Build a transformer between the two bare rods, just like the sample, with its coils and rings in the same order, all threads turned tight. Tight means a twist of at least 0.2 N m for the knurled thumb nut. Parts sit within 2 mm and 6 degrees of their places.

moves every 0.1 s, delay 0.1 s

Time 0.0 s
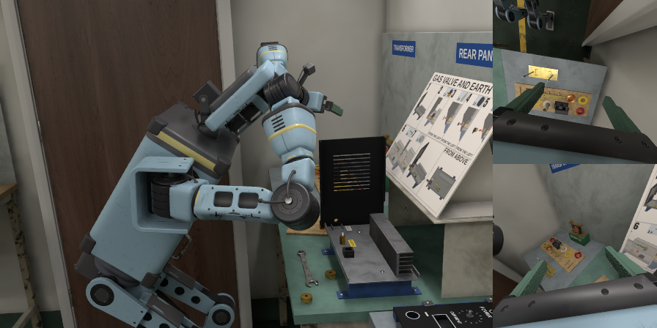C515 R553557588557539572577503437110e523596501 L523572719499600499506501600110e520545647

hold
R500497500 L500498500e503502501
R499491500e498490498 L499492500e506502504
R499484500e496482497 L499484500e507498506
R499477500500500499500e495476497 L499477500e506493507
R499473500e495473499 L500474500500500499500e504489508
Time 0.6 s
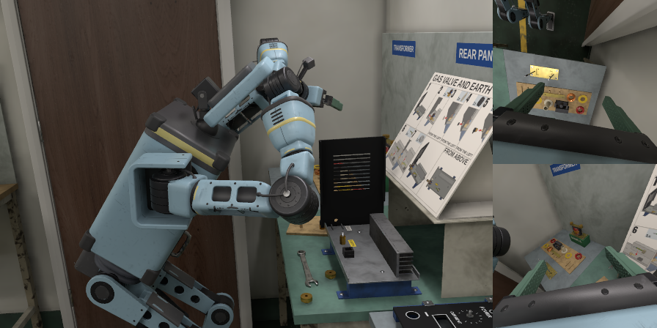C515 R552549588558539572577502437110e522589500 L523564719500600500506500600110e522544649

R499477500e496476499 L500477500e502487506
R500480500e496479499 L500480500e499484503
R500481500e496480499 L500481500e498482501
R500478500e496477499 L500479500e496479501
R500479500e496478499 L500480500e496479500
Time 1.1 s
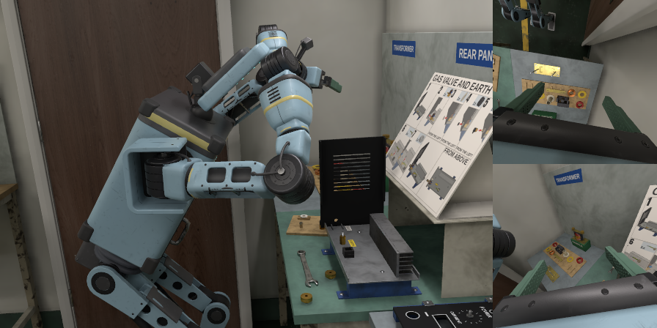C515 R552538589558539572577502437110e520576500 L523554719500600500506500600110e522535651

R501481499e496479499 L500480500e496480500
R501482499e496481498 L501481500e497481500
R501484500e496482498 L501484500e498482499
R501490501500500501500e495486497 L501490500500500501500e499485498
R502498500 Le500493498
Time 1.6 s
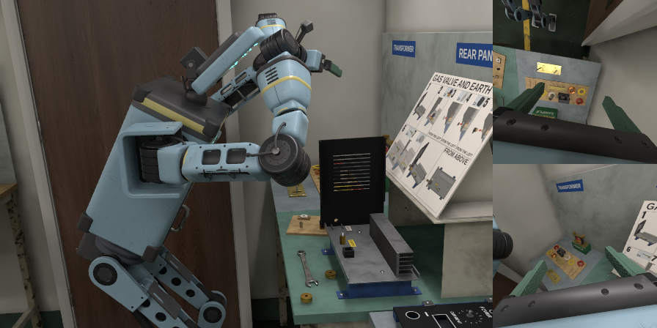C515 R552529589558539572577502437110e518566499 L523545719500600499506501600110e520525651

hold
hold
L500498500
hold
hold
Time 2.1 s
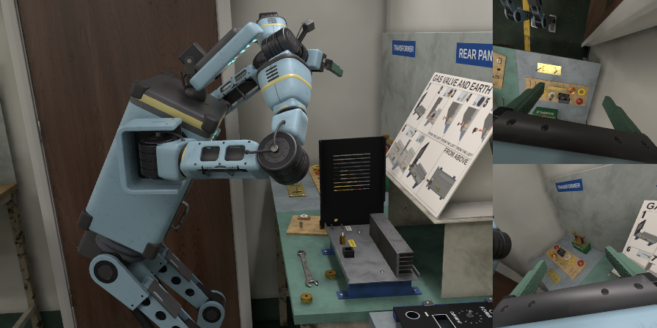C515 R553530588557540572577503437110e518566498 L523545719499600499506501600110e521525650

B501496496
B502490490
B503484484
B504478479
B505473473
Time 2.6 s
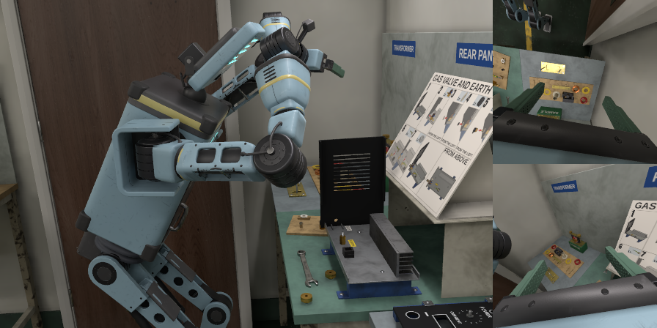C515 R553530577561540569574503433110e514566489 L529545709499600499510501599110e523525640

B506469469
B507466467
B507464465
B506464465
B506466466
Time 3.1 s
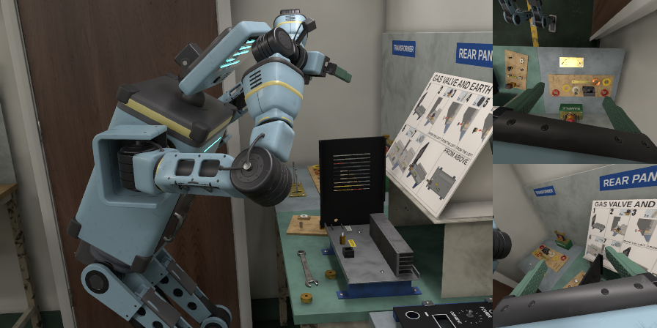C515 R551530540569539560565503424110e501566460 L545545673499600500524500597110e529525610

B506468468
B505471471
B504475475
B504481481
B503487487
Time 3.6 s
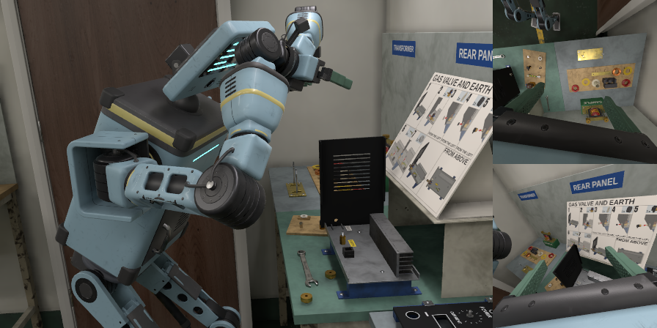C515 R546530516574539554558503418110e488566439 L552545650499600500532500595110e531525585

B502494493
hold
hold
hold
hold
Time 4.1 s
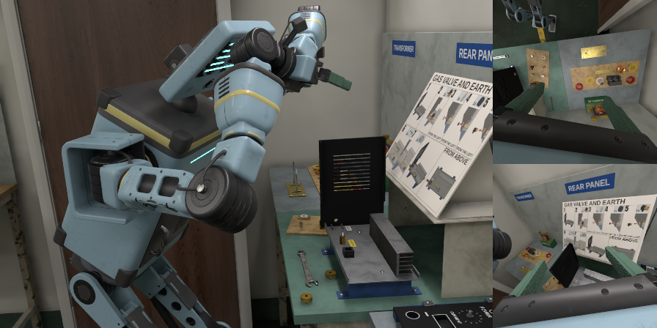C515 R545530514575540553557503418110e487566437 L553545648499600500534501594110e532525582

hold
hold
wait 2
L501500501
L503501503501499499500
L505502507502499498500
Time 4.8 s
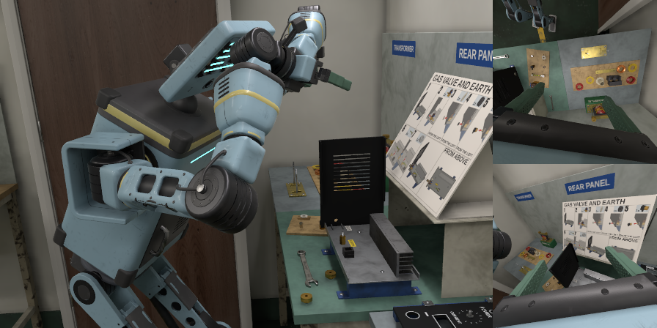C515 R545530514575539553557503418110e487566437 L554545647499600500533500594110e532525582

L508503511502498498500
L511504515503497497500e509507509
L513505518504497495500e511510511
L515506522505496495500e511511512
L517506525505495494500e512511515
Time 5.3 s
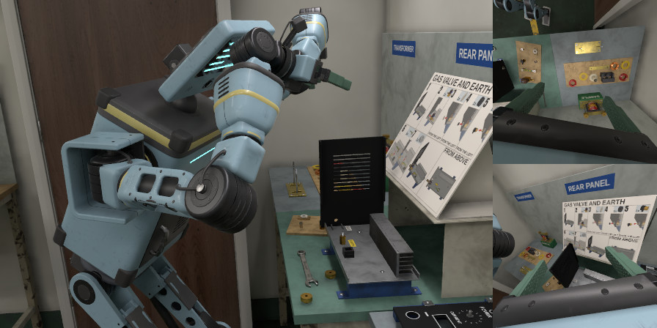C515 R545530514575540553557503418110e487567437 L559547655505600506529493595110e536529587

L519506529506495493500e513512517
L521507533507495492500e513515518
L522507537509494492500e514518521
L522505540510494491500e514519523
L523504543510493490500e513520525
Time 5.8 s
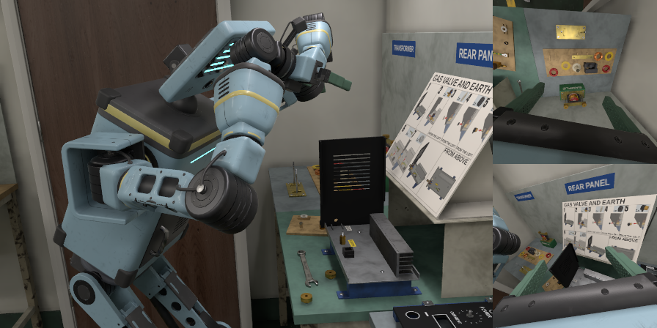C515 R545530514575539553557503418110e487566437 L569550672517597520517477596110e543537598

L522503545511493490500e513523528
L522502548512493489500e512525530
L521500550513494488500e510526531
L520499551513494488500e508527534
L519496552514494488500e505526534
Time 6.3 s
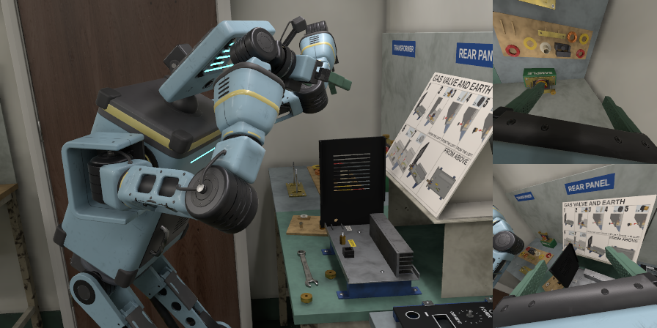C515 R545530514575539553557503418110e487566437 L580551698530585543499455589110e549550615

L517494552514495487500e503527535
Re500501500 L516492550514496487500e500529538
L514489550515497487500e497527540
L514489548515498487500e493529541
L512486545514499487500e489527541
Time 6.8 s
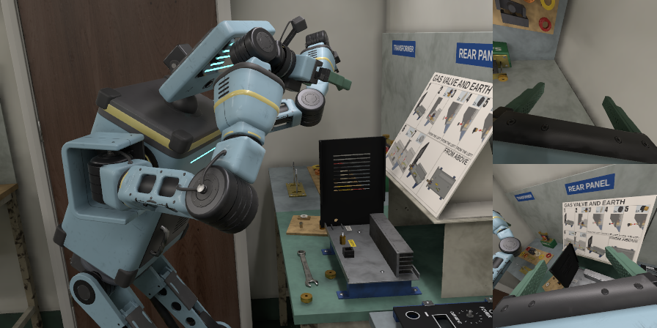C515 R545530514575540553557503418110e487567437 L588548725542563565480436574110e547565636

L510484542513500487500e485524541
L509486538513502487500e483523541
L507484535512503487500e479520541
L505484532511503488500e476517540
L504484529511504489500e473514540
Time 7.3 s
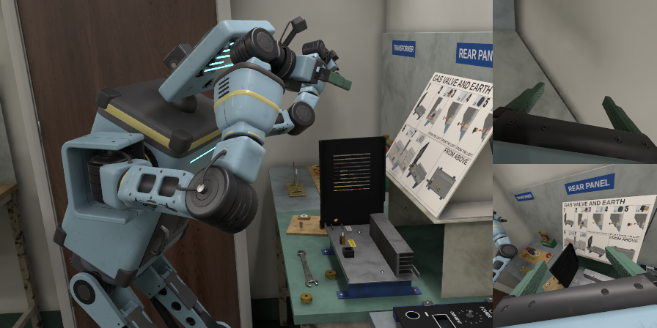C515 R545530514575539553557503418110e487567437 L593539746554535576466427558110e537575658

L503484525512504491500e469512540
L502485520513503495500e466509538
L504488513514503499500e468505533
L507493506514503502500e469503528
L510497500514502505500e474500522
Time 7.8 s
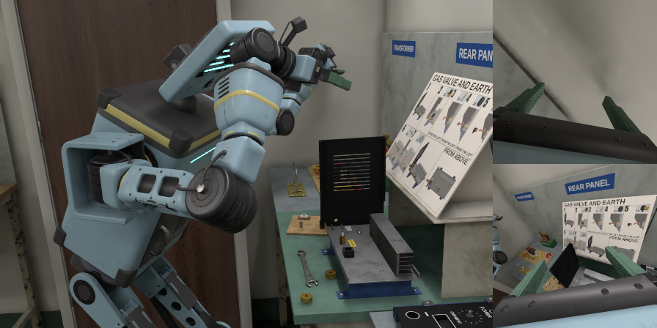C515 R545530514575539553557503418110e487567437 L594532757561512578462418542110e520579676

L512501496515502508500e477498518
L515505492515502510500e478497515
L517508489515503510500e481494514
L518512488514503511500e483493511
L518515488513504511500e485491510
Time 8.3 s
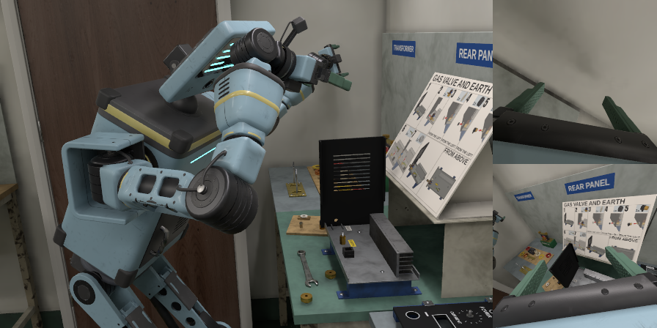C515 R545530514575539553557503418110e487566437 L602533753563501578478404519110e509576684

L518519488512504512500e487490508
L517520488511504512500e490489506
L515522489510505511500e491487506
L514524490509505511500e491488505
L512525491508504511500e493489504
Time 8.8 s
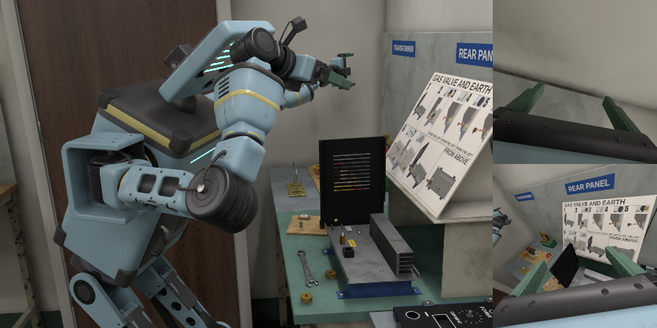C515 R545530514575539553557503418110e487567437 L611544747569500573500400500110e504571687

L511524492507504510500e493488503
L509525493507504510500e494488502
L507523494506504509500e496488501
L506523495505503509500e499488500
L504520496504503508500e498489500
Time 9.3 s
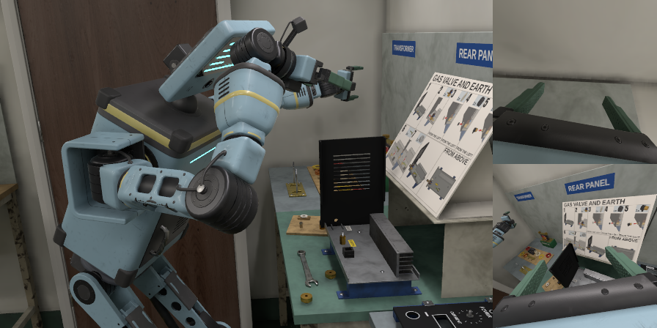C515 R546530514575540553557503418110e487567437 L616557743574504568517402487110e502565688

L502516497503502507500e499490500
L502517498502502506500e499493499
L502514498502502505500e499493499
L501512499502501505500e499495499
L501507499502501503500e500495499
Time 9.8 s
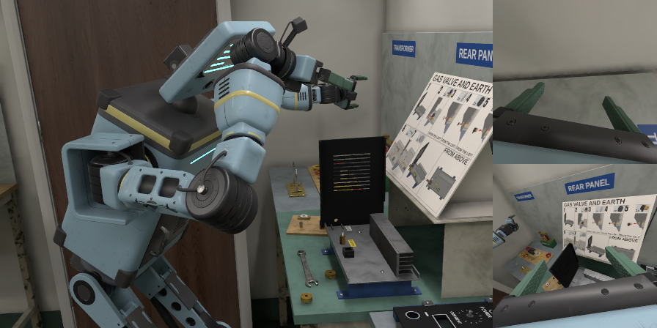C515 R545530514575539553557503418110e487566437 L618566742575509565528406481110e501561687

L500506499501501502500e500498500
L500504500
hold
L500501500
hold
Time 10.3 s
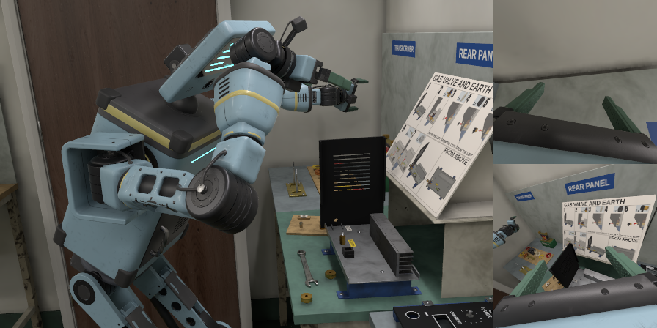C515 R545530514575539553557503418110e487567437 L618568742576510565530407479110e501560687

hold
hold
L501498498501501500500
L504495495503503500500
L507491491506507500500
L510489486508510500500
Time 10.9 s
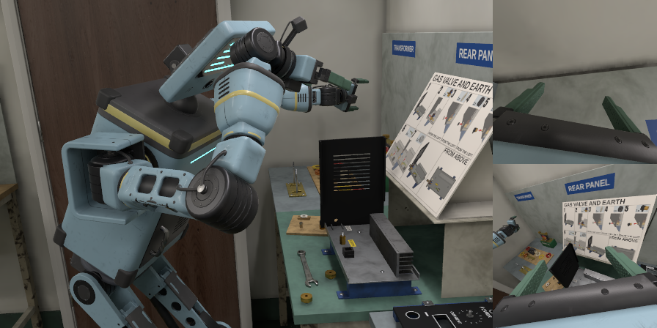C515 R545530514575539553557503418110e487567437 L619566740578508563530408475110e501560687

L511487480510513500500
L512487473513516501500
L512488468515519503500
L511492464516521505500
L508498460517523507500
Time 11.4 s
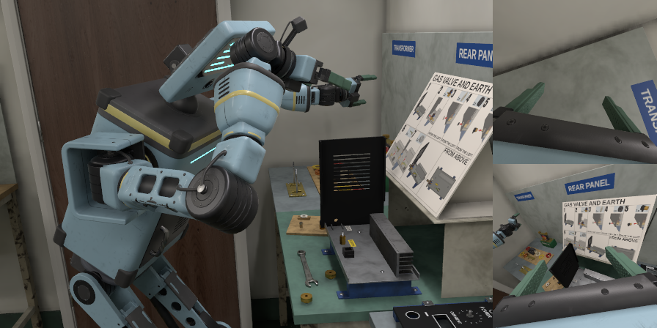C515 R545530514575539553557503418110e487567437 L625560727592500539522417448110e499558688

L504507458518524509500
L498516458519524512500
L493525461520524515500e492499503
L486533466520523518500e493502504
L480542473519520521500e492503504
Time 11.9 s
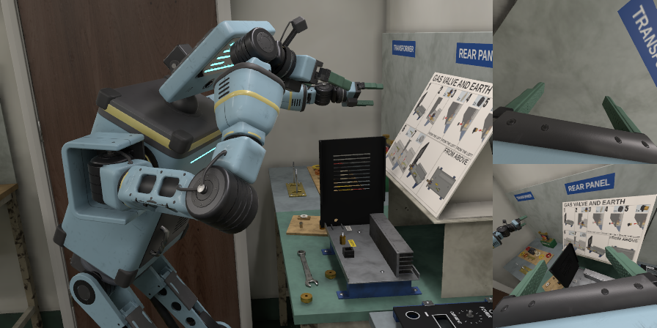C515 R545530514575539553557503418110e487566437 L625568706599515498507444417110e495558689

L474547481518518523500e491501503
L469548490518516524500e492501503
L466548498517513524500e493503503
L463545505516510524500e493503503
L462542510515508523500e492501502
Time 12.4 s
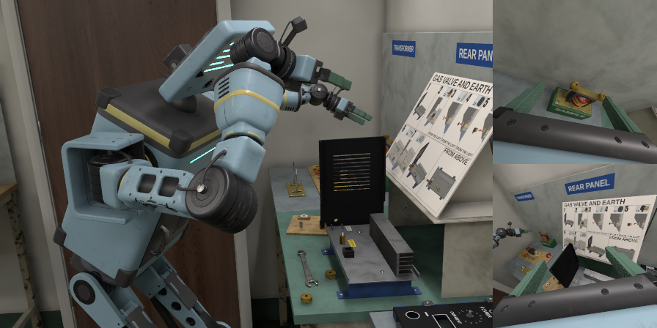C515 R545530514575539553557503418110e487567437 L609593699579558484498475403110e490559691

L463536513514506521500e493501502
L466531514512504519500e494503502
L470524515510503517500e497505502
L475518514508502514500e498503501
L482513510506501510500e498501500
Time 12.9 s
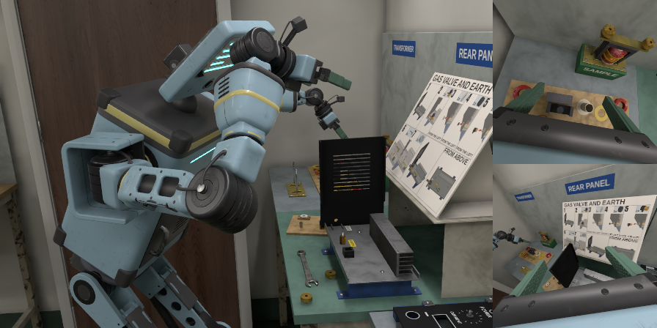C515 R545530514575539553557503418110e487566437 L591609706552585493495495400110e487560692

L488508506504500506500e498502501
L494503503502500503500
hold
hold
hold
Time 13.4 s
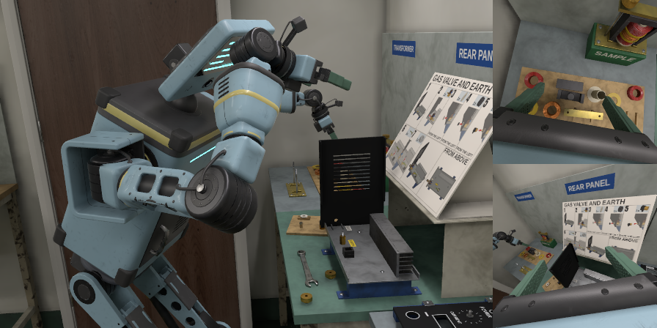C515 R545530514575540553557503418110e487566437 L586612709545589497495500400110e487560692

hold
L500504500500499501460
L499511500500498501460
L498521500500496502460
L497528501500495502460
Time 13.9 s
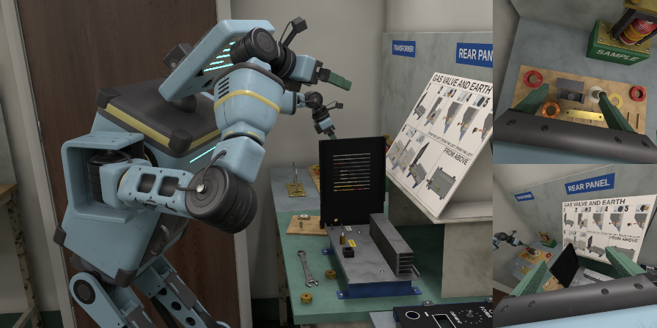C515 R545530514575539553557503418110e487566437 L586617709544590499498500400080e487560692

L497529500500495502460
L497526500500496502465
L498519500500497502500
L499511500500498501500
L499505500
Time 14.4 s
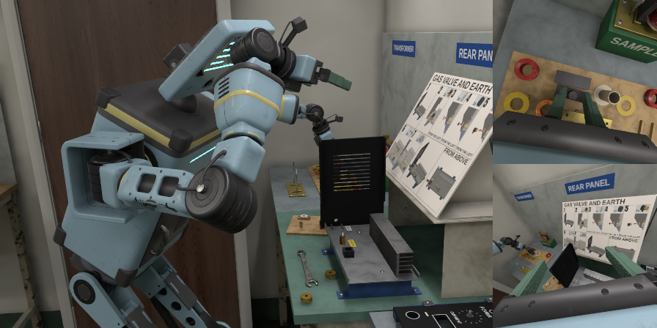C515 R545530514575539553557503418110e487566437 L585629709541591502505500400031e489562692

L499502500
L500501500
hold
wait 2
L501505500
L501511500
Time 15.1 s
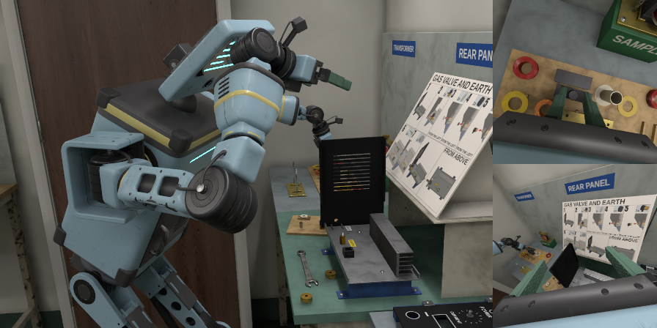C515 R545530514575539553557503418110e487566437 L585630709541591502505500400031e489562692

L501517500
L501520500501499501500
L501518500
L500512500500500500500
hold
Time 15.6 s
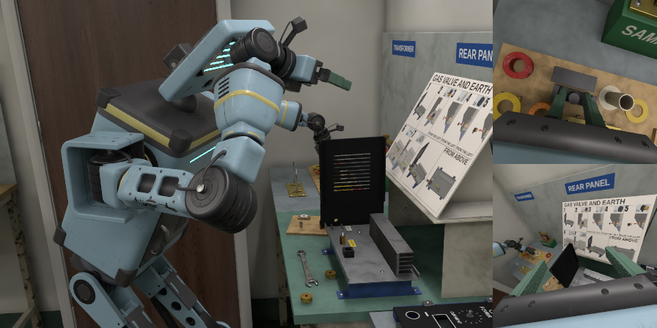C515 R545530514575540553557503418110e487566437 L585638709540592503506501400031e492564691

hold
L500500500
L500500500500500500483
hold
hold
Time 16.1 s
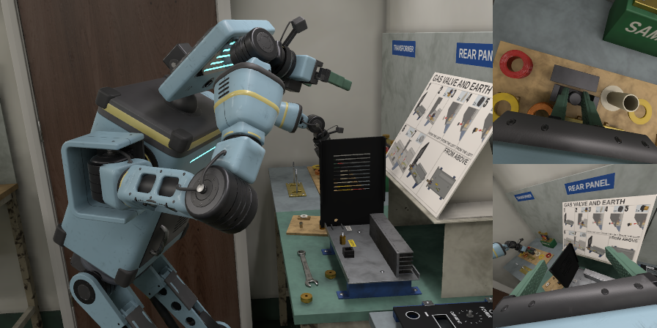C515 R545530514575539553557503418110e487566437 L585639709540591502505500400021e492564691

L500500500
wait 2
L500493500500500500490
L497485498
L486476491
L473471484e468477505
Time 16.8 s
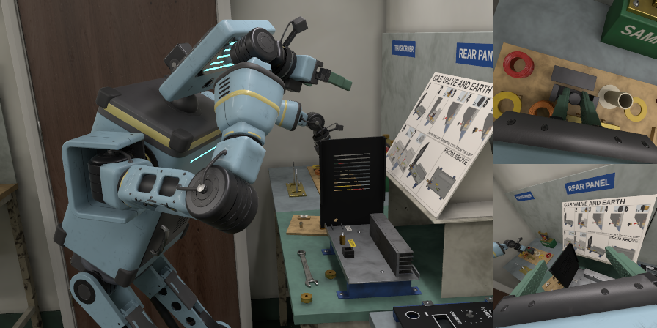C515 R546530514575540553557503418110e487566437 L583634707540592502506500400021e488561692

L464469478500499500500e460473504
L460471475e458471501
L458472474e458471498
L457474473500499500500e458473495
L458474473
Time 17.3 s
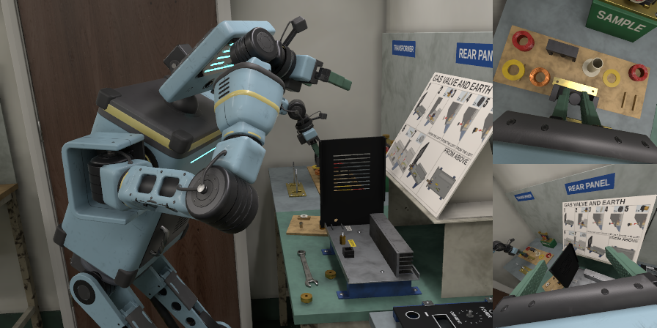C515 R546530514575540553557503418110e487566437 L562619694540591504507501400021e467546692

L458474473499499500500
L458474473
L460479474
L470502481
L483528488e494502499
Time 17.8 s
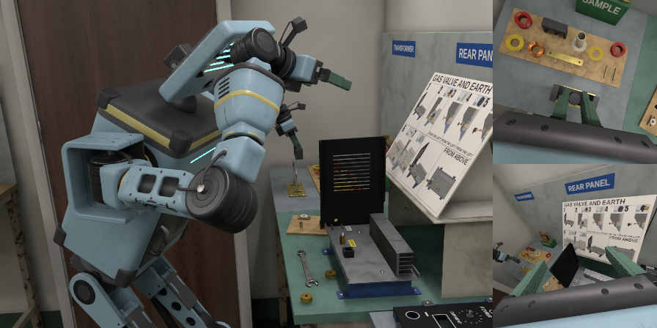C515 R545530513575539553557503418110e487566437 L541612680541591504508500400021e447536685

L492543494e508508505
L497545497e514510508
L498541499
L499535499
L499525499
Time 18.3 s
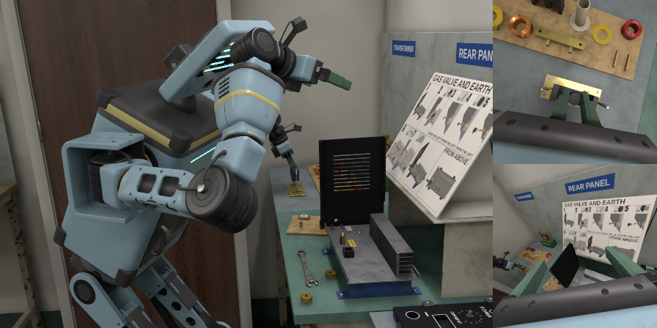C515 R545530514575539553557503418110e487566437 L540632679540591503508500400021e454541689

L499515500
L499507500
L500502500500499500500
hold
hold
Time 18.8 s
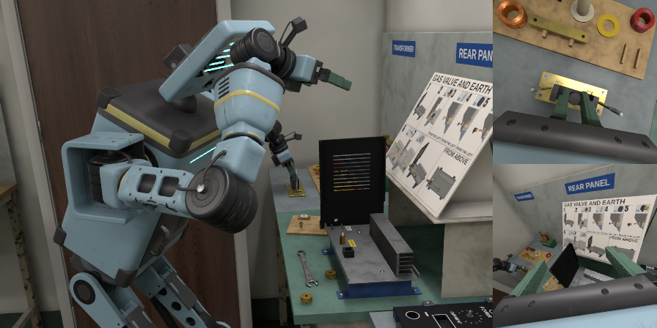C515 R545530514575540553557503418110e487566437 L540637679540591504509500400021e456543690

hold
L500500500
hold
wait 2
L500499500498500504500
L501500499497499508500
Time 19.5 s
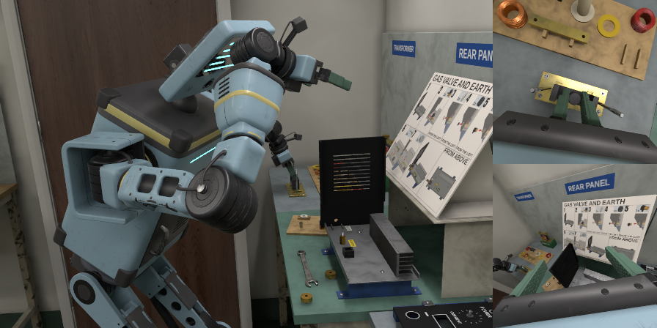C515 R545530514575539553557503418110e487566437 L540637679538592503509499400021e457542690

L502501500497499508500
L502502500497500507500
L501502500
L500502500
L501501502
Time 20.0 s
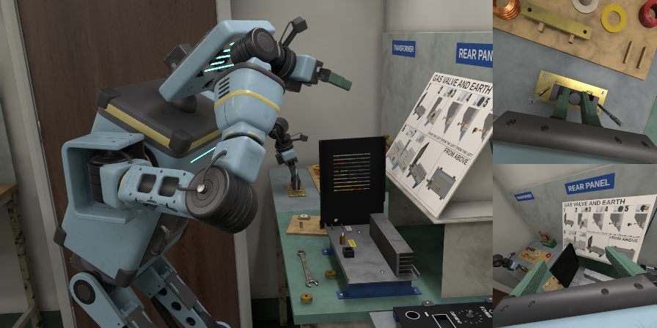C515 R545530514575540553557503418110e487566437 L541638679529596499510496401021e462543690

L503500503
L502501502501500497500
L499501500503500493500
L498501500504500491500
L498500499503500492500
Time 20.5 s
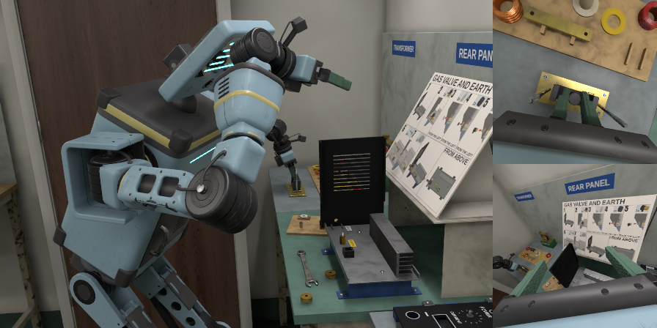C515 R545530514575539553557503418110e487566437 L541639679537593502510499400021e460542690

L498500499502500495500
L498500498
L499501499
L500502500
L500502500
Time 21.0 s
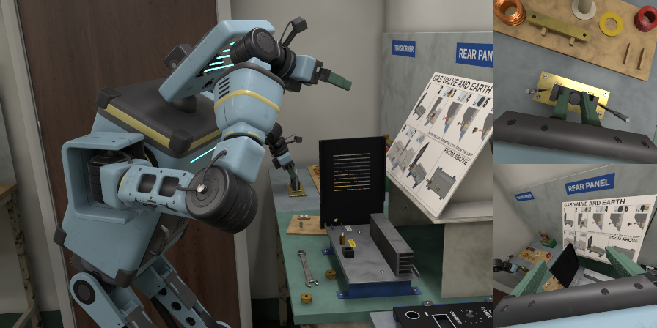C515 R545530514575539553557503418110e487566437 L541639679541591504510500400021e458543690

hold
hold
L500500500
L500500500500500500510
L500500500500500500507
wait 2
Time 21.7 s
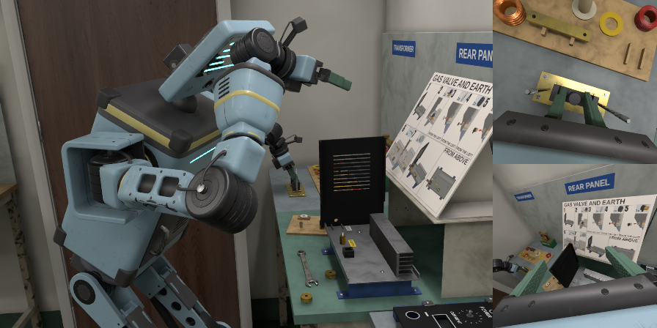C515 R545530514575539553557503418110e487566437 L541639679541591504510500400028e459543690

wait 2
L500493500
L502485500
L512476502500498500500
L525471504500495500514
L539474507500491499500
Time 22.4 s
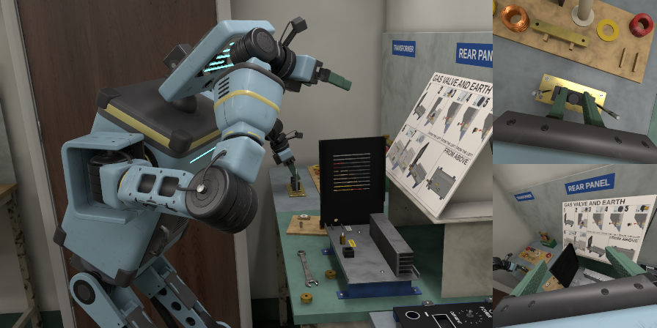C515 R545530514575539553557503418110e487566437 L544632680541591505512500401028e459540689

L548482508500487499500
L552489509500484498500
L553493510501484498500
L553495510501484498500e542530503
L552496509501485498500
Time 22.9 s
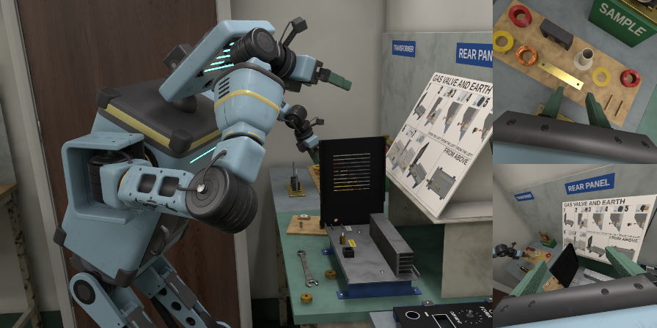C515 R545530514575539553557503418110e487566437 L570624685540590516536500407042e479551692

L545498508501488498500
L535502507501490499500
L522505504
L511507502501498499500
L503505501
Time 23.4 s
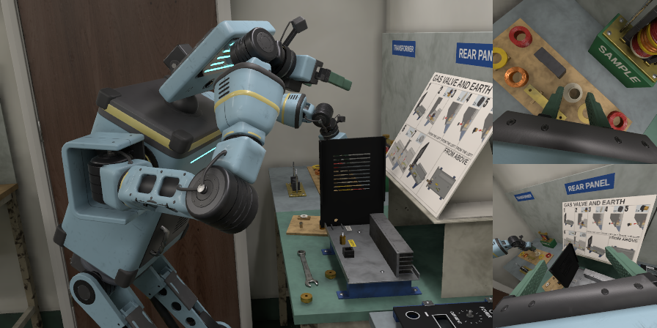C515 R546530514575540553557503418110e487566437 L589625688538589523552500415042e494563691

hold
L500501500
hold
hold
hold
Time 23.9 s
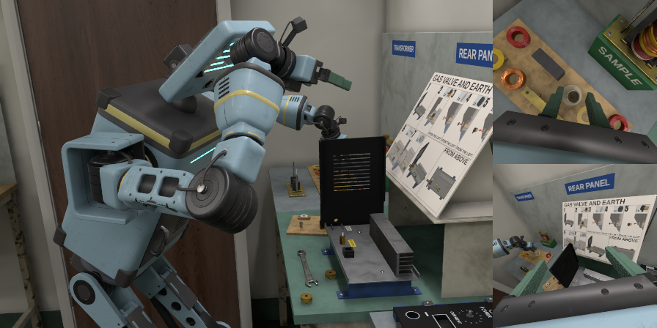C515 R545530514575539553557503418110e487567437 L589626688539589524552500415042e494563690

L500505500
L500512500
L500519500
L500521500500501500500
L500517500
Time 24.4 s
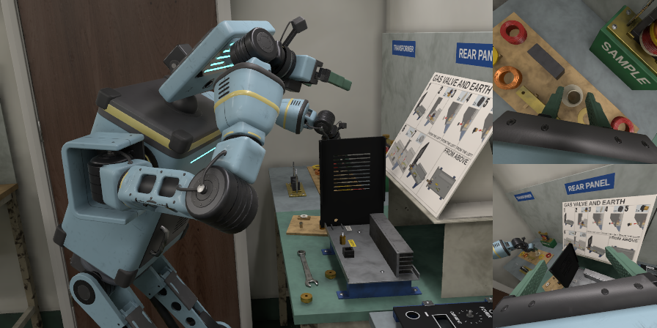C515 R545530514575540553557503418110e487567437 L589634688539589523551500414042e495564690

L500511500
L500505500
L500502500
hold
L500500500500500500482
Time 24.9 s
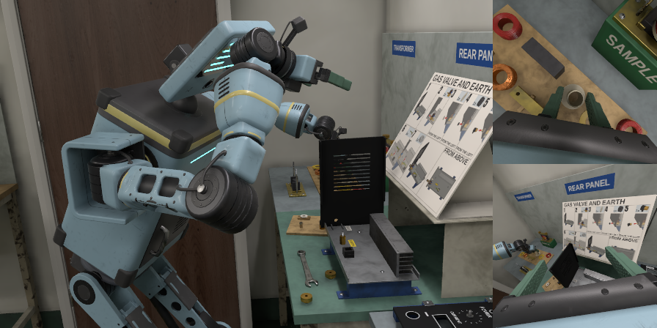C515 R545530514575539553557503418110e487567437 L589636689539589523551500414042e496565690

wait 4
L500500500500500500495
hold
hold
L500493500
L497486499500499500500
L482481497500495500500
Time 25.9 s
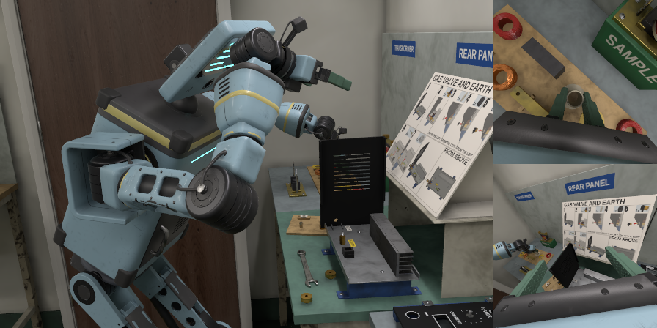C515 R545530514575540553557503418110e487567437 L589634689539589524552500414028e495564690

L465480495500491500500
L453481494500488500500e468473505
L448484493499486500500
L447487493499486500500
L446488492500486501500
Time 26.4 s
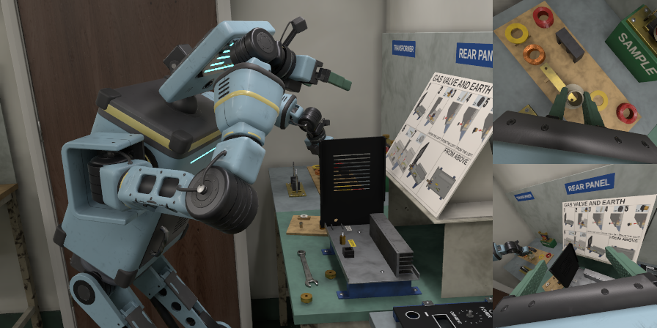C515 R545530514575539553557503418110e487567437 L568625685534589530567499426028e478550692

L446489492500486501500
L448491493500486501500e468482496
L458499494499489501500
L470506495499493501500
L484510497
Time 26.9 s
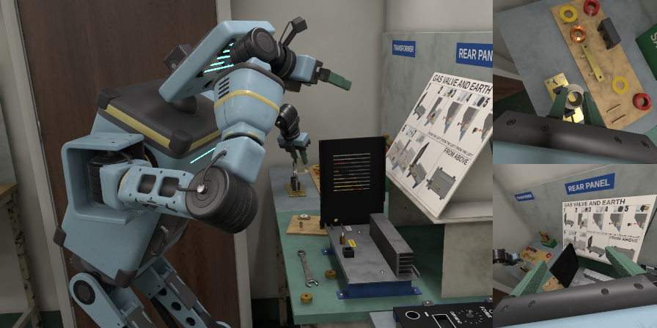C515 R545530514575539553557503418110e487567437 L543621681526589537582500443028e464541690

L494511499
L499508500500500500500
L501504501
hold
L500501500
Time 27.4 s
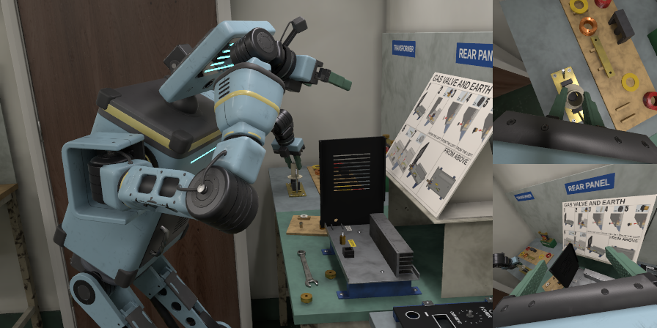C515 R545530514575539553557503418110e487567437 L540625680525589537583500444028e465541690

hold
hold
hold
L500501500
L500502499
L499504499
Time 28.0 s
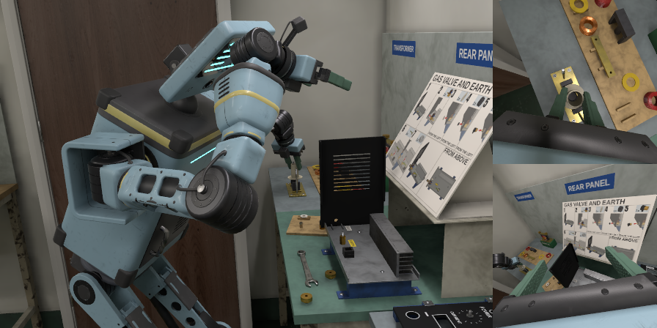C515 R545530514575539553557503418110e487567437 L540626680525589537583500444028e465541690

L499505500
L500504500
L500503500
L500502500
L500502500
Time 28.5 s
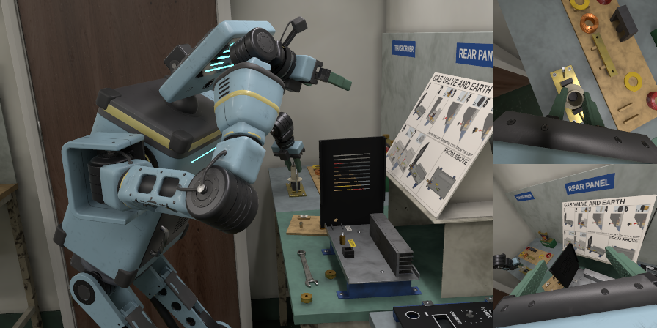C515 R545530514575539553557503418110e487567437 L540628680525589537583500444028e466542690

L500502500
hold
hold
hold
L500503500
L500507500
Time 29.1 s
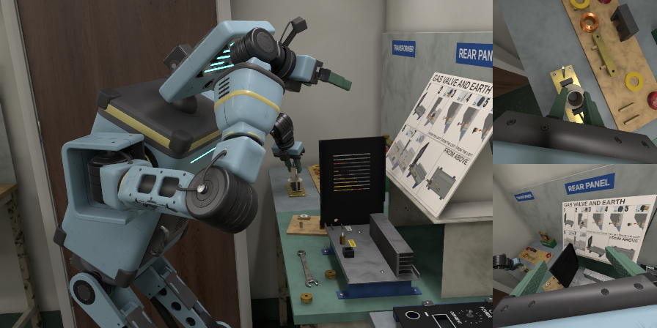C515 R545530514575539553557503418110e487567437 L540629680526589537583500444028e466542690

L501512500
L501514500
L500511500
L500507500
hold
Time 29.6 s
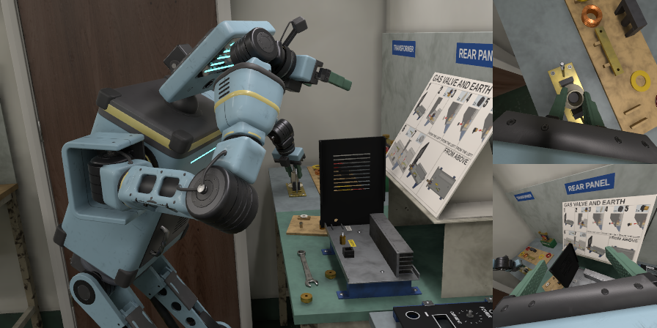C515 R545530514575539553557503418110e487567437 L540634680525589538583500444028e469544691

hold
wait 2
L500501500500500500510
L500500500
hold
hold
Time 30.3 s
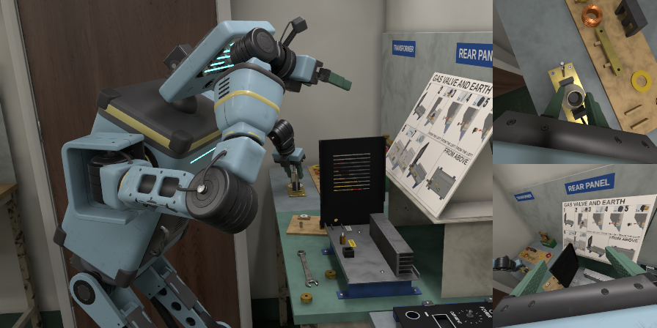C515 R545530514575539553557503418110e487567437 L540634680525589538583500444038e469544691

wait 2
L500493500
L501484499
L504470498
L508460496500499500530
L518464490498494501500
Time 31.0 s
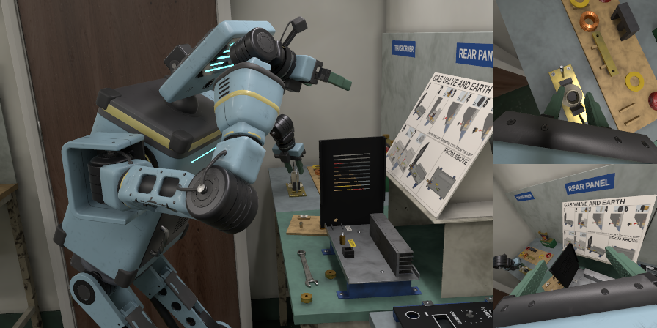C515 R545530514575539553557503418110e487567437 L541625680525589538583500444040e466541690

L529477485496488502500
L536493482494484503500
L537503481494482503500
L537507479494482503500
L537508479494483502500
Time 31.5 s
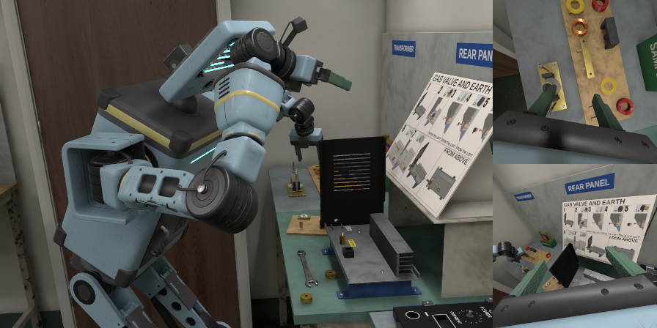C515 R545530514575540553557503418110e487567437 L560618670511593534595500469068e489556691

L538508479494483501500
L538508479494482501500
L538509479494482501500
L538510479494483500500e539535474
L537512479494483499500
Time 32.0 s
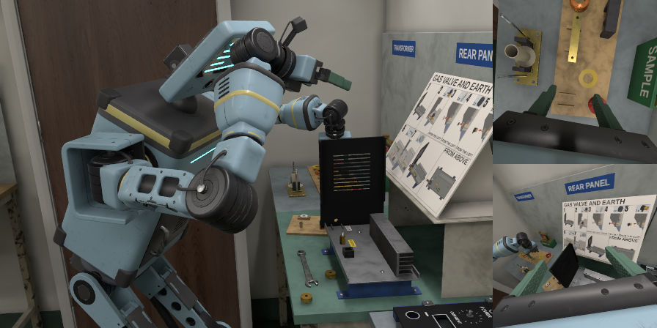C515 R545530514575540553557503418110e487566437 L578622660500597525600501499068e513579681

L535514480494484499500
L530519483496489499500
L524521487498494499500
L514518493
L505514498
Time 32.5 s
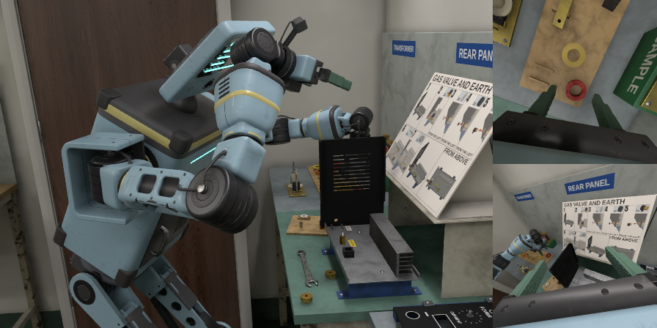C515 R546530514575540553557503418110e487567437 L594632652496599517598501520068e525588669

L500508500
L500504500
hold
hold
hold
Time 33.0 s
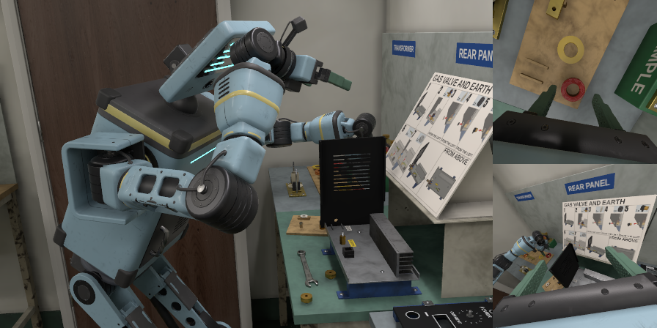C515 R545530514575539553557503418110e487567437 L594634652496598517598500520068e525589669

L499505500
L498511500
L498518500
L499521500
L500518500
L500512500
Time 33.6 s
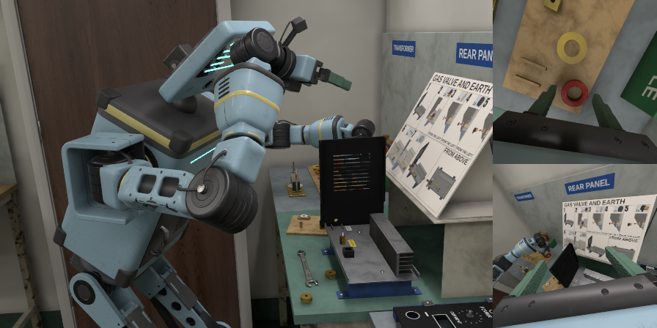C515 R545530514575540553557503418110e487567437 L594643652496598517598500520068e524592669

L500506500
hold
hold
L500500500500500500481
hold
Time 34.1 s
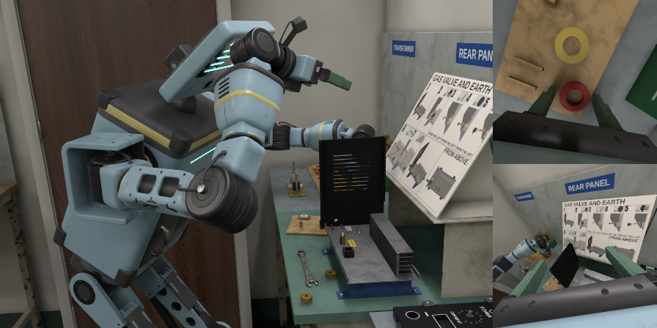C515 R545530514575539553557503418110e487567437 L594644652497598517598500520068e524592669

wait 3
L500500500500500500494
hold
hold
L500492500
L498484501500501500500
L491475505500507500500
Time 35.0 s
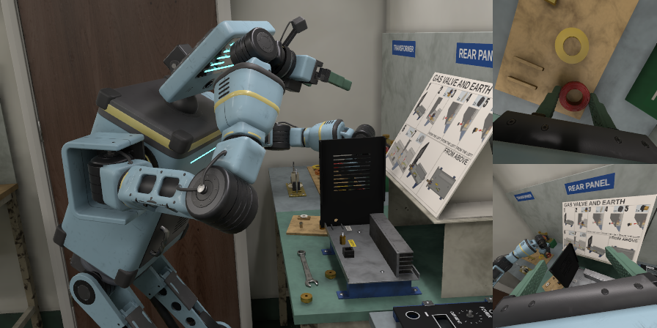C515 R546530514575540553557503418110e487567437 L594642652497598517598500519053e524591670

L481471511500513500500
L470473517500517500500
L463478520500518500500
L460483522500519500500
L459486522499519501500
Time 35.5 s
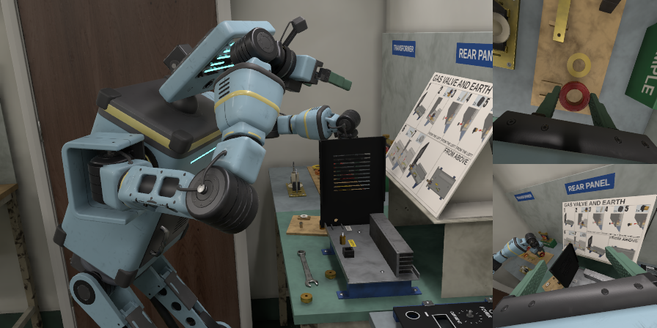C515 R545530514575539553557503418110e487567437 L580629659502598518600499493053e508576685

L457489522499519501500
L457490523500518500500e453445514
L457491523500518500500
L458491522500519501500
L458492522500519501500
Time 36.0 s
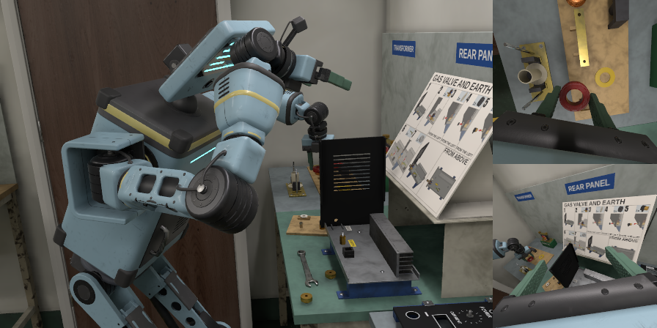C515 R545530514575539553557503418110e487567437 L557624670507598516591500459053e482548691

L460494521500517500500e452471497
L466500518500514500500
L475506513500510500500
L487510507500505501500
L496511502
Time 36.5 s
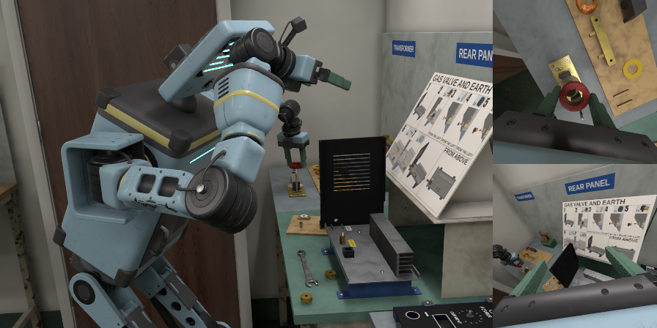C515 R545530514575539553557503418110e487567437 L539624679511598514578500437053e465539689

L500508501
L501503500500500500500
hold
L500500500
hold
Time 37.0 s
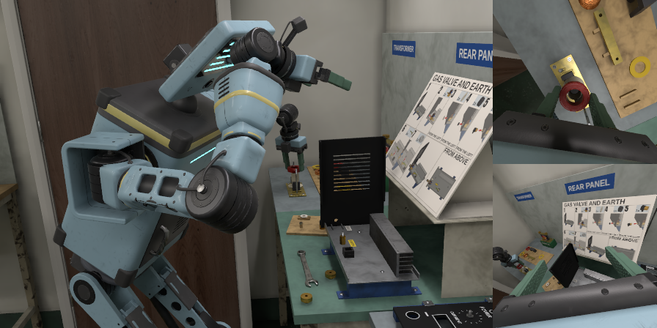C515 R545530514575539553557503418110e487566437 L539626679511599513577500437053e466539689

L500500500
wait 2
L500501500
L501503499
L501504499
L501503500
L500503501
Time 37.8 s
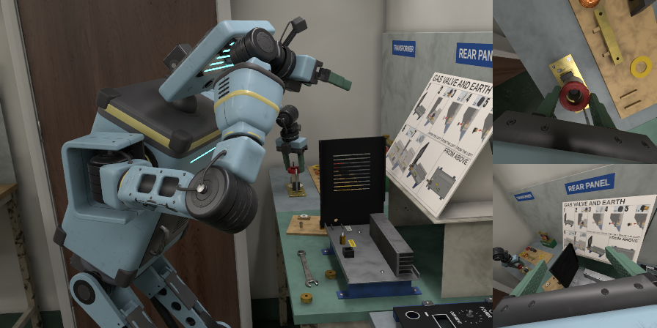C515 R545530514575539553557503418110e487566437 L540628679511599513577500437053e467540689

hold
L500502500
L500503500
hold
hold
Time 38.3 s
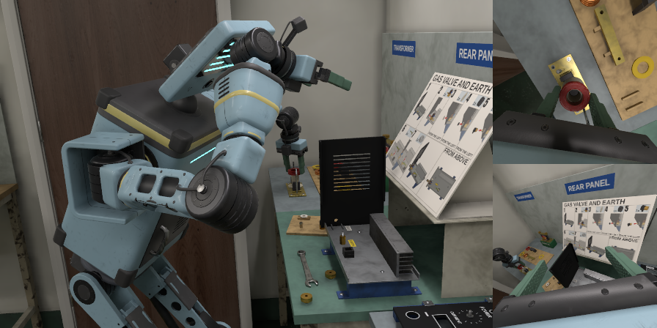C515 R545530514575539553557503418110e487566437 L540629679511599513577500437053e468540690

hold
L500504499
L500509499
L500515500
L500517500
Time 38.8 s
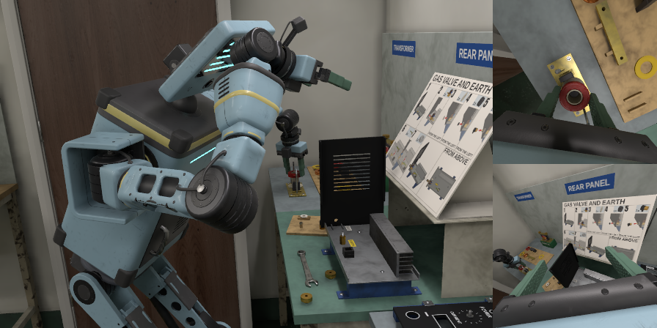C515 R545530514575539553557503418110e487566437 L540633679511599513577500437053e469541690

L500518500
L500517500
L500514500
L500509500e502506502
L500504499
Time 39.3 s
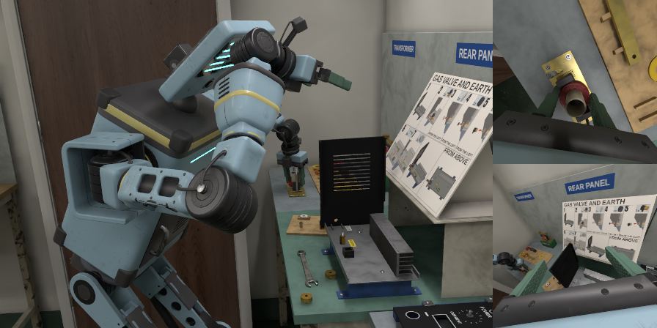C515 R545530514575539553557503418110e487566437 L540641679511598514578500437053e473544691

hold
hold
hold
L499501498500500500510
hold
hold
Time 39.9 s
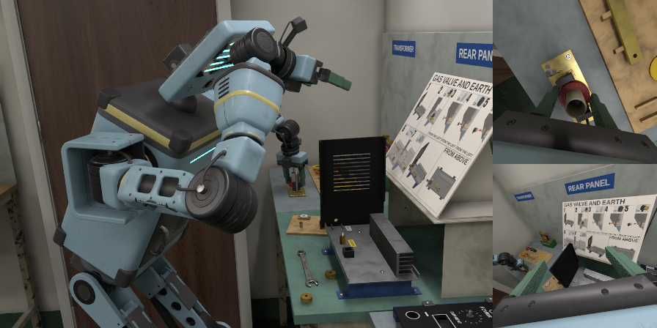C515 R545530514575539553557503418110e487567437 L539641679511598514577500437063e473544691

hold
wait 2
L500493500
L500484500
L501471500
L505461499500501499508
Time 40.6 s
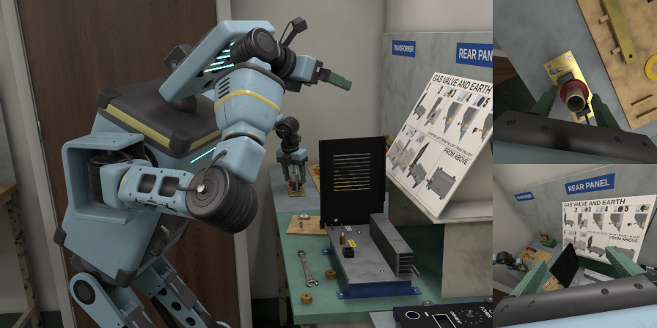C515 R545530514575539553557503418110e487566437 L540635679511598514578500437063e470542690

L516462497502504498500
L529471495504508497500
L542486492505510495500e524516504
L551498491505511494500e533525505
L555505490505512493500
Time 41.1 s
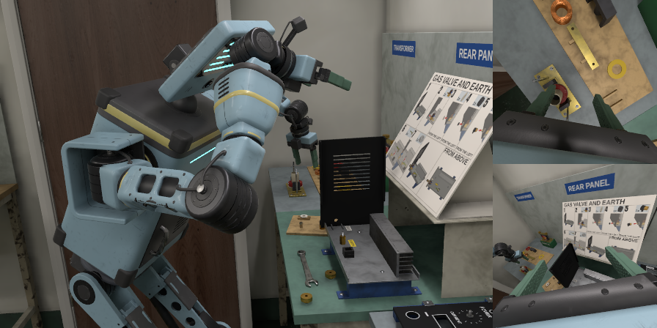C515 R545530514575539553557503418110e487566437 L557623676520596518568500426071e477546691

L554507490506512493500
L551509490506511493500
L547512490505510493500
L537518492503507495500
L526521494501504497500
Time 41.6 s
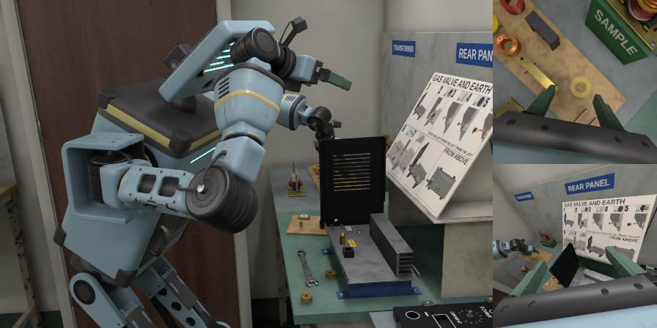C515 R545530514575540553557503418110e487566437 L582629671533592521553500415071e495562690

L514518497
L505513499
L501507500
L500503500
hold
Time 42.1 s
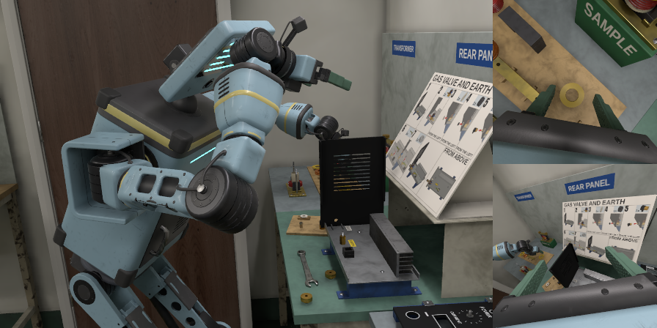C515 R545530514575539553557503418110e487566437 L586635671535591521552500414071e498566689

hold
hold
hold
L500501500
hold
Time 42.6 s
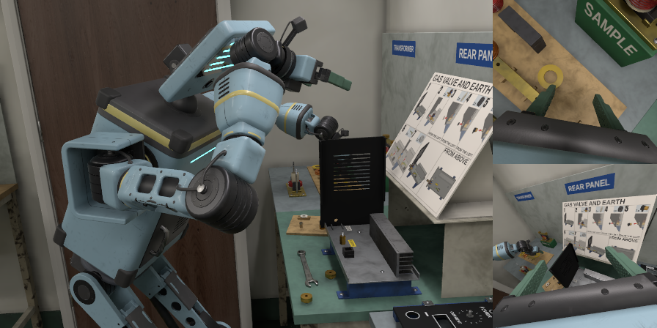C515 R545530514575539553557503418110e487566437 L586635671535591521552500414071e498566689

L500500503
L499499507
L499499509
L499499508
L500500506
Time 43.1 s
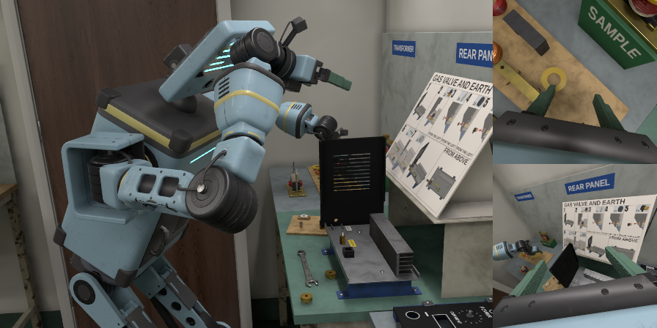C515 R545530514575539553557503418110e487566437 L585634674535591521552500414071e497565689

L500501503
hold
hold
L500500500
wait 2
L500500507
L500500514
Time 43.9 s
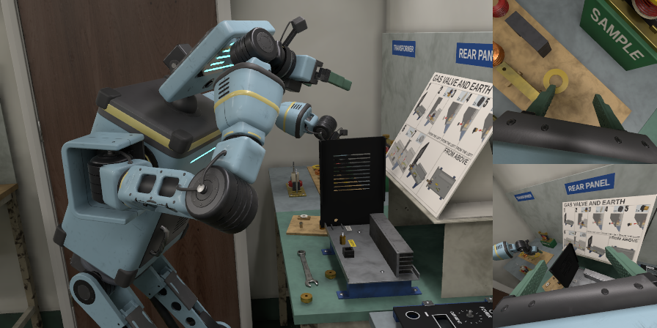C515 R545530514575539553557503418110e487566437 L585635676535591521552500414071e497564690

L499500523
L499500527
L500499524
L500499515
L500500507
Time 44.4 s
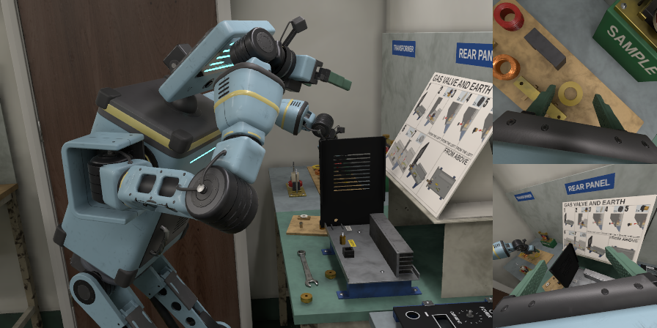C515 R545530514575539553557503418110e487566437 L585634687535591521552500414071e494561690

L500501502
hold
hold
L500500500
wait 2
L500506500
L500512500
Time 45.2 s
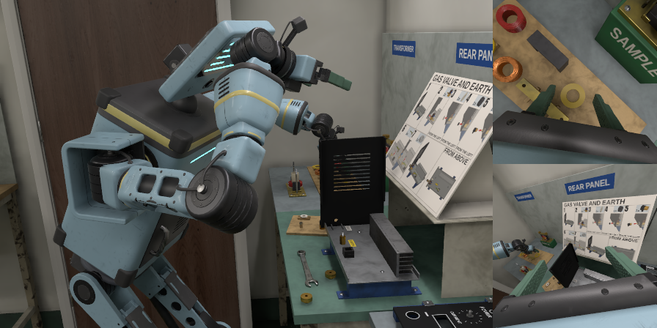C515 R545530514575539553557503418110e487566437 L585636687535591521552500414071e494561690

L500518499
L501521499
L500518500
L500512501
hold
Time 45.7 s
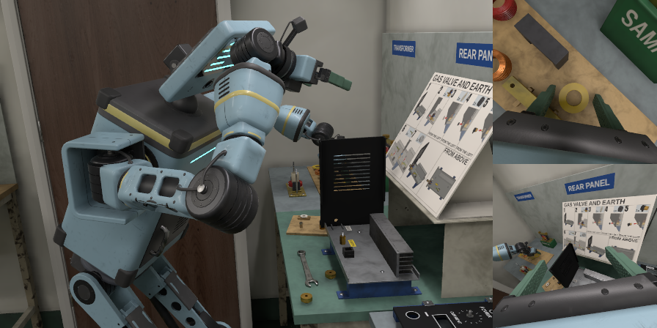C515 R545530514575539553557503418110e487566437 L585644688535591521552500415071e496564690

hold
L500503499500500501500
hold
hold
L500502499
L500501499500500500482
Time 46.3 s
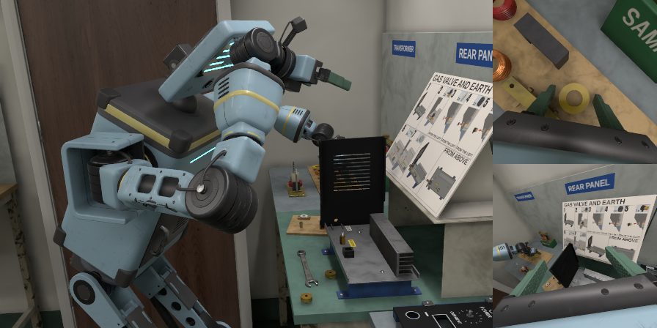C515 R545530514575539553557503418110e487567437 L585644688535591522552500415071e497564690

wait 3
L500501500
L500501500500500500495
hold
hold
L500494500
L498485500
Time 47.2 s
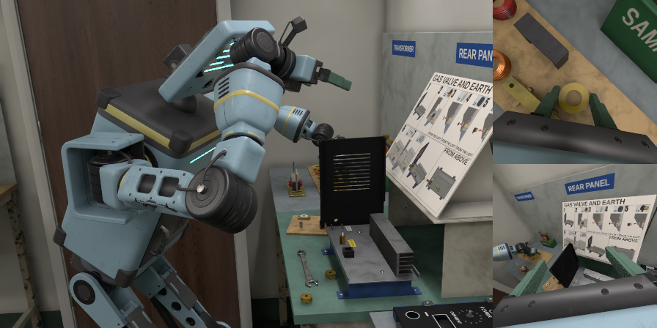C515 R545530514575539553557503418110e487567437 L585643687535591522552501415056e496564690

L490473499500497500500
L480466498500493500500e481479504
L470467497499488500500e476477504
L464472496499484501500e476475502
L460478495500482501500e477475500
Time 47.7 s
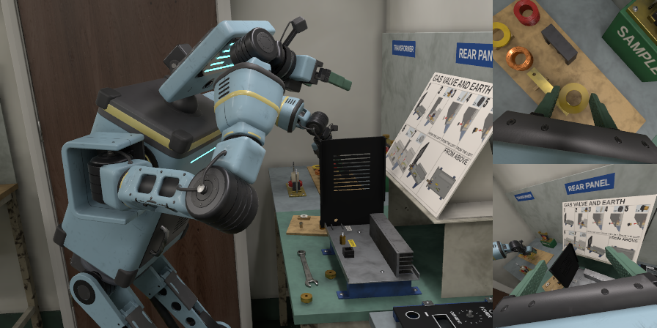C515 R545530514575539553557503418110e487567437 L575629686532591525563500422056e486553691

L458481495500481501500
L457483495500481500500
L456486495499481500500
L456489495499481501500
L458494494500483501500
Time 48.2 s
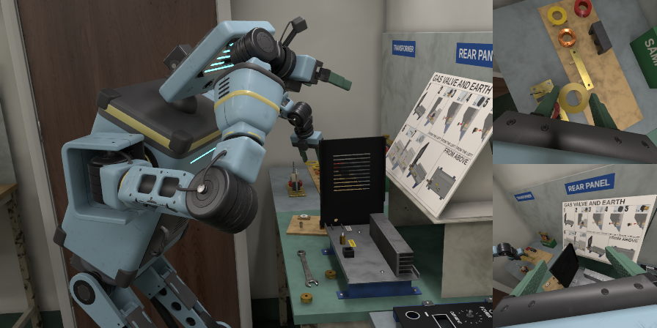C515 R545530514575539553557503418110e487567437 L553620683522591535585499448056e473540689

L466507495500490501500
L476518497
L488519498
L496515499500500500500
L500509499
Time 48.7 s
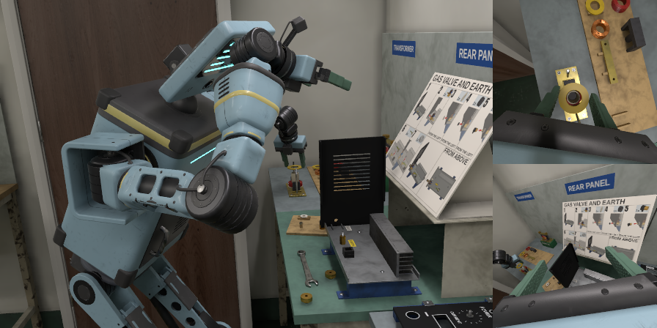C515 R545530514575539553557503418110e487567437 L540625681517591537591500459056e470538688

L501504500
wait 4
L500500500
hold
hold
L500502499
L501503499
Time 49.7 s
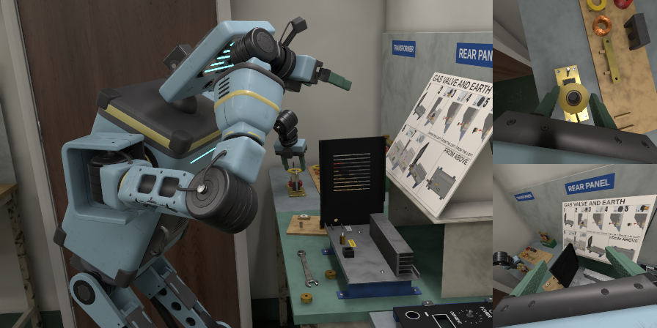C515 R545530514575539553557503418110e487567437 L540627681517591537591500459056e470538689

L501503499
L500503500
L500504500
L500503500
L500503500
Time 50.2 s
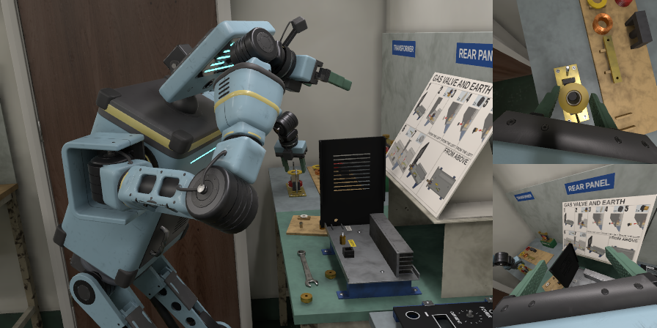C515 R545530514575539553557503418110e487567437 L540629680517591537591500459056e472539689

L500503500
hold
hold
hold
L500505500
L500510500
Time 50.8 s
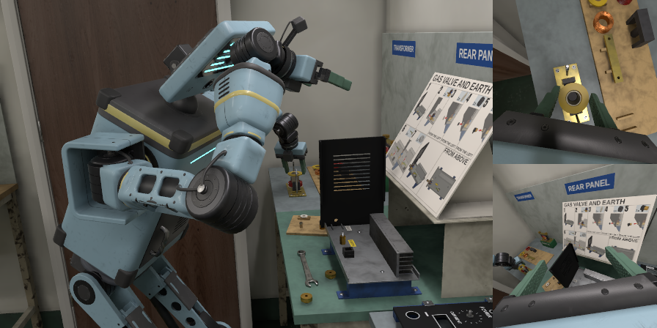C515 R545530514575539553557503418110e487567437 L540630680517591537591500459056e472540689

L500515500
L500517500
L500515500
L500510500
L500505500
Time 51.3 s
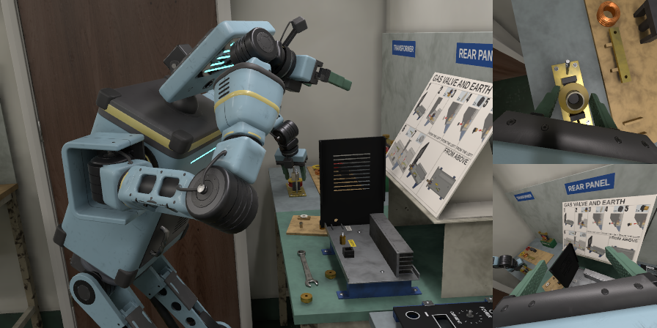C515 R545530514575540553557503418110e487567437 L540637680517591537591500459056e476543690

hold
hold
L499502500e497503502
L499501501499500500510
hold
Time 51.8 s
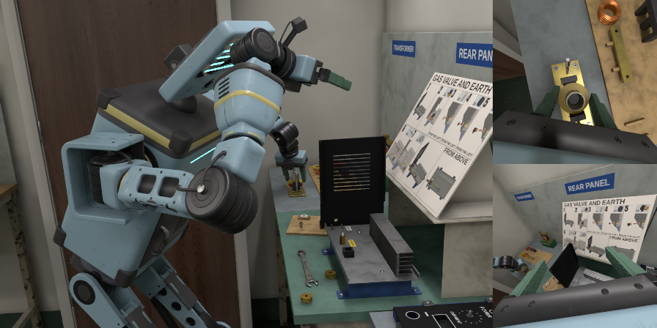C515 R545530514575539553557503418110e487566437 L540637680517591537591500459060e475543690

hold
hold
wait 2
L499492500
L500483500
L502469503
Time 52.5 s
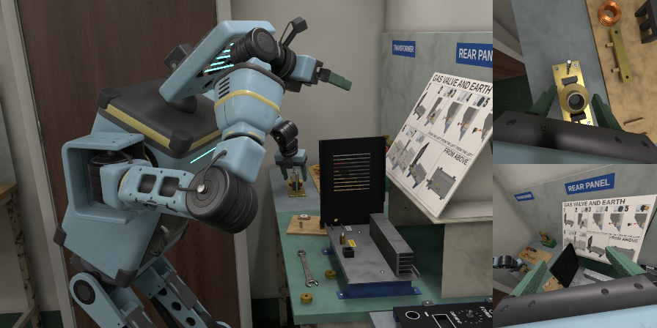C515 R545530514575539553557503418110e487567437 L540634681517591537591500459066e473542690

L505459508501500500503
L513459518501501500500
L522468529500502500500
L529485538500505500500
L533501542501508499500
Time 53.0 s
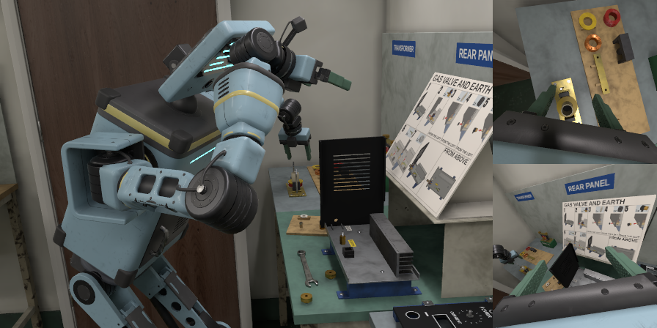C515 R545530514575539553557503418110e487566437 L550617695519591536589500454069e469537688

L533513543502509499500e517518506
L532519542503509499500e520522506
L531523540502509499500
L530523538502508499500
L526521533502507498500
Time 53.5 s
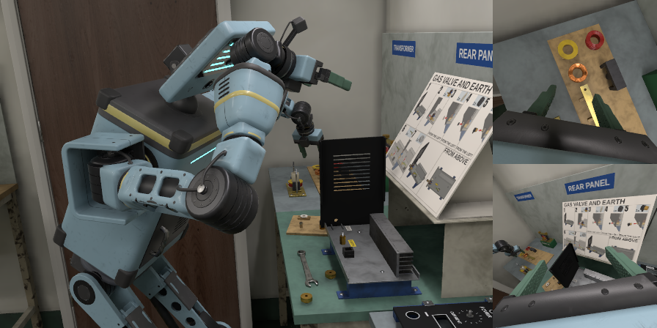C515 R545530514575539553557503418110e487567437 L565626715525590535581500442069e480548691

L521520526502506499500
L513517516
L506513507
L501507503
L500503501
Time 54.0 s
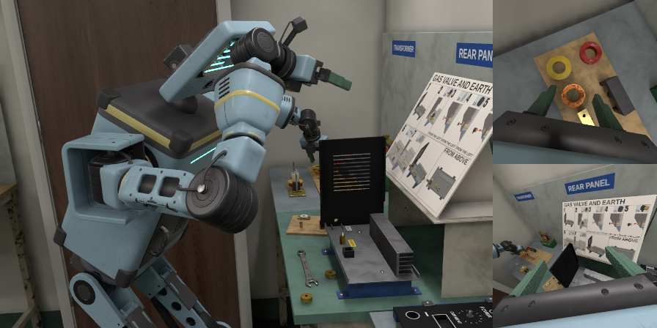C515 R545530514575539553557503418110e487567437 L571634723528589535578500438069e486554691

hold
hold
L500501500
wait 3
L500505499
L501511498500500499500
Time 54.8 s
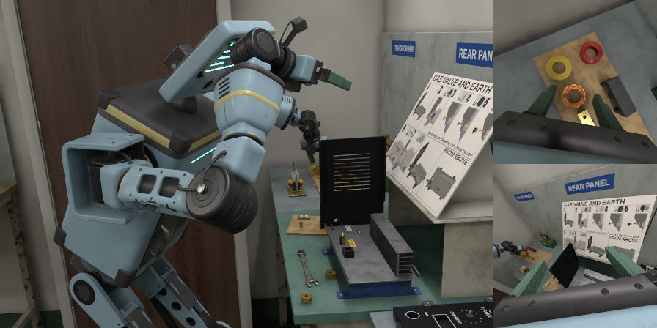C515 R545530514575539553557503418110e487567437 L571635723528589536578500438069e486554691

L501518499
L500520499
L500517499
L500511500
L500505500
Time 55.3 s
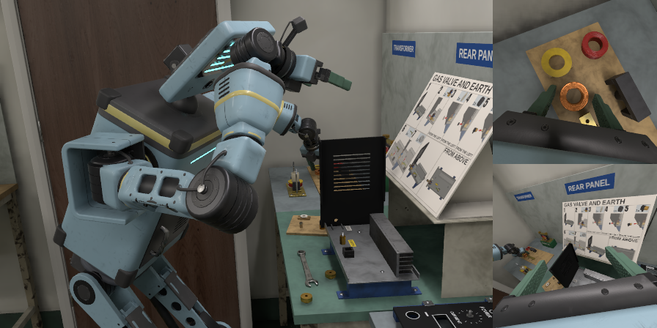C515 R545530514575540553557503418110e487567437 L571643722529589536578500438069e489557691

hold
L500500500
L500500500500500500480
hold
hold
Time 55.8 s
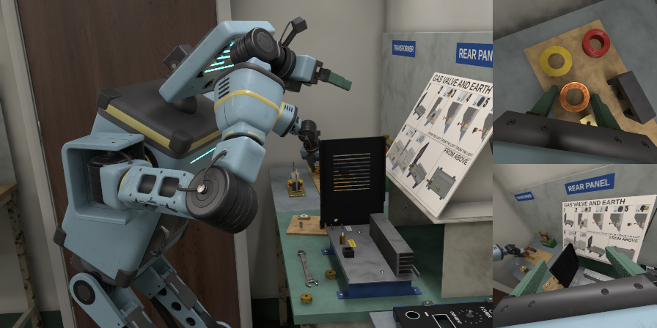C515 R545530514575539553557503418110e487567437 L571644722529589536578500438053e489558691

hold
hold
L500500500500500500493
L500500500500500500504
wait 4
L500493500
L499484499
L493472491500499500500e485485501
L485465481500498500500e478479501
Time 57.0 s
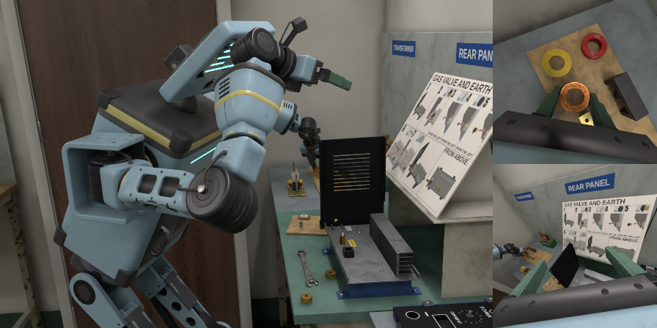C515 R546530514575540553557503418110e487567437 L570637721528589536579500438053e486554691

L477465471500495500500e474476500
L472470465500493500500
L470475461500492500500
L468479459499492501500
L467481458499492501500
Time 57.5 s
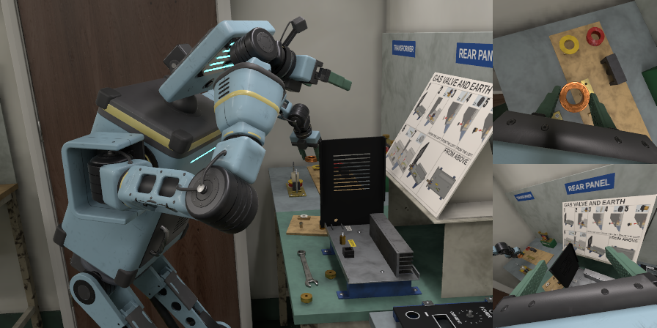C515 R545530514575540553557503418110e487567437 L556622702524589539585500448053e473542690

L467483458500492501500
L468487458500492500500
L470493461499493500500
L478508471
L487521483500498501500
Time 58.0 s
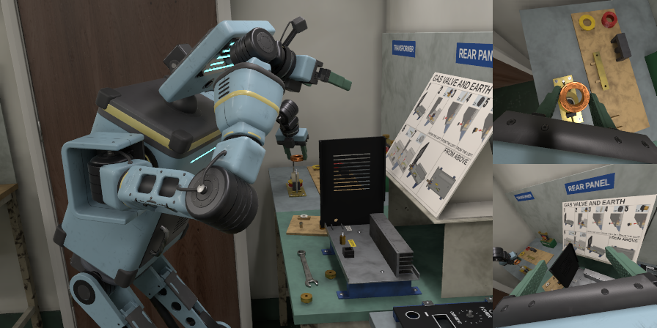C515 R545530513575539553557503418110e487566437 L541618682520589541591499458053e467535688

L495523492
L499516498e506509504
L500508499
L500503499
L500501500
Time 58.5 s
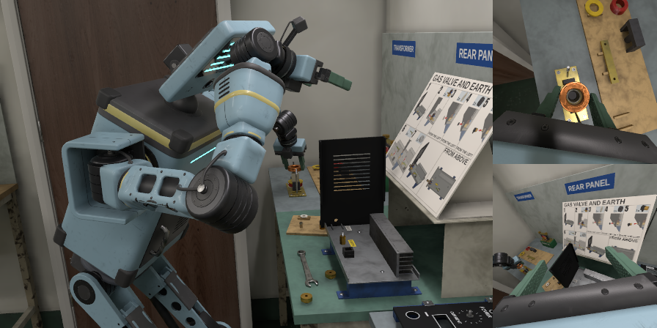C515 R545530514575539553557503418110e487566437 L540626680518589542591500459053e471539689

hold
L500500500
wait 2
L500501500
L500502500
L500503500
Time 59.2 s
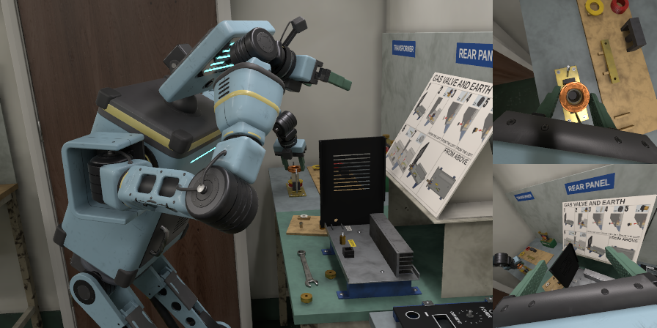C515 R545530514575539553557503418110e487566437 L540626680518589542591500459053e471539689

L500504500
L500504500
L500503500
L500502500
L499502500
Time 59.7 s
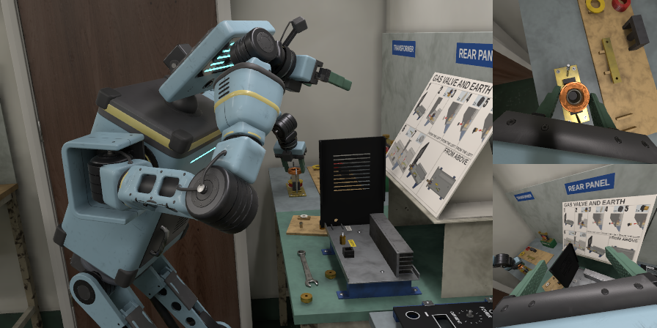C515 R545530514575539553557503418110e487566437 L540628680518589542591500459053e472540689

hold
L500500500
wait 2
L500504500
L500509500
L500514500
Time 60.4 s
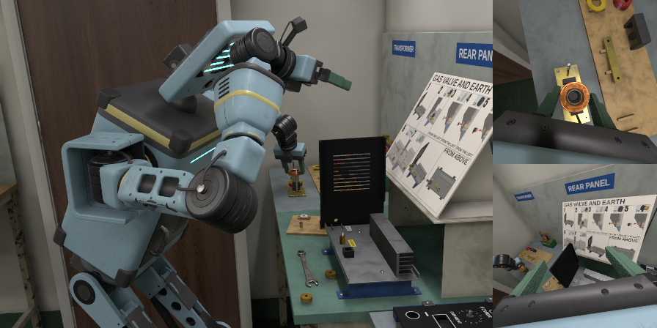C515 R545530514575539553557503418110e487566437 L540631680518589542591500459053e473541690

L500516500
L500513500
L500508500
L499504500
hold
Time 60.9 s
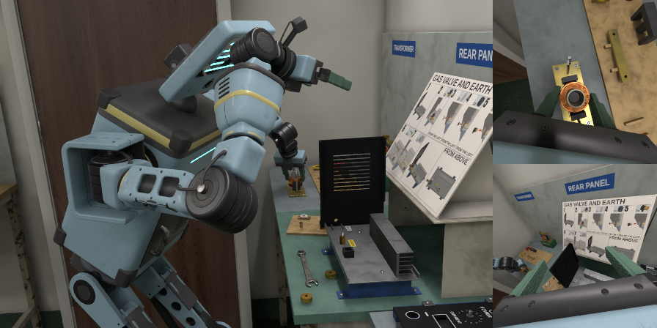C515 R545530514575539553557503418110e487566437 L540636680519589542591500459053e476543690

hold
hold
L500501500500500500510
hold
hold
L500500500
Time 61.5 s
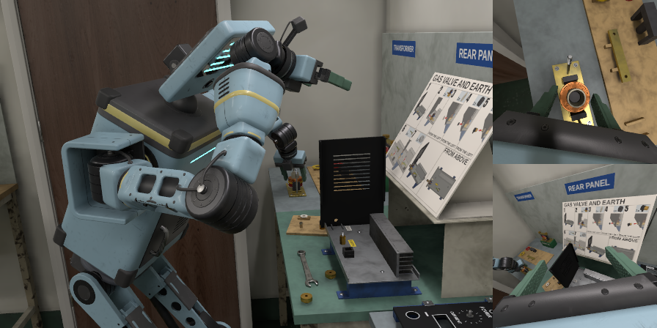C515 R545530514575539553557503418110e487567437 L539637680519589542591500459063e476543690

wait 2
L500493500
L500485500
L501472503
L504464507500500500508
L510463519500498500500
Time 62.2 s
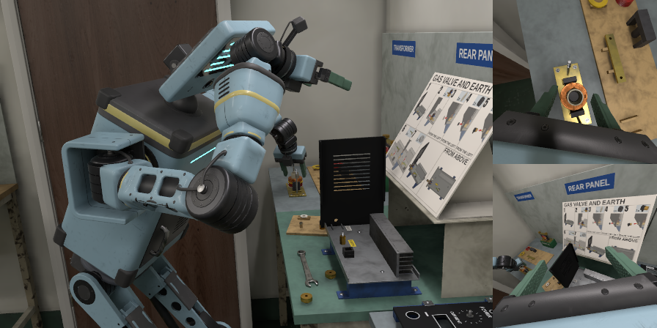C515 R545530514575539553557503418110e487566437 L540628681519589542591500459066e471538689

L516470530500496500500
L520485539501495500500
L523498544501494500500e510510504
L524505546501494500500
L524505547501493499500
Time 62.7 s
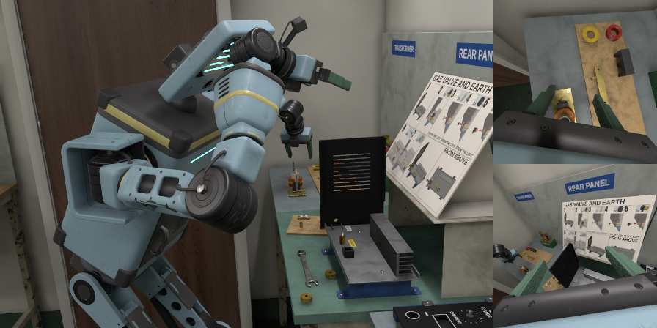C515 R545530514575539553557503418110e487566437 L549618699515589544594500467071e473540689

L524505547502493499500
L524506546502494499500
L524508545502494500500
L524508545502494500500
L523511542502494500500
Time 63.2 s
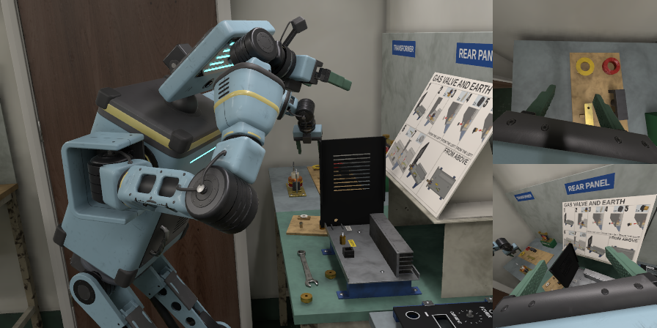C515 R545530514575539553557503418110e487566437 L562622724510588547598500478071e485550691

L521514538502494499500
L516518530
L512520522
L507517512
L503512504
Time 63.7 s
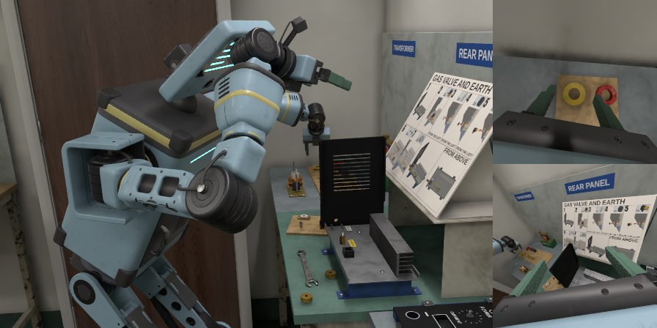C515 R545530514575539553557503418110e487566437 L570630741508587549599500485071e496563690

L500506501
L500503500
hold
L500501500
hold
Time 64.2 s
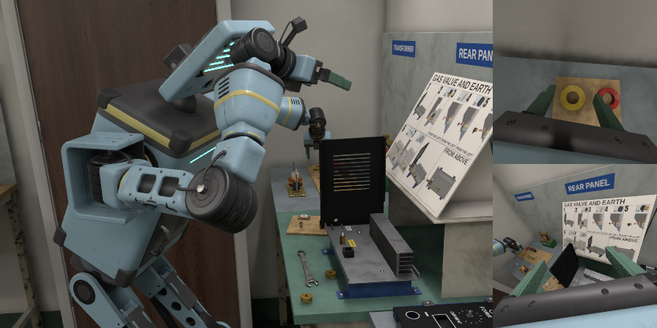C515 R545530514575539553557503418110e487566437 L570632741508587549599500484071e496563690

hold
hold
L501506500500499500500
L501512499
L501518499
L500520500
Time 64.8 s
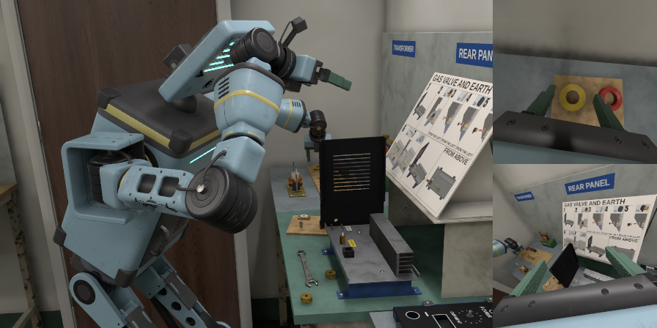C515 R545530514575539553557503418110e487566437 L571638741507587549599500485071e498566689

L500518500
L500512500
L500505500
hold
hold
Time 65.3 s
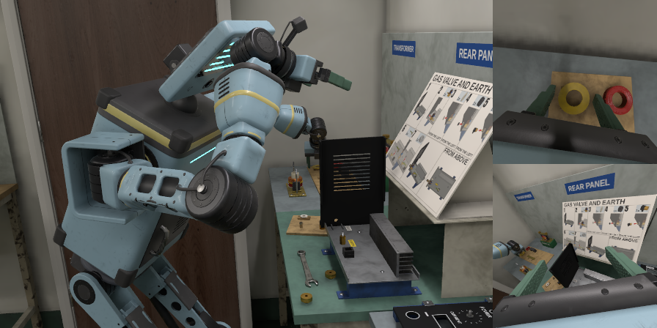C515 R545530514575539553557503418110e487566437 L570643741507587549599500485071e499568689

L500500500500500500481
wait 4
L500500500500500500496
hold
hold
L500494500
L499486499
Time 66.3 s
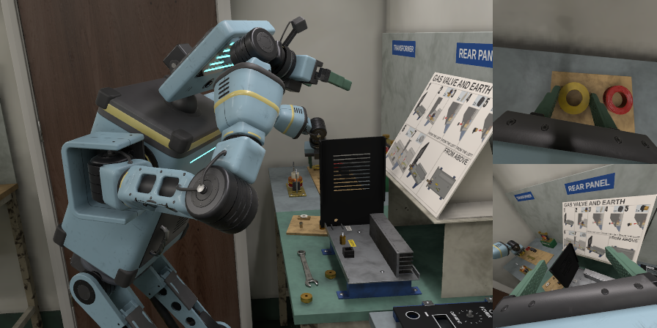C515 R545530514575539553557503418110e487566437 L570642741507587549599500485056e499568689

L496477493
L491471483500501500500e482477505
L485471472500502500500
L480476464500503500500
L478481460500504501500
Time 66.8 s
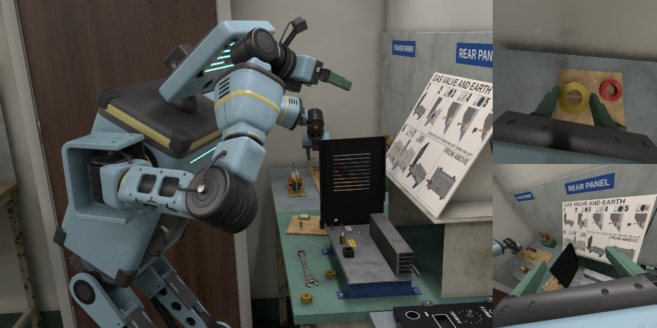C515 R545530514575539553557503418110e487566437 L565628730509586550598500482055e489554691

L477485458499505501500
L477487457499505500500
L477488456499504500500e478480498
L477489456499504500500e480485498
L477491456499504500500
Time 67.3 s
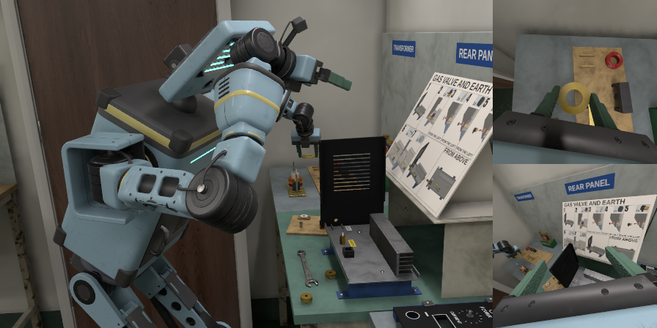C515 R545530514575539553557503418110e487566437 L554622709513586549597500475055e477542690

L476492456500504501500
L477494456500505501500
L479498458499504500500
L481504463499503500500
L486513474
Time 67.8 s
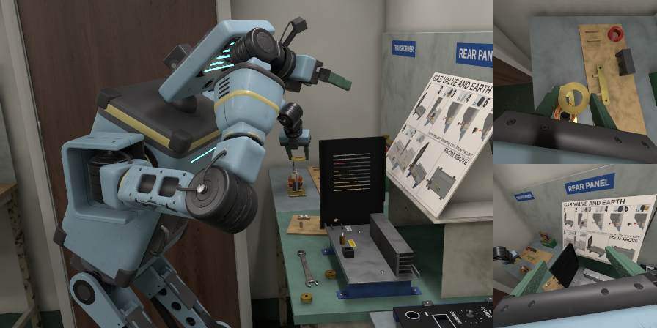C515 R545530514575539553557503418110e487566437 L543619686517586547595500468055e471536688

L492521485
L497520493
L500513498
L500506500
L500503500
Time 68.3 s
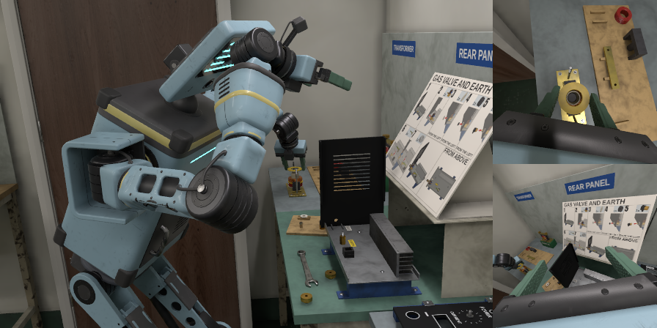C515 R545530514575540553557503418110e487566437 L540627681517587547594500467056e475539689

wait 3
L500500500
hold
hold
L500502500
L500503499
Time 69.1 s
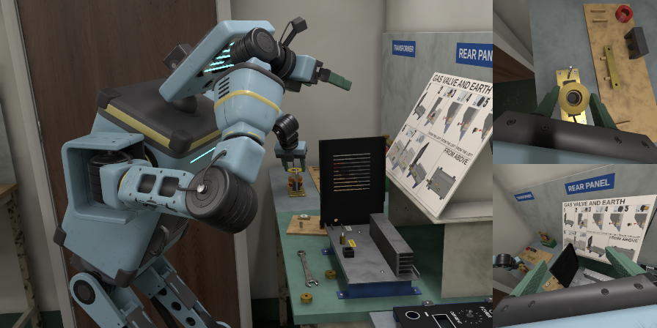C515 R545530514575539553557503418110e487566437 L540627681517587547594500467056e475539689

L500503499
L500503500
L500503500
L500503500
L500503500
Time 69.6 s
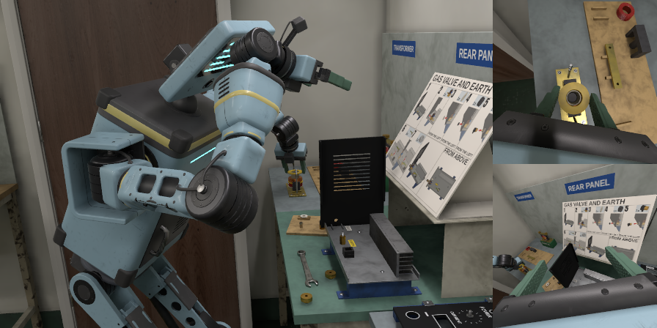C515 R545530514575539553557503418110e487566437 L540629680517587547594500467056e476540689

L500503500
hold
hold
hold
L500505500
L500510500
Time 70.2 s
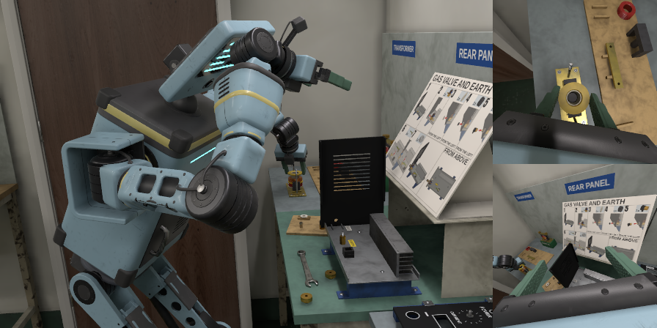C515 R545530514575539553557503418110e487566437 L540631680517587547594500467056e477541689

L500511501
L500508501
L500504500
hold
hold
L500502500
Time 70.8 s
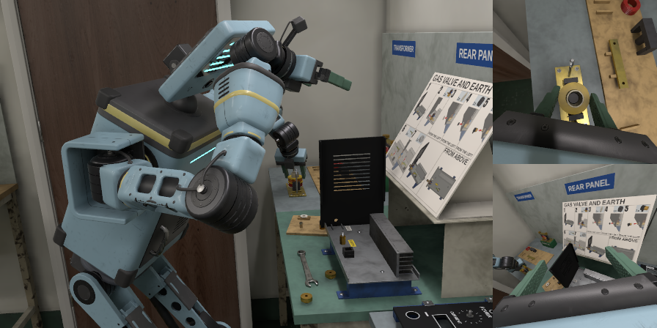C515 R545530514575539553557503418110e487566437 L540634681517586548594500467055e478542690

L500503500
hold
hold
L500502499
L500501499500500500510
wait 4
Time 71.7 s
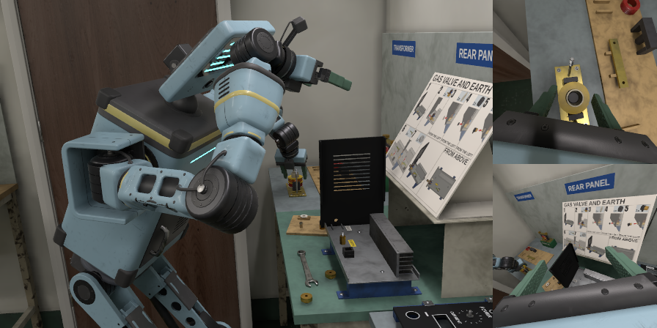C515 R545530514575539553557503418110e487566437 L540634680517586548594500467065e479542690

hold
L500492500
L501483501
L506471506e486490498
L512464514500501500503e484490498
L522469526500503500500
L531479535501506500500
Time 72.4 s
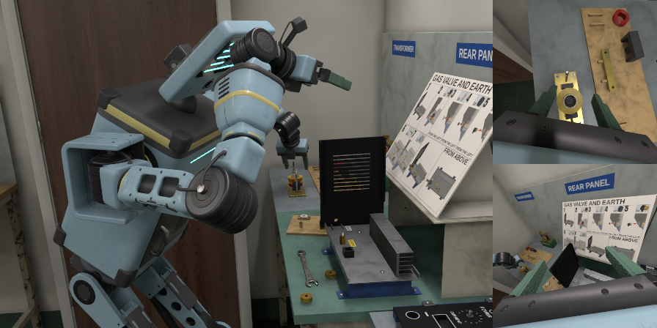C515 R545530514575539553557503418110e487566437 L543621684517586547594500466068e473538689

L536490540502509499500
L538497541503510498500
L538503542503510498500
L538506542502510499500
L538507542502510499500
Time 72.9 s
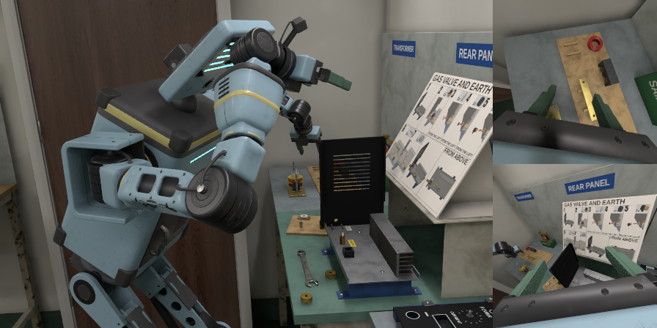C515 R545530514575539553557503418110e487566437 L562618706526585547587500451068e479543690

L539508541503510498500
L538509541503510498500
L537510540502509498500
L536512538502509498500
L533515534502508498500
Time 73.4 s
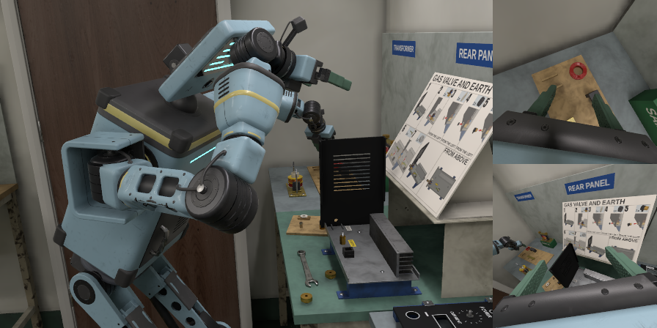C515 R545530514575539553557503418110e487566437 L582622729536582544577500437068e491557691

L527519528502506499500
L520522521501504499500
L512520511
L505514504
L501508500
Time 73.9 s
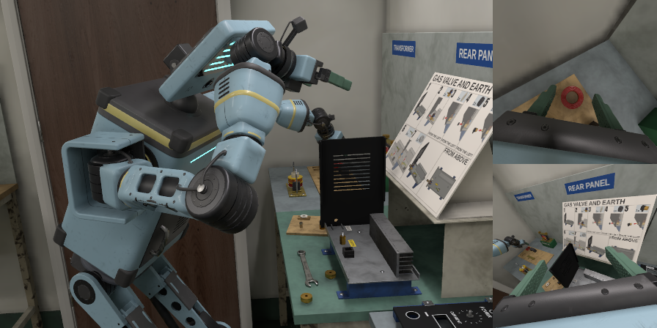C515 R546530514575540553557503418110e487566437 L592632740541581542572500431068e501570688

hold
L500502500
hold
hold
hold
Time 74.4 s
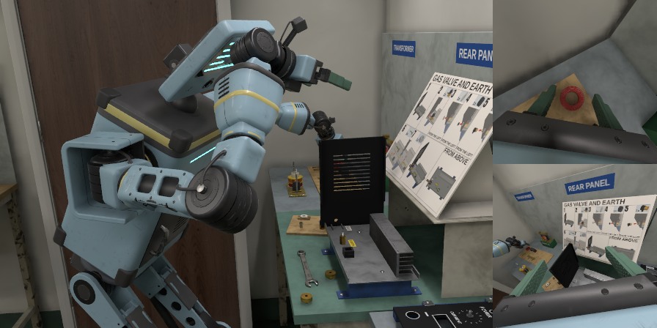C515 R545530514575539553557503418110e487566437 L593633740541581542572500431068e501571688

L499505500
L499511500
L499518500
L500520500501499500500
L500517500
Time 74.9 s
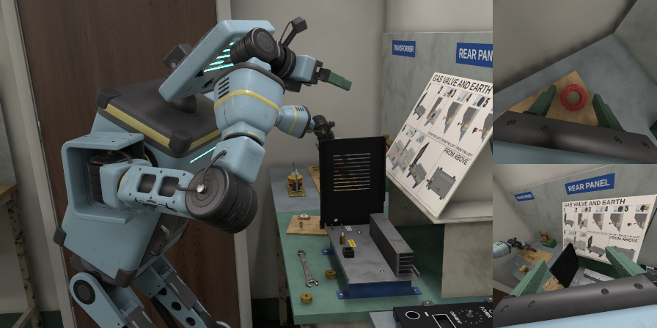C515 R545530514575539553557503418110e487566437 L592640740540581543573500431068e502573687

L500511500500500500500
L499505500
hold
hold
L501500500500500500480
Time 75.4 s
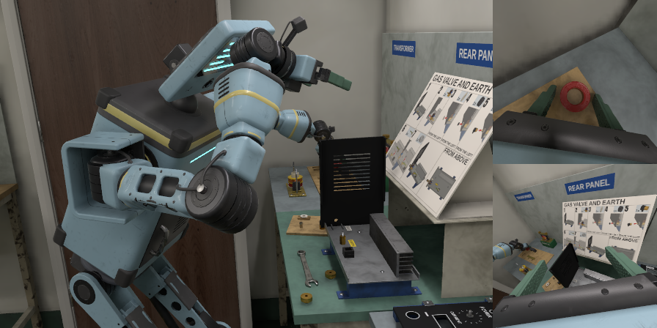C515 R545530514575539553557503418110e487566437 L592643740540581543573500431068e503575687

hold
L500500500
hold
hold
L500500500500500500493
L500500500500500500504
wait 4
L500493500
L498485498
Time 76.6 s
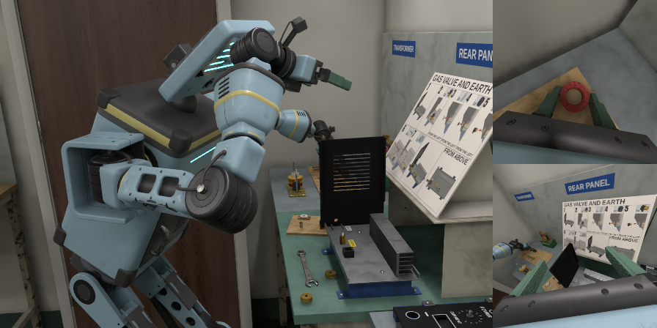C515 R545530514575540553557503418110e487566437 L592642740540581543572500431053e503574687

L488478488500496500500
L477477476500492500500
L469478467500490500500e472460508
L465482462500488500500e473465505
L464484461499487500500e476468502
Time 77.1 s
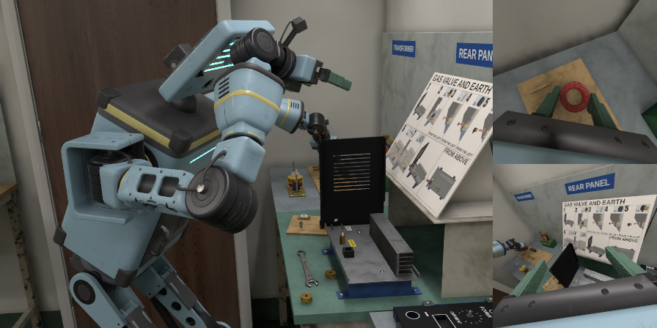C515 R545530514575539553557503418110e487567437 L580631727534580548581500442053e491557690

L464484461499488500500e479471500
L463483461500488501500e481475499
L463484460500487501500e483481499
L464484460499487500500
L464485460499488500500
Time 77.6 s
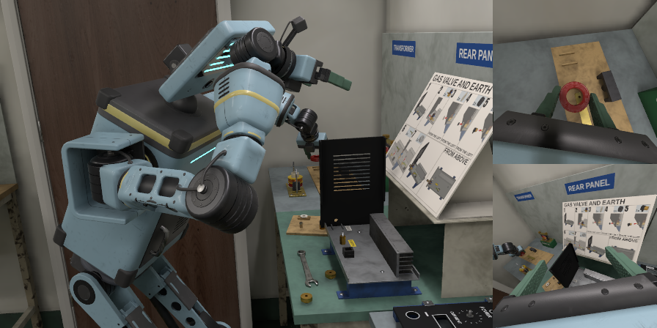C515 R545530514575540553557503418110e487566437 L560622704522581555593500464053e481544690

L464486460500488500500
L464487460500487500500
L465491461499488501500
L468497464499490501500
L476508473500494500500
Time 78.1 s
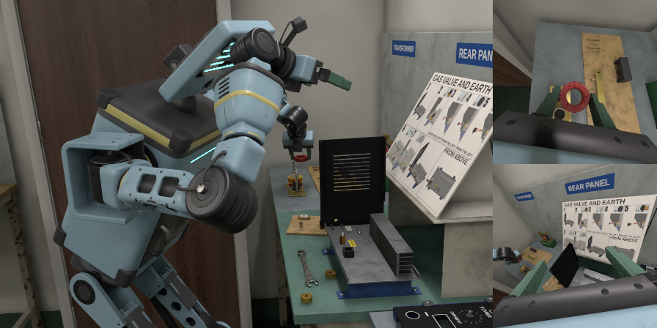C515 R545530514575539553557503418110e487566437 L543618685511581558598500482053e478540689

L485518482
L493519490
L498514496
L500508499
L500503500
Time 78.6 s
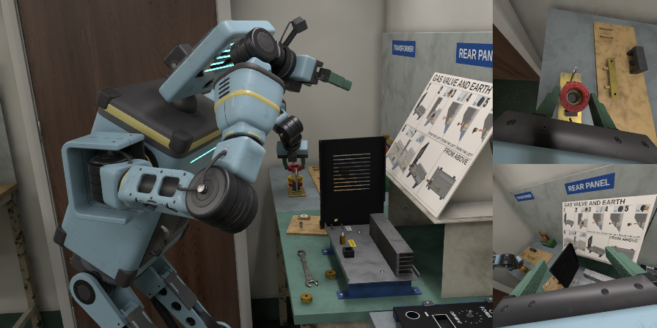C515 R545530514575539553557503418110e487566437 L539625680510581558599500483053e481543689

L500501500
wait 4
L500501500
L500503500
L500504500
L500503500
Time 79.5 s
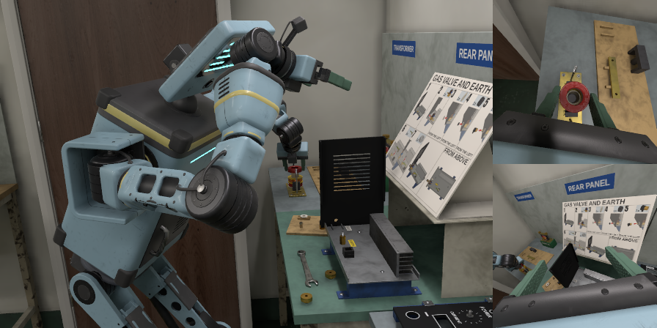C515 R545530514575539553557503418110e487566437 L539627680510581558599500483053e482543689

L500503500
L500503500
L500503500
L500502500
hold
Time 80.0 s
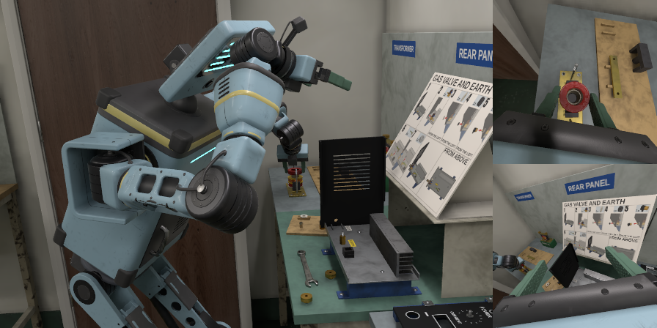C515 R545530514575539553557503418110e487566437 L539628680510581558599500483053e483544690

hold
L500504500
L500508500
L500509499
L500507499
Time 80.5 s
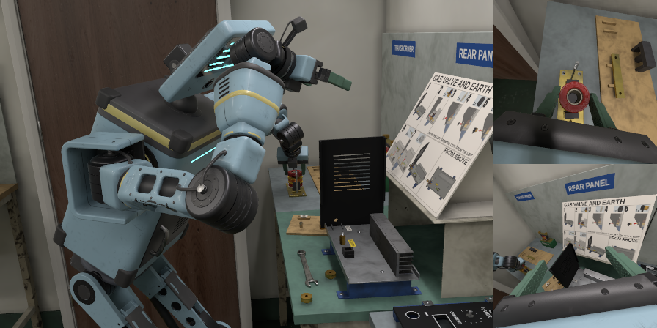C515 R545530514575540553557503418110e487566437 L539631680510581558599500484053e484546690

hold
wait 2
L499501500
L499501500500500500510
hold
hold
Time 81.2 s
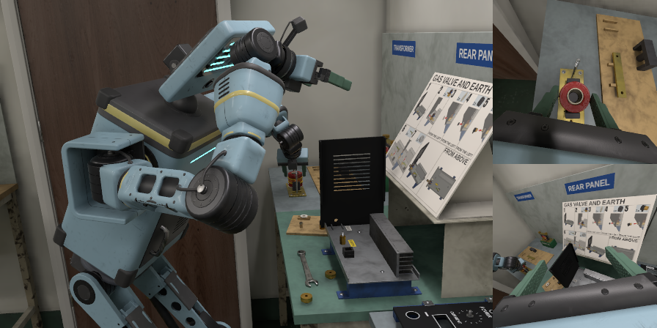C515 R545530514575539553557503418110e487567437 L539632680510581558599500483063e485546690

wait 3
L500493500
L502485501
L513477507499499500500
L525475515499498501479
L536482522498497501500
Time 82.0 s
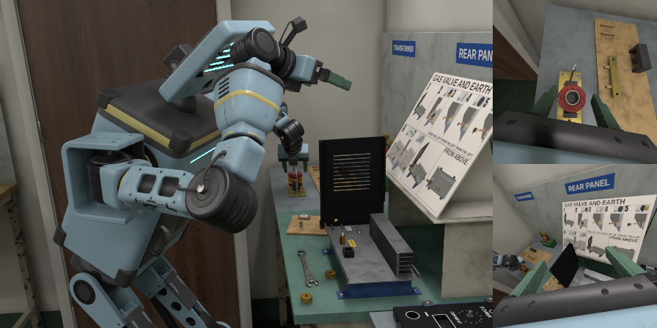C515 R545530514575539553557503418110e487566437 L544623683509581558599500485063e483544689

L543491525497496500500e514521503
L546497527497495500500
L547500528498495500500
L548502528498496500500
L548504527498496500500
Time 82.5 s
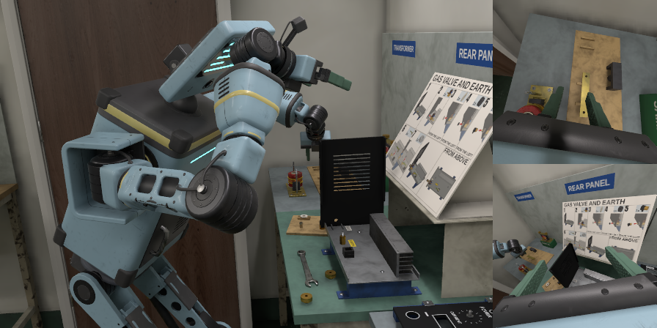C515 R545530514575539553557503418110e487566437 L566621696504584554600500492042e494559690

L546505527498495500500
L544506526498495499500
L539506522499496499500
L532507517500498500500
L520508510500499500500
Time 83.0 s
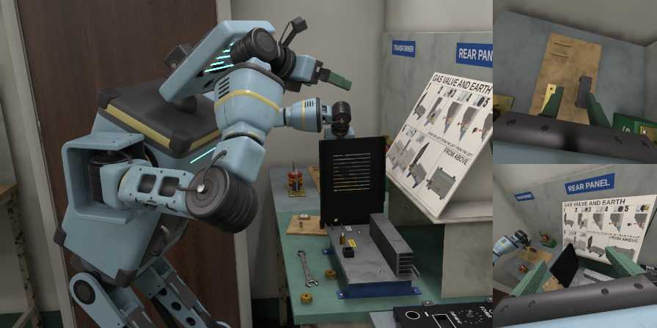C515 R545530514575540553557503418110e487566437 L588624710499587550600500501042e513582681

L510508505
L504505502
L501503501
hold
hold
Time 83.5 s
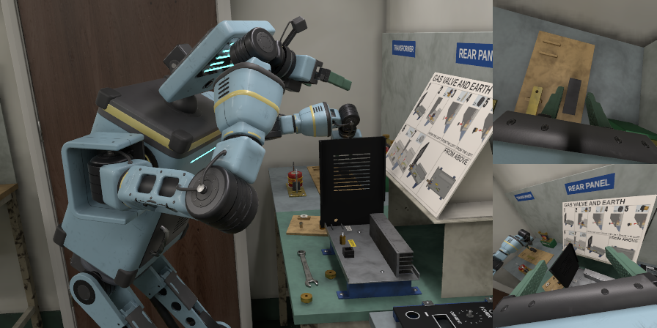C515 R545530514575539553557503418110e487566437 L592627712499587550600500501042e516584678

hold
L499505500
L499511501501500500500
L499518501
L500521500
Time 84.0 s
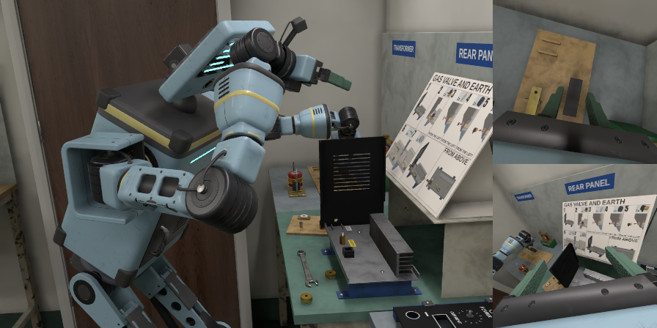C515 R545530514575539553557503418110e487567437 L591631712499586550600500501042e515585678

L500518500
L500511500
L500505499
hold
hold
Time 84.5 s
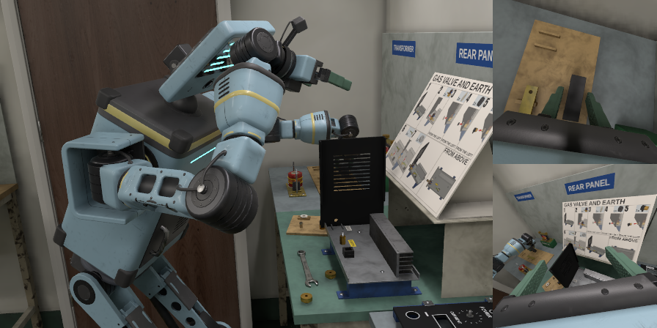C515 R545530514575539553557503418110e487567437 L591637712499586550600500501042e515587678

L500500500500500499478
hold
hold
hold
hold
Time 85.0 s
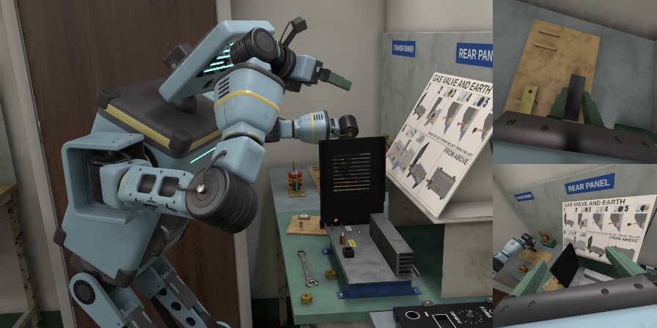C515 R545530514575539553557503418110e487567437 L591637712500586551600499501028e515587678

hold
L500494500500500500490
L499486499
L491474495
L481467490500500500500
L470467484
L462472479
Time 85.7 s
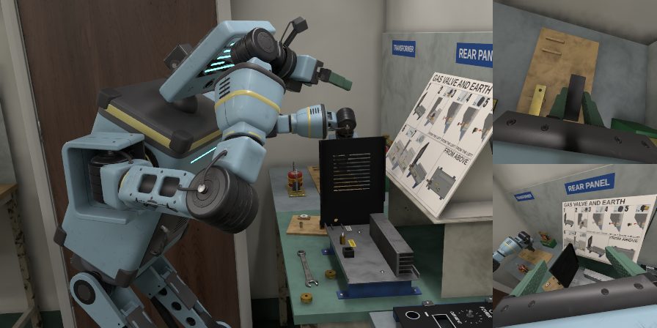C515 R546530514575539553557503418110e487567437 L586626709500586551600499501027e507577684

L458477476
L456480475e466449512
L455483474e468456507
L454485474e468461504
L454487474499500501500
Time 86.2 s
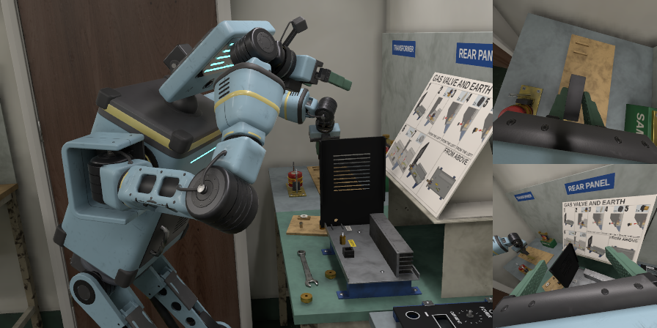C515 R545530514575540553557503418110e487567437 L564615695500586551600499501027e490553690

L455488474
L456493475
L460499477
L471510483
L482519489
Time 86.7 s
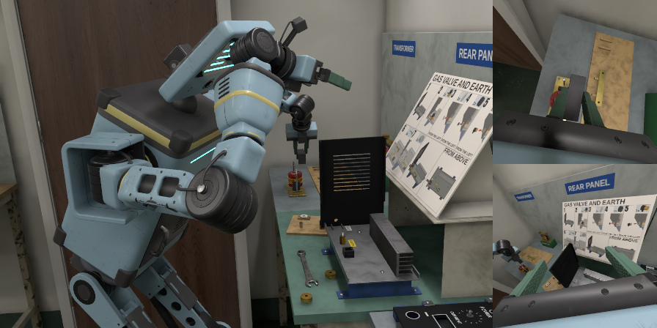C515 R545530514575539553557503418110e487567437 L542612682500586550600500500027e478541689

L491519495
L497513498
L500506499
L500502499
L500500500
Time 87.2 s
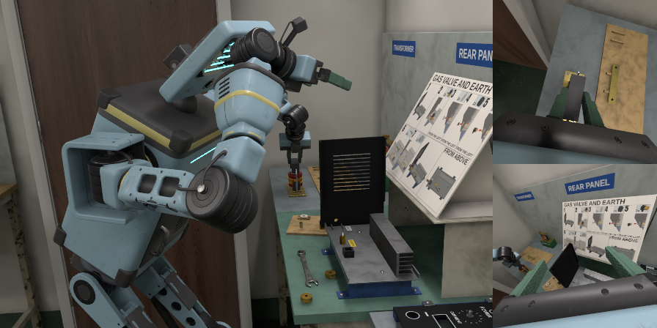C515 R545530514575540553557503418110e487567437 L539619680500587550600500501027e479541689

L500500500
hold
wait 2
L500501499
L500502499
L500503499
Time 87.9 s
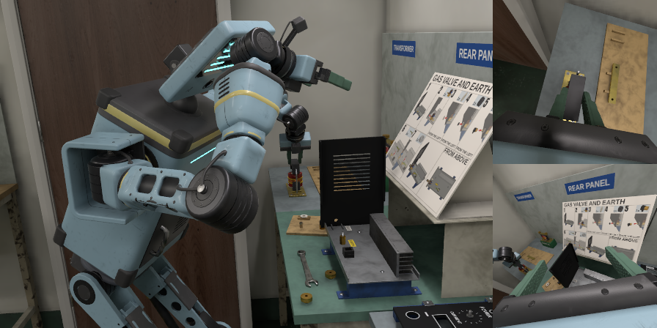C515 R545530514575539553557503418110e487567437 L539620680500587550600500501027e479542689

L500502500
L500502500
L500502500
L500502500
L500502500
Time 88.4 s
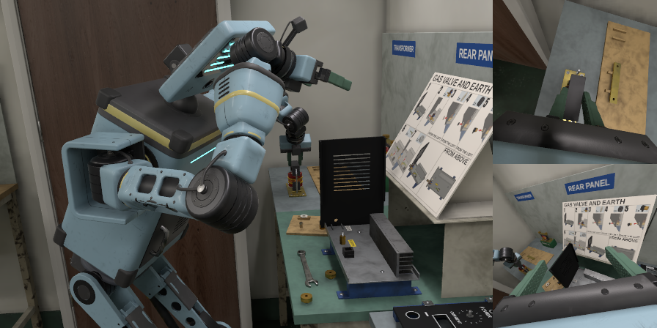C515 R545530514575539553557503418110e487567437 L539622680500587550600500501027e480542689

hold
hold
hold
L500506499
L500512499
L500514500
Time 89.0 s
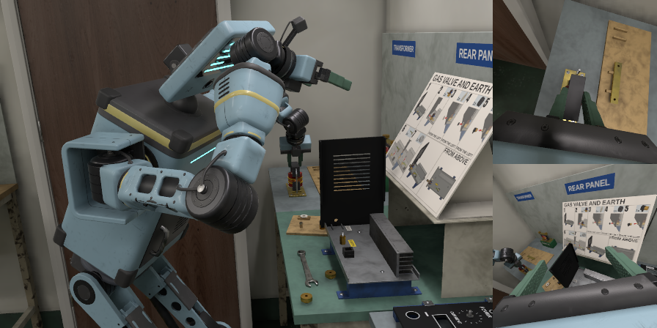C515 R545530514575539553557503418110e487567437 L539624680500586550600500501027e481544690

L500511500
L500506500
hold
hold
hold
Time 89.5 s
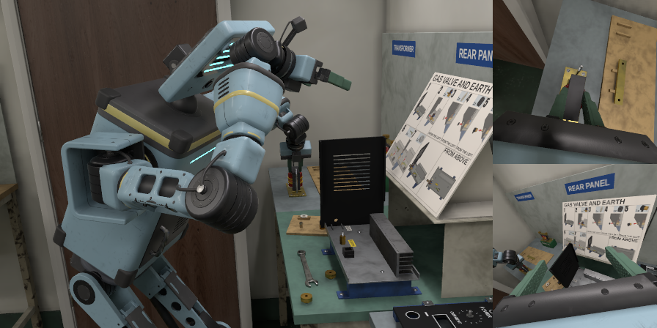C515 R545530514575539553557503418110e487567437 L539627680500586551600500501027e482545690

L499501499
L499501499499500500510
L499500500
hold
hold
hold
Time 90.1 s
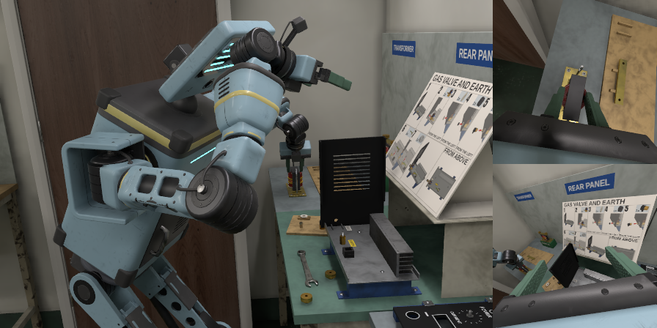C515 R545530514575539553557503418110e487567437 L539627680500587550600500501037e482544690

hold
L500493500
L502486501e494499501
L512480506
L524480513
L536492520499500500500
L543506524498500500500
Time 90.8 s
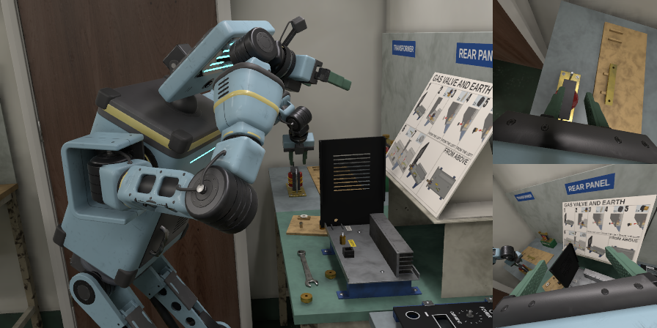C515 R545530514575539553557503418110e487566437 L548620685500587549600500501037e483546690

L545515525498500500500
L543518523498500500500
L537519520498500500500
L529517516
L518514509
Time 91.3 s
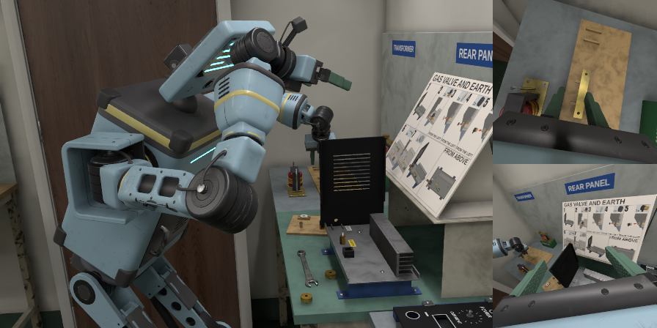C515 R545530514575540553557503418110e487567437 L567627696499589545600501501037e496562689

L508511504
L502507501
hold
L500502500
hold
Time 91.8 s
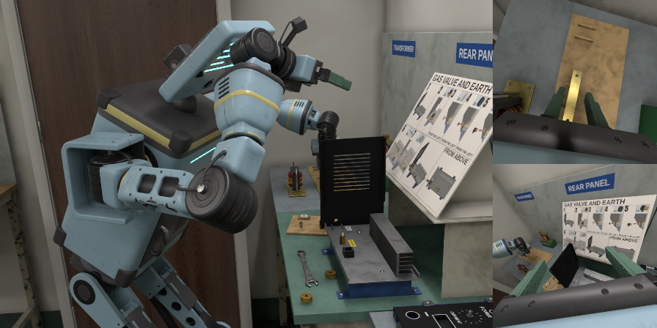C515 R545530514575539553557503418110e487566437 L570631698499589546600500501037e498564689

hold
hold
L500505499
L500511498499500500500
L500518499
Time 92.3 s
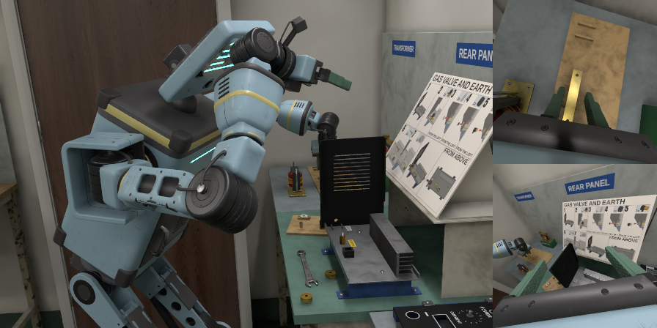C515 R545530514575539553557503418110e487567437 L570634698500589545600500501037e498565689

L500521500
L500518499
L500511500
L500505500
hold
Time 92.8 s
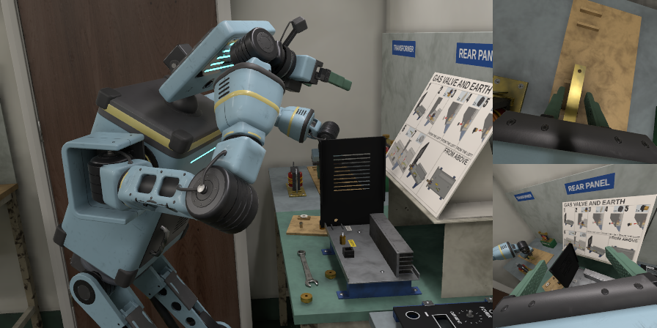C515 R545530514575539553557503418110e487567437 L570641698499589545600500501037e500568689

hold
L500500500500500500476
hold
hold
hold
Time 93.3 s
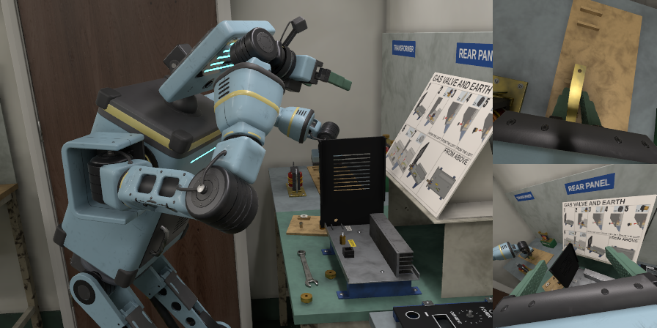C515 R545530514575539553557503418110e487567437 L570641698499589545600500501021e500568689

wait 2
L500492500500500500490
L499483499
L492471496
L482462492
L471460488e474466505
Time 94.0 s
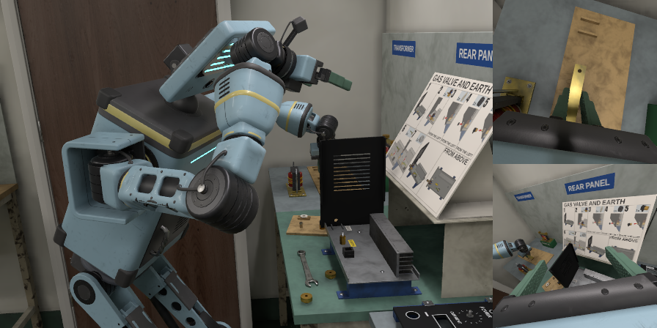C515 R546530514575540553557503418110e487567437 L567630696500589545600500501021e495560690

L463463484
L458467482
L456471480
L455476479
L457483480
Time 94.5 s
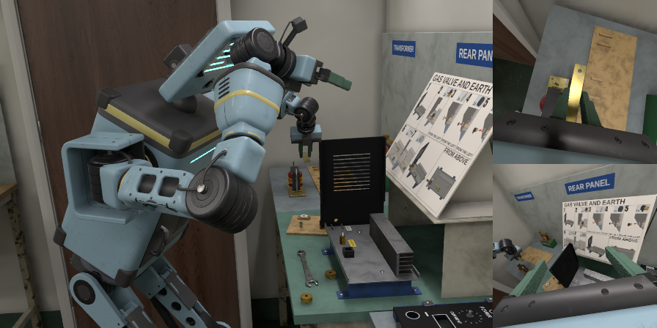C515 R545530514575539553557503418110e487567437 L546614686500589545600500501021e478541689

L466499485
L477514490
L489518495
L496514498
L499508499
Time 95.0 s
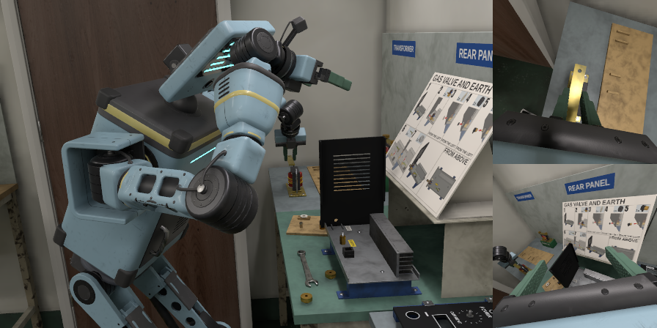C515 R546530514575540553557503418110e487567437 L535618681499589545600500501021e473538688

L500503500
hold
hold
L500500500
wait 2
L505501499
L509501499
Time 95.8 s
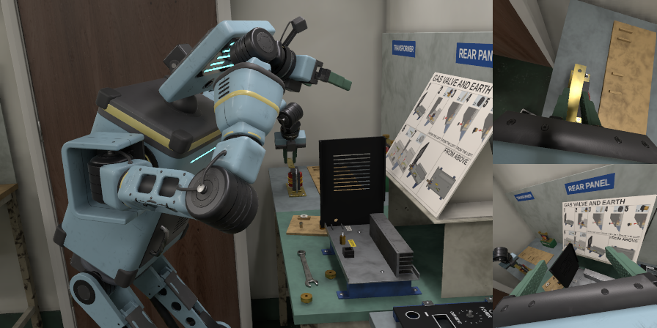C515 R545530514575539553557503418110e487566437 L536619680499589545600500501021e474538689

L510502499
L510502500
L506502500
L502503500
L500503500e500504502
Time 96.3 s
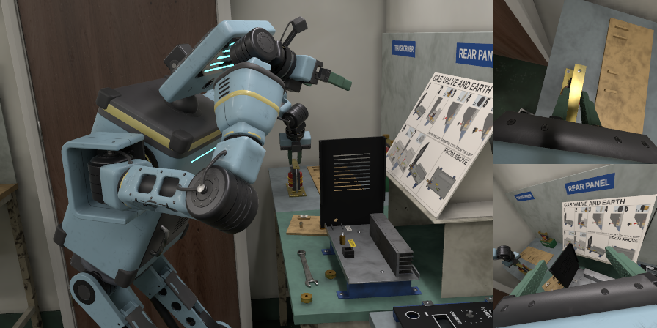C515 R545530514575539553557503418110e487566437 L539620681499589545600500501021e477541689

L500503500
L500503500
L500503500
hold
hold
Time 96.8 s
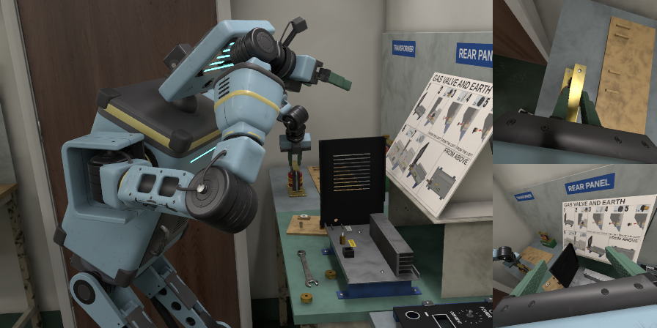C515 R545530514575539553557503418110e487566437 L539622681499589545600500501021e478542690

hold
L500504499
L500508499
L500509500
L500507500
L500504500
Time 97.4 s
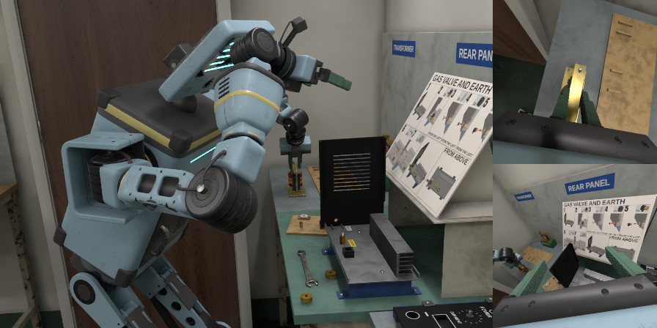C515 R545530514575539553557503418110e487566437 L539625680499589545600500501021e479543690

hold
hold
L500501500
L500500500500500500510
hold
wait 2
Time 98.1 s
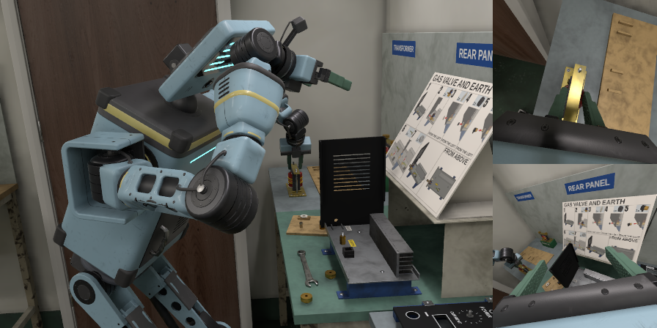C515 R545530514575540553557503418110e487566437 L539625680499589545600500501031e479543690

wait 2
L500494500
L500487500
L499479500
L499476500
L500480500
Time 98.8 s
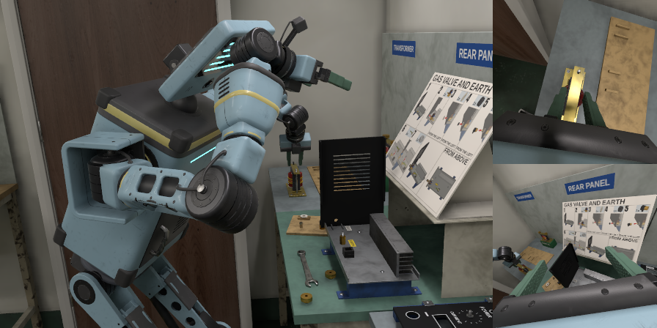C515 R545530514575539553557503418110e487566437 L539618680499589545600500501031e476540689

L501487500
L500494500
hold
L500500500
hold
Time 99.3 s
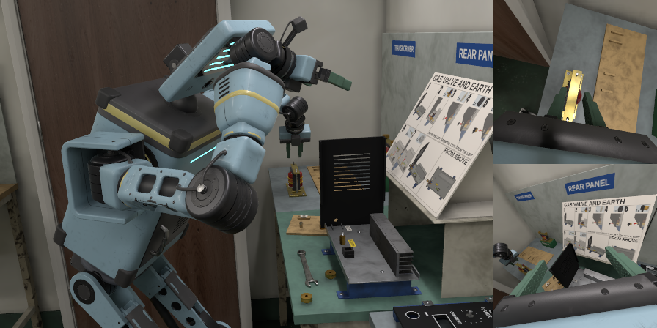C515 R545530514575539553557503418110e487566437 L539614680499589545600500501031e475539689

hold
B495496498
B487490496
B477483492
B468476489
B462471487
B458468486
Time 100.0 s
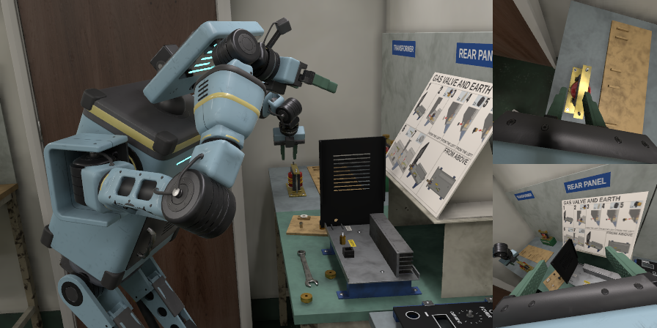C515 R532530507576540551555503416110e467566431 L530614674500589545600500499031e464539683

B456467486
B457468486
B460470486
B464473487
B471478490
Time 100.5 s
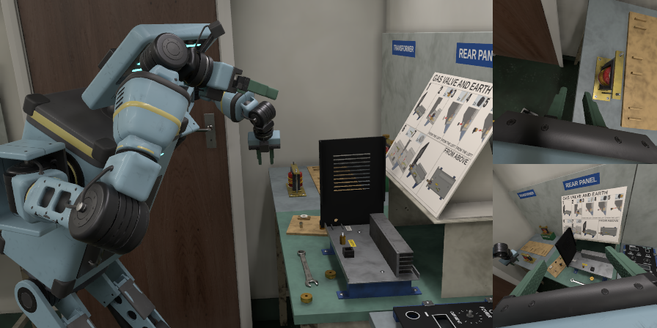C515 R501530493579539547550503413110e434566421 L508613660503589545600500493031e443539673

B480485493
B489492496
hold
hold
hold
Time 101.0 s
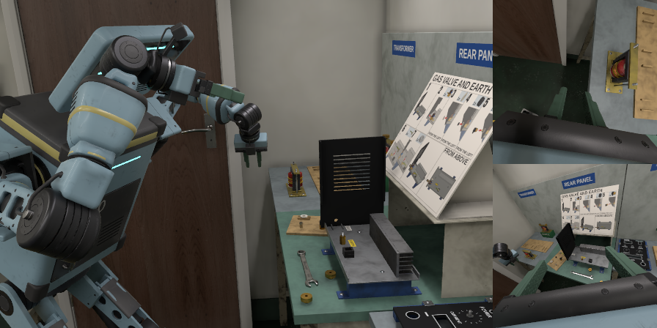C515 R491530489580539545548503413110e425566419 L501614656504589545600500491031e438539671

hold
hold
hold
hold
hold
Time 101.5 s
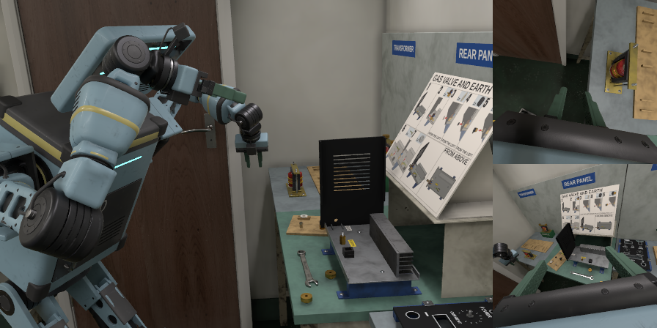C515 R491530489580539545548503413110e425566419 L501614656504589545600500491031e438539671

L502500493499502500509
L504501484499504500500
L507503471498507500500
L510504459497510501500
L513504450496513501500
L513504447496514501500
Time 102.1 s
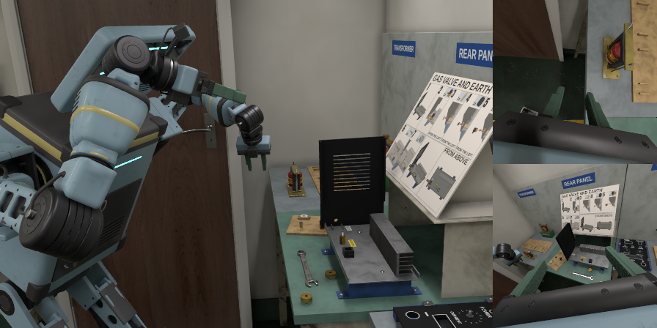C515 R491530489580539545548503413110e425566419 L505615642508591541598500479040e449548671

L513504446496514501500
L512505446496513501500
L511505445496513502500
L510504446496513502500e542565471
L509504448496513502500e537546468
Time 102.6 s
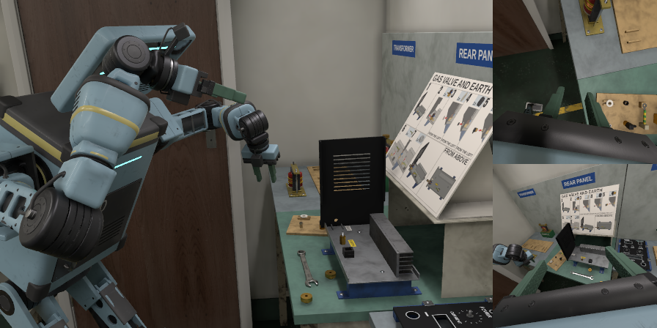C515 R491530489580540545548503413110e425566419 L512617613515594531589501455040e471578662

L507503451497512502500e533524468
L505503451497512502500e531511468
L504503448497513502500e530507465
L503504445497514502500e529507462
L502504444497514503500e528501460
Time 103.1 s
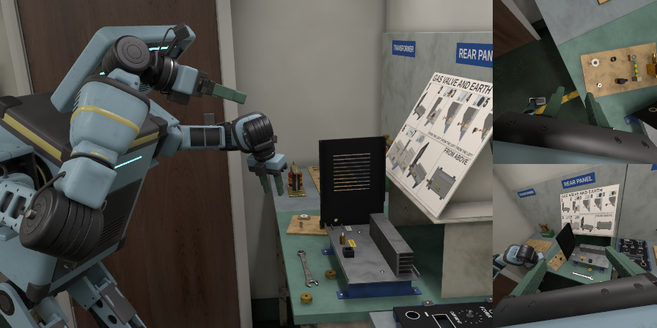C515 R491530489580540545548503413110e425566419 L516619586517596521577500436040e489586643

L501504444496514503500e525493462
L500503444496514503500e523487463
L500503445497514503500e521483461
L501503445498514503500e519481460
L502502445497514504500e515485459
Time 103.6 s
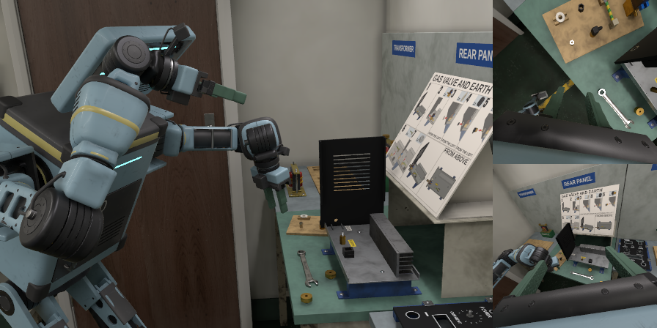C515 R491530489580540545548503413110e425566419 L517621556516598512558501418040e501580622

L502503445497513504500e512494456
L502503445498513504500
L503503445498514504500
L504501446498514504500
L505501446498514504500
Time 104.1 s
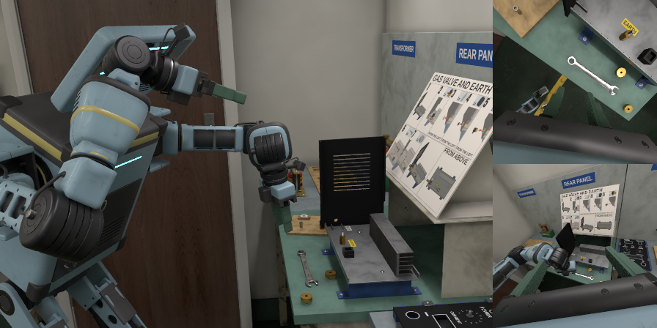C515 R491530489580540545548503413110e425566419 L519623526510599505535501406040e506578597

L506501446498514503500
L507501446499513503500
L507502446499513504500
L506504448499513504500
L506507454499511503500
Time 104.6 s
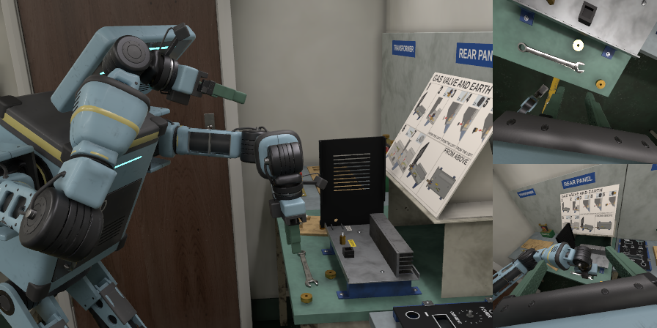C515 R491530489580540545548503413110e425566419 L522624497503600501511501401040e502577568

L505510463499508502500
L504512476
L503513489500502500500
L502510497
hold
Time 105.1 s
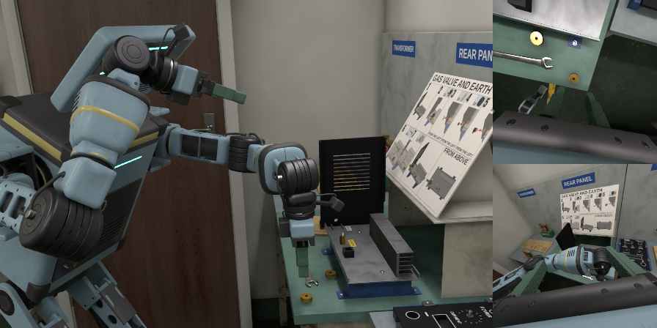C515 R491530489580540545548503413110e425566419 L524629483500600501500501400040e496577554

L500501500
L500501500
hold
hold
L500501501
L502505502
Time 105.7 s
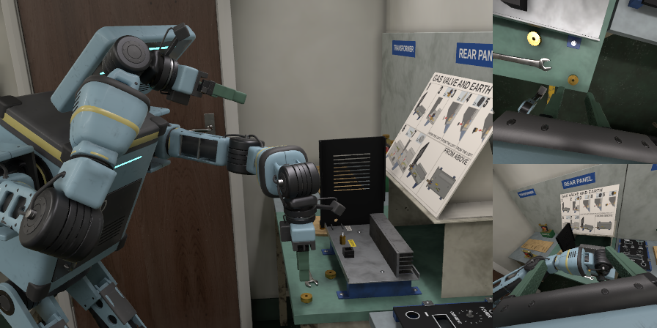C515 R491530489580539545548503413110e425566419 L525630483500600500500500400040e496578554

L504512504
L504520504
L502525503499499500500
L501527501
L501526500
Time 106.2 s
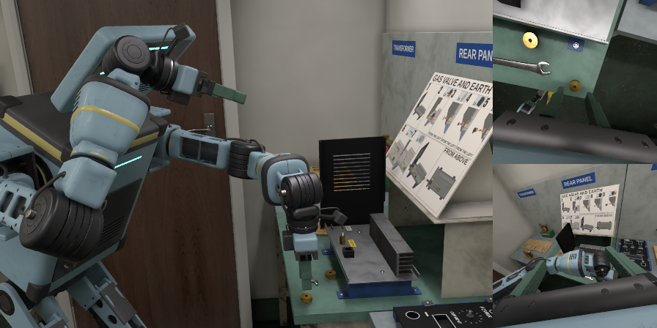C515 R491530489580540545548503413110e425566419 L526639485500600500501500400040e496583556

L500520500
L500513500
L500506500
hold
hold
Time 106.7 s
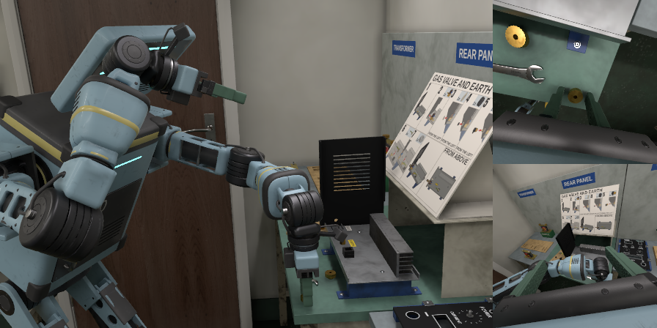C515 R491530489580539545548503413110e425566419 L526647485500600500501500400040e495586555

L500500500500500500479
hold
hold
hold
hold
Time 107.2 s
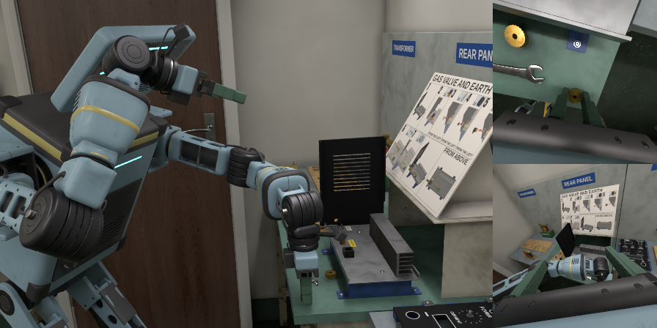C515 R491530489580539545548503413110e425566419 L526647485500600500501500400025e495586555

L500500500500500500492
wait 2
L500493500
L500485501
L498475511500498500500
L496470523500494500500
L495476538500487500500
L493486549500481501500
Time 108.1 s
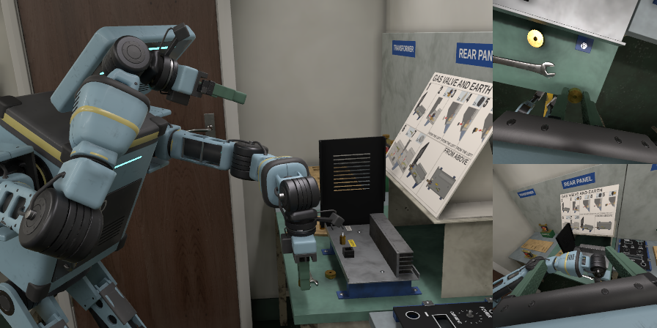C515 R491530489580539546549503413110e425566419 L525636491501600499507499400025e501582567

L492492554500477501500
L492493555500477501500
L492494555500477501500
L493494555500477501500
L494494555500476501500
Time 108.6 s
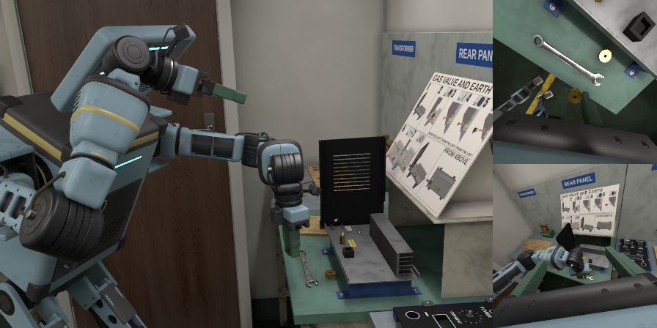C515 R491530489580539546549503413110e425567419 L520632520501600499546499411025e505584598

L496493556501476501500
L497492555501477501500e492494552
L499492555500477501500e489491551
L500493555500477500500
L502492555500477500500
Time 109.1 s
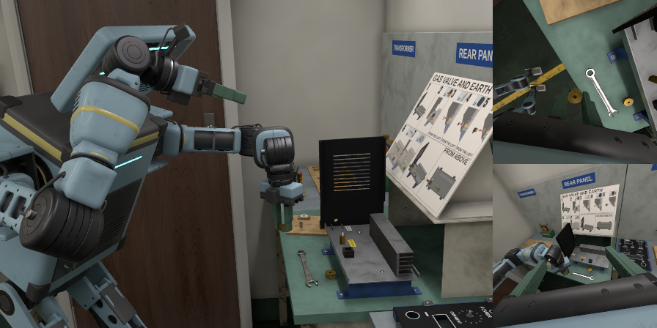C515 R491530489580539546549503413110e425567419 L518627552501600500581499442025e500582626

L503492554500477501500
L503492554500477501500
L504491554500477500500
L506491554500478500500
L507492553500478501500
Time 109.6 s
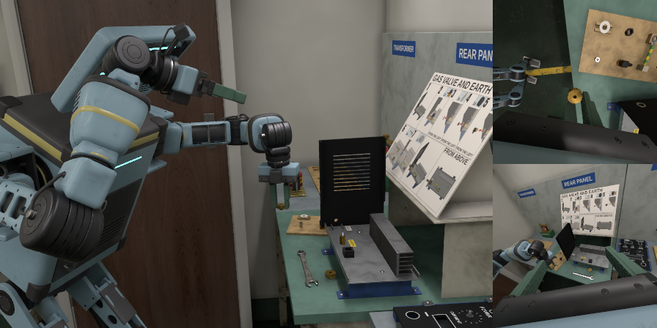C515 R491530489580539546549503413110e425567419 L519623578501600499597499477025e486577649

L507492553500477501500
L507491554501477500500
L508492554501478500500
L509492553500478500500
L509492553500477500500
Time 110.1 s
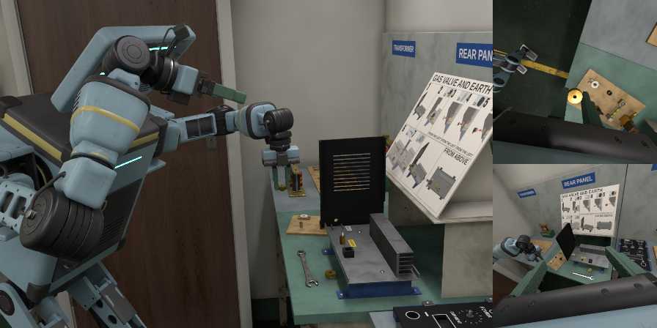C515 R491530489580539546549503413110e425567419 L523618607500600500598500519025e469571664

L509493553500477500500
L509493553500477500500
L510493553500478500500
L511493553500478500500
L511493554500477500500
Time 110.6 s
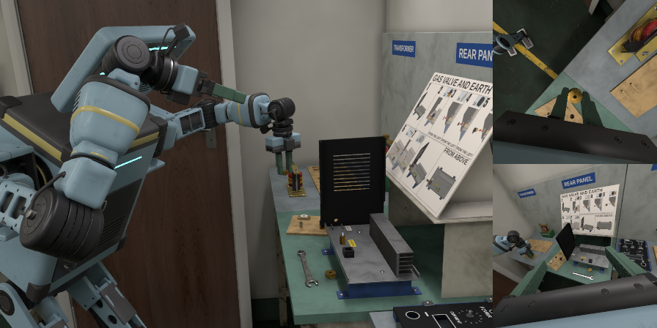C515 R491530489580539545549503413110e425567419 L527614635500600500582500557025e458566670

L512494553501477500500e494501504
L512494553501477500500
L513494552500478500500
L512494553500478500500
L512494552501478500500
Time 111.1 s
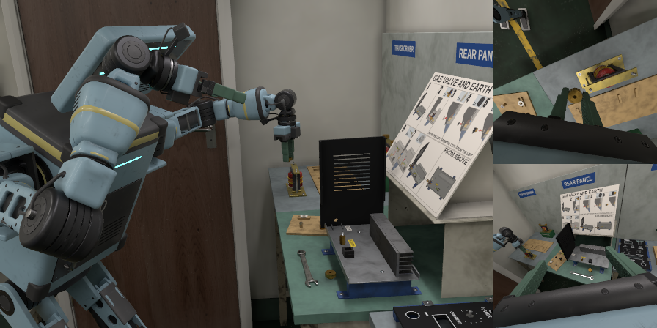C515 R491530489580539545548503413110e425566419 L533611664500600499551501586025e458566670

L513495552501478500500
L513498549501479500500
L510505541501485500500
L508511530501492500500
L505512517501496500500
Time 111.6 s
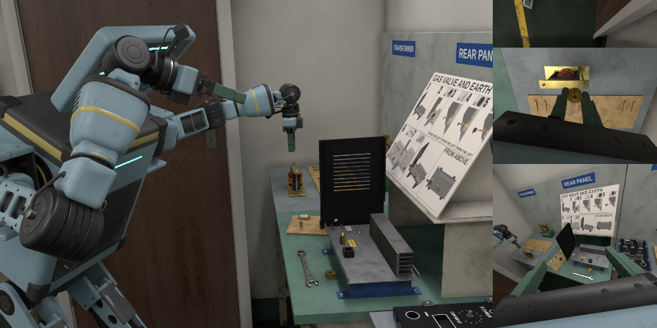C515 R491530489580539545548503413110e425566419 L538612691500600499518501598025e467569665

L503511505
L501508500
hold
hold
L501500499
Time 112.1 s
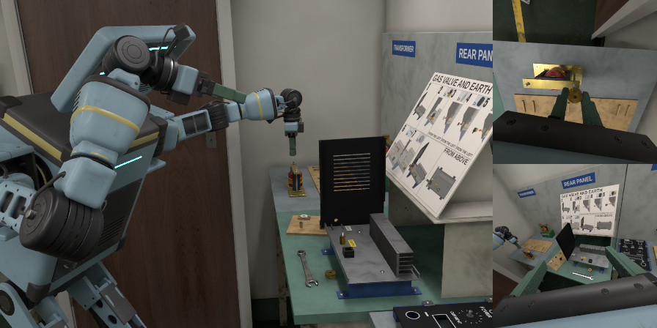C515 R491530489580539545548503413110e425566419 L539615692500600500516500599025e468569665

hold
hold
L500500500
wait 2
L499503500
L499507500
L499508500
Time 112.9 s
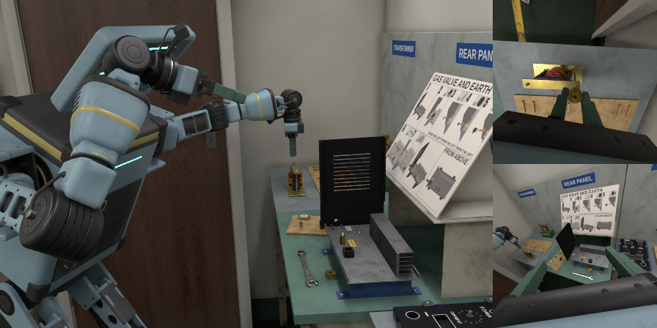C515 R491530489580539545549503413110e425566419 L539616692500600500517500599025e467569665

L499508500
L500507500
L500506500
L500505500
L500503500
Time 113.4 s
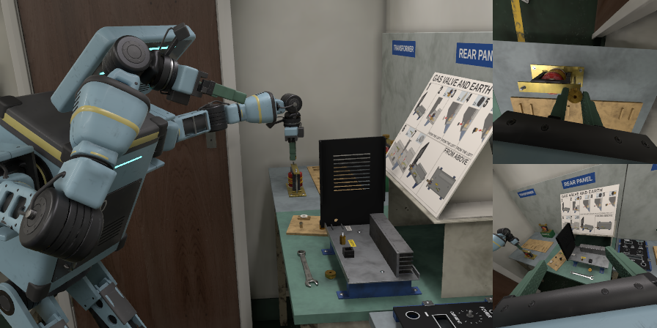C515 R491530489580539545548503413110e425566419 L539620692500600500517500599025e467570666

L500503500
L500503500
L500503500
L500502500
hold
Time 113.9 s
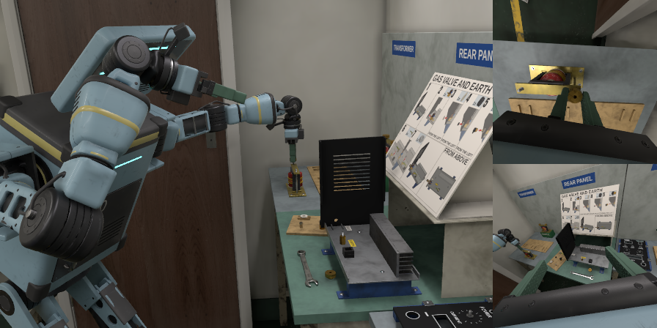C515 R491530489580539545548503413110e425566419 L539622692500600500516500599025e467570666

hold
L500502500
L500504500
L500504500
L500503500
L499502500
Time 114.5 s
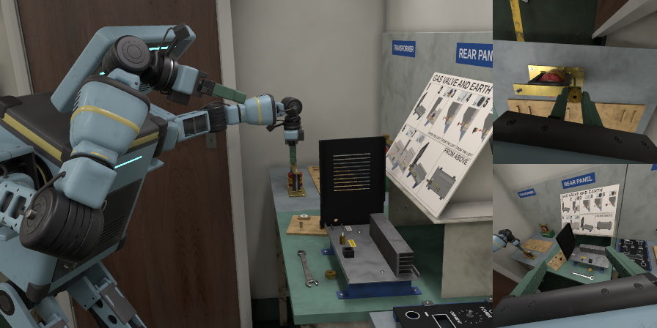C515 R491530489580539545548503413110e425566419 L539623692500600500517500599024e467570666

hold
hold
L499502500500523500500
L499502500500545500500
L499502500500554500500
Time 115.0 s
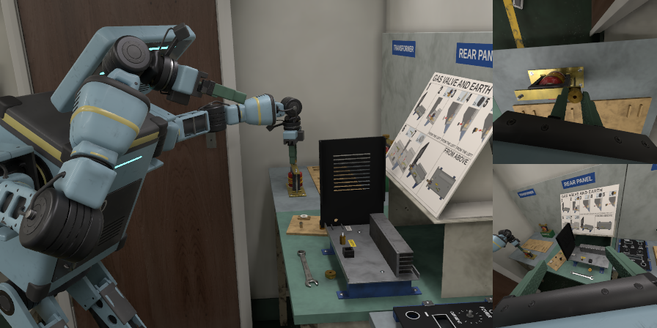C515 R491530489580539545548503413110e425566419 L539623692501600500546500589024e466570666

L499502500500554500500
L499502500501555500500
L499502500501555500500
L499502500501555501500
L499502500500555501500
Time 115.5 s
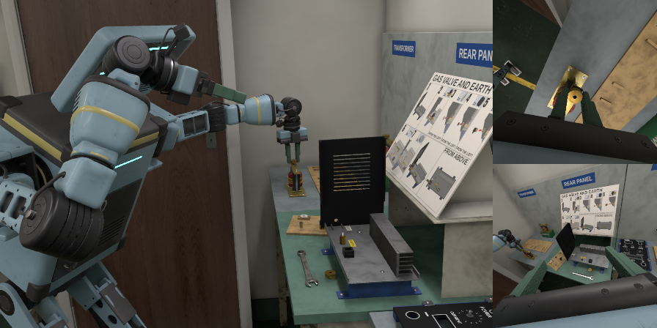C515 R491530489580539545548503413110e425566419 L539623692500600500600500500024e466570666

L499502500500555500500
L499502500500555500500
L499502500501555501500
L499502500501555501500
L499502500500555500500
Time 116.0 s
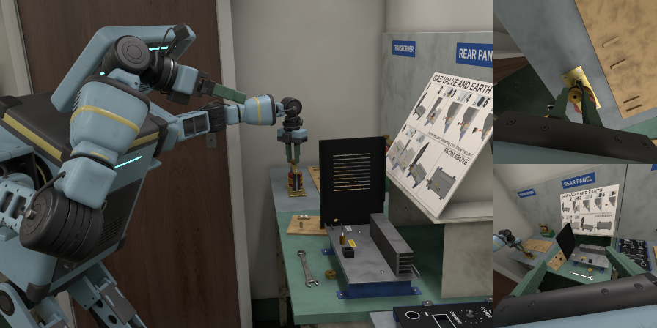C515 R491530489580539545548503413110e425566419 L539623692501600500562500422024e466570666

L499502500500555500500
L499502500501555501500
L499502500501555501500
L499502500500555501500
L499502500500555500500
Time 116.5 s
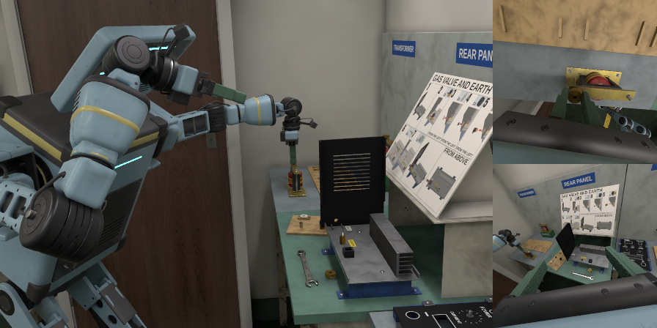C515 R491530489580539545548503413110e425566419 L539623692500600500468500405024e466570666

L499502500500555500500
L499502500501555501500
L499502500501555501500
L499502500500555500500
L499502500500555500500
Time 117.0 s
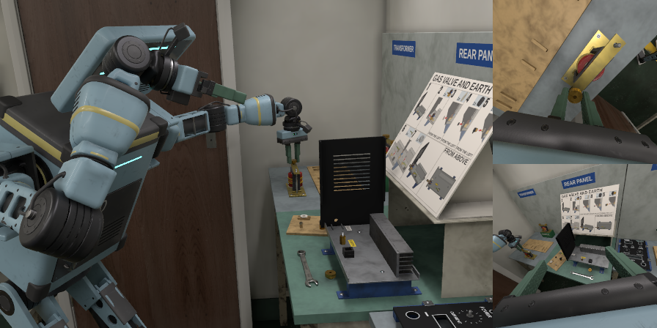C515 R491530489580539545548503413110e425566419 L539623692501600500403501476024e466570666

L499502500500555501500
L499502500501555501500
L499502500501555500500
L499502500500555500500
L499502500500552501500
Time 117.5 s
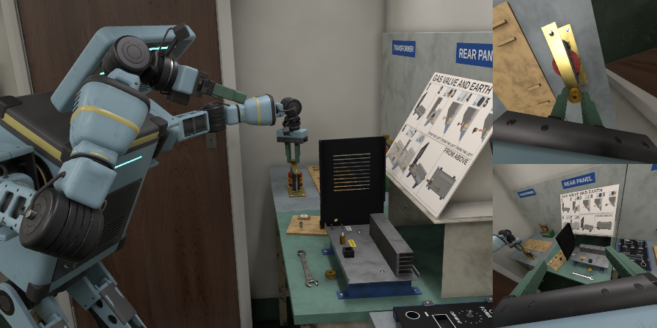C515 R491530489580539545548503413110e425566419 L539623692501600500427501568024e466570666

L499502500500533501500
L499502500500513501500
hold
hold
L499502500500500501510
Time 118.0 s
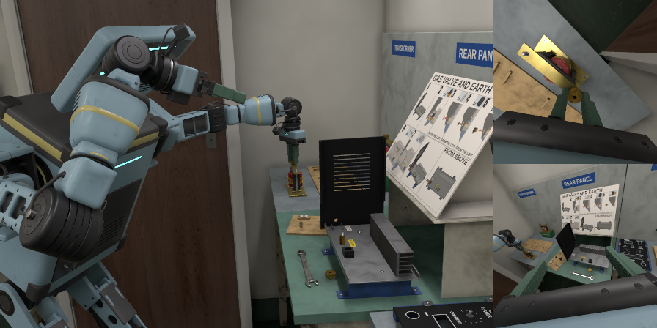C515 R491530489580539545548503413110e425566419 L539623692501600500450500587024e466570666

hold
L500502500
hold
L500500499500496500500
L500500500500477500500
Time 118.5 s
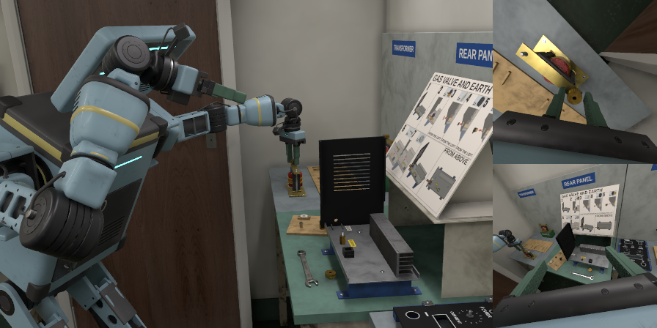C515 R491530489580539545548503413110e425566419 L539624692500600500448500585034e467570666

L500500500500457500500
L500500500500447500500
L500500500500445500500
L500500500500445500500
L500500500500444500500
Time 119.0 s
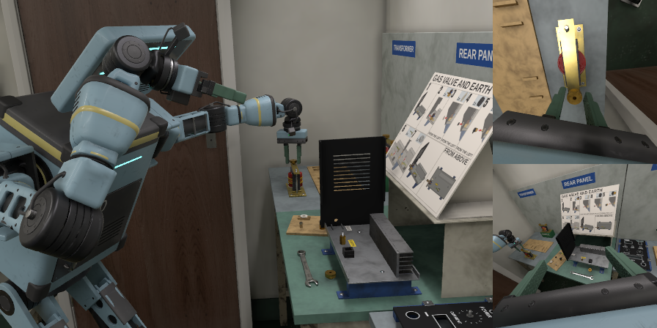C515 R491530489580539545548503413110e425566419 L539624692500600500401500511034e467570666

L500500500500444500500
L500500500500445500500
L500500500500445500500
L500499500500445500500
L500499500500444500500
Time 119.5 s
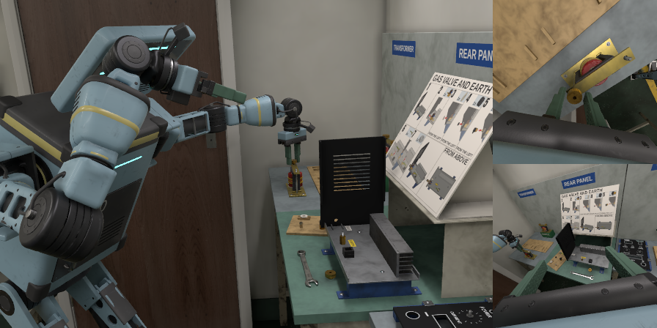C515 R491530489580539545548503413110e425566419 L539623692500600500438500421034e467571666

L500500500500444500500
L500500500500445500500
L500500500500445500500
L500500500500444500500
L500500500500444500500
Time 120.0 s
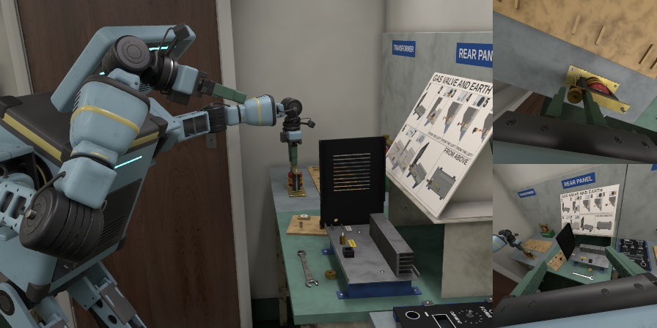C515 R491530489580539545548503413110e425566419 L539623692500600500545500411034e467571666

L500500500500445500500
L500500500500445500500
L500500500500445500500
L500500500500444500500
L500500500500444500500
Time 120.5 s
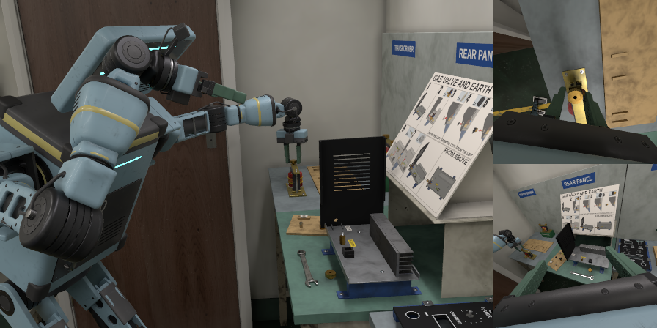C515 R491530489580539545548503413110e425566419 L539623692500600500598500481034e466571666

L500500500500445500500
L500500500500445500500
L500500500500444500500
L500500500500444500500
L500500500500445500500
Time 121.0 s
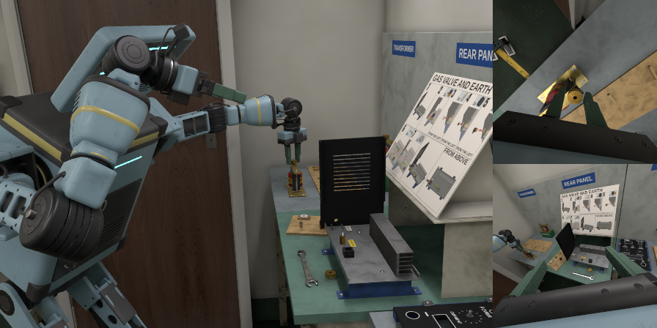C515 R491530489580539545548503413110e425566419 L539623692500600501567499574034e466571666

L500500500499445500500
L500500500499448500500
L500500500500467500500
L500500500500488500500
hold
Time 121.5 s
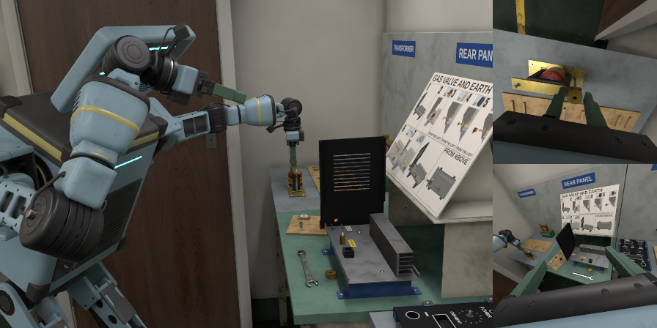C515 R491530489580539545548503413110e425566419 L539623692500600500503500600034e466571666

hold
L500500500500500500487
hold
hold
hold
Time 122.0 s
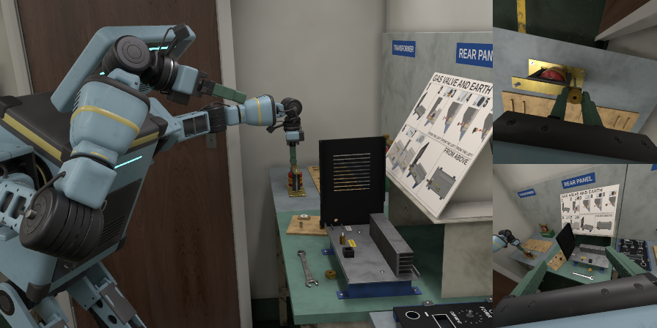C515 R491530489580539545548503413110e425566419 L539623692500600500503500600025e467571666

L500500500500504500500
L500500500500523500495
L500500500500543500500
L500500500501553500500
L500500500501555500500
L500500500500556500500
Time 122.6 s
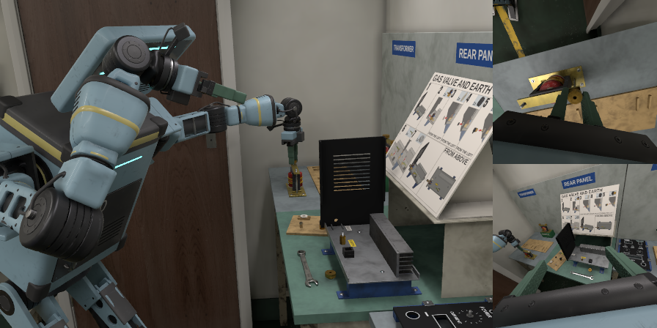C515 R491530489580539545548503413110e425566419 L539623692500600500561500579025e467571666

L499500500500556500500
L499500500500556500500
L499500500500555500500
L499500500500555500500
L499500500500556500500
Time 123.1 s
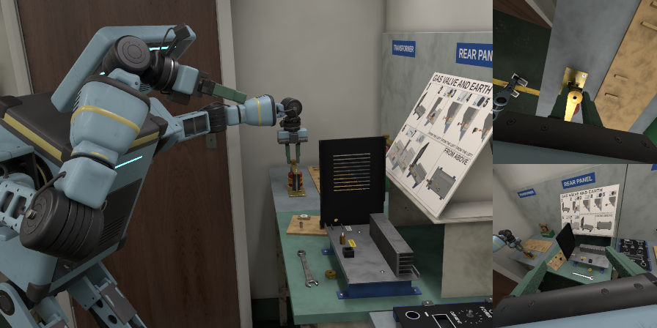C515 R491530489580540545548503413110e425566419 L539623692500600500598500479025e466571666

L499500500500555500500
L499500500501555500500
L499500500501556500500
L499500500500556500500
L499500500500555501500
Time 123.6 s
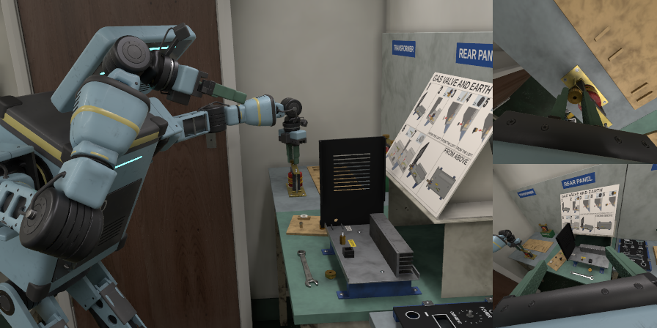C515 R491530489580540545548503413110e425566419 L539623692501600500542500409025e466570666

L499500500500555501500
L499500500500556500500
L499500500500556500500
L499500500500556500500
L499500500501555500500
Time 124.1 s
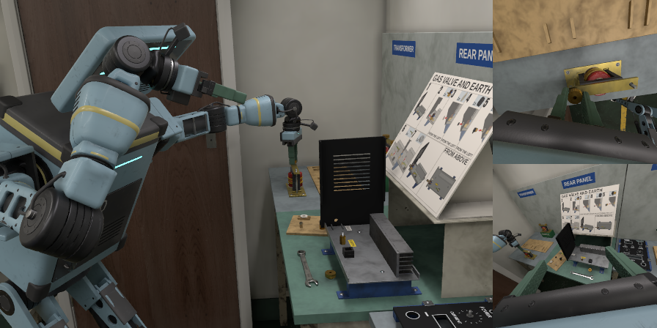C515 R491530489580539545548503413110e425566419 L539623692500600500444500417025e466571666

L499500500501555500500
L499500500500556500500
L499500500500556500500
L499500500500555500500
L499500500501555500500
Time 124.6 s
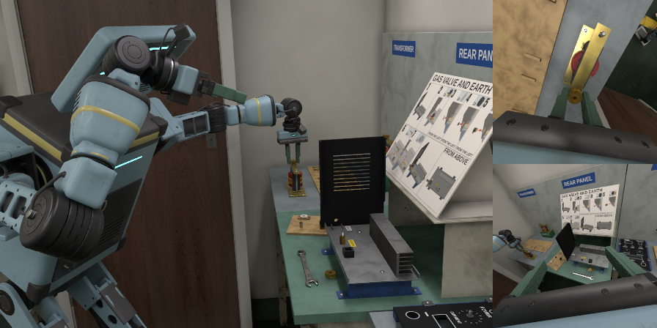C515 R491530489580540545548503413110e425566419 L539623692501600500401501514025e466571666

L499500500501556500500
L499500500500556500500
L499500500500552501500
L499500500500533501500
hold
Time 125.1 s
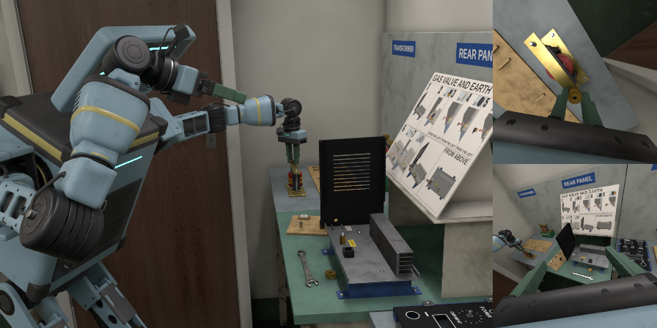C515 R491530489580540545548503413110e425566419 L539623692500600500449500586025e466571666

hold
L499500500500500500500
hold
hold
L499500500500500500510
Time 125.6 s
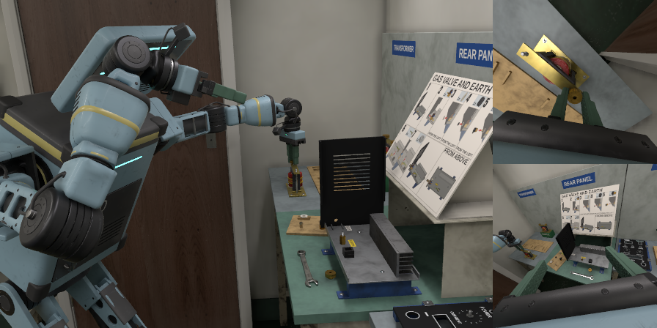C515 R491530489580540545548503413110e425566419 L539623692501600500450500587025e466571666

hold
hold
hold
L501500500500496500500
L501500500500477500500
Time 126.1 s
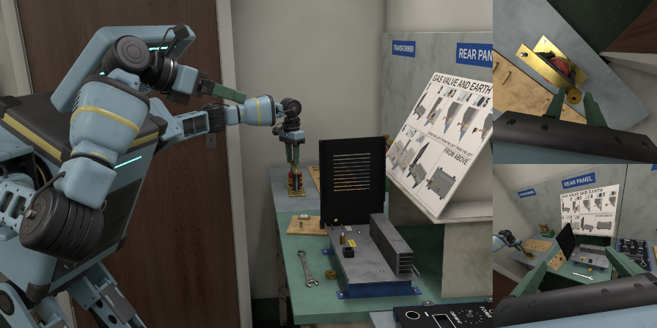C515 R491530489580539545549503413110e425566419 L539623692500600500450500586035e466571666

L500500500500457500500
L500500500500447500500
L500500500500445500500
L500500500500445500500
L500500500500444500500
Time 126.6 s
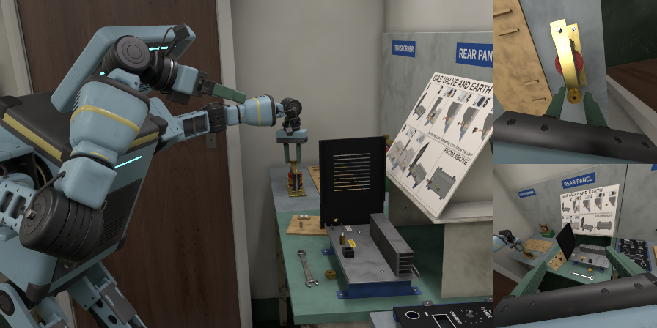C515 R491530489580539545548503413110e425566419 L539623692500600501402500522035e466571666

L500500500499444500500
L500500500499444500500
L500500500500445500500
L500501500500445500500
L500500500500445500500
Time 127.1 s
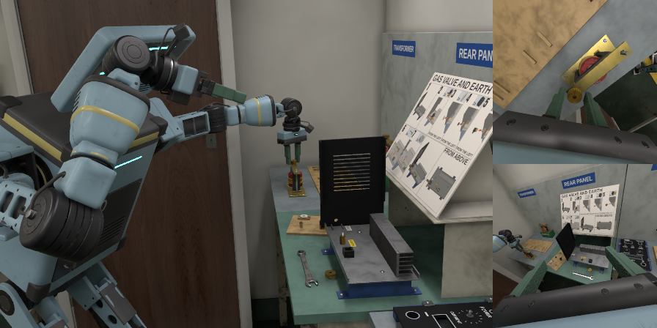C515 R491530489580539545548503413110e425566419 L539623692500600500431500428035e466571666

L500500500500444500500
L500500500500444500500
L500500500500445500500
L500500500500445500500
L500500500500444500500
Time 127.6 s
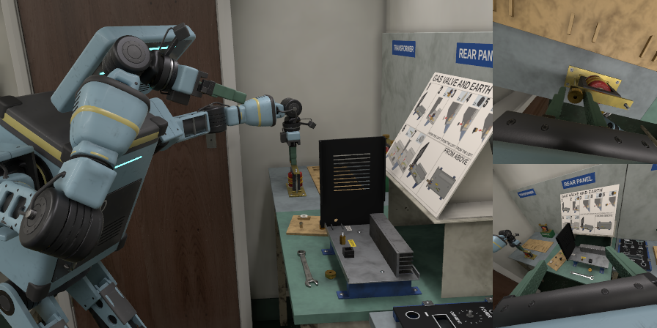C515 R491530489580539545548503413110e425566419 L539623692500600501525500403035e466571666

L500500500500444500500
L500500500500445500500
L500500500500445500500
L500500500500445500500
L500500500500444500500
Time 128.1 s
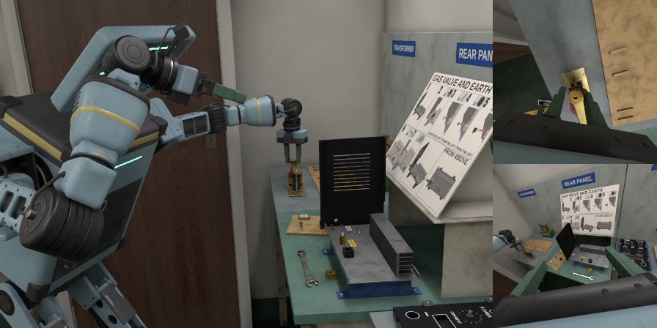C515 R491530489580539545548503413110e425566419 L539623692500600501596500471035e466571666

L500500500500444500500
L500500500500445500500
L500500500500445499500
L500500500500445499500
L500500500499444500500
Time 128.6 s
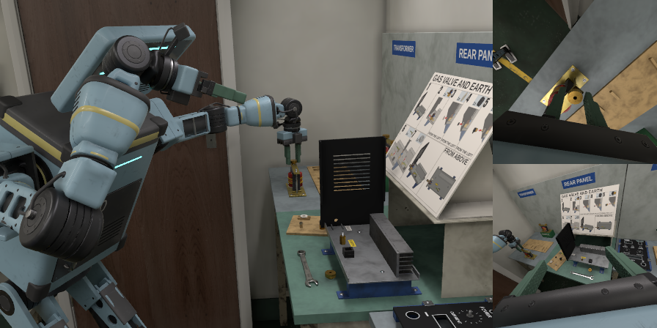C515 R491530489580539545548503413110e425566419 L539623692501600501575499566035e466571666

L500500499499444500500
L500500499500448500500
L500500500500468500500
L500500500500488500500
hold
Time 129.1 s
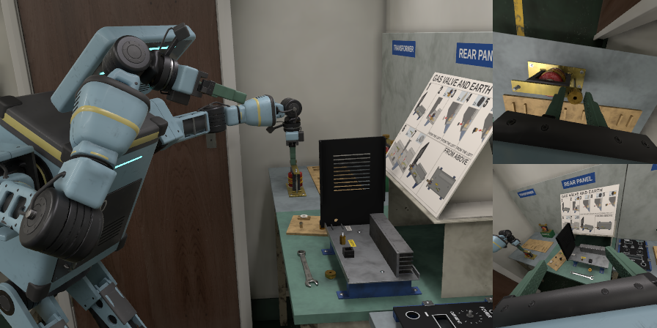C515 R491530489580539545548503413110e425566419 L539623692500600500504500600035e466571666

hold
L500500500500500500486
hold
hold
hold
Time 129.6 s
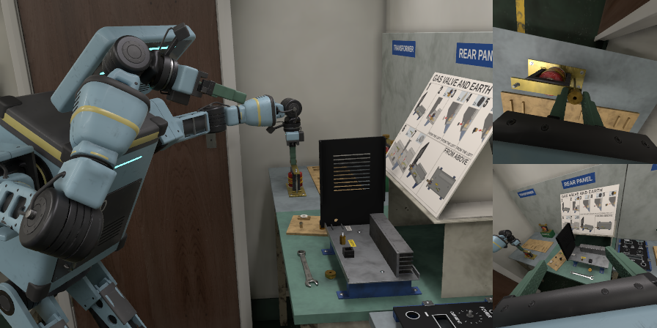C515 R491530489580539545548503413110e425566419 L539623692500600501503499600025e466571666

L500500500500504500500
L500500500500523500495
L500500500500544500500
L500500500500554500500
L500500500500555500500
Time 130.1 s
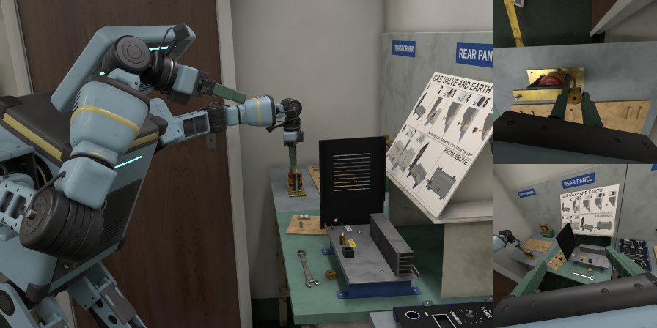C515 R491530489580539545548503413110e425566419 L539623692501600501545499589025e466571666

L500500499500555500500
L500500499500556500500
L500500499500556500500
L500500499500556500500
L499500499501556500500
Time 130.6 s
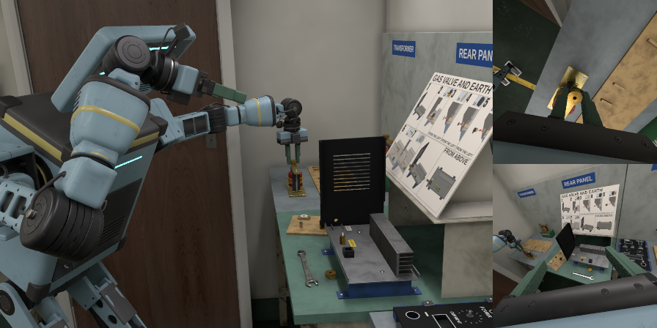C515 R491530489580540545548503413110e425566419 L539623692500600500600500508025e466571666

L499500499501555500500
L499500499500555501500
L499500499500556501500
L499500499500556500500
L499500500500556500500
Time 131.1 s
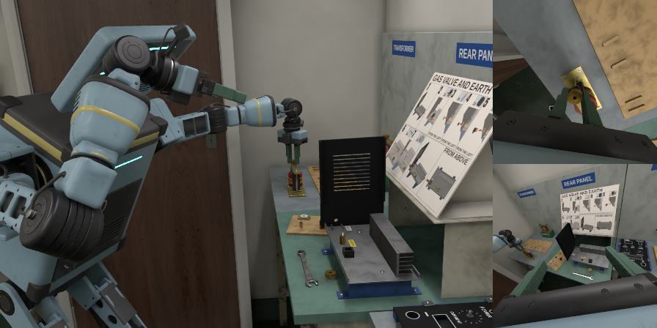C515 R491530489580540545548503413110e425566419 L539623692501600501559500419025e466571666

L499500500500555501500
L499500500500555501500
L499500500500556500500
L499500500500556500500
L499500500501556500500
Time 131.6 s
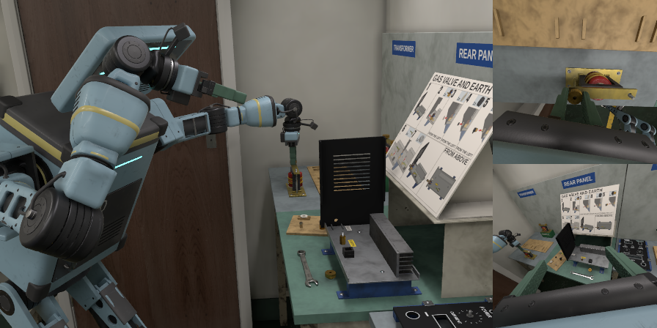C515 R491530489580540545548503413110e425566419 L539624692501600500462500408025e467572666

L499500500501555500500
L499500500500555500500
L499500500500556500500
L499500500500556500500
L499500500501556500500
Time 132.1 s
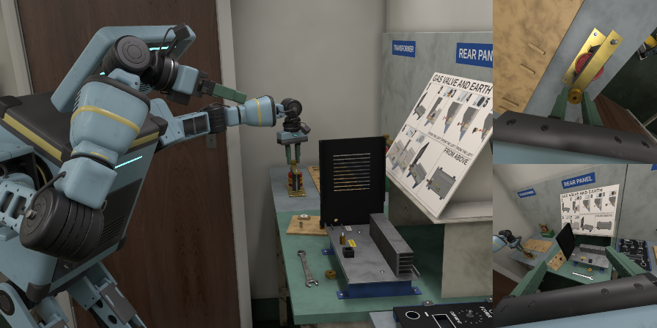C515 R491530489580540545548503413110e425566419 L539624692501600500401501485025e466571666

L499500500501555500500
L499500500500555500500
L499500500500556501500
L499500500500552501500
L499500500500533500500
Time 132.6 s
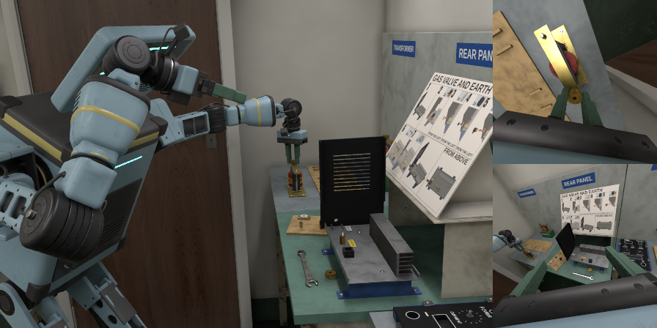C515 R491530489580539545548503413110e425566419 L539624692500600500435500576025e466572666

hold
L500500500500502500500
hold
hold
L499500500500500500510
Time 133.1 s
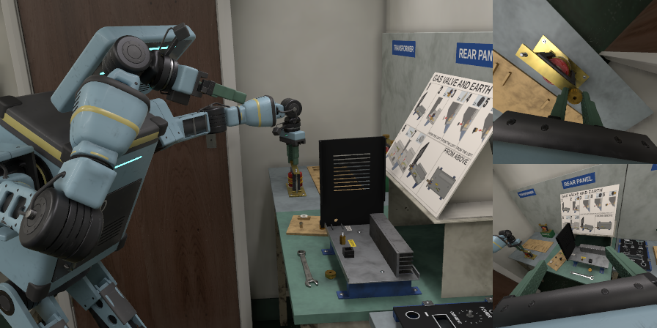C515 R491530489580539545549503413110e425566419 L539624692501600500451500587025e466571666

hold
hold
hold
hold
L500500500
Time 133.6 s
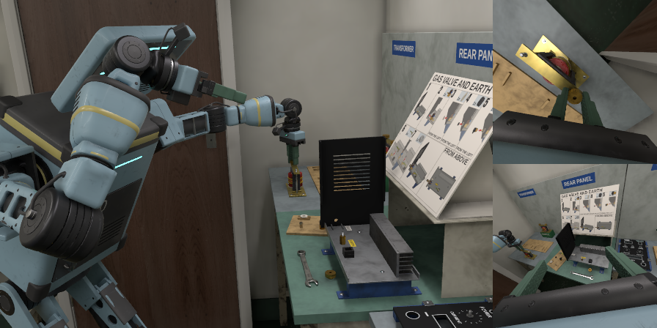C515 R491530489580539545548503413110e425566419 L539624692501600500451500587035e466571666

L501500500500496500500
L501500500500477500500
L500500500500457500500
L499500500500447500500
L500500500500444500500
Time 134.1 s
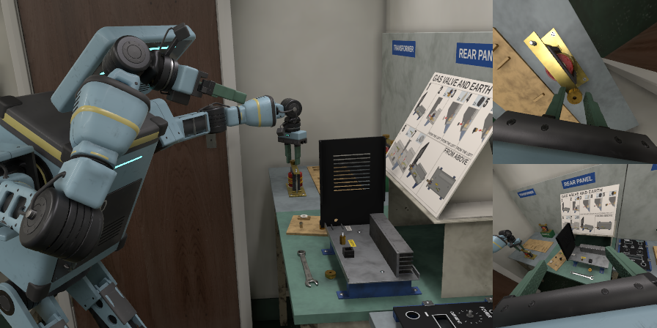C515 R491530489580539545548503413110e425566419 L539624692500600500414500551035e466571666

L500500500500444500500
L500500500499445500500
L500500500499445500500
L500500500500444500500
L500501500500444500500
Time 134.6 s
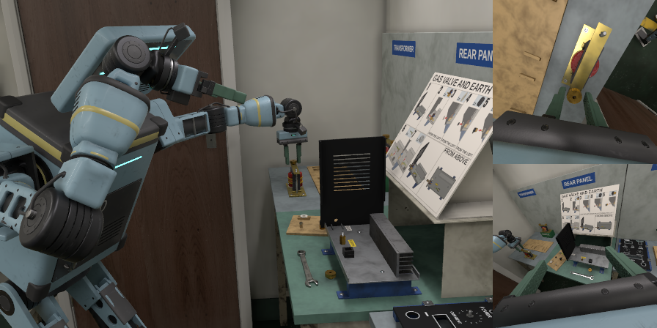C515 R491530489580539545548503413110e425566419 L539624692500600500412500453035e466571666

L500500500500444500500
L500500500500444500500
L500500500500445500500
L500500500500445500500
L500500500500444500500
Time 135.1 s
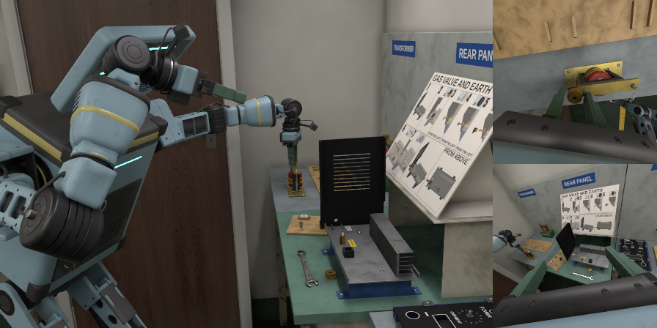C515 R491530489580539545548503413110e425566419 L539624692500600501484501401035e466571666

L500500500500444500500
L500500500500445500500
L500500500500445500500
L500500500500444500500
L500500500500444500500
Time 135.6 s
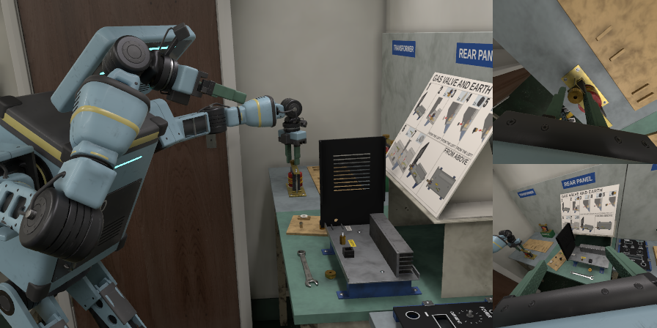C515 R491530489580539545548503413110e425566419 L539624692500600500576500435035e466572666

L500500500500445500500
L500500500500445500500
L500500500500444500500
L500500500500444500500
L500500500500445499500
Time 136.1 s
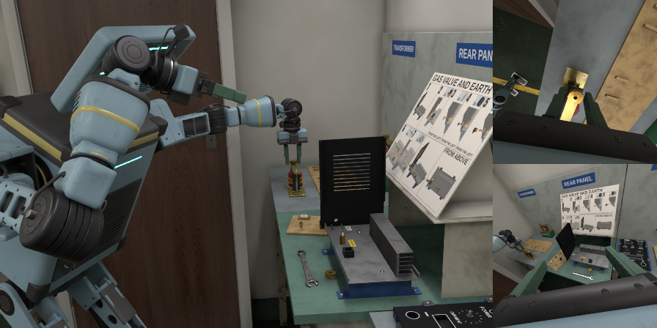C515 R491530489580539545548503413110e425566419 L539624692500600500595500532035e467572666

L500500500500445499500
L500500500500444500500
L500500500499444500500
L500500500499448500500
L500500500500468500500
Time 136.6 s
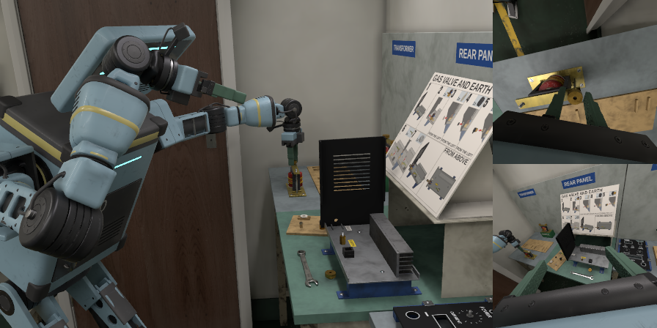C515 R491530489580539545548503413110e425566419 L539624692500600500514499599035e466571666

L500500499500488500500
hold
hold
L500500500500501500486
hold
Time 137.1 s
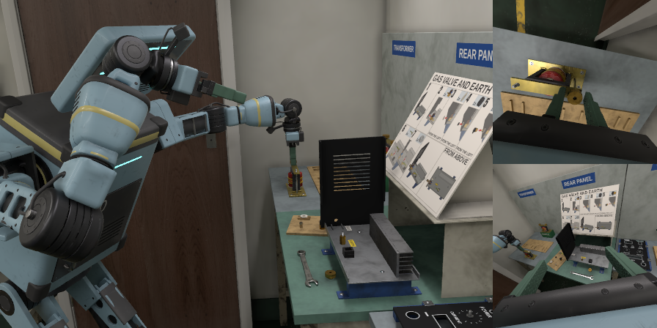C515 R491530489580539545548503413110e425566419 L539624692500600501504499600033e466571666

hold
hold
L500500500500503500500
L500500500500522500495
L500500500500543500500
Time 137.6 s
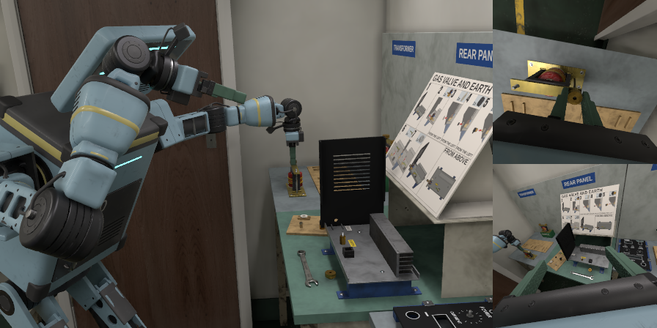C515 R491530489580539545548503413110e425566419 L539624692500600501517499599025e466571666

L500500500500554500500
L500500500500556500500
L500500499500556500500
L500500499500555500500
L500500499501556500500
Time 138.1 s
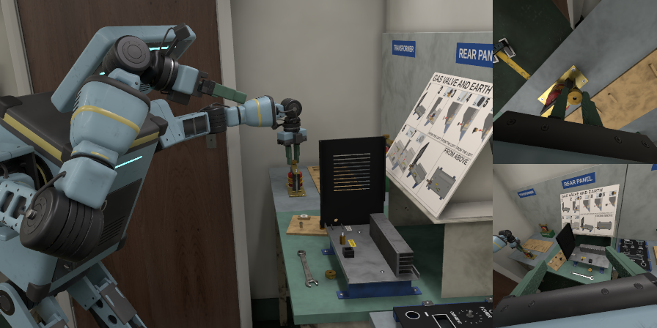C515 R491530490580540545548503413110e425566419 L539624692500600500592500539025e466572666

L500500499501556500500
L499500499500555500500
L499500499500555501500
L499500499500556501500
L499500499500556500500
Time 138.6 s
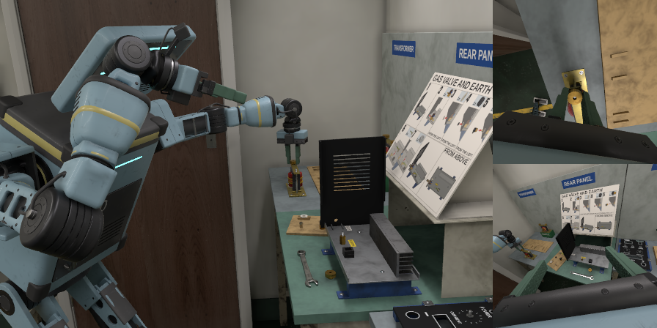C515 R491530489580540545548503413110e425566419 L539624692500600501581500441025e467572666

L499500499500556500500
L499500499500556501500
L498500499500556501500
L498500500500556500500
L498500500500555500500
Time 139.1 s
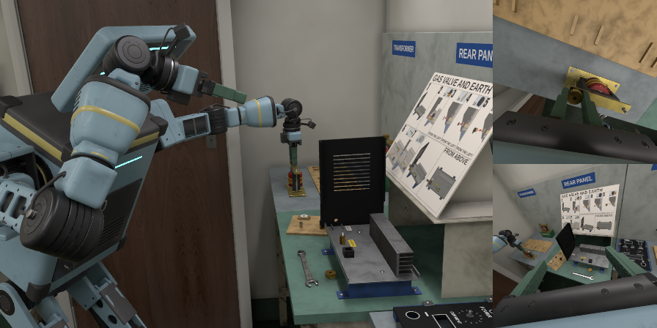C515 R491530489580540545548503413110e425566419 L539624692501600500491500400025e466572666

L498500500501555500500
L499501500501556501500
L499501500501556501500
L499501500501556500500
L499501501500555500500
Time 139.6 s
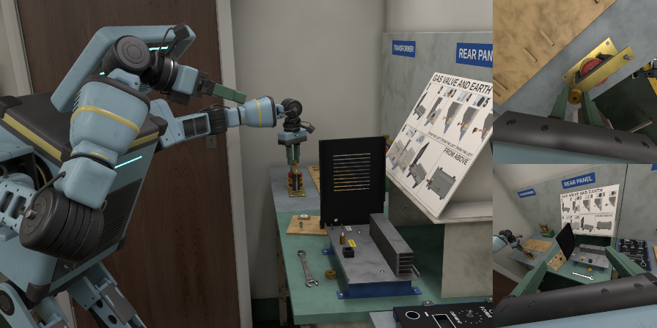C515 R491530489580540545548503413110e425566419 L539624692501600500411501455025e466572666

L499501501500555500500
L499501501501556500500
L499501501501556500500
L499501501501555500500
L500501501501555501500
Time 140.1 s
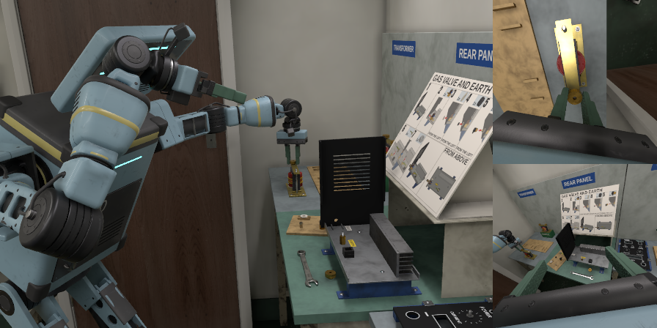C515 R491530489580539545548503413110e425566419 L539624692501600500415501553025e466571666

L500501501501552501500
L500501501500533500500
L500500501500513500500
hold
hold
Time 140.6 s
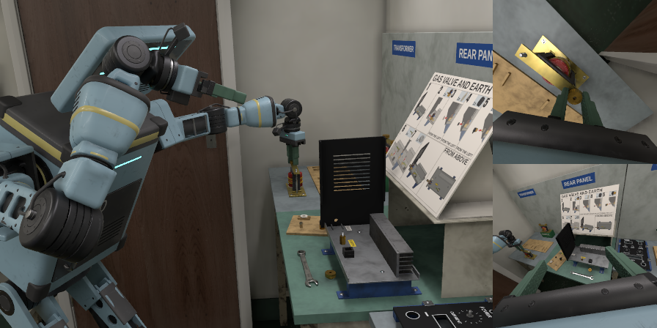C515 R491530489580539545548503413110e425566419 L539624692500600500451500587025e467572666

L500500500500499500511
hold
hold
L500500500
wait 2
L500493500
L500486498500500500504
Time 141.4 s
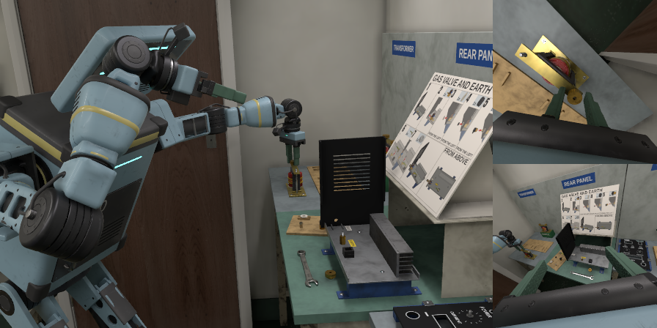C515 R491530489580539545548503413110e425566419 L539623692500600500451500587036e466572666

L498480486500497500500
L496479472500493500500e486469508
L494488458500486500500
L493499449500480500500
L492507445499478500500
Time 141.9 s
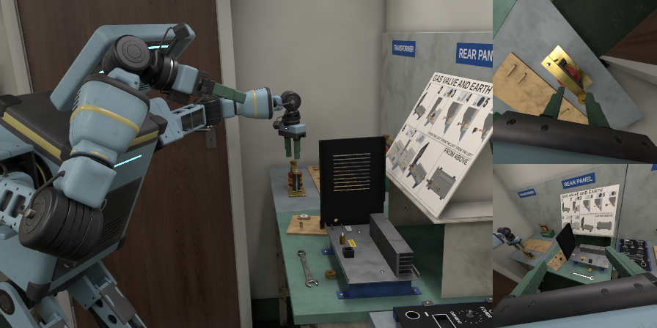C515 R491530489580539545549503413110e425566419 L538616678500600501438500579040e460559668

L493507445499477500500
L493507446499477500500
L493506446499478500500
L493506446499477500500
L492506445499477500500
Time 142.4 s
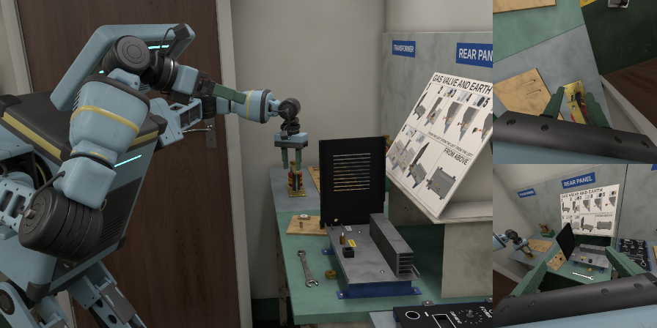C515 R491530489580540545548503413110e425566419 L534619649500600501412500547040e460558668

L491505446499477500500
L490504447500477500500
L490505446500477500500
L489505446499477500500
L488504446499477500500
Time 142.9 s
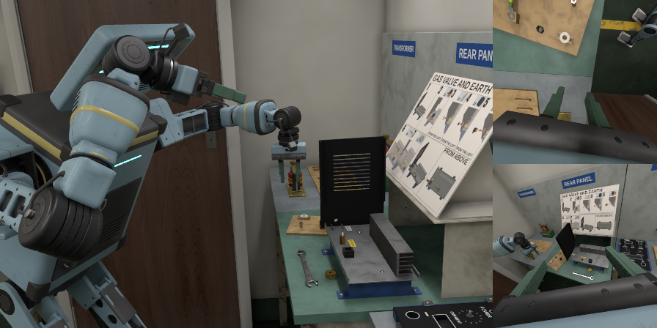C515 R491530489580540545548503413110e425566419 L529622620500600501400500507040e468577664

L487503447500477500500
L487503447500477500500e524529474
L486503447500478500500e524514475
L485503448500478500500e524507474
L485503448499477500500e524504472
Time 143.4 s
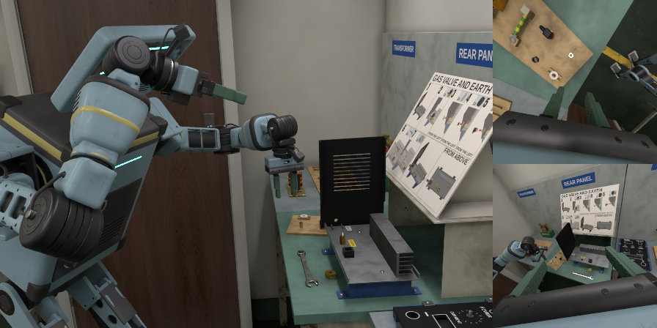C515 R491530489580539545548502413110e425566419 L522624589500600501407501462040e482590650

L485503447499477500500e524502471
L485502447499477500500e525498467
L487502447499477500500e525494464
L490502447500477500500e525491461
L494502446500477500500e524489457
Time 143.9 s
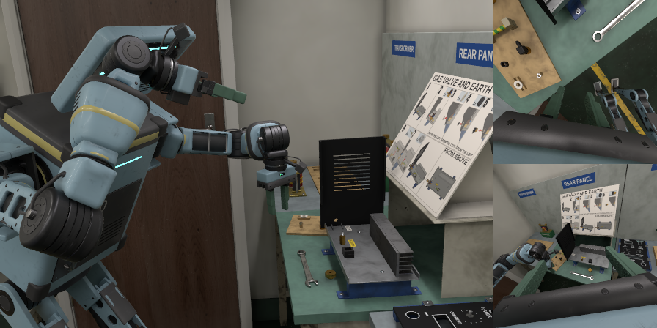C515 R491530489580539545548503413110e425566419 L516626563500600501428501431040e495588632

L497501446499477500500e520493454
L502501446499477500500e517492452
L507500447499478500500e514493450
L515499449500478500500
L522499451499477500500
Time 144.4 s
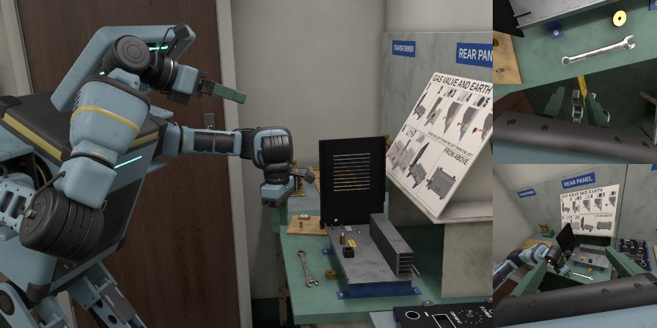C515 R491530489580540545548503413110e425567419 L517626535500600501462501407040e504585605

L528500454499477499500
L529501457499479499500
L526505464500484499500
L520510472500490499500
L512512484499495499500
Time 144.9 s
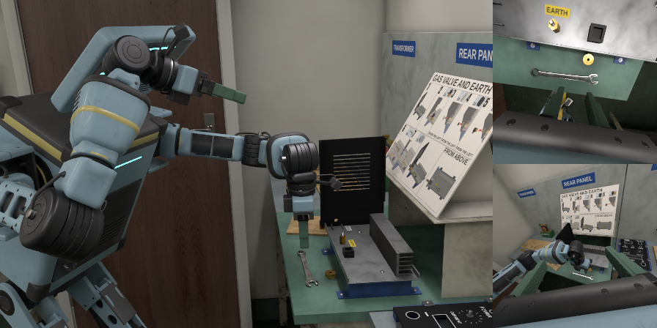C515 R491530489580540545548503413110e425566419 L531628512500600501498501400040e504583581

L506511494
L503507500
L501503500
hold
hold
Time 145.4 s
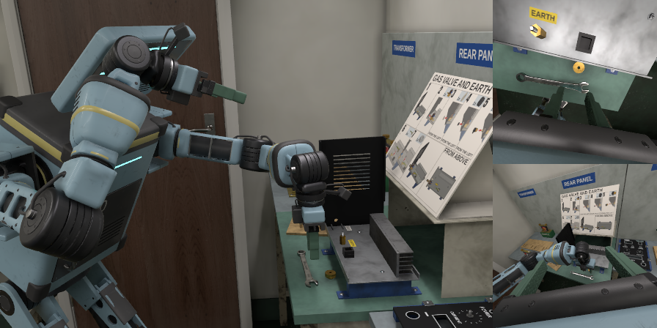C515 R491530489580539545548503413110e425566419 L534632510501600500500500400040e504585580

hold
L504505500
L510510500
L517516500500500501500
L522520500
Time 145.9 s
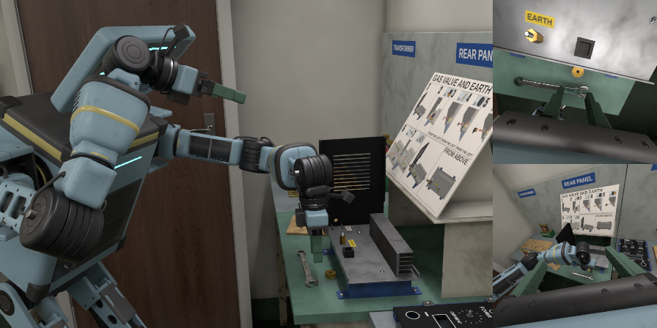C515 R491530489580539545548503413110e425567419 L538635510500600500500500400040e503585578

L519524501
L513525500
L507520500
L502513500
L500507500
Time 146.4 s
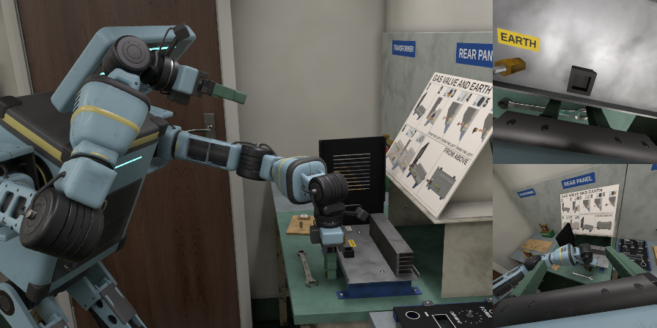C515 R491530489580539545548503413110e425566419 L544646510500600500500500400040e502589574

L500502500
hold
L500499500500500500479
hold
hold
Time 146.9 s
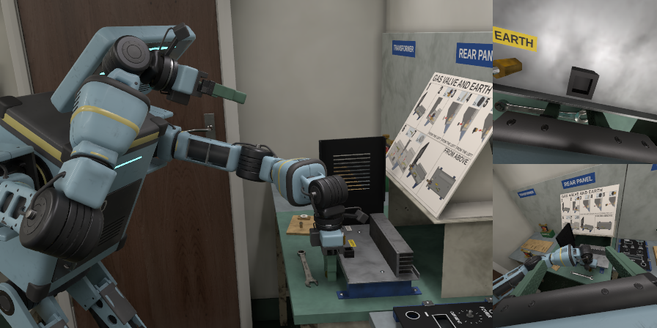C515 R491530489580539545548503413110e425566419 L544647510500600500500500400025e502589574

hold
hold
L500500500500500500492
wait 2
L500493500
L499485501
L492475507500497500500
L482471515500493500500
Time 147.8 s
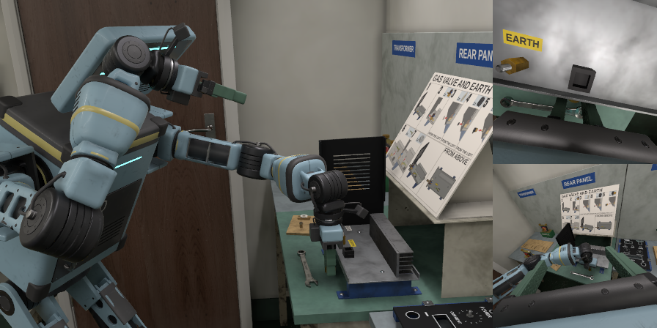C515 R491530489580539545548503413110e425567419 L542641511500600500502500400025e503587577

L472476525500487500500
L464485533500480501500
L459491536500476501500
L459493537500476501500
L461493539500476501500
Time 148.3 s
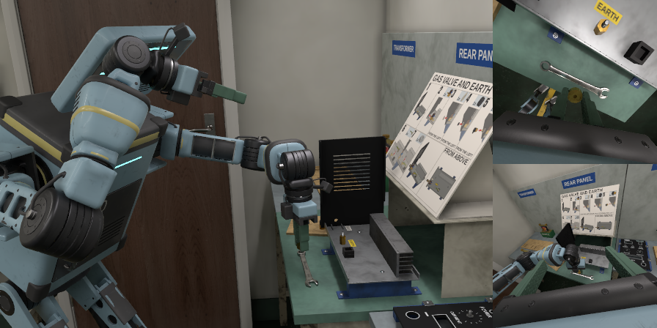C515 R491530489580539546549503413110e425567419 L524632527501600500536499407025e504589600

L466493543500475501500
L474492547500475501500
L482491550500476501500
L490491553500476501500e485491552
L497491554500475501500e482487551
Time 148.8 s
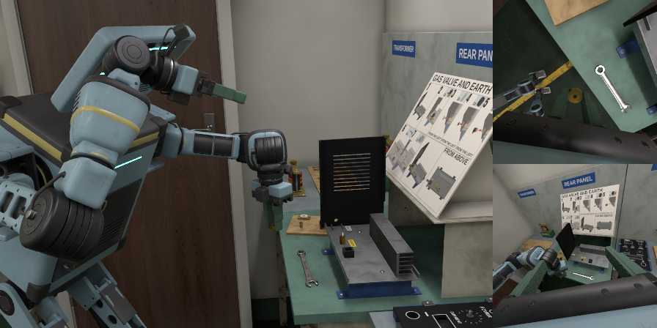C515 R491530489580539546549503413110e425567419 L511627555501600500576499435025e498589626

L505491554500475501500
L510491553500476501500
L514491552500476500500
L517491551500476500500
L519491551500476501500
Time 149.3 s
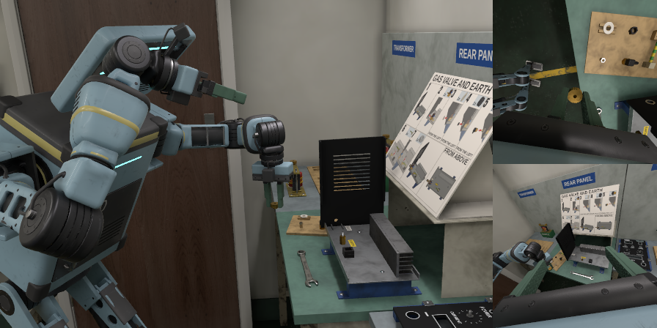C515 R491530489580539546549503413110e425567419 L516622580500600500595499470025e485581649

L520491550500476500500
L520491550501476500500
L519492551501477500500
L518492551500477500500
L518491550500476500500
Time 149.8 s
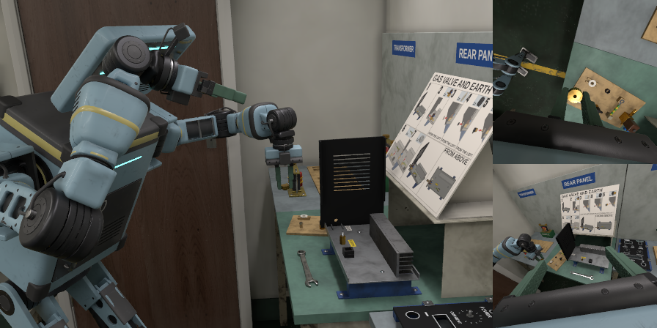C515 R491530489580539545549503413110e425567419 L526618607500600500599500514025e473573661

L517491551500476500500
L516492551500476500500
L515491552500476500500
L513491552501476500500
L512491552501476500500
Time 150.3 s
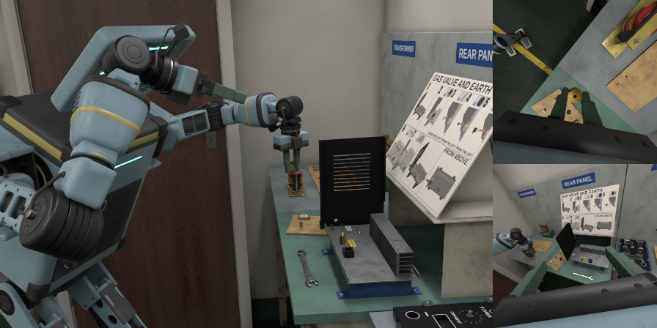C515 R491530489580539545549503413110e425566419 L534612638500600500580500559025e465568667

L511492552501476500500
L511493552500477499500
L510495550500478499500
L508502542501484500500
L507509532501491500500
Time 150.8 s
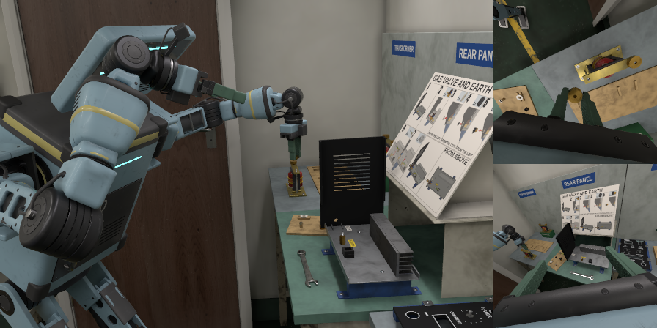C515 R491530489580539545549503413110e425566419 L539611663500600500554500584025e463567668

L504512517
L501511505500499500500
L500508500
hold
hold
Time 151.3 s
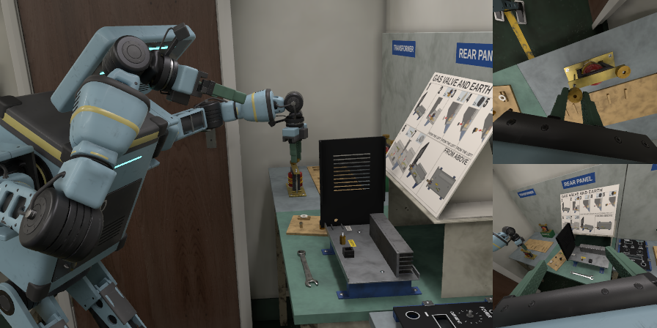C515 R491530489580539545548503413110e425566419 L540615666500600500552500585025e463567668

L500500499
hold
L500501500
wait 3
L500502500
L499506500
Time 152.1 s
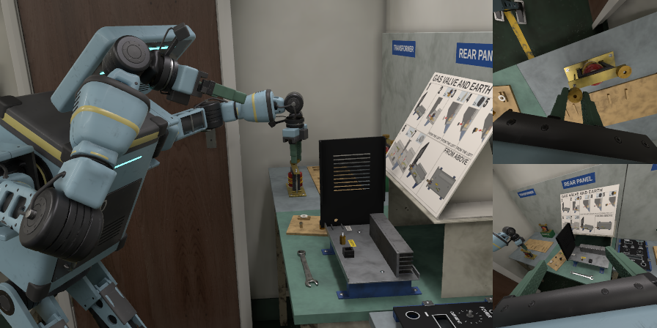C515 R491530489580539545548503413110e425566419 L540615666500600500552500585025e463567668

L499508500
L499507500
L500507500
L500506500
L500505500
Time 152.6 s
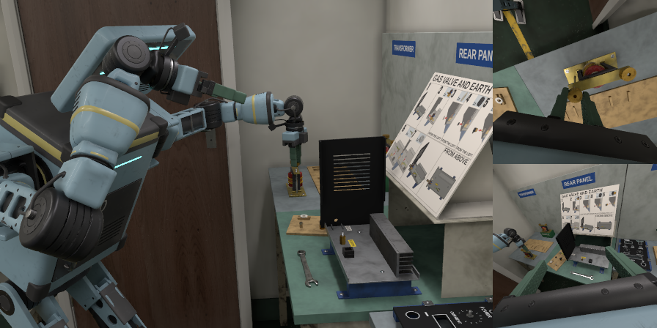C515 R491530489580539545548503413110e425566419 L539619666500600500552500585025e462567668

L500503500
L500503500
L500503500
L500503500
L500502500
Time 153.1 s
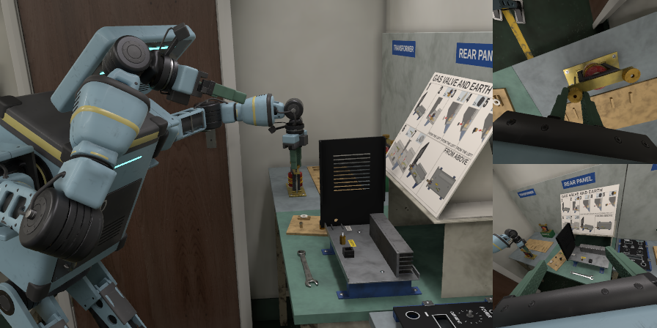C515 R491530489580539545548503413110e425566419 L539621666500600500552500585025e462567668

hold
L500501500
hold
L500500500
hold
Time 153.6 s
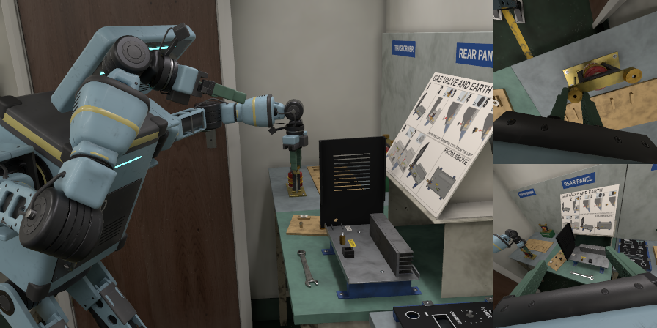C515 R491530489580539545548503413110e425566419 L539622666500600500552500585025e462567668

L500501500
L500503500
L500504500
L500504500
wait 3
L500503500500522500500
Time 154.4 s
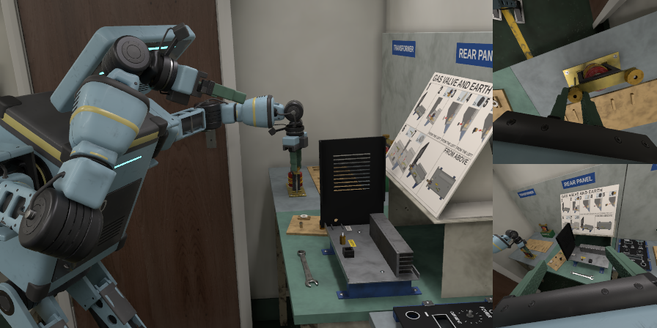C515 R491530489580539545548503413110e425566419 L539623666500600500552500585025e462567668

L500503500500544500500
L500503500501554500500
L500503500501555500500
L500503500500555500500
L500503500500555500500
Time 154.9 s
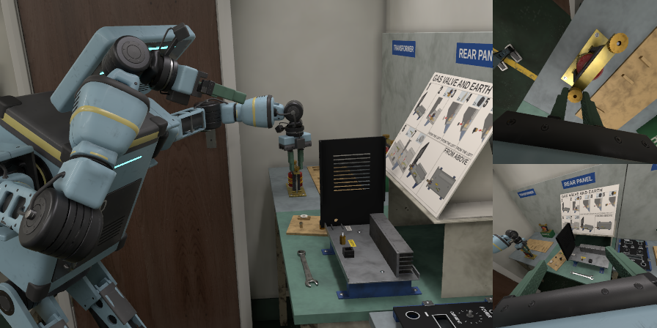C515 R491530489580539545548503413110e425566419 L539623666500600500598500522025e462567668

L500503500501555500500
L500503500501555500500
L500503500500555500500
L500503500500555500500
L500503501501555500500
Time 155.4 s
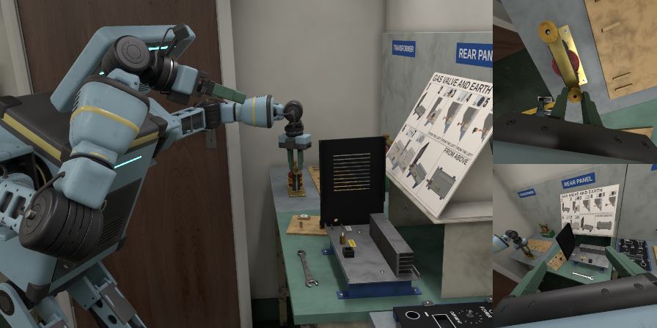C515 R491530489580539545548503413110e425566419 L539623666501600500571500430025e462567668

L500503501501555500500
L500503501501555501500
L500503501501555501500
L500503500501555501500
L500503500500555500500
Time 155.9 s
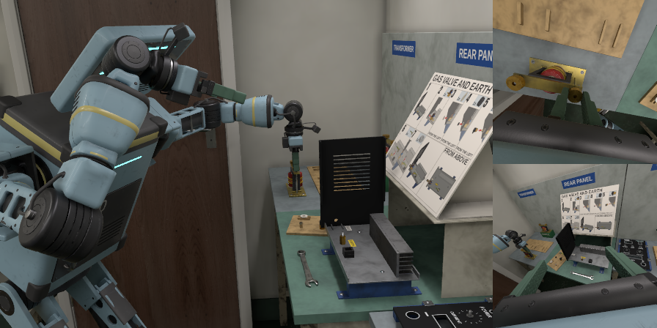C515 R491530489580539545548503413110e425566419 L539623666501600500480500402025e462566668

L500503500500555500500
L501503501501555500500
L501503500501555501500
L501503500501555500500
L501503500501555500500
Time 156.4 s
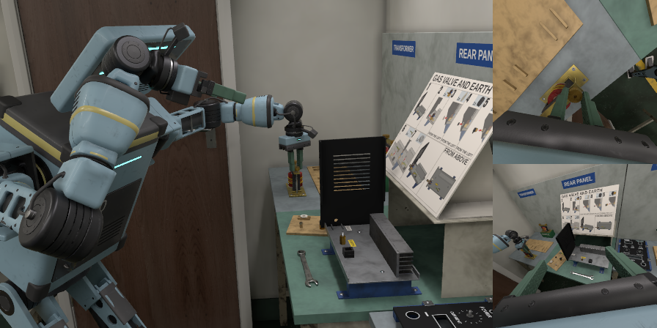C515 R491530489580539545548503413110e425566419 L539623666500600500407500464025e462566668

L501503500501555500500
L501503500500555500500
L501503500500555501500
Re499500500 L501503500501555500500e501505500
L500503500501555500500
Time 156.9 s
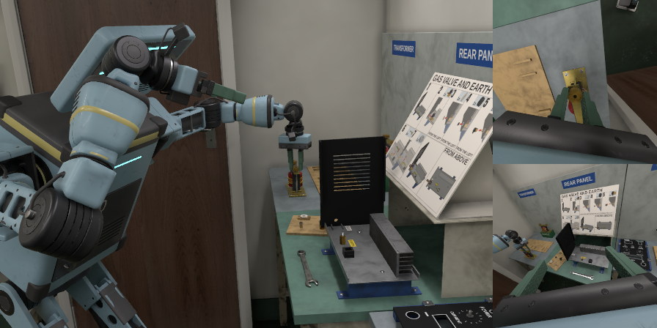C515 R491530489580539545549503413110e425566419 L539623666500600500419500559025e462567668

L500503500500555500500
L500503500500551501500
L500503500501533501500
hold
L500503500500503500500
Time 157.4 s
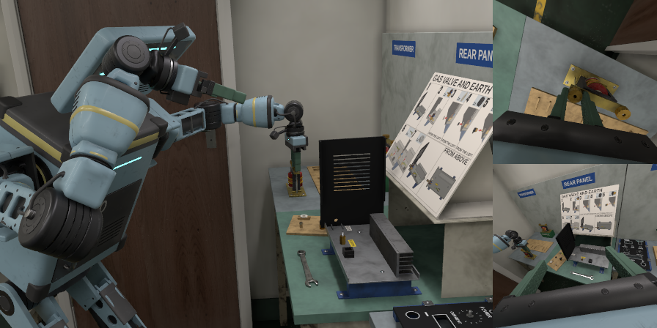C515 R491530489580539545548503413110e425566419 L539623666500600500484500599025e462567668

hold
hold
L500503500500500500510
L500503500500500500509
hold
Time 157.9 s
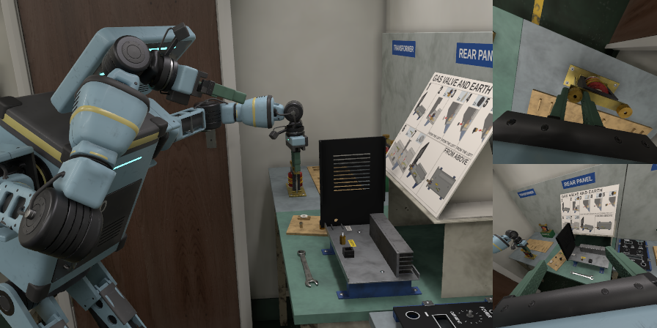C515 R491530489580539545548503413110e425566419 L539624666501600500485500599035e462567668

hold
L500499500500496500500
L500500500500477500500
L500500500500457500500
L500500500500447500500
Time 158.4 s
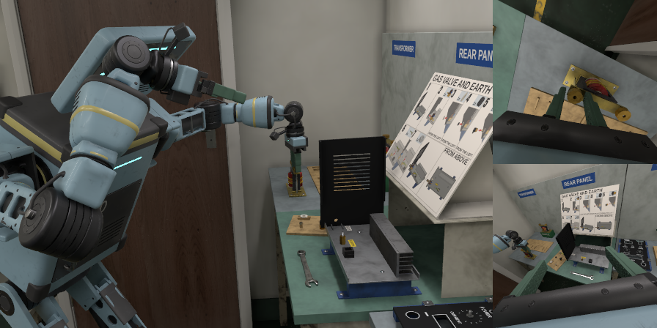C515 R491530489580539545548503413110e425566419 L539624666500600501463500593034e462567668

L500500500499445500500
L500500500499445500500
L500499500500444500500
L500499500500444500500
L500500500500445500500
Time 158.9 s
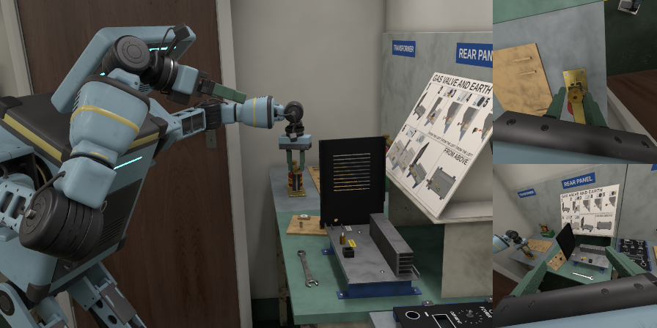C515 R491530489580539545548503413110e425566419 L539623666500600501400500508034e462567668

L500500500500445500500
L500500500500445499500
L500500500499444499500
L500500500499444500500
L500500500500445500500
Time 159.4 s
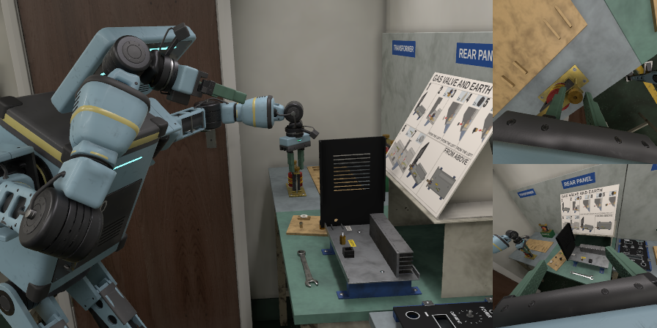C515 R491530489580539545548503413110e425566419 L539623666500600500434500425034e462567668

L500500500500445500500
L500499500500444500500
L500500500500444500500
L500500500500445500500
L500500500500445500500
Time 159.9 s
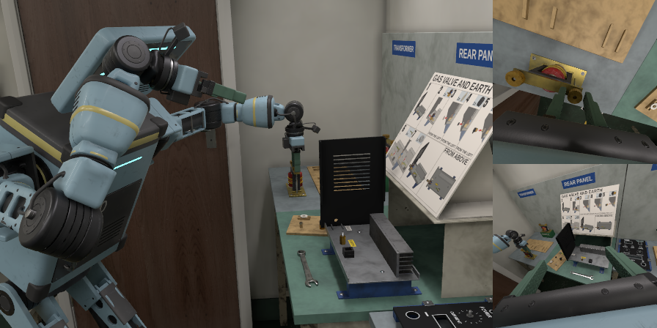C515 R491530489580539545548503413110e425566419 L539623666500600501529501404034e462567668

L500500500500444499500
Re499500500 L500500500500445499500e499502501
L499499500499445500500
L500499499499445500500
L500501500500444500500
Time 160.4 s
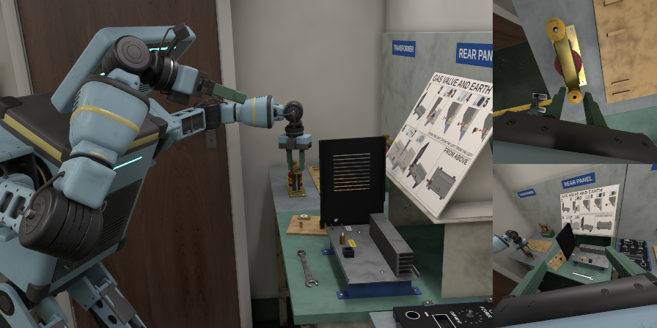C515 R491530489580539545548503413110e425566419 L539623666500600500599500484034e462567668

L500500500500444500500
L500500500499445500500
L500500500499445500500
L500500500500444500500
L500500500500448500500
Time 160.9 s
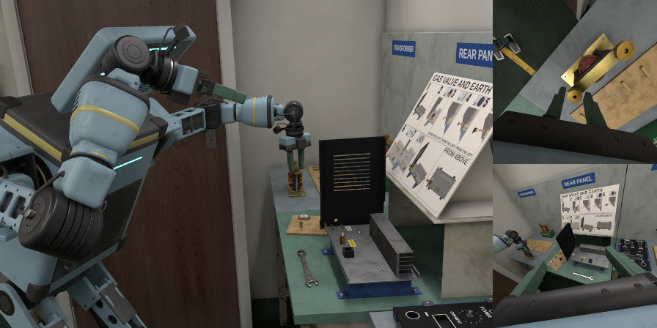C515 R491530489580539545548503413110e425566419 L539623666500600500572500569034e462567668

L500499500500467500500
hold
hold
L500501500
L500501500500500500487
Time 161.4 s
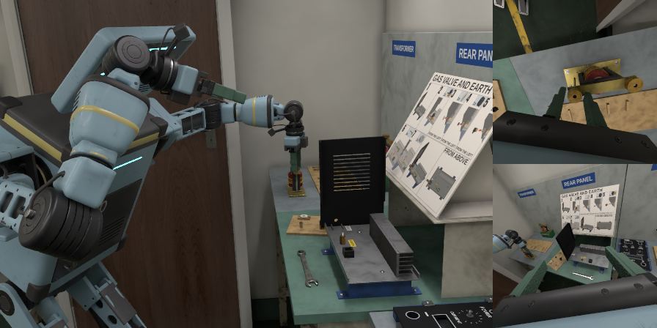C515 R491530489580539545548503413110e425566419 L539623666500600501540499592034e462567668

hold
hold
hold
L500500500500504500500
L500500500500523500494
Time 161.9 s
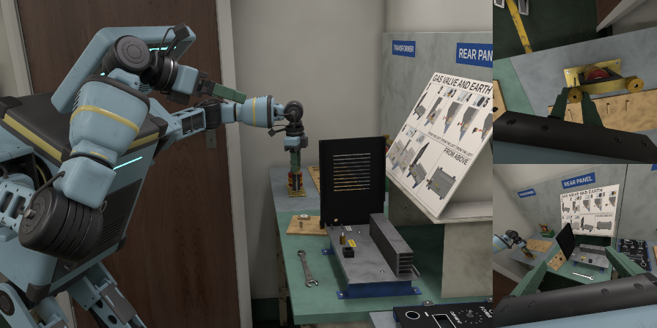C515 R491530489580539545548503413110e425566419 L539623666500600501542499591025e462567668

L500500500500543500500
L500500500500553500500
L500500500500555500500
L500500500501555500500
L500500500501556500500
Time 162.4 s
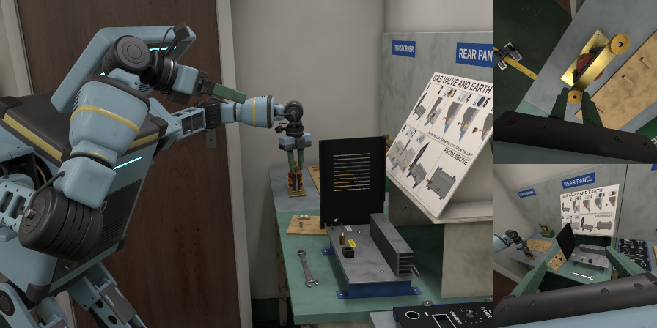C515 R491530489580539545548503413110e425566419 L539623666500600500597500523025e462566668

L500500500500556500500
L500500500500556500500
L500500500501555500500
L500500500501555500500
L500500500500556500500
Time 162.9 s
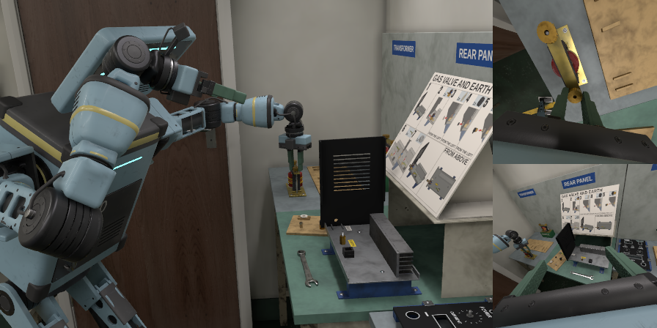C515 R491530489580539545548503413110e425566419 L539623666501600501563500422025e462566668

L500500500500556500500
L500500500501555500500
L500500500501555500500
L500500500501556500500
L500500500500556501500
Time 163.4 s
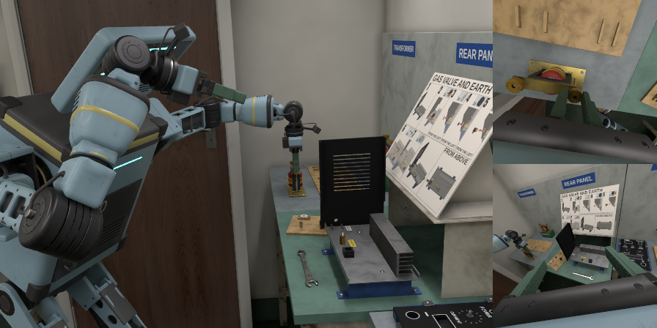C515 R491530489580539545548503413110e425566419 L539623666501600500475501403025e462566668

L500500500501555501500
L500500500501555500500
L500500500500556500500
L500500500500556500500
L500500500500556500500e500503501
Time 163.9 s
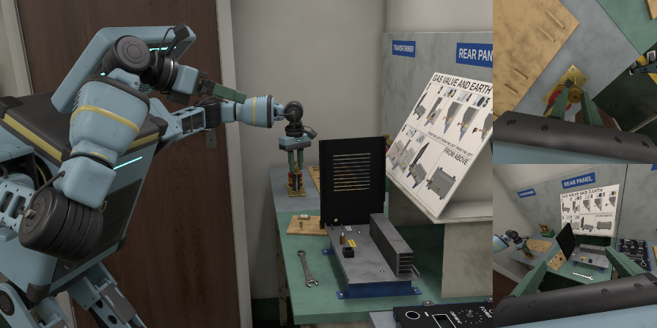C515 R491530489580539545548503413110e425566419 L539623666500600501404500470025e462566668

L500500500500555500500
L500500500500555500500
L500500500501556500500
L500500500501556500500
L500500500500556500500
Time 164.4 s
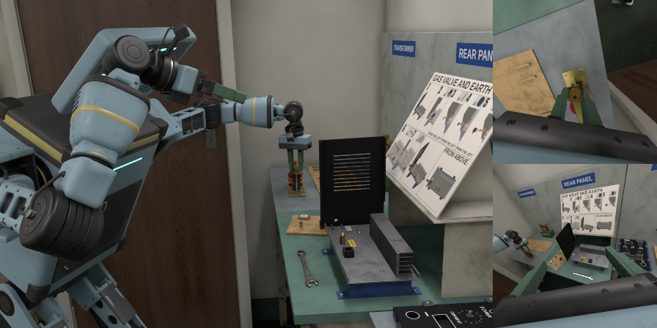C515 R491530489580539545548503413110e425566419 L539623666501600501432500573025e462566668

L500500500500555501500
L500500500501551500500
L500500500501533500500
L500500500500513500500
hold
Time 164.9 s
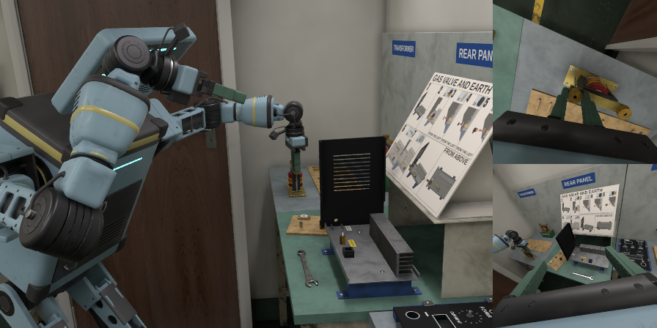C515 R491530489580539545548503413110e425566419 L539623666500600500485500599025e462566668

hold
L500500500500499500510
L500500500500499500509
L500500500500500500500
hold
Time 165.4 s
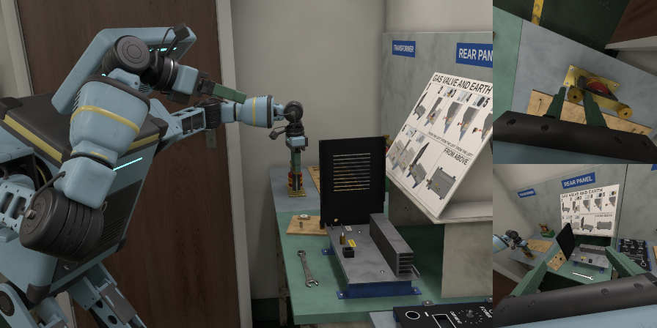C515 R491530489580539545548503413110e425566419 L539623666500600501485500599034e462566668

L500500500500496500500
L500500500500477500500
L500500500500457500500
L500500500500447500500
L500500500499445500500
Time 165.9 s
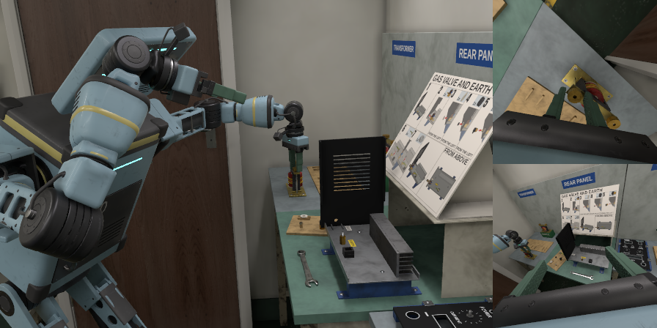C515 R491530489580539545548503413110e425566419 L539623666500600501438499578034e462566668

L500500500499444500500
L500500500500444500500
L500500500500445500500
L500500500500445499500
L500500500500445499500
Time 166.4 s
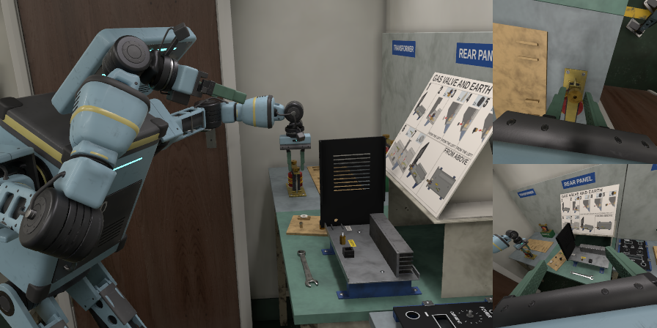C515 R491530489580540545548503413110e425566419 L539623666500600501401500488034e462566668

L500500500499445500500
L500500500499444500500
L500500500500444500500
L500500500500444500500
L500500500500445500500
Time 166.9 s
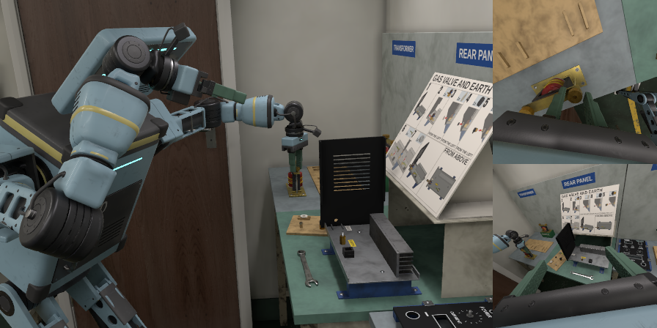C515 R491530489580539545548503413110e425566419 L539623666500600500459500409034e462566668

L500500500500445500500
L500500500500444500500
L500500500500444499500e498502502
L500500500500444499500
L501500500499445500500
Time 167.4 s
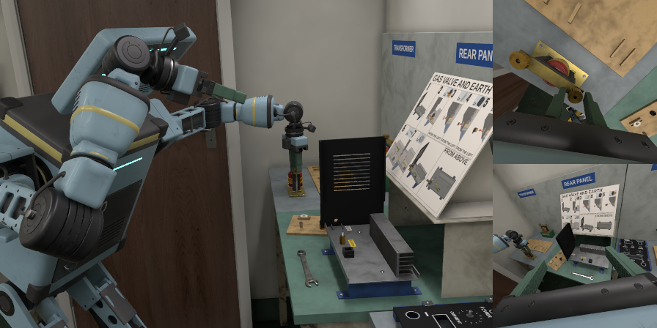C515 R491530489580539545549503413110e425566419 L539623666501600501557500418034e462566668

L500501500499445500500
L500500500500445500500
L500499500500445500500
L500500500500444500500
L500500500499444500500
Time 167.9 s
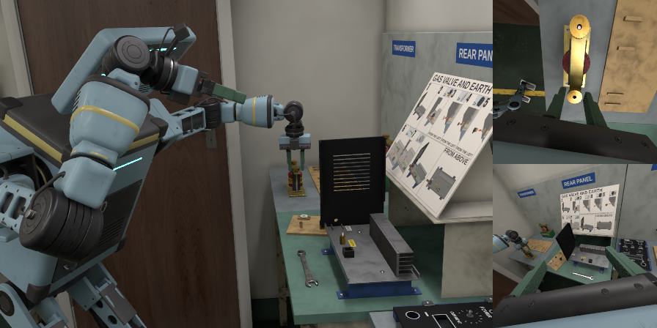C515 R491530489580539545548503413110e425566419 L539623666500600501600500505034e462566668

L500500500499445500500
L500500500500445500500
L500500500500444500500
L500500500500448500500
L500500500500467500500
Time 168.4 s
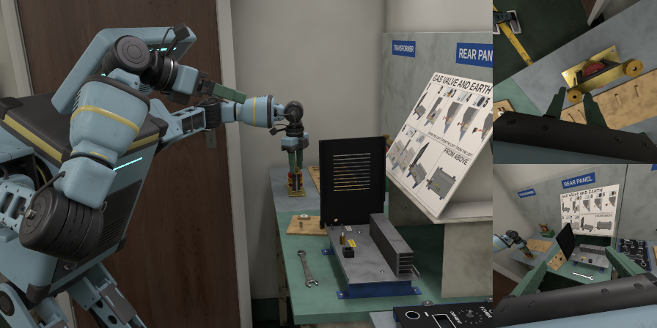C515 R491530489580539545548503413110e425566419 L539623666500600501550499587034e462566668

hold
hold
hold
L500500500500500500487
hold
hold
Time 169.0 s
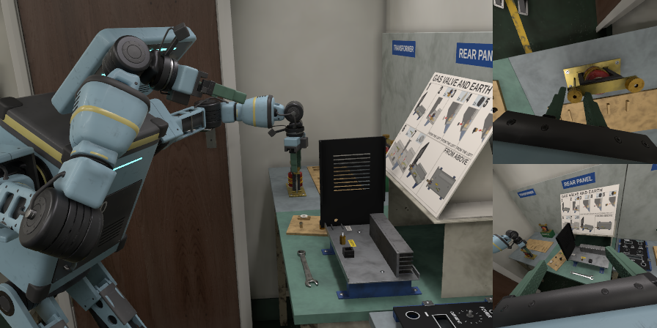C515 R491530489580539545548503413110e425566419 L539623666500600501540499592025e462566668

hold
L500500500500512500500
L500500500500534500495
L500500500500550500500
L500500500500555500500
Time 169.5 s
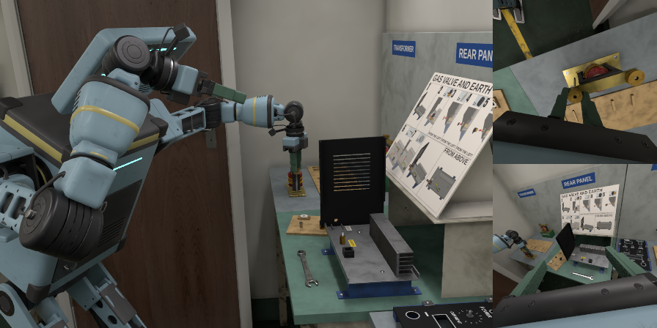C515 R491530489580539545548503413110e425566419 L539623666500600501567499574025e462566668

L500500500500555500500
L500500501500555500500
L500500501501556500500
L500500501501556500500
L500500500501555500500
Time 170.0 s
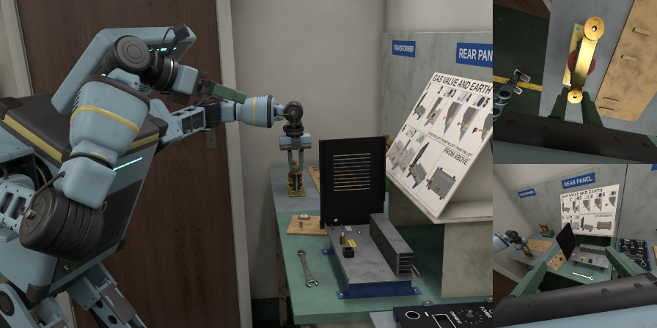C515 R491530489580539545548503413110e425566419 L539623666500600501598500482025e462565668

L500500500500555500500
L500500500500556500500e501504501
L500500500500556500500
L500500500501555500500
L500500500501555500500
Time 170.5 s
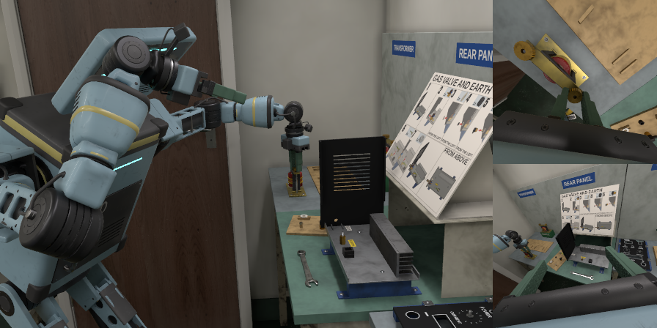C515 R491530489580539545548503413110e425566419 L539623666501600500526500404025e462566668

L500500500501556500500
L500500500501556500500
L500500500501556500500
L500500500501555501500
L500500500501555501500
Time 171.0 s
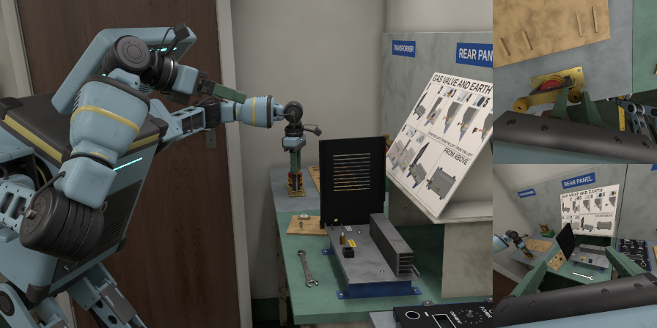C515 R491530489580539545548503413110e425566419 L539623666500600501431501427025e462566668

L500500500500556500500
L500500500500556500500
L500500500500556500500
L500500500500555500500
L500500500500555500500
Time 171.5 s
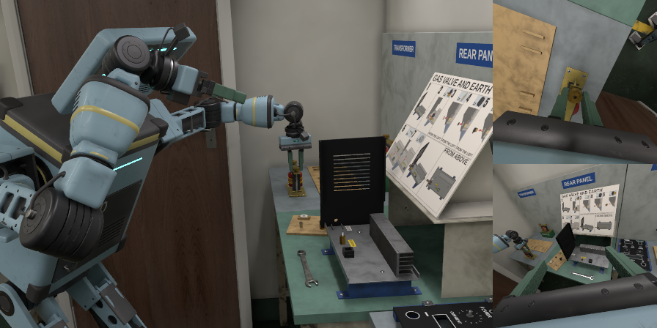C515 R491530489580539545548503413110e425566419 L539623666500600500401500511025e462566668

L500500500501556500500
L500500500501556500500
L500501500500556500500
L500501500500555500500
L500501500501543500500
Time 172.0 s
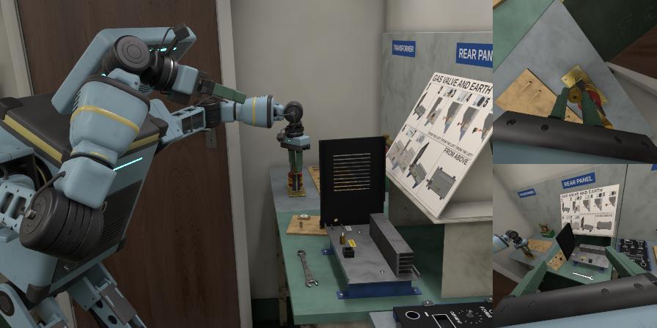C515 R491530489580539545548503413110e425566419 L539623666501600500457500590025e462565668

L500500500501522500500
hold
hold
L500500500500500500510
hold
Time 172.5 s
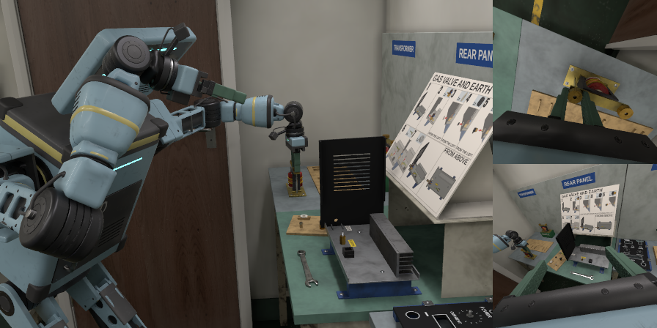C515 R491530489580539545548503413110e425566419 L539623666501600500486500599033e462565668

hold
hold
L500500500500496501500
L500500500500477500500
L500500500500457500500e500503501
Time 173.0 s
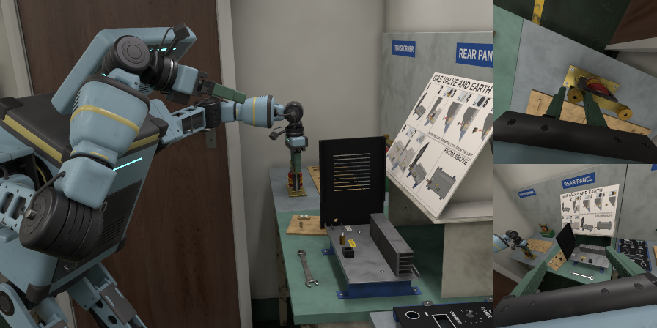C515 R491530489580540545548503413110e425566419 L539623666500600500472500596035e462565668

L500500500500447500500
L501500500499444500500
L500501500500444500500
L500501500500445500500
L500500500500445500500
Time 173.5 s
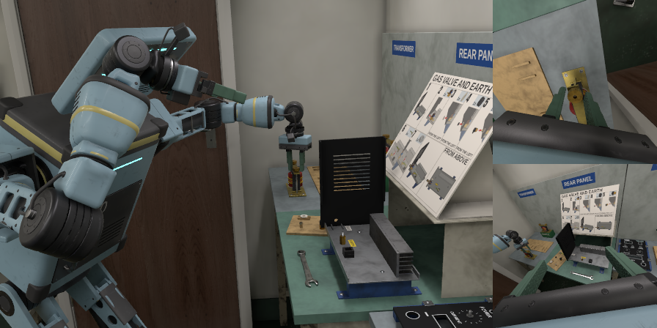C515 R491530489580539545548503413110e425566419 L539624666500600501402500518035e462566668

L500500500499444499500
L500500500499444499500
L500500500500445500500
L500499500500445500500
L500500500500444500500
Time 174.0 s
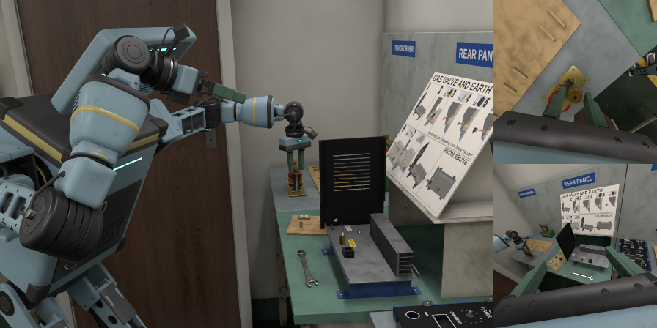C515 R491530489580540545548503413110e425566419 L539623666500600501433501426035e462566668

L500500500500444500500
L500500500500445500500
L500500500499445499500
L500500500499444499500
L500500500500444500500e500504501
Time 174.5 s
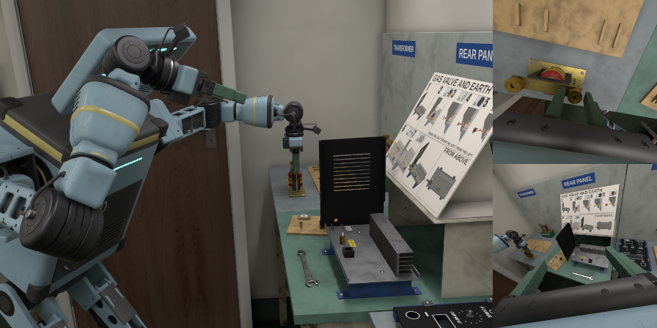C515 R491530489580539545548503413110e425566419 L539623666501600500519500402035e462565668

L500500500500445500500
L500500500500445500500
L499500500500444500500
L500500500499444500500
L501500500499445500500
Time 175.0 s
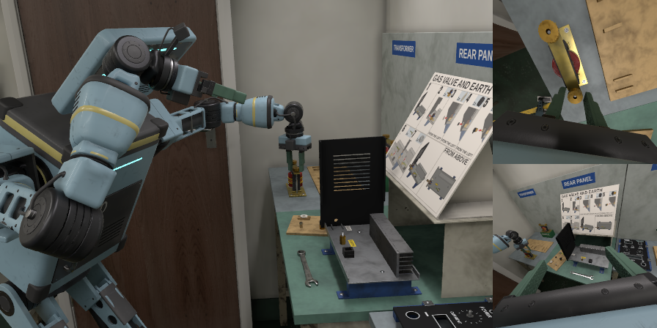C515 R491530489580539545548503413110e425566419 L539623666500600500597500475035e462566668

L500500500500445500500
L500500500500444500500
L500500500500444500500
L500500500499445500500
L500500500499445500500
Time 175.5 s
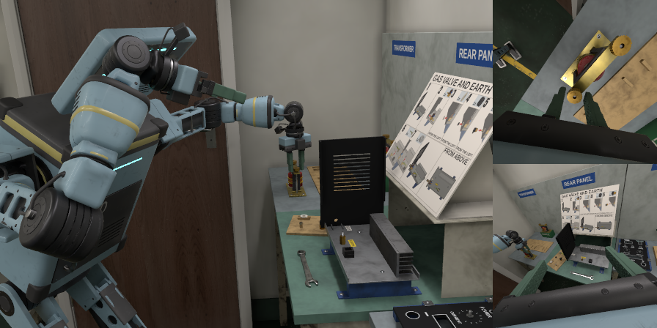C515 R491530489580539545548503413110e425566419 L539623666500600500572500569035e462566668

L500500500500448500500
L500500500500467500500
L500500500500488500500
L500500500500498500500
L500500500
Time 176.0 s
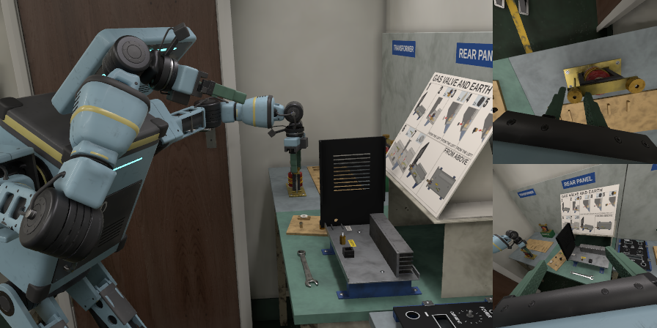C515 R491530489580539545548503413110e425566419 L539623666500600500540499592035e462566668

L500500500500500500486
hold
hold
hold
L500500500500504500500
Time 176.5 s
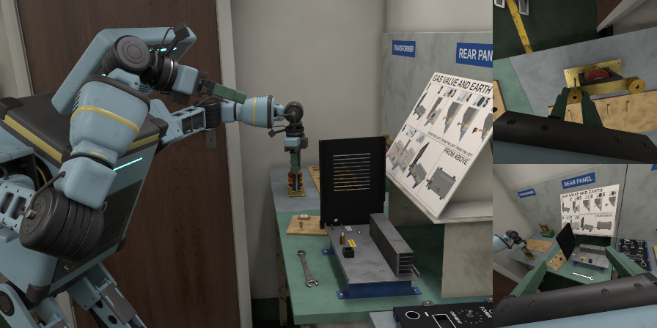C515 R491530489580539545548503413110e425566419 L539623666500600500540500592025e462566668

L500500500500523500495
L500500500500543500500
L500500500500553500500
L500500500501555500500
L500500500501556500500
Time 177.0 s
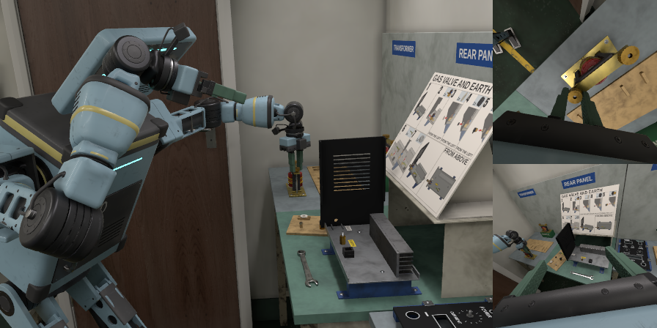C515 R491530489580539545548503413110e425566419 L539624666500600500591500542025e462566668

L500500500500556500500
L500500500500556500500
L500500500500555500500e500503501
L500500500501555500500
L500500500501556500500
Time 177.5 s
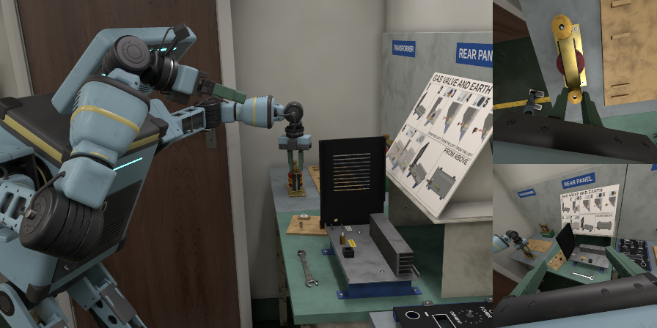C515 R491530489580539545548503413110e425566419 L539624666500600500583500445025e462566668

L500500500500556500500
L500500500500555500500
L500500500500555500500
L500500500501556500500
L500500500501556500500
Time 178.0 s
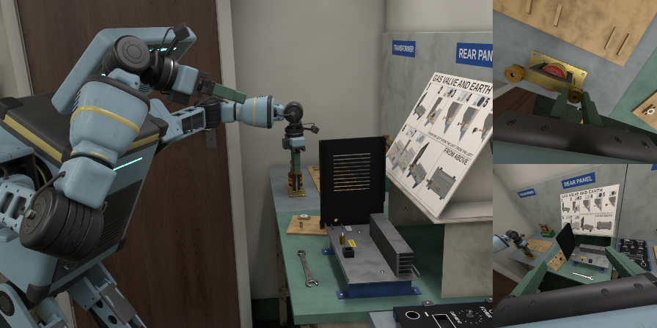C515 R491530489580539545548503413110e425566419 L539624666500600500496500400025e462566668

L500500500501555500500
L500500500501555500500
L500500500501556500500
L500500500501556500500
L500500500500555500500
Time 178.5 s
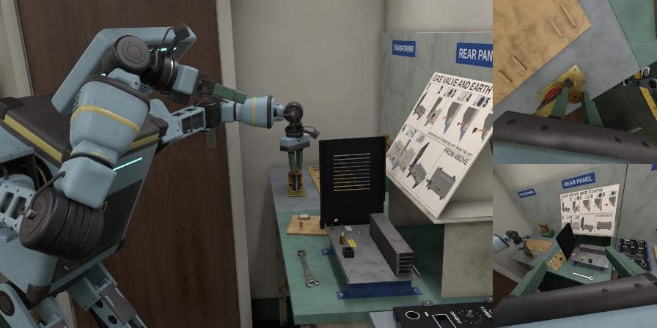C515 R491530489580540545548503413110e425566419 L539624666500600500408501461025e462566668

L500500500500555500500
L500500500501556500500
L500500500501556500500
L500500500501555500500e500503501
L500500500500555500500
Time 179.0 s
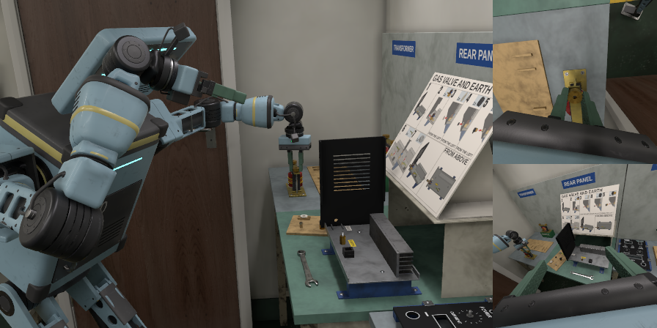C515 R491530489580539545548503413110e425566419 L539624666501600501413500549025e462566668

L500500500500555500500
L500500500501556500500
L500500500501552500500
L500500500501533501500
hold
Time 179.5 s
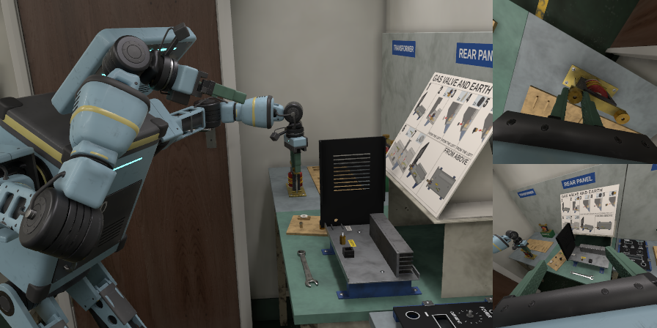C515 R491530489580539545548503413110e425566419 L539624666500600500483500599025e462566668

L500500500500502500500
hold
hold
L500500500500500500510
hold
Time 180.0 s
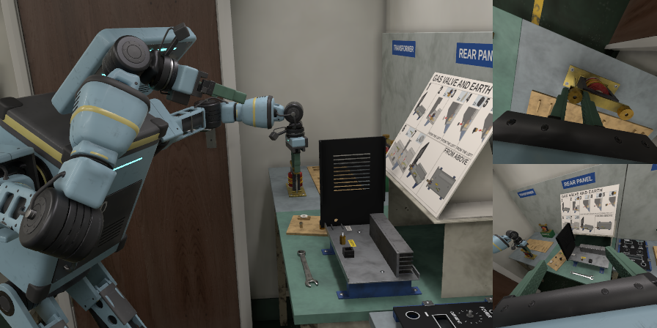C515 R491530489580539545548503413110e425566419 L539624666500600500485500599033e462566668

hold
hold
L500500500500496500500
L500500500500477500500
L500500500500457500500
L500500500500448500500
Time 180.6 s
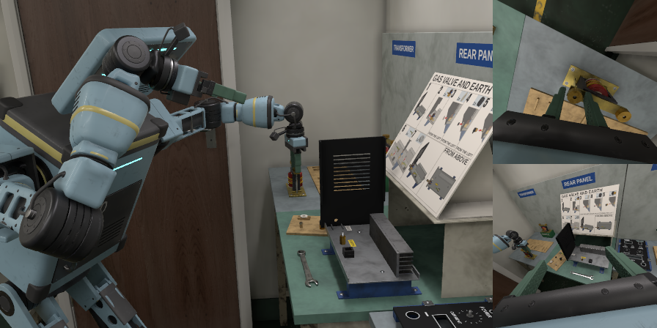C515 R491530489580539545548503413110e425566419 L539624666500600501463500593035e462566668

L500501500500446500500
L500500500500445499500
L500500500499445499500
L500500500499445500500
L500500500500445500500
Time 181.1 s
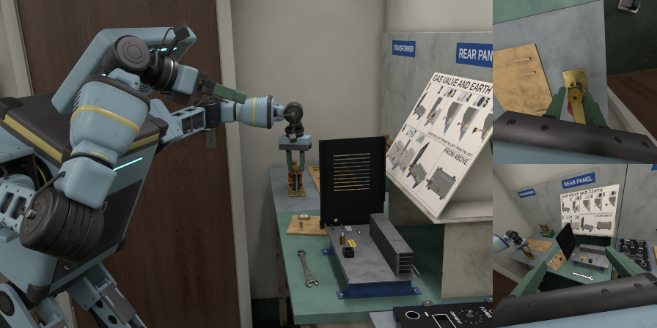C515 R491530489580539545548503413110e425566419 L539624666501600500402501519035e462566668

L500500500500445500500
L500499500500445500500
L500500500500445500500
L500501500500446500500e499503501
L500500500500446499500
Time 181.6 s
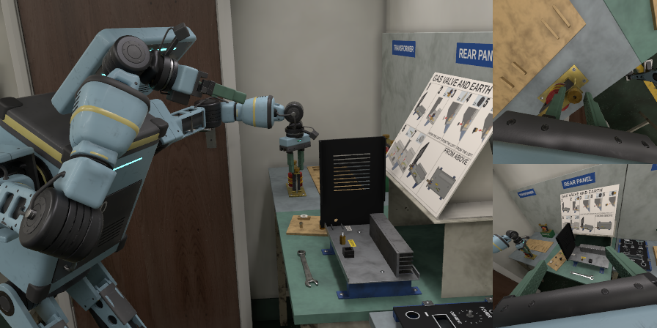C515 R491530489580539545548503413110e425566419 L539624666500600501432501427035e462566668

L501499500499445499500
L500500500499445500500
L500500500500445500500
L500501500500445500500
L500500500500445500500
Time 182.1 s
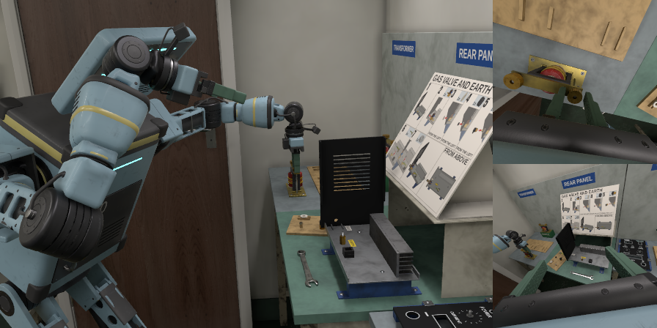C515 R491530489580539545548503413110e425566419 L539624666500600501525501403035e462566668

L500500500500445500500
L500500500500445500500
L500500500499445500500
L500500500499449500500
L500500500500468500500
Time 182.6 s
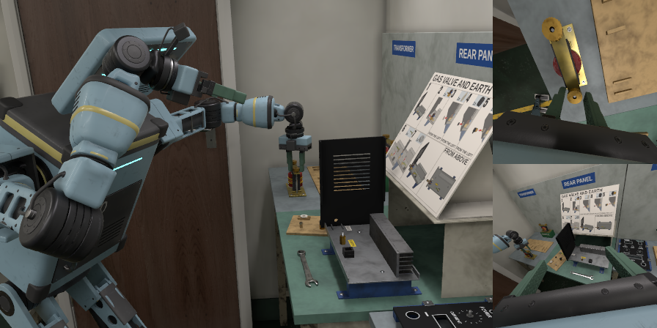C515 R491530489580539545548503413110e425566419 L539624666500600500595500470035e462566668

hold
L500500500500498500500
hold
hold
L500500500500501500478
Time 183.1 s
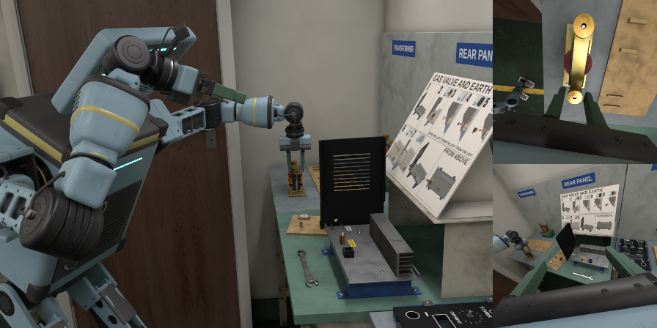C515 R491530489580539545548503413110e425566419 L539624666500600500599500489035e462566668

hold
hold
hold
L500500500500503500500
L500500500501522500500
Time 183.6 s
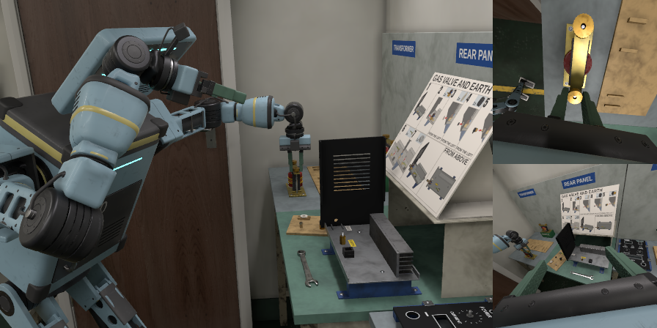C515 R491530489580539545548503413110e425566419 L539624666500600500599500487025e462566668

L500500500501543500500
L500500500500553500500
L500500500500555500500
L500500500500555500500e500503501
L500500500500555500500
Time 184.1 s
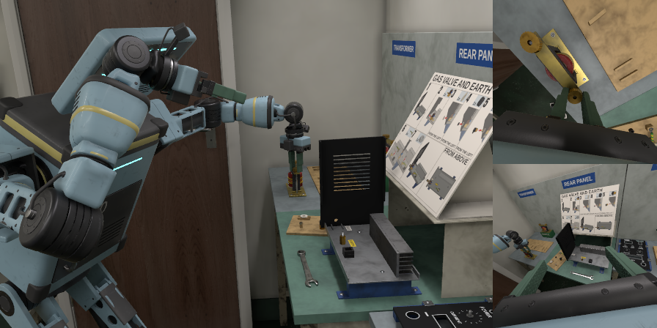C515 R491530489580539545548503413110e425566419 L539624666500600500551500414025e462566668

L500500500500555500500
L500500500501555500500
L500500500501555500500
L500500500501556500500
L500500500501555500500
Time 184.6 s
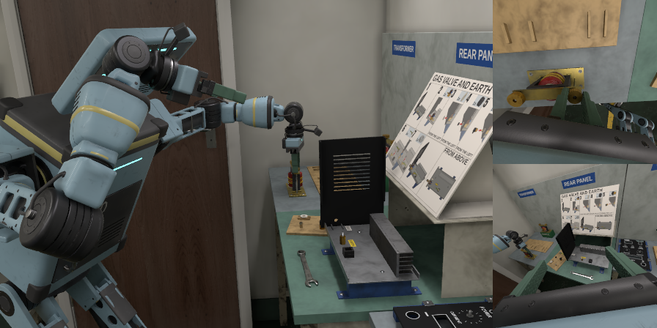C515 R491530489580539545548503413110e425566419 L539624666500600500453500412025e462566668

L500500500501555500500
L500500500501555500500
L500500500501552500500
L500500500500533500500
L500500500500513500500
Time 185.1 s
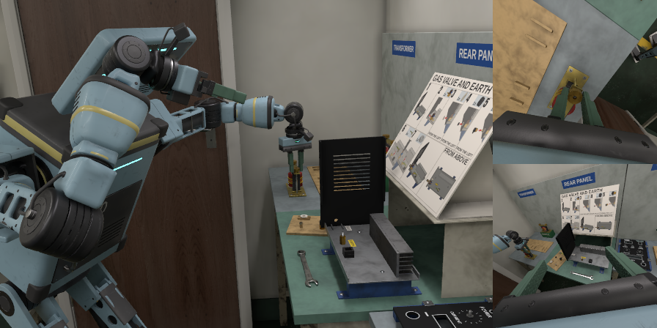C515 R491530489580539545548503413110e425566419 L539624666500600500402500480025e462566668

hold
hold
L500500500500516500500
L500500500500532500500
L500500500500538500500
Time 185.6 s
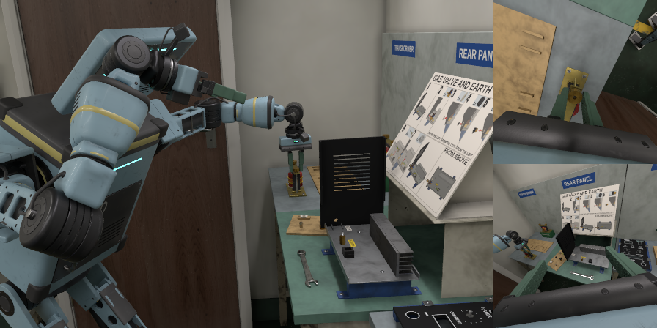C515 R491530489580539545548503413110e425566419 L539624666500600500400500504025e462566668

L500500500500538500500
L500500500500539500500
L500500500501537500500
L500500500501524500500
L500500500500510500500
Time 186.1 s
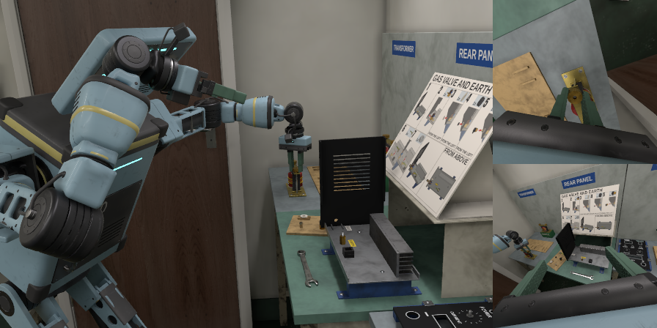C515 R491530489580539545548503413110e425566419 L539624666500600501420500560025e462566668

hold
hold
L500500500500500500511
hold
hold
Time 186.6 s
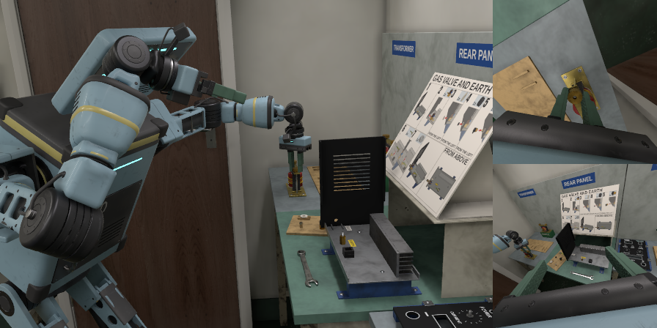C515 R491530489580539545548503413110e425566419 L539624666500600501421500562036e462566668

hold
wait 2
L500493500
L500486500500498500500
L500485501500485500500
L500488501500471500500
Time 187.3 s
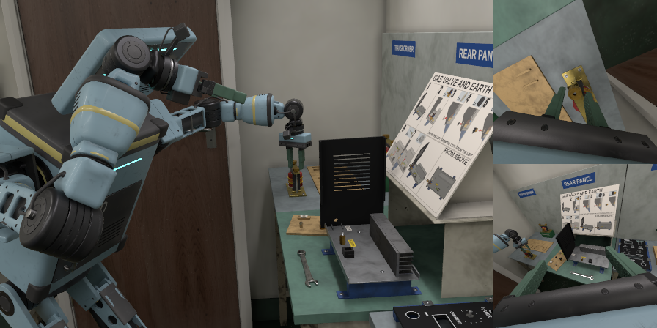C515 R491530489580539545548503413110e425566419 L539620666500600501416500554036e462565668

L500489502500463500500
L500490504500461500500e500503501
L500491506500460500500
L500492506499460499503
L500493508500459500500
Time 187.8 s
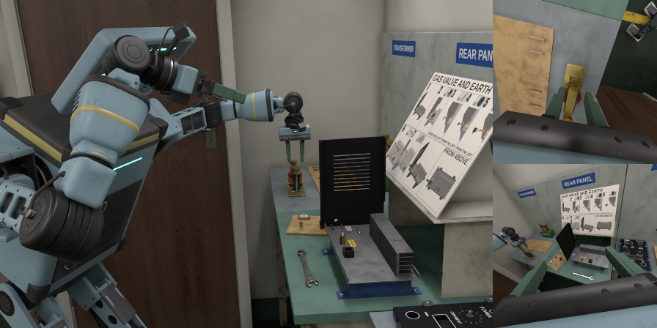C515 R491530489580539545548503413110e425566419 L539615668500600500401500486039e462566668

L500493509500459500500
L500496510500460500500
L500496511500460500500
L500497511500460500500
L500498511500459499500
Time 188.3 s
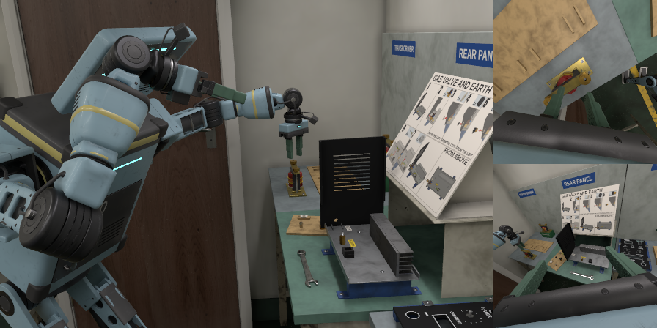C515 R491530489580539545548503413110e425566419 L539612674500600500437500422039e463566668

L500498511500459499500
L500498511500460500500
L500500511500460500500
L500500511500459500500
L500500511500459500500
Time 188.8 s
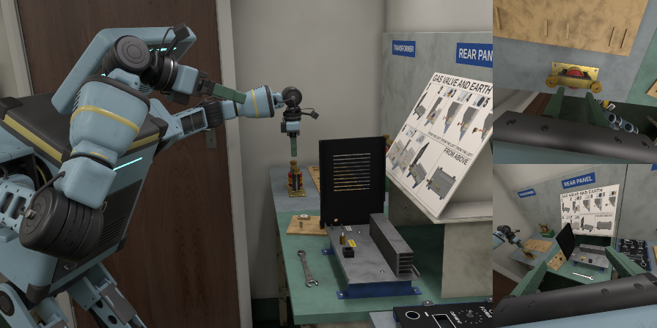C515 R491530489580540545548503413110e425566419 L539611680500600501507501400039e463567667

L500500511500460500500
L500501511500460500500
L501502511500460500500
L500503511500460500500
L500503511500460500500
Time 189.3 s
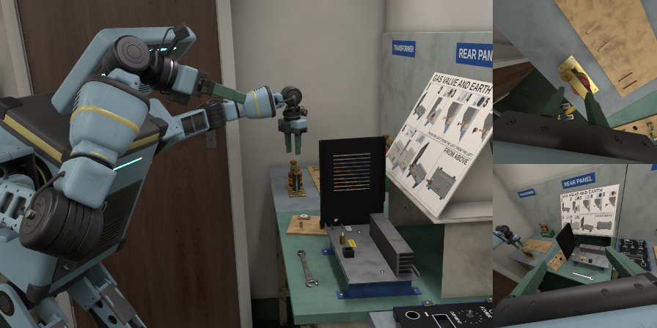C515 R491530489580539545548503413110e425566419 L539612685500600500573500432039e465569667

L500504511500459500500
L500505509500459499500
L500507509500460499500
L500507508500462500500
L500509505500467500500
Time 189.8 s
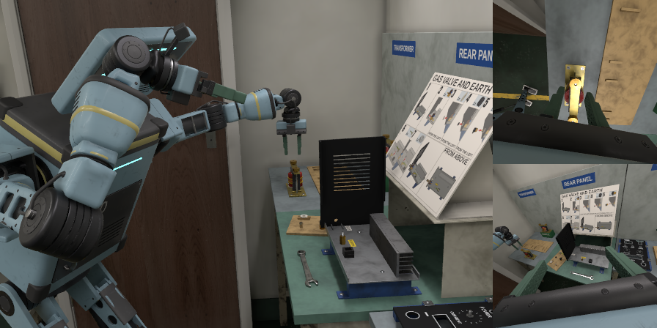C515 R491530489580539545548503413110e425566419 L539615691501600500600499499039e466570666

L500509504500473500500
L500510503500485500500
L500510501500495500500
L500508500
hold
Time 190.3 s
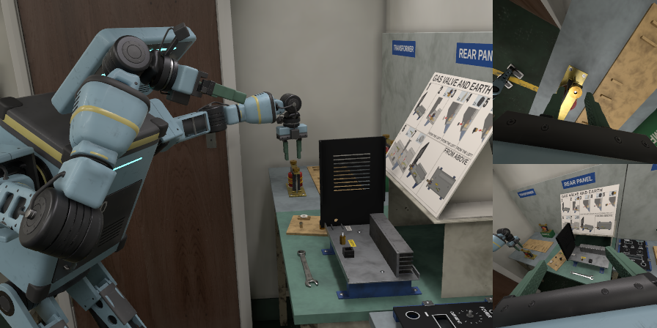C515 R491530489580539545548503413110e425566419 L539620692500600501597499524039e466571666

L500501500
hold
hold
L501504500
L501508500
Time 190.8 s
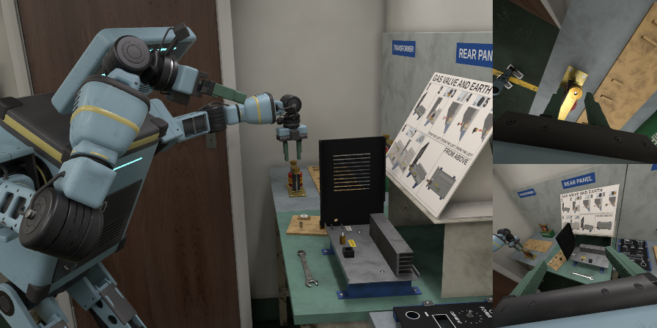C515 R491530489580539545548503413110e425566419 L539621692501600501597499524039e466571666

L501510500
L500508501
L500505500
hold
hold
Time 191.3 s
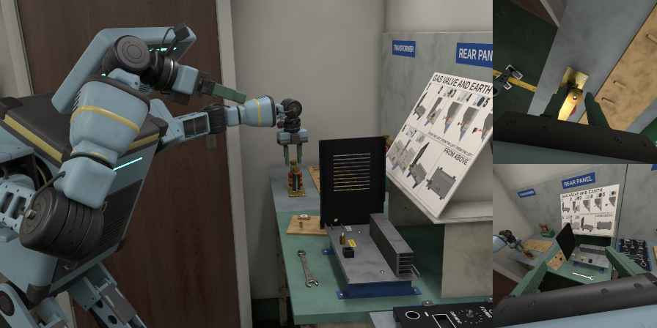C515 R491530489580539545548503413110e425566419 L539624692500600501597499524039e466571666

hold
L500500500500500500474
hold
hold
L500500500
L500500500500512500500
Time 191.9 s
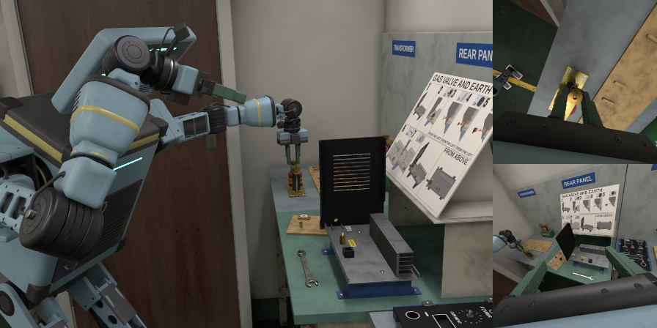C515 R491530489580539545548503413110e425566419 L539624692501600501598499522025e466571666

L500500500500533500500
L500500500500549500500
L500500500500554500500
L500500500501555500500
L500500500501555500500
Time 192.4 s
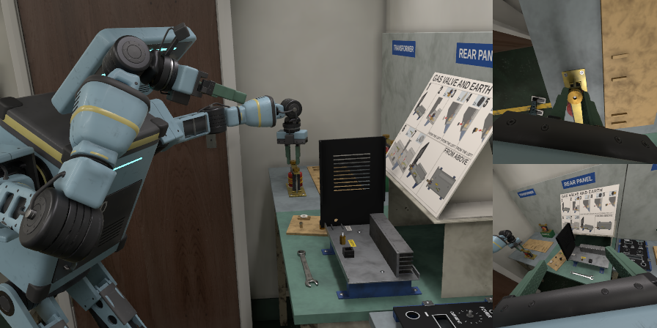C515 R491530489580540545548503413110e425566419 L539624692501600500584500445025e466571666

L500500500501555501500
L500500500500555501500
L500500500500555500500
L500500500500555500500
L500500500500555500500
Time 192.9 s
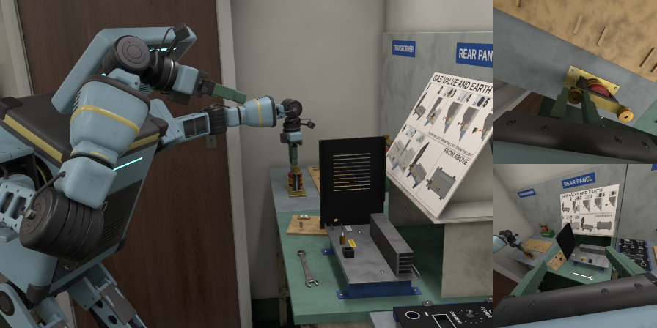C515 R491530489580539545548503413110e425566419 L539624692500600500498500400025e467572666

L500500500500555500500
L500500500501555500500
L500500500501555500500
L500500500500543500500
L500500500500522500500
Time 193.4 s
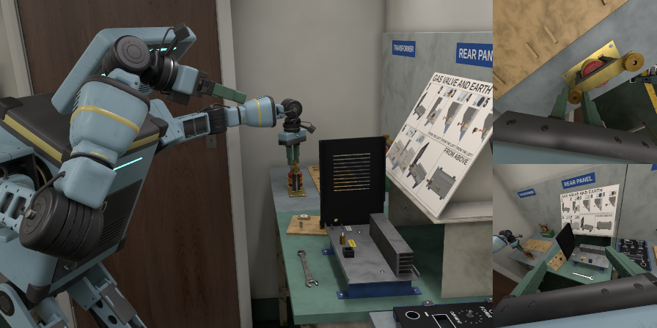C515 R491530489580539545548503413110e425566419 L539624692500600501419501442024e467572666

hold
hold
L500500500500517500500
L500500500500533500500
L500500500500539500500
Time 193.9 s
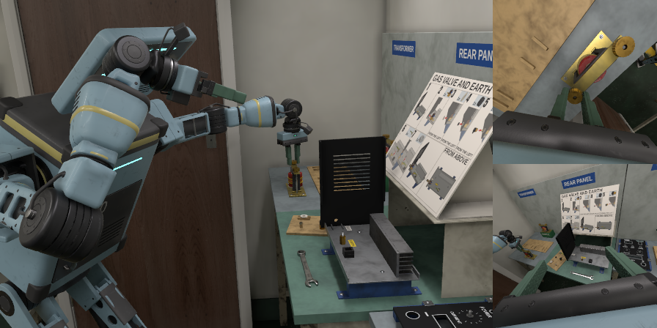C515 R491530489580539545548503413110e425566419 L539624692500600501406500466025e466572666

L500500500500539500500
L500500500500539500500
L500500500500537500500
L500500500500524500500
hold
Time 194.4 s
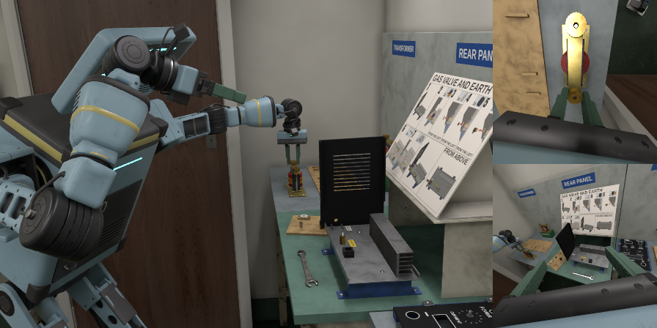C515 R491530489580539545548503413110e425566419 L539624692500600500404500527025e467572666

L500500500500502500500
hold
hold
L500500500500500500511
hold
hold
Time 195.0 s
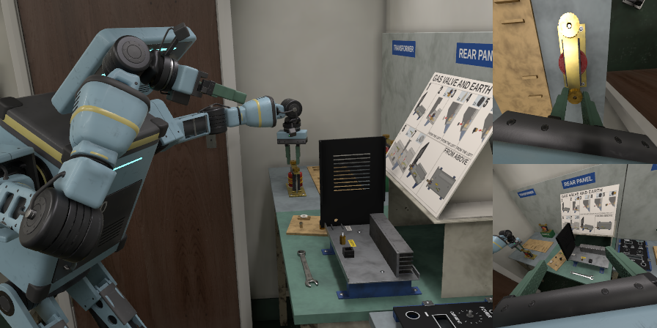C515 R491530489580539545548503413110e425566419 L539624692500600500404500529036e467572666

hold
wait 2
L500495500
L500488500
L498476497
L494468493500500500524
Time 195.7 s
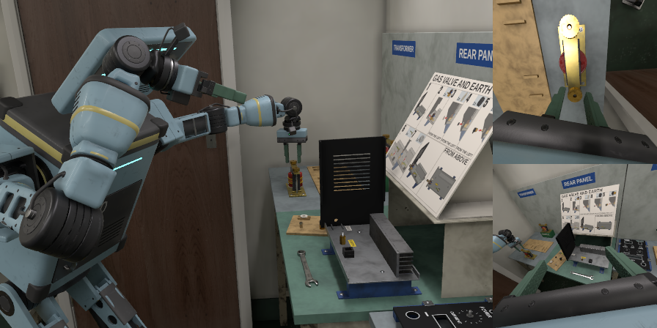C515 R491530489580540545548503413110e425566419 L539621692500600500404500529036e466571666

L487469485e479468510
L481477477e471457511
L475483471500500500500e468458510
L473487467e468467508
L474489470
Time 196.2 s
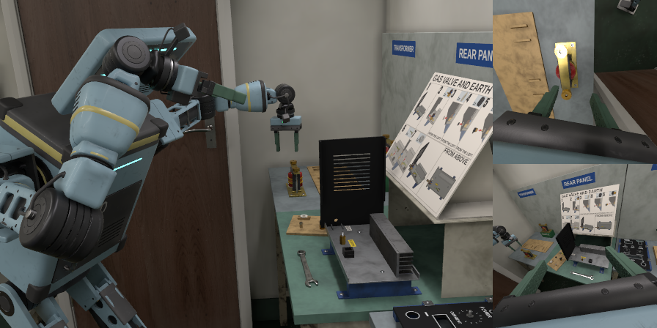C515 R491530489580539545548503413110e425566419 L530607680501600501404500529060e452552671

L478492475
L485494481
L491497487
L495499493
hold
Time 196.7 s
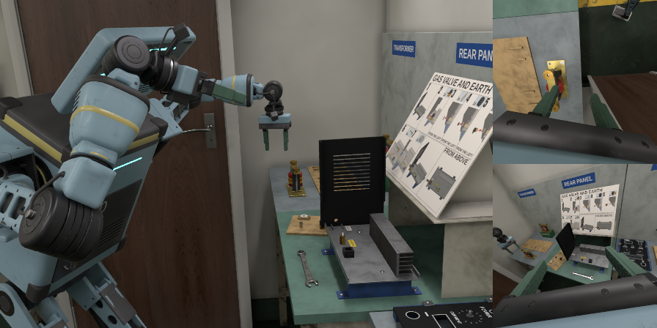C515 R491530489580539545548503413110e425566419 L522604670501600501404500529060e444546671

hold
hold
hold
hold
hold
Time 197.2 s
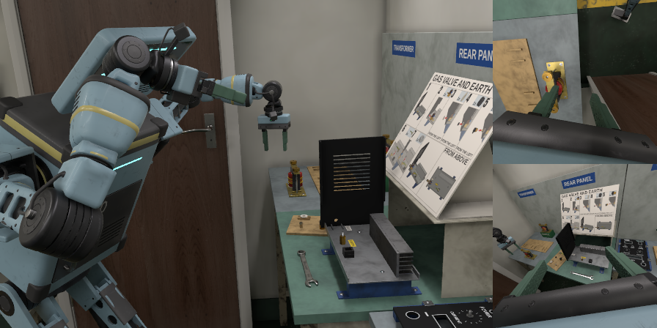C515 R491530489580539545548503413110e425566419 L522604670501600501404500529060e444546671

hold
hold
hold
hold
hold
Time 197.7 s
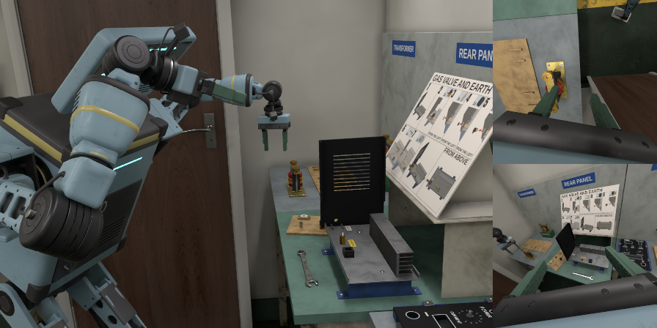C515 R491530489580539545548503413110e425566419 L522604670501600501404500529060e444546671

done
